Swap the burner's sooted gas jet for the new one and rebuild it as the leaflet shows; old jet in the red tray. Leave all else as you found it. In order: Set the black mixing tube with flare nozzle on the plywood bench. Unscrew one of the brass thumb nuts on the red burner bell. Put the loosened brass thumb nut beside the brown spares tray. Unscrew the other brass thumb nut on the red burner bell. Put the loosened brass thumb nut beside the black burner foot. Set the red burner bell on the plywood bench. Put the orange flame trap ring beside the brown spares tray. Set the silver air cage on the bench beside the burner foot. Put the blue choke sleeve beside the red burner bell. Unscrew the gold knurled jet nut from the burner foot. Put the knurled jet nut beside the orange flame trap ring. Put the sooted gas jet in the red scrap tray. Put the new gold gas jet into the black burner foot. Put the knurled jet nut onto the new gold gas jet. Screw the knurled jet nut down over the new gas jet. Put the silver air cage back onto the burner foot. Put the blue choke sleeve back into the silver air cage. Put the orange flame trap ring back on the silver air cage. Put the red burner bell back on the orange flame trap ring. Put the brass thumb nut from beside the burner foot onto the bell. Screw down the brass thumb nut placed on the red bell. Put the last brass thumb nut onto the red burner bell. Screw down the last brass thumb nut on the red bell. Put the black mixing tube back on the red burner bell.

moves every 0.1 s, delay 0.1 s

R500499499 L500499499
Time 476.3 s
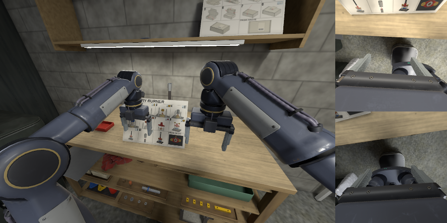C527 R531571321500600500596500472110e561543256 L465580352500600500596500472110e437545283 E516527

R500498499 L500498499
R500495499e500495500 L500494499e500495500
R501490498e501489499 L501489499e500489500
R501485498e501484499 L501484498e500484500
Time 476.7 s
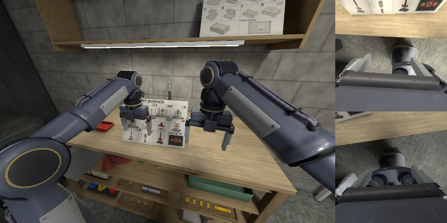C527 R531571321500600500596500472110e561544256 L465580352500600500596500472110e437546283 E516527

R500481499e500481500 L500481498e500481500
R500477499e499480502 L500477499e500479501
R500472499e498479503 L500472499e501478502
R501474499e498480502 L501474499e501479502
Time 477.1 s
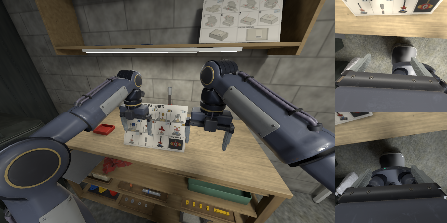C527 R531570321500600500596500472110e561544256 L465579352500600500596500472110e437546283 E516527

R500477499e499479501 L501477499e501479501
R500478498e500479500 L500478499e500479500
R501479498e500479500 L500478499e500479500
R501478499e500479500 L500478499e500479500
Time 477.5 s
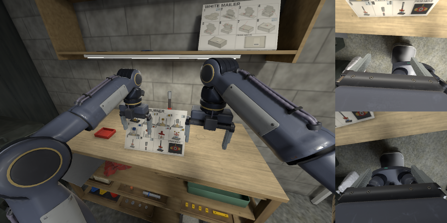C527 R531569321500600500596500472110e561543256 L465578352500600500596500472110e437545283 E516527

R500478499e500478500 L501479499e500478500
R500479499e500479500 L501479498e500479500
R500480498e501479500 L500479498e500479500
R501479498e501479500 L500478499e500479500
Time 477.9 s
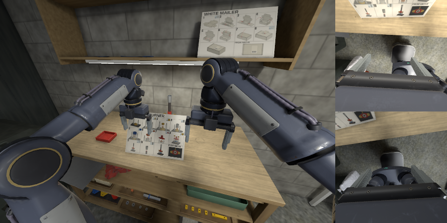C527 R531569321500600500596500472110e561544256 L465579352500600500596500472110e437546283 E516527

R501477499e500479501 L501477499e501478501
R500477499e499479501 L501477499e501479501
R500479499e500479500 L500479499e500479500
R500479498e500478500 L500479498e500479500
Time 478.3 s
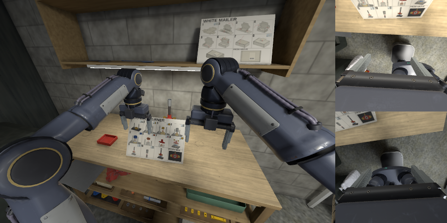C527 R531569321500600500596500472110e561543256 L465579352500600500596500472110e437545283 E516527

R501479498e500479500 L500479498e500479500
R501478498e500479501 L501477498e500479501
R500478499e500479501 L500477499e500479501
R500479499e500478500 L500478499e500478500
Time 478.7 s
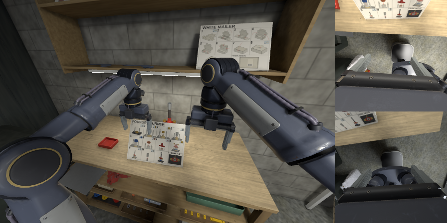C527 R531569321500600500596500472110e561544256 L465578352500600500596500472110e437546283 E516527

R500479499e500479500 L500479499e500479500
R501478498e500479500 L501479498e500479500
R501480499e501479500 L501481498e500479500
R500485499e502479498 L501484499e499479499
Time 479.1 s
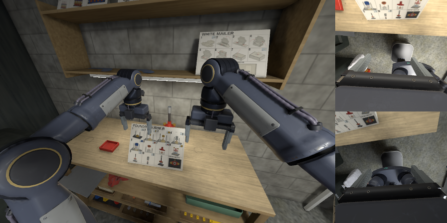C527 R531569321500600500596500472110e561544256 L465579352500600500596500472110e437546283 E516527

R500490499e502485498 L500489499e499485499
R500495498
hold
hold
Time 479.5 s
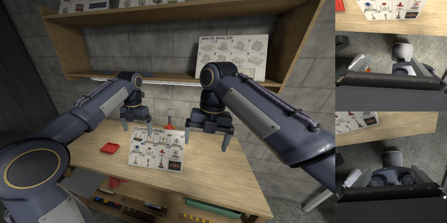C527 R531571321500600500596500472110e562543255 L465581352500600500596500472110e437545283 E516527

hold
hold
B501500502
B503502509
B506505520
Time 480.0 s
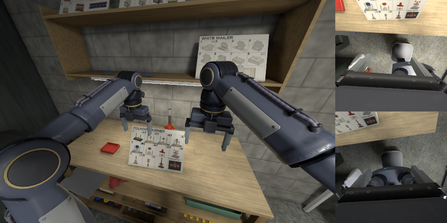C527 R531571321500600500596500472110e561543255 L465580352500600500596500472110e437545283 E516527

B510508533
B514510545
R499499500 B517513554
B519515563
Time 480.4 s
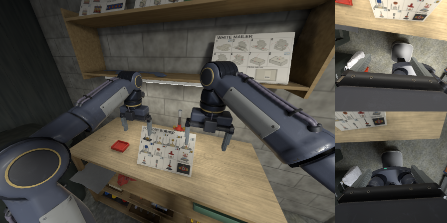C527 R531571321500600500596500472110e561543256 L465580352500600500596500472110e436545283 E516527

B521517571
B522518575
B523519579
B523519580
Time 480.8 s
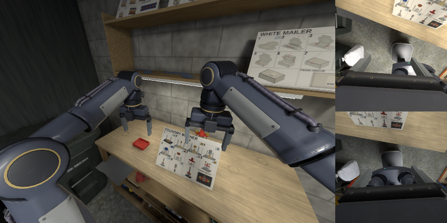C527 R531571321500600500596500472110e562543252 L465580352500600500596500472110e438545283 E516527

B523519578
B523519575
L500499499 B521517568
B518515562
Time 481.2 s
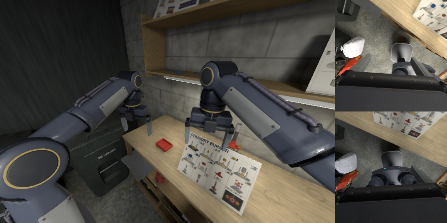C527 R531571321500600500596500472110e561543255 L465581352500600500596500472110e437545282 E516527

B515512552
B513509542
B510507531
B506504519
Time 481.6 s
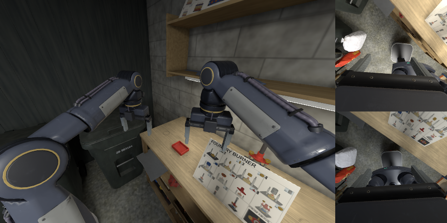C527 R531571321500600500596500472110e562543254 L465580352500600500596500472110e438545282 E516527

B503502509
B503500509
B507499518
B512499531
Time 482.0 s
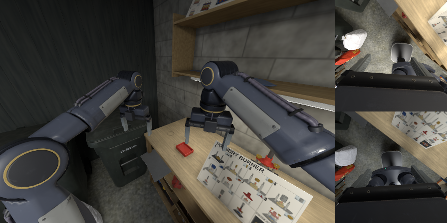C527 R531571321500600500596500472110e562543255 L465580352500600500596500472110e437545283 E516527

B517499544
B521499554
B524498563
B526498569
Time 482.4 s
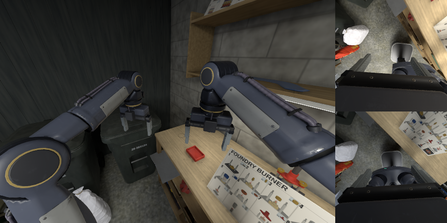C527 R531571321500600500596500472110e561543253 L465580352500600500596500472110e437545283 E516527

B528499574
B530499577
B531499579
B529499577
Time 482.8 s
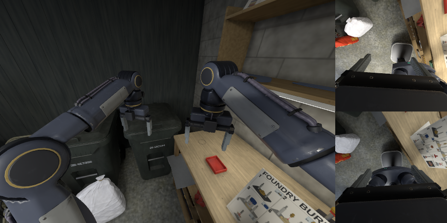C527 R531571321500600500596500472110e561543256 L465581352500600500596500472110e437545283 E516527

B529499575
B527499569
B524499562
B520499553
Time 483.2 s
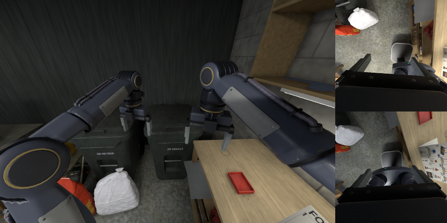C527 R531571321500600500596500472110e561543253 L465580352500600500596500472110e437545283 E516527

B515499541
B511499529
B506499517
hold
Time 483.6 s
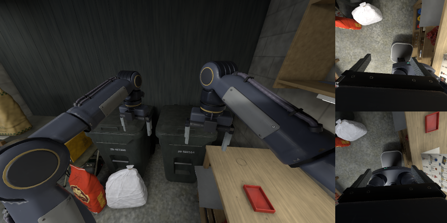C527 R531571321500600500596500472110e561543254 L465580352500600500596500472110e437545282 E516527

hold
hold
hold
hold
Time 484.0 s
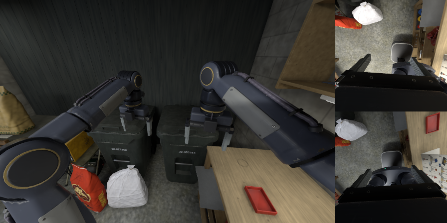C527 R531571321500600500596500472110e561543256 L465580352500600500596500472110e437545283 E516527

E489503
E466509
E435518
E402526
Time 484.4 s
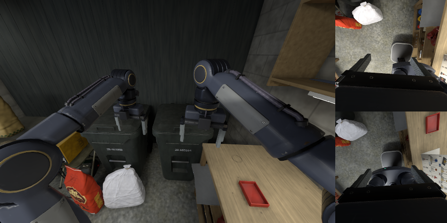C529 R520570324500600500598500483110e558542263 L450580347500600500599500483110e430544275 E510529

E375534
E356539
E345542
E345542
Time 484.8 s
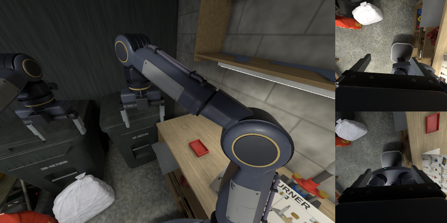C538 R463566321500600500592500539110e528538290 L392576302500600500592500539110e414540231 E477538

E356539
E376533
E404526
E439517
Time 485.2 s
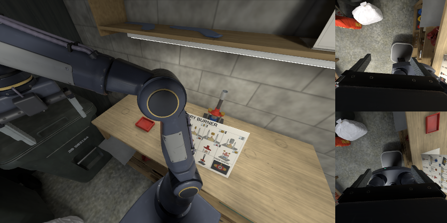C547 R418563288500600500557500582110e489535297 L368572235500600500557500582110e425537187 E444546

hold
hold
hold
hold
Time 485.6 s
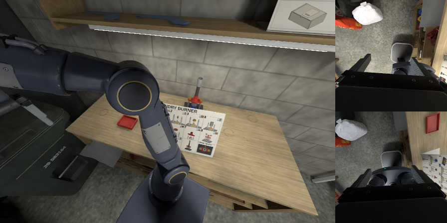C549 R412562279500600500548500588110e482534296 L368572221500600500548500588110e429536179 E438548

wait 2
R504504513501506501500
R505509528501512502500
R507512543501517503500
R508515550502521503500
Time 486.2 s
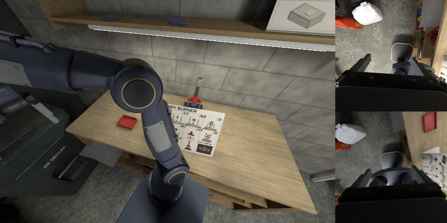C549 R413565287499600501557500582110e487534300 L368572221500600500548500588110e430536179 E438548

R508516553503522503500
R509516552503522503500
R511517553503523503500
R512517553504523502500
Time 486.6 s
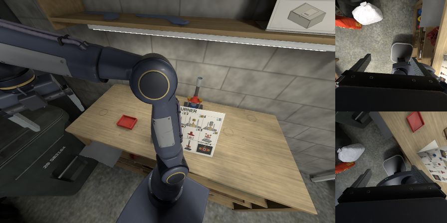C549 R416572310495600506581500559110e495534305 L368572221500600500548500588110e429536179 E438548

R513517552504522502500
R515517551504522502500
R518517551504522501500
R519517550504522501500
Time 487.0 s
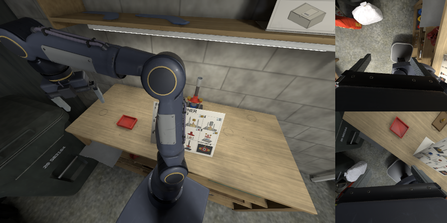C549 R421580332496599513596500529110e499534307 L368572221500600500548500588110e429536179 E438548

R521518550505523501500
R522518548506522500500
R524518549506523500500
R525518548506523500500
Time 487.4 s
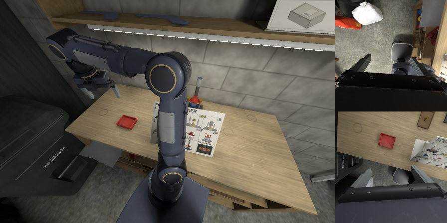C549 R430588353501598520600500496110e501535309 L368572221500600500548500588110e429536179 E438548

R528519547506523499500
R529518545506522498500
R530518544506522498500
R532518543506522498500
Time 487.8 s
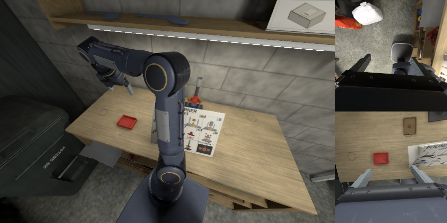C549 R442596373511596526593500463110e498536311 L368572221500600500548500588110e429536179 E438548

R533518541506521497500
R533518540506521497500
R534518540505521497500
R533517538504520496500
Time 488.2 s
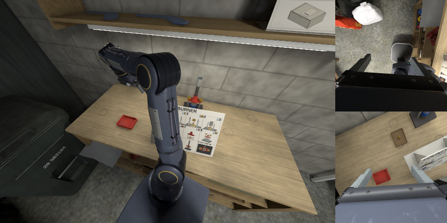C549 R454603389522593528579500439110e493537315 L368572221500600500548500588110e429536179 E438548

R527514531504516497500
R519509521503511498500
R511504510501506499500
hold
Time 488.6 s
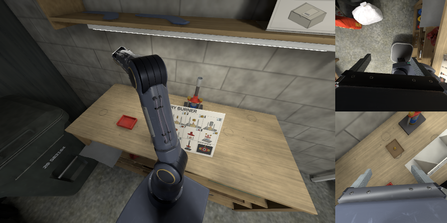C549 R466610403533591526561500421110e485542321 L368572221500600500548500588110e430536179 E438548

hold
R500499499501500500500
hold
hold
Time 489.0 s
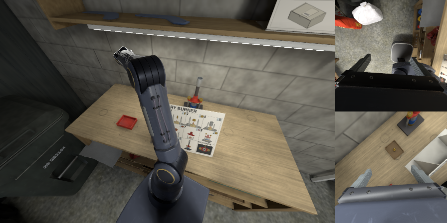C549 R466610403533591526561500420110e485542321 L368572221500600500548500588110e429536179 E438548

hold
hold
R501498498
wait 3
R515501502502502497460
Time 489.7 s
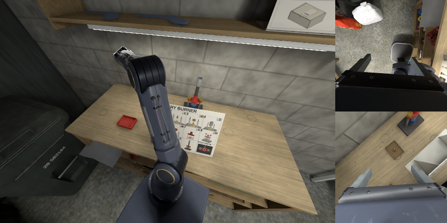C549 R466610403533591526561500420110e485542321 L368572221500600500548500588110e429536179 E438548

R531503506504504494460
R545505510506505491460
R554505512507507490500
R557506512508507489500
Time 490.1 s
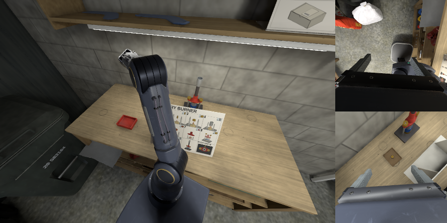C549 R480611406544585529556500417106e487541321 L368572221500600500548500588110e429536179 E438548

R557506511507507488461
R558506511507507487500
R556505511507507488500
R549504510507508487500
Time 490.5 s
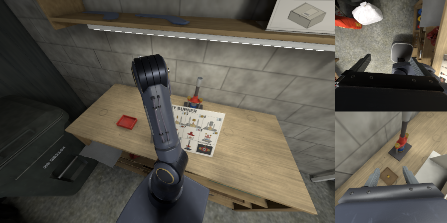C549 R501614411559574531547499412060e487542322 L368571221500600500548500588110e429536179 E438548

R544503508507508486500
R544506507506506486500
R548509506505504488500
R551514504505502489500
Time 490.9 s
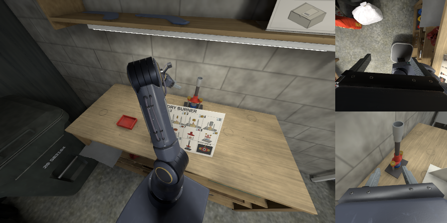C549 R521616415575558531538500407060e482546327 L368572221500600500548500588110e429536179 E438548

R549516503504500491500
R539514501503499492500
R528511499502499494500
R513506499
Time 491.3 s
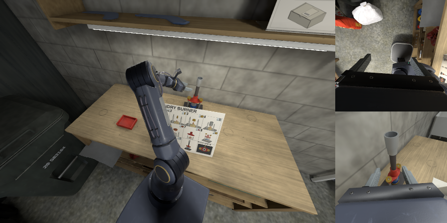C549 R541623416583545532536500407060e478553334 L368571221500600500548500588110e429536179 E438548

R505501499501500499500
R500499499
hold
R502500499
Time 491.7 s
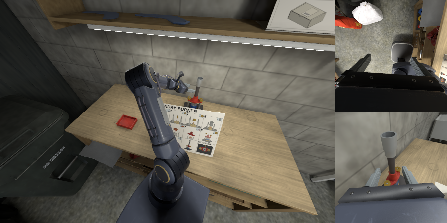C549 R544624416584542533537500407060e477555335 L368571221500600500547500588110e429536179 E438548

R510504502
R519509506
R525513509
R527514509
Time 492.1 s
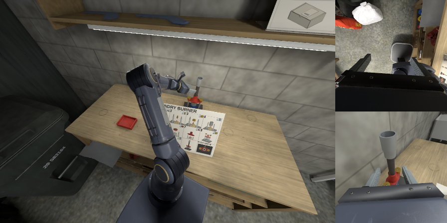C549 R550627418584542533536500407060e478558340 L368572221500600500548500588110e429536179 E438548

R527512508
R524510508
R519508506
R513506504
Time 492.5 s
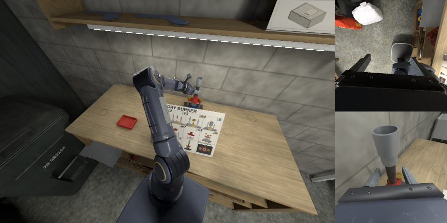C549 R559632422585542533536500407060e480563345 L368571221500600500548500588110e429536179 E438548

R507503501
R503500499
hold
hold
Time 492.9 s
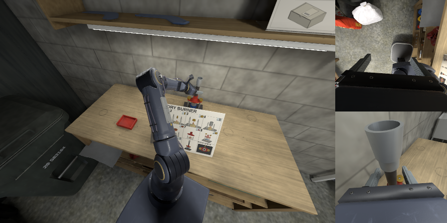C549 R563634423584542533537500407060e482565347 L367571221500600500547500588110e429536179 E438548

R500499499500500500460
hold
hold
hold
hold
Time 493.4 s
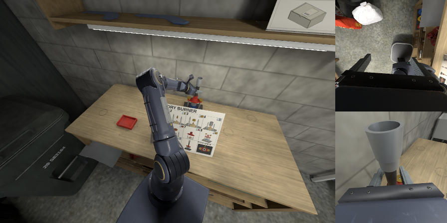C549 R563634423584542533537500407038e482565347 L367571221500600500548500588110e429536179 E438548

hold
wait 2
R501497499
R501489499500500500490
R501480499
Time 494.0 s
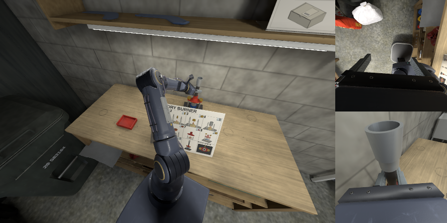C549 R563633423584542533537499407026e482564346 L367571221500600500548500588110e429536178 E438548

R500474498
R499472498
R496472499
R492474500
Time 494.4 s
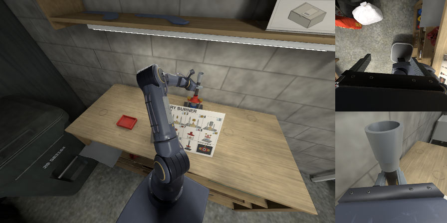C549 R562622423584542533537500407025e485558342 L367571221500600500547500588110e429536179 E438548

R480485503500496500500
R467498505500492500500
R455506507501490500500
R450510508501490500500
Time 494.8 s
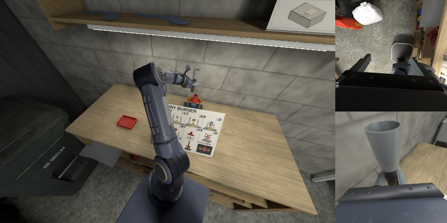C549 R552620425582543539543500410025e483555339 L367571221500600500547500588110e429536179 E438548

R447512509500490500500
R449511508500490500500e482503494
R448511508500489500500e483503494
R446511508500489500500
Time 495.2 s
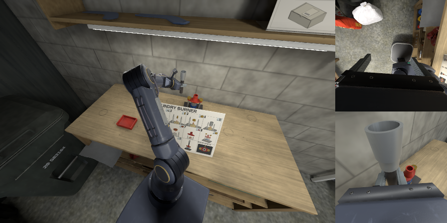C549 R529625430575542551557500418025e474556336 L368571221500600500548500588110e429536178 E438548

R447512508500489500500
R448511508500489500500
R448511508500490501500
R447511508500490501500
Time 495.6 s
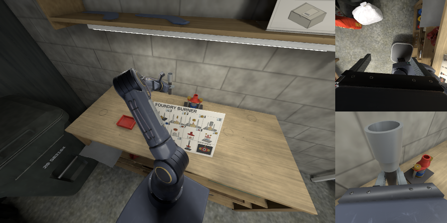C549 R507631434566542563569499428025e466559334 L368572221500600500548500588110e430536178 E438548

R446512508500489500500
R446511508501489500500
R447511507500489500500
R447511508500489500500
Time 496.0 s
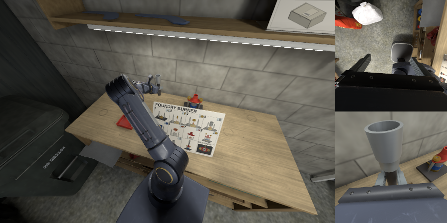C549 R481637438554542573581500441025e456566332 L368572221500600500548500588110e430536178 E438548

R447511508500489500500
R446511508500489501500e488516502
R447511507500489501500e489516503
R448511507501489500500e488519503
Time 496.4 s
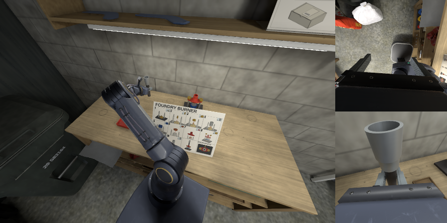C549 R458642442541543580589500454025e451572333 L368571221500600500548500588110e430536178 E438548

R446511507501489500500
R447512507500489500500
R455514506500490500500
R464518505500491501500
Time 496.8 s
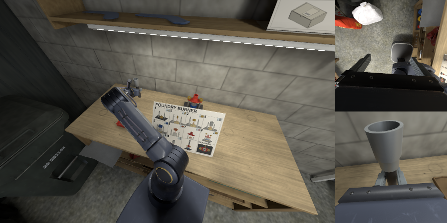C549 R436649446529542586595499468025e446581334 L368571221500600500548500588110e430536178 E438548

R476526503
R488532501
R496530499
R500523499
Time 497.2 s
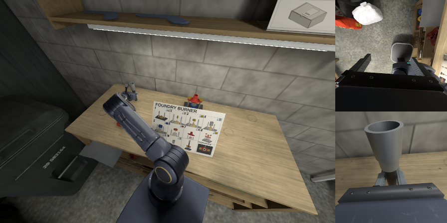C549 R429661447525543587596500473025e443593336 L368571221500600500548500588110e430536178 E438548

R501511499
R501502499
hold
hold
R501499499
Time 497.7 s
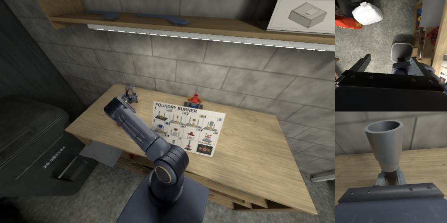C549 R429665447525543587596500473025e442595337 L368571221500600500548500588110e430536178 E438548

R501502499
R501504498
R501504498
R501502499
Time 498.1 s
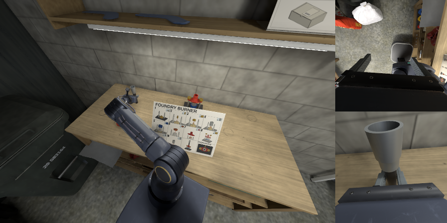C549 R429667447525543587596500473025e442597337 L368571221500600500548500588110e430536178 E438548

hold
R500498499
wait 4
R501498499
R501499499500499500519
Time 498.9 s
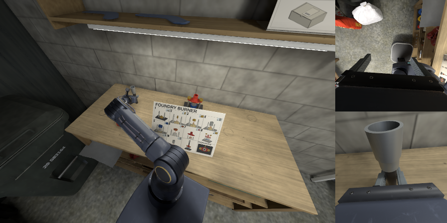C549 R429667447525543587596500473025e442597337 L368571221500600500548500588110e430536178 E438548

hold
hold
hold
hold
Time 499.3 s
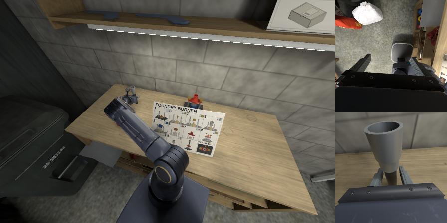C549 R429667447524543587596500473044e442597337 L368571221500600500547500588110e430536179 E438548

hold
R499497495
R496491484
R494486474
R494484469
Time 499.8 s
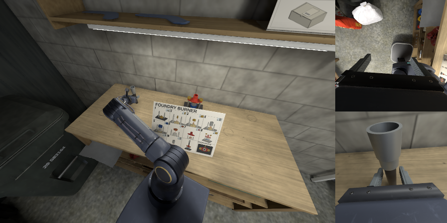C549 R427665443524543587596500474044e439592332 L368571221500600500548500588110e430536178 E438548

R500484471499500500500
R510486478496499500500
R524489486492497499500
R538492493488495499500
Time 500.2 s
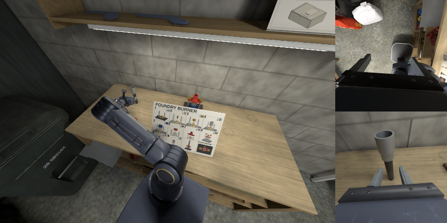C549 R429659432523546586597499475044e440580326 L368571221500600500547500588110e430536179 E438548

R546493497485494498500
R552493498484493498500
R553492498484493497500
R552492497484493496500
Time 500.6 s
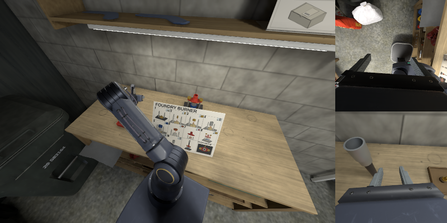C549 R446656431517561578598493484044e452568330 L368571221500600500548500588110e430536179 E438548

R552491497485493496500
R553491497485493496500
R552491497485493495500
R552490497485493494500
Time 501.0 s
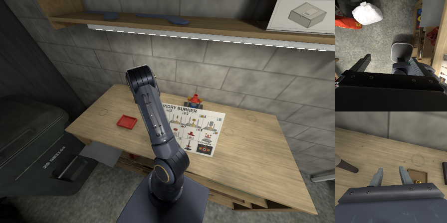C549 R468653430514576564599485497044e479556338 L368571221500600500548500588110e429536179 E438548

R552491496485492495500
R552491496486491499500
R553490496486490502500
R551490496486489503500
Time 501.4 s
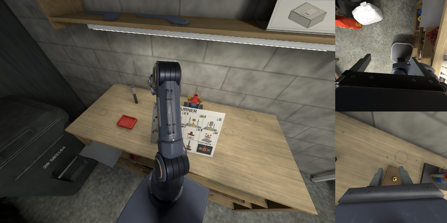C549 R490649429512587548597480511044e502553339 L368571221500600500548500588110e429536179 E438548

R552490496486489502500
R551491496486489502500
R552491496486489501500
R552490496486490500500
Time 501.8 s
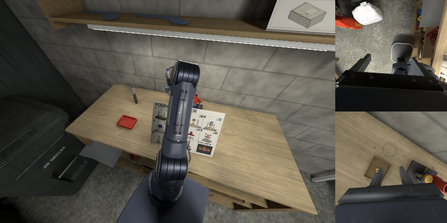C549 R514645427501596527594490532044e519556341 L367571221500600500548500588110e429536179 E438548

R552490495486490500500
R552490495486490500500
R547491495488491499500
R534493496491493499500
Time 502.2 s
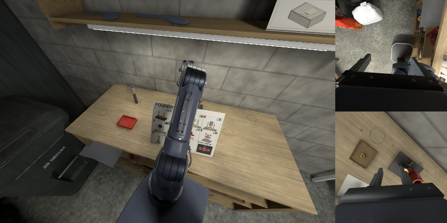C549 R536641426499600507588498547044e526565347 L367571221500600500548500588110e429536179 E438548

R522495496494496499500
R511497497
hold
hold
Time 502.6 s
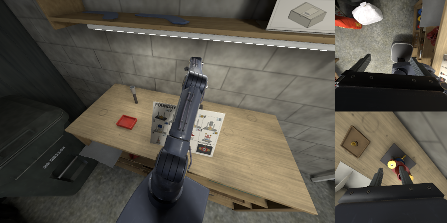C549 R544640425499600500586501551044e528569349 L367571221500600500548500588110e429536179 E438548

hold
R501510500
R501522500500500499500
R501528499
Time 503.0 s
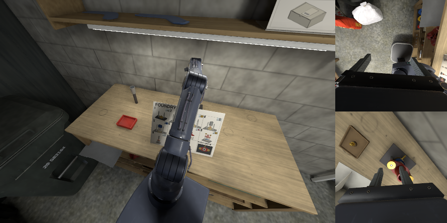C549 R544644425500600500586500551044e528570350 L367571221500600500547500588110e429536179 E438548

R500526499e505508503
R500520498
R500514498
R501506498
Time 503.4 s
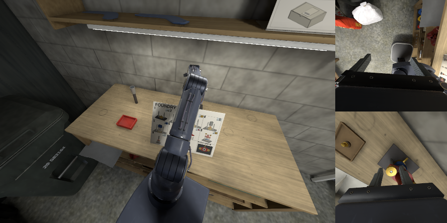C549 R544653425500600500586500551044e529573351 L367571221500600500548500588110e429536179 E438548

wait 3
R500498499500500500482
hold
R500499499
hold
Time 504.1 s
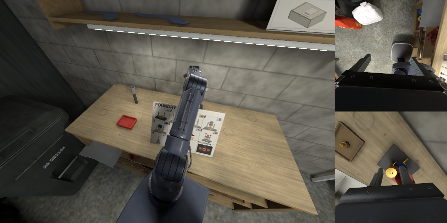C549 R544654425500600500586500551044e530573351 L367571221500600500548500588110e429536179 E438548

hold
hold
R501498498500500500491
hold
R500498498501491500500
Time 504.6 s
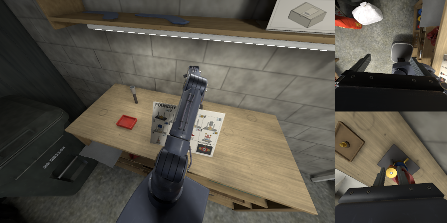C549 R544654425500600500586500551031e530573351 L367571221500600500548500588110e429536179 E438548

R500498498501475500500
R499498497500461500500
R499498497500453500500
R500498497500450500500
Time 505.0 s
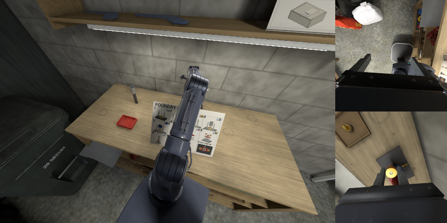C549 R543654424500600500550500587031e531573350 L367571221500600500547500588110e429536179 E438548

R500498497500449500500
R501498497500447500500
R501498497500447500500
R502498497500448500500
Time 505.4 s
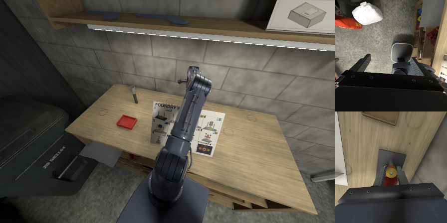C549 R543654423500600500476500597031e534573349 L367571221500600500547500588110e429536179 E438548

R502498497500448500500
R502498498500459500500
R501498499500479500500
hold
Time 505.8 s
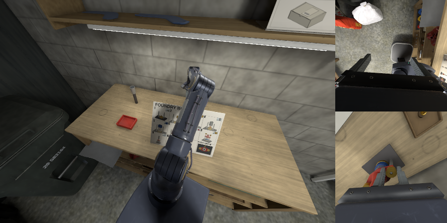C549 R543654423500600500429500570031e536573348 L367571221500600500548500588110e429536179 E438548

hold
R501498500500502500514
R501498500500505500506
R500498501501517500500
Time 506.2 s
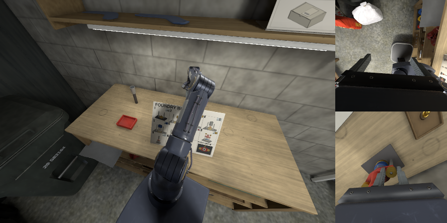C549 R544654423499600499429500570031e536573348 L367571221500600500548500588110e429536179 E438548

R500499501501532499500
R499499500500547500500e496500502
R499499501500556500500
R500499501500560500500
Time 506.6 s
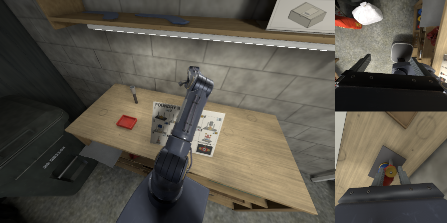C549 R543654424500600500473500596037e535573349 L367571221500600500548500588110e429536179 E438548

R500499501500562500500
R501498501500561500500
R502498501500561500500
R502499500500560500500
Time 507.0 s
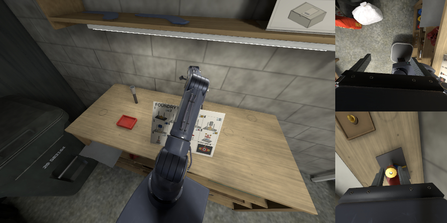C549 R544654425500600500568500573037e530573351 L367571221500600500548500588110e429536179 E438548

R502499499500556500500
R502499499500536500500
hold
hold
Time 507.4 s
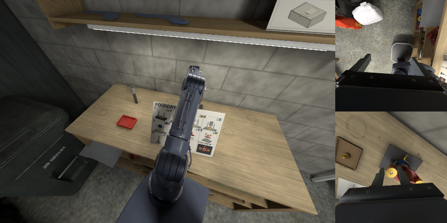C549 R544654425500600500596500528037e528573351 L367571221500600500548500588110e429536179 E438548

hold
hold
hold
R501498498
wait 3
R500499498500500500489
hold
hold
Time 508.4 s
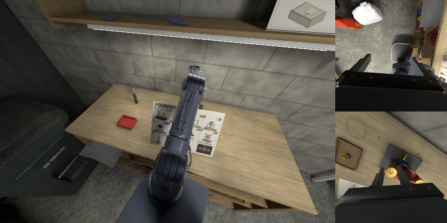C549 R544654425500600500596500528037e528573351 L367571221500600500548500588110e429536179 E438548

hold
hold
hold
R500498499500492500494
R500498498500476500500
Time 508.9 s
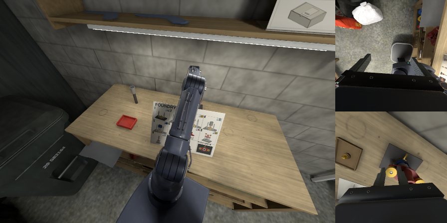C549 R544654425500600500595500532029e528573351 L367571221500600500548500588110e429536179 E438548

R499499498500460500500
R499499497500448501500
R499499497500441501500e511501496
R499499496500440501500
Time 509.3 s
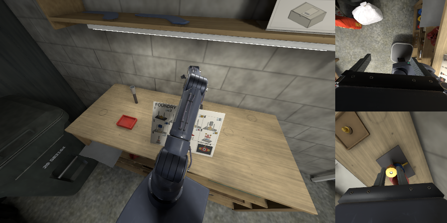C549 R544654424500600500551500586029e531573350 L367571221500600500547500588110e429536179 E438548

R500499496500439501500
R500499496500438500500
R501499496500439500500
R502499496500439500500
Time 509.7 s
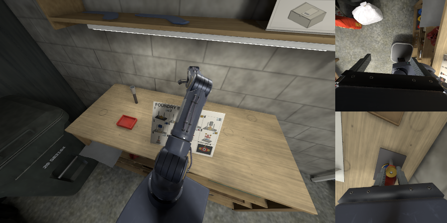C549 R543654423500600500464500593029e535573349 L367571221500600500548500588110e429536179 E438548

R502499497500453500500
R501499498500476500500
hold
R500499499500499500500
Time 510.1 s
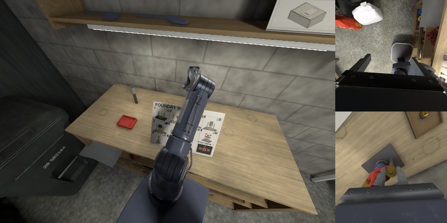C549 R544654423500600500428500570029e536573348 L367571221500600500548500588110e429536179 E438548

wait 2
R500499499500501500514
R500499499500504500508
R500499499500517500500
R500499500500532500500
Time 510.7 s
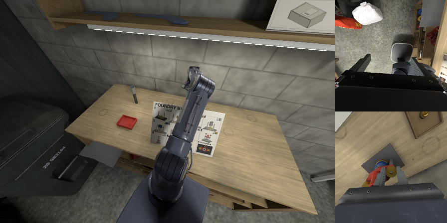C549 R544654423500600500430500571029e536573348 L367571221500600500548500588110e429536179 E438548

R500499500500546500500
R499498501500555500500e495500502
R500498501500560500500
R501499501500562500500
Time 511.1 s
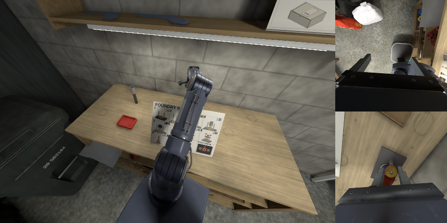C549 R543654424500600500495500600037e533573349 L367571221500600500548500588110e429536179 E438548

R501499501500562500500
R501499501500560500500
R502499500500560500500
R503499500500557500500
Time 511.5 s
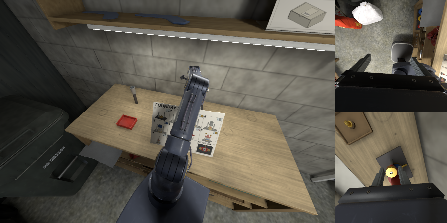C549 R544654425500600500568500573037e530573351 L367571221500600500547500588110e429536179 E438548

R502498499501536500500
hold
hold
R500499499500500500500
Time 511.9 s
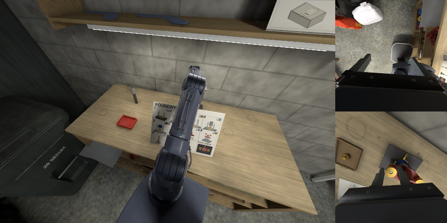C549 R544654425500600500596500527037e528572351 L367571221500600500548500588110e429536179 E438548

hold
hold
R501499498500499500489
hold
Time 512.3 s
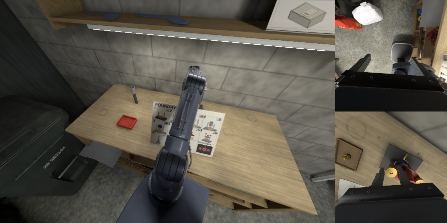C549 R544654425500600500596500527037e528573351 L367571221500600500547500588110e429536179 E438548

R500499499500500500500
hold
hold
hold
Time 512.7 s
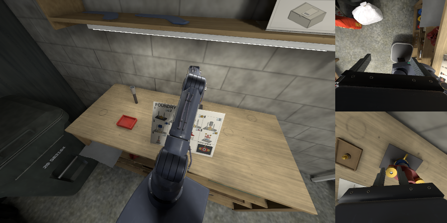C549 R544654425500600500596500528031e528573351 L367571221500600500548500588110e429536179 E438548

R500498498500497500500
R500498498500484500492
R499498497500467500500
R499498497500452500500
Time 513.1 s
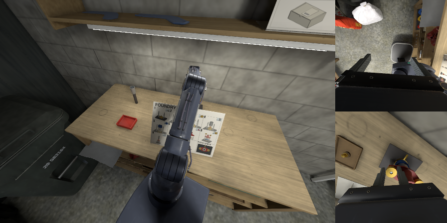C549 R544654425500600500590500543031e529573351 L367571221500600500548500588110e429536179 E438548

R499498497500444500500
R499498496500440500500
R500498496500440500500e511501496
R500498496500440500500
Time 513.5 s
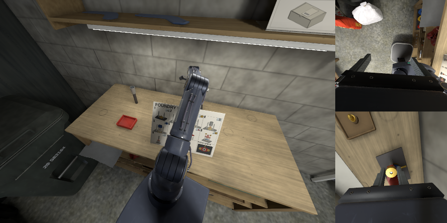C549 R543654424500600500540500592031e531572350 L367571221500600500547500588110e429536179 E438548

R501498496500438500500
R502498496500438500500
R502498496500442500500
R502498497500465500500
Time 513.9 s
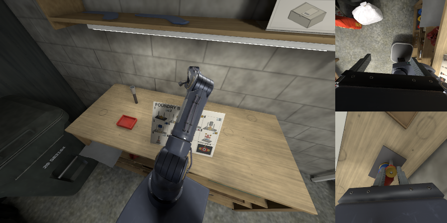C549 R543654423500600500453500588031e535573348 L367571221500600500547500588110e429536179 E438548

R501499498500486500500
hold
hold
R501499499500501500514
R500499499500504500506
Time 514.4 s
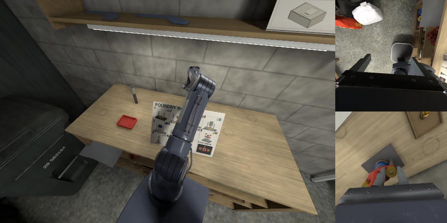C549 R544654423500600500428500570031e537573348 L367571221500600500548500588110e429536179 E438548

R500499499500517500500
R500499500500532500500
R499498501500546500500
R499498501500555500500
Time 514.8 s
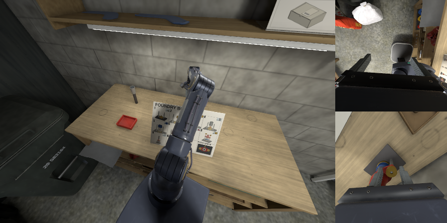C549 R544654423500600500447500585045e535573348 L367571221500600500548500588110e429536179 E438548

R500498501500559500500
R501499501500561500500
R501499501500560500500e495502503
R501499501500560500500
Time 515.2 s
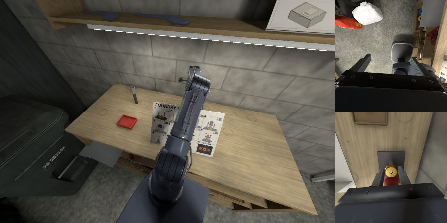C549 R544654424500600500530500596037e532573350 L367571221500600500548500588110e429536179 E438548

R502499500500562500500
R502499500500558500500
R502498499500536500500
hold
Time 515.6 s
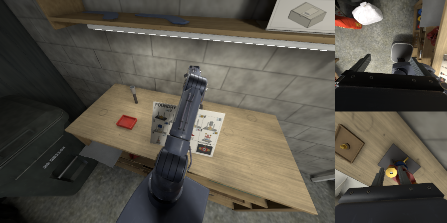C549 R544654425500600500592500539037e529573351 L367571221500600500548500588110e429536179 E438548

R500499498500502500500
R500499499
hold
hold
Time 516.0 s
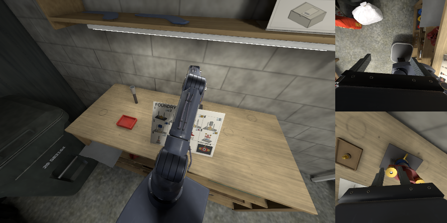C549 R544654425500600499596500527037e529573351 L367571221500600500548500588110e429536179 E438548

R500499498501500500489
hold
hold
hold
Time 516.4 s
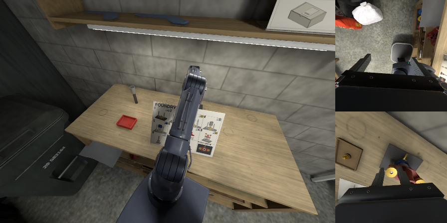C549 R544654425500600500596500527034e529573351 L367571221500600500548500588110e429536179 E438548

hold
hold
R500499499500497500493
R500499499500483500500
R499499498500467500500
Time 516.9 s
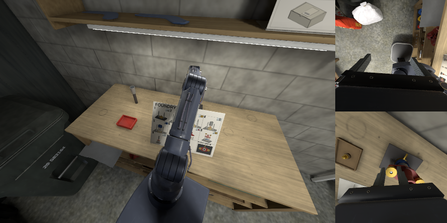C549 R544654425500600500595500531031e529573351 L367571221500600500548500588110e429536179 E438548

R499499498500453500504
R499499497500444500500
R499499497500440500500
R499499496500439500500
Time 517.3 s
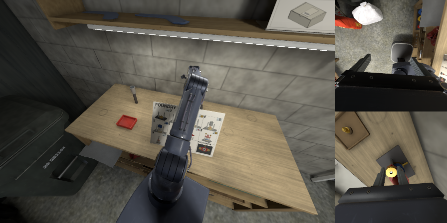C549 R544654424500600500560500580031e531573351 L367571221500600500548500588110e429536179 E438548

R500498496500440501500
R500498496500439501500e512501495
R501498496500438500500
R501498496500442500500
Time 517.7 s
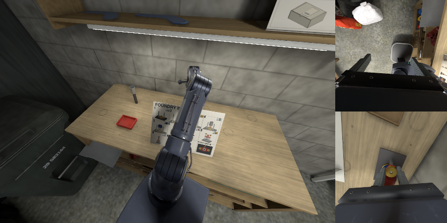C549 R543654423500600500475500597031e534573349 L367571221500600500548500588110e429536179 E438548

R501498497500464500500
R501499498500487501500
hold
hold
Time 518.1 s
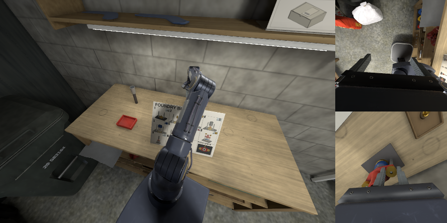C549 R544654423500600500428500569031e537573348 L367571221500600500548500588110e429536179 E438548

R500499498500501500514
R500499499500505500506
R500499499500517500500
R499499500500532500500
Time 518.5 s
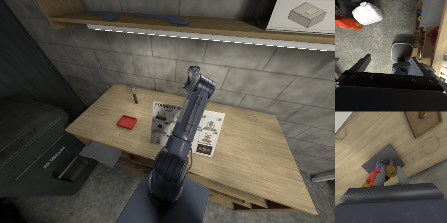C549 R544654423500600499436500577044e536573348 L367571221500600500547500588110e429536179 E438548

R499498501501546500500
R500498501500555500500
R500499501500560500500
R501499501500561500500
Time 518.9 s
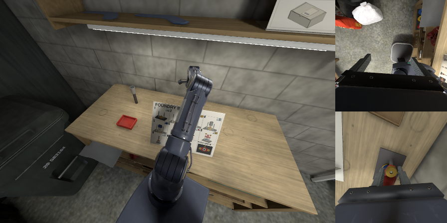C549 R543654424499600500495500600037e534573349 L367571221500600500547500588110e429536179 E438548

R501499501500562500500
R502498500500560500500
R502499500500562500500e495501503
R502498500500556500500
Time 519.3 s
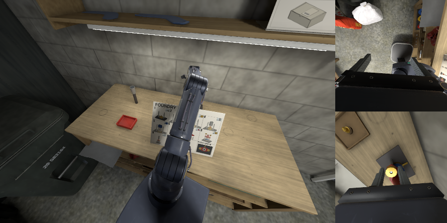C549 R544654424500600500576500565037e530572350 L367571221500600500548500588110e429536179 E438548

R502499499500536500500
R501499499500513500500
hold
hold
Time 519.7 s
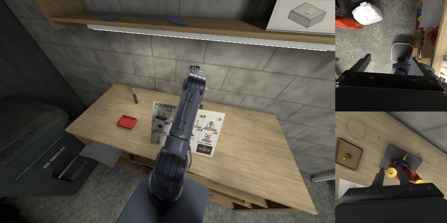C549 R544654425500600500596500527037e529573351 L367571221500600500548500588110e429536179 E438548

R500499498500499500489
hold
hold
hold
hold
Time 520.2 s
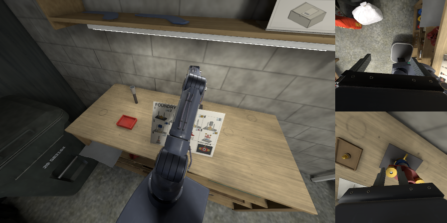C549 R544654425500600500596500528030e529573351 L367571221500600500548500588110e429536179 E438548

hold
R500498498500498500494
R500498498500484500500
R499498498500467500500
R499498497500453500500
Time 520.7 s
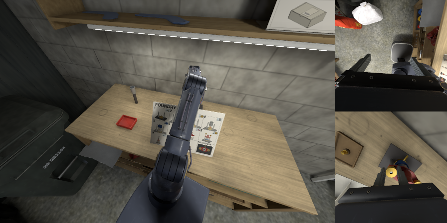C549 R544654425500600500590500543030e529573351 L367571221500600500548500588110e429536179 E438548

R499498497500443500500
R499498496500439500500
R500498496500439500500
R500498496500440500500
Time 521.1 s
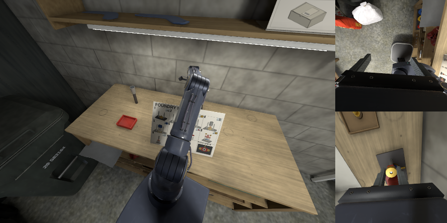C549 R543654424500600500529500596030e531572350 L367571221500600500547500588110e429536179 E438548

R501498496500440500500
R501498496500440500500e512503496
R502498496500443500500e512503496
R501498497500463500500
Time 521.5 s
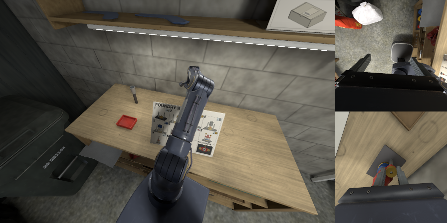C549 R544653423500600500437500578030e536573348 L367571221500600500547500588110e429536179 E438548

R501498498500485500500
hold
hold
R500498499500502500514
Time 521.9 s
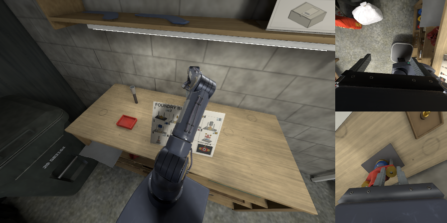C549 R544654423500600500428500569030e537573347 L367571221500600500548500588110e429536179 E438548

R500498499500505500507
R500498499500517500500
R500499500500531500500
R499500501500546500500
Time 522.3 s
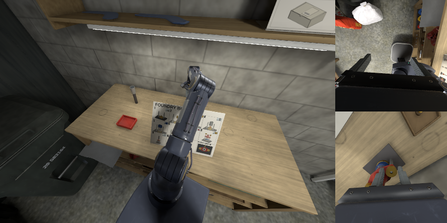C549 R544653423500600500441500581037e536573348 L367571221500600500547500588110e429536179 E438548

R499499501500556500500
R500499501500559500500
R501498501500561500500
R501499501500562500500
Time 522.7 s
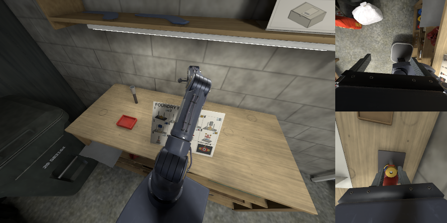C549 R543653424500600500529500596037e532573350 L367571221500600500548500588110e429536179 E438548

R502499500500561500500
R503499500500561500500
R502498500500557500500
R501499499500537500500
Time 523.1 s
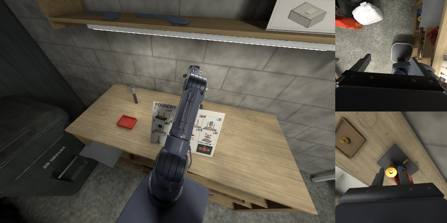C549 R544653425500600500588500548037e529573351 L367571221500600500548500588110e429536179 E438548

R501499499
R501499499500502500500
hold
hold
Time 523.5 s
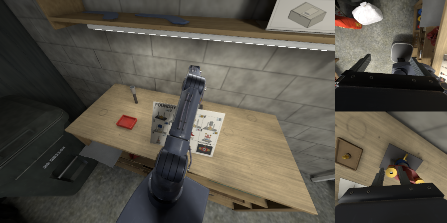C549 R544654425500600500596500527037e528573351 L367571221500600500548500588110e429536179 E438548

R500498498501500500489
hold
hold
hold
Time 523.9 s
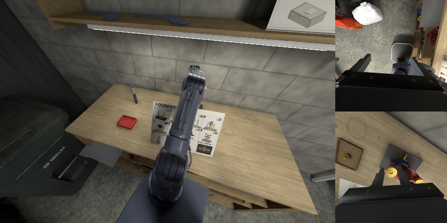C549 R544653425500600500596500527037e528572351 L367571221500600500548500588110e429536179 E438548

hold
hold
R500499498500497500500
R500499498500483500492
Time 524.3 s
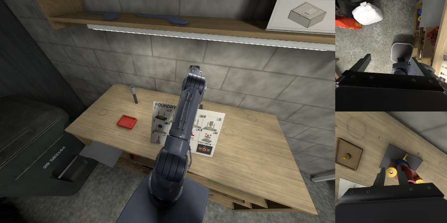C549 R544653425500600500596500529031e528572351 L367571221500600500548500588110e429536179 E438548

R499499498500467500500
R499499497500453500500e509501497
R499499497500444500500
R499499496500440500500
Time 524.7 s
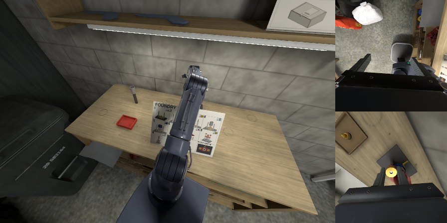C549 R544653424500600500560500580031e531572350 L367571221500600500547500588110e429536179 E438548

R499499496500438500500
R500499496500439500500
R500499496500438500500
R501499496500439500500
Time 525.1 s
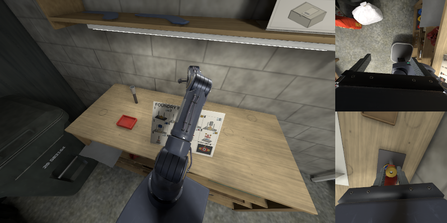C549 R543653423500600500474500597031e534572349 L367571221500600500548500588110e429536179 E438548

R501499496500444500500
R501499497500463500500
hold
hold
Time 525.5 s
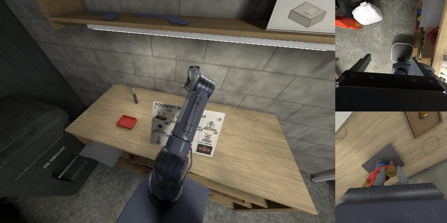C549 R544653423500600500428500569031e536573348 L367571221500600500548500588110e429536179 E438548

hold
R500499498500501500514
R500499498500504500506
R500499499500517501500
R499499500500532501500
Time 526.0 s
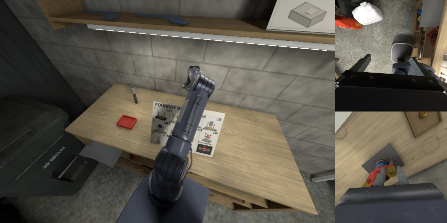C549 R543653423500600500436500577038e536572348 L367571221500600500548500588110e429536179 E438548

R500499501500546500500
R500499501500555500500e495500503
R500498501500560500500
R501499501500560500500
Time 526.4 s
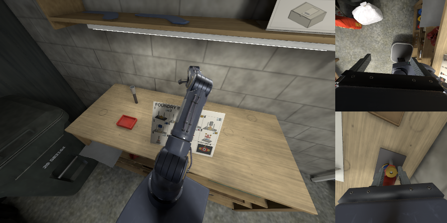C549 R543654424499600500496500600037e534572349 L367571221500600500548500588110e429536179 E438548

R501499501500560499500
R502499501500562500500
R502498501500562500500
R503498500500558500500
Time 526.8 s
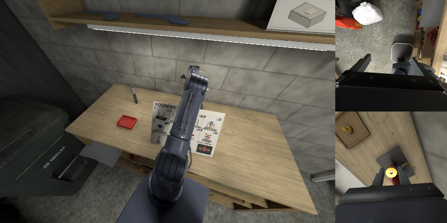C549 R544653425500600500582500557037e529573351 L367571221500600500548500588110e429536179 E438548

R501499499500536500500
hold
hold
R501499498500500500500
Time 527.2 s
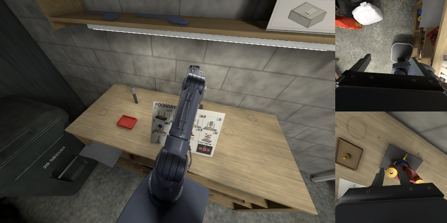C549 R544653425500600500596500528037e528573351 L367571221500600500548500588110e429536179 E438548

hold
hold
R500498498500500500489
hold
R501499499
R501499499
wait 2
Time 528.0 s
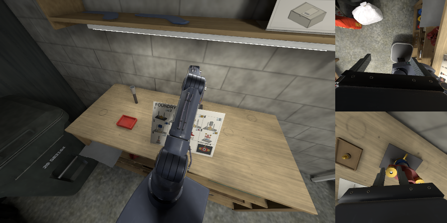C549 R544654425500600500596500527031e528573351 L367571221500600500548500588110e429536179 E438548

R500498498500497500500
R500498498500483500492
R499498498500467500500
R499498497500453500500
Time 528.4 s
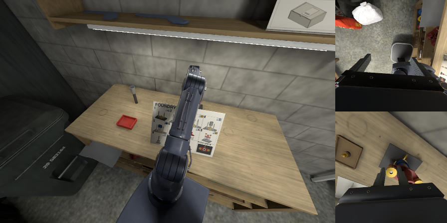C549 R544653425500600500590500543031e529573351 L367571221500600500548500588110e429536179 E438548

R499498497500444501500e510501496
R499498496500441501500
R499498496500439500500
R500499496500440500504
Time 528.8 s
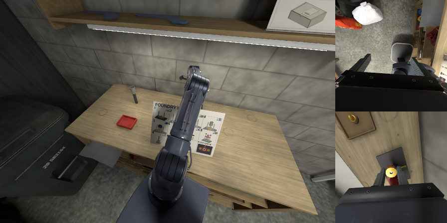C549 R543653424500600500530500595031e532572349 L367571221500600500547500588110e429536179 E438548

R500498496500439500500
R501498496500438500500
R501498496500443501500
R501498497500462501500
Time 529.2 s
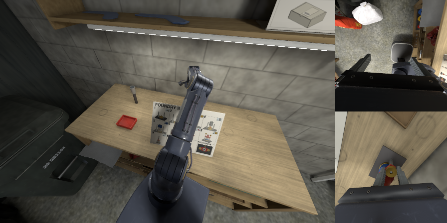C549 R543653423500600500455500589031e535572348 L367571221500600500547500588110e429536179 E438548

R501499498500486500500
hold
hold
hold
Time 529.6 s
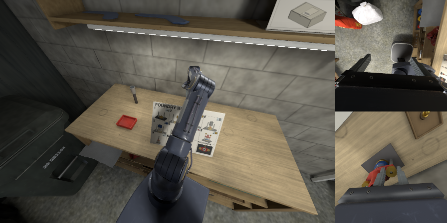C549 R544653423500600500428500569031e536573348 L367571221500600500547500588110e429536179 E438548

hold
R500499498500501500515
R500499498500505500506
R500499499500517500500
R499498500500532500500
R500498501500546500500e496500502
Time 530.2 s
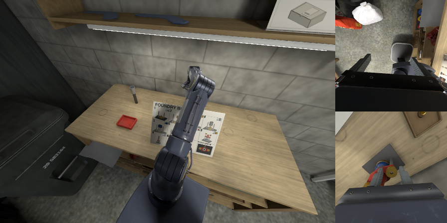C549 R543653423500600500440500580046e535572348 L367571221500600500548500588110e429536179 E438548

R500499501500556500500
R500499501500560500500
R500499501500562500500
R501498501500561500500
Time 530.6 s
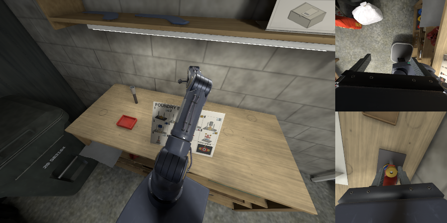C549 R543654424500600500507500600037e533573349 L367571221500600500548500588110e429536179 E438548

R502498501500560500500
R502499501500560500500
R502499500500558500500
R502499499500536500500
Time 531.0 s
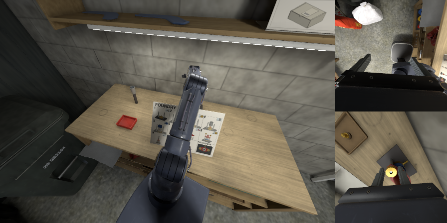C549 R544653425500600500582500557037e529573351 L367571221500600500547500588110e429536179 E438548

R501499498500513500500
R501499498
hold
R501499499500499500489
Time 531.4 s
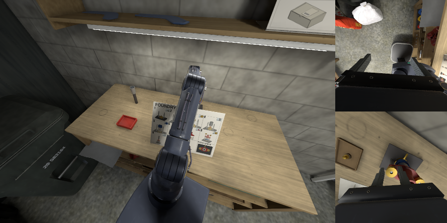C549 R544654425500600500596500527037e528573351 L367571221500600500548500588110e429536179 E438548

hold
hold
R500498498
hold
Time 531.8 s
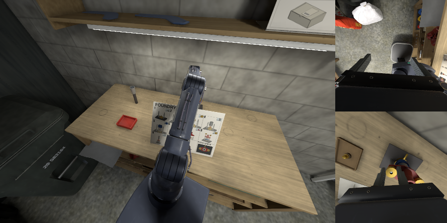C549 R544654425500600500596500528030e528573351 L367571221500600500548500588110e429536179 E438548

hold
R500498498500498500494
R500498498500484500500
R499498498500467500500e507501497
R499498497500453500500
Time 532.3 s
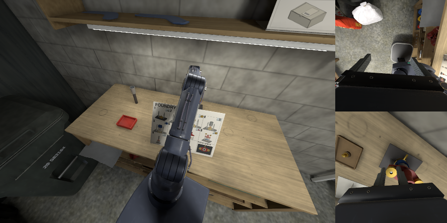C549 R544654425500600500590500543029e529573351 L367571221500600500548500588110e429536179 E438548

R499498497500444500500
R499498496500439500500
R500498496501438500500
R500498496500440500500
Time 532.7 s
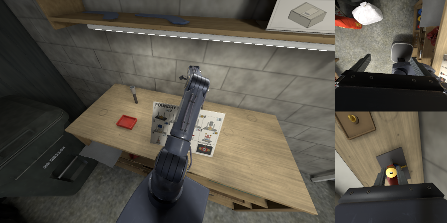C549 R543653424500600500540500592029e532573350 L367571221500600500547500588110e429536179 E438548

R501498496500440500500
R501498496500438500500
R502498496500442500500
R502498497500463500500
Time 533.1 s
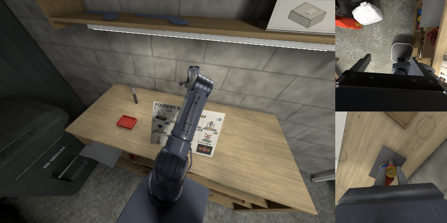C549 R543653423500600500454500589029e535573348 L367571221500600500548500588110e429536179 E438548

R501498498500487500500
hold
hold
R500498499500501500515
R500498499500504500508
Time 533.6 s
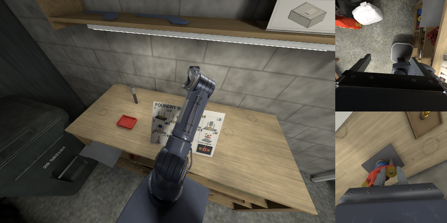C549 R544653423500600500428500569029e536573348 L367571221500600500548500588110e429536179 E438548

R500498499500517500500
R500499500500532500500
R499499501500546500500e497501502
R499499501501555500500
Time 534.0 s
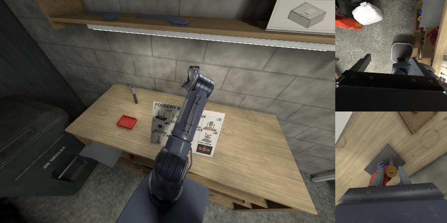C549 R544653423500600500454500589037e535573349 L367571221500600500547500588110e429536179 E438548

R500499501501561500500
R501499501500561500500
R501499501500561500500
R502499500500560500500
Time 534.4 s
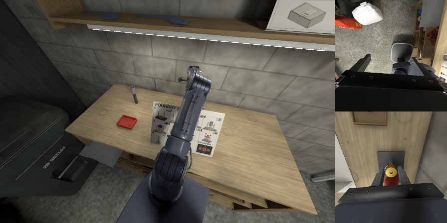C549 R544653424500600500540500592037e531573350 L367572221500600500547500588110e429536179 E438548

R502498500500560500500
R502498500500557500500
R501499499500536500500
hold
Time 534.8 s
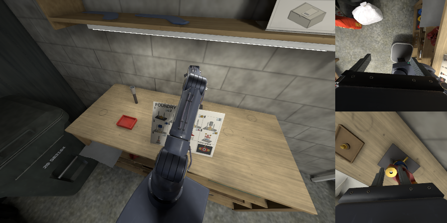C549 R544653425500600500595500532037e528573351 L367571221500600500548500588110e429536179 E438548

R501499499500502500500
hold
hold
R500499498501499500489
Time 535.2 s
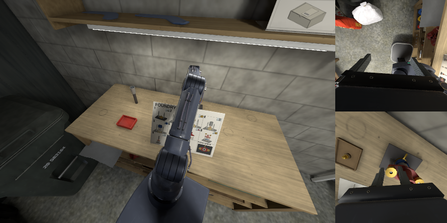C549 R544653425500600500596500527037e528573351 L367571221500600500548500588110e429536179 E438548

hold
R500498498500500500500
hold
R500498499500497500500
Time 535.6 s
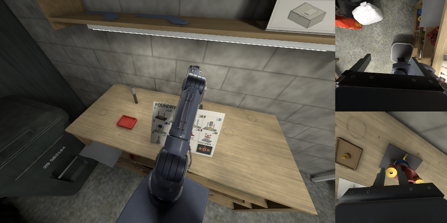C549 R544654425501600500596499528031e528573351 L367571221500600500547500588110e429536179 E438548

R500498498500484501492
R499498498500468501500
R499499498500453500500
R499498497500444500500
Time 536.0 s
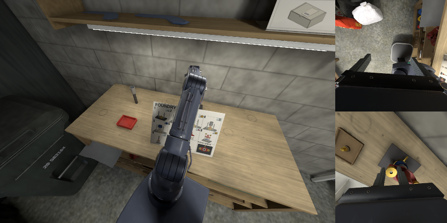C549 R544654425500600500587500550031e529572351 L367571221500600500548500588110e429536179 E438548

R499498497500441501500
R499498496500438500500e511501496
R500498496500438500500
R500498496500439500500
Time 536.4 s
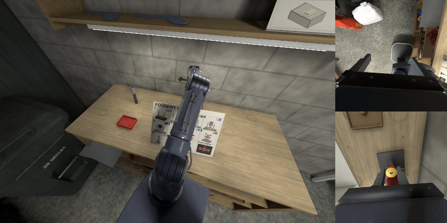C549 R543653424500600500508500600031e534572349 L367571221500600500547500588110e429536179 E438548

R501499496500438500500
R501499496500443500500
R501499497500464500500
R501499498500486500500
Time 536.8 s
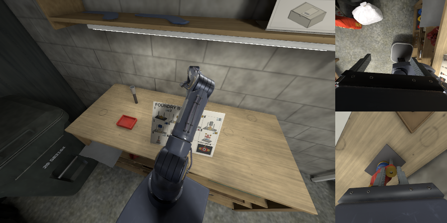C549 R544653423500600500437500578031e536572348 L367571221500600500548500588110e429536179 E438548

hold
hold
R500499498500501500515
R500499498500504500506
R500499499499517500500
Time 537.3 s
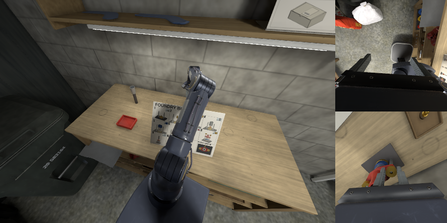C549 R544653423500600500429500570032e536572348 L367571221500600500548500588110e429536179 E438548

R499498500500532500500
R499499501500546500500
R500498501500555500500
R500499501500559500500
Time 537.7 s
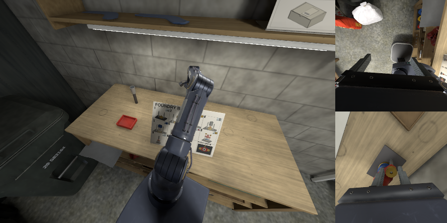C549 R543653423500600500464500593037e534572349 L367571221500600500548500588110e429536179 E438548

R501499501501561500500
R501499501501561500500
R501498501500560500500e495501503
R502498501500561500500
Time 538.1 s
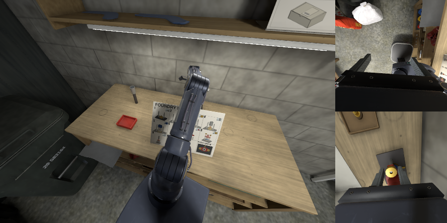C549 R543653424500600500558500581037e530572350 L367571221500600500548500588110e429536179 E438548

R503499500500558500500
R502499499500535500500
R501499498500512500500
hold
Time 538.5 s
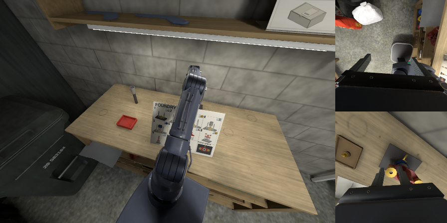C549 R544653425500600500596500528037e529573351 L367571221500600500547500588110e429536179 E438548

hold
R500498499500500500489
hold
hold
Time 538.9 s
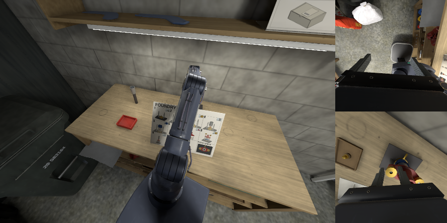C549 R544653425500600500596500528037e528573351 L367571221500600500548500588110e429536179 E438548

hold
hold
hold
R500499498500497500500
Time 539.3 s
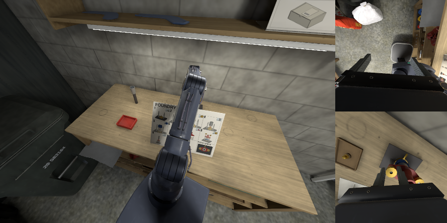C549 R544653425500600500596500528031e528573351 L367571221500600500548500588110e429536179 E438548

R500499498500483500492
R499499498500467501500
R499499497500454501500
R499499496500445500500
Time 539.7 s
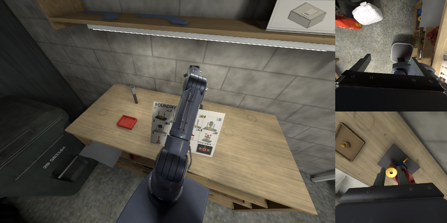C549 R544653425500600500582500557031e529573351 L367571221500600500548500588110e429536179 E438548

R499499496500440500500
R500499496500440500504
R500499496500439500500
R501499496500438500500e511502496
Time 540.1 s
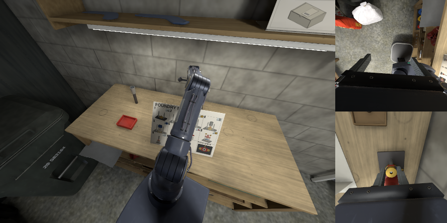C549 R543653424500600500497500600031e533572349 L367572221500600500548500588110e429536179 E438548

R502499496500439501500
R502499496500443501500
R502499497500464500500
R501499498500486500500
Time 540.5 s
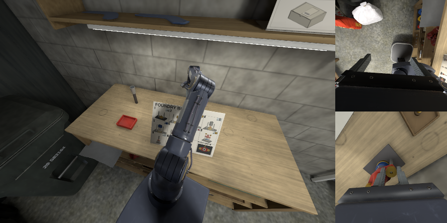C549 R544653423500600500430500571031e537573348 L367571221500600500548500588110e429536179 E438548

hold
hold
R500499499500501500515
R500499499500505500506
R500499499500517500500
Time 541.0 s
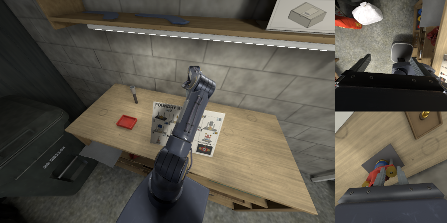C549 R544653423500600499429500570031e536573348 L367571221500600500548500588110e429536179 E438548

R500499500500532500500
R500499501500546500500
R500498501500556499500
R499498501500560499500
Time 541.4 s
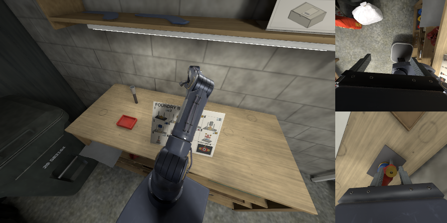C549 R543653423499600499473500596037e534573349 L367571221500600500548500588110e429536179 E438548

R500499501500562500500
R501499501501561500500
R502499501500560500500
R502498500500561500500e496501502
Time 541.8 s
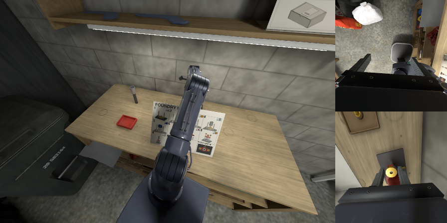C549 R544653424500600500559500581037e530572350 L367571221500600500547500588110e429536179 E438548

R502499500500557500500
R502499499500537500500
hold
hold
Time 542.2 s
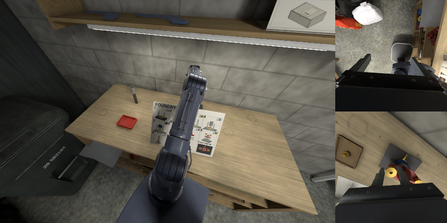C549 R544653425500600500596500529037e529573351 L367571221500600500548500588110e429536179 E438548

hold
R500499499500500500489
hold
hold
R501498498
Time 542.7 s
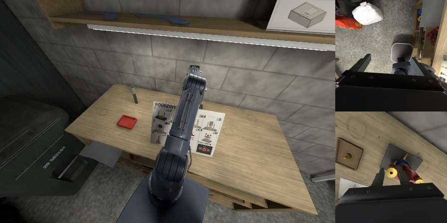C549 R544653425500600500596500527037e529573351 L367571221500600500548500588110e429536179 E438548

hold
hold
R500498498501491500500
R499498498501475500493
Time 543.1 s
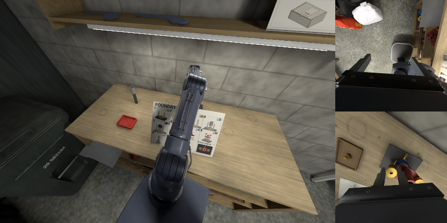C549 R544653425500600500596500529030e529573351 L367571221500600500548500588110e429536179 E438548

R499498497500459500504
R499498497500448500500
R499498496500442500500
R500498496500440500500
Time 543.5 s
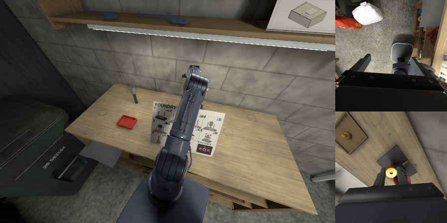C549 R544653425500600500568500573030e531572350 L367571221500600500547500588110e429536179 E438548

R500498496500438500500
R501498496500439500500
R501498496500440500500
R502498496500439500500
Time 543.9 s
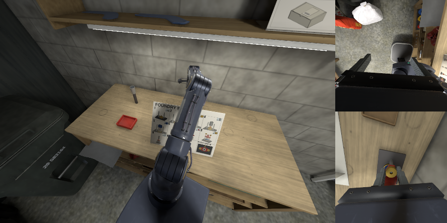C549 R543653423500600500486500599030e534572349 L367571221500600500547500588110e429536179 E438548

R502498497500451500500
R501498498501475500500
hold
hold
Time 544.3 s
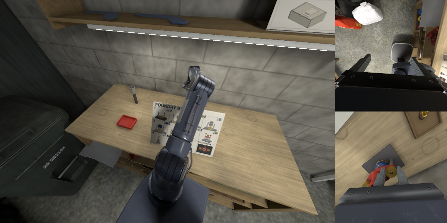C549 R544653423500600500428500570030e536573348 L367571221500600500548500588110e429536179 E438548

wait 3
R500498499500500500500
hold
hold
R500498500500501500514
R500498500500504500507
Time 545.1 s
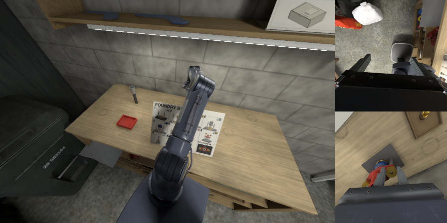C549 R543653423500600499428500570030e536573348 L367571221500600500548500588110e429536179 E438548

R500498500500517500500e501501500
R500498500500532500500
R500499500500546500500
R499499501500555500500
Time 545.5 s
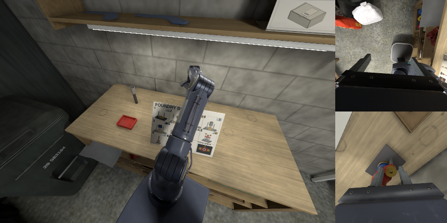C549 R543653423500600500455500589037e536573348 L367571221500600500547500588110e429536179 E438548

R499499501500559500500
R501499501500562500500
R501499501500561499500
R502499501500560499500
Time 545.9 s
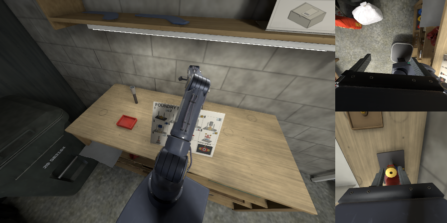C549 R543653424500600500539500592037e532573350 L367571221500600500547500588110e429536179 E438548

R502499500500562500500
R502499500500558500500
R502499499500536500500
R501498499500513500500
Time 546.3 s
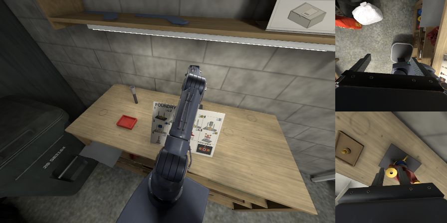C549 R544653425500600500596500530037e528573351 L367571221500600500548500588110e429536179 E438548

R501498498
hold
R500499498501500500489
hold
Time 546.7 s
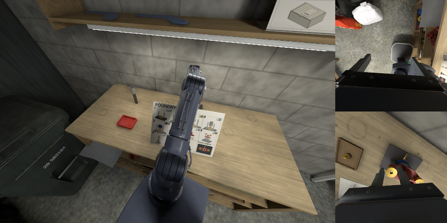C549 R544653425500600500596500528037e528572351 L367571221500600500548500588110e429536179 E438548

hold
R501499499
hold
R500499499500500500491
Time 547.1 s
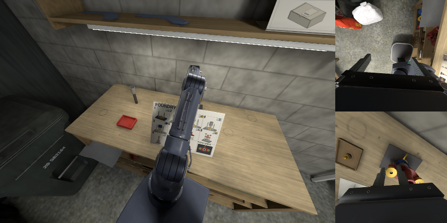C549 R544653425500600500596500527031e528572351 L367571221500600500547500588110e429536179 E438548

R500499499500497500500
R499499498500483500500
R499499498500467500500
R499499497500453500500e509501497
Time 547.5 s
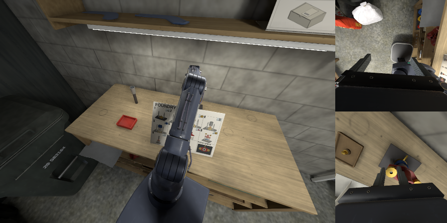C549 R544653425500600500587500550031e529572351 L367571221500600500548500588110e429536179 E438548

R499499497500444500500
R499499496500440500500
R499499496500439500500
R500499496500438500500
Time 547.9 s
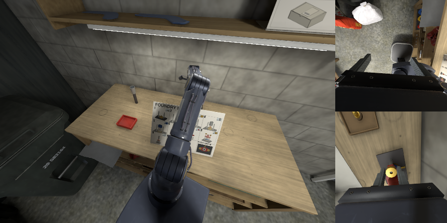C549 R543653424500600500519500598031e532572349 L367571221500600500548500588110e429536179 E438548

R501499496500439500500
R501499497500439500500
R502499497500444500500
R501499498500464500500
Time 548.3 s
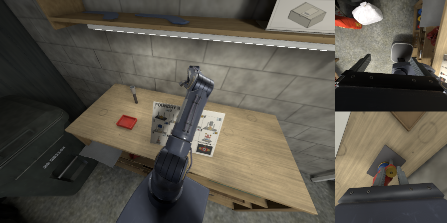C549 R543653423500600500445500584031e535572348 L367571221500600500548500588110e429536179 E438548

R501499499500486500500
hold
hold
R500499499500501500514
R500499500500504500506
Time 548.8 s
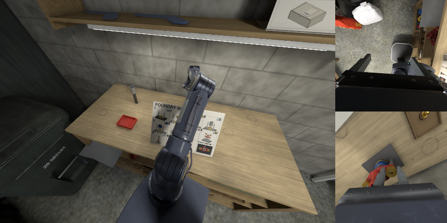C549 R544653423500600500428500569031e536572348 L367571221500600500548500588110e429536179 E438548

R500499500500517500500
R499499500500532500500
R500499500500546500500
R499498501500556500500e495501503
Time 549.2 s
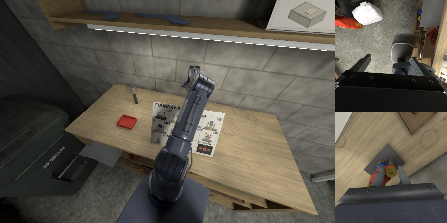C549 R543653423500600500447500585037e535572348 L367571221500600500548500588110e429536179 E438548

R500498501500561500500
R500499501500562500500
R501499501500560500500
R502499501500561500500
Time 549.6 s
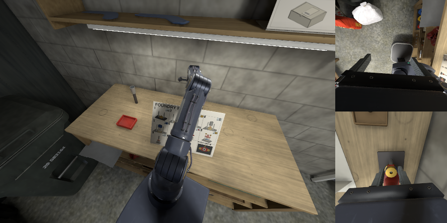C549 R543653424500600500540500592037e531572350 L367571221500600500547500588110e429536179 E438548

R503499500500561500500
R503499500500557500500
R502499499500536500500
hold
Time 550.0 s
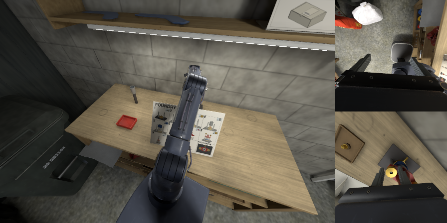C549 R544653425500600500595500532037e528573351 L367571221500600500548500588110e429536179 E438548

R500498498
R500498499
hold
R500499499500500500489
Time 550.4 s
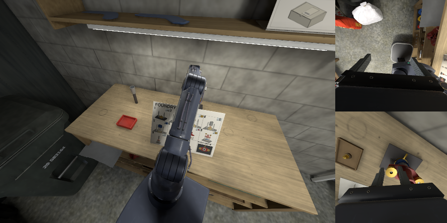C549 R544653425500600500596500528037e528572351 L367571221500600500548500588110e429536179 E438548

hold
hold
hold
hold
hold
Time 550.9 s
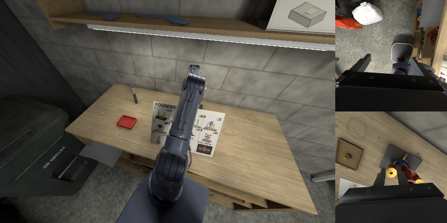C549 R544653425500600500596500528030e528573351 L367571221500600500548500588110e429536179 E438548

R500499498500497500494
R500499498500484500500
R499499497500468500500
R499499497500453500500
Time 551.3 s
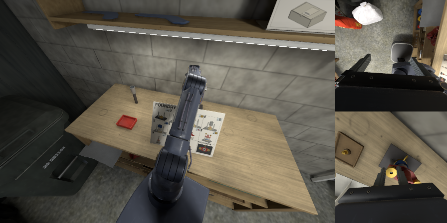C549 R544653425500600500590500543029e528573351 L367571221500600500548500588110e429536179 E438548

R499499496500443501500
R499499496500441501500
R500499496500439500500e511501496
R500499496500438500500
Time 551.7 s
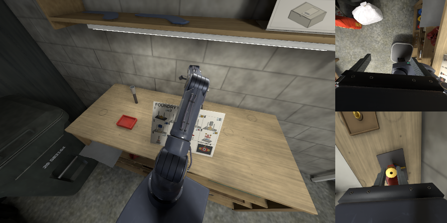C549 R543653424500600500519500598029e532572349 L367571221500600500547500588110e429536179 E438548

R501499496500439500500
R502499496500440500500
R502498497501444500500
R501497498501463500500
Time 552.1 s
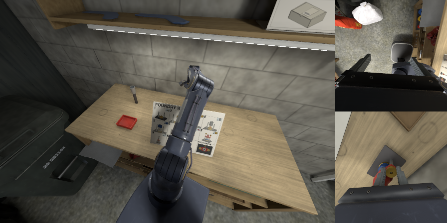C549 R543653423500600499437500577029e536573348 L367571221500600500548500588110e429536179 E438548

R501496499
R501496499500498500500
hold
hold
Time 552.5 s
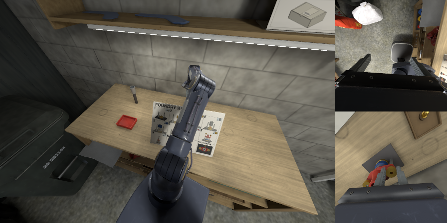C549 R544652423500600499428500569029e536573348 L367571221500600500548500588110e429536179 E438548

R500486499
R498475499
R490475498501502500500
R481483496500504500500
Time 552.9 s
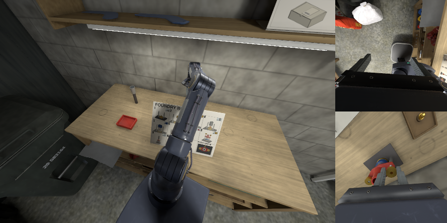C549 R542645423500600500429500570029e535569346 L367571221500600500548500588110e429536179 E438548

R474493496500510500500
R469502496500516500500
R462507495500519501500
R458509494500518501500
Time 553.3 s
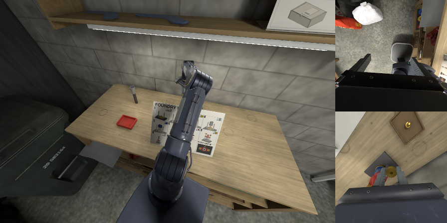C549 R531644422500600500441500581029e531566346 L367571221500600500547500588110e429536179 E438548

R454509494500518500500
R453509494500519500500
R454509494500519500500
R453509494500519500500e484500505
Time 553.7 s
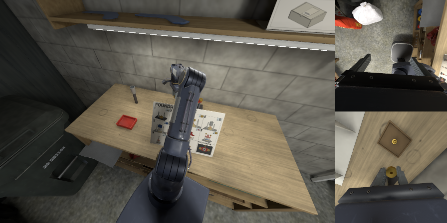C549 R509649420500600500469500595029e522564347 L367571221500600500548500588110e429536179 E438548

R454509494500519500500
R453510494500519500500
R454510494500519500500
R456509494500519500500
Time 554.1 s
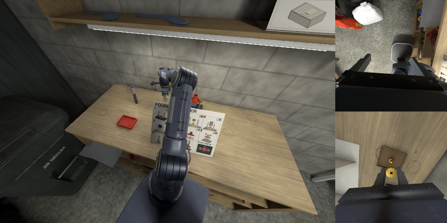C549 R492654418500600500493500600029e516565349 L367571221500600500548500588110e429536179 E438548

R463507495500519501500
R473507496501518501500
R475514496501513500500
R473524496500508500500
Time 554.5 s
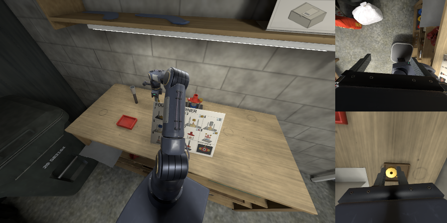C549 R475659416500600500521500598029e507567352 L368571221500600500547500588110e429536179 E438548

R480534497
R490540498500501500500
R498538498
R499530499
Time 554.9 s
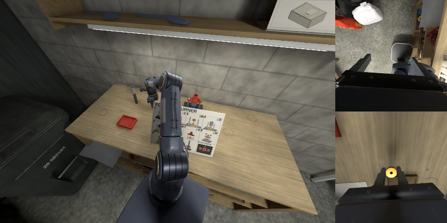C549 R470675416500600500524500597029e502576357 L368571221500600500548500588110e429536178 E438548

R500518499
R501511498
R501504499
hold
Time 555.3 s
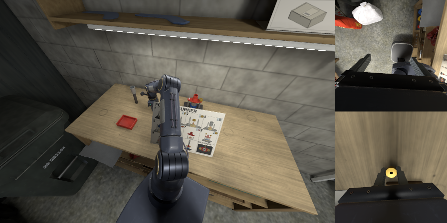C549 R470681416500600500524500597029e502579359 L368571221500600500548500588110e429536179 E438548

hold
hold
R501500499500500500515
hold
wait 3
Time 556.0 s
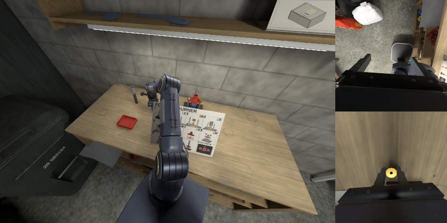C549 R470681416500600500524500597041e502579359 L368571221500600500548500588110e429536179 E438548

hold
R500492499
R501480499
R506473499500501500500
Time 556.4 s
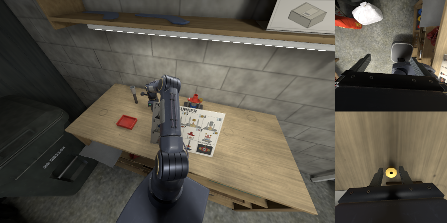C549 R470681416500600500524500597044e502578359 L368571221500600500548500588110e429536178 E438548

R514473499500503500500
R525478499500505500500
R537479499500508500500e522485490
R544480499500511500500
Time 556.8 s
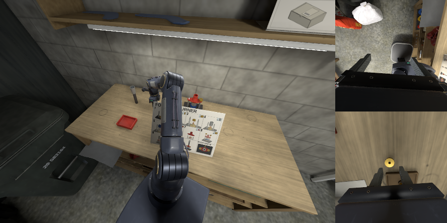C549 R477669416500600500529500596044e508570354 L368571221500600500547500588110e429536179 E438548

R548479500500512500500
R549479500500511500500
R549479499500511500500
R550479499500511500500
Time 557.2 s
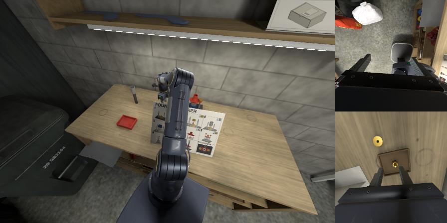C549 R497661416500600500545500589044e517564349 L368571221500600500548500588110e429536179 E438548

R549479500500511500500
R548479500500511500500
R548479500500511500500
R550479499500511500500
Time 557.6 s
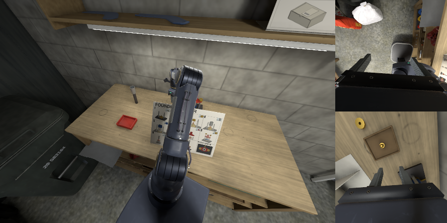C549 R515653416499600500557500582044e521561345 L367571221500600500547500588110e429536179 E438548

R548480499500511500500
R548480499500511500500
R548480500500511500500
R550479500500511499500
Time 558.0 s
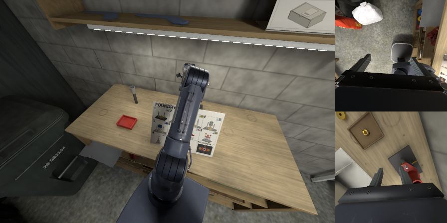C549 R539644417499600500572500570044e528561343 L367571221500600500548500588110e429536179 E438548

R549479499500511500500
R547480499500511500500
R541483499500512500500
R533491499500510499500
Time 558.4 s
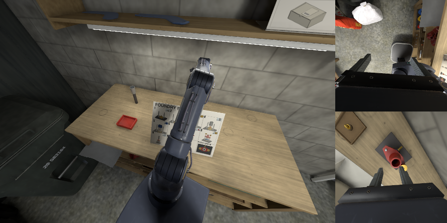C549 R559636417499600500582501557044e534566344 L367571221500600500548500588110e429536179 E438548

R526502499
R517512499
R509517499
R502515498501500500500
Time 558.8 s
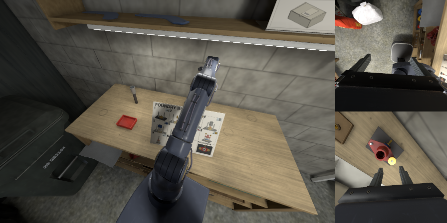C549 R568637417500600500586500552044e537570346 L367571221500600500548500588110e429536179 E438548

hold
hold
hold
hold
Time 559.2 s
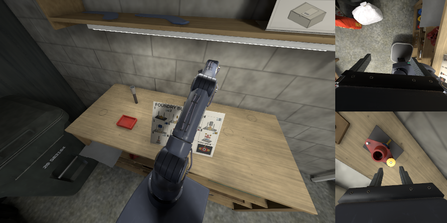C549 R568641417500600500586500552044e537570346 L367571221500600500547500588110e429536179 E438548

R500510499
R500520499
R500525499
R500523499
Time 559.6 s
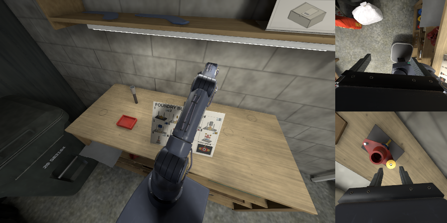C549 R568646417500600500586500552044e538571346 L367571221500600500548500588110e429536179 E438548

R500518498
R500512498e505505501
R501506499
R501502499
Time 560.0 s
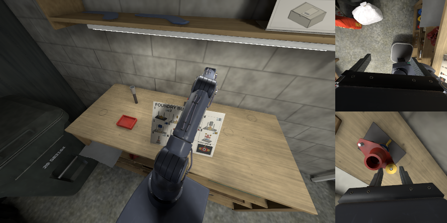C549 R568654417500600500586500552044e539573347 L367571221500600500547500588110e429536179 E438548

hold
hold
R500499498500500500482
hold
hold
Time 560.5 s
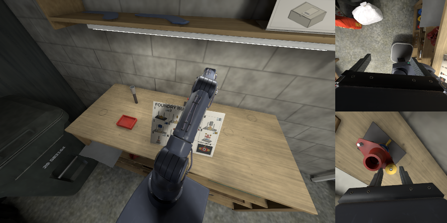C549 R568654417500600500586500552037e539574347 L367571221500600500548500588110e429536179 E438548

hold
hold
hold
R500499499500492500492
R501498499500476500500
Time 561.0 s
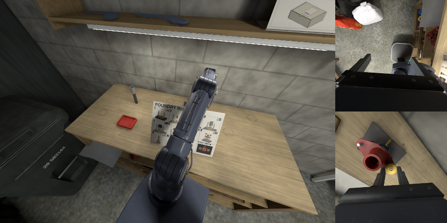C549 R568654417500600500585500553031e539574347 L367571221500600500548500588110e429536179 E438548

R501498500500461500500
R501498500500453500500
R501498501500449500500
R501498501500448500500
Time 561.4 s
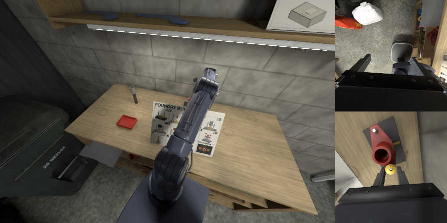C549 R569654417500600500534500594031e541575346 L367571221500600500548500588110e429536179 E438548

R500498501500447500500
R500498501500448500500
R499498501500449500500
R499498501500447500500
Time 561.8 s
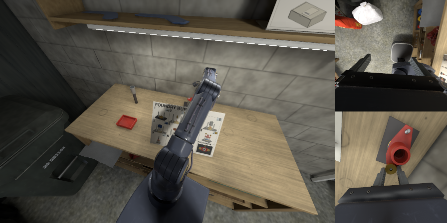C549 R569654418500600500468500595031e543576346 L367571221500600500548500588110e429536179 E438548

R499498500500459500500
R500498500500481500500
R500499499500494500500
hold
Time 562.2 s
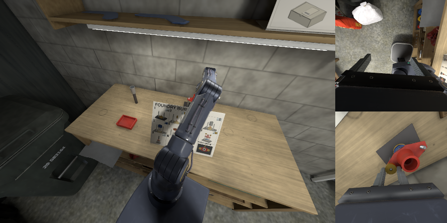C549 R569654419500600500428500570031e544578346 L367571221500600500548500588110e429536179 E438548

hold
R500499499500501500514
R500499499500505500506
R500499498500517500500
R501499498500531500500
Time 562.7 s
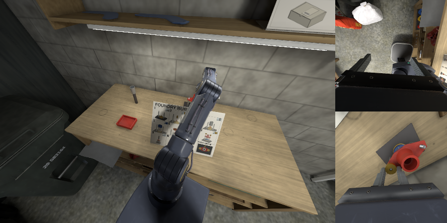C549 R568654419500600500436500577040e544577346 L367571221500600500547500588110e429536179 E438548

R501499497500541500500
R501498497500546500500
R501498496500548500500
R501499496500550500500
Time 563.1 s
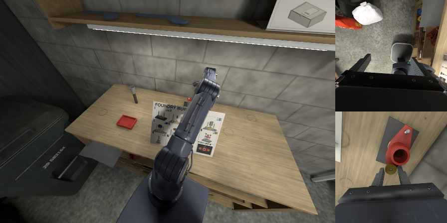C549 R569654418500600500486500599037e543576347 L367571221500600500548500588110e429536179 E438548

R499499497500549500500e497497500
R499499497500548500500
R500499497500548500500
R499499497500548500500
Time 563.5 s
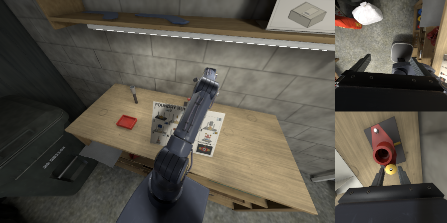C549 R569654417500600500563500578037e540574347 L367571221500600500547500588110e429536179 E438548

R498499498500548500500
R498499498500546500500
R500499498500529500500
hold
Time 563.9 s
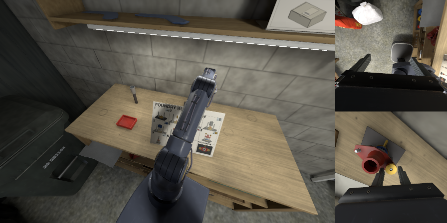C549 R568654417500600500595500530037e538573347 L367571221500600500548500588110e429536179 E438548

hold
hold
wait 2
R500500498
hold
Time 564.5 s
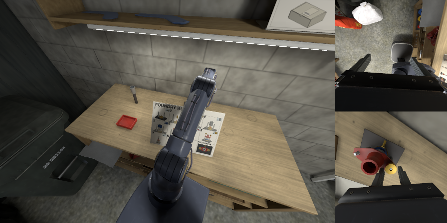C549 R568654417500600500596500527037e538573347 L367571221500600500548500588110e429536179 E438548

hold
hold
R500499499500500500489
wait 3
R500499499500500500494
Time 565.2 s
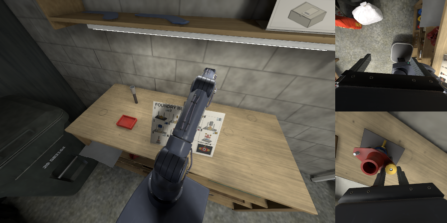C549 R568654417500600500596500527030e538573347 L367571221500600500548500588110e429536179 E438548

hold
R500499499500491501500
R501499499500476501500
R501499500500462500500
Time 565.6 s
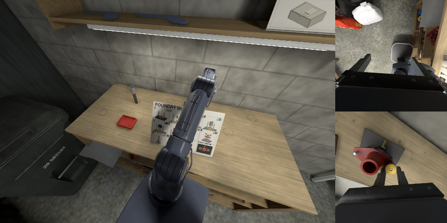C549 R568654417500600500595500532029e538574348 L367571221500600500547500588110e429536179 E438548

R502499500500455500500
R501499500500453501500
R501499500500452501500
R501498501500451500500
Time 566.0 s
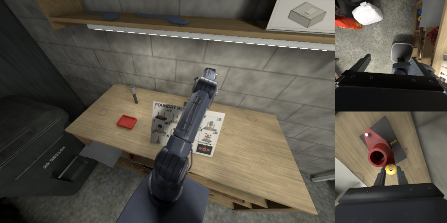C549 R569654417500600500559500581029e540575347 L367571221500600500548500588110e429536179 E438548

R500498501500451500500
R500498501500451500500
R500499501500451500500
R499499500500450500500
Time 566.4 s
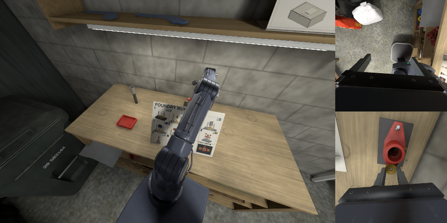C549 R569654418500600500492500600029e542576347 L367571221500600500548500588110e429536179 E438548

R499499500500451500500e508504498
R499499500500462500500
R500499499500481500500
hold
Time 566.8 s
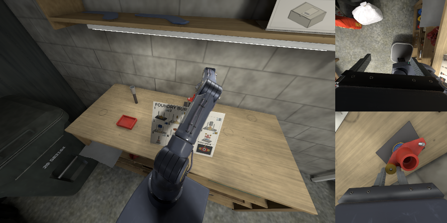C549 R569654419501600500429500571029e545578346 L367571221500600500548500588110e429536179 E438548

hold
R500499498500501501514
R500499498500505500508
R500499498500517500500
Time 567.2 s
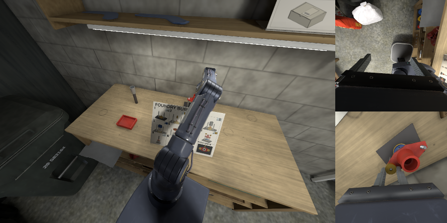C549 R569654419500600500429500571029e545578346 L367571221500600500547500588110e429536179 E438548

R501499497500531500500
R501499497500542500500
R501498497500546500500
R500498497500548500500
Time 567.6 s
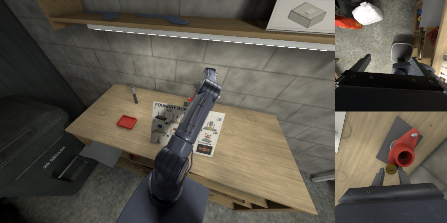C549 R569654418500600500469500595037e544577346 L367571221500600500547500588110e429536179 E438548

R500498497500549500500
R500499497500549500500
R499499497500549500500
R499499497500549500500
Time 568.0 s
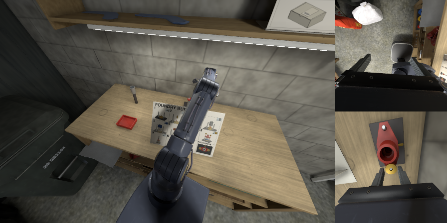C549 R569654417500600500540500592037e541576347 L367571221500600500548500588110e429536179 E438548

R499499497500549500500
R498499498500550500500
R498499498501545500500
R499499498501528500500
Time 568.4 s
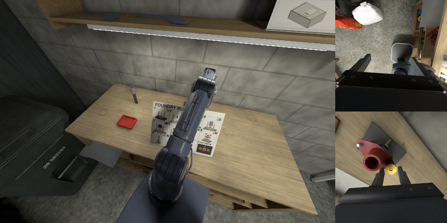C549 R568654417500600500594500535037e538574348 L367571221500600500548500588110e429536179 E438548

R500499498500510500500
hold
hold
R500499499500499500489
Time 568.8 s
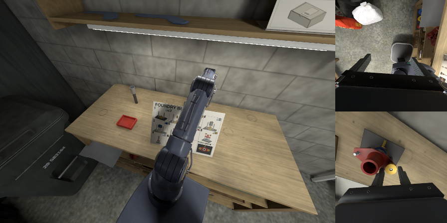C549 R568654417500600500596500527037e537574348 L367571221500600500547500588110e429536179 E438548

hold
hold
hold
hold
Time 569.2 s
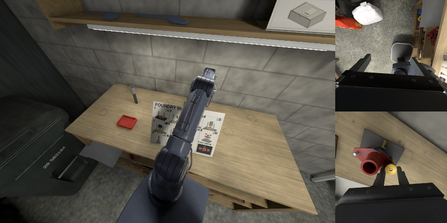C549 R568654417500600500596500527031e537574348 L367571221500600500548500588110e429536179 E438548

hold
R500499498500498500492
R501499499500484500500
R502499499500468501500
R502499499500458501500
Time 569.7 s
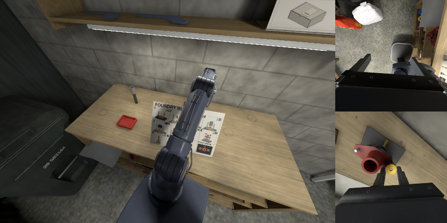C549 R568654417500600500591500542031e538574348 L367571221500600500548500588110e429536179 E438548

R502499500500453500500
R501499500500451500500e509505498
R501499500500451500500
R501499500500451500500
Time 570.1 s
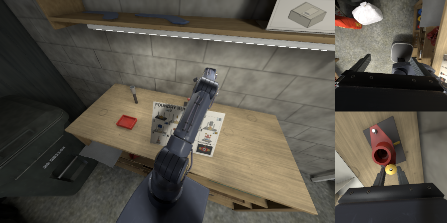C549 R569654417500600500535500594031e541575346 L367571221500600500547500588110e429536179 E438548

R501499501500451500500
R500499501500451500500
R500499501500451500500
R500499501500451500500
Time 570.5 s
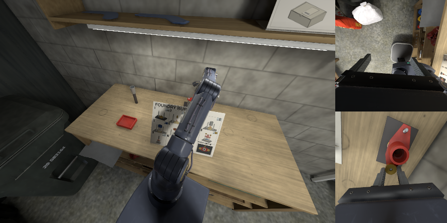C549 R569654418500600500465500594031e543577346 L367571221500600500548500588110e429536179 E438548

R499499500500454500500
R500499500500472500500
R500499499500489500500
hold
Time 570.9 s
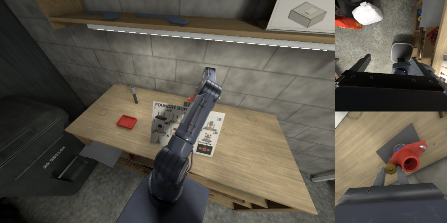C549 R569654419500600500428500570031e544578346 L367571221500600500548500588110e429536179 E438548

hold
R501499499500501500515
R501499499500504500506
R501499498500517500500
R501499498500531500500
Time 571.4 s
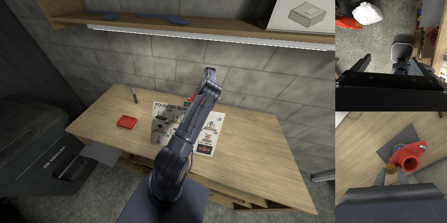C549 R569654419500600500432500573031e545578346 L367571221500600500548500588110e429536179 E438548

R501499497500542500500
R500498497500546500500
R500498496500548500500
R500499496500549500500
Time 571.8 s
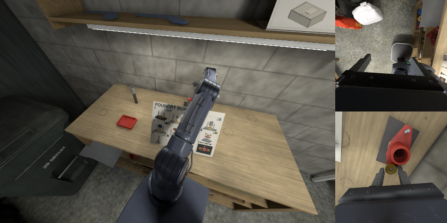C549 R569654418500600500496500600037e542576347 L367571221500600500548500588110e429536179 E438548

R500499497500548500500
R500499498500548500500
R499499497500548500500
R499499497500548500500e497496500
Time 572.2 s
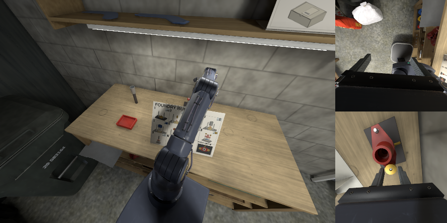C549 R569654417500600500563500578037e540575347 L367571221500600500547500588110e429536179 E438548

R498498497500549500500
R499499498500546500500
R499499498500529500500
hold
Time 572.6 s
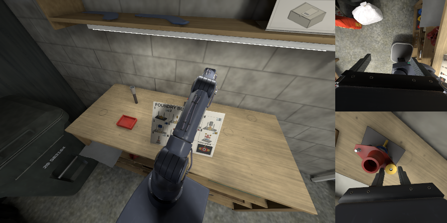C549 R568654417500600500595500531037e538574347 L367571221500600500548500588110e429536179 E438548

hold
R500499499
R500499499500500500489
hold
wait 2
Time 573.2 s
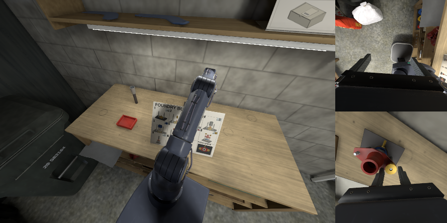C549 R568654417500600500596500527030e538573347 L367571221500600500547500588110e429536179 E438548

R500499499500500500494
hold
R500499499500497500500
R501499499500483500500
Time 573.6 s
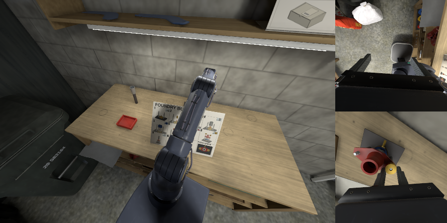C549 R568654417500600500596500527029e538574348 L367571221500600500547500588110e429536179 E438548

R501499499500468500500
R502499500500457500500
R502499500500453500500
R501499500500451500500
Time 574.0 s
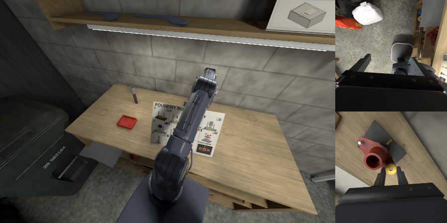C549 R568654417500600500578500563029e539574347 L367571221500600500548500588110e429536179 E438548

R501499501500452500500
R501499501500451500500
R500499501500452500500
R500499501500452500500
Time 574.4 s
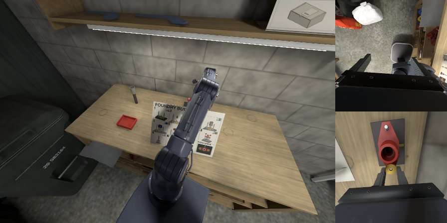C549 R569654418500600500508500600029e542576347 L367571221500600500548500588110e429536179 E438548

R500499501500451500500
R499499501500451500500
R499499500500455500500
R499499499500472500500
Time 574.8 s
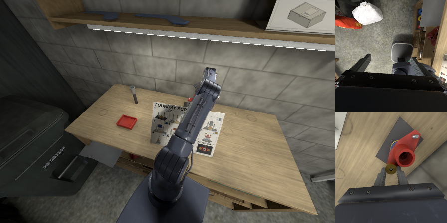C549 R569654419500600500441500581029e544577346 L367571221500600500548500588110e429536179 E438548

R500499499500490500500
hold
hold
R500499499500501500515
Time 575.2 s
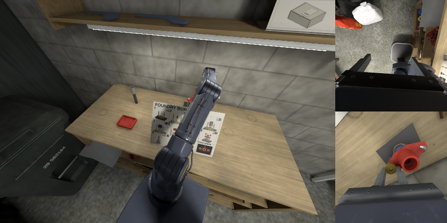C549 R569654419500600500428500570029e544577346 L367571221500600500548500588110e429536179 E438548

R500499498500504500508
R501499498500517500500
R501499497500531500500e501501500
R501499497500541500500
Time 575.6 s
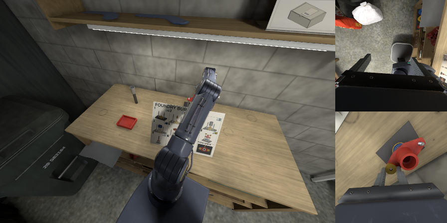C549 R569654418500600500441500581035e544577346 L367571221500600500548500588110e429536179 E438548

R501499497500546500500
R500499497500548500500
R500499497500548500500
R500498497500548500500
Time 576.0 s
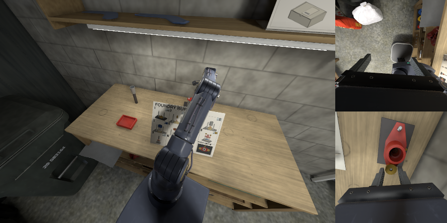C549 R569654418500600500513500599037e542576346 L367571221500600500548500588110e429536179 E438548

R500499497500549500500
R499499497500549500500
R499499497500548500500
R498499497500549500500
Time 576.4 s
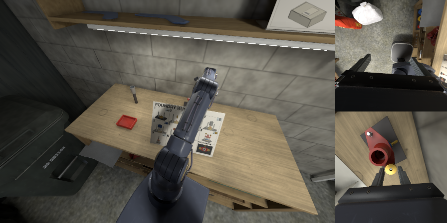C549 R569654417500600500569500572037e540575347 L367571221500600500548500588110e429536179 E438548

R498499497500546500500
R500498498500528500500
R500499499500511500500
hold
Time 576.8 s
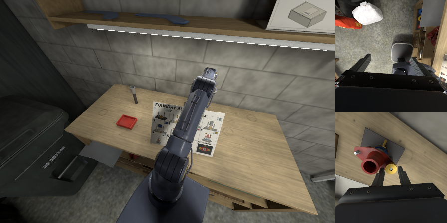C549 R568653417500600500596500527037e538574348 L367571221500600500547500588110e429536179 E438548

hold
R501498498500500500489
hold
R500499499
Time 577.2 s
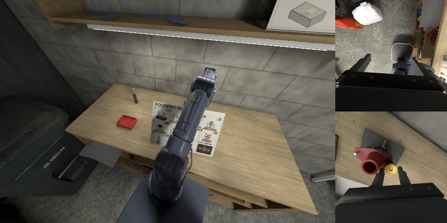C549 R568653416500600499596500527037e538574348 L367571221500600500548500588110e429536179 E438548

hold
hold
hold
R500499499501497500500
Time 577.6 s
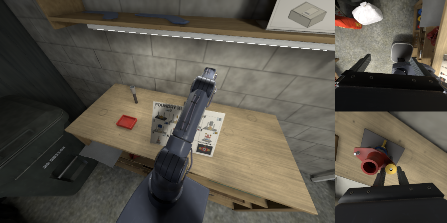C549 R568653417500600499596500527031e538574348 L367571221500600500547500588110e429536179 E438548

R501499499501483500492
R502499499500468500500
R502499500500458500500
R502499500500454500500
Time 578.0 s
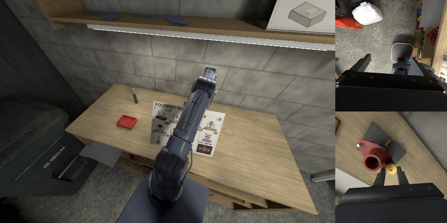C549 R568653417500600500583500556031e539574347 L367571221500600500548500588110e429536179 E438548

R501499500500451500500
R501499501500452500500
R501499501500452500500
R500499501500451500500
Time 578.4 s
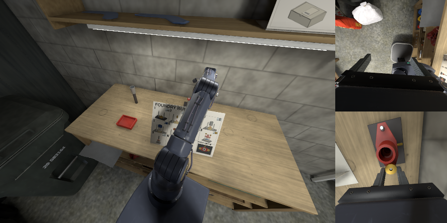C549 R569653418500600500526500596031e541575347 L367571221500600500548500588110e429536179 E438548

R500499501500451501500
R500499501500450501500e509505498
R499499501500451500500
R499499500500454500500
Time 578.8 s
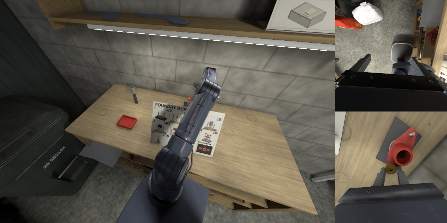C549 R569654418500600499456500590031e543577347 L367571221500600500548500588110e429536179 E438548

R500499500500472500500
R500499499500489500500
hold
hold
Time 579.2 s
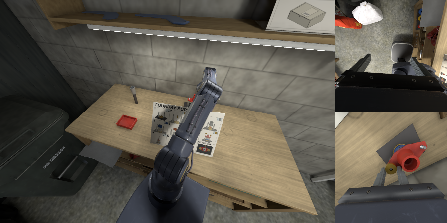C549 R569654419500600499428500570031e545578346 L367572221500600500547500588110e429536179 E438548

R500499499501501500514
R500499499501504500506
R501499498500517500500
R501499498500531500500
R501499497500541500500
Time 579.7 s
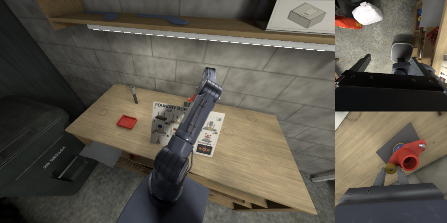C549 R569654419500600500436500577036e544578346 L367571221500600500547500588110e429536179 E438548

R500499497500547500500
R500498497500548500500
R500498496500548500500
R500499496500548500500
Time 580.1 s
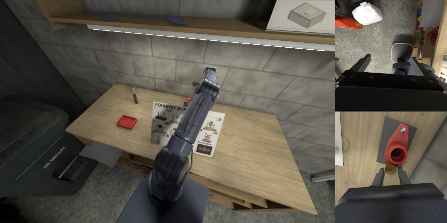C549 R569654418500600499496500600037e542577347 L367572221500600500548500588110e429536179 E438548

R499499497500549500500
R499499498500549500500
R499499497500549500500
R498499497500548500500
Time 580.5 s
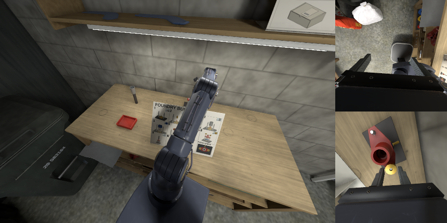C549 R569654417500600500563500578037e540575347 L367572221500600500547500588110e429536179 E438548

R499499498500546500500
R499499499500529500500
R500499499500511500500
hold
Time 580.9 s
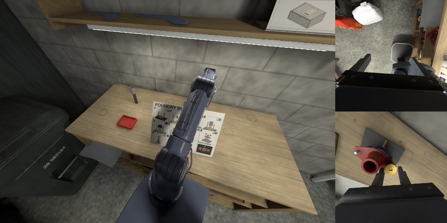C549 R568654417500600500596500528037e537574348 L367572221500600500547500588110e429536179 E438548

hold
R500499498501499500489
hold
R500499499500500500500
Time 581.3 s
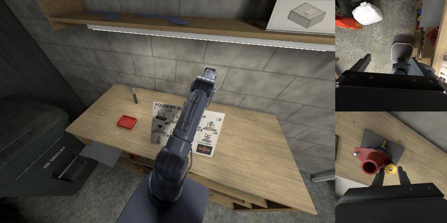C549 R568654417500600500596500528037e537573347 L367572221500600500548500588110e429536179 E438548

hold
R500499499500497500494
R501499499500483500500
R501499499500468500500
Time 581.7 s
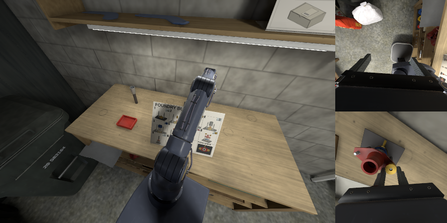C549 R568654417500600500595500532029e538574348 L367571221500600500547500588110e429536179 E438548

R502499500500458500500e509504496
R502499500501454500500
R502499500501452500500
R501499500500451500500
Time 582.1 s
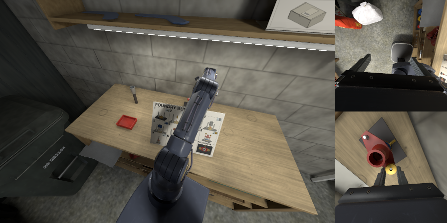C549 R569654417500600500565500576029e541575347 L367571221500600500547500588110e429536179 E438548

R501499501500451500500
R500499501500452500500
R500499501500452500500
R500499501500452500500
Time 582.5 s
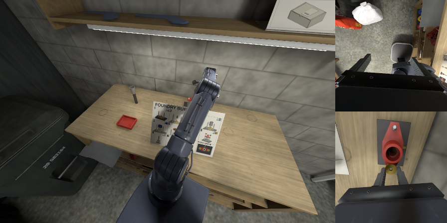C549 R569654418500600500499500600029e543576346 L367571221500600500548500588110e429536179 E438548

R500499500500451500500
R499499500500455500500
R500499500500470500500
R500499499
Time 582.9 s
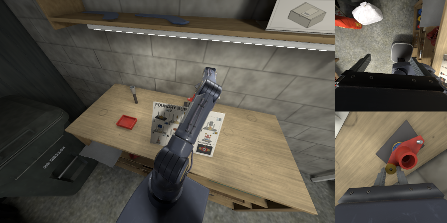C549 R569654419500600500435500576029e544578346 L367571221500600500547500588110e429536179 E438548

hold
hold
R500499499500501500514
R501499499500504500508
R501499498500517500500
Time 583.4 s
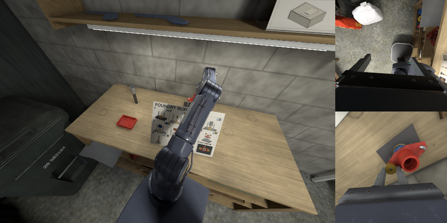C549 R569654419500600500428500570029e545578346 L367571221500600500548500588110e429536179 E438548

R501499498500531500500
R501499497500541500500
R501498497500546500500
R500498496500549500500
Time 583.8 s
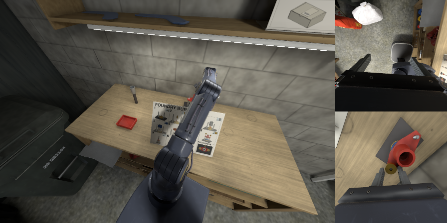C549 R569654418500600500469500595037e543577346 L367571221500600500548500588110e429536179 E438548

R500499496500548500500
R499499497500548500500
R499499497500549500500
R499499497500550500500
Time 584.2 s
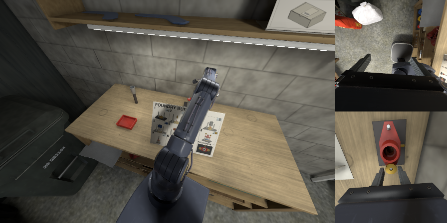C549 R569654417500600500530500595037e541575347 L367571221500600500547500588110e429536179 E438548

R499499497500548500500
R498498498500549500500e497498500
R499498498500546500500
R500499498500529500500
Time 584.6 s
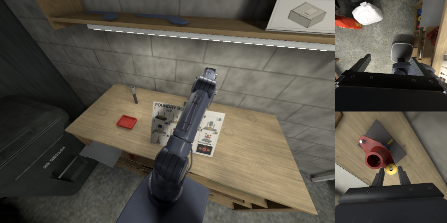C549 R568653417500600500586500552037e539574347 L367571221500600500547500588110e429536179 E438548

R500500498500511500500
hold
R500499499
R500499499500499500489
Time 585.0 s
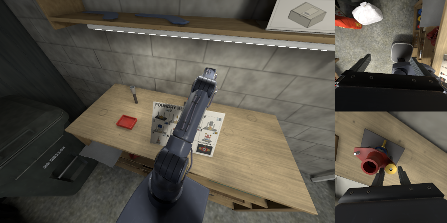C549 R568654416500600500596500527037e538573347 L367571221500600500548500588110e429536179 E438548

R500499499
hold
hold
R500499499501498500500
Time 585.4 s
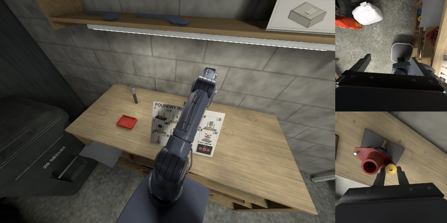C549 R568653417500600500596500528031e538574347 L367571221500600500548500588110e429536179 E438548

R501499499501484500500
R502499499500468500492
R502499500500457500500
R502499500500454500500
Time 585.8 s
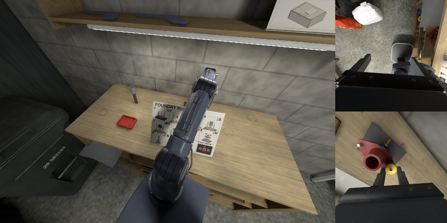C549 R568653417500600500583500556031e539574347 L367571221500600500548500588110e429536179 E438548

R502499500500451500500
R501499501500451500500
R501499501500452500500
R500499501500451500500
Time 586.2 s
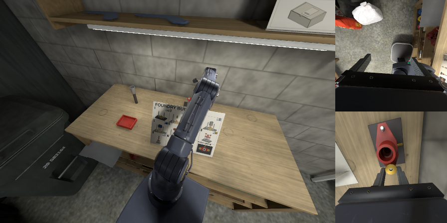C549 R569653418500600500526500597031e541575347 L367571221500600500548500588110e429536179 E438548

R500499501500451500500
R500499501500452500500
R499499500500451500500
R499499500500455500500
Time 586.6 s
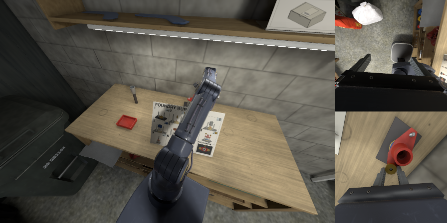C549 R569653418500600500448500586031e544577346 L367571221500600500548500588110e429536179 E438548

R500499500500471500500
R500499499500489500500
hold
hold
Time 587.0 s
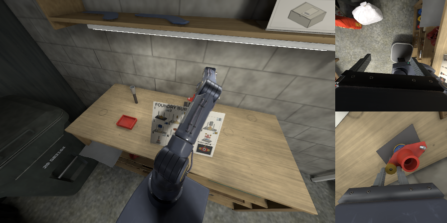C549 R569653419500600500428500569031e544578346 L367571221500600500547500588110e429536179 E438548

R500499499500501500515
R500499499500505500506
R501499498500517500500
R501499498500531500500
R501498497500542500500
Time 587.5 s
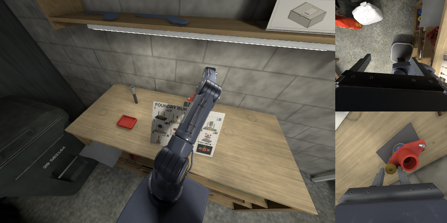C549 R569653419500600500440500580046e544578346 L367571221500600500548500588110e429536179 E438548

R500498497500547500500
R501499496500548500500
R501499496500548500500
R500499497500548500500e498497499
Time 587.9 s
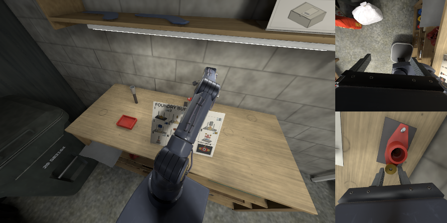C549 R569653418500600500496500600037e542576347 L367571221500600500548500588110e429536179 E438548

R499499497500549500500
R499499497500550500500
R498499497500550500500
R499499497500549500500
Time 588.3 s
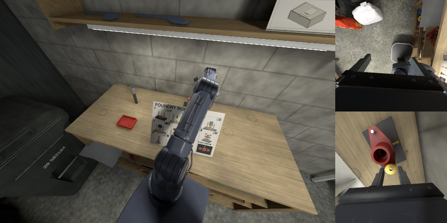C549 R569653417500600500562500578037e541575347 L367571221500600500547500588110e429536179 E438548

R499498498500545500500
R499499498500528500500
R499499499500510500500
R500499499
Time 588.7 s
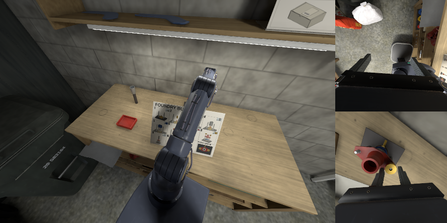C549 R568653416500600500596500528037e538573347 L367571221500600500547500588110e429536179 E438548

R500499499500500500500
hold
R500499498500500500489
hold
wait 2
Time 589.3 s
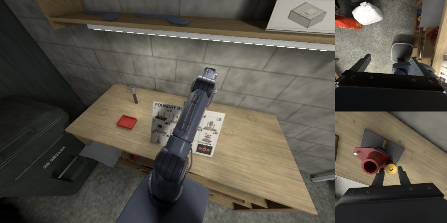C549 R568653416500600500596500527034e538573347 L367571221500600500548500588110e429536179 E438548

hold
R500499499
R500499499500497500500
R501499499500483500493
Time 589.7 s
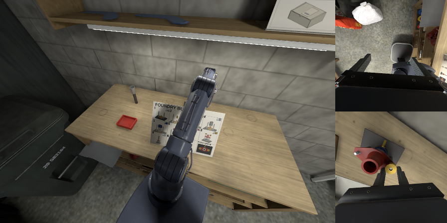C549 R568653416500600500596500529031e538573347 L367571221500600500548500588110e429536179 E438548

R501499500500468500500
R502499500500458500504
R502499500500453500500
R501499501501451500500
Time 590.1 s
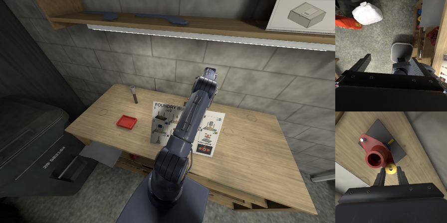C549 R569653417500600500566500575031e540574347 L367571221500600500547500588110e429536179 E438548

R501499501500451500500
R501499501500451500500
R500499501500451501500
R500499501501452501500
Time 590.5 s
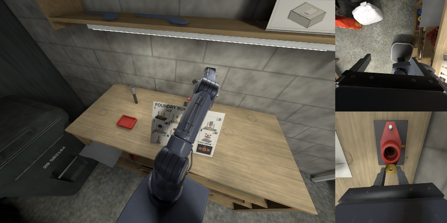C549 R569653418500600500508500600030e542576347 L367571221500600500548500588110e429536179 E438548

R500499501501452500500
R500499500501451500500
R499499500500455500500
R499499499500472500500
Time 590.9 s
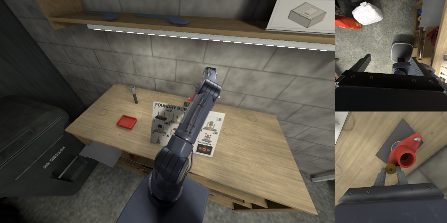C549 R569653418500600500441500581029e544577346 L367571221500600500547500588110e429536179 E438548

R500499499500489500500
hold
hold
R500499498500501500514
R500499498500505500508
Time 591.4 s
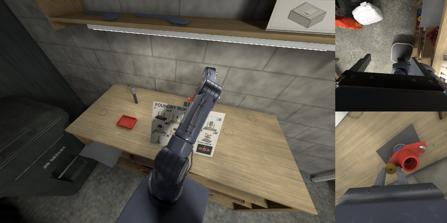C549 R569653419500600500428500569029e544577346 L367571221500600500547500588110e429536179 E438548

R501499498500517500500e502501499
R501499498500531500500
R501499497500542500500
R500499497500546500500
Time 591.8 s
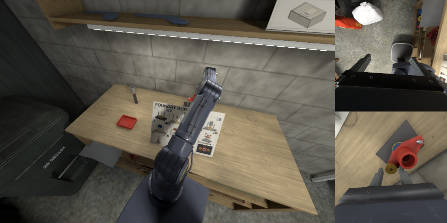C549 R569653418500600500454500589038e544577346 L367571221500600500547500588110e429536179 E438548

R500499497500548500500
R501499497500548500500
R501498497500548500500
R500499497500549500500
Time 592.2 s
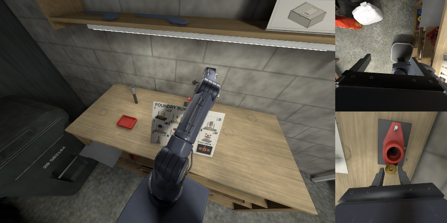C549 R569653418500600500514500599037e542576346 L367571221500600500548500588110e429536179 E438548

R498499497500549500500
R498499497500548500500
R499498497500549500500
R499499498500545500500
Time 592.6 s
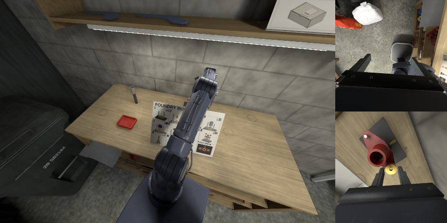C549 R568653417500600500576500565037e539574347 L367571221500600500548500588110e429536179 E438548

R499499498500528500500
R500499499500510500500
hold
hold
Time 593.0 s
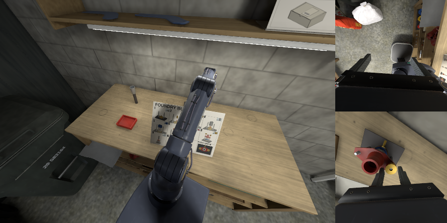C549 R568653417500600500596500527037e538573347 L367571221500600500548500588110e429536179 E438548

R500499498500499500489
hold
hold
hold
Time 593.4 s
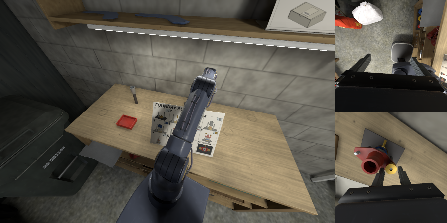C549 R568653417500600500596500528037e538573347 L367571221500600500548500588110e429536179 E438548

hold
hold
R500499499500498500500
R501499499500484500492
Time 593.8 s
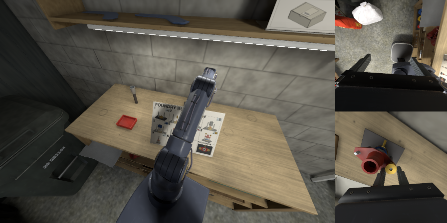C549 R568653417500600500596500528031e538573347 L367571221500600500548500588110e429536179 E438548

R502499499500468500500
R502499500500457500500
R502499500500453500500
R501499500500452500500
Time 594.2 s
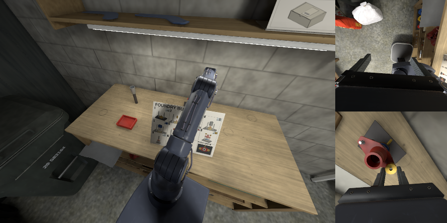C549 R569653417500600500571500570031e540574347 L367571221500600500548500588110e429536179 E438548

R501499500500452500500
R501499501500451500500e509505498
R500499501500451500500
R500499501500451500500
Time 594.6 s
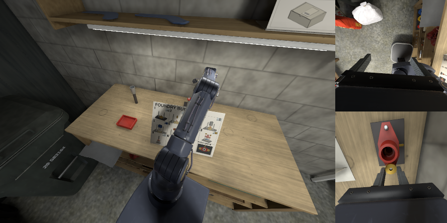C549 R569653418500600500517500598031e542575346 L367571221500600500548500588110e429536179 E438548

R500499500500452500500
R499499500500451500500
R499499500500455500500
R499499499500471500500
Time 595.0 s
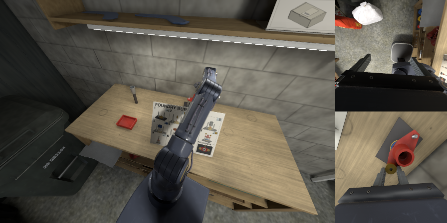C549 R569653418500600500448500586031e544577346 L367571221500600500548500588110e429536179 E438548

R500499499500490500500
hold
hold
R500500498500501500515
R500500498500504500506
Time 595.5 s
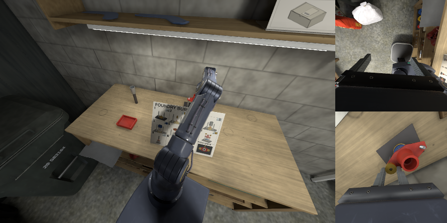C549 R569653419500600500428500569031e545577346 L367571221500600500547500588110e429536179 E438548

R501500498500517500500
R501500497499531500500
R501499497500541500500
R501498497500546500500
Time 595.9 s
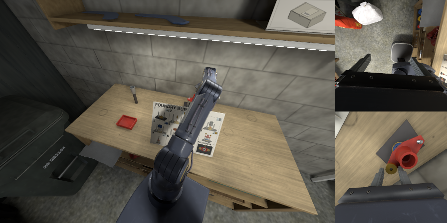C549 R569653418500600499453501588042e543577346 L367571221500600500547500588110e429536179 E438548

R500498497500548500500
R500499497500549500500
R500499497500549500500
R499499497501548500500
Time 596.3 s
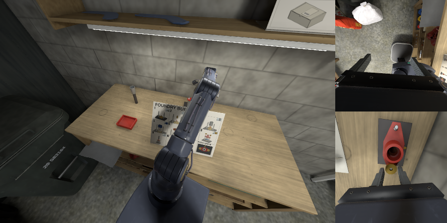C549 R569653417500600500522500597037e541575347 L367571221500600500548500588110e429536179 E438548

R499499497501549500500
R499499497500549500500
R498499498500548500500
R498499498500545500500e497499501
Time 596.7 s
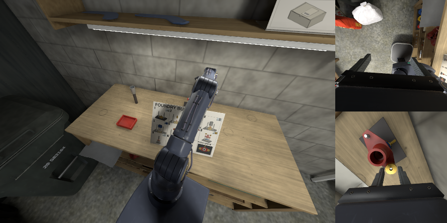C549 R569653417500600500576500565037e539574347 L367571221500600500548500588110e429536179 E438548

R499499498500528500500
R501499498500510500500
hold
R500499499500500500500
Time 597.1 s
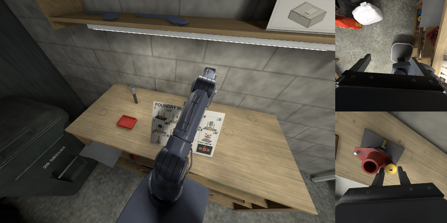C549 R568653417500600500596500528037e538573347 L367571221500600500548500588110e429536179 E438548

hold
hold
R501499498500500500489
hold
hold
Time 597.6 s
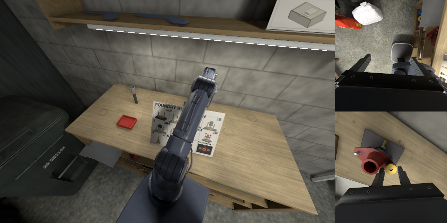C549 R568653417500600500596500527037e538573347 L367571221500600500548500588110e429536179 E438548

R500499499
hold
hold
R500499499500497500493
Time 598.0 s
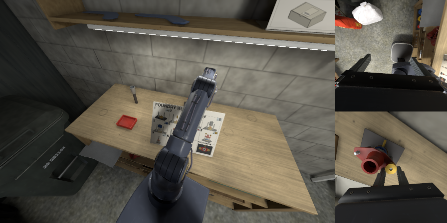C549 R568653416500600500596500527031e538573347 L367571221500600500547500588110e429536179 E438548

R501499499500483500504
R501499500500468501500
R502499500501459501500
R502498500501454500500
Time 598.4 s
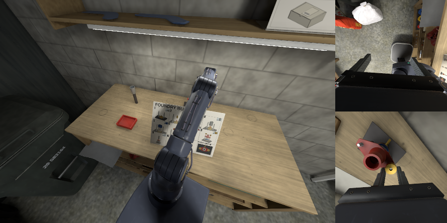C549 R568653417500600499583501556030e539574347 L367571221500600500548500588110e429536179 E438548

R502498500500452500500
R501498500500451500500
R501498501501452500500
R500498501500451500500
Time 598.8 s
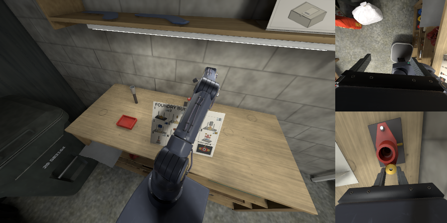C549 R569653417500600500526501597029e541575346 L367571221500600500548500588110e429536179 E438548

R500498501500451500500
R500498501501451500500
R499498500501451500500
R499498500500454500500
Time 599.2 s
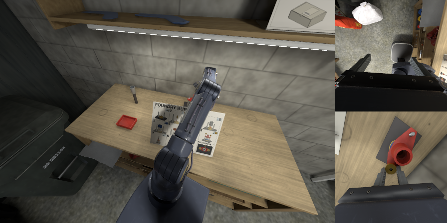C549 R569653418500600500456500590029e543577346 L367571221500600500547500588110e429536179 E438548

R499498499500471500500
hold
R500499498500498501500
hold
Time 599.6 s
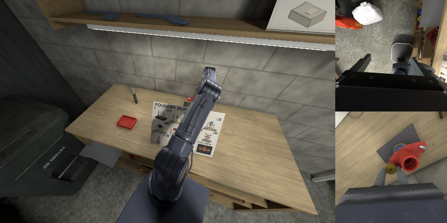C549 R569653419500600500428500569029e544577346 L367571221500600500548500588110e429536179 E438548

R500499498500500500500
hold
R500499498500501500515
R500499498500502500508
R500499498500505500500
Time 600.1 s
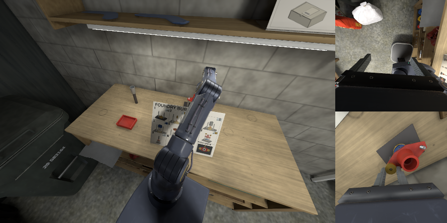C549 R569653419500600500428500570029e544577346 L367571221500600500547500588110e429536179 E438548

R501499498500517500500
R501499498500531500500
R501499497500541500500
R500499497500547500500e499498499
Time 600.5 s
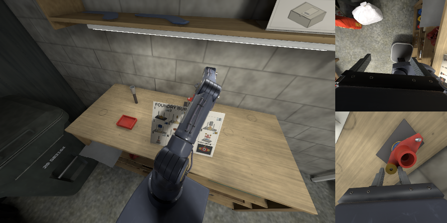C549 R569653418500600499453501588037e543577346 L367571221500600500547500588110e429536179 E438548

R501498497500549500500
R501499496500548500500
R500499497500549500500
R499499497500549500500
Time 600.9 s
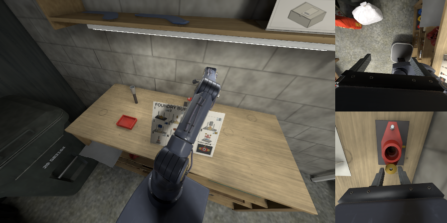C549 R569653417500600499522501598037e542576346 L367571221500600500548500588110e429536179 E438548

R499499497500549500500
R499499497500548500500
R498499498500549500500
R498499498500546500500
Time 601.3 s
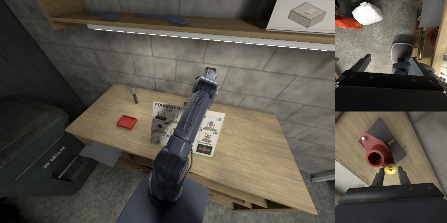C549 R569653417500600500581500558037e540574347 L367571221500600500548500588110e429536179 E438548

R499499498500528500500
R500499498500511500500
hold
R500499499
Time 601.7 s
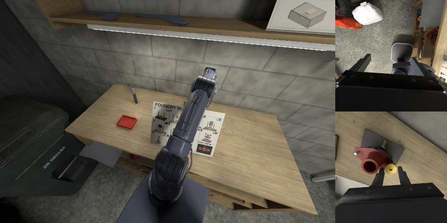C549 R568653416500600500596500527037e538573347 L367571221500600500548500588110e429536179 E438548

R500499499500499500489
hold
hold
hold
hold
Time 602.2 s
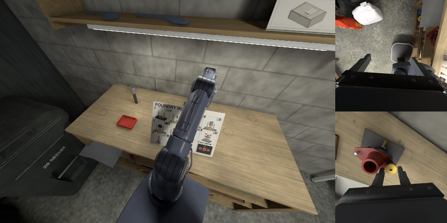C549 R568653417500600500596500528032e538574347 L367571221500600500548500588110e429536179 E438548

hold
R500499499501498500492
R501499499501484500500
R501498499500468500500
R502498500500457500500
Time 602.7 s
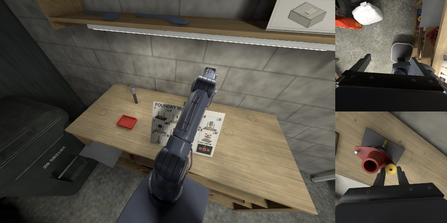C549 R568653417500600500593500536031e538573347 L367571221500600500548500588110e429536179 E438548

R502498500500453500500
R501498500501452500500
R501498501500451500500
R501498501500452500500
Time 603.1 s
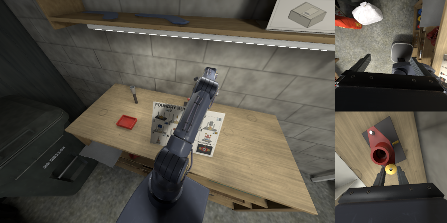C549 R569653417500600500542500591031e541575347 L367571221500600500548500588110e429536179 E438548

R500498501501452500500
R500498501500452500500
R500498501500451500500
R499498500500451501500
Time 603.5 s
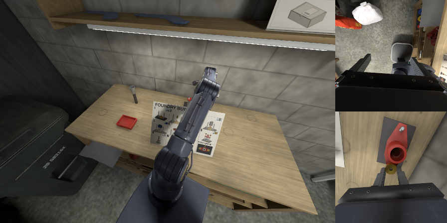C549 R569653418500600499473501596031e543577346 L367571221500600500548500588110e429536179 E438548

R499498500500454501500
R499498499501472500500e506501498
R500498499501489500500
hold
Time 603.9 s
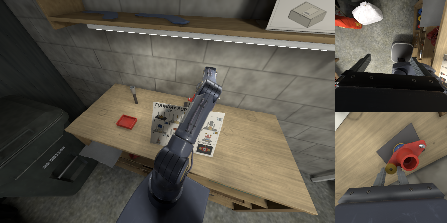C549 R569653419500600500428500570031e545577346 L367571221500600500548500588110e429536179 E438548

hold
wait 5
R500498498500502500515
R500498498500505500506
R501498498500517501500
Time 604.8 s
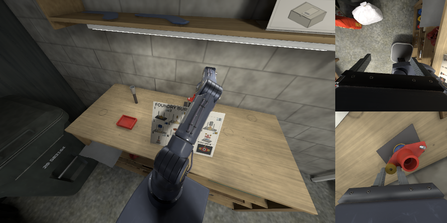C549 R569653419501600500429501571031e545577346 L367571221500600500548500588110e429536179 E438548

R501498497500530501500
R501499497500541500500
R500499497500547500500
R500499497500548500500
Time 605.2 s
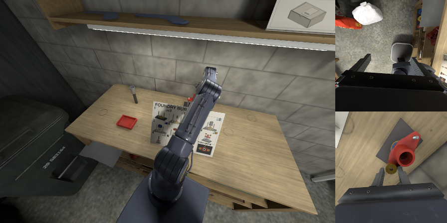C549 R569653418500600500461500592037e544577346 L367571221500600500547500588110e429536179 E438548

R500499497500549500500
R500499497500548500500
R500499497500548500500
R499499497500549500500
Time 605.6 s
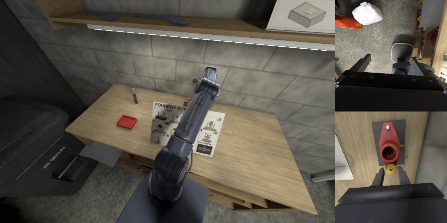C549 R569653417500600500531500595037e541575346 L367571221500600500548500588110e429536179 E438548

R499499497500549500500
R498499497500548500500
R498498497500545500500
R499499498500530500500
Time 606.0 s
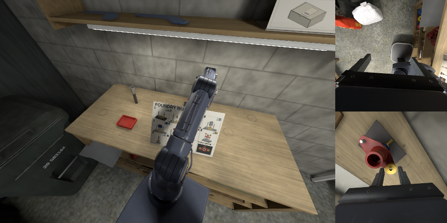C549 R568653417500600500586500552037e539573347 L367571221500600500548500588110e429536179 E438548

R500499499
hold
hold
R501499498500500500500
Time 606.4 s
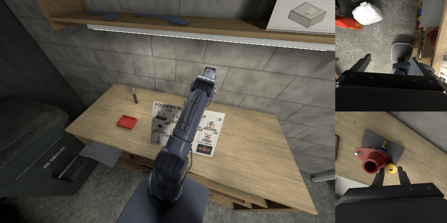C549 R568653417500600500596500528037e537573347 L367571221500600500548500588110e429536179 E438548

hold
R500499499500500500489
R500499499
hold
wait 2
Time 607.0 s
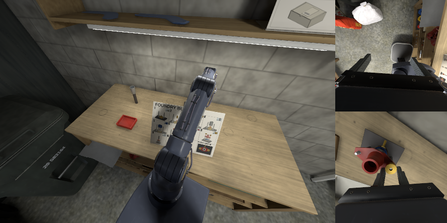C549 R568653417500600500596500528031e538573347 L367571221500600500547500588110e429536179 E438548

hold
R501499499500491500492
R501499499500476500500
R502499499500462500500
R502499500500455500500
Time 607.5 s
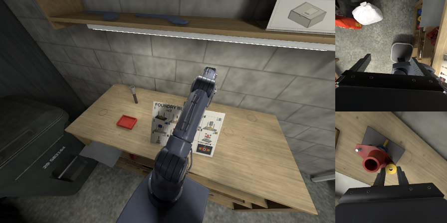C549 R568653417500600500587500549031e539574347 L367571221500600500547500588110e429536179 E438548

R502499500500453500500e509504497
R502499500500451500500
R501499500500451500500
R501499500500451500500
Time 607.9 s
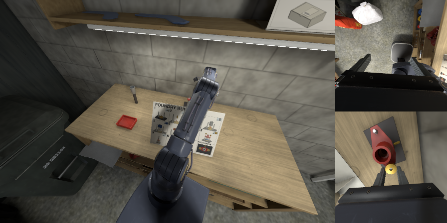C549 R569653417500600500535500594031e542575346 L367571221500600500548500588110e429536179 E438548

R500499501500450500500
R500499501500451501500
R500499500500451501500
R499499500500451500500
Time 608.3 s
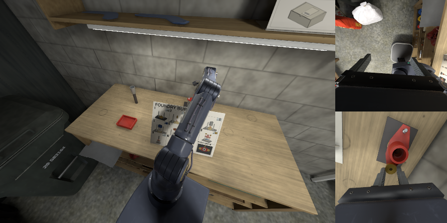C549 R569653418500600500473500596031e543577346 L367571221500600500548500588110e429536179 E438548

R500499500500463500500
R500499499500481500500
hold
hold
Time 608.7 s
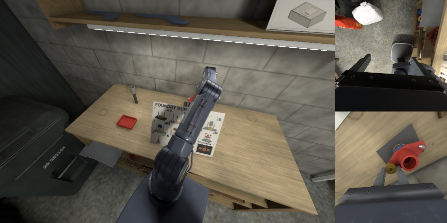C549 R569653419500600500428500570031e544577346 L367571221500600500548500588110e429536179 E438548

R501499499500501500515
R501499498500504500506
R501499498500517500500
R501499497500531500500
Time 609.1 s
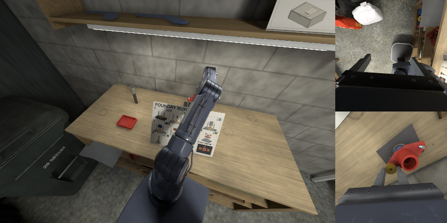C549 R569653419500600500430500571031e544578346 L367571221500600500547500588110e429536179 E438548

R500499498501541500500
R500499497500547500500
R500498497500549500500
R500499497500549500500
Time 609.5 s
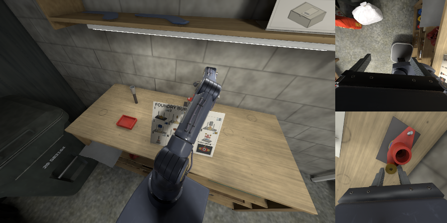C549 R569653418500600500487500599037e542576346 L367571221500600500548500588110e429536179 E438548

R500499497500549500500
R500499497500548500500
R499499497500549500500e497497500
R499499497500550500500
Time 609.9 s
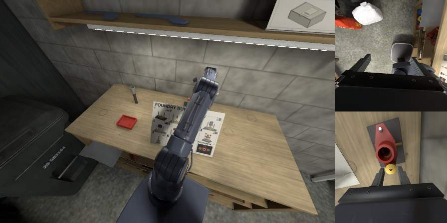C549 R569653417500600500555500584037e540574347 L367571221500600500548500588110e429536179 E438548

R499499497500549500500
R498498498500545500500
R499499498500528500500
hold
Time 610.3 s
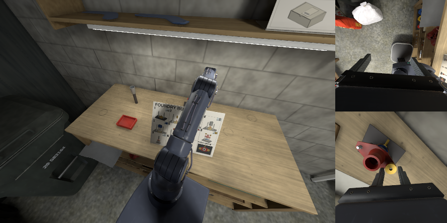C549 R568653417500600500593500536037e538573347 L367571221500600500548500588110e429536179 E438548

hold
R500499499500500500500
hold
hold
hold
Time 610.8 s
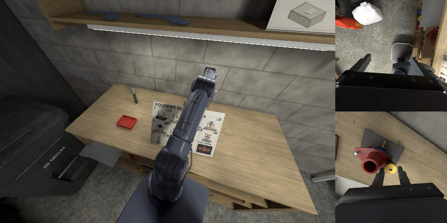C549 R568653417500600500596500527037e538573347 L367571221500600500548500588110e429536179 E438548

hold
hold
hold
hold
R500500499500500500489
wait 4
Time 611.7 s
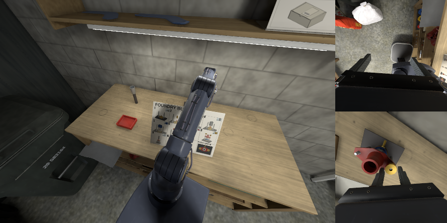C549 R568653417500600500596500527034e538573347 L367571221500600500548500588110e429536179 E438548

hold
R501498499500491500500
R501498499500475500494
R502498499500462500500
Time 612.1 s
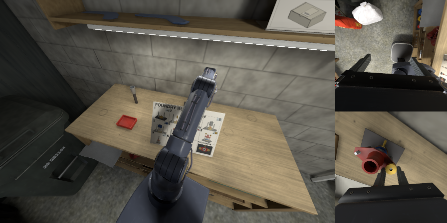C549 R568653417500600500595500532030e538574347 L367571221500600500547500588110e429536179 E438548

R502499500500455501500
R502499500500452500500
R501498500500451500500
R501498501500452500500
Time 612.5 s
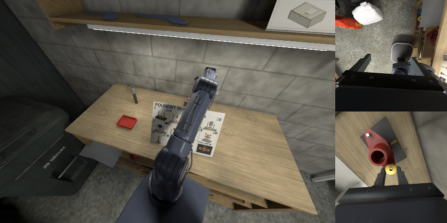C549 R569653417500600500550500586029e541575347 L367571221500600500547500588110e429536179 E438548

R501498501500452500500
R500498501500451501500
R500499501500451501500
R500499501500451500500
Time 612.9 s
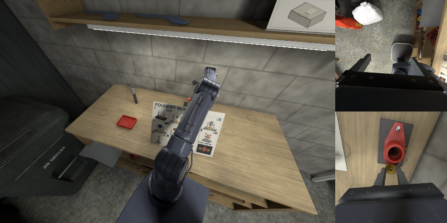C549 R569653418500600499482501598029e543577347 L367571221500600500548500588110e429536179 E438548

R499499500501451500500
R499498500501462500500e507502497
R500496499500481500500
hold
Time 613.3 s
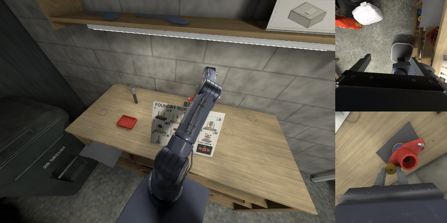C549 R569653419500600500431500572029e545577346 L367571221500600500548500588110e429536179 E438548

hold
hold
R500485499
R500473498500501500500
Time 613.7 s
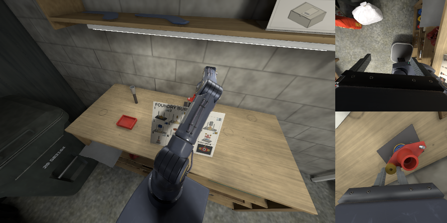C549 R569652418500600499428501570029e545577346 L367571221500600500548500588110e429536179 E438548

R502474492500505500500
R504484485500512500500
R506499481500527500500
R506511480500540500500
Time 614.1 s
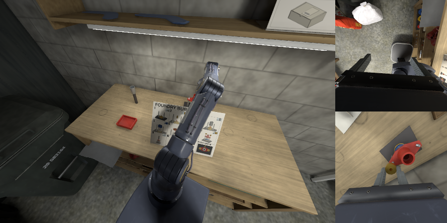C549 R570643416500600500434501575029e544572343 L367571221500600500548500588110e429536179 E438548

R507522477500547500500
R508527473500549500500
R509530471500549500500
R509529472500549500500
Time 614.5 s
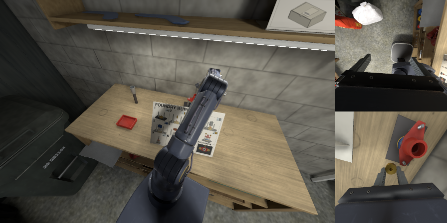C549 R572652407500600499494501600029e544567339 L367571221500600500547500588110e429536179 E438548

R507525475500550500500
R506521480500546500500
R505526483500531500500
R505536484500517500500
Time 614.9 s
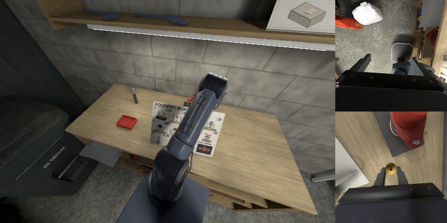C549 R576665396500600500565500576029e543566338 L367571221500600500547500588110e429536179 E438548

R503535489500506500500
R501529495
R500520498
R500512499
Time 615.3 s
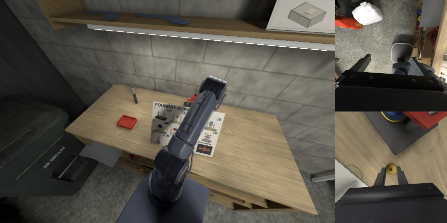C549 R577678392499600500572501570029e546570340 L367571221500600500548500588110e429536179 E438548

R500504499
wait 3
R500500499500500500525
hold
hold
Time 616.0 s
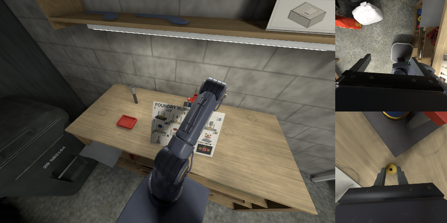C549 R577681392500600500571500570029e546572341 L367571221500600500548500588110e429536179 E438548

hold
hold
hold
hold
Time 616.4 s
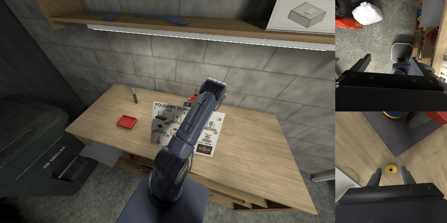C549 R577681392500600500571501570054e546572341 L367571221500600500548500588110e429536179 E438548

hold
R500491499
R500478500
R497468503500499500500
R493465507500496500500
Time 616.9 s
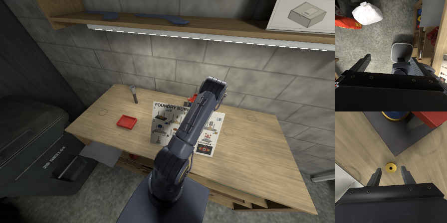C549 R577676393500600500571500570054e544568339 L367571221500600500548500588110e429536179 E438548

R489463514500492500500
R485462520500488500500
R481461525500485500500
R479460528500484500500e493497502
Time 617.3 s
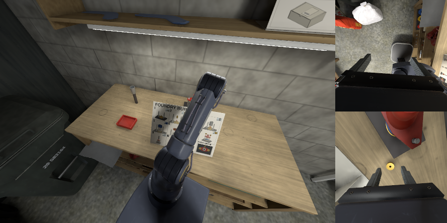C549 R571660400500600500561500579054e540564339 L367571221500600500548500588110e429536179 E438548

R479459527500484500500
R479458527500484500500
R480461526500484500500
R483465523500484500500
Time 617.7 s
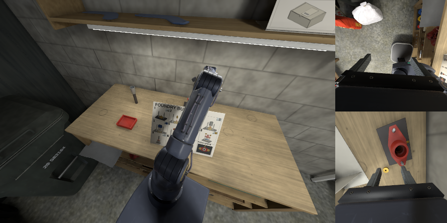C549 R563645411500600499543500590054e538564340 L367571221500600500548500588110e429536179 E438548

R486476519501486500500
R489493514501492501500
R492507509
R497517504500499500500
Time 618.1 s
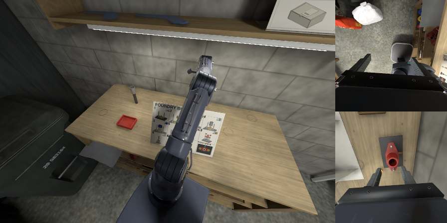C549 R557636420500600500525500597054e535569346 L367571221500600500547500588110e429536179 E438548

R500516500
R501508498
hold
hold
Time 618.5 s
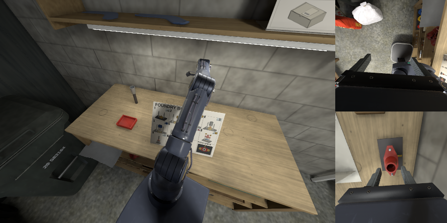C549 R556641421500600500524500597054e535570346 L367571221500600500548500588110e429536179 E438548

hold
R500509499
R500519498
R500521498
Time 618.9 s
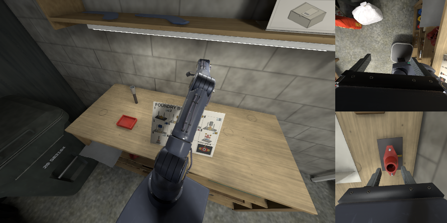C549 R556642421500600500524500597054e536570347 L367571221500600500547500588110e429536179 E438548

R500515498
R500507499
hold
R501499499
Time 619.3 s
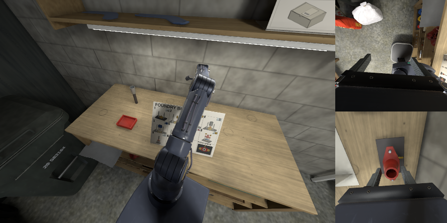C549 R556650421500600500524500597054e536572347 L367571221500600500548500588110e429536179 E438548

hold
R500499499500500500476
hold
hold
hold
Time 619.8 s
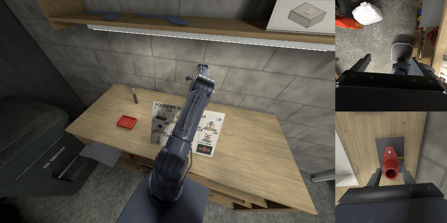C549 R556650421500600500524500597047e536572347 L367571221500600500547500588110e429536179 E438548

hold
hold
R501496498
R501485498
R501472499501500500490
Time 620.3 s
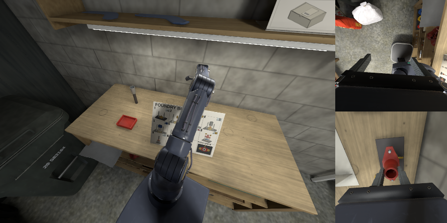C549 R556649421500600500524500597036e536572347 L367571221500600500548500588110e429536179 E438548

R501461498
R504458495500500500500
R514466487
R525481478
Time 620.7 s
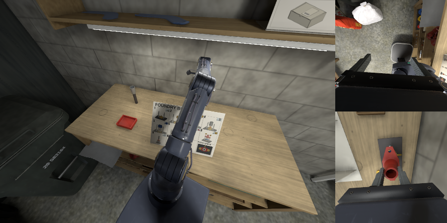C549 R557634420500600500524500597036e535567344 L367571221500600500547500588110e429536179 E438548

R533499472
R537511469
R538517468
R539517468
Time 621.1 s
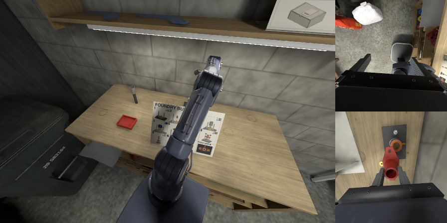C549 R569634410500600500524500597035e539563339 L367571221500600500547500588110e429536179 E438548

R538518468
R538518467e517501487
R539519466
R539518467
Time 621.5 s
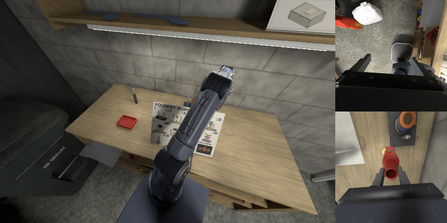C549 R588643395500600500524500597035e547562331 L367571221500600500547500588110e429536179 E438548

R539519467
R538518468
R536522469e515511496
R531526474
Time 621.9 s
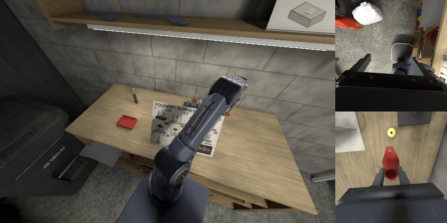C549 R602651383500600500524500597035e553565329 L367571221500600500548500588110e429536179 E438548

R523534480
R513537488
R505535494
R501527497
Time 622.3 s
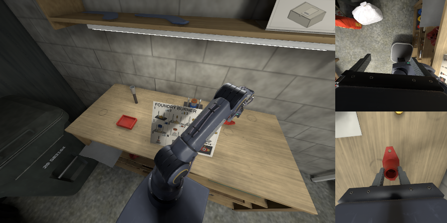C549 R612667374499600500524500597035e560573329 L367571221500600500548500588110e428536179 E438548

R499518499
R500509499
R500504499
hold
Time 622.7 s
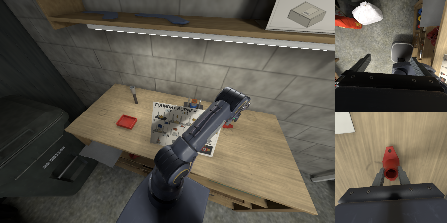C549 R613674374500600500524500597035e561576330 L367571221500600500548500588110e429536179 E438548

hold
R499499500500500500528
hold
hold
hold
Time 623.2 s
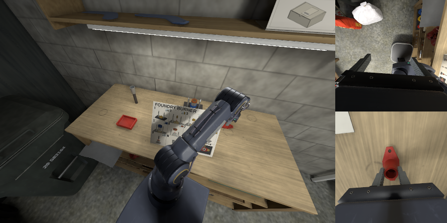C549 R612674374500600500524500597047e561577330 L367571221500600500548500588110e429536179 E438548

R500499499
hold
R500492499
R500480499
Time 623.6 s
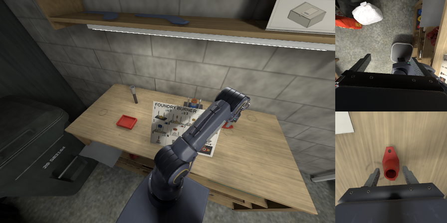C549 R613674374500600500524500597063e561576330 L367571221500600500548500588110e429536179 E438548

R495470502
R488467508
R479470516
R471478523
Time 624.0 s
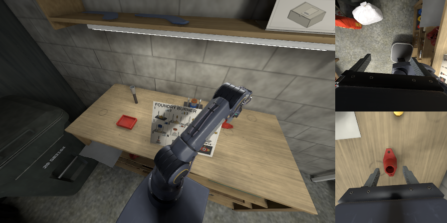C549 R608661378500600500524500597063e556569330 L367571221500600500547500588110e429536179 E438548

R465484527
R462486530
R461485531
R460484532
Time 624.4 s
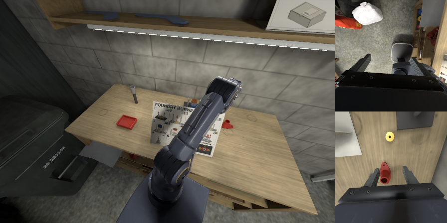C549 R594656389500600500524500597063e550566333 L367571221500600500548500588110e429536179 E438548

R460485531
R461485530
R461485531
R460485532
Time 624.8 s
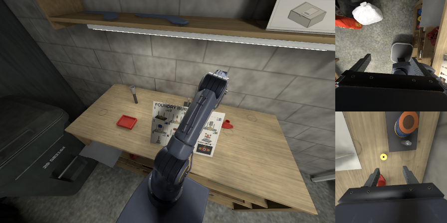C549 R578649403500600500524500597063e543565338 L367571221500600500548500588110e429536179 E438548

R462486530
R463486529
R469491524
R475499519
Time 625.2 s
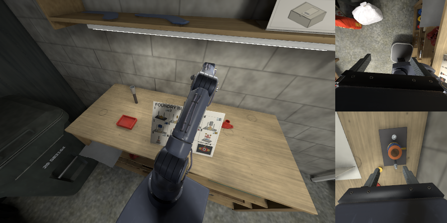C549 R560644417500600500524500597063e535568345 L367571221500600500548500588110e429536179 E438548

R485508512
R493515504
R499514500
hold
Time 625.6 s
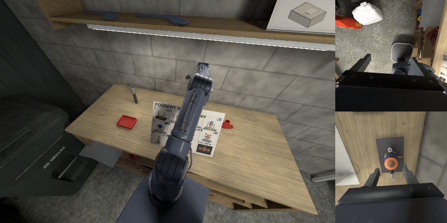C549 R556649421500600500524500597063e534571348 L367571221500600500548500588110e429536179 E438548

hold
R500499498
hold
hold
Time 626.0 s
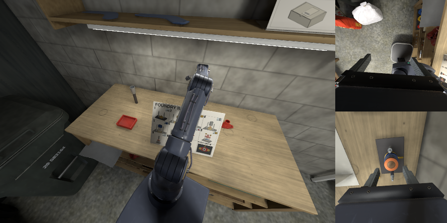C549 R556649421500600500524500597063e534571348 L367571221500600500547500588110e429536179 E438548

R501508499
R501517499
R500520499
R500518499
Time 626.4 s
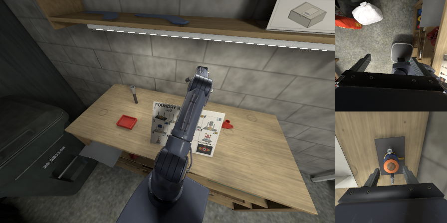C549 R556654421500600500524500597063e534573349 L367571221500600500548500588110e429536179 E438548

R500515498
R501510498
R501505498
R500501499
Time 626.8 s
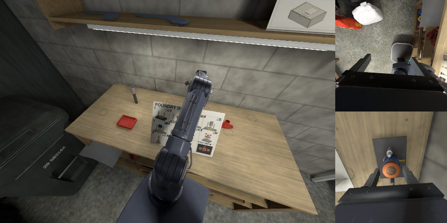C549 R556660421500600500524500597063e535575350 L367571221500600500548500588110e429536179 E438548

hold
hold
R500499499501500500479
hold
hold
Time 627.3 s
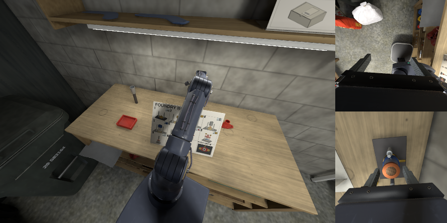C549 R556661421500600500524500597063e535575350 L367571221500600500547500588110e429536179 E438548

hold
hold
hold
R501496499500500500492
R501485499
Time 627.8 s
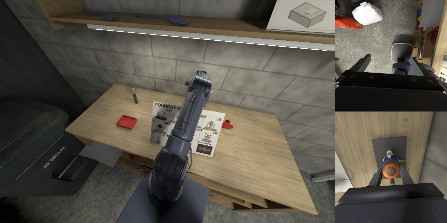C549 R556661421500600500524500597048e535575350 L367571221500600500548500588110e429536179 E438548

R500472498
R498461498
R495460497
R484472493
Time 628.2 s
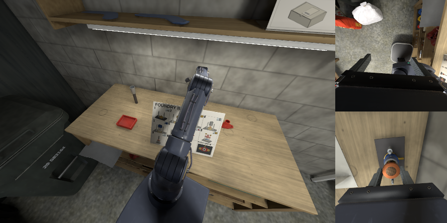C549 R556649421500600501524499597047e533569347 L367571221500600500548500588110e429536179 E438548

R471490487
R462508484
R461520483
R460526483e492490495
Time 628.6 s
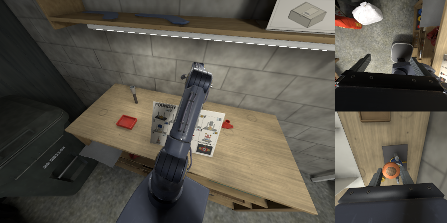C549 R543647416500600501524499597047e528561343 L367571221500600500547500588110e429536179 E438548

R460528483
R464531485500500500500
R470536487
R481541491
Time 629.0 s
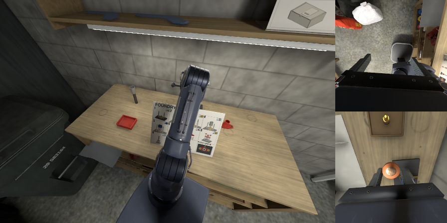C549 R528659410500600500524500597047e525560343 L367571221500600500548500588110e429536179 E438548

R490542495
R497535498
R500527498
R501518498
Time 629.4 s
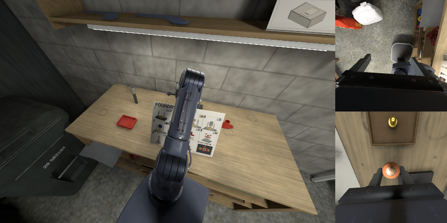C549 R523676408500600500524500597047e524566348 L367571221500600500548500588110e429536179 E438548

R501511498
R500504499
R500500499
hold
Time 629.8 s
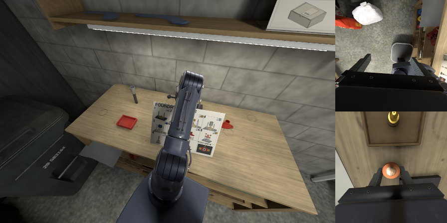C549 R523682408500600500524500597047e525569351 L367571221500600500547500588110e429536179 E438548

hold
R501500499500500500516
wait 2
R500499499
hold
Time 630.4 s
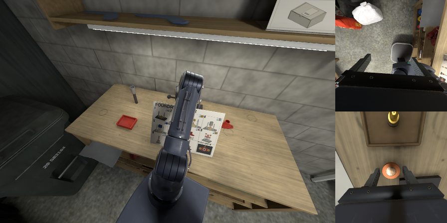C549 R523682408500600500524500597063e525570351 L367571221500600500548500588110e429536179 E438548

hold
R501492498
R501479499
R502466500
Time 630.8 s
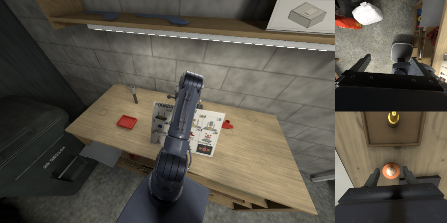C549 R523681408500600500524500597063e525569350 L367571221500600500548500588110e429536179 E438548

R505459500
R511456503
R520457506
R528460510
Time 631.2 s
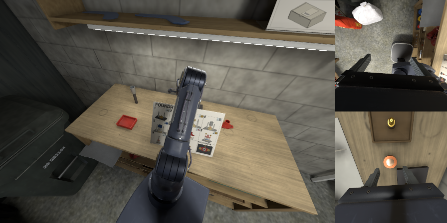C549 R526663409500600500524499597063e525560343 L367571221500600500547500588110e429536179 E438548

R535463512
R538465514
R539466513
R538469513
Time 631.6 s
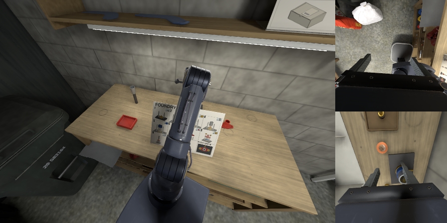C549 R538649414500600500524500597063e528560342 L367571221500600500548500588110e429536179 E438548

R536472512
R528489509
R521510506
R512524504
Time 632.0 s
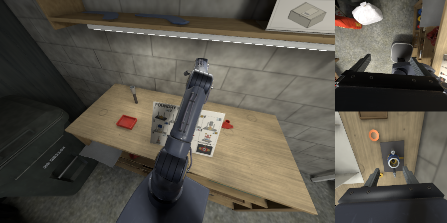C549 R553639420500600500524500597063e532566345 L367571221500600500548500588110e429536179 E438548

R505526501
R502518499
R501507498
hold
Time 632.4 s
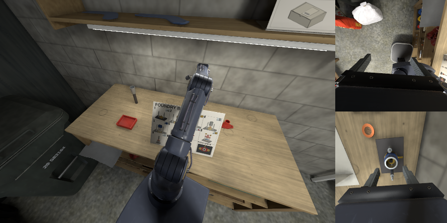C549 R556649421500600500524500597063e534571348 L367571221500600500548500588110e429536179 E438548

R500499499
hold
R500504499
R500513498
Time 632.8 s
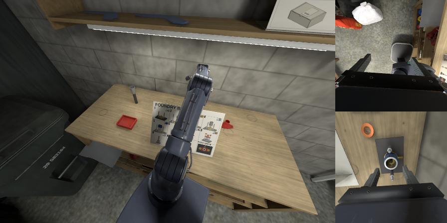C549 R556650421500600500524500597063e534571348 L367571221500600500547500588110e429536179 E438548

R500521498
R501526499
R500525499
R500521498
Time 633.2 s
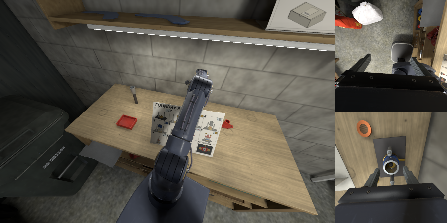C549 R556659421500600500524500597063e535574350 L367571221500600500548500588110e429536179 E438548

R500516499
R501513498
R501508499
hold
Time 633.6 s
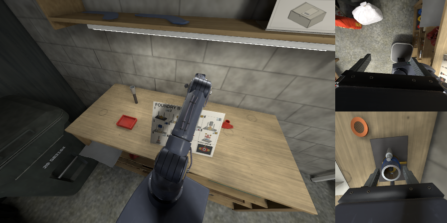C549 R556667421500600500524500597063e535578351 L367571221500600500548500588110e429536179 E438548

hold
hold
R500499499500500500479
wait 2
R500499498
hold
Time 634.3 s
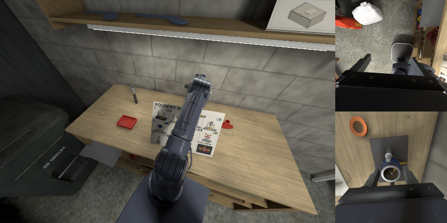C549 R556667421500600500524500597063e535578351 L367571221500600500548500588110e429536179 E438548

hold
hold
hold
R501491499
R501478499500500500490
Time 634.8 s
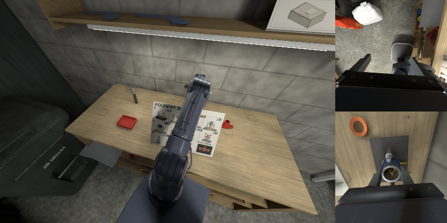C549 R556667421500600500524500597048e535578351 L367571221500600500548500588110e429536179 E438548

R500463499
R499453498
R497457490e499477485
R494469477
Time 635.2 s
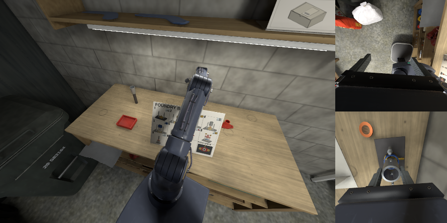C549 R556652420500600500524500597048e534572349 L367571221500600500548500588110e429536179 E438548

R491487465
R487504457
R487517455
R487524454
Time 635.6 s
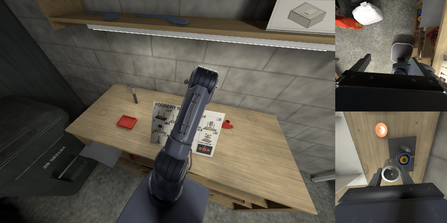C549 R551649405500600500524500597048e532559338 L367571221500600500547500588110e429536179 E438548

R489530462
R492538472
R496538484
R499534493
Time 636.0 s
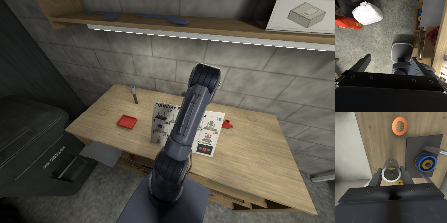C549 R547664392500600500524500597048e531554334 L367571221500600500548500588110e429536179 E438548

R500524498
R500516498
R500507499
R500501499
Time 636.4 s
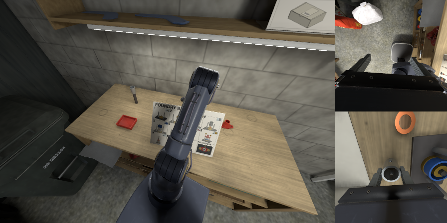C549 R547674391500600500524500597048e533559338 L367571221500600500548500588110e429536179 E438548

R500499499
hold
hold
R500500499500500500525
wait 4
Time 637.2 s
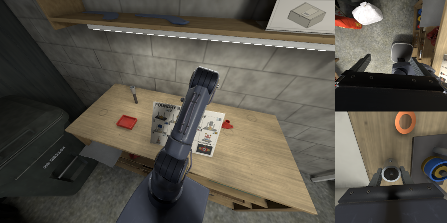C549 R547674391500600500524500597049e533559339 L367571221500600500548500588110e429536179 E438548

hold
hold
hold
R500493499
R500482499
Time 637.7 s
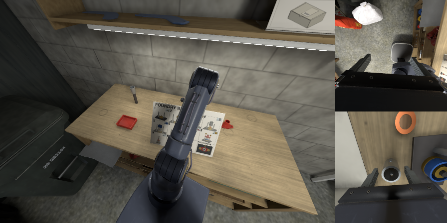C549 R547675391500600500524500597073e533559339 L367571221500600500547500588110e429536179 E438548

R501472502
R503465507
R506466516
R509473526
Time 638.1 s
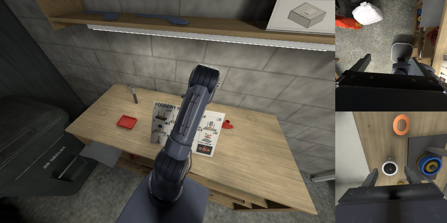C549 R548662394500600500524500597073e531555335 L367571221500600500547500588110e429536179 E438548

R511480534
R513482540
R513483540
R512484537
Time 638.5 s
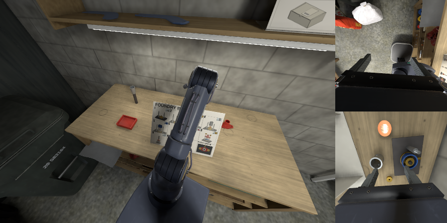C549 R552654407500600500524500597073e532560340 L367571221500600500548500588110e429536179 E438548

R510487530
R507493519
R503496509
hold
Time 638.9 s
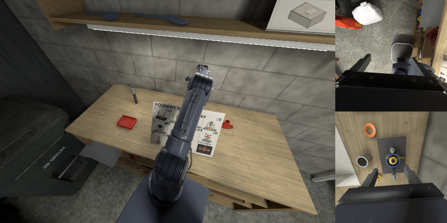C549 R556650420500600499524500597073e534571348 L367571221500600500548500588110e429536179 E438548

R501499500
hold
hold
R501510499
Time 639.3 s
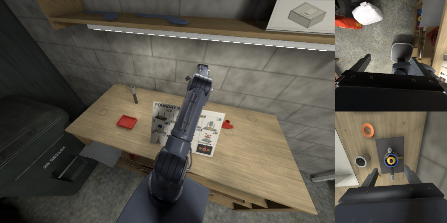C549 R556649421500600500524500597073e534571348 L367571221500600500547500588110e429536179 E438548

R501522499
R501531498
R501532499
R500532499
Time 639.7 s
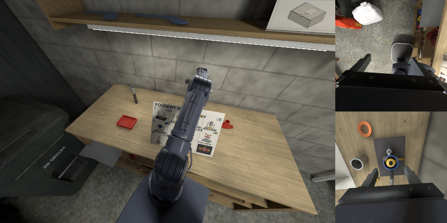C549 R556658421500600500524500597073e535574350 L367571221500600500548500588110e429536179 E438548

R500527499
R500520499
R501514498
R501506498
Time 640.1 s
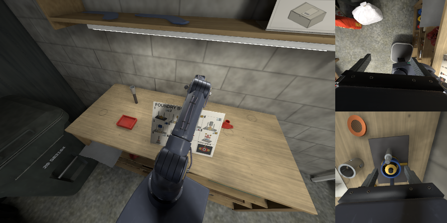C549 R556670421500600500524500597073e536580352 L367571221500600500548500588110e429536179 E438548

R500502498
hold
hold
R501499499501500500480
hold
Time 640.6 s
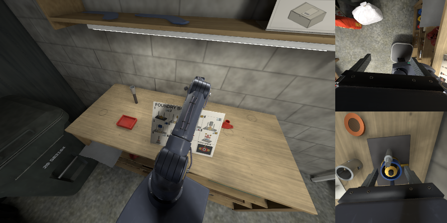C549 R556672421500600500524500597073e536580352 L367571221500600500547500588110e429536179 E438548

hold
hold
hold
hold
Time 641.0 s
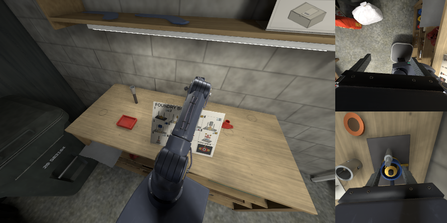C549 R556672421500600501524499597057e536580352 L367571221500600500548500588110e429536179 E438548

R500496499500500500493
R500485499
R500471499500500500504
R500460499
R500455499
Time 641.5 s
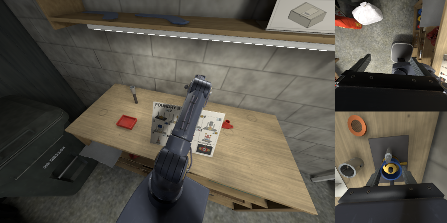C549 R556666421500600500524499597057e535577351 L367571221500600500548500588110e429536179 E438548

R501453498
R504454496
R512466488e506486487
R523478479
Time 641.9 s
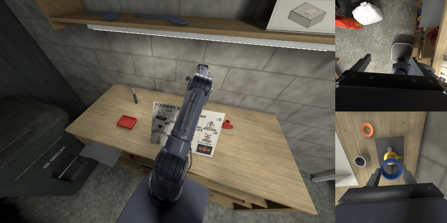C549 R557645420500600501524499597057e535569346 L367571221500600500547500588110e429536179 E438548

R531495471
R535509467
R537517465
R539518464
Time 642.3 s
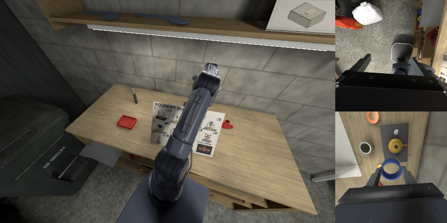C549 R568644410500600500524500597057e539565340 L367571221500600500547500588110e429536179 E438548

R537518465
R537520465
R531526470
R525534477
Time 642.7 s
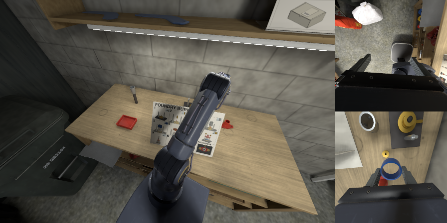C549 R586654394500600500524499597057e546564334 L367571221500600500548500588110e429536179 E438548

R515541486
R506541494
R501538497
R500528499
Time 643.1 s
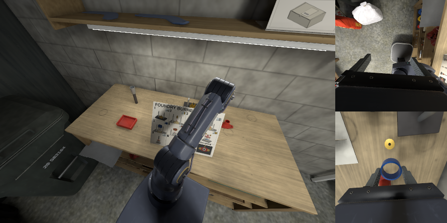C549 R591672389500600500524500597057e551572337 L367571221500600500548500588110e429536179 E438548

R499519499
R499511499
R500504499
hold
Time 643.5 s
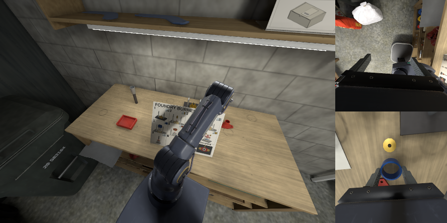C549 R591679389500600500524500597057e553575338 L367571221500600500548500588110e429536179 E438548

hold
R500500499500500500514
R500500499500500500512
hold
hold
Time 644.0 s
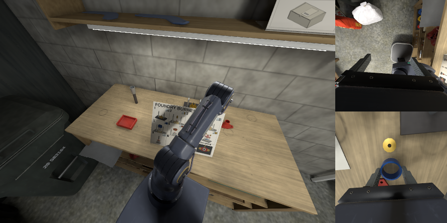C549 R591680389500600500524500597063e553575338 L367571221500600500548500588110e429536179 E438548

hold
hold
R500491499
R500478499
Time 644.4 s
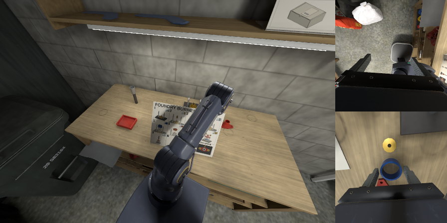C549 R591680389500600500524500597069e553575338 L367571221500600500548500588110e429536179 E438548

R496467502500501500500
R490462507500502500500
R489469510500513500500
R492482507500533500500
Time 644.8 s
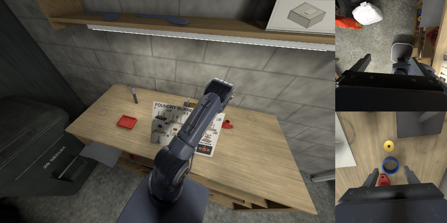C549 R589666391500600500528499596069e548568337 L367571221500600500547500588110e429536179 E438548

R493491505500546501500
R492492506500550500500
R490490508500550500500
R488488510500549500500
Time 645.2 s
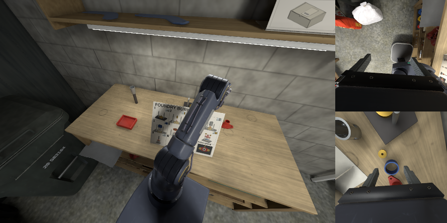C549 R586662394500600500574500567069e544567339 L367571221500600500548500588110e429536179 E438548

R487487511500549500500
R486487511500548500500
R486487511500548500500
R486486512500549500500
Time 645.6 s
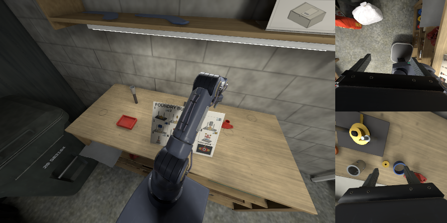C549 R580657399500600500600500492069e536566343 L367571221500600500548500588110e429536179 E438548

R486486511500549500500
R486487511500550500500e490499504
R486487511500549500500
R486487511500549500500
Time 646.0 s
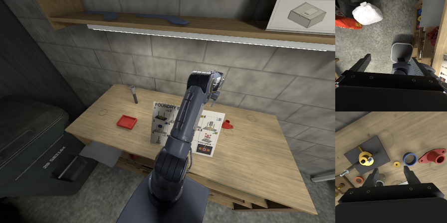C549 R574651405500600499569499428069e532565345 L367571221500600500548500588110e429536179 E438548

R486487511501548500500
R487487511501549500500
R487486511500549500500
R486487511500549500500
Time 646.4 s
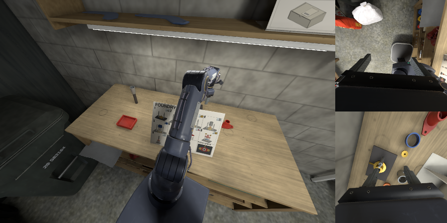C549 R568646410500600500505500400069e526566347 L367571221500600500548500588110e429536179 E438548

R486487511500548500500
R487487511500548500500
R489488510500549500500
R491491507501548500500
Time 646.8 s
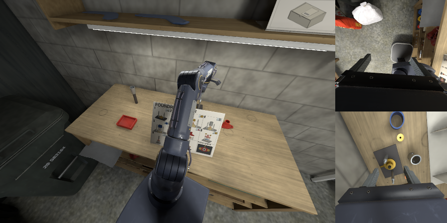C549 R563642415500600499445499416069e523567350 L367571221500600500548500588110e429536179 E438548

R493494504501547500500
R494495503500545500500
R493503506500533500500
R490514509500516500500
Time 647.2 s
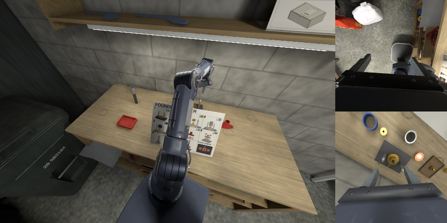C549 R560639418500600500405500470069e520569351 L367571221500600500547500588110e429536179 E438548

R491522507
R495524503
R499519499501500500500
hold
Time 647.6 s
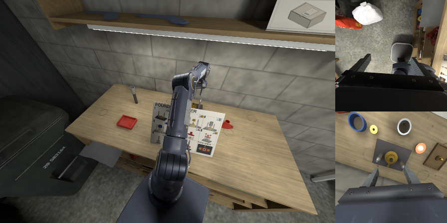C549 R556647421500600499401500484069e518573354 L367571221500600500548500588110e429536179 E438548

R500500499
R500498499500500500500
hold
hold
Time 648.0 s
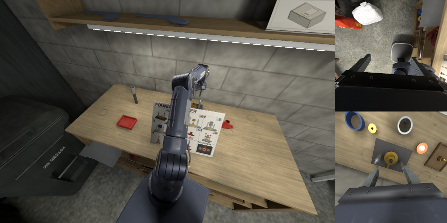C549 R556649421500600500401500484069e518573355 L367571221500600500547500588110e429536179 E438548

R501499498500500500472
hold
hold
hold
hold
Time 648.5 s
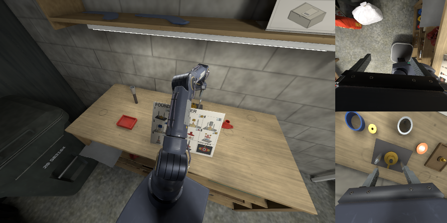C549 R556649421500600500401500484064e518574355 L367571221500600500548500588110e429536179 E438548

hold
hold
hold
R501505499
R501516499
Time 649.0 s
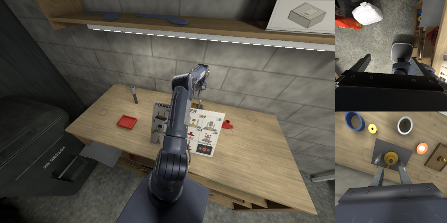C549 R556650421500600500401500484041e518574355 L367571221500600500548500588110e429536179 E438548

R500526498
R500532498
R500531498
R501529498
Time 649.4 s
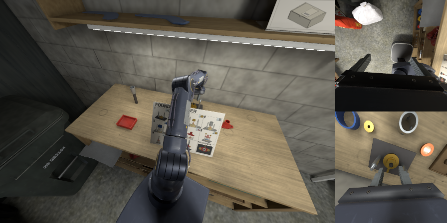C549 R556662421500600499401500484041e518577357 L367571221500600500548500588110e429536179 E438548

R501523499
R500517499
R500510499
hold
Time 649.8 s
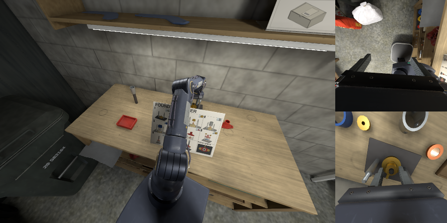C549 R556671421500600500401500484041e519583359 L367571221500600500548500588110e429536179 E438548

hold
hold
hold
R500499499500500500486
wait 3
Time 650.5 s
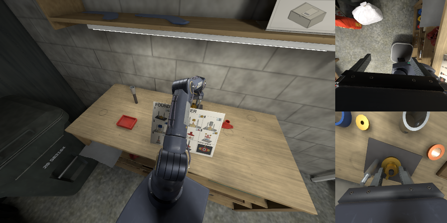C549 R556672421500600500401500484038e519583359 L367571221500600500548500588110e429536179 E438548

hold
hold
R501499498500497500500
R501499499501483500495
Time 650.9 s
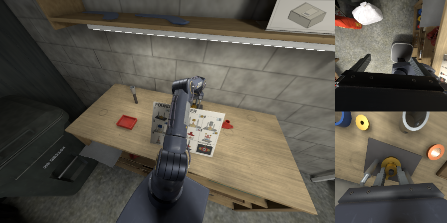C549 R556672421500600499401500483031e519583359 L367571221500600500547500588110e429536179 E438548

R501499499501467500500
R500499499500453500500
R501499499500445500500
R501499499500442500500
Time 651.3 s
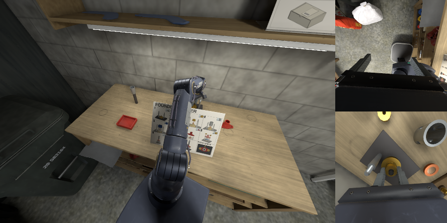C549 R556672421500600500423500436031e520582359 L367571221500600500548500588110e429536179 E438548

R501499499500441501500
R501499499500440501500
R501499499500441500500
R501499499500439500500
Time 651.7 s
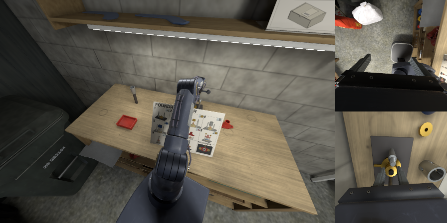C549 R556672421500600499511499401031e525581357 L367572221500600500548500588110e429536179 E438548

R501499499500441500500
R501499499500441500500
R501499499500440500500
R501499499500440500500
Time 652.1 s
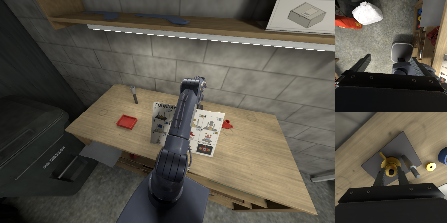C549 R556672421500600500577499436031e527580356 L367571221500600500548500588110e429536179 E438548

R501499499500440500500e513500495
R501499499500440500500
R501499499500441500500
R501499499500440500500
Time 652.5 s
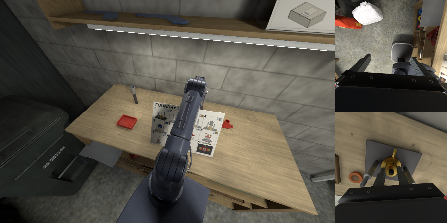C549 R556671421501600500598499518031e532580354 L367571221500600500547500588110e429536179 E438548

R501499499500441500500
R500499499500440500500
R500499499500440500500
R500499499500441500500
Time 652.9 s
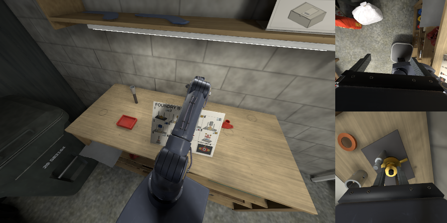C549 R556671421501600500548499588031e535580352 L367571221500600500548500588110e429536179 E438548

R501499499500441500500
R500499499500440500500
R500499499500445500500
R500499499500464500500
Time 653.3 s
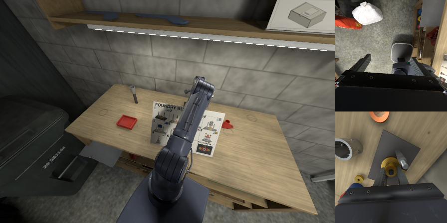C549 R556671421500600501455499589031e540581351 L367571221500600500548500588110e429536179 E438548

hold
R500499499500498500500
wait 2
R500499499500501500514
R501499499500504500510
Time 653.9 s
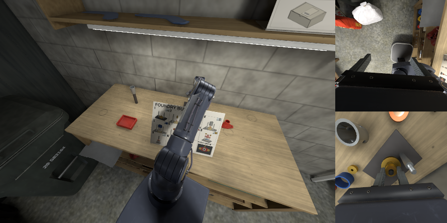C549 R556671421500600501445499584031e540581350 L367571221500600500548500588110e429536179 E438548

R501499499500517500500
R500499498500532500500
R499498499500545500500
R500498499500555500500
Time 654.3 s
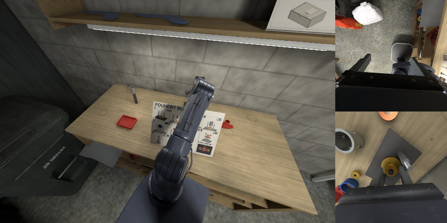C549 R556671421500600500475500597041e538580351 L367571221500600500548500588110e429536179 E438548

R500499499500559500500
R501499498500561500500
R501499498500559500500
R501499499500559500500
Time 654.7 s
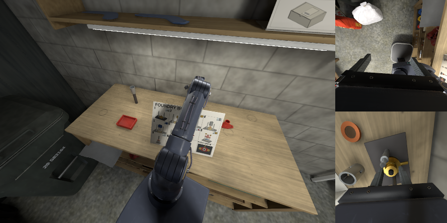C549 R556671421501600500558500582041e534580353 L367571221500600500547500588110e429536179 E438548

R500499499500559500500
R500499499500559500500
R500499499500559500500
R500499499500561500500e495501502
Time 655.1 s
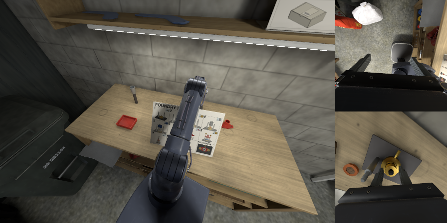C549 R556671421501600500598500520041e531580354 L367571221500600500548500588110e429536179 E438548

R500499498500560500500
R501499498500560500500
R500499498500559500500
R500499499501560500500
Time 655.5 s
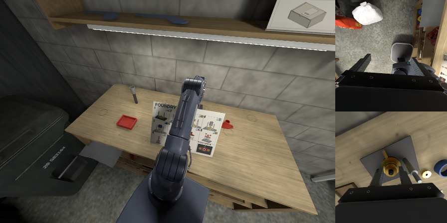C549 R556671421500600499570499428041e527580356 L367571221500600500548500588110e429536179 E438548

R500499499501559500500
R501499499500559500500
R500499499500560500500
R500499499500559500500
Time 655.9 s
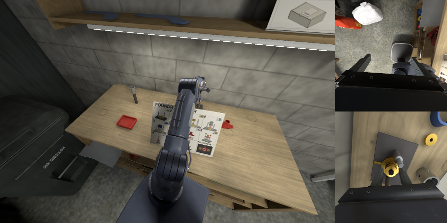C549 R556671421500600500500500400041e525581357 L367571221500600500548500588110e429536179 E438548

R500498498500560500500
R501499498500560500500
R500499499500560500500
R500499499500556500500
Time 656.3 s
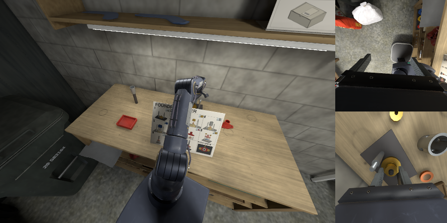C549 R556671421500600499416499445041e520582359 L367571221500600500548500588110e429536179 E438548

R500499499501535500500
hold
R501498499500502500500
hold
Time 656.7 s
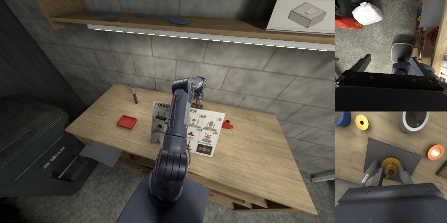C549 R556671421499600500401499484041e519582359 L367571221500600500548500588110e429536179 E438548

hold
R500499498500499500487
hold
hold
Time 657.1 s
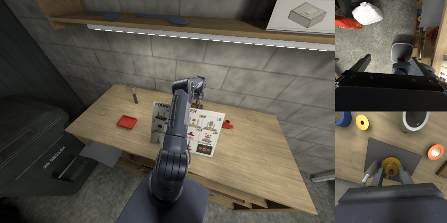C549 R556671421499600500401499484041e519582359 L367571221500600500548500588110e429536179 E438548

hold
hold
hold
R501499499500498500500
R501499499500484500490
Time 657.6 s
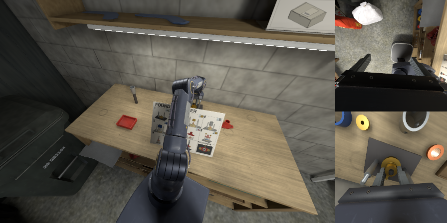C549 R556671421500600500401500484033e519582359 L367571221500600500547500588110e429536179 E438548

R501499499501467500500
R501499499501453500500
R501499499500445500500
R500499499500442500500
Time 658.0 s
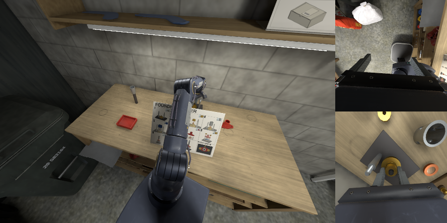C549 R556671421500600500423500436033e520582358 L367571221500600500548500588110e429536179 E438548

R500499499500441500500
R500499499501441500500
R500499499500441500500
R500499499500440501500
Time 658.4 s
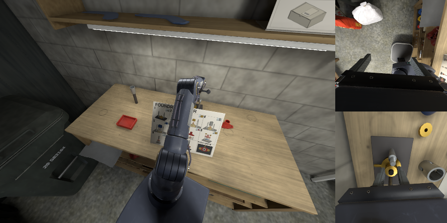C549 R556671421500600500510500401033e524580357 L367571221500600500548500588110e429536179 E438548

R500499499500440501500
R501499499500440500500
R501499499500439500500
R501499499500441500500
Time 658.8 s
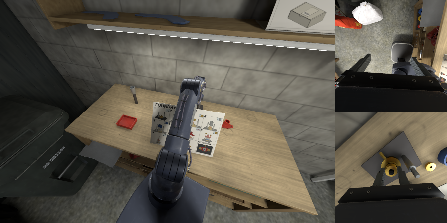C549 R556671421500600499577500436033e527580356 L367571221500600500548500588110e429536179 E438548

R500499499500441500500
R500499499500441500500
R500499499500440501500e513501495
R501499499500440501500
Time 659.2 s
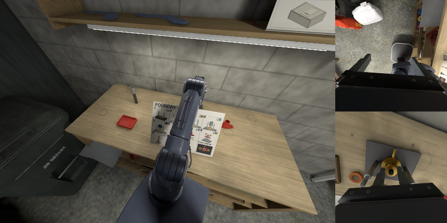C549 R556671421501600500596500529033e532580354 L367571221500600500548500588110e429536179 E438548

R501499499500441501500
R501499499500440501500
R501499499500441501500
R501499499500441500500
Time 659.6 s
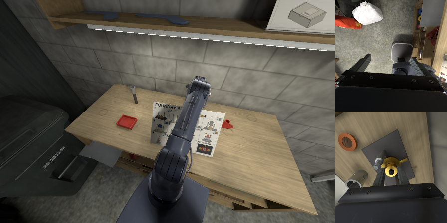C549 R556671421500600500538500592033e536580352 L367571221500600500548500588110e429536179 E438548

R501499499500441500500
R501499499500440500500
R501499499500445500500
R501499499500466500500
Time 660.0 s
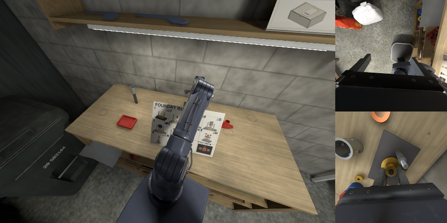C549 R556671421500600500464500593033e539581351 L367571221500600500548500588110e429536179 E438548

R501499499500486500500
hold
hold
R501499499500502500514
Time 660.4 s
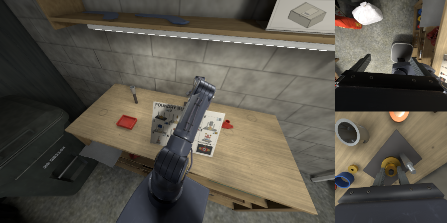C549 R556671421500600500445500583033e540581351 L367571221500600500548500588110e429536179 E438548

R501499499500505500508
R501499499500517500500
R501499499500532500500
R501499499500547500500
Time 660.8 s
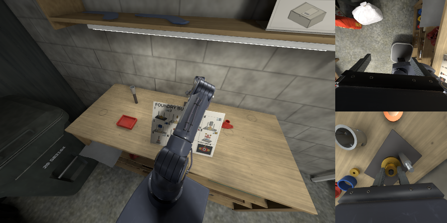C549 R556671421500600500466500594041e539581351 L367571221500600500548500588110e429536179 E438548

R500499499500556500500
R500499498500560500500
R500499498500559500500
R500499499500559500500
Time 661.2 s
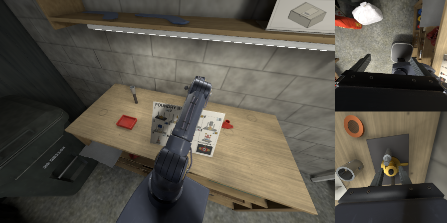C549 R556671421500600500538500592041e536580352 L367571221500600500548500588110e429536179 E438548

R500498499500560500500
R500499499500560500500
R500499499500559500500e495500502
R500499499500559500500
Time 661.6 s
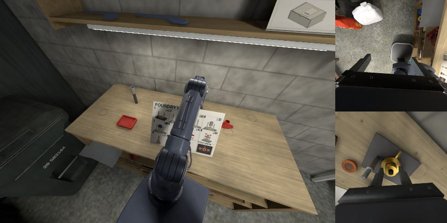C549 R556671421500600500598500518041e532580354 L367571221500600500548500588110e429536179 E438548

R501499498500559500500
R500499499500560500500
R500499499500560500500
R500499499500559500500
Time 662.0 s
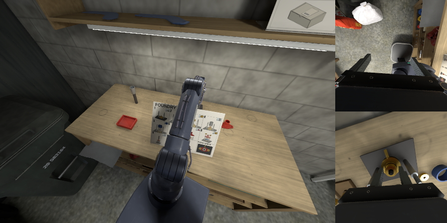C549 R556671421500600500584500445041e529580355 L367572221500600500547500588110e429536179 E438548

R500499498500560500500
R500499498501559500500
R501499498501559500500
R501499499500560500500
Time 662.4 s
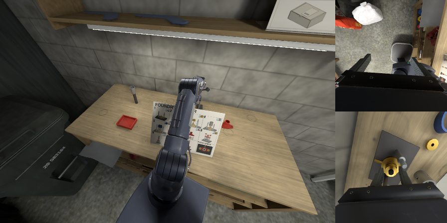C549 R556671421500600500511500401041e525580356 L367571221500600500547500588110e429536179 E438548

R500499499500559500500
R500499499500560500500
R500498499500560500500
R500499499500560500500
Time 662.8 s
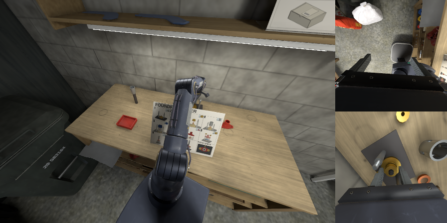C549 R556671421500600500431500428041e522581358 L367571221500600500548500588110e429536179 E438548

R501499499500556500500
R501499499500535500500
hold
hold
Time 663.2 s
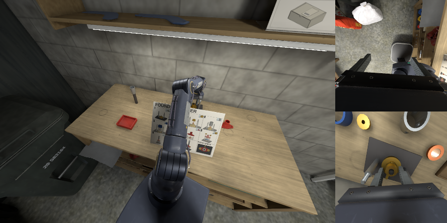C549 R556671421500600500401500484041e519583359 L367571221500600500548500588110e429536179 E438548

hold
R500499498501500500487
hold
hold
hold
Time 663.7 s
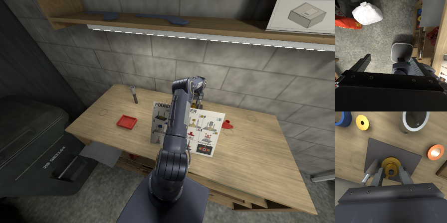C549 R556671421500600500401500484041e518582359 L367571221500600500548500588110e429536179 E438548

hold
R501499499500500500494
R501499499500491500500
R501499499500475499500
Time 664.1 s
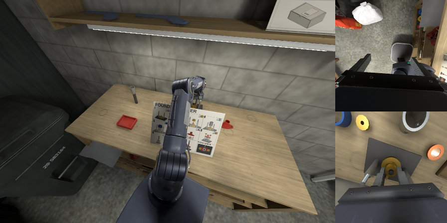C549 R556671421500600500401500484032e519582359 L367571221500600500548500588110e429536179 E438548

R500499499500460500500
R500499499500449500500
R500499499500442500500
R500499499500441500500
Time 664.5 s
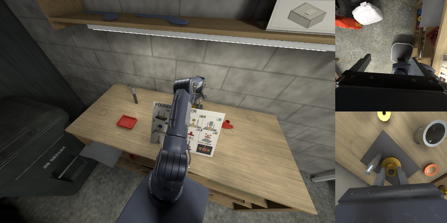C549 R556671421500600500431500428031e521581358 L367572221500600500548500588110e429536179 E438548

R500499499500441501500
R500499499500439501500
R500499499500440501500
R500499499500440500500
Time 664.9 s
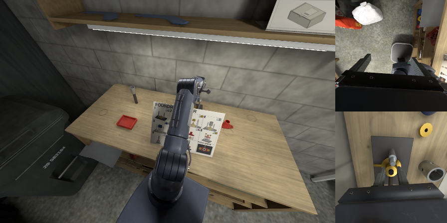C549 R556671421500600500511500401031e525580357 L367571221500600500548500588110e429536179 E438548

R500499499500441500500
R500499499500441500500
R500499499500440500500
R501499499500441500500
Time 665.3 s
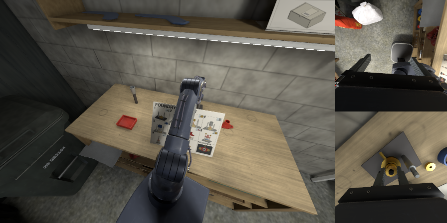C549 R556671421500600500583500445031e528580355 L367571221500600500548500588110e429536179 E438548

R501499499500440500500e513501495
R501499499500439500500
R500499499500440501500
R500499499500441500500
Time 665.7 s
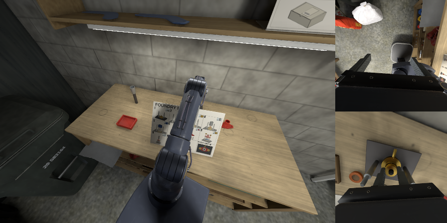C549 R556671421500600500596500529031e533580353 L367571221500600500547500588110e429536179 E438548

R500499499500440500500
R501499499500440500500
R501499499500441500500
R501499499500439500500
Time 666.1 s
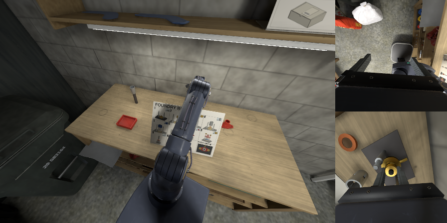C549 R556671421500600500549500587031e536580352 L367571221500600500548500588110e429536179 E438548

R501499499500440500500
R501499499500442500500
R501498499500454500500
R501499499500477500500
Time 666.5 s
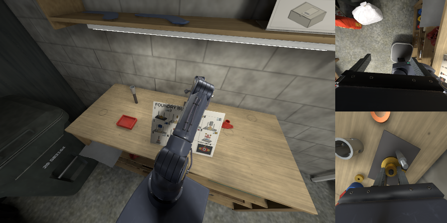C549 R556671421500600500463500593031e539581351 L367571221500600500548500588110e429536179 E438548

hold
hold
R501499499500502500515
R501499499500505500510
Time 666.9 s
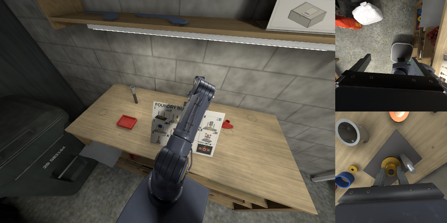C549 R556671421500600500445500583031e540581351 L367571221500600500548500588110e429536179 E438548

R501499499500517500500
R501499499500532500500
R501499499500547500500
R500499498500556500500
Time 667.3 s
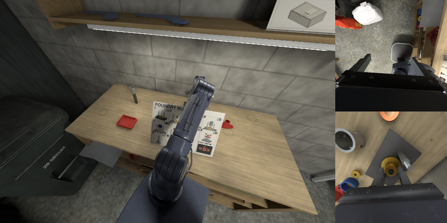C549 R556671421500600500466500594045e539581351 L367571221500600500548500588110e429536179 E438548

R499498498500558500500
R500498498500560500500
R500499499500559500500
R500499499500559500500
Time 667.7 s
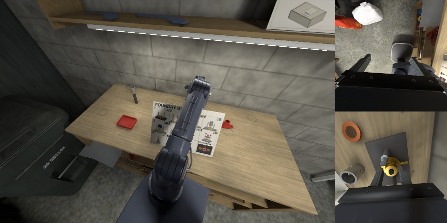C549 R556671421500600500558500581041e534579353 L367571221500600500548500588110e429536179 E438548

R500499499500559500500
R501499499500560500500
R500499499500559500500e495501503
R500499499500559500500
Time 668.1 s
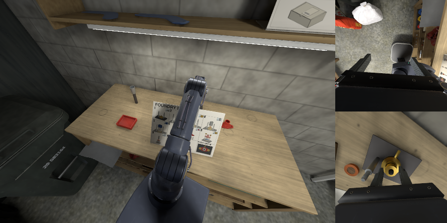C549 R556671421500600500600500508041e531580354 L367571221500600500547500588110e429536179 E438548

R500499499500560500500
R500499498500560500500
R500499498500560500500
R501499499500559500500
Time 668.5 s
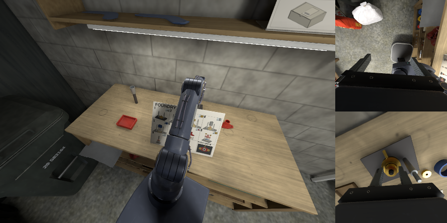C549 R556671421500600500570500428041e527580355 L367571221500600500548500588110e429536179 E438548

R501499499500560500500
R501499499501560500500
R500499499501559500500
R500498498500560500500
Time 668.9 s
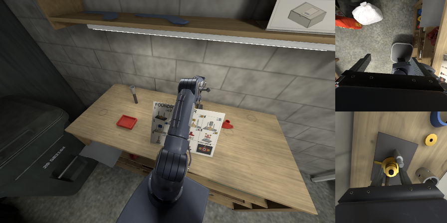C549 R556671421500600500489500401041e523580357 L367571221500600500548500588110e429536179 E438548

R500499499500559500500
R500499499500560500500
R500499499500559500500
R501499498500556500500
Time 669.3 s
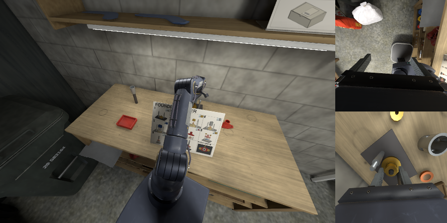C549 R556671421500600500424500435041e521581358 L367571221500600500547500588110e429536179 E438548

R501499499500535500500
R501499499500513500500
hold
hold
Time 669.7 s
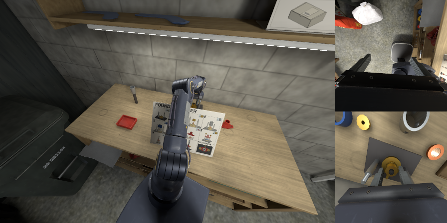C549 R556671421500600500401500484041e519583359 L367571221500600500548500588110e429536179 E438548

R500499498501499500487
hold
R500498499500500500500
hold
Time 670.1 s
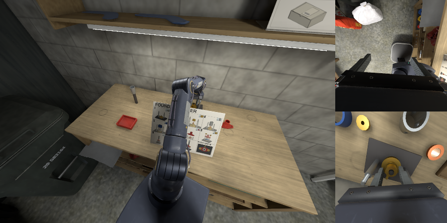C549 R556671421500600500401500484041e518582359 L367571221500600500548500588110e429536179 E438548

hold
hold
R501499498500497500491
R501499498500483500500
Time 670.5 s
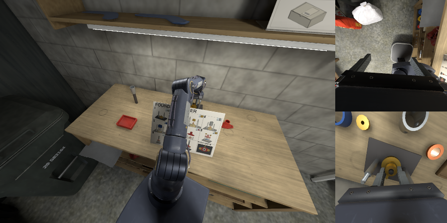C549 R556671421500600500401500484033e518582359 L367571221500600500548500588110e429536179 E438548

R501499498500467500500
R501499498500454500500
R501499498501445500500
R501499498501442500500
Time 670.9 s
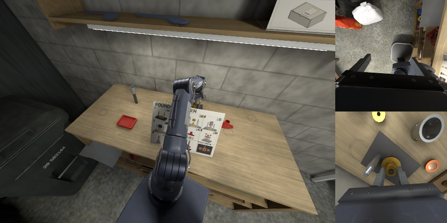C549 R556671421500600500423500437033e521581358 L367571221500600500548500588110e429536179 E438548

R501499499500440500500
R501499499500440500500
R501499499500440500500
R501499499500440500500
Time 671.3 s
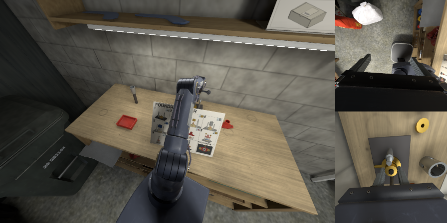C549 R556671421499600500489500401033e524580357 L367571221500600500548500588110e429536179 E438548

R501499499500441500500
R501499499500441500500
R501499499500440500500e512499495
R501499499500440500500
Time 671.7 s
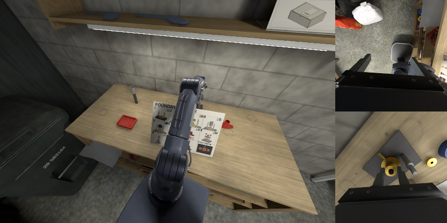C549 R556670421500600500569500428033e527580356 L367571221500600500548500588110e429536179 E438548

R501499499500440500500
R501499499500440500500
R500499499500441500500
R500499499500441500500
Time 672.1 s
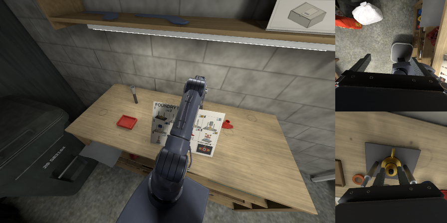C549 R556671421500600499598500519033e533580354 L367571221500600500548500588110e429536179 E438548

R500499499500441501500
R500499499500439501500
R500499499500441500500
R500499499501441500500
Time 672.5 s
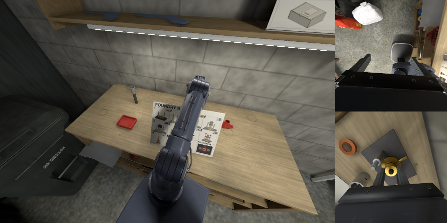C549 R556670421500600499557501582033e535580353 L367571221500600500548500588110e429536179 E438548

R500499499501441500500
R500499499500441500500
R500499498500444500500
R500498498500465501500
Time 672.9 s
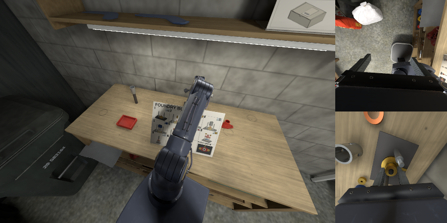C549 R556670421501600500473500596033e538580351 L367571221500600500547500588110e429536179 E438548

R500497499
R500497499500498500500
R500497499
hold
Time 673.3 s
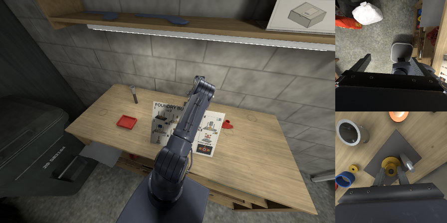C549 R556670421500600500445500584033e540580350 L367571221500600500548500588110e429536179 E438548

hold
R500487499
R500474499
R500463498
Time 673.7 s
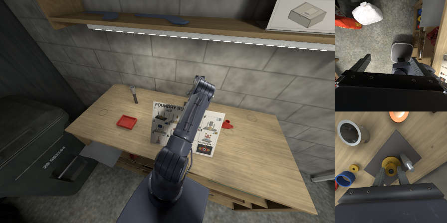C549 R556667421501600500445500584033e539578349 L367571221500600500547500588110e429536179 E438548

R498461496500501500500
R491468489500507500500
R483479481500515500500
R477497475500524500500
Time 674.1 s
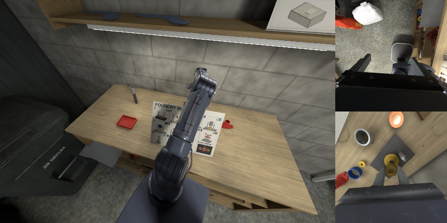C549 R553653418501600500451500587033e536568344 L367571221500600500547500588110e429536179 E438548

R473511471500531501500
R471519468499534501500e490481488
R472520469499533500500
R474523472500531500500
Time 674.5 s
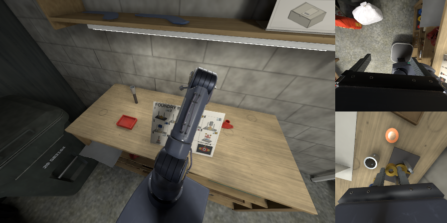C549 R542658406500600500494500600033e531559339 L367571221500600500547500588110e429536179 E438548

R479527477500526500500
R485533483500515500500
R492536490500505500500
R497531495
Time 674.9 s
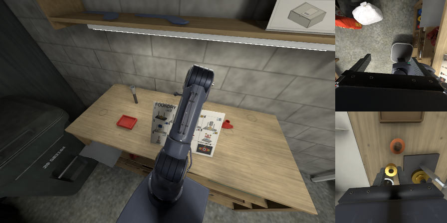C549 R534669398501600500524500597033e529558340 L367571221500600500548500588110e429536179 E438548

R500523498
R500515499
R500509499
R501503499
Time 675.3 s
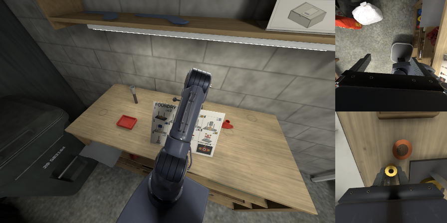C549 R533680397500600499524501597033e529564345 L367571221500600500548500588110e429536179 E438548

hold
R501500498
hold
R501500499500500500514
R500500499500500500512
hold
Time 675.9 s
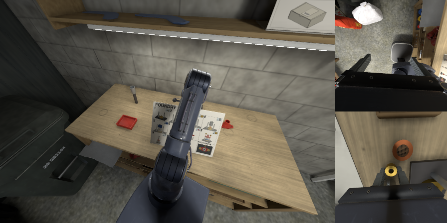C549 R533681397500600500524500597033e530565345 L367571221500600500548500588110e429536179 E438548

hold
R501500499
hold
R500497499
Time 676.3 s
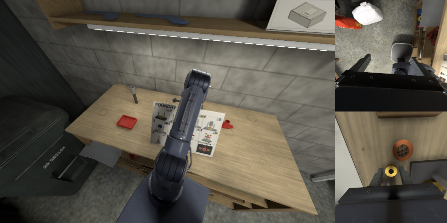C549 R533682397500600500524500597045e530565345 L367571221500600500548500588110e429536179 E438548

R500486499
R502475501
R508469506
R515467514
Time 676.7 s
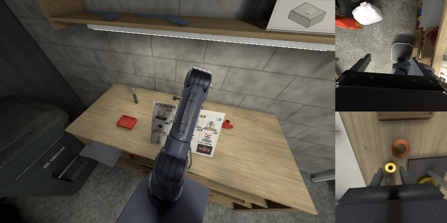C549 R535673399501600500524500597045e529561342 L367571221500600500547500588110e429536179 E438548

R522467522
R527470526
R530470528
R529470528
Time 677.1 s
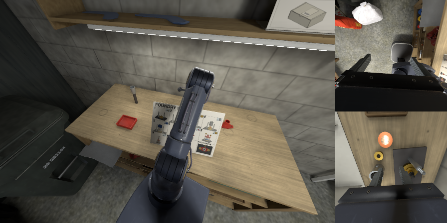C549 R545660410500600500524500597045e531563343 L367571221500600500548500588110e429536179 E438548

R527471526
R525474524
R517483516
R510491509
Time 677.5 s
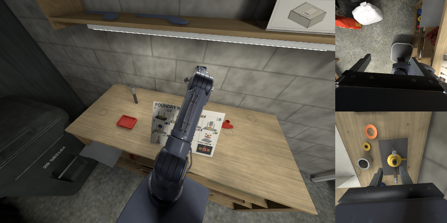C549 R555650419500600500524500597045e534569346 L367571221500600500548500588110e429536179 E438548

R504496503
hold
hold
hold
R501510499500500500485
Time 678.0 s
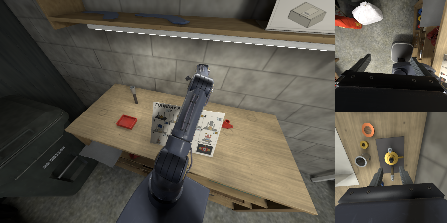C549 R556649421500600500524500597045e534571348 L367571221500600500547500588110e429536179 E438548

R501521499
R500529498
R500529499
R500529498
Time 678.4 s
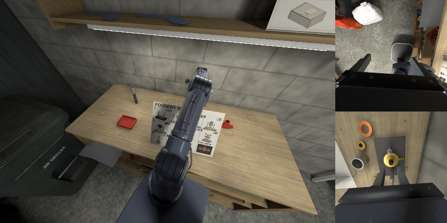C549 R556659421500600499524501597030e535576350 L367571221500600500548500588110e429536179 E438548

R500524499
R500517499
R500512498
R500506498
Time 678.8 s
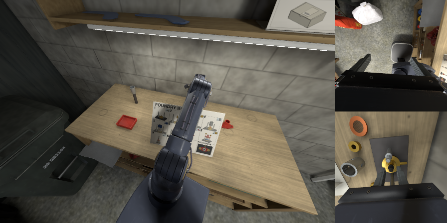C549 R556669421500600499524501597030e536579352 L367571221500600500548500588110e429536179 E438548

hold
R501499499
hold
R500499499501500501479
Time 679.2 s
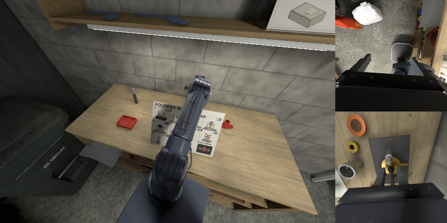C549 R556670421500600499524500597030e536580352 L367571221500600500547500588110e429536179 E438548

hold
R500498499500500500500
hold
hold
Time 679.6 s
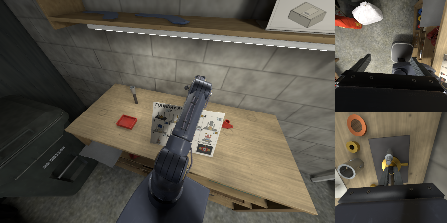C549 R556670421500600500524500597012e536579352 L367571221500600500548500588110e429536179 E438548

hold
R501497498500500500495
R501486499
R500472499
R500461499
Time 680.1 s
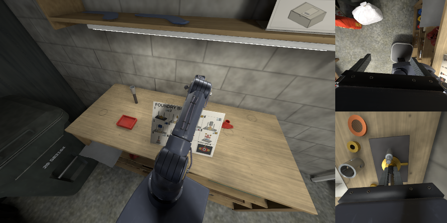C549 R556668421500600499524501597012e536579351 L367571221500600500548500588110e429536179 E438548

R498457498
R490458498
R479462497
R465476496e489481491
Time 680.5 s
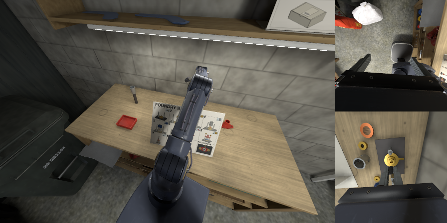C549 R553649421500600500524500597012e532569347 L367571221500600500547500588110e429536179 E438548

R454489495
R449498494
R447500494
R446501493
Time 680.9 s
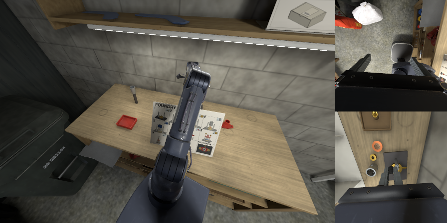C549 R537645419500600500524500597012e528563345 L367571221500600500547500588110e429536179 E438548

R446501493
R446501494
R447501494
R448502494
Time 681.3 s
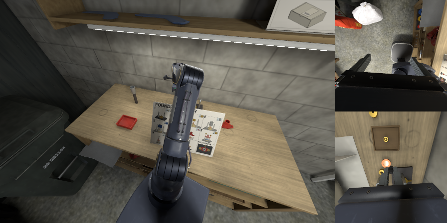C549 R514646417500600500524500597012e520559344 L367571221500600500548500588110e429536179 E438548

R446502493
R448501492
R447501491
R447502489
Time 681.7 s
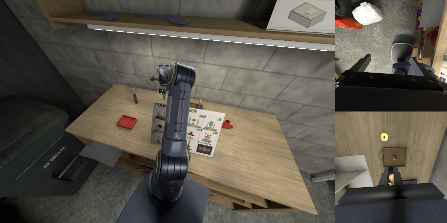C549 R488647414500600500524500597012e510559346 L367571221500600500548500588110e429536179 E438548

R447502486
R447502483
R450502482
R451503480
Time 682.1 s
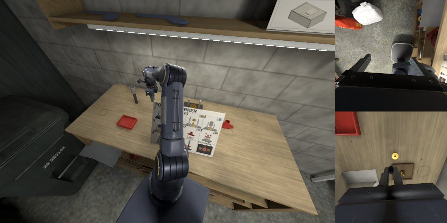C549 R465648409500600500524500597012e501560346 L368571221500600500548500588110e429536179 E438548

R452503478
R452503475
R454503474e481503499
R455504471e480503499
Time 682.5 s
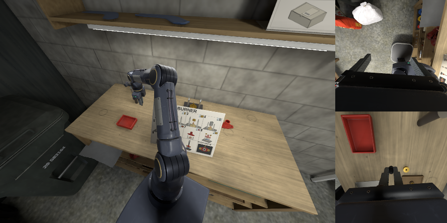C549 R447650401500600500524500597012e494560346 L368571221500600500548500588110e429536179 E438548

R456504470e479503498
R459503470
R463505470
R471511475
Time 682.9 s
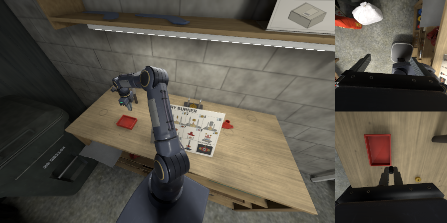C549 R426652387500600500524500597012e483562345 L368571221500600500548500588110e430536179 E438548

R480519482
R491522491
R498521496
R501512499
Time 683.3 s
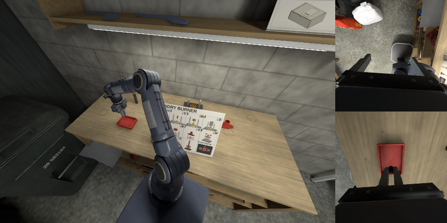C549 R419659381500600500524500597012e479564346 L368571221500600500547500588110e430536179 E438548

hold
R501499500
hold
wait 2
R500509499
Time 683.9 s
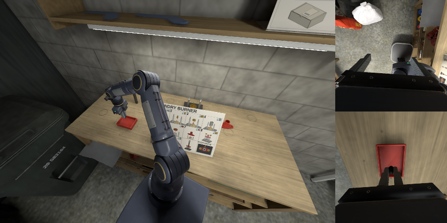C549 R419663381500600500524500597012e478566346 L368571221500600500547500588110e430536179 E438548

R500518499
R501525499
R501524499
R501520499
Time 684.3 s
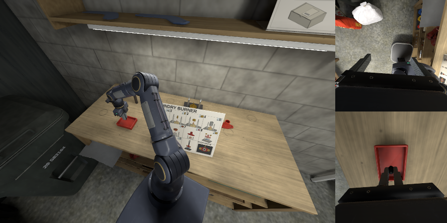C549 R419670381500600499524500597012e476569348 L368571221500600500548500588110e430536179 E438548

R501514499
R501510499
R501507499
hold
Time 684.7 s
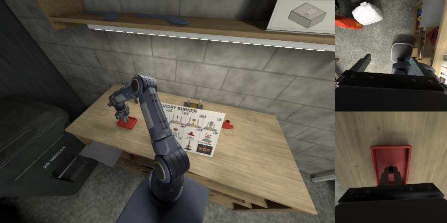C549 R419677381500600500524500597012e474573350 L368571221500600500548500588110e430536179 E438548

R500501499
hold
hold
R501500499500500500518
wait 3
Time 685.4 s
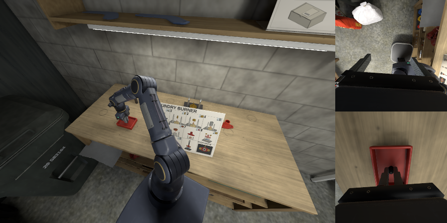C549 R419678381500600500524500597012e474573350 L368571221500600500548500588110e430536179 E438548

hold
hold
R500496500
R500485500
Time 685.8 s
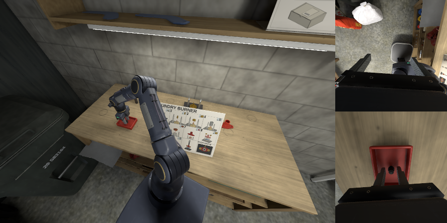C549 R419678381500600500524500597030e474573350 L368571221500600500548500588110e430536179 E438548

R500472499
R501461499
R503456501
R510457507
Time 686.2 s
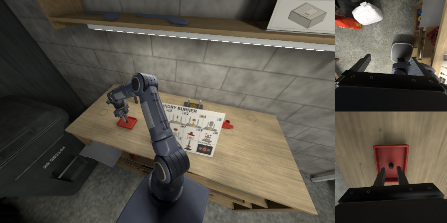C549 R419668381500600500524500597030e476568347 L368571221500600500547500588110e430536179 E438548

R519464514500501500500
R530477524500503500500
R537490530500504500500
R543497533500504500500e522503508
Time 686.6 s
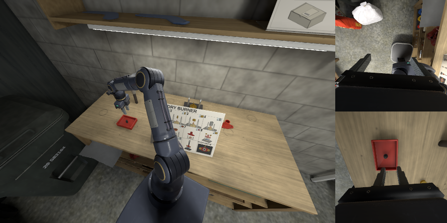C549 R428653389500600500527500596030e486561346 L368571221500600500548500588110e430536179 E438548

R543499531500504500500e522504508
R545499530501504500500
R545500528501504500500
R548500526500504500500
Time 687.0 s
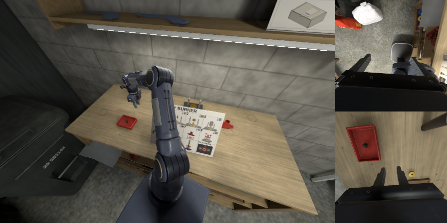C549 R444653401500600500532500595030e493562348 L368571221500600500548500588110e429536179 E438548

R549500522500504500500
R551499519500504500500
R551499517500504500500
R552499514500504500500
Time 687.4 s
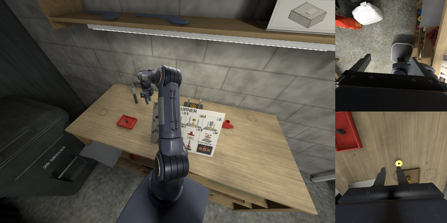C549 R468653412500600500538500592030e504563349 L368571221500600500548500588110e429536179 E438548

R551500510501504500500
R549502508501504500500
R541507505500504500500
R528520503
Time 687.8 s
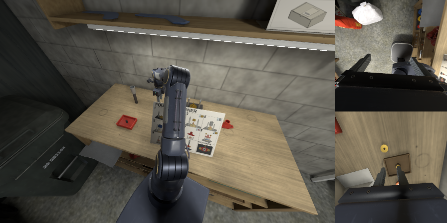C549 R489654417499600500543500590030e511563349 L368571221500600500548500588110e429536179 E438548

R515530501
R506531500
R502524499
R501513498
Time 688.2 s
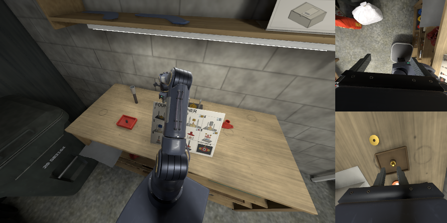C549 R495666417499600500545501589030e512568352 L367571221500600500548500588110e429536179 E438548

hold
hold
hold
R503504501
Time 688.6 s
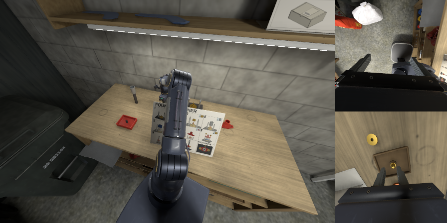C549 R495668417500600500545500589030e512568353 L367571221500600500547500588110e429536179 E438548

R505509503
R505514502
R502516500
R500516499500500499500
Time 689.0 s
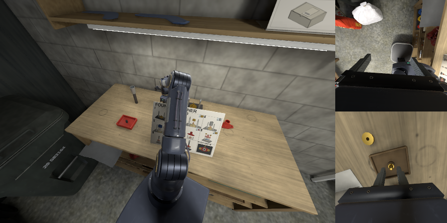C549 R496673418499600500545500589030e512571354 L367571221500600500548500588110e429536179 E438548

R500511499
R500505499
hold
R500499498
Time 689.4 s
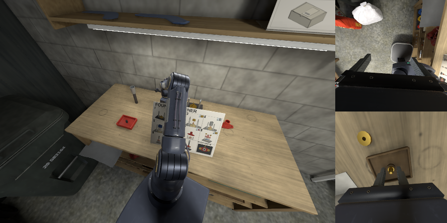C549 R496678419500600500545500589030e512574356 L367571221500600500548500588110e429536179 E438548

hold
R500499499500500500479
hold
hold
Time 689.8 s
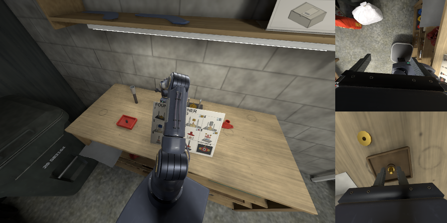C549 R496678418500600500545500589023e512574356 L367571221500600500548500588110e429536179 E438548

hold
R500498499501500500494
hold
R501497499
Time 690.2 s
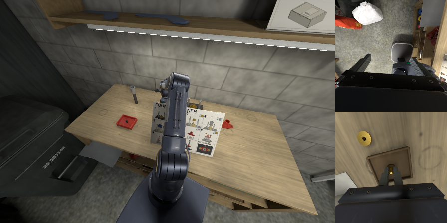C549 R496678418500600500545499589012e512574356 L367571221500600500548500588110e429536179 E438548

R501487499
R503474499
R512468499500499501500
R523468499500497501500
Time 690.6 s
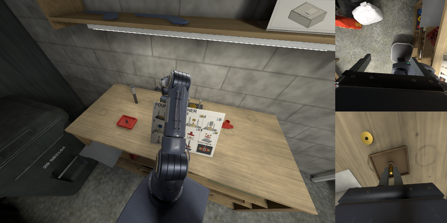C549 R497671419500600501545499589012e512571354 L368571221500600500548500588110e429536179 E438548

R535472500500496500500e519490490
R543474501500496500500
R548476501500495500500
R549475501500495500500
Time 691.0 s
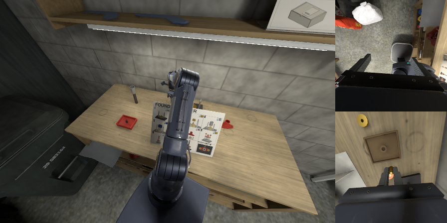C549 R515658419500600501539500592012e521565348 L367571221500600500548500588110e429536179 E438548

R549476501500495500500
R548476501500495500500
R549475501500495500500
R548476501500495499500
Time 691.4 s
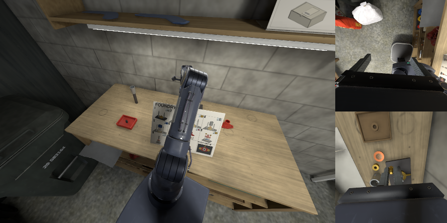C549 R533649420499600500532500595012e526564346 L367571221500600500548500588110e429536179 E438548

R547479500500495499500
R542486500500494500500
R534505500
R523526500
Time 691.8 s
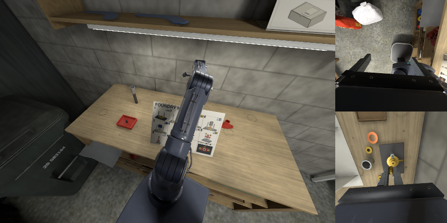C549 R552642421500600500525500597012e532567346 L367571221500600500548500588110e429536179 E438548

R512539500
R505544499
R501537498
R500527498
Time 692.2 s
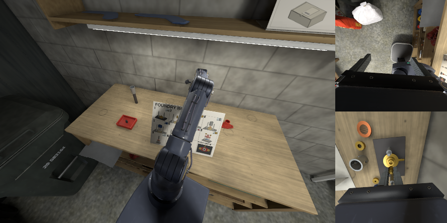C549 R556660421500600500525500597012e536575349 L367571221500600500548500588110e429536179 E438548

R500513499
hold
hold
hold
R500499498
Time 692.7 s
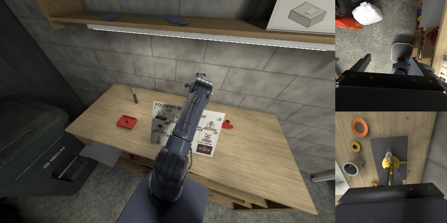C549 R556665421500600500525500597012e537577350 L367571221500600500547500588110e429536179 E438548

R500500498
R500502499
R501504499
R501504499
R500505498
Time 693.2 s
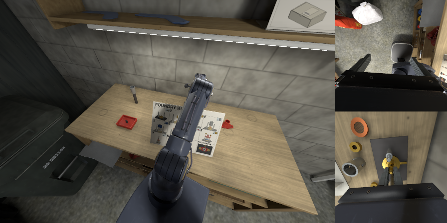C549 R556666421500600500525500597012e537578351 L367571221500600500547500588110e429536179 E438548

R500505499
R500505499
R500504499
R500503499
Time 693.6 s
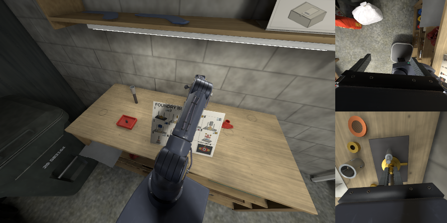C549 R556669421500600500525500597012e537579351 L367571221500600500548500588110e429536179 E438548

R501501499
hold
hold
R500500498500500500536
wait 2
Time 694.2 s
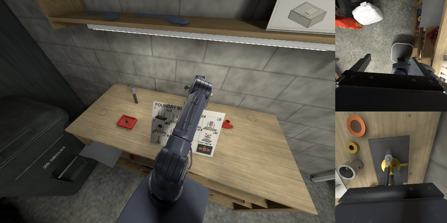C549 R556670421500600500525500597012e537580351 L367571221500600500548500588110e429536179 E438548

hold
hold
hold
hold
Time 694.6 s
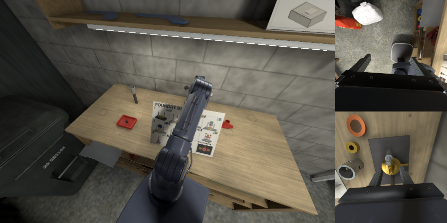C549 R556670421500600500525500597048e537580351 L367571221500600500548500588110e429536179 E438548

hold
R500494499
R500483499
R497474496
R490476488
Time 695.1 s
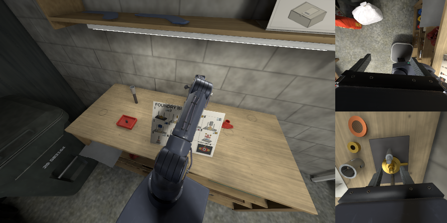C549 R556665421500600500525500597048e536576350 L367571221500600500548500588110e429536179 E438548

R482485480
R474498472
R469507467
R466511464e492475483
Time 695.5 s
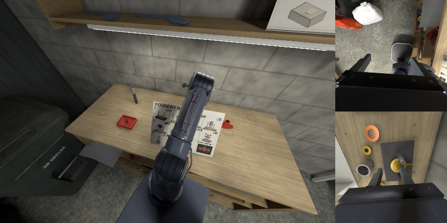C549 R547662412500600500525500597048e532564343 L367571221500600500547500588110e429536179 E438548

R467512465
R475514472
R482517480
R491519489
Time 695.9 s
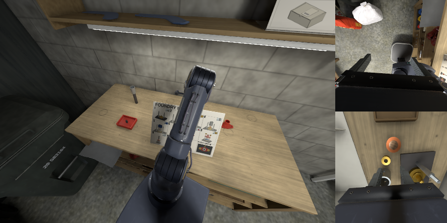C549 R535667400500600500525500597048e530558340 L367571221500600500548500588110e429536179 E438548

R497517495
R500510498
hold
hold
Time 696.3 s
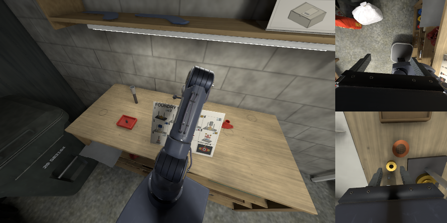C549 R533674397500600500525500597048e530560341 L367571221500600500548500588110e429536179 E438548

hold
R501508500
R501517500
R501518499
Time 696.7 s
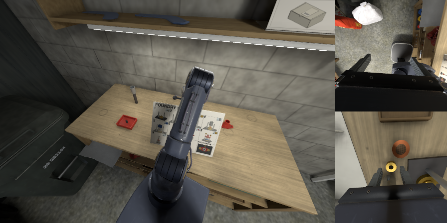C549 R533676398500600500525500597048e530561342 L367571221500600500547500588110e429536179 E438548

R501513499
R500506499
hold
hold
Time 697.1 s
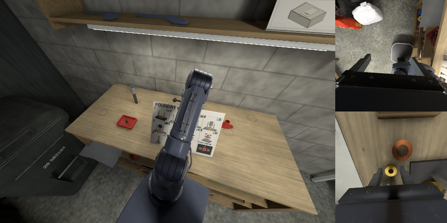C549 R533681398500600500525500597048e531565345 L367571221500600500548500588110e429536179 E438548

hold
R501499499500500500479
hold
hold
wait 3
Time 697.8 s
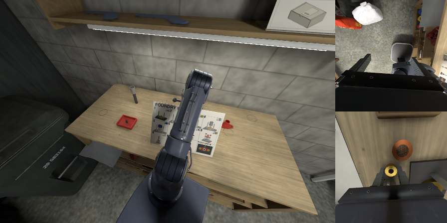C549 R533681397500600500525500597033e531565345 L367571221500600500548500588110e429536179 E438548

R500492499
R501479499500500500491
R504469503500496500500
R510466509501489500500
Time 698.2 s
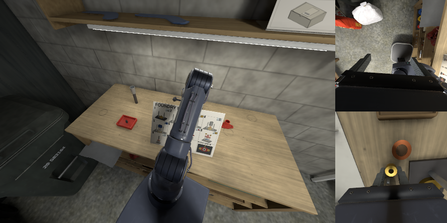C549 R533676398500600500524500597033e530561342 L367571221500600500548500588110e429536179 E438548

R517464516501482500500
R522464521500476500500
R526464525500472500500
R528464526500471500500
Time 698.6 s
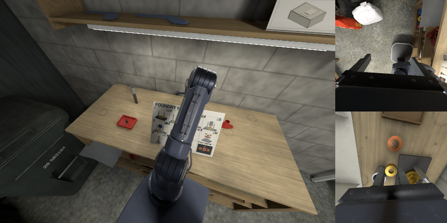C549 R539663404500600500500500600033e532560340 L367571221500600500548500588110e429536179 E438548

R527465525500470500500
R525467525500468500500
R522482522500472500500
R519504517501482500500
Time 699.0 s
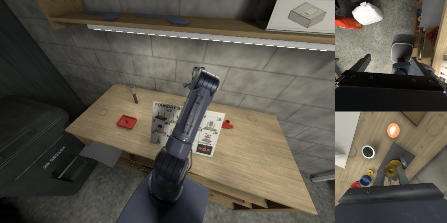C549 R552647417500600500452500588033e538568344 L367571221500600500548500588110e429536179 E438548

R512525511501491500500
R506538504
R501539500
R500530499
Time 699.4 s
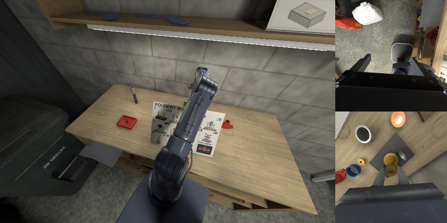C549 R556659421500600500442500581033e540577348 L367571221500600500548500588110e429536179 E438548

R500518499
R500507498
hold
hold
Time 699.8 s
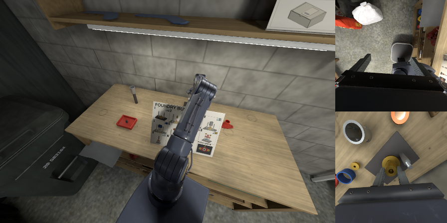C549 R556667421500600500442500582033e541579349 L367571221500600500547500588110e429536179 E438548

hold
R500499499
R501500499
R501502499
R501504499
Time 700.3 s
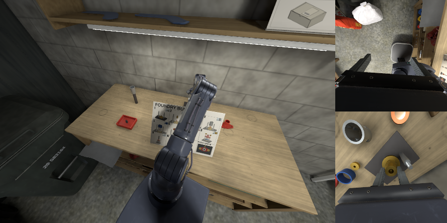C549 R556667421500600500442500582033e541579349 L367571221500600500548500588110e429536179 E438548

R500505499
R500504499
R500504499
R500505499
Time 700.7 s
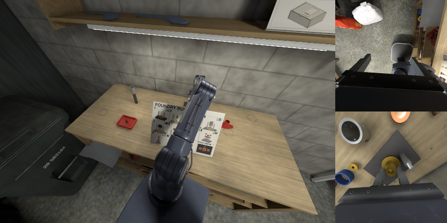C549 R556670421500600500442500582033e541581350 L367571221500600500548500588110e429536179 E438548

R500504499
R500501499
hold
hold
R500499499500516500500
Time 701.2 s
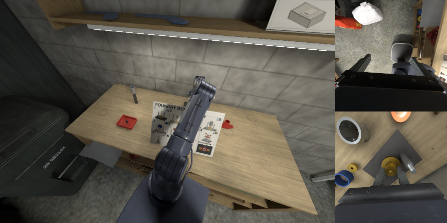C549 R556671421500600500442500582033e541581350 L367571221500600500547500588110e429536179 E438548

R500499499500534500500
R500499499500548500500
R500499499500555500500e495499502
R500499499500559500500
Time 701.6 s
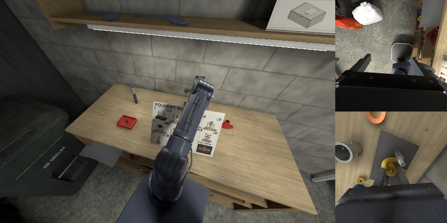C549 R556671421500600500492500600033e539581351 L367571221500600500548500588110e429536179 E438548

R500499499500559500500
R500499499500559500500
R500499499500560500500
R500499499500559500500
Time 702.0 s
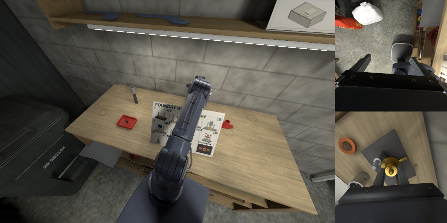C549 R556671421500600500579500561033e535580352 L367571221500600500548500588110e429536179 E438548

R500499499500559500500
R500499499500560500500
R500499499500558500500
R500499499500560500500
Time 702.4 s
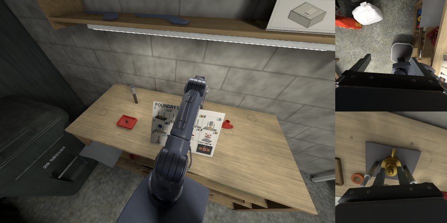C549 R556671421500600500600500491033e532579354 L367571221500600500548500588110e429536179 E438548

R500499499500561500500
R501499499500559500500
R501499499500559500500
R501499499500560500500
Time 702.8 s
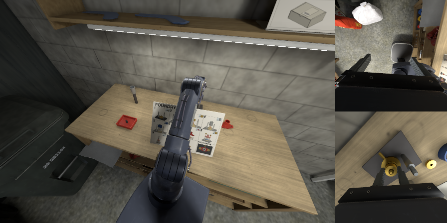C549 R556671421500600500547500412033e527580356 L367571221500600500548500588110e429536179 E438548

R501499499500560500500e495502503
R501499499500559500500
R501499499500560500500
R501499499500560500500
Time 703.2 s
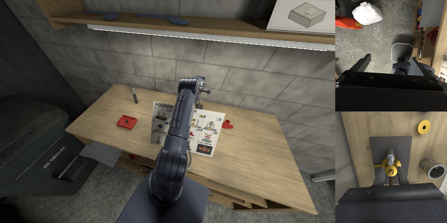C549 R556671421500600500462500407033e524580357 L367571221500600500548500588110e429536179 E438548

R500499499500561500500
R500499499500559500500
R500499499500554500500
R501499499500535500500
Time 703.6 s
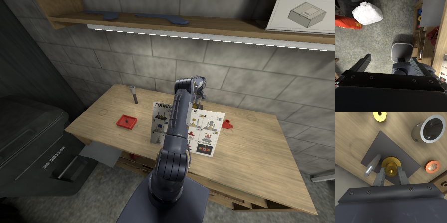C549 R556671421500600500405500469033e520581358 L367571221500600500548500588110e429536179 E438548

R501499499500513500500
hold
hold
R500499499500499500514
R500499499500495500508
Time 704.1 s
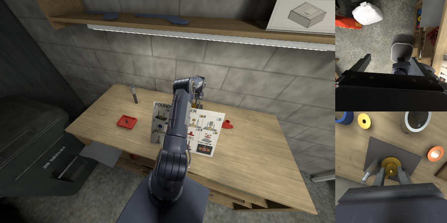C549 R556671421500600500402500480033e520582359 L367571221500600500548500588110e429536179 E438548

R500499499500483500500
R501499498500468500500
R501499498500455500500
R501499498500446500500
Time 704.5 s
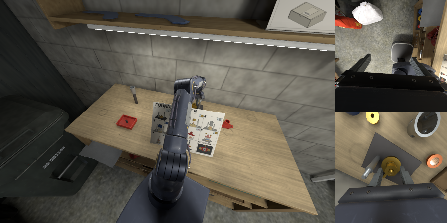C549 R556671421500600500414500450041e521581358 L367571221500600500548500588110e429536179 E438548

R500499498500441500500
R500499498500440501500
R500498499500440501500
R501498499500441500500
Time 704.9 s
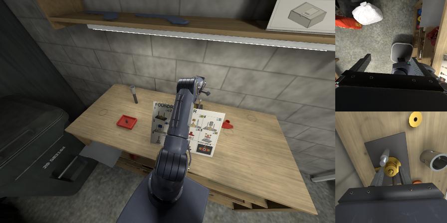C549 R556671421500600500472500404041e524580357 L367571221500600500548500588110e429536179 E438548

R500499499500440500500
R500499498500441500500
R501499498500442500500
R501499499500440500500
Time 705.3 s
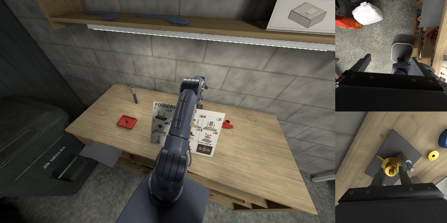C549 R556671421500600500564500423041e528580355 L367571221500600500548500588110e429536179 E438548

R500499499500440500500
R500499499500441500500e512500496
R500499499500441500500
R501499499500441500500
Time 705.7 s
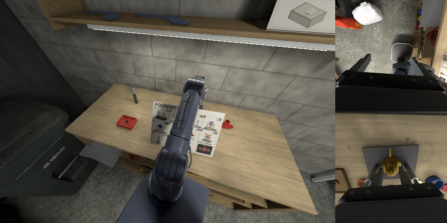C549 R556671421500600500600500501041e533580353 L367571221500600500548500588110e429536179 E438548

R500499498500441500500
R501499499500440500500
R501499499500441500500
R500499499500440500500
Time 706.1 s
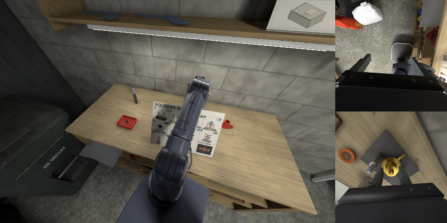C549 R556671421500600500572500570041e535580352 L367572221500600500547500588110e429536179 E438548

R500499498500440500500
R500499499500440501500
R500499499500440501500
R500499499500444500500
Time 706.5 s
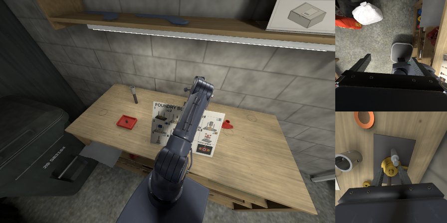C549 R556671421500600500480500598041e540581351 L367571221500600500547500588110e429536179 E438548

R501499498501466500500
R500499499501487500500
hold
R500498499500500500500
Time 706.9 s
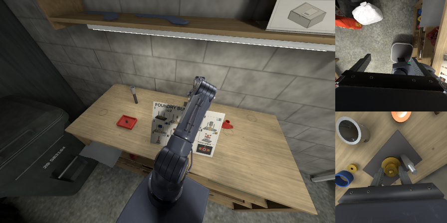C549 R556671421500600500442500581041e541581350 L367571221500600500548500588110e429536179 E438548

hold
R501499499500500500487
hold
hold
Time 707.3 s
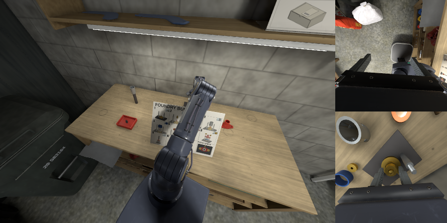C549 R556671421500600500442500581041e541581350 L367571221500600500548500588110e429536179 E438548

hold
hold
R500499499500500500493
R500499499500503500500
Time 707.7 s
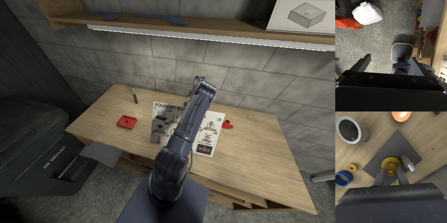C549 R556671421500600500442500581032e541581350 L367571221500600500548500588110e429536179 E438548

R500499499500517500500
R500499498500533500500
R500499498500547500500
R500499498500556500500
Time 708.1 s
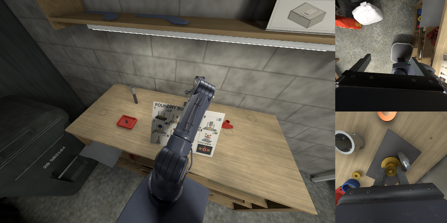C549 R556671421500600500472500596031e540581351 L367571221500600500548500588110e429536179 E438548

R500499499500558500500e494499502
R500499499500559500500
R500499499500559500500
R500499499500559500500
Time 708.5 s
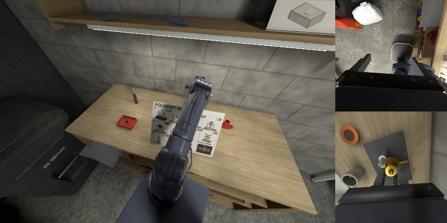C549 R556671421500600500563500578031e536580352 L367571221500600500547500588110e429536179 E438548

R500499499500560500500
R500499499500559500500
R500499499500560500500
R500499499500560500500
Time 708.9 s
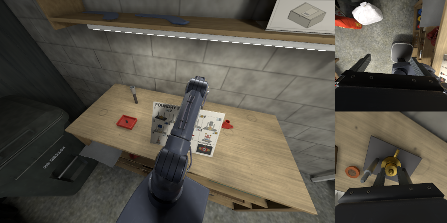C549 R556671421500600500599500511031e533580353 L367571221500600500548500588110e429536179 E438548

R500499499500559500500
R500499499500560500500
R501499499500560500500
R501499499500559500500
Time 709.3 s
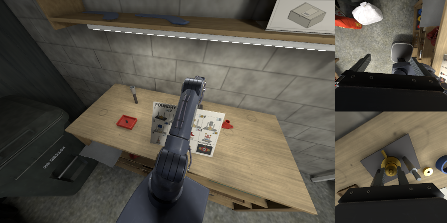C549 R556671421500600500565500424031e528580355 L367571221500600500548500588110e429536179 E438548

R501499499500561500500
R501499499500560500500
R501499499500560500500e494502502
R501499499500559500500
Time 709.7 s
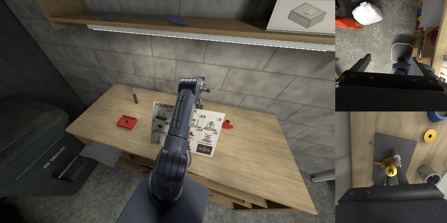C549 R556671421500600500493500400031e525580356 L367571221500600500547500588110e429536179 E438548

R501499499500559500500
R501499498500560500500
R501499498500559500500
R501499498500556500500
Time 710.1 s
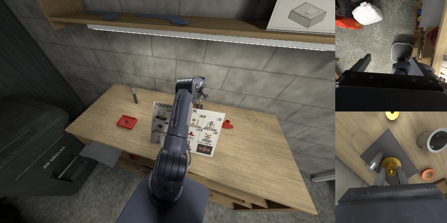C549 R556671421499600500419500442031e522581357 L367571221500600500548500588110e429536179 E438548

R501499498499535500500
hold
R501499498500502500500
hold
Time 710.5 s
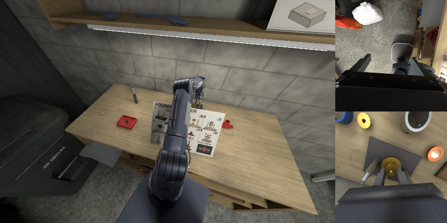C549 R556671421500600500402500480031e520582358 L367571221500600500548500588110e429536179 E438548

hold
R500499498500499500515
R500499498500495500510
R500499498500483500500
R501499498500468500500
R501499499500454500500
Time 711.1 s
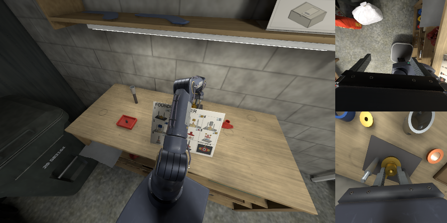C549 R556671421500600500405500470038e520582358 L367571221500600500548500588110e429536179 E438548

R500499499500445500500
R500499499500441500500
R500498499500440500500
R500498499500441500500
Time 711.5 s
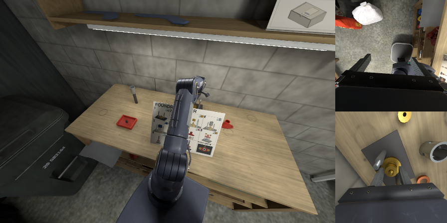C549 R556671421500600500461500408041e524581357 L367571221500600500547500588110e429536179 E438548

R500499499500440500500
R500499498500440501500
R501499498500440501500
R500499499500440500500
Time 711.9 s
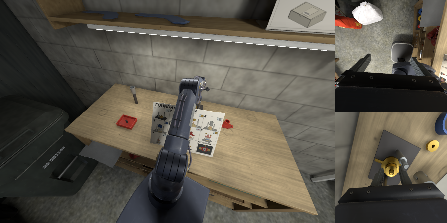C549 R556671421500600500545500411041e528580355 L367571221500600500548500588110e429536179 E438548

R500499499500440500500e512499495
R500499499500441500500
R501499499500440500500
R500499499500439500500
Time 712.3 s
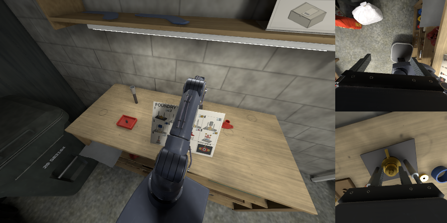C549 R556671421500600500594500467041e531580354 L367571221500600500548500588110e429536179 E438548

R500499499500441500500
R501499498500441501500
R501499498500441501500
R501499499500441500500
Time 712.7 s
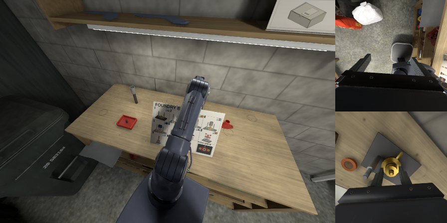C549 R556671421500600500578500562041e536580352 L367571221500600500547500588110e429536179 E438548

R500499499501441500500
R500499499501441500500
R500498499500441500500
R500499499500440500500
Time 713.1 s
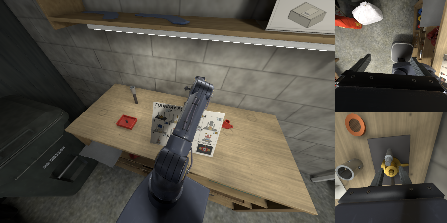C549 R556671421500600500503500600041e539581351 L367571221500600500548500588110e429536179 E438548

R500499499500444500500
R500499498500464500500
R500499499500487500500
hold
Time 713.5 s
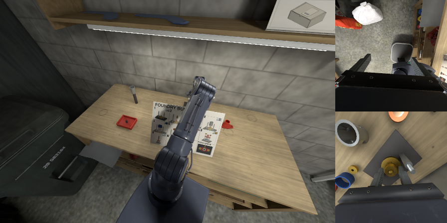C549 R556671421500600500442500582041e541582350 L367571221500600500548500588110e429536179 E438548

R501499499501500500500
hold
hold
R500498499500500500487
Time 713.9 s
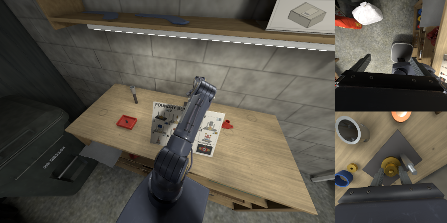C549 R556671421500600500442500581041e541581350 L367571221500600500548500588110e429536179 E438548

hold
hold
hold
hold
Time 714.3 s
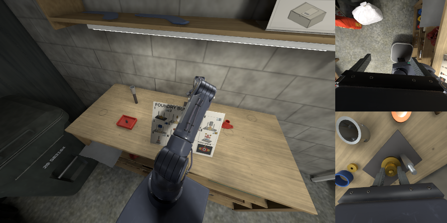C549 R556671421500600500442500581033e541581350 L367571221500600500548500588110e429536179 E438548

hold
R500499499500503500500
R500499499500517500490
R500499499500533500500
R500499499500546500500
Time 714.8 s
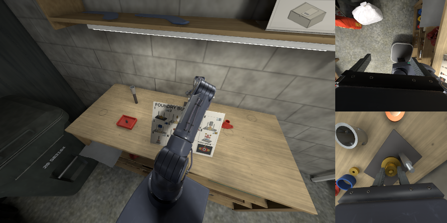C549 R556671421500600500463500593033e540581351 L367571221500600500547500588110e429536179 E438548

R500499499500555500500
R500499499500559500500e495499502
R500499499500560500500
R500499499500559500500
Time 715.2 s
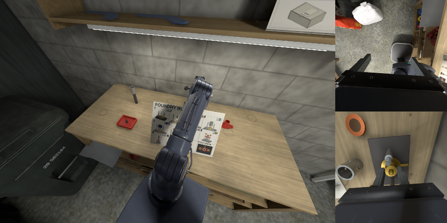C549 R556671421500600500544500590033e537580352 L367571221500600500548500588110e429536179 E438548

R500499499500560500500
R500499499500559500500
R500499499500560500500
R500499499500560500500
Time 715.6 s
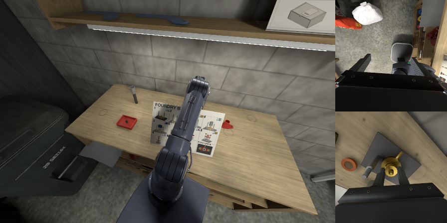C549 R556671421500600500594500534033e534580353 L367571221500600500548500588110e429536179 E438548

R500499499500561500500
R500499499500559500500
R500499499500559500500
R500499499500560500500
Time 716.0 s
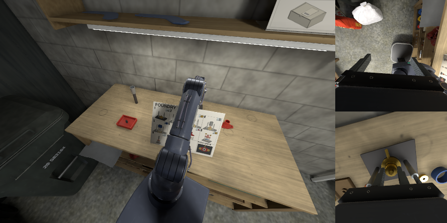C549 R556671421500600500586500448033e530580354 L367571221500600500548500588110e429536179 E438548

R500499499500559500500
R500499499500561500500
R500499499500560500500
R500499499500560500500
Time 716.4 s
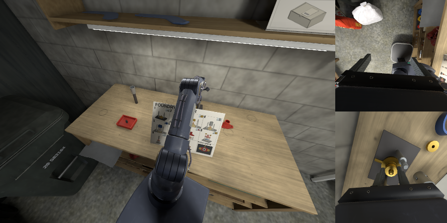C549 R556671421500600500515500401033e526580356 L367571221500600500548500588110e429536179 E438548

R500499499500560500500
R500499499500559500500
R500499499500560500500
R500499499500560500500
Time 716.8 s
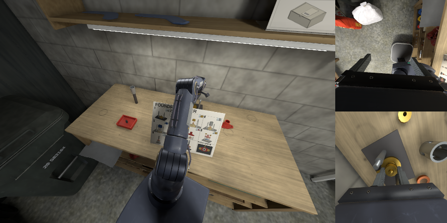C549 R556671421500600500434500425033e522581358 L367571221500600500548500588110e429536179 E438548

R500499499500556500500
R500499499500536500500
R500499499500513500500
hold
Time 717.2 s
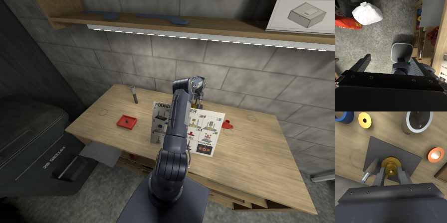C549 R556671421500600500402500480033e519582359 L367571221500600500548500588110e429536179 E438548

hold
R500499499500499500514
R500499499500496500508
R500499499500483500500e506498498
R500499499500468500500
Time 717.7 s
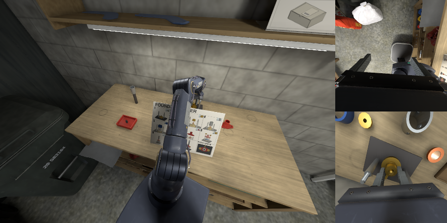C549 R556671421500600500405500470033e520582358 L367571221500600500548500588110e429536179 E438548

R500499499500454500500
R500499499500444500500
R501499498500441500500
R501499498500442500500
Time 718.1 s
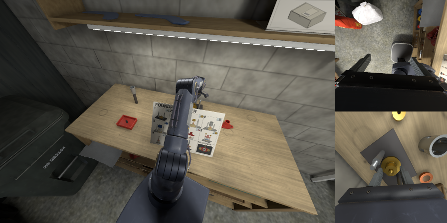C549 R556672421500600500451500413044e523581357 L367572221500600500548500588110e429536179 E438548

R501498498500440500500
R501498499500439500500
R501499499500441500500
R500499499500440500500
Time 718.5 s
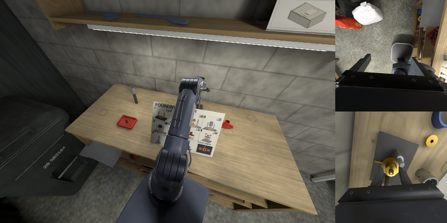C549 R556671421500600500525500403041e526580356 L367572221500600500547500588110e429536179 E438548

R500499498500440500500
R500499498500440500500
R501499498500440500500
R501499499500440500500
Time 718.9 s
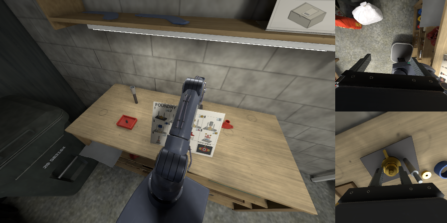C549 R556671421500600500595500468041e530579354 L367572221500600500548500588110e429536179 E438548

R501499499500440500500
R500499499500439500500
R500499498500440500500
R500499499500441500500
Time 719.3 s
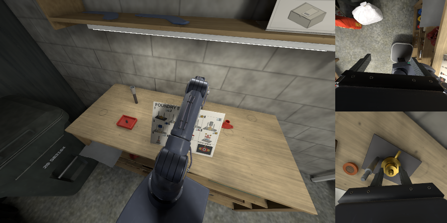C549 R556671421500600500585500553041e534580353 L367572221500600500548500588110e429536179 E438548

R501499499500440500500e512504496
R500499499500440500500
R501499498500442500500
R500499498500441500500
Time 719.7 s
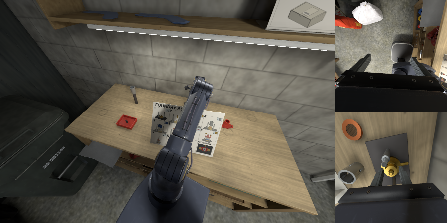C549 R556671421500600500514500599041e538581351 L367571221500600500547500588110e429536179 E438548

R500499499500440500500
R500499499500443500500
R501499499500465500500
hold
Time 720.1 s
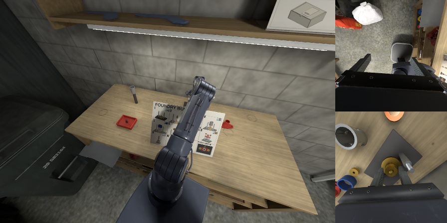C549 R556671421500600499443501582041e541582350 L367571221500600500548500588110e429536179 E438548

R500499499501498500500
hold
R500498499
hold
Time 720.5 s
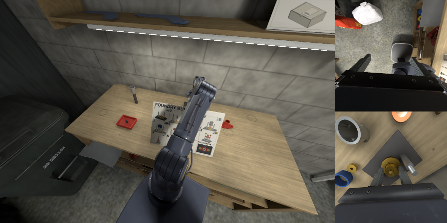C549 R556671421500600500442500581041e541581350 L367571221500600500548500588110e429536179 E438548

hold
R500499499500500500487
hold
hold
hold
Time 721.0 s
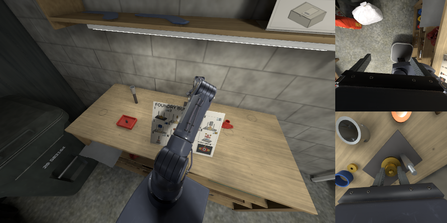C549 R556671421500600500442500581033e541581350 L367571221500600500548500588110e429536179 E438548

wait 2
R501499499500507500490
R501499499500519500500
R500499499500533500500
R500499499500545500500
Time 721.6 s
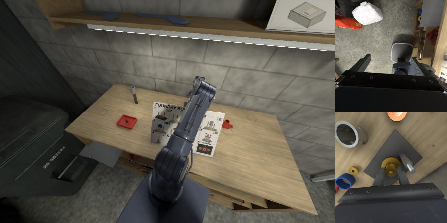C549 R556671421500600500458500591033e540581351 L367571221500600500548500588110e429536179 E438548

R500499499500552500500
R500499499500553500500
R500499499500555500500
R501499499500555500500
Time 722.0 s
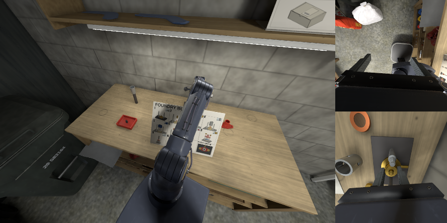C549 R556671421500600500532500595033e537580352 L367571221500600500548500588110e429536179 E438548

R501499499500555500500
R501499499500554500500
R500499499500555500500e495499502
R500499498500555500500
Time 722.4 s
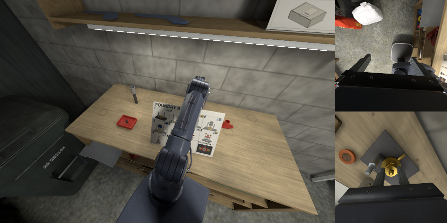C549 R556671421500600500585500552033e534580353 L367571221500600500548500588110e429536179 E438548

R500499498500555500500
R500499498500555500500
R500499498500555500500
R500499498500555500500
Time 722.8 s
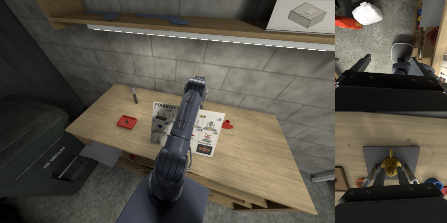C549 R556671421500600500597500474033e531580354 L367571221500600500548500588110e429536179 E438548

R500499498500555500500
R500499498500554500500
R500499499500550500500
R500499499500541500500
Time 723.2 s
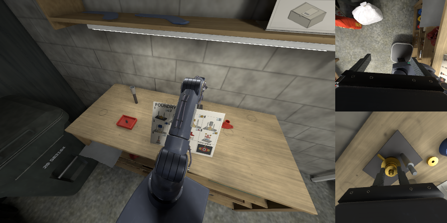C549 R556671421500600500549500413033e527580355 L367571221500600500547500588110e429536179 E438548

R500499499500533500500
R500499499500531500500
R500499499500531500500
R500499499500531500500
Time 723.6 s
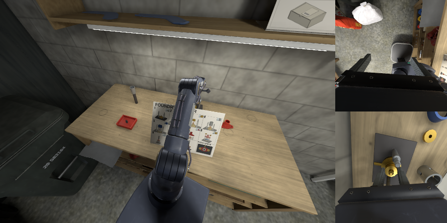C549 R556671421500600500491500400033e524580357 L367571221500600500547500588110e429536179 E438548

R500499499500530500500
R500499499500531500500
R500499499500530500500
R500499499500531500500
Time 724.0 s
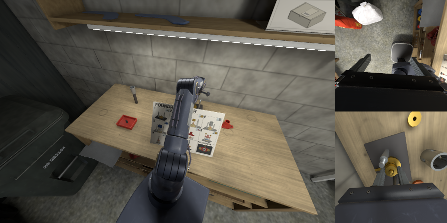C549 R556672421500600500449500414033e522581358 L367571221500600500547500588110e429536179 E438548

R500499499500493500500
hold
hold
hold
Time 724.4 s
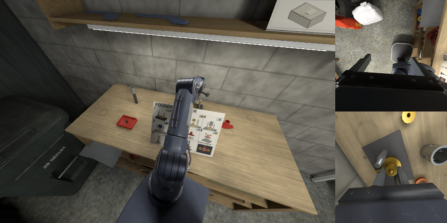C549 R556672421500600500449500414033e522581357 L367571221500600500548500588110e429536179 E438548

hold
R501499498500499500515
R501499498500500500508
hold
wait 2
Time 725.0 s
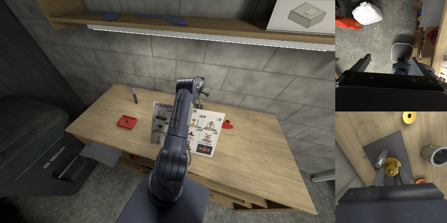C549 R556672421500600500449500414046e523581357 L367571221500600500548500588110e429536179 E438548

hold
R500494499
R500482499
R499471497501499500500
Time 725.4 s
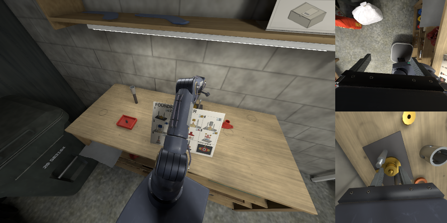C549 R556670420500600500449500414041e522581357 L367571221500600500548500588110e429536179 E438548

R497467490501498500500
R496471484500491500500
R497482485500473500500
R498494489499456500500
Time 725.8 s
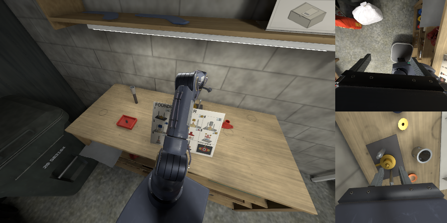C549 R555658417501600501459501409041e521571353 L367571221500600500547500588110e429536179 E438548

R499500491499450500500
R498500490500450500500
R497501488500450501500
R497501487500451500500
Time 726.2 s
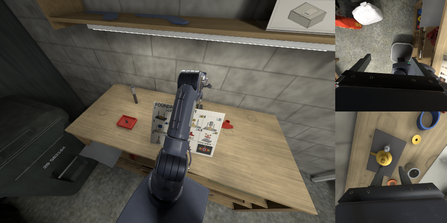C549 R554658413500600501530501405041e523566349 L367571221500600500548500588110e429536179 E438548

R496502485500451500500
R496501484500451500500
R496502483500450500500
R496503484500450500500
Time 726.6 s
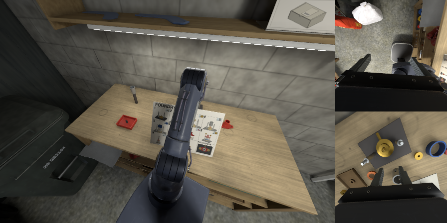C549 R552659406500600500590500457041e526561343 L367571221500600500548500588110e429536179 E438548

R496503484500450500500
R496502484499451500500e509492489
R496502484499452500500
R496502484500451500500
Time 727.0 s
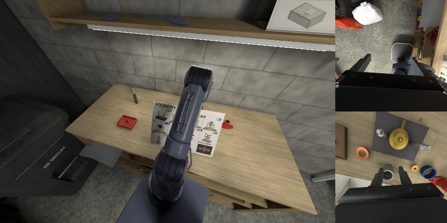C549 R550661401500600500598500520041e528558340 L367572221500600500548500588110e429536179 E438548

R496503484500451500500
R496502484500450500500
R496502484500453500500
R496502486500458500500
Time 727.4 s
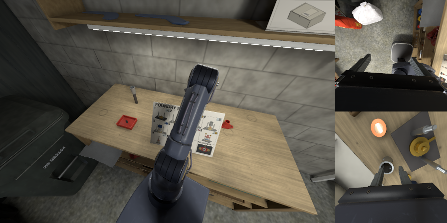C549 R548662394500600500553500585041e531555335 L367572221500600500547500588110e429536179 E438548

R497502490500469500500
R499502493500481500500
hold
R500500499500498500500
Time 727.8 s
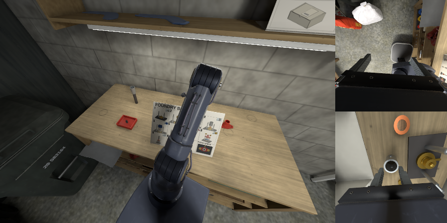C549 R547664391501600500524500597041e532554333 L367572221500600500548500588110e429536179 E438548

hold
R500499499
R501499498500501500522
hold
hold
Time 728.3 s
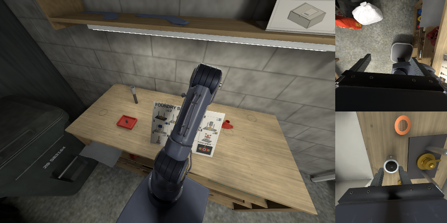C549 R547664391501600499524500597041e532554333 L367572221500600500548500588110e429536179 E438548

R500499499
hold
hold
R500502499
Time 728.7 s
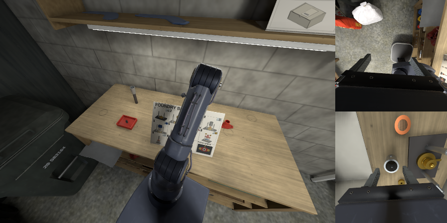C549 R547664391501600499524500597063e532554333 L367572221500600500548500588110e429536179 E438548

R500510499
R500517499
R500520500501500501500
R501517500
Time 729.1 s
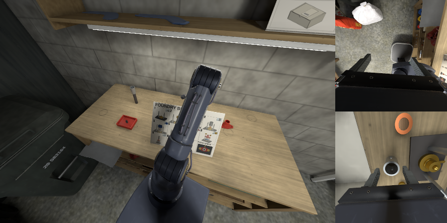C549 R547669391500600499524501597063e533556335 L367572221500600500548500588110e429536179 E438548

R501514498
R500510499
R500505499
hold
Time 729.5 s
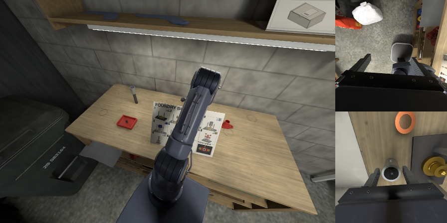C549 R547675391500600500524500597063e535559338 L367572221500600500548500588110e429536179 E438548

hold
hold
R500499499500500500479
hold
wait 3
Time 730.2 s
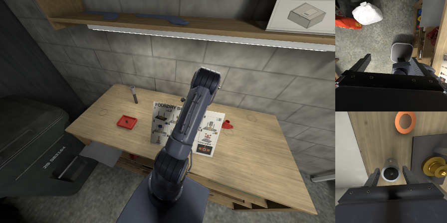C549 R547675391500600500524500597060e535559338 L367572221500600500548500588110e429536179 E438548

hold
R500495499
R501484499
R502472503500500500490
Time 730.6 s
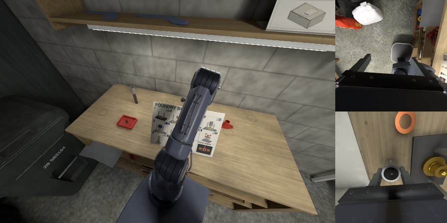C549 R547674391500600500524500597048e534558337 L367572221500600500548500588110e429536179 E438548

R504464511
R507463521
R509464530
R511466535
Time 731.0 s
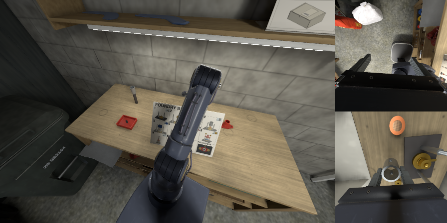C549 R549659398500600500524500597048e533557336 L367572221500600500548500588110e429536179 E438548

R512466536e506516512
R512469535
R512478534
R510492531
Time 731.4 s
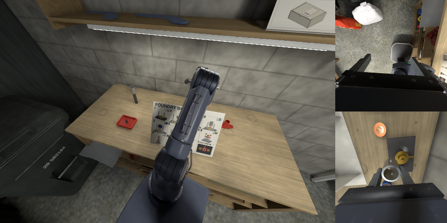C549 R554646413500600499524501597048e535565343 L367571221500600500548500588110e429536179 E438548

R506514520
R503529508
R501529501
R501521499
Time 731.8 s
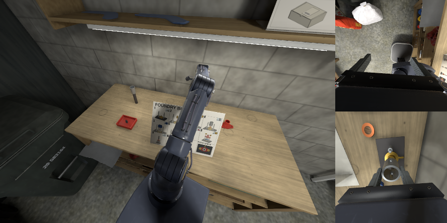C549 R556652420500600499524501597048e536573348 L367571221500600500548500588110e429536178 E438548

R501509498
hold
hold
hold
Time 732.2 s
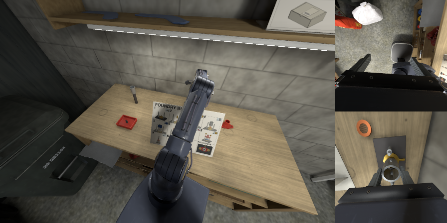C549 R556658420500600500524500597048e537575349 L367571221500600500547500588110e429536179 E438548

hold
R500498499
R499499499
R499501499
R500503499
R501504499
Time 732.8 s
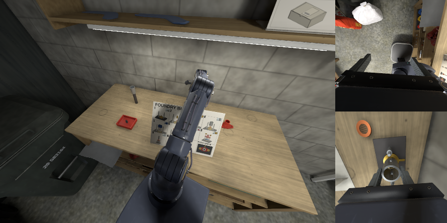C549 R556659421500600500524500597048e537575349 L367571221500600500548500588110e429536179 E438548

R501504499
R500503498
R500503498
R500504499
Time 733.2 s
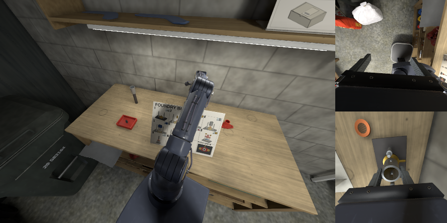C549 R556661421500600500524500597048e537576349 L367571221500600500548500588110e429536179 E438548

R500505499
R500504499
R500503498
R501503498
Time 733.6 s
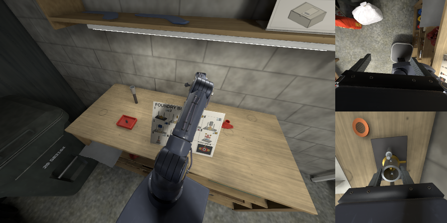C549 R556664421500600500524500597048e537577350 L367571221500600500548500588110e429536179 E438548

R501504498
R500504499
R500504499
R500502499
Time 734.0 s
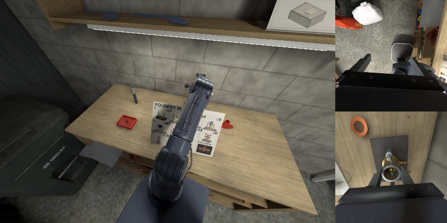C549 R556666421500600500524500597048e537578350 L367571221500600500548500588110e429536179 E438548

hold
hold
R500499498500500500525
R500500498
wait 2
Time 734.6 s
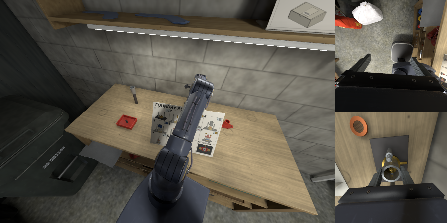C549 R556667421500600500524500597055e537578351 L367571221500600500548500588110e429536179 E438548

hold
hold
hold
R501491499
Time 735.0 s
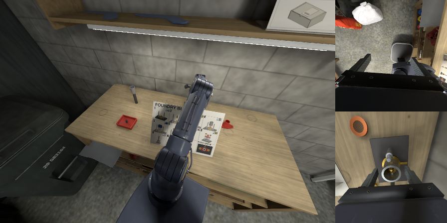C549 R556667421500600500524500597073e537578351 L367571221500600500548500588110e429536179 E438548

R501478499
R503465497
R507459493
R516465484
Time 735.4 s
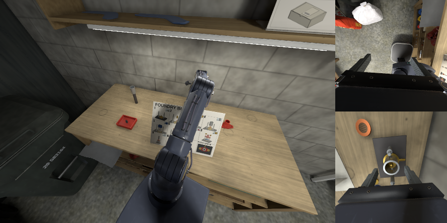C549 R557657420500600500524500597073e537575349 L367571221500600500548500588110e429536179 E438548

R526479475
R535493468
R539500464
R540504462
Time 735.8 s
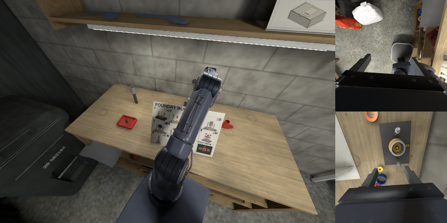C549 R569650410500600500524500597073e539567342 L367571221500600500547500588110e429536179 E438548

R540505463
R538508465
R536514467
R526525475
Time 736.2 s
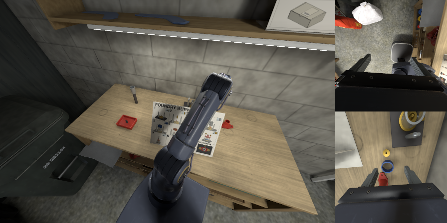C549 R585653395500600500524500597073e545564335 L367571221500600500548500588110e429536179 E438548

R516537484e516514499
R507538492
R502531497
R500518499
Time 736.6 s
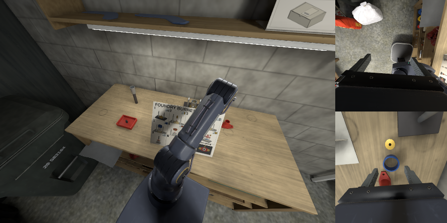C549 R591668389500600500524500597073e551569334 L367571221500600500548500588110e429536179 E438548

R500507499
hold
R500498499
hold
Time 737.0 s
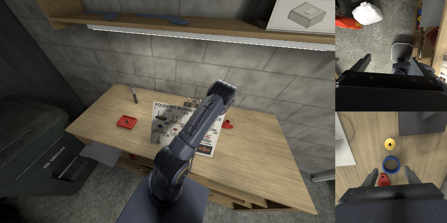C549 R591671389500600500524500597073e553571335 L367571221500600500547500588110e429536179 E438548

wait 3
R499499500
hold
hold
R500500498
R500508498
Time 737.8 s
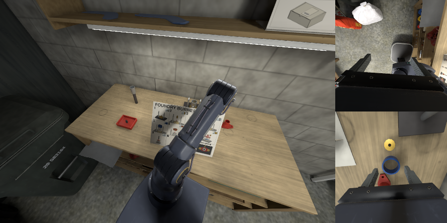C549 R591671389500600500524500597073e552571335 L367571221500600500548500588110e429536179 E438548

R500517499
R500519499
R500515499
R500507499
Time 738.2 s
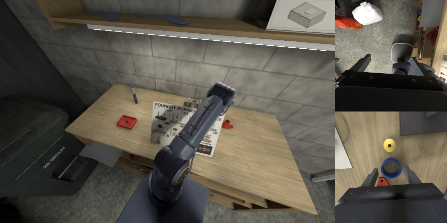C549 R591678389500600500524500597073e554574336 L367571221500600500548500588110e429536179 E438548

hold
hold
hold
R500499499500500500480
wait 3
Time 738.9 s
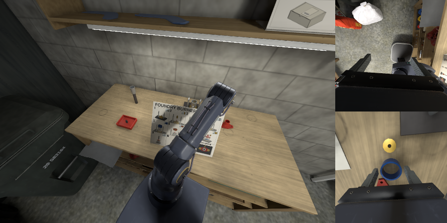C549 R591679389500600500524500597067e554575337 L367571221500600500548500588110e429536179 E438548

hold
hold
R500492499
R500479499500500500493
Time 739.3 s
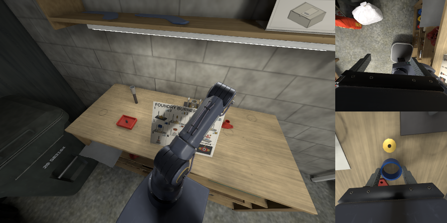C549 R591679389500600500524500597057e554575337 L367571221500600500548500588110e429536179 E438548

R500467499
R499460499500500500504
R495457502
R490457508
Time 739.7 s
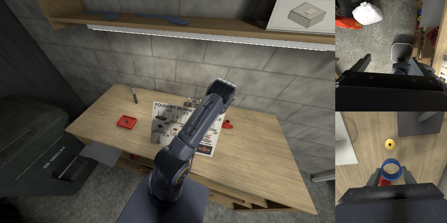C549 R591665389500600500524500597057e551569334 L367571221500600500547500588110e429536179 E438548

R481462517
R472470525
R465477530
R464481531
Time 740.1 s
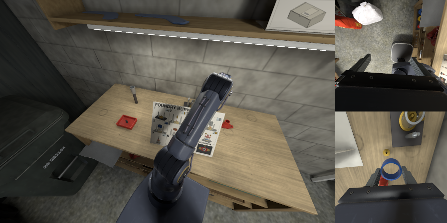C549 R582651398500600500524500597057e545563335 L367571221500600500548500588110e429536179 E438548

R463482533
R464483532
R464486531
R467490528
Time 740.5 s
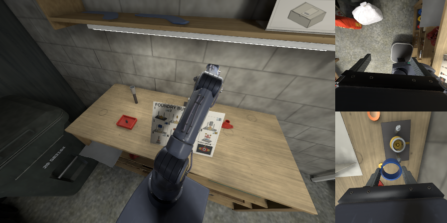C549 R566643412500600499524501597057e539565340 L367571221500600500548500588110e429536179 E438548

R475503522
R483521514
R492530506
R497528502
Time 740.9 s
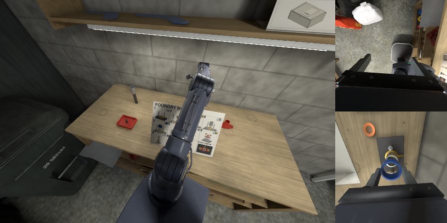C549 R556648420500600499524501597057e535571347 L367571221500600500548500588110e429536179 E438548

R500517499
R500507498
hold
hold
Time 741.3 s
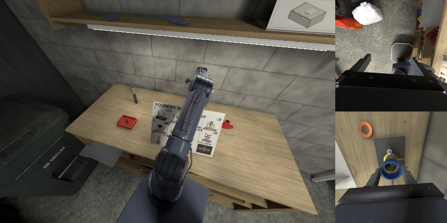C549 R556655421500600500524500597057e536574349 L367571221500600500547500588110e429536179 E438548

hold
hold
hold
R501499498
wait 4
R501501499
R501502499
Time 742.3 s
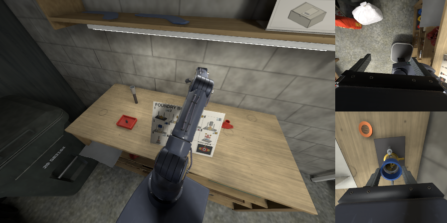C549 R556655421500600500524500597057e536574349 L367571221500600500548500588110e429536179 E438548

R500504499
R500504499
R500505498
R500504498
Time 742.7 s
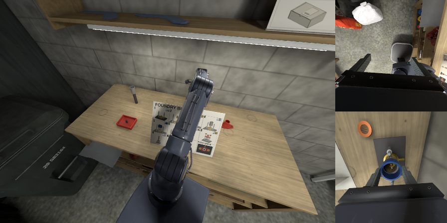C549 R556657421500600500524501597057e536574349 L367571221500600500548500588110e429536179 E438548

R501504499
R501504499
R500505499
R500505498
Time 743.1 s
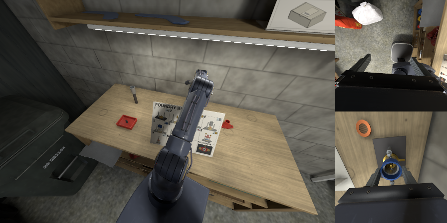C549 R556660421500600500524500597057e536576350 L367571221500600500548500588110e429536179 E438548

R500505499
R501505499
R501505499
R500504499
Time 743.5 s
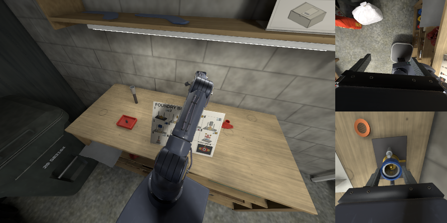C549 R556662421500600500524500597057e536576350 L367571221500600500548500588110e429536179 E438548

R500504499
R500504499
R500504498
R500505498
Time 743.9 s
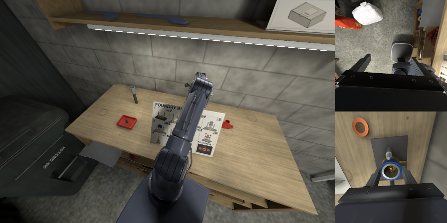C549 R556665421500600500524500597057e537578350 L367571221500600500548500588110e429536179 E438548

R501505499
R501505499
R500504499
R500504498
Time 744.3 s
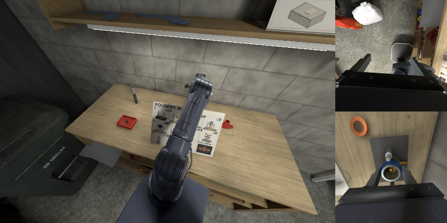C549 R556667421500600500524500597057e537579351 L367571221500600500548500588110e429536179 E438548

R500504498e504502499
R500505499
R501505499
R500505499
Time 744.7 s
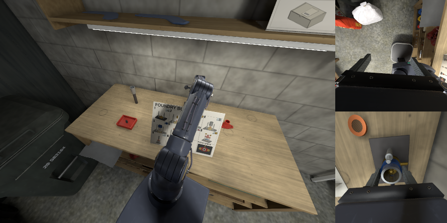C549 R556669421500600500524500597057e538580351 L367571221500600500548500588110e429536179 E438548

R500504499
R500504499
hold
hold
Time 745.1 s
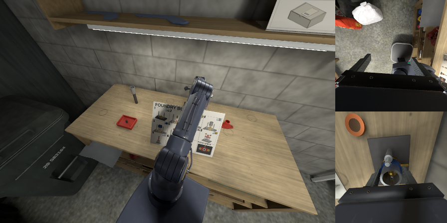C549 R556672421500600500524500597057e538581352 L367571221500600500547500588110e429536179 E438548

R500500498501500500514
R500500498501500500512
R500500499500500500500
hold
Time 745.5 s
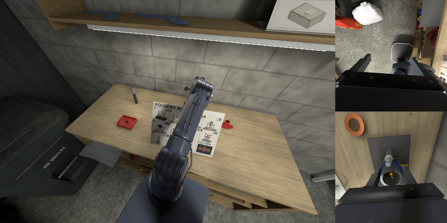C549 R556672421500600500524500597063e538581351 L367571221500600500547500588110e429536179 E438548

hold
R501490498
R501478498
R500466499
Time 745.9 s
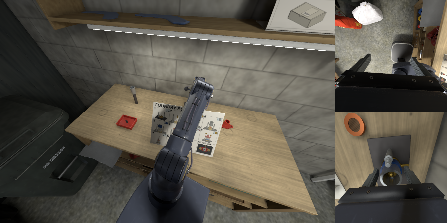C549 R556670421500600500524500597069e538579351 L367571221500600500548500588110e429536179 E438548

R499458499
R492459496500499500500
R483463492500497500500
R471476487500494500500
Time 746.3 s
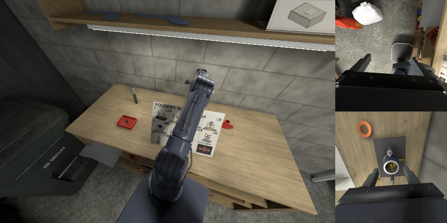C549 R555655420500600500524500597069e536573348 L367571221500600500547500588110e429536179 E438548

R461490483500491500500
R455502481499488500500
R452506481500487500500
R457513482500490500500
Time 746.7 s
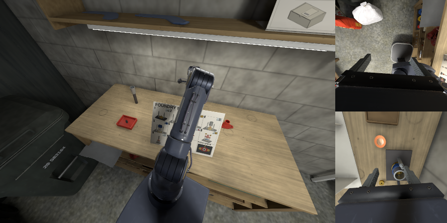C549 R537651414500600500509500600069e529560341 L367571221500600500547500588110e429536179 E438548

R463523484500492500500
R476534489500495500500
R488544493
R496541497500499501500
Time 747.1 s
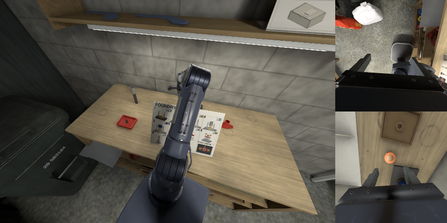C549 R524660409501600500499500600069e526560342 L367572221500600500548500588110e429536179 E438548

R499531498
R501518499
hold
hold
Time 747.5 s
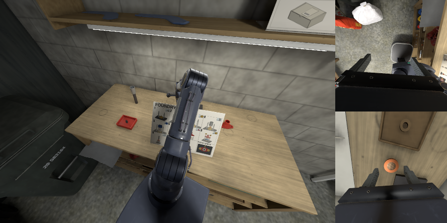C549 R523674408500600500498500600069e527566347 L367571221500600500548500588110e429536179 E438548

hold
hold
R500508499500500500494
R500516499
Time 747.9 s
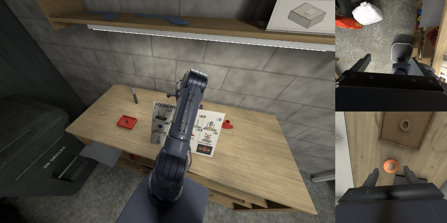C549 R523675408500600500498500600069e527566347 L367572221500600500548500588110e429536179 E438548

R500517498
R500512499
R500507498
hold
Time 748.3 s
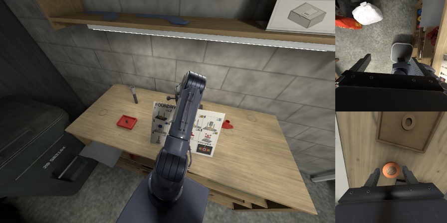C549 R523682408500600500498500600063e527570350 L367571221500600500548500588110e429536179 E438548

hold
hold
hold
hold
R501499499500500500479
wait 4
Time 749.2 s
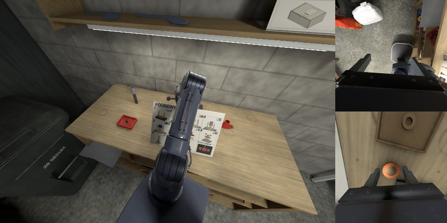C549 R523682408500600500498500600060e527570350 L367572221500600500548500588110e429536179 E438548

hold
R500491499
R500478499500500500495e502489492
R503465500e503483487
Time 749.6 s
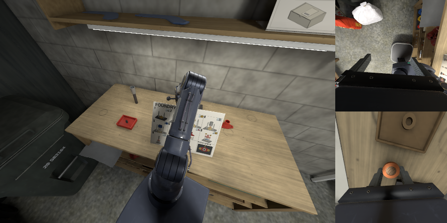C549 R523681408500600500498500600046e527570350 L367571221500600500548500588110e429536179 E438548

R508457501
R515455505500503500500
R526456509500507500500
R534461511500509500500
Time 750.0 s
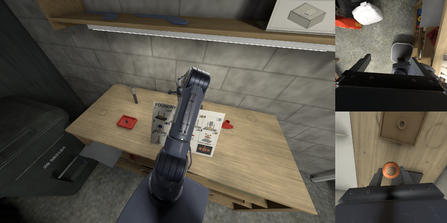C549 R526664409501600500500500600046e528562344 L367572221500600500547500588110e429536179 E438548

R539462514500509500500
R540464514500509500500
R538466513500509500500
R538473513501509500500
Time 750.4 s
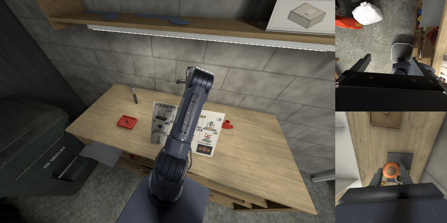C549 R541649415500600500513500599046e531562343 L367572221500600500548500588110e429536179 E438548

R534488512501508500500
R527508508500506500500
R513529504
R504537500
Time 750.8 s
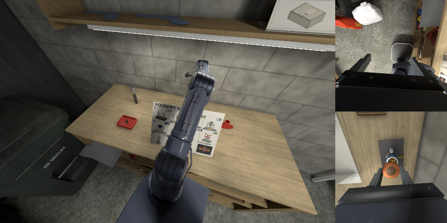C549 R556645420500600500525500597046e535571347 L367572221500600500548500588110e429536179 E438548

R501531499
R500518499
R500508498
hold
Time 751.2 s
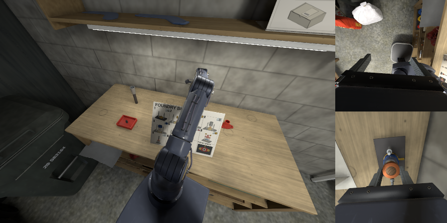C549 R556657421500600500525500597046e536574349 L367572221500600500548500588110e429536179 E438548

hold
hold
R500499499
R500500499
R501502499
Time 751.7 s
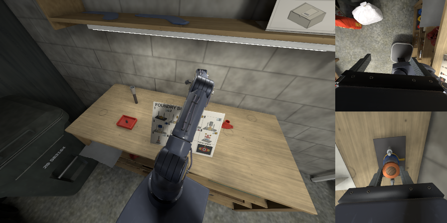C549 R556658421500600500525500597046e536575349 L367572221500600500547500588110e429536179 E438548

R501503499
R501504499
R500504499
R500505498
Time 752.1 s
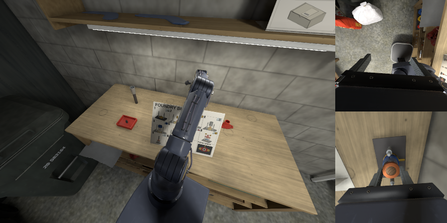C549 R556659421500600500525500597046e536575349 L367572221500600500548500588110e429536179 E438548

R500504498
hold
R500501499
hold
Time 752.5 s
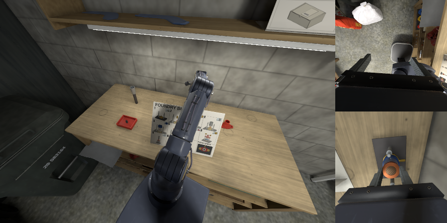C549 R556661421500600500525500597044e537576350 L367572221500600500548500588110e429536179 E438548

R500499499
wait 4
R500499499500500500515
hold
hold
hold
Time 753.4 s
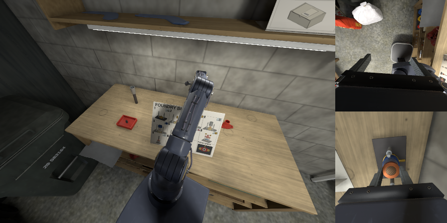C549 R556661421500600500525500597044e537576350 L367572221500600500548500588110e429536179 E438548

hold
hold
R501494498
R501483498
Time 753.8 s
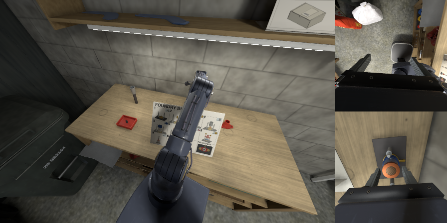C549 R556661421500600500525500597059e537576350 L367572221500600500548500588110e429536179 E438548

R504474496
R510471491
R519477483
R527490476
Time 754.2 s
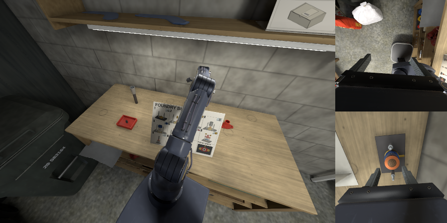C549 R559651419500600500525500597059e537572347 L367572221500600500547500588110e429536179 E438548

R534501471
R538505469
R540505467
R539505466
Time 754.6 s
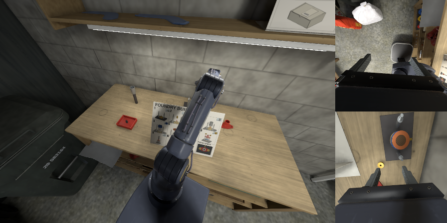C549 R573651407500600500525500597059e541567341 L367572221500600500548500588110e429536179 E438548

R540506465
R540506466
R539506467
R540506466
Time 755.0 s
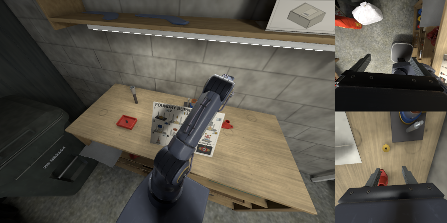C549 R593654391500600500525500597059e549565333 L367572221500600500548500588110e429536179 E438548

R539506467
R538506467
R534506471
R527509477e511508496
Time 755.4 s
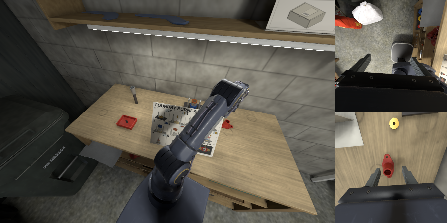C549 R608657378500600500525500597059e556568329 L367572221500600500548500588110e429536179 E438548

R517513485
R507517493
R502515497
R500507499
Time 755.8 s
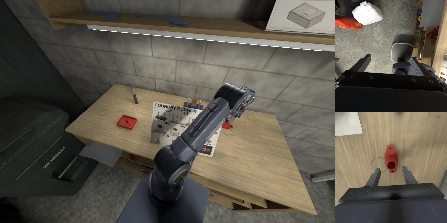C549 R613663374500600500525500597059e558571329 L367572221500600500548500588110e429536179 E438548

hold
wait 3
R499499500
hold
hold
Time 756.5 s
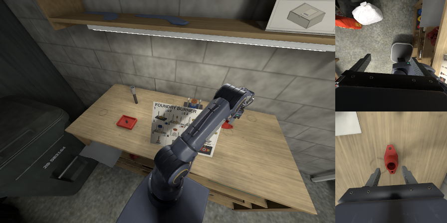C549 R613664374500600500525500597059e559572329 L367572221500600500548500588110e429536179 E438548

hold
R499508499501500500495
R499517499
R499520499
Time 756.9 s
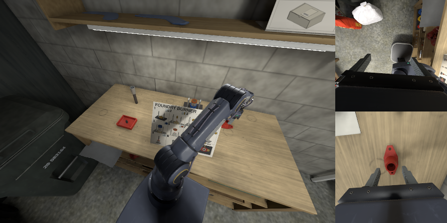C549 R613668374500600500525500597055e560573329 L367572221500600500548500588110e429536179 E438548

R500517500
R500514500
R500510499
hold
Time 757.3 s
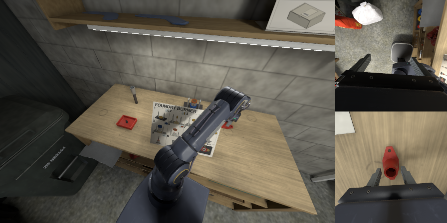C549 R613674374500600500525500597054e561576330 L367572221500600500548500588110e429536179 E438548

hold
hold
R499499499500501500476
hold
R500499499500500500500
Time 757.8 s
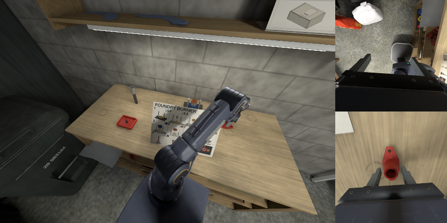C549 R613675374500600500525500597054e561576331 L367572221500600500548500588110e429536179 E438548

R500499499
hold
hold
R499492499
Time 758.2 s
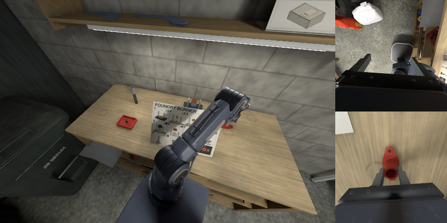C549 R613675374500600500525500597036e561577331 L367572221500600500548500588110e429536179 E438548

R499480500
R495470504500500499490
R486467510
R476470518500500500500
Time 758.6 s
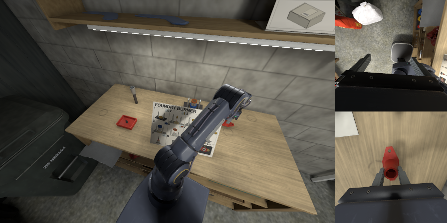C549 R611667376500600500525500597036e559573330 L367572221500600500548500588110e429536179 E438548

R469475525
R463477530
R461477530
R462477529
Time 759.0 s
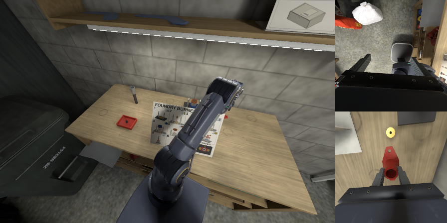C549 R595655388501600500525500597035e549565333 L367572221500600500548500588110e429536179 E438548

R462477530
R462477531
R461477531
R462477530
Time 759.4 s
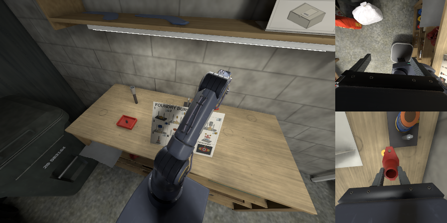C549 R581647400500600500525500597035e543563336 L367572221500600500547500588110e429536179 E438548

R461476531
R462478529
R465480527
R469486524
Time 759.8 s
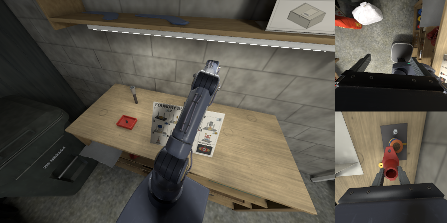C549 R563637415500600500525500597035e535565343 L367572221500600500548500588110e429536179 E438548

R476497519
R485509512
R493516504
R499515500
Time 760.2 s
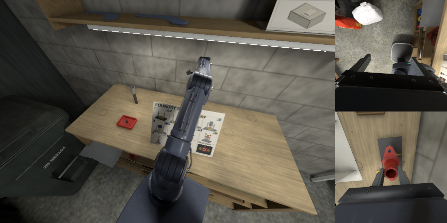C549 R556639421500600500525500597035e533568346 L367572221500600500548500588110e429536178 E438548

R501507498
hold
R500498499500499500500
R500498499
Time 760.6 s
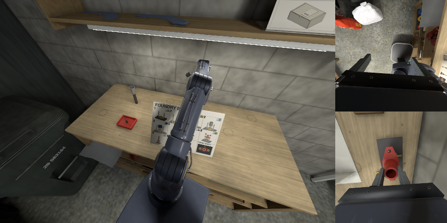C549 R556642421500600500525500597035e533569347 L367572221500600500547500588110e429536179 E438548

hold
hold
R500499498
R500502498
R500503499
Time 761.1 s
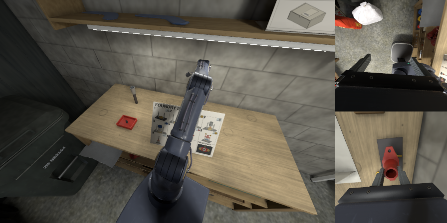C549 R556643421500600500524500597035e533569347 L367572221500600500548500588110e429536179 E438548

R501504499
R501504499
R500504498
R500504498
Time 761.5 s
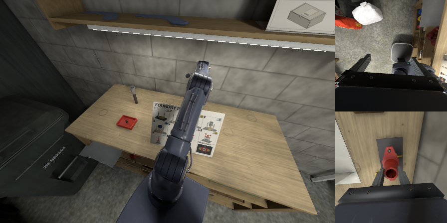C549 R556645421500600500524500597035e533570348 L367572221500600500548500588110e429536179 E438548

R500504498
R501504499
R501504499
R500504499
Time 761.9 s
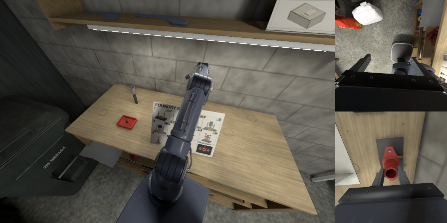C549 R556647421500600500524500597035e533571348 L367572221500600500548500588110e429536179 E438548

R500505498
R500505498
R501503498
hold
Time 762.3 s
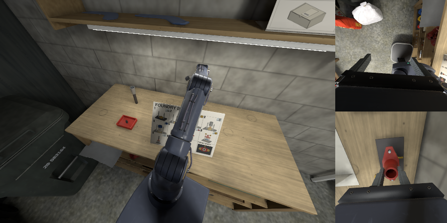C549 R556650421500600500524500597035e533571348 L367572221500600500548500588110e429536179 E438548

hold
R500500499500500500515
hold
hold
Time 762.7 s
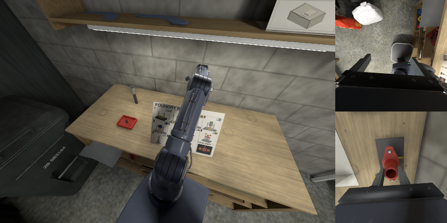C549 R556650421500600500524500597042e534572348 L367572221500600500547500588110e429536179 E438548

hold
hold
hold
R500491498
R501479499
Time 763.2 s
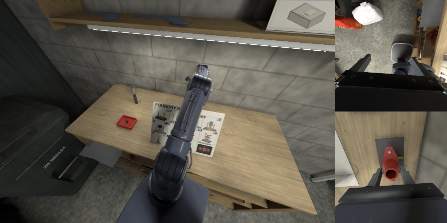C549 R556649421500600500524500597050e533571348 L367572221500600500548500588110e429536179 E438548

R502467498
R503461495
R506470490500503500500
R511492483500508500500
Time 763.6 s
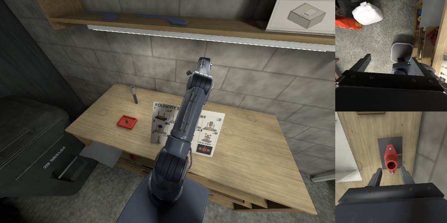C549 R557636419500600500526500597050e533567345 L367572221500600500547500588110e429536179 E438548

R516514478500513500500
R519529474500516500500
R521537471500516500500
R521539470500516500500
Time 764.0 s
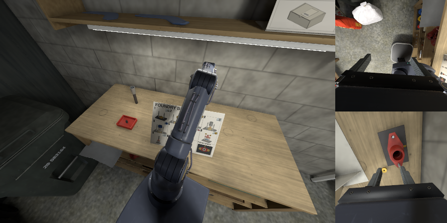C549 R563644411500600500543500590050e534563342 L367572221500600500547500588110e429536179 E438548

R521540470500516500500e512501493
R521540470500516500500
R520538472500515500500
R518533475500514500500
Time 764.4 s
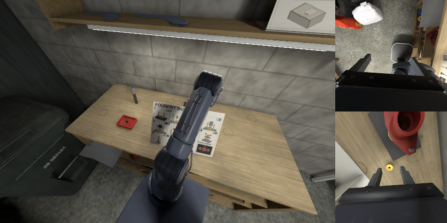C549 R573663397500600500565500576050e540564339 L367572221500600500548500588110e429536179 E438548

R512527482500510500500
R506523490501505500500
R503516496
R501508498500500500500
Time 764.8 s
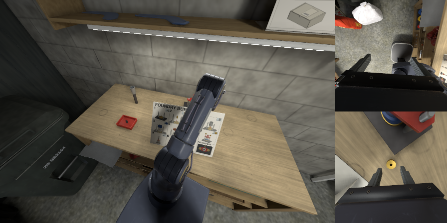C549 R577674392500600500572500569050e543567340 L367572221500600500548500588110e429536179 E438548

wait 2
R500498499
hold
R500500499500500500496
R500507499
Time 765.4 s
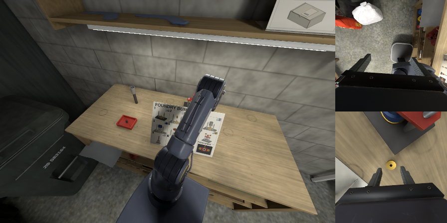C549 R577674392500600500572500570050e543568340 L367572221500600500548500588110e429536179 E438548

R500515499
R500516499
R501513499
hold
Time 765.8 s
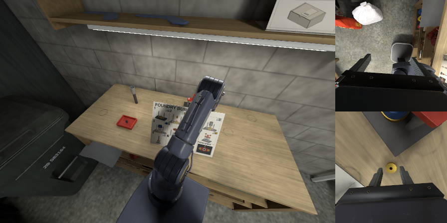C549 R577681393500600500572500570046e544571342 L367572221500600500548500588110e429536179 E438548

R500502498
hold
hold
R500498499500500500480
hold
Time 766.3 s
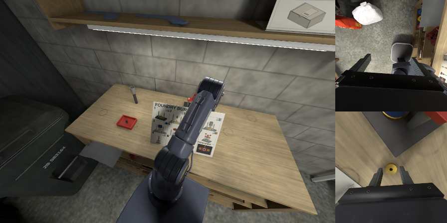C549 R577682392500600500572500570046e544572342 L367572221500600500547500588110e429536179 E438548

hold
hold
hold
hold
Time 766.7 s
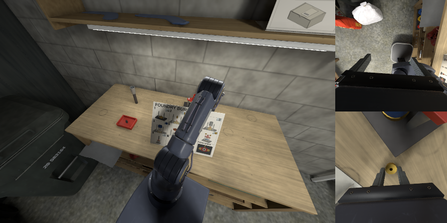C549 R577681392500600500572500570029e544572342 L367572221500600500548500588110e429536179 E438548

R500499499500500500495
hold
R500497499
R500486500
R499474501501498500500
R498470505501489500500
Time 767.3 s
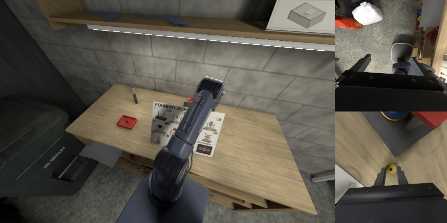C549 R576676393500600500571500570029e543569341 L367572221500600500548500588110e429536179 E438548

R497471510500479500500
R495468518500467500500
R492465524500458500500
R491464526500454500500
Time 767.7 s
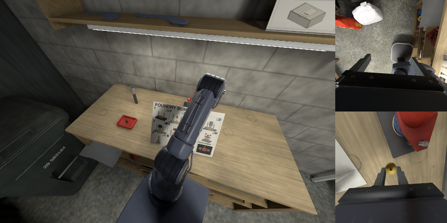C549 R575665399500600500541500591029e542566339 L367572221500600500547500588110e429536179 E438548

R491465525500454500500
R492464525500454500500
R492465525500454500500
R493469522501454500500
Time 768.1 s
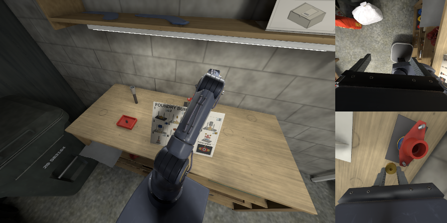C549 R571648411500600500466500594029e542569342 L367572221500600500548500588110e429536179 E438548

R494477517501457500500
R496491513500471500500
R496503512500484500500
R498514507
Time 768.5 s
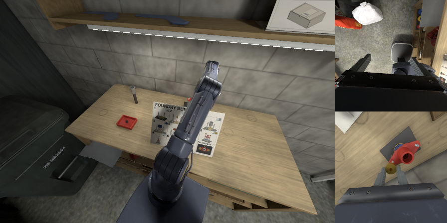C549 R569644418500600500429500570029e542574345 L367572221500600500547500588110e429536179 E438548

R500516501
R500511498
R500504498
hold
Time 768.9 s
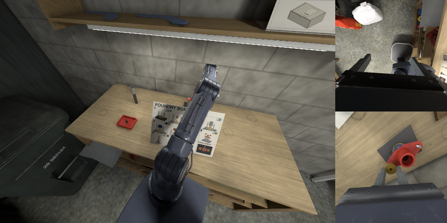C549 R568649419500600500428500570029e542575346 L367572221500600500547500588110e429536179 E438548

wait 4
R501499498
hold
hold
hold
R500499499
R500500499500499500500
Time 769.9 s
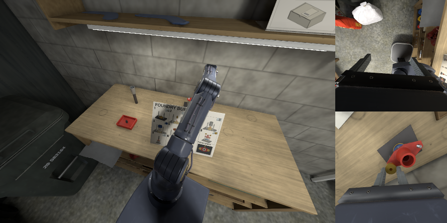C549 R569649419500600500428500570029e542575346 L367572221500600500548500588110e429536179 E438548

R500502499
R500504499
R500505498
R500504498
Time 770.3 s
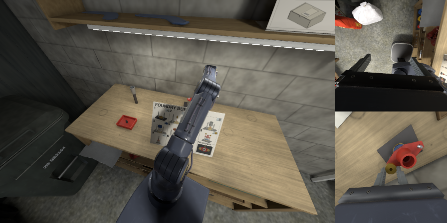C549 R569650419500600500428500569029e542576346 L367572221500600500548500588110e429536179 E438548

R501504499
R501504499
R500504499
R500502499
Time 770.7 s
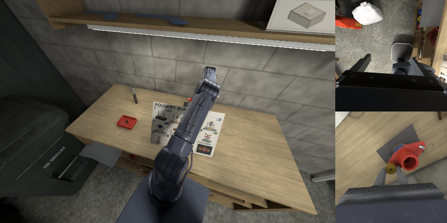C549 R569653419500600500428500569029e543577347 L367572221500600500548500588110e429536179 E438548

hold
hold
R501500499500516500500
R502499498500534500500
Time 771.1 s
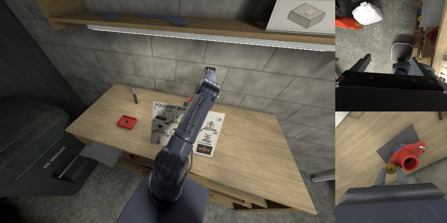C549 R569653419500600500429500571029e543577347 L367572221500600500547500588110e429536179 E438548

R502499498501544500500
R502499497501547500500
R501499497500549500500
R501499497500549500500
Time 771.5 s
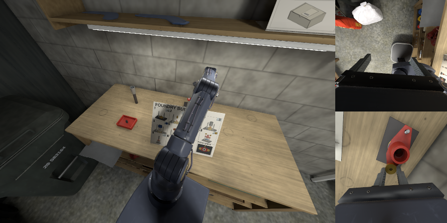C549 R569653418500600500486500599029e541576347 L367572221500600500548500588110e429536179 E438548

R500499497500549500500
R500499497500549500500
R500499498500549500500
R500499498500548500500
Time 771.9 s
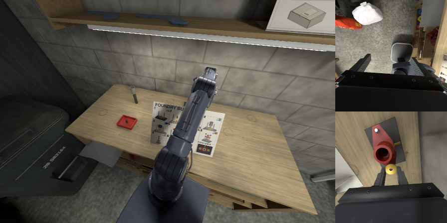C549 R569653417500600500563500578029e538574348 L367572221500600500548500588110e429536179 E438548

R499499498500548499500
R499499498500545500500e497498500
R500499499500529500500
hold
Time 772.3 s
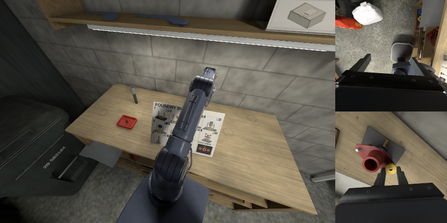C549 R568653417500600500595500532029e537573348 L367572221500600500547500588110e429536179 E438548

R501499499500502500500
hold
hold
R501499499500498500514
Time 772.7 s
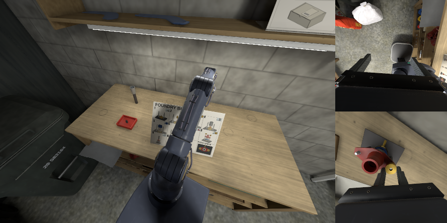C549 R568653417500600500596500528029e537573348 L367571221500600500548500588110e429536179 E438548

R501499499500495500508
R502499500500483500500
R502499500500469500500
R501499499500459500500
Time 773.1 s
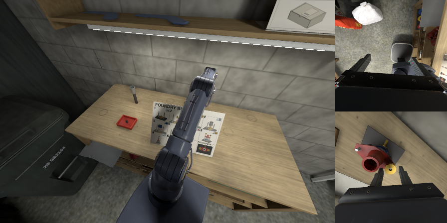C549 R569653417500600500590500544039e537574348 L367571221500600500548500588110e429536179 E438548

R501499499501454500500
R502499500501452500500
R501499501500451500500
R501499501500452500500
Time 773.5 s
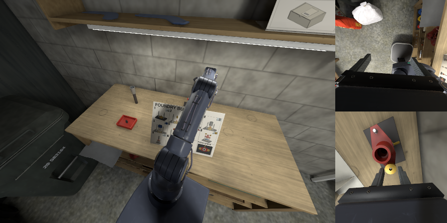C549 R569653418500600500535500594037e540575347 L367571221500600500547500588110e429536179 E438548

R500499501500450500500
R500499501500452500500
R500499500500451500500
R500499500500451500500
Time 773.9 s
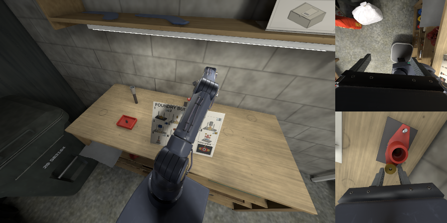C549 R569653418500600500472500596037e541576347 L367571221500600500548500588110e429536179 E438548

R499499500501455500500
R499499500501472500500
R500498499500490500500
hold
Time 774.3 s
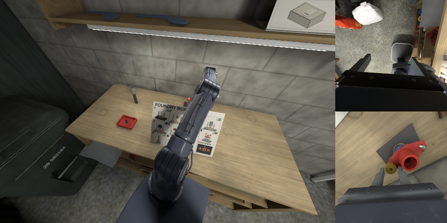C549 R569653419500600500428500569037e543577347 L367571221500600500547500588110e429536179 E438548

hold
R500499499500500500489
hold
hold
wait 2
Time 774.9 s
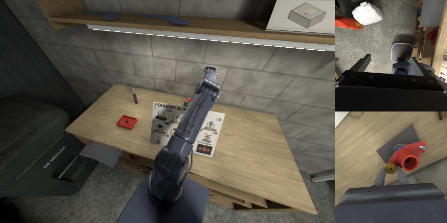C549 R569653419500600500428500569031e543577347 L367571221500600500548500588110e429536179 E438548

hold
R501499499501503500492
R501499498501517500500
R501499498500532500500
R501499497500542500500
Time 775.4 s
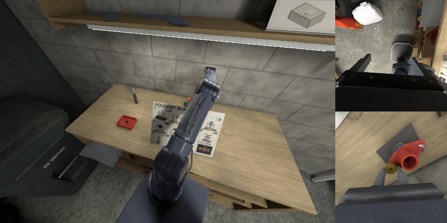C549 R569653419500600500435500576031e543577347 L367571221500600500547500588110e429536179 E438548

R501499497500547500500
R501499497500549500500
R500499497500548500500
R500499497500549500500
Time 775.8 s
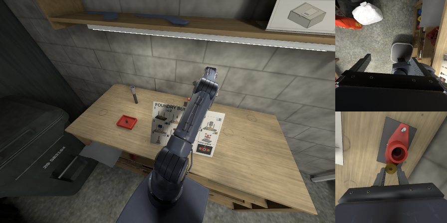C549 R569653418500600500495500600031e541576347 L367571221500600500548500588110e429536179 E438548

R500499497500548500500
R499499498500548499500
R499499498500549499500e497497500
R499499498500548500500
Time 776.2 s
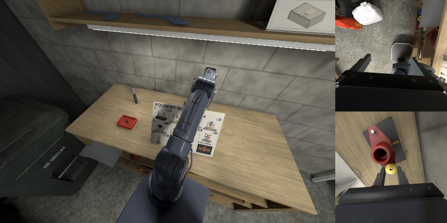C549 R569653417500600500562500578031e538574348 L367572221500600500548500588110e429536179 E438548

R499499499501546500500
R499499499501529500500
R500499500501511500500
hold
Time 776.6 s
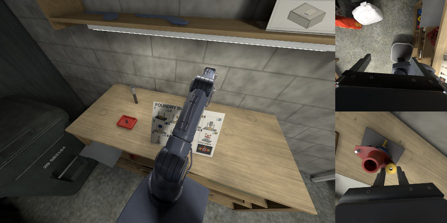C549 R568653417500600500596500530031e537573348 L367572221500600500547500588110e429536179 E438548

hold
R501499500500499500514
R501499500500495500506
R501499500501482500500
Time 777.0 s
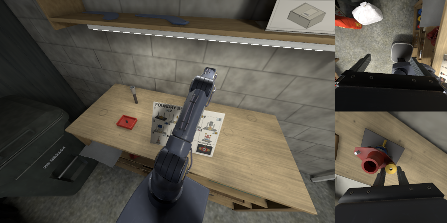C549 R568653417500600499595500530031e537574348 L367572221500600500547500588110e429536179 E438548

R502499500501469500500
R502499500500459500500
R502499500500453500500
R501499500500451500500
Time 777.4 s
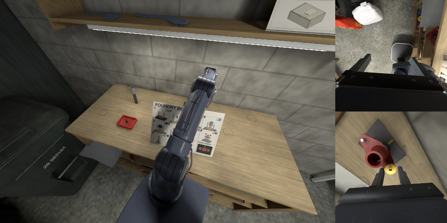C549 R569653417500600500572500570037e538574348 L367572221500600500548500588110e429536179 E438548

R501499500500451500500
R501499500500451500500
R501499501501451500500
R500499501501452500500
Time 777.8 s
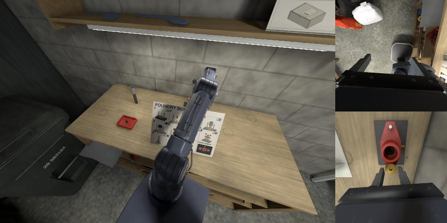C549 R569653418500600500499500600037e541576347 L367572221500600500548500588110e429536179 E438548

R500499501500451500500
R499499501500451500500
R499499500500454500500
R500499499500472500500
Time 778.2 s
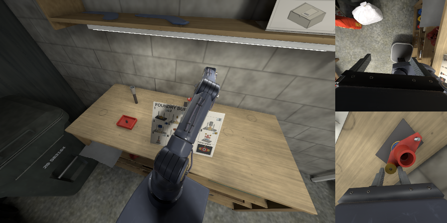C549 R569653419500600500440500580037e542577347 L367572221500600500547500588110e429536179 E438548

R500499499
hold
R500499499501500500500
hold
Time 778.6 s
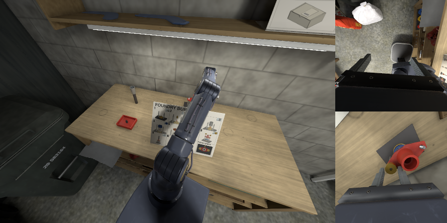C549 R569653419500600500428500569037e543577347 L367572221500600500548500588110e429536179 E438548

R500498499500500500500
R500499499
hold
hold
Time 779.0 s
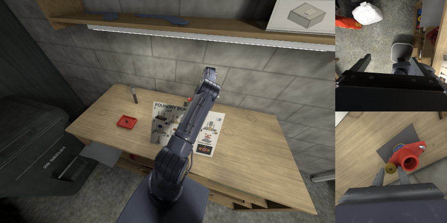C549 R569653419500600500428500569037e543577347 L367572221500600500548500588110e429536179 E438548

hold
R500498499500500500489
hold
hold
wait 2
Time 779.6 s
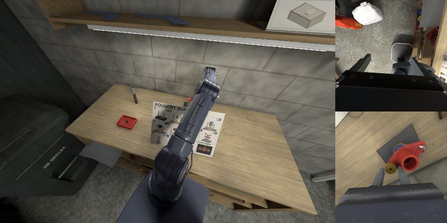C549 R569653419500600500428500569036e543577347 L367572221500600500548500588110e429536179 E438548

hold
R501499498500509500500
R501499498500525500492
R501499497500538500500
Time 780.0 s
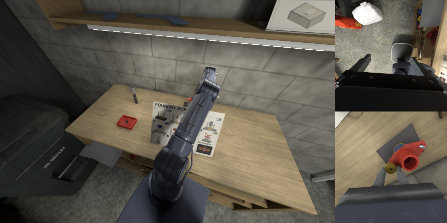C549 R569653419500600500431500572031e543577347 L367572221500600500547500588110e429536179 E438548

R501499497501545500500
R501499497500547500500
R500499497500549500500
R500499497500550500500
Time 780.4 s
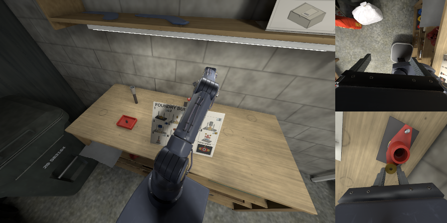C549 R569653418500600500485500599031e541576347 L367572221500600500548500588110e429536179 E438548

R499499497500549500500
R499499497500548500500
R499499498500548500500
R499499498500549500500
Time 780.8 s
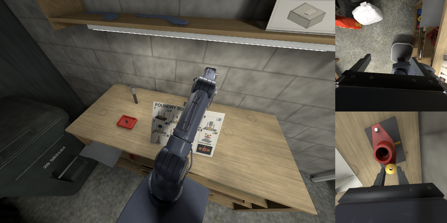C549 R569653417500600500562500578031e538574348 L367572221500600500548500588110e429536179 E438548

R499499498500549500500
R499499499500538500500
R500499499500519500500
hold
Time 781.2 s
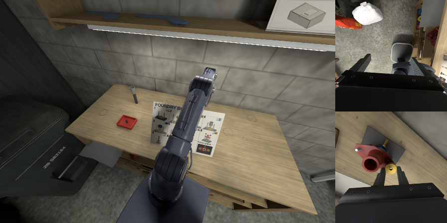C549 R568653417500600500596500529031e536574349 L367572221500600500548500588110e429536179 E438548

hold
R501499500501498500514
R501499500501495500506
R501499500500483500500
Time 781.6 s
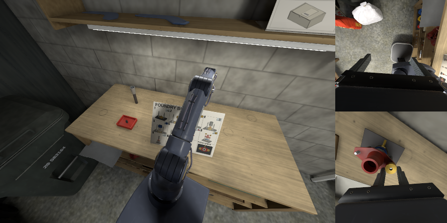C549 R568653417500600500596500529031e536573349 L367572221500600500548500588110e429536179 E438548

R502499500500469500500
R502499500500458500500e509503497
R502499500500454500500
R502499500500452500500
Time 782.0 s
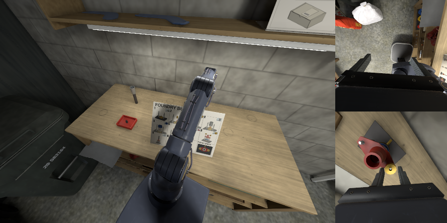C549 R569653417500600500572500570037e539575348 L367572221500600500548500588110e429536179 E438548

R501499500501451500500
R501499500501452500500
R500499501500452500500
R500499501500451500500
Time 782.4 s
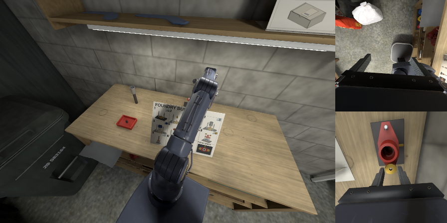C549 R569653418500600500517500599037e540575347 L367572221500600500548500588110e429536179 E438548

R500499501500451500500
R500499500500451500500
R499499500500454500500
R499499500500471500500
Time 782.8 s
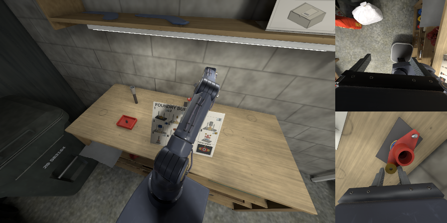C549 R569653418500600500448500586037e542577347 L367572221500600500548500588110e429536179 E438548

R500499499501490500500
hold
hold
R500499499500500500489
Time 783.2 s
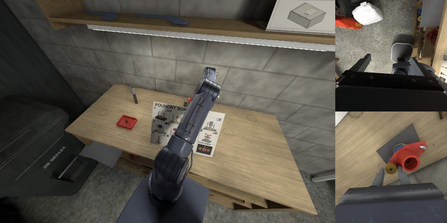C549 R569653419500600500428500569037e543577347 L367572221500600500547500588110e429536179 E438548

hold
hold
hold
R500498498500503500500
R501498498500517500500
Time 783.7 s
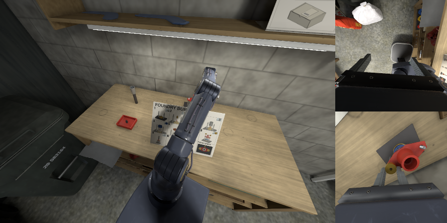C549 R569653419500600500428500569030e543577347 L367572221500600500548500588110e429536179 E438548

R501498497500532500495
R501498497500542500500
R501498497500547500500
R500498497500548500500
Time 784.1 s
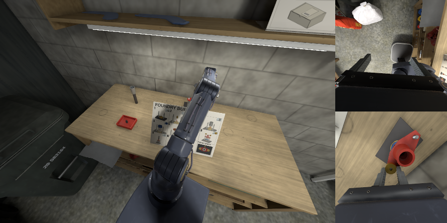C549 R569653418500600500469500595029e541576347 L367572221500600500548500588110e429536179 E438548

R500498497500549500500
R500498497500549500500
R499498497500549500500
R499498497500549500500
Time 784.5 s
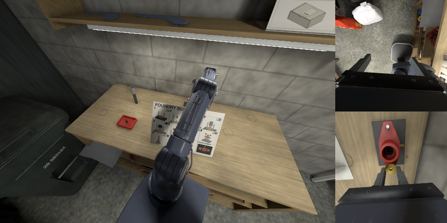C549 R569654417500600500531500595029e539575347 L367572221500600500547500588110e429536179 E438548

R499499498500549500500
R499499498500548500500
R499499499501546500500
R499498499501529500500
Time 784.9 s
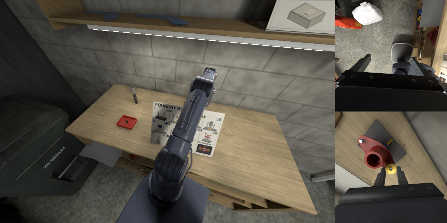C549 R568654417500600500590500544029e536574349 L367572221500600500547500588110e429536179 E438548

hold
hold
hold
R501498500500499500515
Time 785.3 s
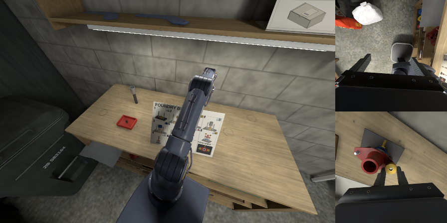C549 R568654416500600500596500528029e535573349 L367572221500600500548500588110e429536179 E438548

R501498500500496500508
R501498500501483500500e507500497
R502498500501468500500
R502499500500457500500
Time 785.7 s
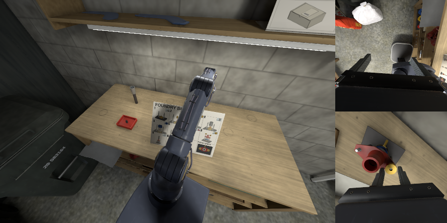C549 R568653417500600500590500543037e537574348 L367572221500600500548500588110e429536179 E438548

R502500500500453500500
R501499500500451500500
R501499500500452500500
R501499500500452500500
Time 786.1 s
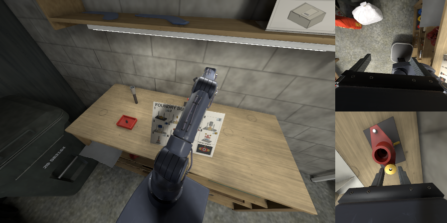C549 R569653418500600500534500594037e540575347 L367572221500600500548500588110e429536179 E438548

R501499501500451500500
R500499501500451500500
R500500500500452500500
R499499500500452501500
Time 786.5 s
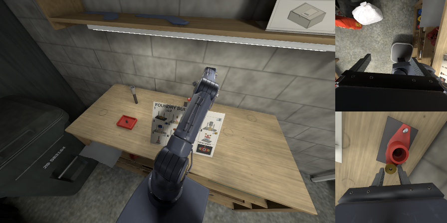C549 R569654418500600500464500593037e542577347 L367572221500600500547500588110e429536179 E438548

R499499501500454501500
R500499500501471500500
hold
hold
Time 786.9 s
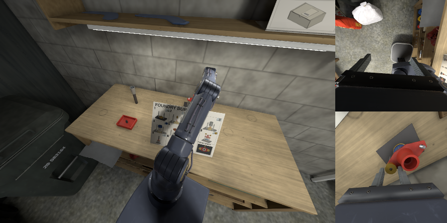C549 R569654419500600500428500569037e543578347 L367572221500600500548500588110e429536179 E438548

R500498499500500500500
hold
R500499499
R500499499500500500489
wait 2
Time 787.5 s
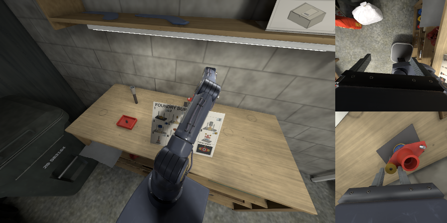C549 R569653419500600500428500569037e543577347 L367572221500600500548500588110e429536179 E438548

hold
hold
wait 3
R500499499500500500491
hold
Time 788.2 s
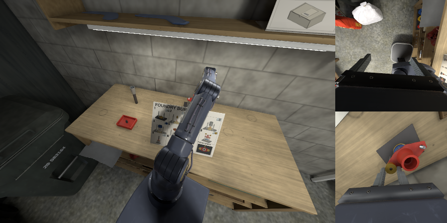C549 R569653419500600500428500569031e543577347 L367572221500600500548500588110e429536179 E438548

R500499498500503500500
R501499498500517500500
R501499497500532500500
R501499497500542500500
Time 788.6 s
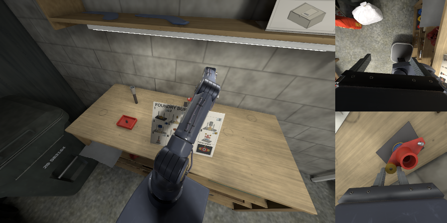C549 R569653419500600500446500584031e543577347 L367572221500600500548500588110e429536179 E438548

R501499497500547500500
R500499497500548500500
R500499497500549500500
R500499497500549500500
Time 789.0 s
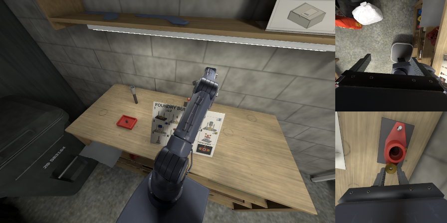C549 R569653418500600500504500600031e541576347 L367572221500600500547500588110e429536179 E438548

R499499497500550500500
R499499498500548500500
R499499498500549500500
R499499498500548500500
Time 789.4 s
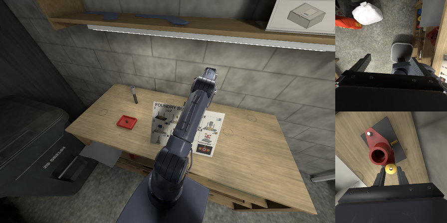C549 R569653417500600500569500572031e538574348 L367572221500600500548500588110e429536179 E438548

R499499499500545500500
R499499499500529500500
hold
hold
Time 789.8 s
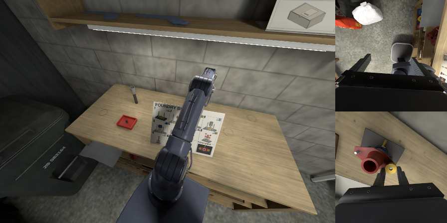C549 R568653417500600500596500528031e536573349 L367572221500600500548500588110e429536179 E438548

hold
R501499500500499500515
R501499500500495500506
R501499500501483500500
R502499501501469500500
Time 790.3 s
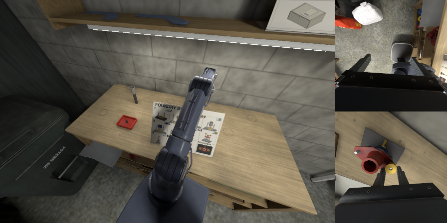C549 R568653417500600500595500532035e536574349 L367572221500600500548500588110e429536179 E438548

R502499500500458500500
R502500500500452500500
R501499500500452500500e510503497
R501499500500451500500
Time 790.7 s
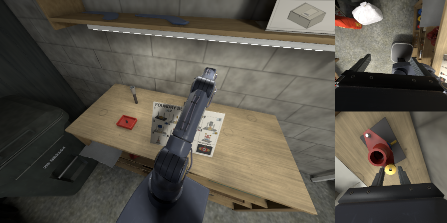C549 R569654417500600500551500586037e539575348 L367572221500600500548500588110e429536179 E438548

R501498500500452500500
R501499500500451500500
R500499501500451500500
R500499501500450500500
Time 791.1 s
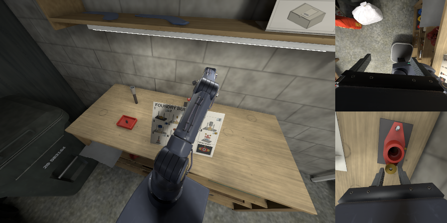C549 R569654418500600500490500600037e541576347 L367572221500600500547500588110e429536179 E438548

R500499501500452500500
R499499500501456501500
R499499500501472501500
R500499499500489500500
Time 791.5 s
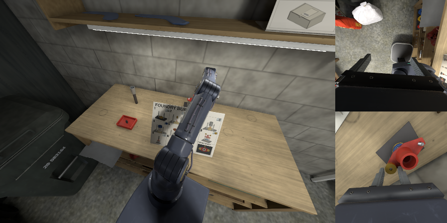C549 R569654419499600500429500571037e543577347 L367572221500600500548500588110e429536179 E438548

hold
hold
R501499499500500500489
hold
hold
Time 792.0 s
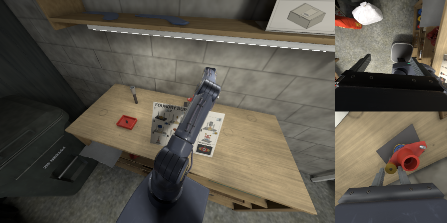C549 R569654419500600500428500569037e543578347 L367572221500600500548500588110e429536179 E438548

hold
hold
R500499498
R500499498500503500500
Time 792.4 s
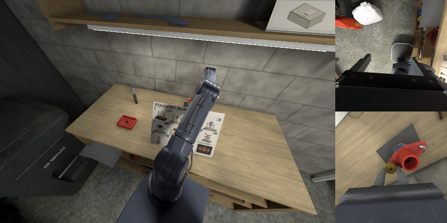C549 R569654419500600500428500569031e543578347 L367572221500600500548500588110e429536179 E438548

R500499498500517500493
R501499497500532500504
R500499496500543500500
R500499496500547500500
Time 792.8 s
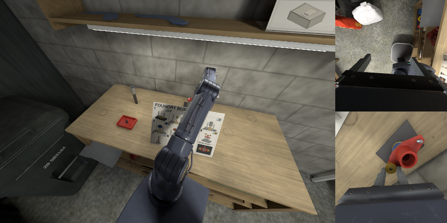C549 R569654419500600500446500584029e543577347 L367572221500600500548500588110e429536179 E438548

R500499496500548500500
R499499497500548500500
R499499497500549500500
R499499497500549500500
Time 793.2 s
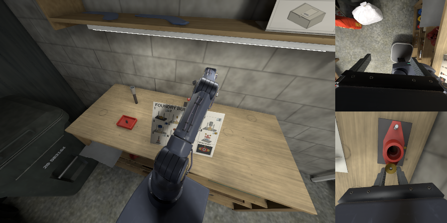C549 R569654418500600500513500599029e540576347 L367572221500600500547500588110e429536179 E438548

R498499498500549500500
R498499498500548500500
R498499499500549500500
R498499499500545500500
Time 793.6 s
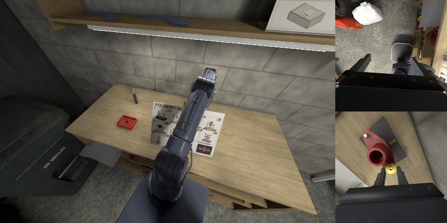C549 R569654417500600500581500559029e537574348 L367572221500600500548500588110e429536179 E438548

R499499500500529500500
R500499500500510500500
R500499501501502500500
hold
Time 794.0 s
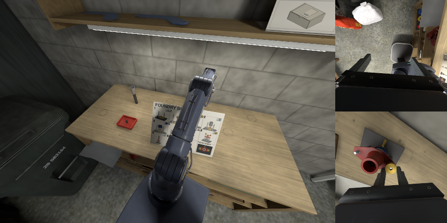C549 R568654416500600499596500527029e536574349 L367572221500600500548500588110e429536179 E438548

hold
R500499499500500500500
hold
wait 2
R500499500501498500515
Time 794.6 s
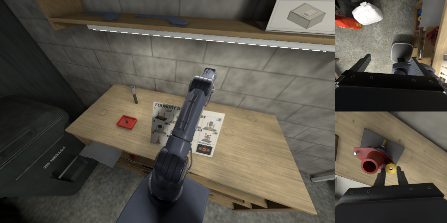C549 R568654416500600499596500527029e536574349 L367572221500600500548500588110e429536179 E438548

R501499501501495500508
R501499501501482500500
R502499501501469500500
R502499502501459500500
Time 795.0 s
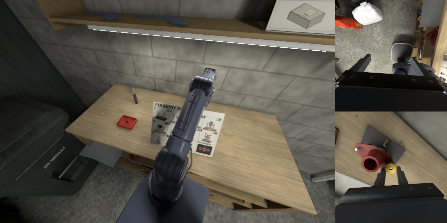C549 R568654416500600500590500543029e536574349 L367572221500600500548500588110e429536179 E438548

R502499502501452500500
R501499502501450500500
R502499501500451500500
R501498501500451500500
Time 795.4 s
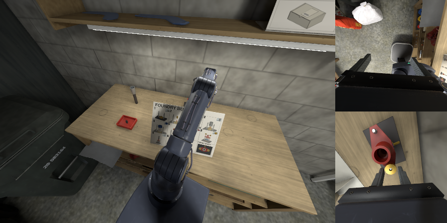C549 R569654417500600500543500590037e539575348 L367572221500600500548500588110e429536179 E438548

R501499500500452500500
R500499500500452500500
R499499501500451500500
R499499501501451500500
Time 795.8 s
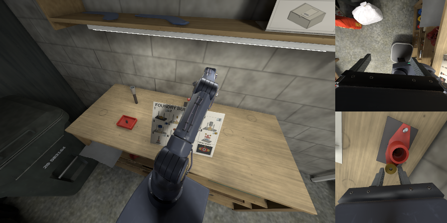C549 R569654418500600500473500596037e541576348 L367572221500600500548500588110e429536179 E438548

R500499500501455500500
R500498499500472500500
hold
R500499499500498500500
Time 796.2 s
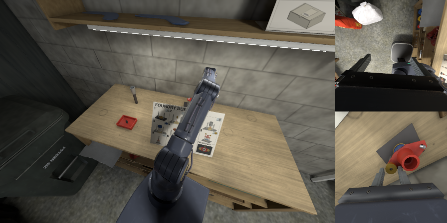C549 R569654419500600500428500570037e542577347 L367572221500600500547500588110e429536179 E438548

hold
hold
R500499499500501500489
hold
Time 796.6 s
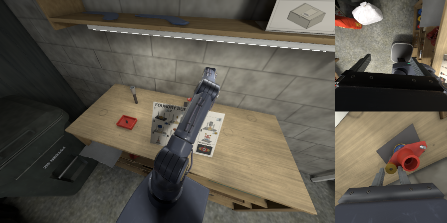C549 R569654419500600500428500569037e542577347 L367572221500600500547500588110e429536179 E438548

hold
hold
hold
R500499499500500500494
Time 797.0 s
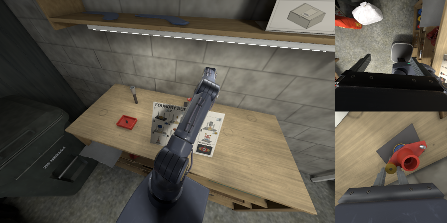C549 R569654419500600500428500570030e542577347 L367572221500600500548500588110e429536179 E438548

R500499499500502500500
R500499498501516500500
R501499497501532500500
R501499497500543500500
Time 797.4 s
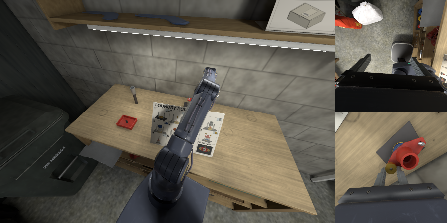C549 R569654419500600501447500584029e542576347 L367572221500600500548500588110e429536179 E438548

R501499497500547500500
R500499497500548500500
R500499497500548500500
R499499497500548500500
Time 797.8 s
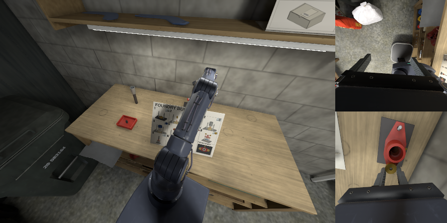C549 R569654418500600500505500600029e540576348 L367572221500600500547500588110e429536179 E438548

R499499497500548500500
R499499498500549500500
R499499498500550500500
R498499499500550500500
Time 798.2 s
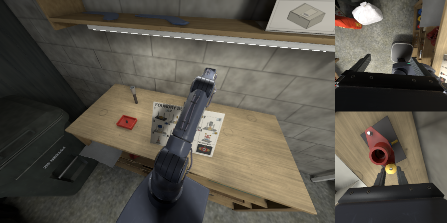C549 R569654417500600500569500572029e538574348 L367572221500600500548500588110e429536179 E438548

R498499499500545500500
R499499500501528500500
R500499500
hold
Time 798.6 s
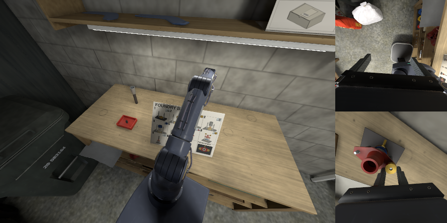C549 R568654416500600499596500528029e535574349 L367572221500600500548500588110e429536179 E438548

R501499500501500500500
R501499500501500500514
R501499500501499500508
R501499500500495500500
R501499500500483500500
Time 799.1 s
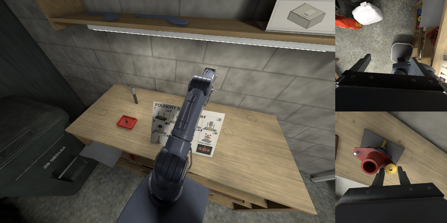C549 R568654417500600500596500528043e535574349 L367572221500600500548500588110e429536179 E438548

R501499500501469500500
R502498500501458500500e509501496
R503499499500453500500
R502499500500453500500
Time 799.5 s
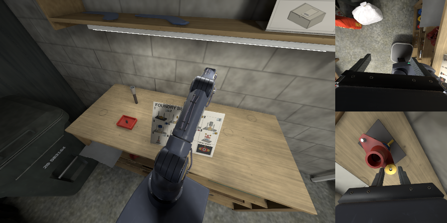C549 R569654417500600500572500570037e537574348 L367572221500600500548500588110e429536179 E438548

R501499501500452500500
R500499500500451500500
R501499500500450500500
R501499501500451500500
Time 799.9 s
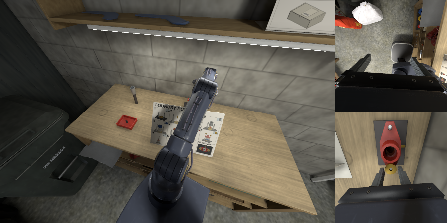C549 R569654418500600500509500600037e540576348 L367572221500600500548500588110e429536179 E438548

R500499501500451500500
R499499501501452500500
R499499500501455500500
R499499500500470500500
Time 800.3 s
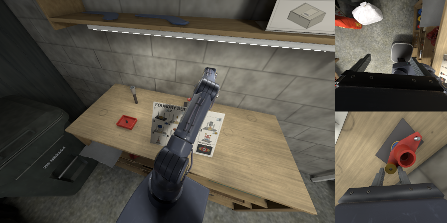C549 R569654419500600500435500576037e542577347 L367572221500600500548500588110e429536179 E438548

hold
R500499499
hold
R501499498500500500489
R500499499
R500499499
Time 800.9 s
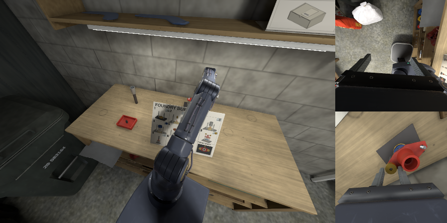C549 R569654419500600500428500569037e542577347 L367572221500600500548500588110e429536179 E438548

hold
hold
hold
R500499499501503500500
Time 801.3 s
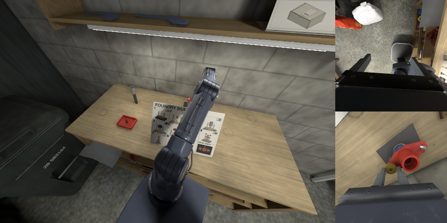C549 R569654419500600500428500569031e542577347 L367572221500600500548500588110e429536179 E438548

R501499498501517500492
R501499498500532500500
R501499497500542500500
R501499497501546500500
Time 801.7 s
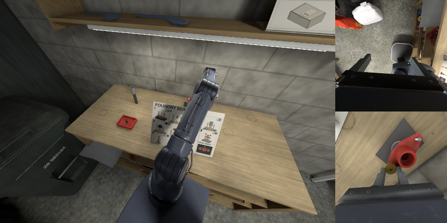C549 R569654418500600500454500589031e542577347 L367572221500600500548500588110e429536179 E438548

R501499497500548500500
R500499497500549500500
R500499497500549500500
R500499497500549500500
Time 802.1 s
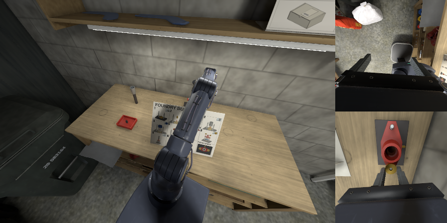C549 R569654418500600500531500595031e539575348 L367572221500600500547500588110e429536179 E438548

R499499497500549500500
R499499498500549500500
R499499498500548500500
R499499498500545500500
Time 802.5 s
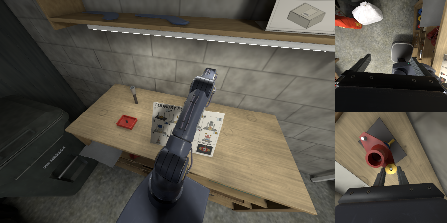C549 R569654417500600500586500551031e536574349 L367572221500600500548500588110e429536179 E438548

R499499499500529500500
hold
hold
hold
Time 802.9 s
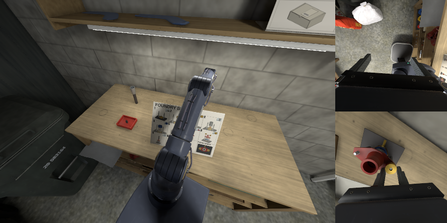C549 R568654417500600499596500527031e535574349 L367572221500600500548500588110e429536179 E438548

R501499500501499500515
R501499500501495500506
R502499500500482500500
R502498500500468500500
R502499501501458500500
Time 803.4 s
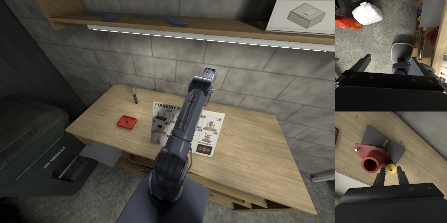C549 R568654417500600499590500543037e536574349 L367572221500600500547500588110e429536179 E438548

R502499500501454500500e510501496
R502499500500452500500
R502498500500451500500
R500499500500451500500
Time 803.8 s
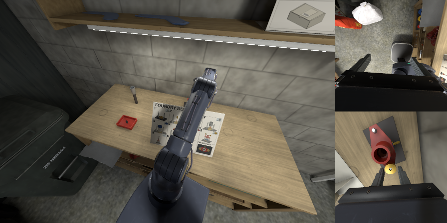C549 R569654417500600500543500590037e539575348 L367572221500600500548500588110e429536179 E438548

R500499500500452500500
R500499501501452500500
R500499501501451500500
R500499501500451500500
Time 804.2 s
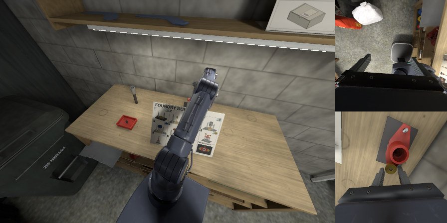C549 R569654418500600500473500596037e541576347 L367572221500600500548500588110e429536179 E438548

R499499501500454500500
R499499500500472500500
R500499499500489500500
hold
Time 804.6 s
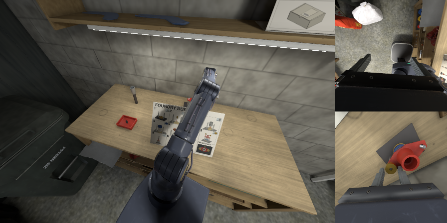C549 R569654419500600500428500569037e543577347 L367572221500600500548500588110e429536179 E438548

hold
R500499498500501500489
hold
hold
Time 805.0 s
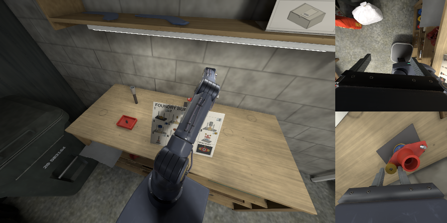C549 R569654419500600500428500570037e543577347 L367572221500600500548500588110e429536179 E438548

hold
hold
hold
R501499499500502500500
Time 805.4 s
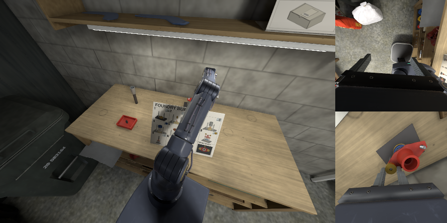C549 R569654419500600500428500570031e543577347 L367572221500600500548500588110e429536179 E438548

R501499498501516500493
R501499498501532500500
R501499497500542500504
R501499497500546500500
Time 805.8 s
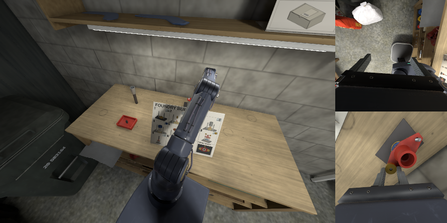C549 R569654418500600500453500588031e542577347 L367572221500600500547500588110e429536179 E438548

R501499497500548500500
R501499497500549500500
R500499497500549500500
R499499497500549500500
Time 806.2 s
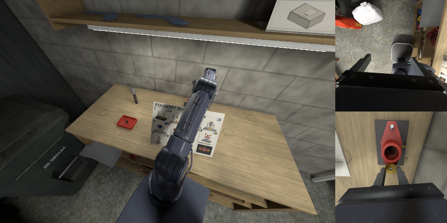C549 R569654417500600500531500595029e539575348 L367572221500600500548500588110e429536179 E438548

R498499498500549500500
R498499498500548500500
R498499499500549500500
R498499499500545500500
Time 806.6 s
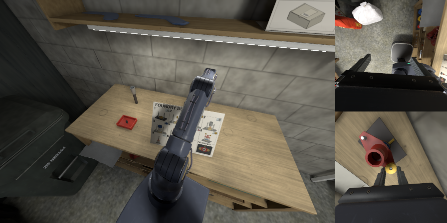C549 R569654417500600500586500552029e536574349 L367572221500600500548500588110e429536179 E438548

R499499500500529500500
R500499500501511500500
hold
hold
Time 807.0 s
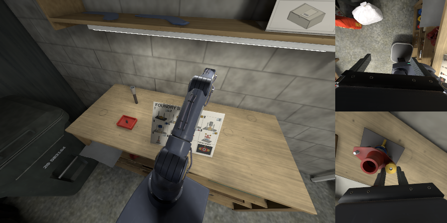C549 R568654416500600500596500527029e535574349 L367572221500600500548500588110e429536179 E438548

R500499501500499500515
R501499501500495500508
R501499501501482500500
R502499501501469500500
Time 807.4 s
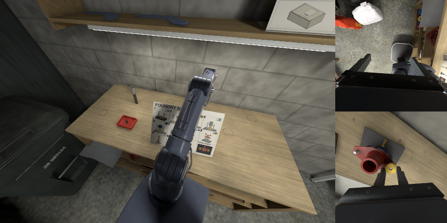C549 R568654417500600499593500537033e536574349 L367572221500600500548500588110e429536179 E438548

R502499501501458500500
R502499500501453500500
R501498500500451500500
R501498500500452500500
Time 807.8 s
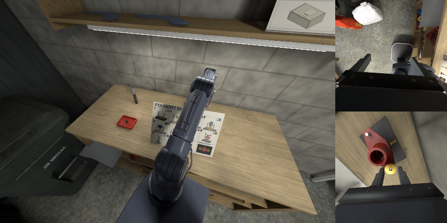C549 R569654417500600500551500586037e538575348 L367572221500600500548500588110e429536179 E438548

R501499501500452500500e509504497
R500499501500451500500
R500499501500452500500
R500499501500451500500
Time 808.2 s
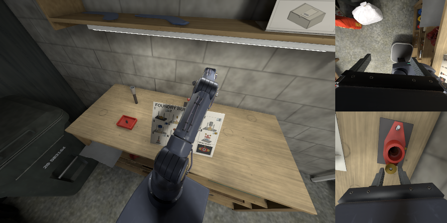C549 R569654418500600500490500600037e541576347 L367572221500600500548500588110e429536179 E438548

R500499500500452500500
R499499500501456500500
R499499500501471501500
R500499499500489500500
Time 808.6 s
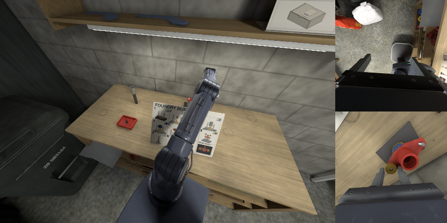C549 R569654419500600500431500572037e543577347 L367572221500600500548500588110e429536179 E438548

hold
R500499499
R500499499500501500489
hold
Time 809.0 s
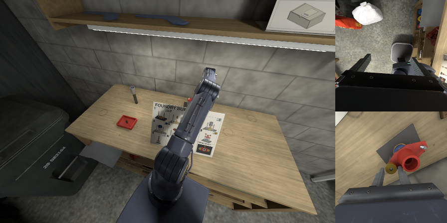C549 R569654419500600500428500569037e543577347 L367572221500600500548500588110e429536179 E438548

hold
hold
R501499499500503500500
R501499498500516500492
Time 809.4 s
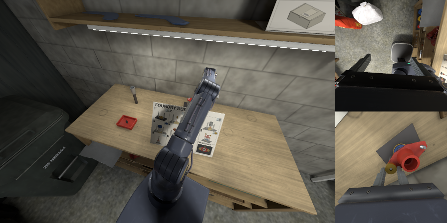C549 R569654419500600500429500571031e543577347 L367572221500600500548500588110e429536179 E438548

R501499498500532500500
R501499497500542500500
R501499497500546500500
R501499497500548500500
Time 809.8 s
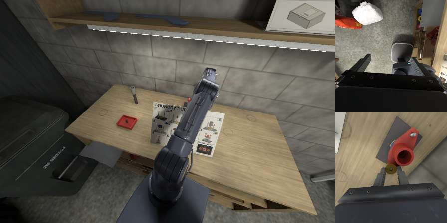C549 R569654418500600500469500595031e542577347 L367572221500600500547500588110e429536179 E438548

R501499497500549500500
R500499497500549500500
R500499497500549500500
R499499497500549499500
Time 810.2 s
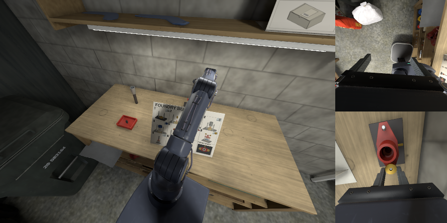C549 R569654417500600500548500588031e539575348 L367572221500600500548500588110e429536179 E438548

R499499497500549499500
R499499498500548500500
R499499498500545500500
R500499499500529500500
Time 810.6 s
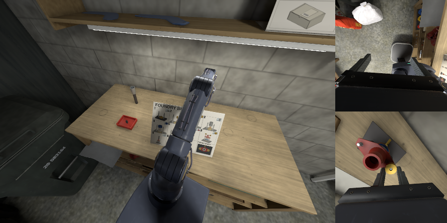C549 R568654417500600500590500544031e537574349 L367572221500600500548500588110e429536179 E438548

hold
R501499499501502500500
hold
hold
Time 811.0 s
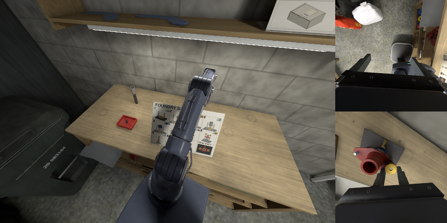C549 R568654417500600500596500527031e535574349 L367572221500600500548500588110e429536179 E438548

R501499499500498500514
R501499499500495500506
R501499500500483500500
R502499500500469500500
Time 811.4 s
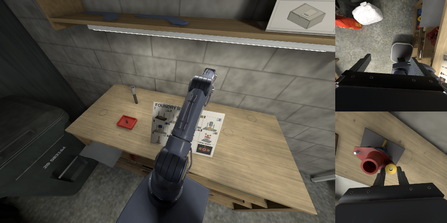C549 R568654417500600500593500537031e536574349 L367572221500600500548500588110e429536179 E438548

R502499500500458500500
R502499500500453500500
R502498500501450500500
R501499500501452500500
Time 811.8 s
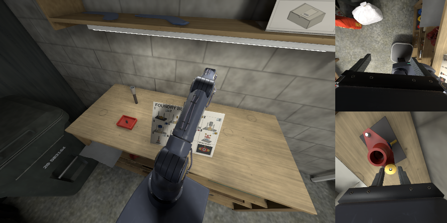C549 R569654417500600500551500586037e538575348 L367572221500600500548500588110e429536179 E438548

R501499500500451500500
R500499501500451500500
R500499501500452500500
R500499501500452500500e508505498
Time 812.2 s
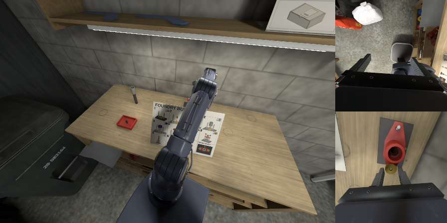C549 R569654418500600500482500598037e540576348 L367572221500600500548500588110e429536179 E438548

R499499501500451500500
R500499500500455500500
R499499500501471500500
R500499499501490500500
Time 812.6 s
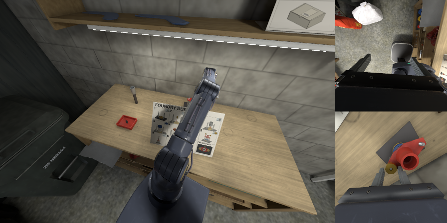C549 R569654419500600500431500572037e543577347 L367572221500600500548500588110e429536179 E438548

hold
hold
R500499499500500500489
hold
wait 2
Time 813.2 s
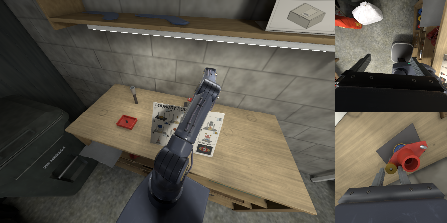C549 R569654419500600500428500569037e543577347 L367572221500600500548500588110e429536179 E438548

hold
hold
R500499498500503500500
R501499498500517500494
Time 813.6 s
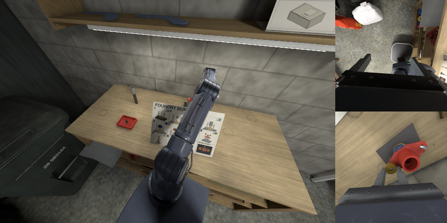C549 R569654419500600500429500571030e543577347 L367572221500600500548500588110e429536179 E438548

R501499497500532500500
R501499497500542500500
R501499497500547500500
R501499497500549500500
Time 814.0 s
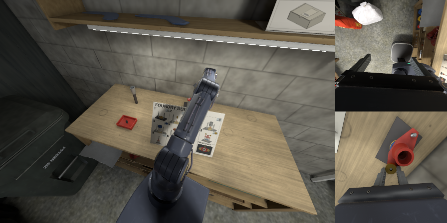C549 R569654418500600500469500595029e542576347 L367572221500600500548500588110e429536179 E438548

R501499497500549500500
R500499497500549500500
R500499497500548500500
R500499497500549500500
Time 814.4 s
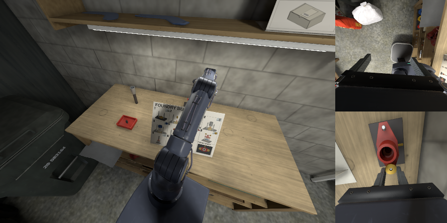C549 R569654417500600500539500592029e539575348 L367572221500600500548500588110e429536179 E438548

R499499497500549500500
R499499498500548500500
R499499498500545500500
R500499498500529500500
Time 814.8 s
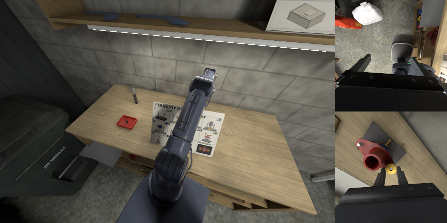C549 R568654417500600500590500544029e537574349 L367572221500600500548500588110e429536179 E438548

R500499499500511500500
hold
R501499499
R501499499500500500515
R501499499500499500508
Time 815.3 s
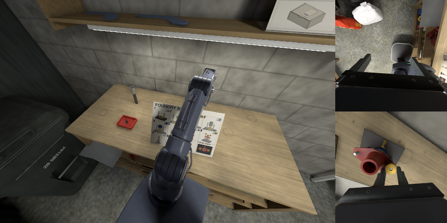C549 R568654417500600500596500527029e535574349 L367572221500600500548500588110e429536179 E438548

R501499499500495500500
R501499499500482500500
R501499499500469500500
R501499499500459500500
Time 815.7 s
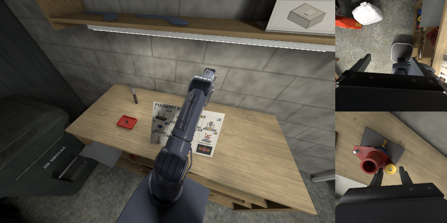C549 R568654417500600500590500544037e536574349 L367572221500600500548500588110e429536179 E438548

R501499500500454500500
R502499501500452500500
R502499501500451500500
R501499500500451500500
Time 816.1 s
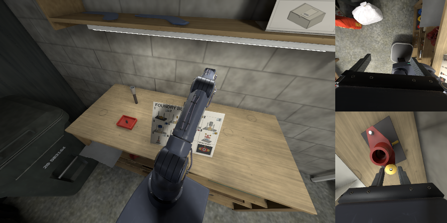C549 R569655417500600500543500590037e539575348 L367572221500600500547500588110e429536179 E438548

R500499500500452500500
R500499501500451501500
R500499501500452501500
R499499501501452500500e508503497
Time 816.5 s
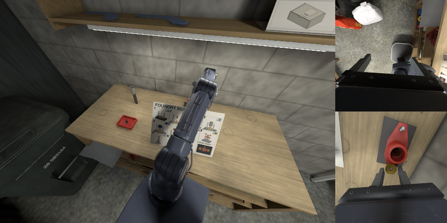C549 R569655418500600500473500596037e541577348 L367572221500600500548500588110e429536179 E438548

R499498500501454500500
R500498499500470500500
hold
hold
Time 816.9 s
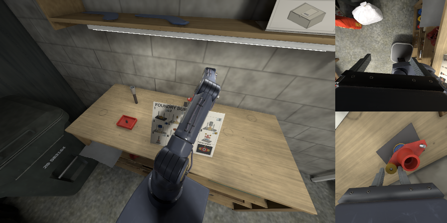C549 R569654419500600500429500570037e543577347 L367572221500600500548500588110e429536179 E438548

hold
R500499499501500500489
hold
hold
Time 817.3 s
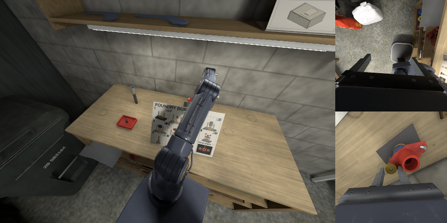C549 R569654419500600500428500569037e543577347 L367572221500600500548500588110e429536179 E438548

hold
hold
hold
R501499498500503500492
R501499498500517500500
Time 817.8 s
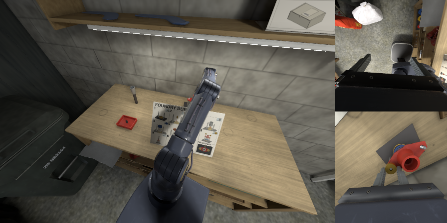C549 R569654419500600500428500570031e543577347 L367572221500600500548500588110e429536179 E438548

R501499498500532500500
R501499497500542500500
R501499497500546500500
R501499497500549500500
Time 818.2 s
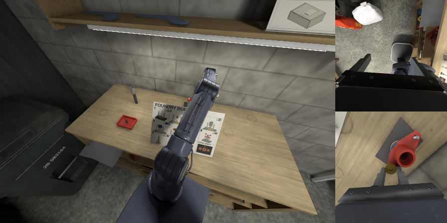C549 R569654418500600500460500592031e542576347 L367572221500600500547500588110e429536179 E438548

R501499497500549500500
R500499497500549500500
R500499497500548500500
R500499497500548500500
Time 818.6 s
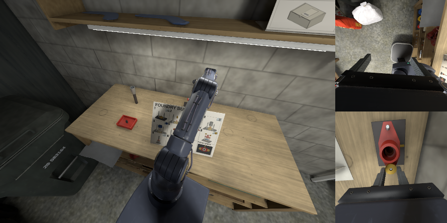C549 R569654417500600501531500595031e540575348 L367572221500600500548500588110e429536179 E438548

R499499497499549500500
R499499497499549500500
R499499498500545500500
R500499498500529500500
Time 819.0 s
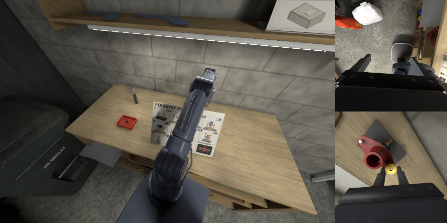C549 R568654417500600500590500544031e536574349 L367572221500600500548500588110e429536179 E438548

R500499499500511500500
R501499499500502500500
hold
R501499499500500500515
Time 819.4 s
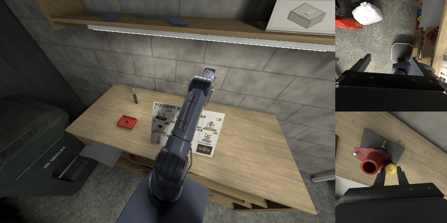C549 R568654417500600500596500527031e535574349 L367572221500600500548500588110e429536179 E438548

R501499499500499500506
R501499499500495500500
R502499499500482500500
R502499499500468500500
R502499500501459500500
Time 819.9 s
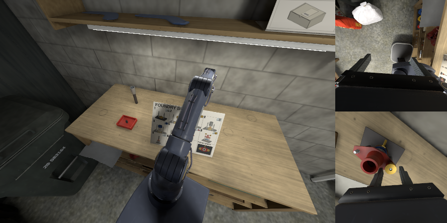C549 R568654417500600499593500538045e536574349 L367572221500600500548500588110e429536179 E438548

R501499500501454500500
R501499500500452500500
R501499501500452500500
R501499501500452500500
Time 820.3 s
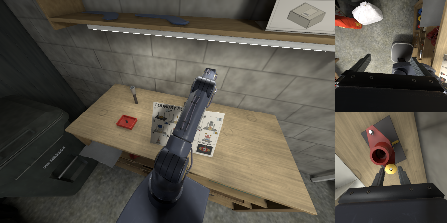C549 R569654417500600500543500590037e539575348 L367572221500600500547500588110e429536179 E438548

R500499500500451500500
R500499500500451500500
R500499501500451500500
R499499501500451500500
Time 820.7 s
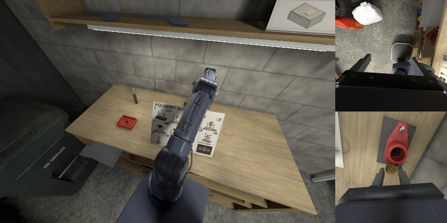C549 R569654418500600500472500596037e541576347 L367572221500600500548500588110e429536179 E438548

R499499501500455500500
R500499500500471500500
R500499499
hold
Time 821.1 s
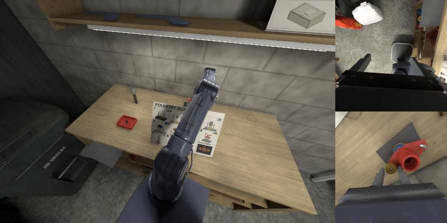C549 R569654419500600500428500569037e542577347 L367572221500600500548500588110e429536179 E438548

hold
R500499499501500500489
hold
hold
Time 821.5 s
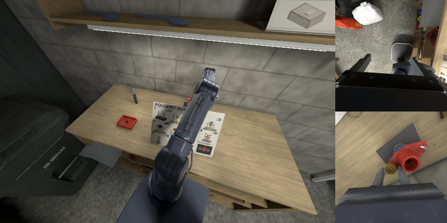C549 R569655419500600501428500569037e542577347 L367572221500600500548500588110e429536179 E438548

hold
hold
hold
R500498498500502501500
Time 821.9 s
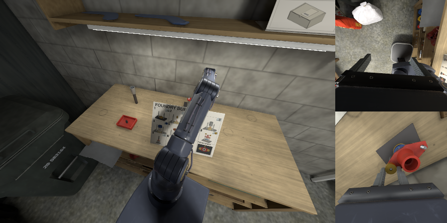C549 R569655419500600501428500569031e542577347 L367572221500600500548500588110e429536179 E438548

R501498498500513501492
R501498498500524500500e501500500
R501498497500529500500
R501498497500530500500
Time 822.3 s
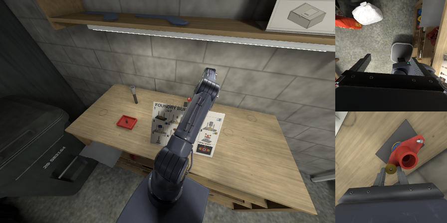C549 R569655418500600500451500587031e542577347 L367572221500600500548500588110e429536179 E438548

R501498497500531500500
R501498497500531500500
R500498497500531500500
R500498497500530500500
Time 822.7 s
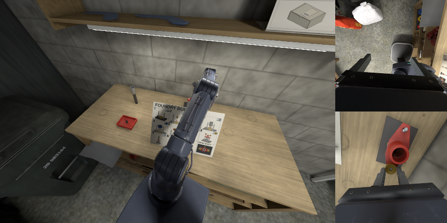C549 R569655418500600500489500599031e541576347 L367572221500600500547500588110e429536178 E438548

R500498497500530500500
R500498497500530500500
R500498498500531500500
R500498498500530500500
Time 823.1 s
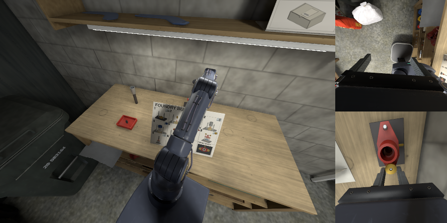C549 R569655417500600500538500592031e539575348 L367572221500600500548500588110e429536179 E438548

R500498498500531500500
R500498498500531500500
R500498498500532500500
R499498498500530500500
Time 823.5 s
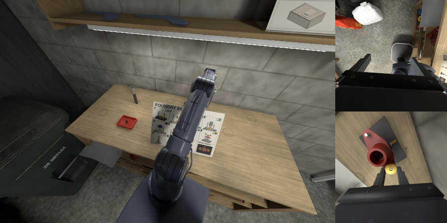C549 R569655417500600500571500571031e538574348 L367572221500600500547500588110e429536179 E438548

R500498499500523500504
R500498499500514500500
R500498499501511500500
R500499499500497500500
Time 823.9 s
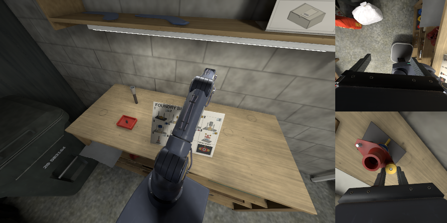C549 R568655416500600499588500547029e537574349 L367572221500600500548500588110e429536179 E438548

hold
hold
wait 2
R500499499500499500515
R500499499500499500508
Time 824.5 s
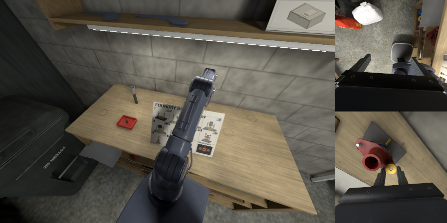C549 R568655417500600499587500550029e537574349 L367572221500600500548500588110e429536179 E438548

hold
R501499498
hold
hold
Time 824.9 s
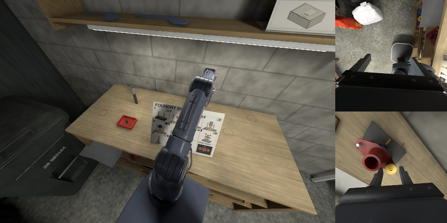C549 R569655416500600499586500551037e537574349 L367572221500600500548500588110e429536179 E438548

hold
R500499499
R500494499
R500482499
R499469499
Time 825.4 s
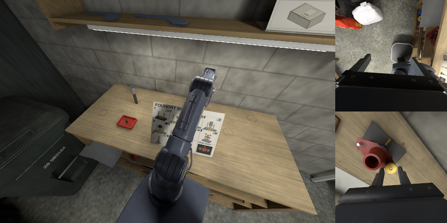C549 R569653416500600499586500551037e536574348 L367572221500600500547500588110e429536178 E438548

R495461498
R488463498500499500500
R477476498500496500500
R467493498500493500500
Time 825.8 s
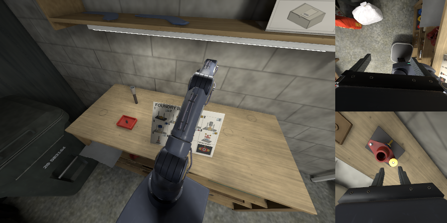C549 R563638416500600499585500553037e533567346 L367572221500600500547500588110e429536179 E438548

R460505499500490500500
R455512498500488501500
R452515498500487501500
R450515498501487500500
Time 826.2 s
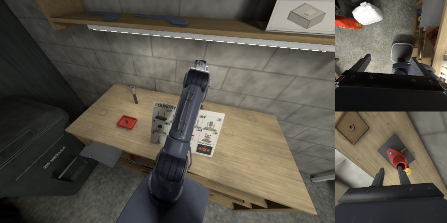C549 R547642416500600499577500564037e528563344 L367572221500600500548500588110e429536179 E438548

R450515498501488500500
R449515498500489500500
R449516498500488500500
R450516498500488500500
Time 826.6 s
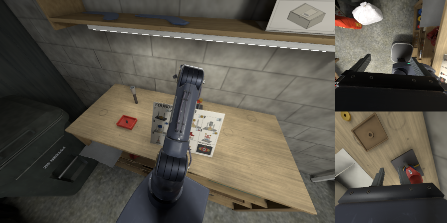C549 R523650416501600500562500578037e520560344 L367572221500600500548500588110e429536179 E438548

R450516498500488501500
R449516498500488501500
R450516498500489500500
R450516498500489500500
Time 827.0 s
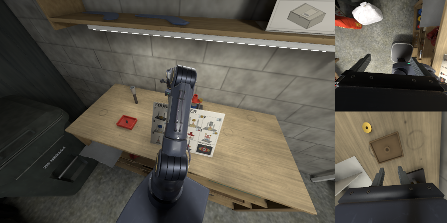C549 R504656416500600500549500587037e515561347 L367572221500600500548500588110e429536179 E438548

R451515498500488500500
R451515498501488501500
R450516498501488501500
R455516498500490500500e483516511
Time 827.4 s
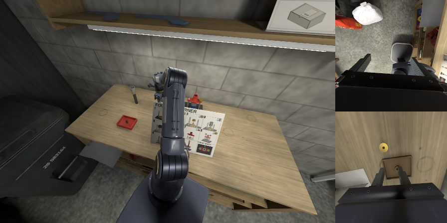C549 R483663416500600500533500594037e507565351 L367572221500600500548500588110e429536178 E438548

R467516499500492500500
R481516499500495500500
R491518499
R497517499
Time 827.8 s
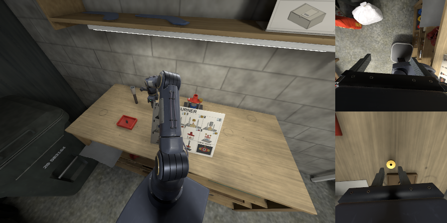C549 R470671416500600500524500597037e501572355 L368572221500600500548500588110e429536178 E438548

R500509499
hold
hold
hold
R501508499501500501509
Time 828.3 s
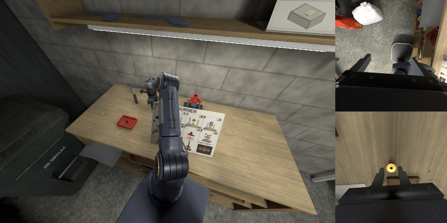C549 R470675416500600500524500597037e500574356 L368572221500600500547500588110e429536178 E438548

R501516499
R501517498
R500512499
R500506499
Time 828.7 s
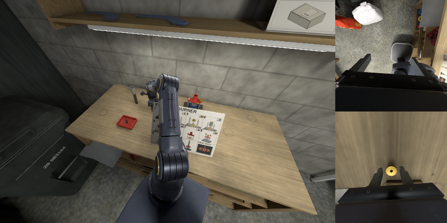C549 R470681416499600500524500597046e500577358 L368572221500600500548500588110e429536178 E438548

hold
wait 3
R500499499500500500480
hold
hold
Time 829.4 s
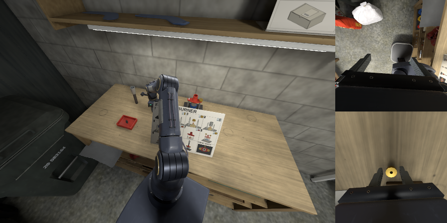C549 R470682416499600500524500597046e500578358 L368572221500600500548500588110e429536178 E438548

hold
R501499498500500500495
hold
R501492499
R501480500
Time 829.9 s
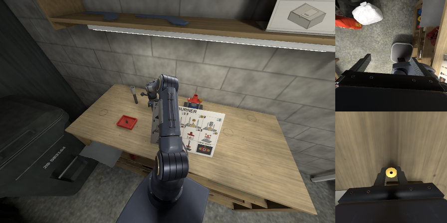C549 R470682416499600500524500597029e500578358 L368572221500600500548500588110e429536178 E438548

R506472500
R514472500500498500500
R522476501500493500500
R528483501500487500500
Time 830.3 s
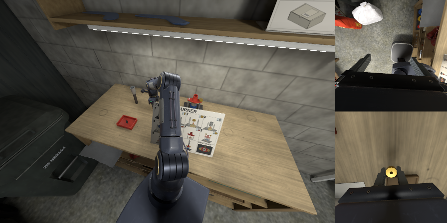C549 R473672416499600501523500597029e502572355 L368572221500600500547500588110e430536178 E438548

R535486502500483500500
R541485503500482500500
R544483503500482500500
R544483503500482500500
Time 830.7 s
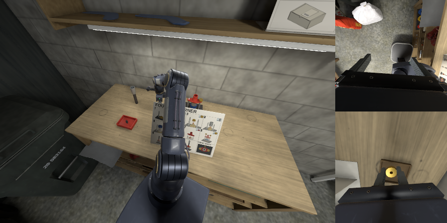C549 R489665417499600500497500600029e513568352 L368572221500600500548500588110e429536178 E438548

R545483503500482499500
R545483504500482499500
R545483504500482500500
R545483503500482500500
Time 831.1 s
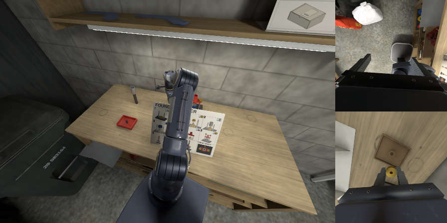C549 R508658419500600500471500596029e521566349 L367572221500600500548500588110e429536178 E438548

R546483503500482500500
R544483503500482500500
R545483503500482500500
R545483503500482500500
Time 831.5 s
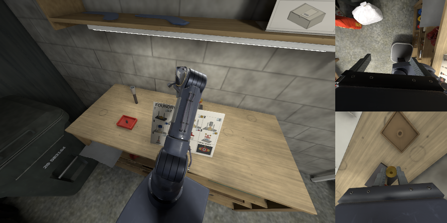C549 R525652421500600500449500586029e527566348 L367572221500600500548500588110e429536179 E438548

R540485502500483500500
R529489501500486500500
R519496500501491500500
R511505500
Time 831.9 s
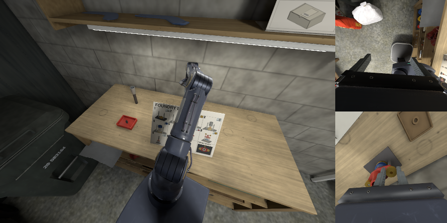C549 R542646422500600499429500570029e533569347 L367572221500600500548500588110e429536179 E438548

R505508499
R502504499
hold
hold
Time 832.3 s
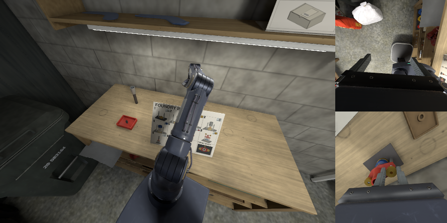C549 R544649423500600500428500569029e534570347 L367572221500600500547500588110e429536178 E438548

hold
hold
R500500499
R500501499
R500503499500501500500
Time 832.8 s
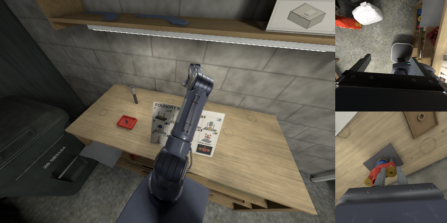C549 R544649423500600500428500569029e534570347 L367572221500600500547500588110e429536179 E438548

R500504499
R500505499
R501504498
R501504498
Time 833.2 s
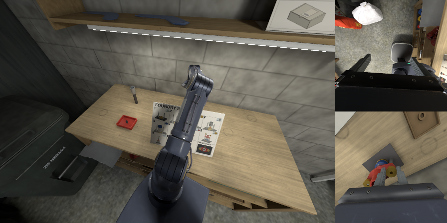C549 R544652423500600500428500570029e534571348 L367572221500600500548500588110e429536178 E438548

R501504499
R500504499
R501501499500500499500
hold
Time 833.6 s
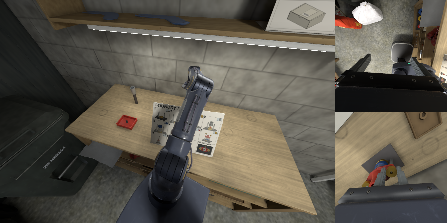C549 R544653423500600500428500570029e534572349 L367572221500600500547500588110e429536179 E438548

hold
R500500500500516500500
R500499500500534500500
R500499501500549500500
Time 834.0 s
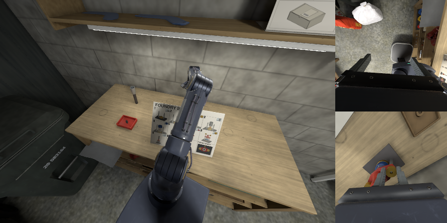C549 R543653423500600500447500585029e533572349 L367572221500600500548500588110e429536179 E438548

R500499501500556500500
R501499501500560499500e494502504
R501499501500562500500
R502499501500562500500
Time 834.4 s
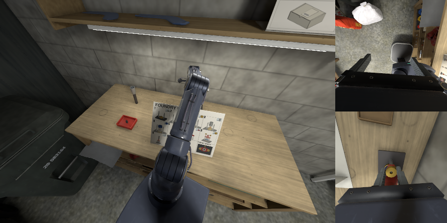C549 R543653424500600500518500598029e531572350 L367572221500600500547500588110e429536179 E438548

R502499501500561500500
R503499500500561500500
R503499500500558500500
R502499499500536500500
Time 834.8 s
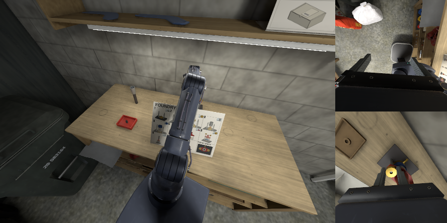C549 R544653425500600500588500548029e528572351 L367572221500600500548500588110e429536179 E438548

R501499499500514500500
hold
hold
R501499499500498500514
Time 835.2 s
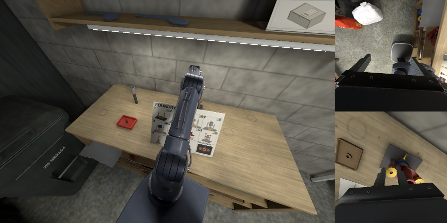C549 R544653425500600500596500527029e527572352 L367572221500600500548500588110e429536179 E438548

R501499498500495500508
R500499498500483500500
R500499498500468500500
R499499497500454500500
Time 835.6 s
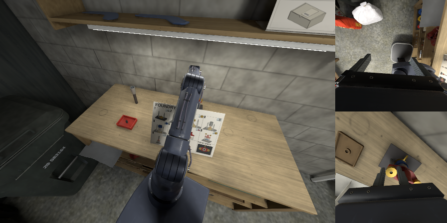C549 R544653425500600500587500550037e527572351 L367572221500600500548500588110e429536179 E438548

R498499497500445500500
R499499496500441500500
R499499496500440500500
R500498496500439500500
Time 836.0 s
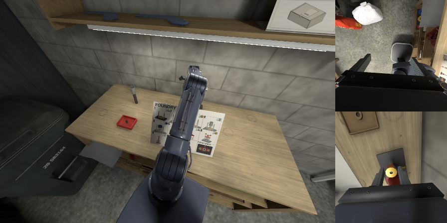C549 R543654424500600500520500598037e530572350 L367572221500600500548500588110e429536179 E438548

R501498496500439500500
R501499496500439500500
R501499497500443501500e512502496
R501498498500463501500
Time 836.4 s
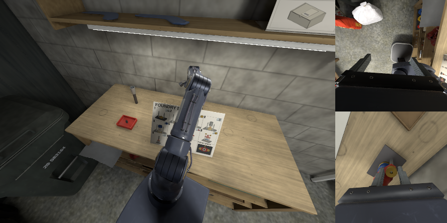C549 R543654423500600499445501583037e532572349 L367572221500600500548500588110e429536179 E438548

hold
R500499498501498500500
hold
hold
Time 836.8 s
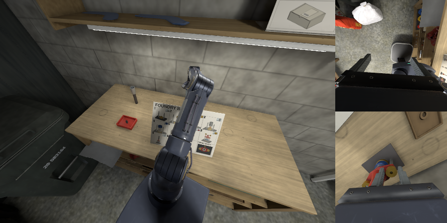C549 R544654423500600500428500569037e535572348 L367572221500600500548500588110e429536179 E438548

R500499499500500500489
hold
hold
hold
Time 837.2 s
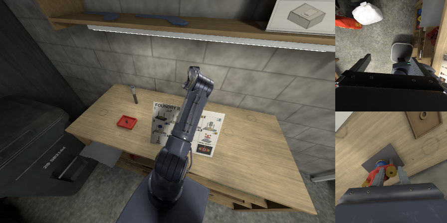C549 R544654423500600500428500569032e535572348 L367572221500600500547500588110e429536179 E438548

hold
hold
R501499499500503500492
R500499499500517500500
R500499500500533500500
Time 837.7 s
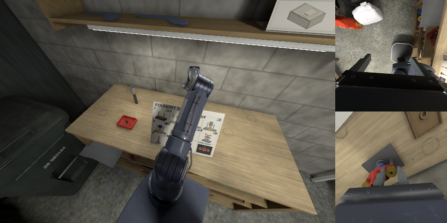C549 R544654423500600500429500570031e535573348 L367572221500600500548500588110e429536179 E438548

R500499500500547500500
R500499501500557500500
R500499501500561500500
R501499501500561500500
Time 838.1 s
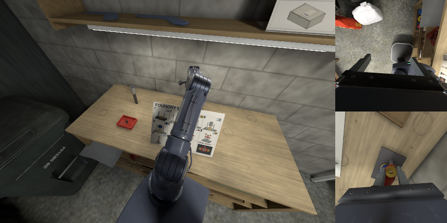C549 R543654424500600500485500599031e532572349 L367572221500600500548500588110e429536179 E438548

R501499501500561500500
R502499501500561500500
R502499500500561500500
R503499500500557500500
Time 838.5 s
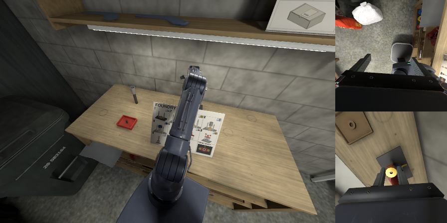C549 R544654425499600500568500574031e528572351 L367572221500600500548500588110e429536179 E438548

R502499499500536500500
R501499499500514500500
hold
hold
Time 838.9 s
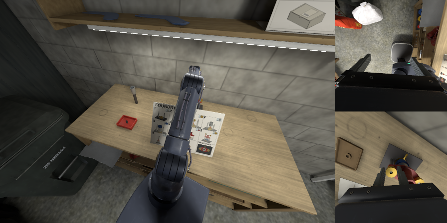C549 R544654425500600500596500527031e526572352 L367572221500600500548500588110e429536179 E438548

R501499499500499500515
R500499499500495500506
R500499498500483500500
R499499498500468500500
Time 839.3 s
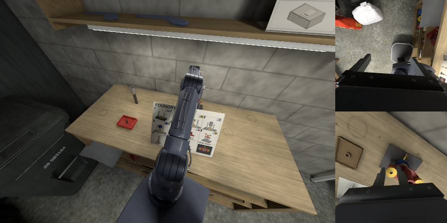C549 R544654425500600500593500537043e527572352 L367572221500600500548500588110e429536179 E438548

R499499497500454500500
R499498497500444500500
R499498496500440500500
R499499496500439500500e511500495
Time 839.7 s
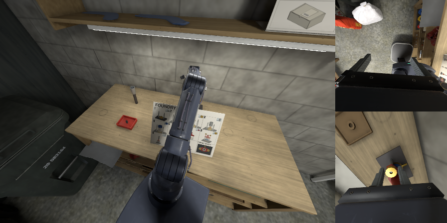C549 R544654424500600500551500586037e528572351 L367572221500600500548500588110e429536179 E438548

R500499496500439500500
R501499496500438500500
R501498496500439500500
R501498496501443500500
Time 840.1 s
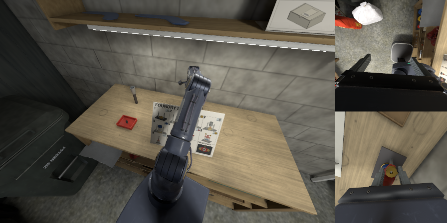C549 R543654423500600499465501594037e532572349 L367572221500600500548500588110e429536179 E438548

R501498497501463500500
hold
R501499499
hold
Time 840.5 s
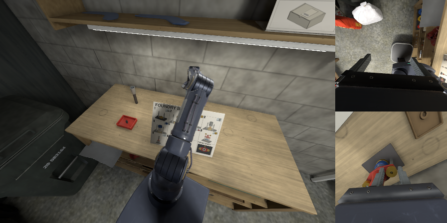C549 R544654423500600500428500570037e535572348 L367572221500600500547500588110e429536179 E438548

R500499499500500500489
hold
hold
hold
R501499498500500500493
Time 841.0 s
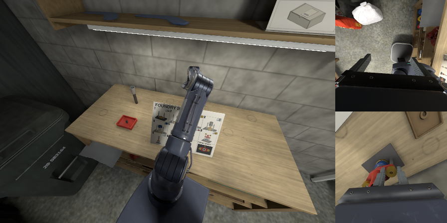C549 R544654423500600500428500570030e535572348 L367572221500600500548500588110e429536179 E438548

hold
R501499498500503500500
R500499499500517500500
R500499500500533501500
R500499501500547500507
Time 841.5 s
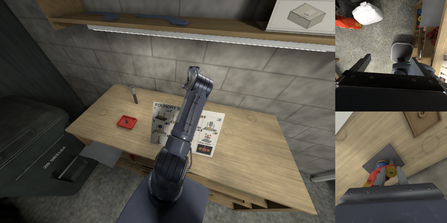C549 R544654423500600500436500576029e534572348 L367572221500600500548500588110e429536179 E438548

R500499501500556500505
R501499501500561500500
R501499501500560500500
R502499501500561500500
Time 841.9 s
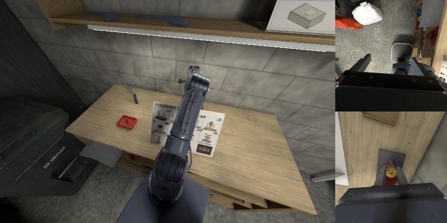C549 R543654424499600500507500600029e531572350 L367572221500600500548500588110e429536179 E438548

R502499501500561500500
R503499500500562500500
R503499500500557500500
R502499499500536500500
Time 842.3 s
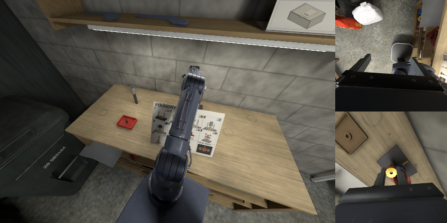C549 R544654425499600500583500556029e527572351 L367572221500600500548500588110e429536179 E438548

R501499498500514500500
R501499498
hold
R501499498500500500515
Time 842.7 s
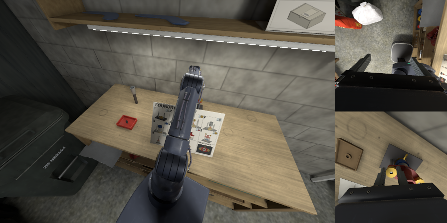C549 R544654425500600501596500527029e526572352 L367572221500600500548500588110e429536178 E438548

R501499498500499500508
R501499498500495500500
R499499498500483500500
R498499498500469500500e507501498
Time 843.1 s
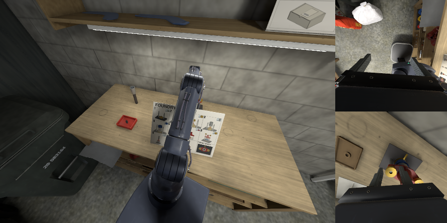C549 R544654425500600500595500532039e526572352 L367572221500600500547500588110e429536179 E438548

R498499498500454500500
R499498497500444500500
R499498497500439500500
R499498496500438500500
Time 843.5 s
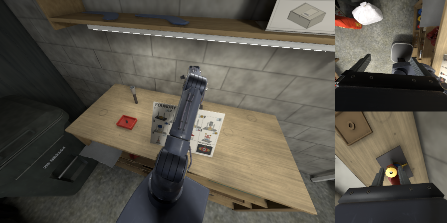C549 R544654424500600500552500586037e529572351 L367572221500600500548500588110e429536179 E438548

R500499496500438500500
R500499496500439500500
R501499496500439500500
R501498496500443500500
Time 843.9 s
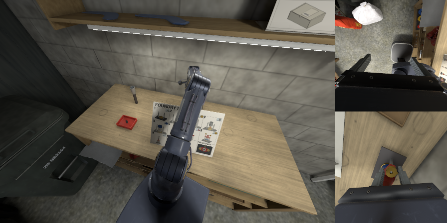C549 R543654423500600499464501593037e532572349 L367572221500600500548500588110e429536179 E438548

R502498497501465501500
R501499498501486501500
hold
hold
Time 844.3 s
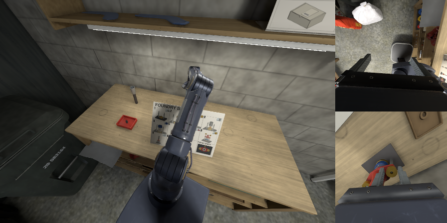C549 R544654423500600500428500569037e534572348 L367572221500600500548500588110e429536179 E438548

R500498499500500500489
hold
hold
hold
hold
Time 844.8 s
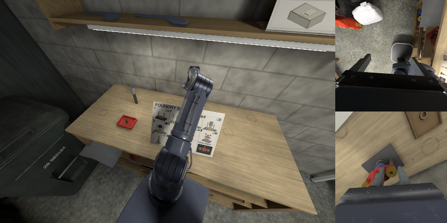C549 R544654423500600500428500569033e534572348 L367572221500600500548500588110e429536179 E438548

hold
R501499499500503500500
R500499499500517500492
R500499500500533499500
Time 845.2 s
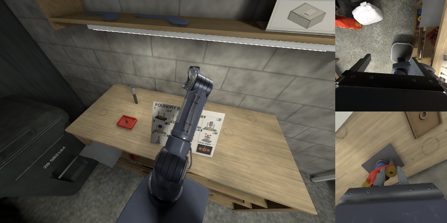C549 R544654423500600500429500570031e534572348 L367572221500600500548500588110e429536179 E438548

R500499500500548499500
R500499501500556500500
R500499501500560500500
R501499501500560500500
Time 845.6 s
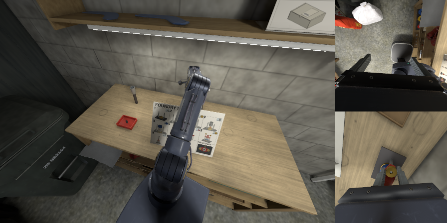C549 R543654423500600500486500599031e531572350 L367572221500600500548500588110e429536179 E438548

R501499501500560500500e495501503
R502499501500561500500
R503499500500561500500
R503499500500557500500
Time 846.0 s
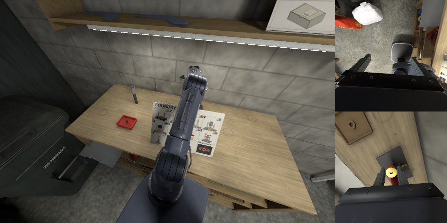C549 R544654425500600500575500566031e528572351 L367572221500600500548500588110e429536179 E438548

R502499499500537500500
R501499499500514500500
hold
hold
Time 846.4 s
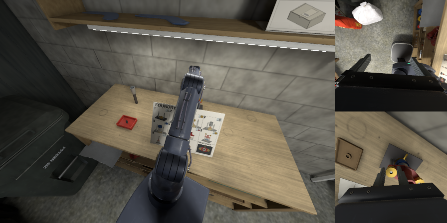C549 R544654425500600500596500527031e527573352 L367572221500600500547500588110e429536179 E438548

R500499499500499500515
R500499498500495500506
R500499498500483500500
R499499498500468500500
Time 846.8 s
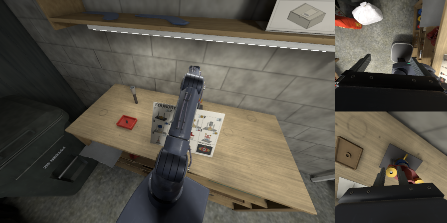C549 R544654425500600500593500537031e527573352 L367572221500600500548500588110e429536179 E438548

R499499497500454500500
R499499497500445500500
R499499496500440500500
R499498496500439500500
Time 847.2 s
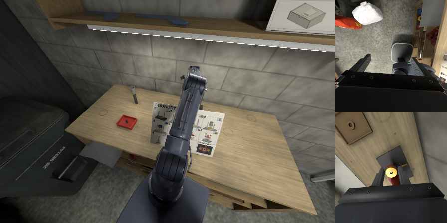C549 R543654424500600499541501591037e529572351 L367572221500600500548500588110e429536179 E438548

R500498496501439500500
R501498496500439500500
R501499496500439500500
R502499497500444500500e512502496
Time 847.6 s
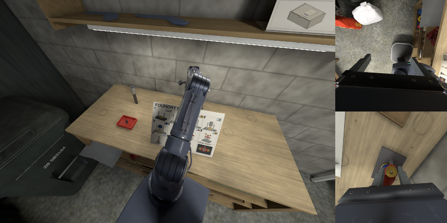C549 R543654423500600499454501589037e533572349 L367572221500600500548500588110e429536179 E438548

R502499497500464500500
R501499498500487501500
hold
hold
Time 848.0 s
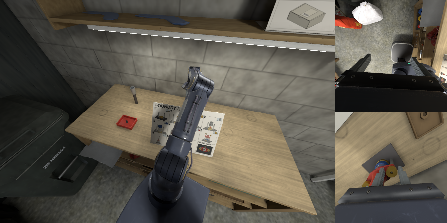C549 R544654423500600499428500570037e535573348 L367572221500600500548500588110e429536179 E438548

R500498499501500500489
hold
hold
hold
R500499498500503500500
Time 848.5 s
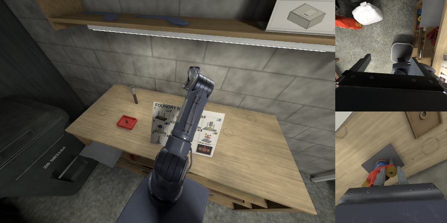C549 R544654423500600500428500569030e535572348 L367572221500600500547500588110e429536179 E438548

R500499499500517500493
R500499500500533500504
R500499501500548499500
R500499501500556499500
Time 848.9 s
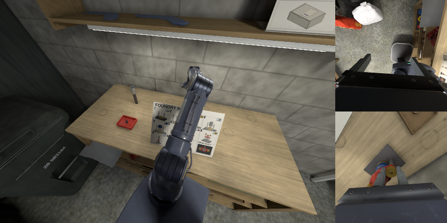C549 R543654423500600500455500589029e533572349 L367572221500600500548500588110e429536179 E438548

R501499501500560499500
R501499501500562500500
R502499501500561500500
R502499501500560500500
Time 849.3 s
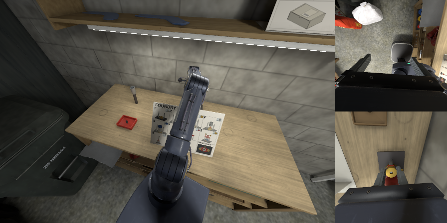C549 R543654424500600500540500592029e529572351 L367572221500600500548500588110e429536179 E438548

R503499500500561500500
R503499500500557500500
R502499499500536500500
hold
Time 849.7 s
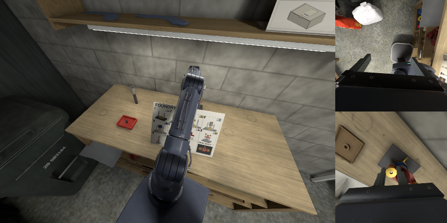C549 R544654425500600500595500531029e526573352 L367572221500600500548500588110e429536179 E438548

R501499498500502500500
hold
R501499498500500500515
R501499498500499500508
R500499498500496500500
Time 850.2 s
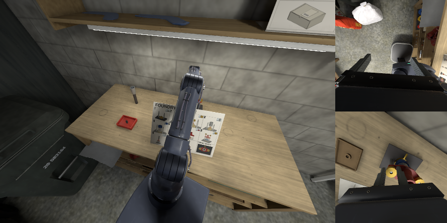C549 R544654425500600500596500527029e526573352 L367572221500600500548500588110e429536179 E438548

R500499498500483500500
R499499498500468500500
R499499497500453500500
R498498497500445500500
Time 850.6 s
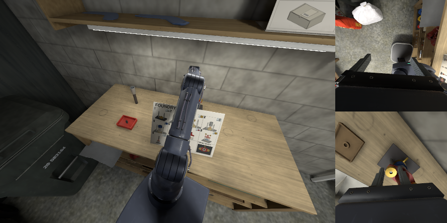C549 R544654425500600500582500557037e527573352 L367572221500600500548500588110e429536179 E438548

R499498497500441500500
R499498496500440500500
R500499496500440500500e511500495
R501499496500439500500
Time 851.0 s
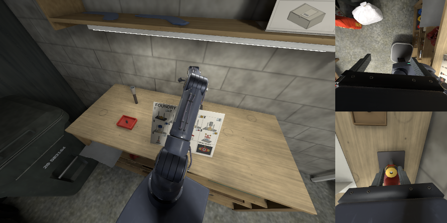C549 R543654424500600500497500600037e531572350 L367572221500600500547500588110e429536179 E438548

R502499496500440500500
R501498497500444500500
R501498498501463500500
R500499498501487501500
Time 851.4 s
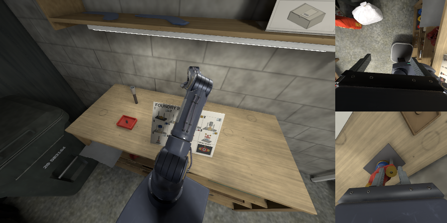C549 R544654423500600500432501573037e534572349 L367572221500600500548500588110e429536179 E438548

R501499498500498500500
R500499499500500500500
R500499499500500500489
hold
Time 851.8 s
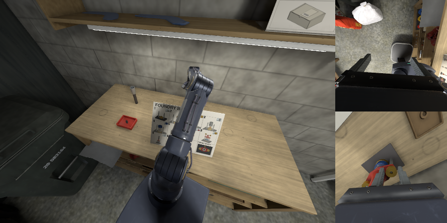C549 R544654423500600500428500570037e535572348 L367572221500600500548500588110e429536179 E438548

hold
hold
hold
hold
R500498498500503500492
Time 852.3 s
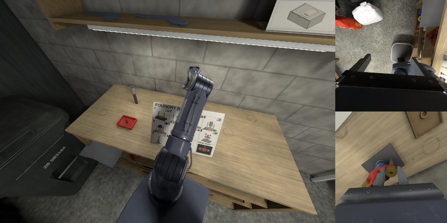C549 R544654423500600500428500570031e535572348 L367572221500600500548500588110e429536179 E438548

R500498499500517500500
R499498499500533500500
R499499500500547500500
R499499501500556500500
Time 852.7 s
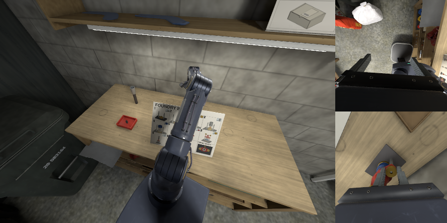C549 R544654423500600500455500589031e533572349 L367572221500600500548500588110e429536178 E438548

R500499501500561500500
R500499501500561500500
R501499501500561500500
R501499501500560500500
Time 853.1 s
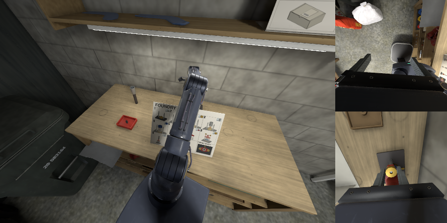C549 R543654424500600500540500592031e530572350 L367572221500600500547500588110e429536178 E438548

R502499501500562500500
R502499500500557500500
R502498500500537500500
R501498499500513500500
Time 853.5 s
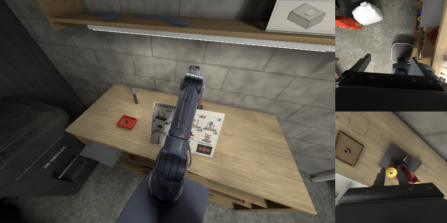C549 R544654425500600500595500532031e526573352 L367572221500600500547500588110e429536179 E438548

hold
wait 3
R500498499501499500515
R500498499501495500506
R500498499500483500500
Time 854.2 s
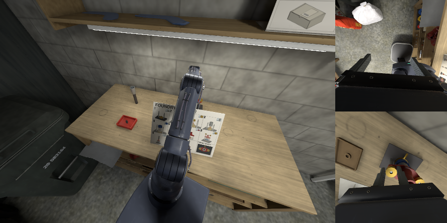C549 R544654425500600500596500528031e526573352 L367572221500600500548500588110e429536179 E438548

R499498499500469500500e507501498
R499499497500455500500
R499499496500444500500
R499499496500439500500
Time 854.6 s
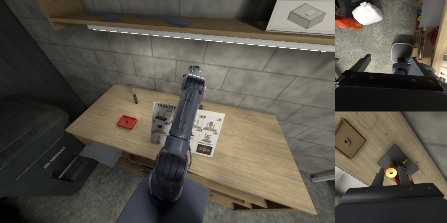C549 R544654425500600500577500564037e528573351 L367572221500600500548500588110e429536179 E438548

R499499496500439500500
R500499496500438500500
R500499496500439500500
R501499496500439501500
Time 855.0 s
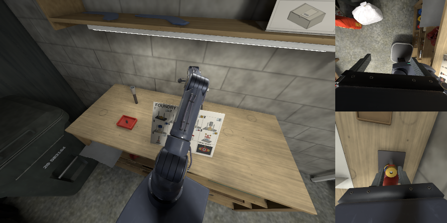C549 R543654424500600499498501600037e531572350 L367572221500600500547500588110e429536179 E438548

R502498497500443501500
R502499498501464500500
R500499498501487500500
hold
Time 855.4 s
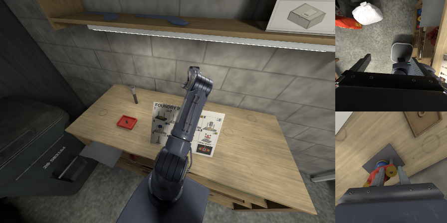C549 R544654423500600500428500570037e534572348 L367572221500600500548500588110e429536179 E438548

hold
R501499499500500500489
hold
hold
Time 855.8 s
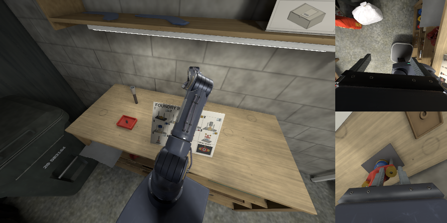C549 R544654423500600500428500569037e534572348 L367572221500600500547500588110e429536179 E438548

hold
hold
hold
R500499498500503500493
R500499499500517500500
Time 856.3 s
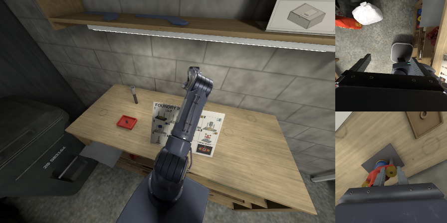C549 R544654423500600500429500571031e534572348 L367572221500600500548500588110e429536179 E438548

R499499500500533500504
R499499500500547500500
R499499501500556500500
R500499501500560500500
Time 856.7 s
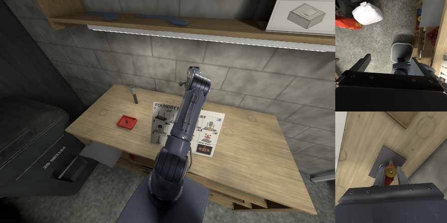C549 R543654423500600500474500597031e532572349 L367572221500600500547500588110e429536179 E438548

R501499501500561500500e495502503
R501499501500561500500
R502499501500561500500
R502499501500560500500
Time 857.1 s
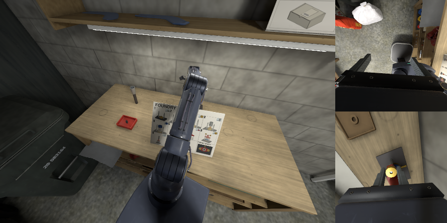C549 R544654424500600500559500581031e529572351 L367572221500600500548500588110e429536179 E438548

R502499500500558500500
R502499500500537500500
hold
hold
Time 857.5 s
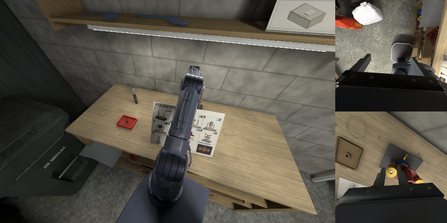C549 R544654425500600500596500527031e527573352 L367572221500600500548500588110e429536179 E438548

hold
R500499499500499500514
R500499499500496500506
R500499499501483500500
R499499498501468500500
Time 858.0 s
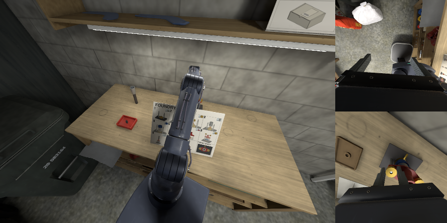C549 R544654425500600499595500532032e527573352 L367572221500600500548500588110e429536179 E438548

R499499497500453500500
R499498497500444500500
R499498496500440500500
R499498496500438500500
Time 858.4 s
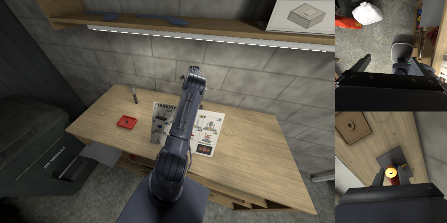C549 R544654424500600500552500586037e529573351 L367572221500600500548500588110e429536179 E438548

R500499496500438500500
R501499496500439500500
R501499496500439500500
R502498496500443500500e512501495
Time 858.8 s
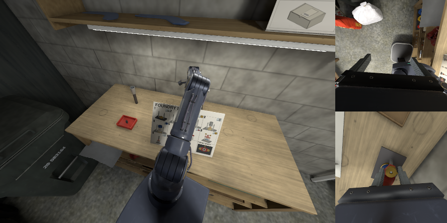C549 R543654423500600499454501589037e533572349 L367572221500600500548500588110e429536179 E438548

R502498497501464500500e509500497
R501499498
R499499499500498501500
hold
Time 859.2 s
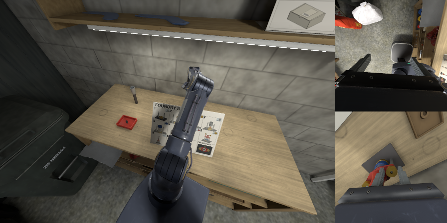C549 R544654423500600500428500570037e535572348 L367572221500600500548500588110e429536179 E438548

R500499499500500500500
R500499498500500500489
hold
hold
R501498499
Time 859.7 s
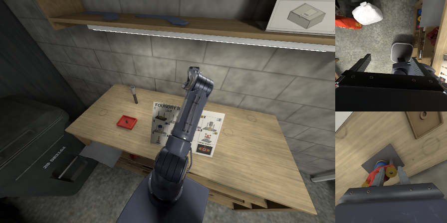C549 R544654423500600500428500570031e535573348 L367572221500600500547500588110e429536179 E438548

hold
hold
R501498499501503500493
R500498499501517499504
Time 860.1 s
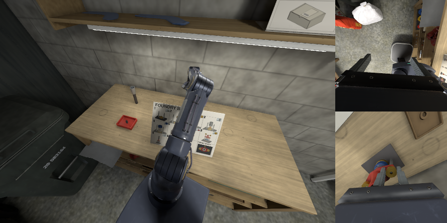C549 R544654423500600500429500571030e535573348 L367572221500600500548500588110e429536179 E438548

R500498500500533499500
R500498501500547500500
R500498501500556500500
R500498501500560500500
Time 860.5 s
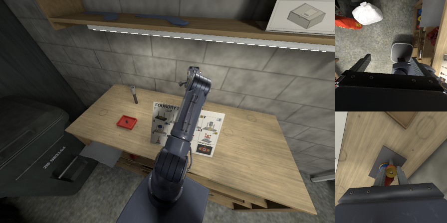C549 R543654423500600500475500597030e533572349 L367572221500600500548500588110e429536179 E438548

R501498501500560500500
R502498501500561499500
R502498501500562499500
R502498500500562500500
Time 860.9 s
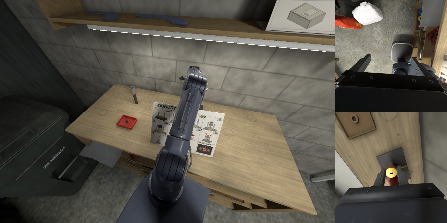C549 R544654424500600499568500573030e528573351 L367572221500600500548500588110e429536178 E438548

R503498500500557500500
R502498499500535500500
R501498499500514500500
hold
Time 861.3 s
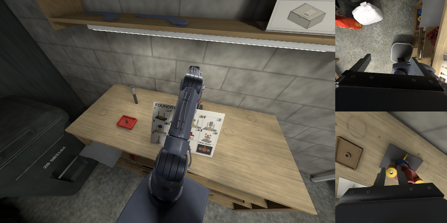C549 R544654425500600500596500527030e526573352 L367572221500600500547500588110e429536178 E438548

hold
hold
hold
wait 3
R500497498500499500515
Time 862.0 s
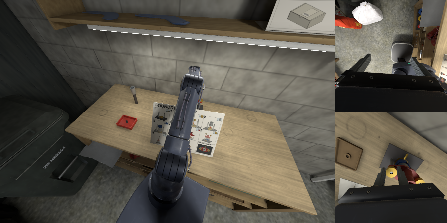C549 R544654425500600500596500527030e526573352 L367572221500600500547500588110e429536178 E438548

R500497498500496500507
R500497498500483500500
R499498497500469500500
R499498497500455500500
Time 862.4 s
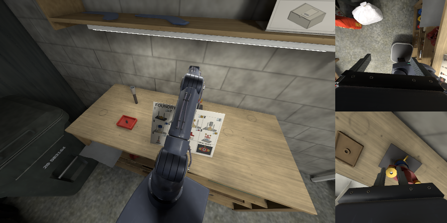C549 R544654425500600500590500543029e526573352 L367572221500600500548500588110e429536178 E438548

R499498496500444500500e510499496
R499498496500439500500
R500499496500438500500
R500499497500440500500
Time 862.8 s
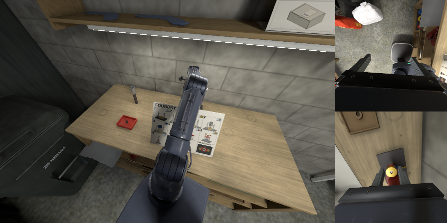C549 R543654424500600499519500598037e531572350 L367572221500600500547500588110e429536179 E438548

R500499496500440500500
R501499496500440500500
R501498496500443501500
R502498497500463501500
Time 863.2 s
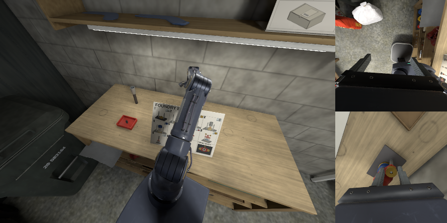C549 R544654423500600499437501578037e534572349 L367572221500600500547500588110e429536179 E438548

R501499498
R500499499501498500500
R500499499
hold
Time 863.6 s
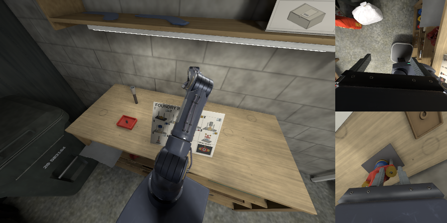C549 R544654423500600500428500570037e534572348 L367572221500600500548500588110e429536179 E438548

hold
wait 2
R500500499
hold
hold
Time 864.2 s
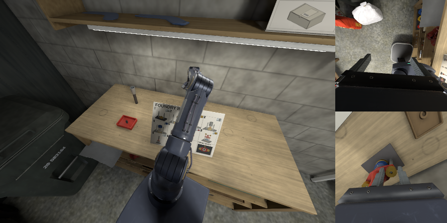C549 R544655423500600500428500570037e534572348 L367572221500600500548500588110e429536179 E438548

R501498498
hold
R500499498500500500489
R500499499
hold
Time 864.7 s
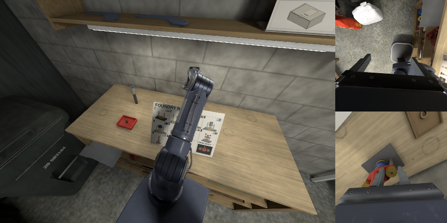C549 R544655423500600500428500570037e534572348 L367572221500600500547500588110e429536179 E438548

hold
hold
hold
R500499499500509500494
R500499499500524500500
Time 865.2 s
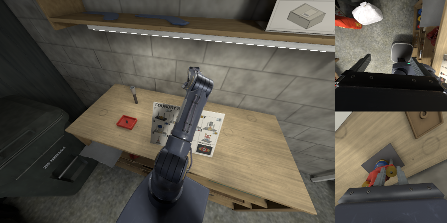C549 R544654423500600500428500570030e534572348 L367572221500600500548500588110e429536179 E438548

R499499500500540500500
R499499500500553500500
R500499501500558500500
R500499501500560500500
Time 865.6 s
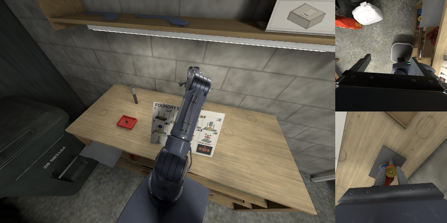C549 R543654423500600500475500597029e532572349 L367572221500600500548500588110e429536179 E438548

R501499501500561500500
R501499501500560500500e495503503
R502499500500562500500
R502499500500561500500
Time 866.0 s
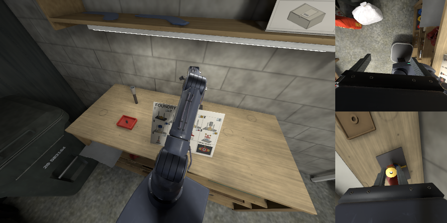C549 R544654425500600500568500573029e528572351 L367572221500600500547500588110e429536179 E438548

R502499500500547500500
R501498499500523500500
hold
hold
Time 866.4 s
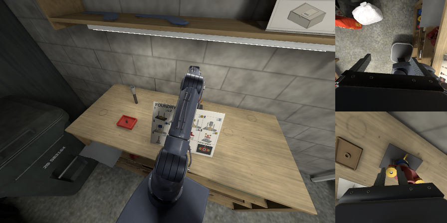C549 R544654425500600500596500527029e527573352 L367572221500600500548500588110e429536179 E438548

hold
R500498499500499500514
R500498499500496500508
R500498498500483500500
R500499497500468500500
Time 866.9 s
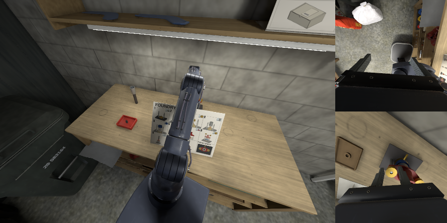C549 R544654425500600500595500532043e527573352 L367572221500600500548500588110e429536179 E438548

R499500497500453500500
R499499497500444500500
R499499497500440500500
R499499496500440500500
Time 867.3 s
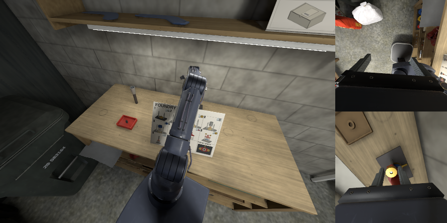C549 R544654424500600500551500586037e529572351 L367572221500600500547500588110e429536179 E438548

R500499496500438500500
R501498496500440500500
R502498496500440500500
R501498496500443500500
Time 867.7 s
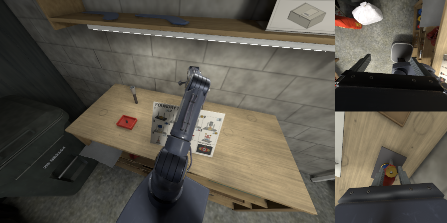C549 R543654423500600499464501593037e532572350 L367572221500600500548500588110e429536179 E438548

R501499497501465500500
R501499498501487500500
hold
hold
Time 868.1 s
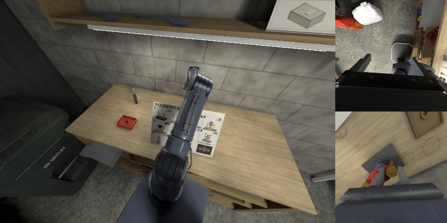C549 R544654423501600500428500569037e534572348 L367572221500600500548500588110e429536179 E438548

R500499499500500500489
hold
hold
hold
hold
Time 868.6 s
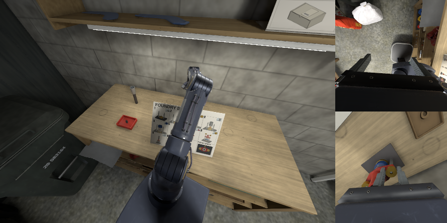C549 R544654423501600500428500569031e534572348 L367572221500600500548500588110e429536179 E438548

hold
R500498499500503500492
R500498499500517501500
R499498500500533501500
R499498500500548500500e497500502
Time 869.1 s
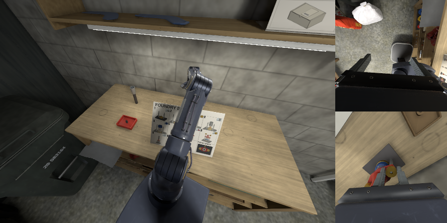C549 R544654423500600500441500581031e534572349 L367572221500600500548500588110e429536179 E438548

R500498501500556500500
R500498501500560500500
R501498501500561500500
R501498501500560500500
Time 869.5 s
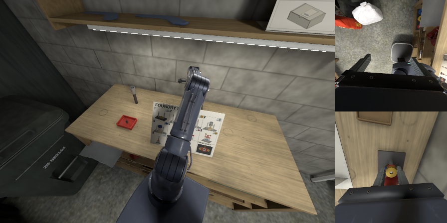C549 R543655424500600500529500596031e531572350 L367572221500600500547500588110e429536178 E438548

R502498501500562500500
R502498500500561500500
R502498500500557500500
R502498499500536500500
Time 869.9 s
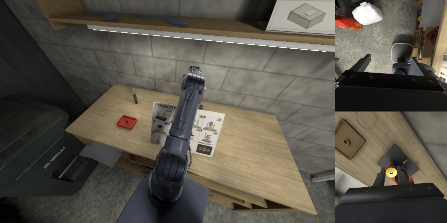C549 R544655425500600500588500547031e528572351 L367572221500600500547500588110e429536178 E438548

hold
hold
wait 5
R500497498500499500514
R500497498500496500506
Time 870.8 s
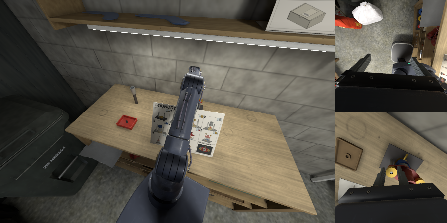C549 R544655425500600500596500528031e527572352 L367572221500600500548500588110e429536178 E438548

R500497498500483500500
R499497498500469500500
R499499497500454500500
R499500497500444500500
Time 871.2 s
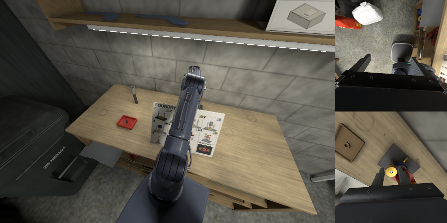C549 R544654425500600500576500565037e528572351 L367572221500600500547500588110e429536179 E438548

R499500497500440500500
R499499496500438500500
R500499496500439500500
R501498496500439500500
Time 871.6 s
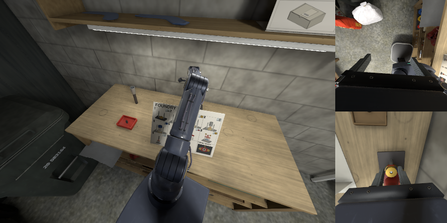C549 R543654424500600500498500600037e531572350 L367572221500600500548500588110e429536179 E438548

R501499496500439500500
R501499496501443500500e511500495
R501499497501463500500
R501498498500487500500
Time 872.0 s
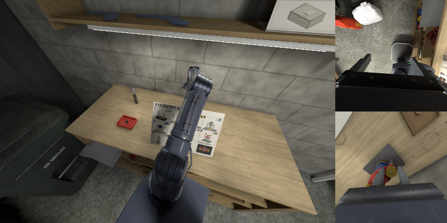C549 R544654423500600500432500573037e534572349 L367572221500600500547500588110e429536179 E438548

hold
hold
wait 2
R500499499500500500489
hold
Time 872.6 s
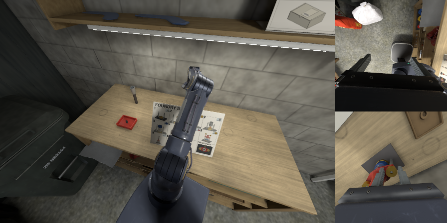C549 R544654423500600499428500570037e535573349 L367572221500600500548500588110e429536179 E438548

hold
hold
hold
hold
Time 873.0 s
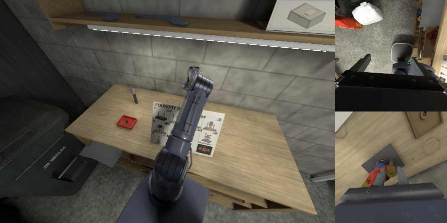C549 R544654423500600499428501570031e535573349 L367572221500600500548500588110e429536179 E438548

R500498499501509500500
R500499499501525500492
R500499500501541500500
R500499500500552500500
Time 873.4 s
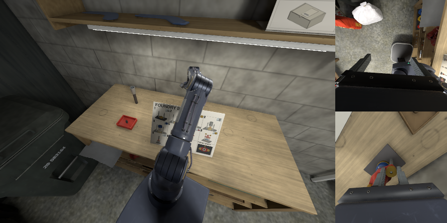C549 R544654423500600500447500585031e534572349 L367572221500600500548500588110e429536179 E438548

R500499501500559500500
R501499501500560500500
R501499501500562500500
R502499501500562500500
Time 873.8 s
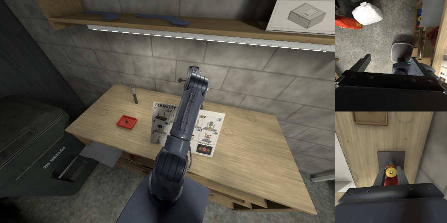C549 R543654424500600500529500596031e530572350 L367572221500600500547500588110e429536179 E438548

R502499500500561500500
R503499500500562500500
R502499499500549500500
R501499499500524500500
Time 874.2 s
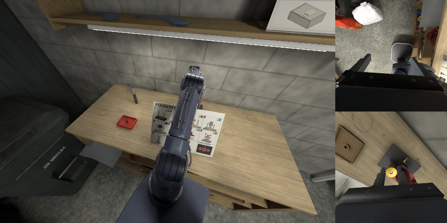C549 R544654425500600500593500538031e527573352 L367572221500600500548500588110e429536178 E438548

R501499498
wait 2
R501499498500499500515
R500499498500495500506
R500499498500483500500
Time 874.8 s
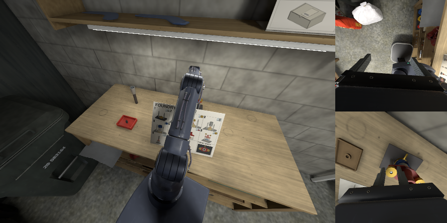C549 R544654425500600500596500528031e526573352 L367572221500600500548500588110e429536178 E438548

R499499498500468500500
R498498497500454500500
R498498497500444500500e510499496
R499499497500439500500
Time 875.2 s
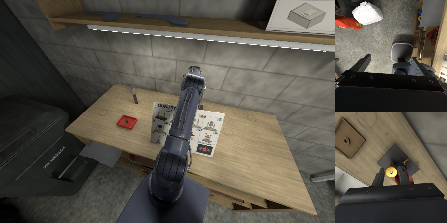C549 R544654424500600500577500564037e527572351 L367572221500600500548500588110e429536179 E438548

R500499497501439500500
R500499496501439500500
R500498496500439500500
R502498496500440500500
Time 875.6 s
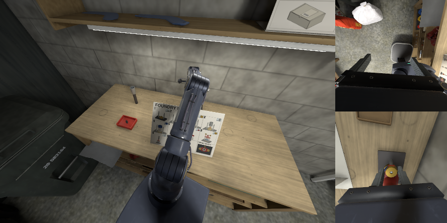C549 R543655423500600500486500599037e532572349 L367572221500600500548500588110e429536179 E438548

R502499497500442500500
R502499497501463500500
R500499498500486500500
R500498499500498500500
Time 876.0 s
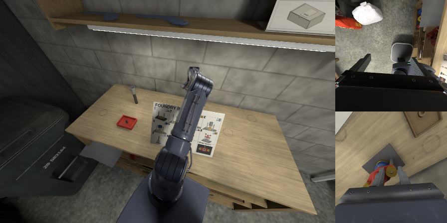C549 R544655423500600500429500570037e535572348 L367572221500600500548500588110e429536179 E438548

hold
hold
R501499498
R501499498500500500489
hold
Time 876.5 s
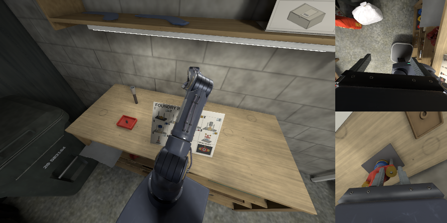C549 R544655423500600500428500570037e534572349 L367572221500600500548500588110e429536179 E438548

hold
hold
hold
hold
R500499498500509500494
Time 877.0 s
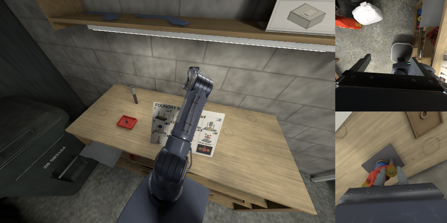C549 R544655423500600500428500570030e534572348 L367572221500600500548500588110e429536178 E438548

R500499499500525500500
R500499500501541500500
R500499500501552500500
R500499501500558500500
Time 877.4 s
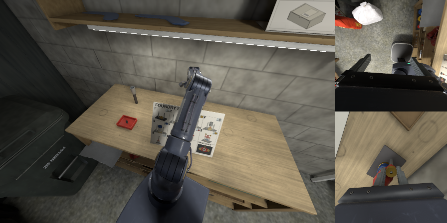C549 R543655423500600500474500597029e532572349 L367572221500600500547500588110e429536178 E438548

R501499501500561500500
R501499501500562500500
R502499500500561500500
R502499500500561500500e496503504
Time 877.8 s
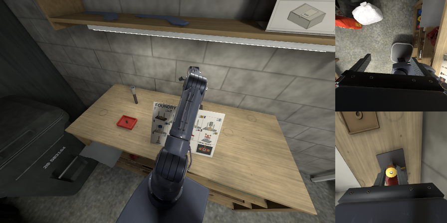C549 R544655424500600500551500586029e529572350 L367572221500600500547500588110e429536178 E438548

R503499500500560500500
R503499499500547500500
R502499498500523500500
R501499498500507500500
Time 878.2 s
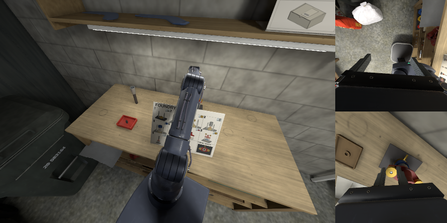C549 R544654425500600500596500528029e527573352 L367572221500600500548500588110e429536178 E438548

hold
hold
R501499498500498500515
R500499498500495500508
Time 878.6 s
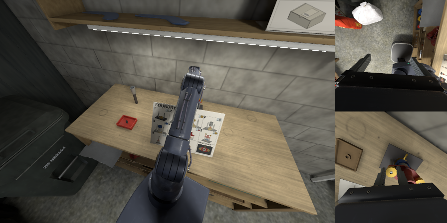C549 R544655425500600500596500527029e527573352 L367572221500600500548500588110e429536178 E438548

R500499498500483500500
R499499497500468500500
R499499497500453500500
R499498498500444500500
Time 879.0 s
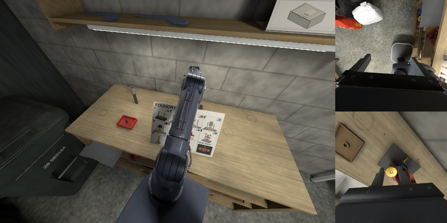C549 R544655424500600500582500557037e528572351 L367572221500600500547500588110e429536178 E438548

R499499497500440500500
R499499496500439500500
R500498496500440500500
R500498496500438500500
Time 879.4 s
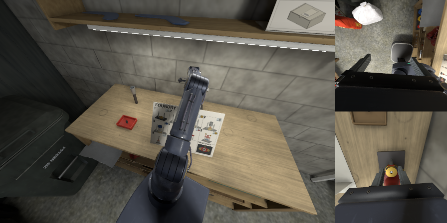C549 R543654423500600500497500600037e531572350 L367572221500600500548500588110e429536179 E438548

R501499496501439500500
R501499497501444500500
R502498498500465500500
R501499498500487500500
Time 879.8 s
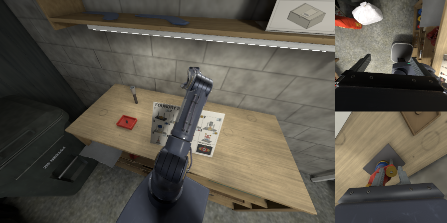C549 R544654423500600500432500573037e534572348 L367572221500600500548500588110e429536179 E438548

hold
R500499498500500500500
hold
R500499499500500500489
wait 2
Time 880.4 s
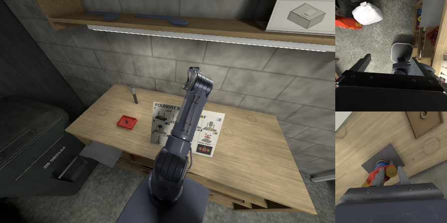C549 R544655423500600500428500570037e534572348 L367572221500600500548500588110e429536179 E438548

hold
R500498498500502500500
R500498499500513500500
R500498499500524500492
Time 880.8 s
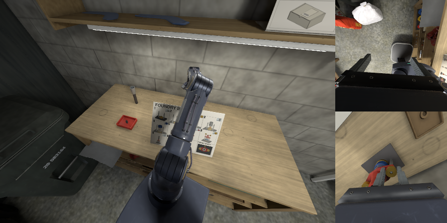C549 R544655423500600500429500570031e534572348 L367572221500600500548500588110e429536179 E438548

R500498499500530500500
R500498499500530500500
R500498500500531500500
R500498500500531500500
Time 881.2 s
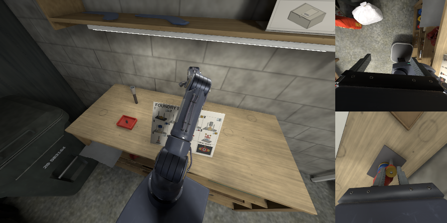C549 R543655423500600500462500592031e532572349 L367572221500600500547500588110e429536178 E438548

R500498500500531500500
R500498500500531500500
R501498500500530500500e499501501
R501498500500531500500
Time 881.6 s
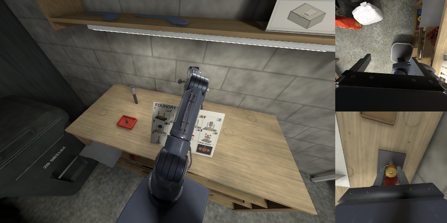C549 R543655424500600500512500599031e530572350 L367572221500600500547500588110e429536178 E438548

R501498499500531500500
R501498499500530500500
R501498499500531500500
R501498499500530500500
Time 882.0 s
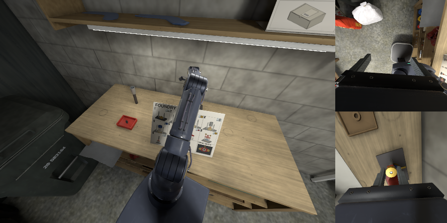C549 R543655424500600500554500584031e529572351 L367572221500600500547500588110e429536178 E438548

R500499498500500500500
R500499498
hold
hold
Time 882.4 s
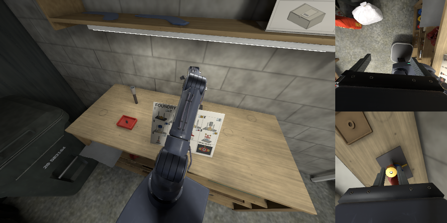C549 R544655424500600500559500581031e529572351 L367572221500600500547500588110e429536178 E438548

hold
R500499499500499500514
R500499499500500500506
hold
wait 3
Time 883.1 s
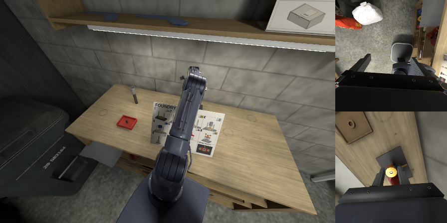C549 R544655424500600500559500581037e529573351 L367572221500600500548500588110e429536179 E438548

hold
R500490498
R500478498
R499467498
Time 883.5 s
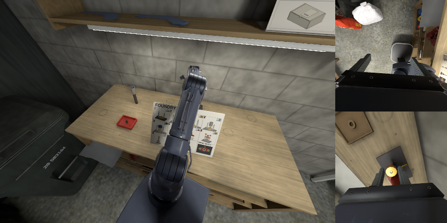C549 R543651424500600500559500581037e528571350 L367572221500600500548500588110e429536178 E438548

R496464499
R486471499501504501500
R473481500503512503500
R461491500504518504500
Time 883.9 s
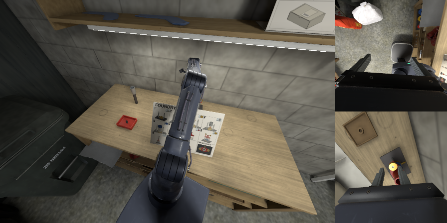C549 R537639425498600502565500576037e526566347 L367572221500600500547500588110e429536179 E438548

R452495501506521504500
R448497501506523503500
R447497501507524503500
R447498501508526503500
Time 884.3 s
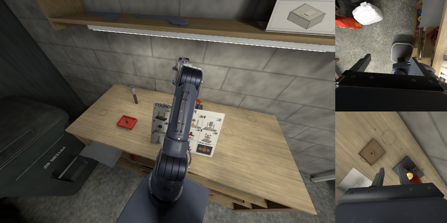C549 R516638426496599512586497551037e518558343 L367572221500600500547500588110e429536179 E438548

R447499501509528502500
R449501500509528501500
R450502500509528501500
R450504500509528500500
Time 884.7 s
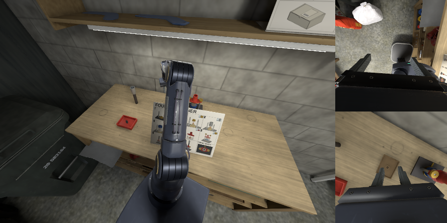C549 R494639427502597525599495512037e507553340 L367572221500600500547500588110e429536179 E438548

R449505500509529499500
R449507499511523499500
R450507500516512499500e467501496
R451509501519505498500e466501494
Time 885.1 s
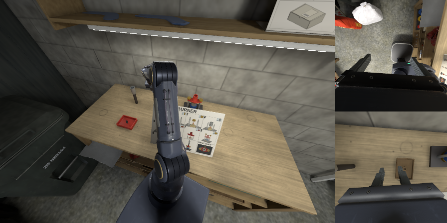C549 R475642427513592536598494481037e496554340 L368572221500600500548500588110e430536178 E438548

R451510501520502497500
R451512500520501497500
R451513499520501498500
R451514499521502497500
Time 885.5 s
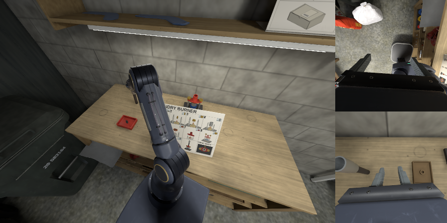C549 R454647428518577561597496477037e478555337 L368572221500600500547500588110e430536178 E438548

R454514499520502497500
R453515497520501497500
R456516497519501497500
R463515497516501497500
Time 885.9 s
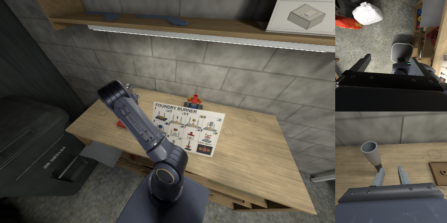C549 R433654428522556580597498475037e451568329 L368572221500600500548500588110e430536178 E438548

R473511498513501498500
R484507498508501499500
R494502499503500500500
R500500500
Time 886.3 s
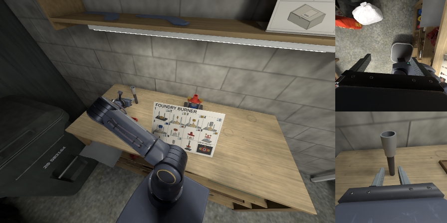C549 R423658427525542587596499473037e437582323 L368572221500600500548500588110e430536178 E438548

hold
hold
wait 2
R502500501
hold
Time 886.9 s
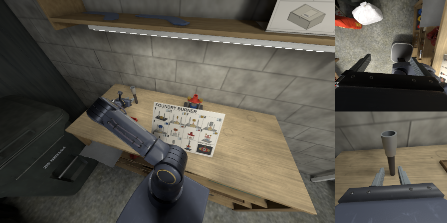C549 R423658427524542587596500473037e437583323 L368572221500600500548500588110e430536178 E438548

hold
hold
R504504510500500500523
R507509521
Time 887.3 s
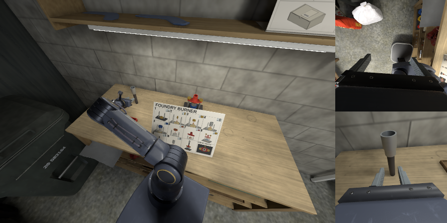C549 R423659429524542587596500473037e437584324 L368572221500600500548500588110e430536179 E438548

R509513527
R509513528
R509512527
R508512525
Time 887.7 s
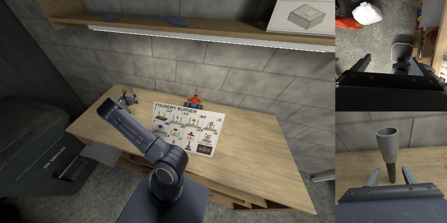C549 R427664439525542587596499473060e439590331 L368572221500600500548500588110e430536178 E438548

R506509520
R505506513
R503502506
hold
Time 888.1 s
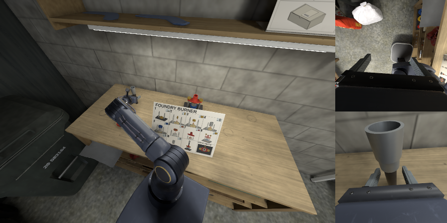C549 R429668447525542587596499473060e442598337 L368572221500600500548500588110e430536178 E438548

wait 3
R500499499
R499498498
hold
R500499499
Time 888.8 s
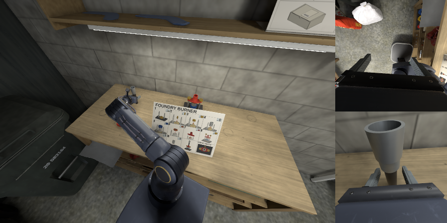C549 R428668447524542587596500473060e442598338 L368572221500600500548500588110e430536178 E438548

hold
hold
R501499499501500500460
R501499499501500500460
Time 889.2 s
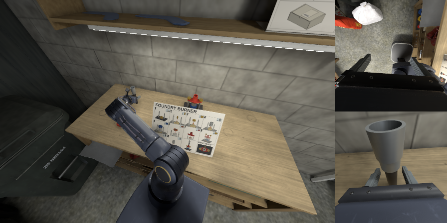C549 R428668447524542587596500473060e442598338 L368572221500600500548500588110e430536178 E438548

R501499499500500500460
R501499499500500500468
hold
hold
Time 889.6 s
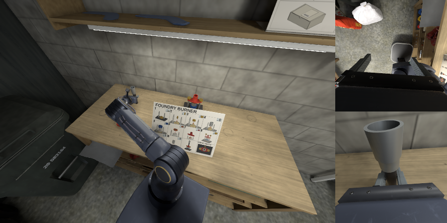C549 R429668447524542587596500473026e442598338 L368572221500600500548500588110e430536178 E438548

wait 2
R501492499500500500490
R501479499
R500463500e509474500
R501454499
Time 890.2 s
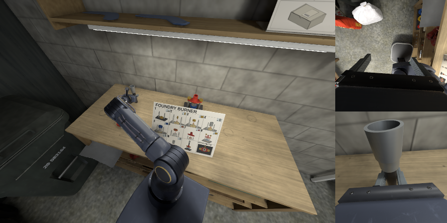C549 R429663447524542587596499473025e442596337 L368572221500600500548500588110e430536178 E438548

R503451499
R507452498
R518460496500503500500
R533470494500507500500
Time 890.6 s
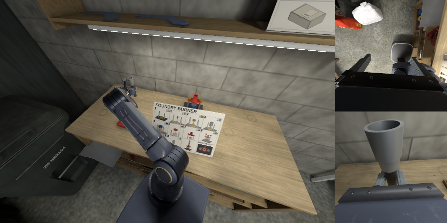C549 R432642446525542587596500472025e448578335 L368572221500600500548500588110e430536178 E438548

R546480492500510500500
R553486491500511500500
R556489490500511500500
R557490490500512500500
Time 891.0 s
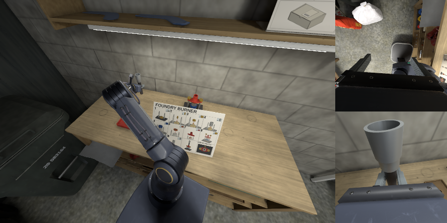C549 R453636443538542582591500458025e453569332 L368572221500600500548500588110e430536178 E438548

R556490490500512500500
R557490489500511500500
R556490489500511500500
R557490489500512500500e516488503
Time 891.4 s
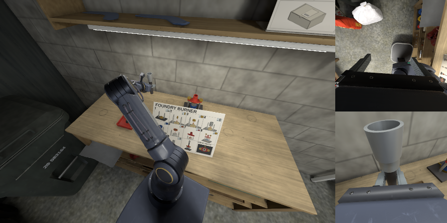C549 R474633440549542576584500446025e457564332 L368572221500600500548500588110e430536178 E438548

R556490489500512500500e517489504
R556490489500511500500e517490503
R555491489500511500500e516492503
R556490489500511500500e516493504
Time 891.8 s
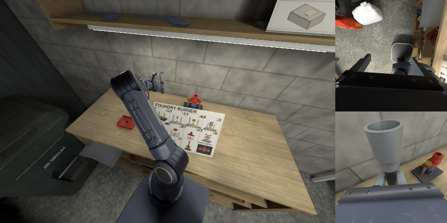C549 R500629435563542565572500431025e466558333 L368572221500600500547500588110e430536178 E438548

R556490489500511500500e517494505
R556490488500511500500e518495506
R554490489500511499500e517496506
R554489489500511499500
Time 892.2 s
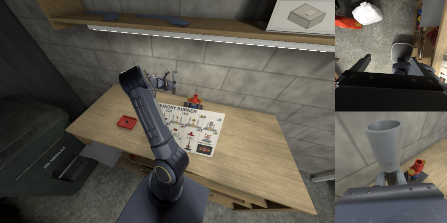C549 R523625431573542554560500420025e473556335 L368572221500600500548500588110e430536178 E438548

R556490488501511500500
R555490488501511500500
R553490488500511500500
R554489489500511500500
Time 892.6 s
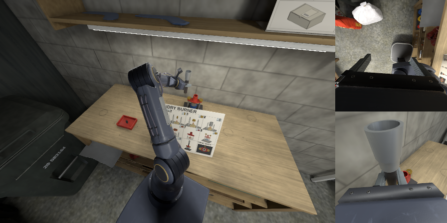C549 R544622427580542543548500412025e479555337 L368572221500600500548500588110e429536178 E438548

R546494490500509500500
R532501492500506500500
R518508495500504500500
R507513497
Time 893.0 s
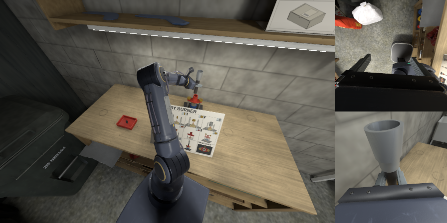C549 R562623423584542533537500407025e485558342 L367572221500600500548500588110e429536178 E438548

R501512498
R500506498
hold
hold
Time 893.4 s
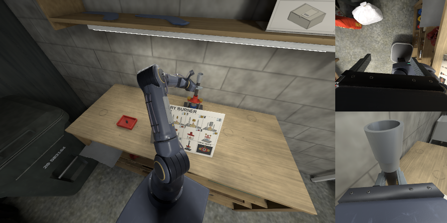C549 R562626423585542533536500407025e484560344 L367572221500600500548500588110e429536178 E438548

hold
R499498498501500498500
R498498498503500494500
R497499497504500491500
R496499497503500491500
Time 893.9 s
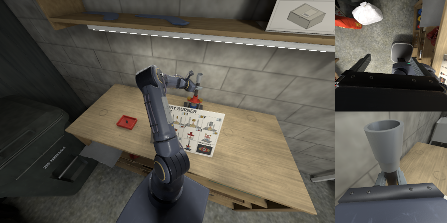C549 R562626423586538534536500407025e482562344 L367572221500600500548500588110e429536178 E438548

R497500497502500494500e488511504
R500501498
R501501498
R499500498
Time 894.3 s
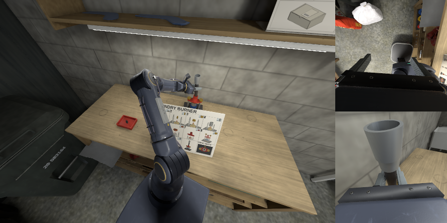C549 R561627423589529535536500407025e476566346 L368572221500600500548500588110e430536178 E438548

hold
R499498498
R500500498
R500501498500500501500
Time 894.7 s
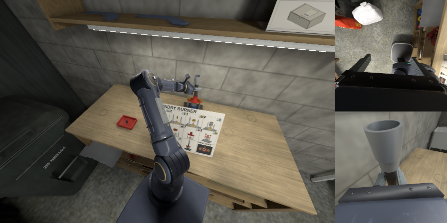C549 R560628423589529535536500407025e476567346 L368572221500600500548500588110e429536178 E438548

R502503499499500503500
R503503500498500506500
R504503500498500507500
R504503500498500506500
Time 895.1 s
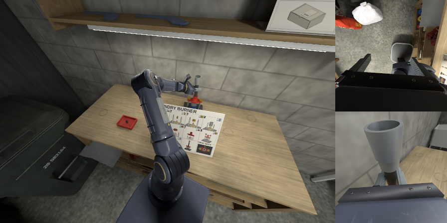C549 R561629423588533534536500407025e478566346 L367572221500600500548500588110e429536178 E438548

R503503500498500505500
R503503500498500505500
R502503499
R501504498
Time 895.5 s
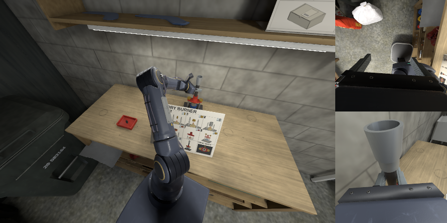C549 R562631423585541533536499407025e483563346 L367572221500600500548500588110e429536178 E438548

R500504498
R500504498
R500504498
R501503498
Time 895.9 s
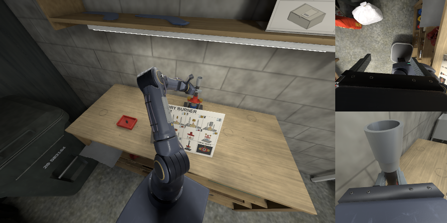C549 R563634423585542533536500407025e483565347 L367572221500600500548500588110e429536178 E438548

hold
hold
hold
R500498499500500500500
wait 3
R501499499500500500540
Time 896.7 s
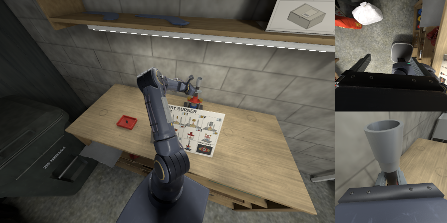C549 R563635424585542533536500407025e483565348 L367572221500600500548500588110e429536178 E438548

R501499499500500500540
R501499498500500500540
R501499498500500500540
R500499499501500500540
R500499499501500500527
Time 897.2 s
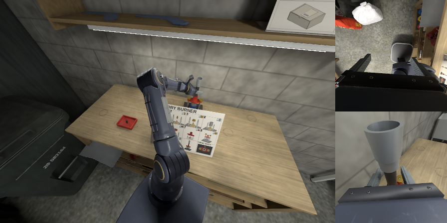C549 R563635424585542533536500407065e482565348 L367572221500600500548500588110e429536178 E438548

hold
hold
R497498498
R489494494
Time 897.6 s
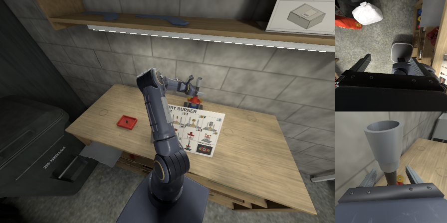C549 R563635423585542533536500407080e482565348 L367572221500600500548500588110e429536178 E438548

R479489490
R469483486
R463480484499500500500
R462480483
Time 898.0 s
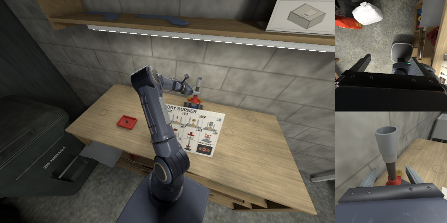C549 R550629419584542533537500407080e478558340 L367572221500600500547500588110e429536179 E438548

R465481484
R473485488
R483491492
R493495496
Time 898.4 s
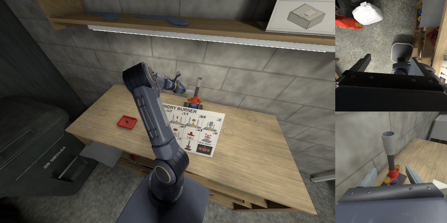C549 R538623414584542533537500407080e476552332 L368572221500600500548500588110e429536179 E438548

R499498498
hold
hold
hold
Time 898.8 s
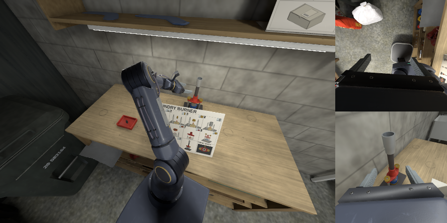C549 R537622413584542533537500407080e476552332 L368572221500600500548500588110e429536179 E438548

hold
hold
hold
hold
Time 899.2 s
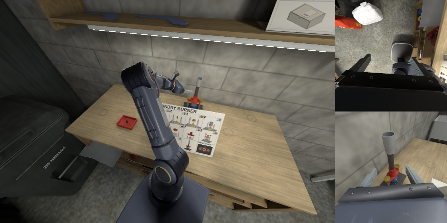C549 R537622413584542533537500407080e476552332 L368572221500600500547500588110e429536179 E438548

done
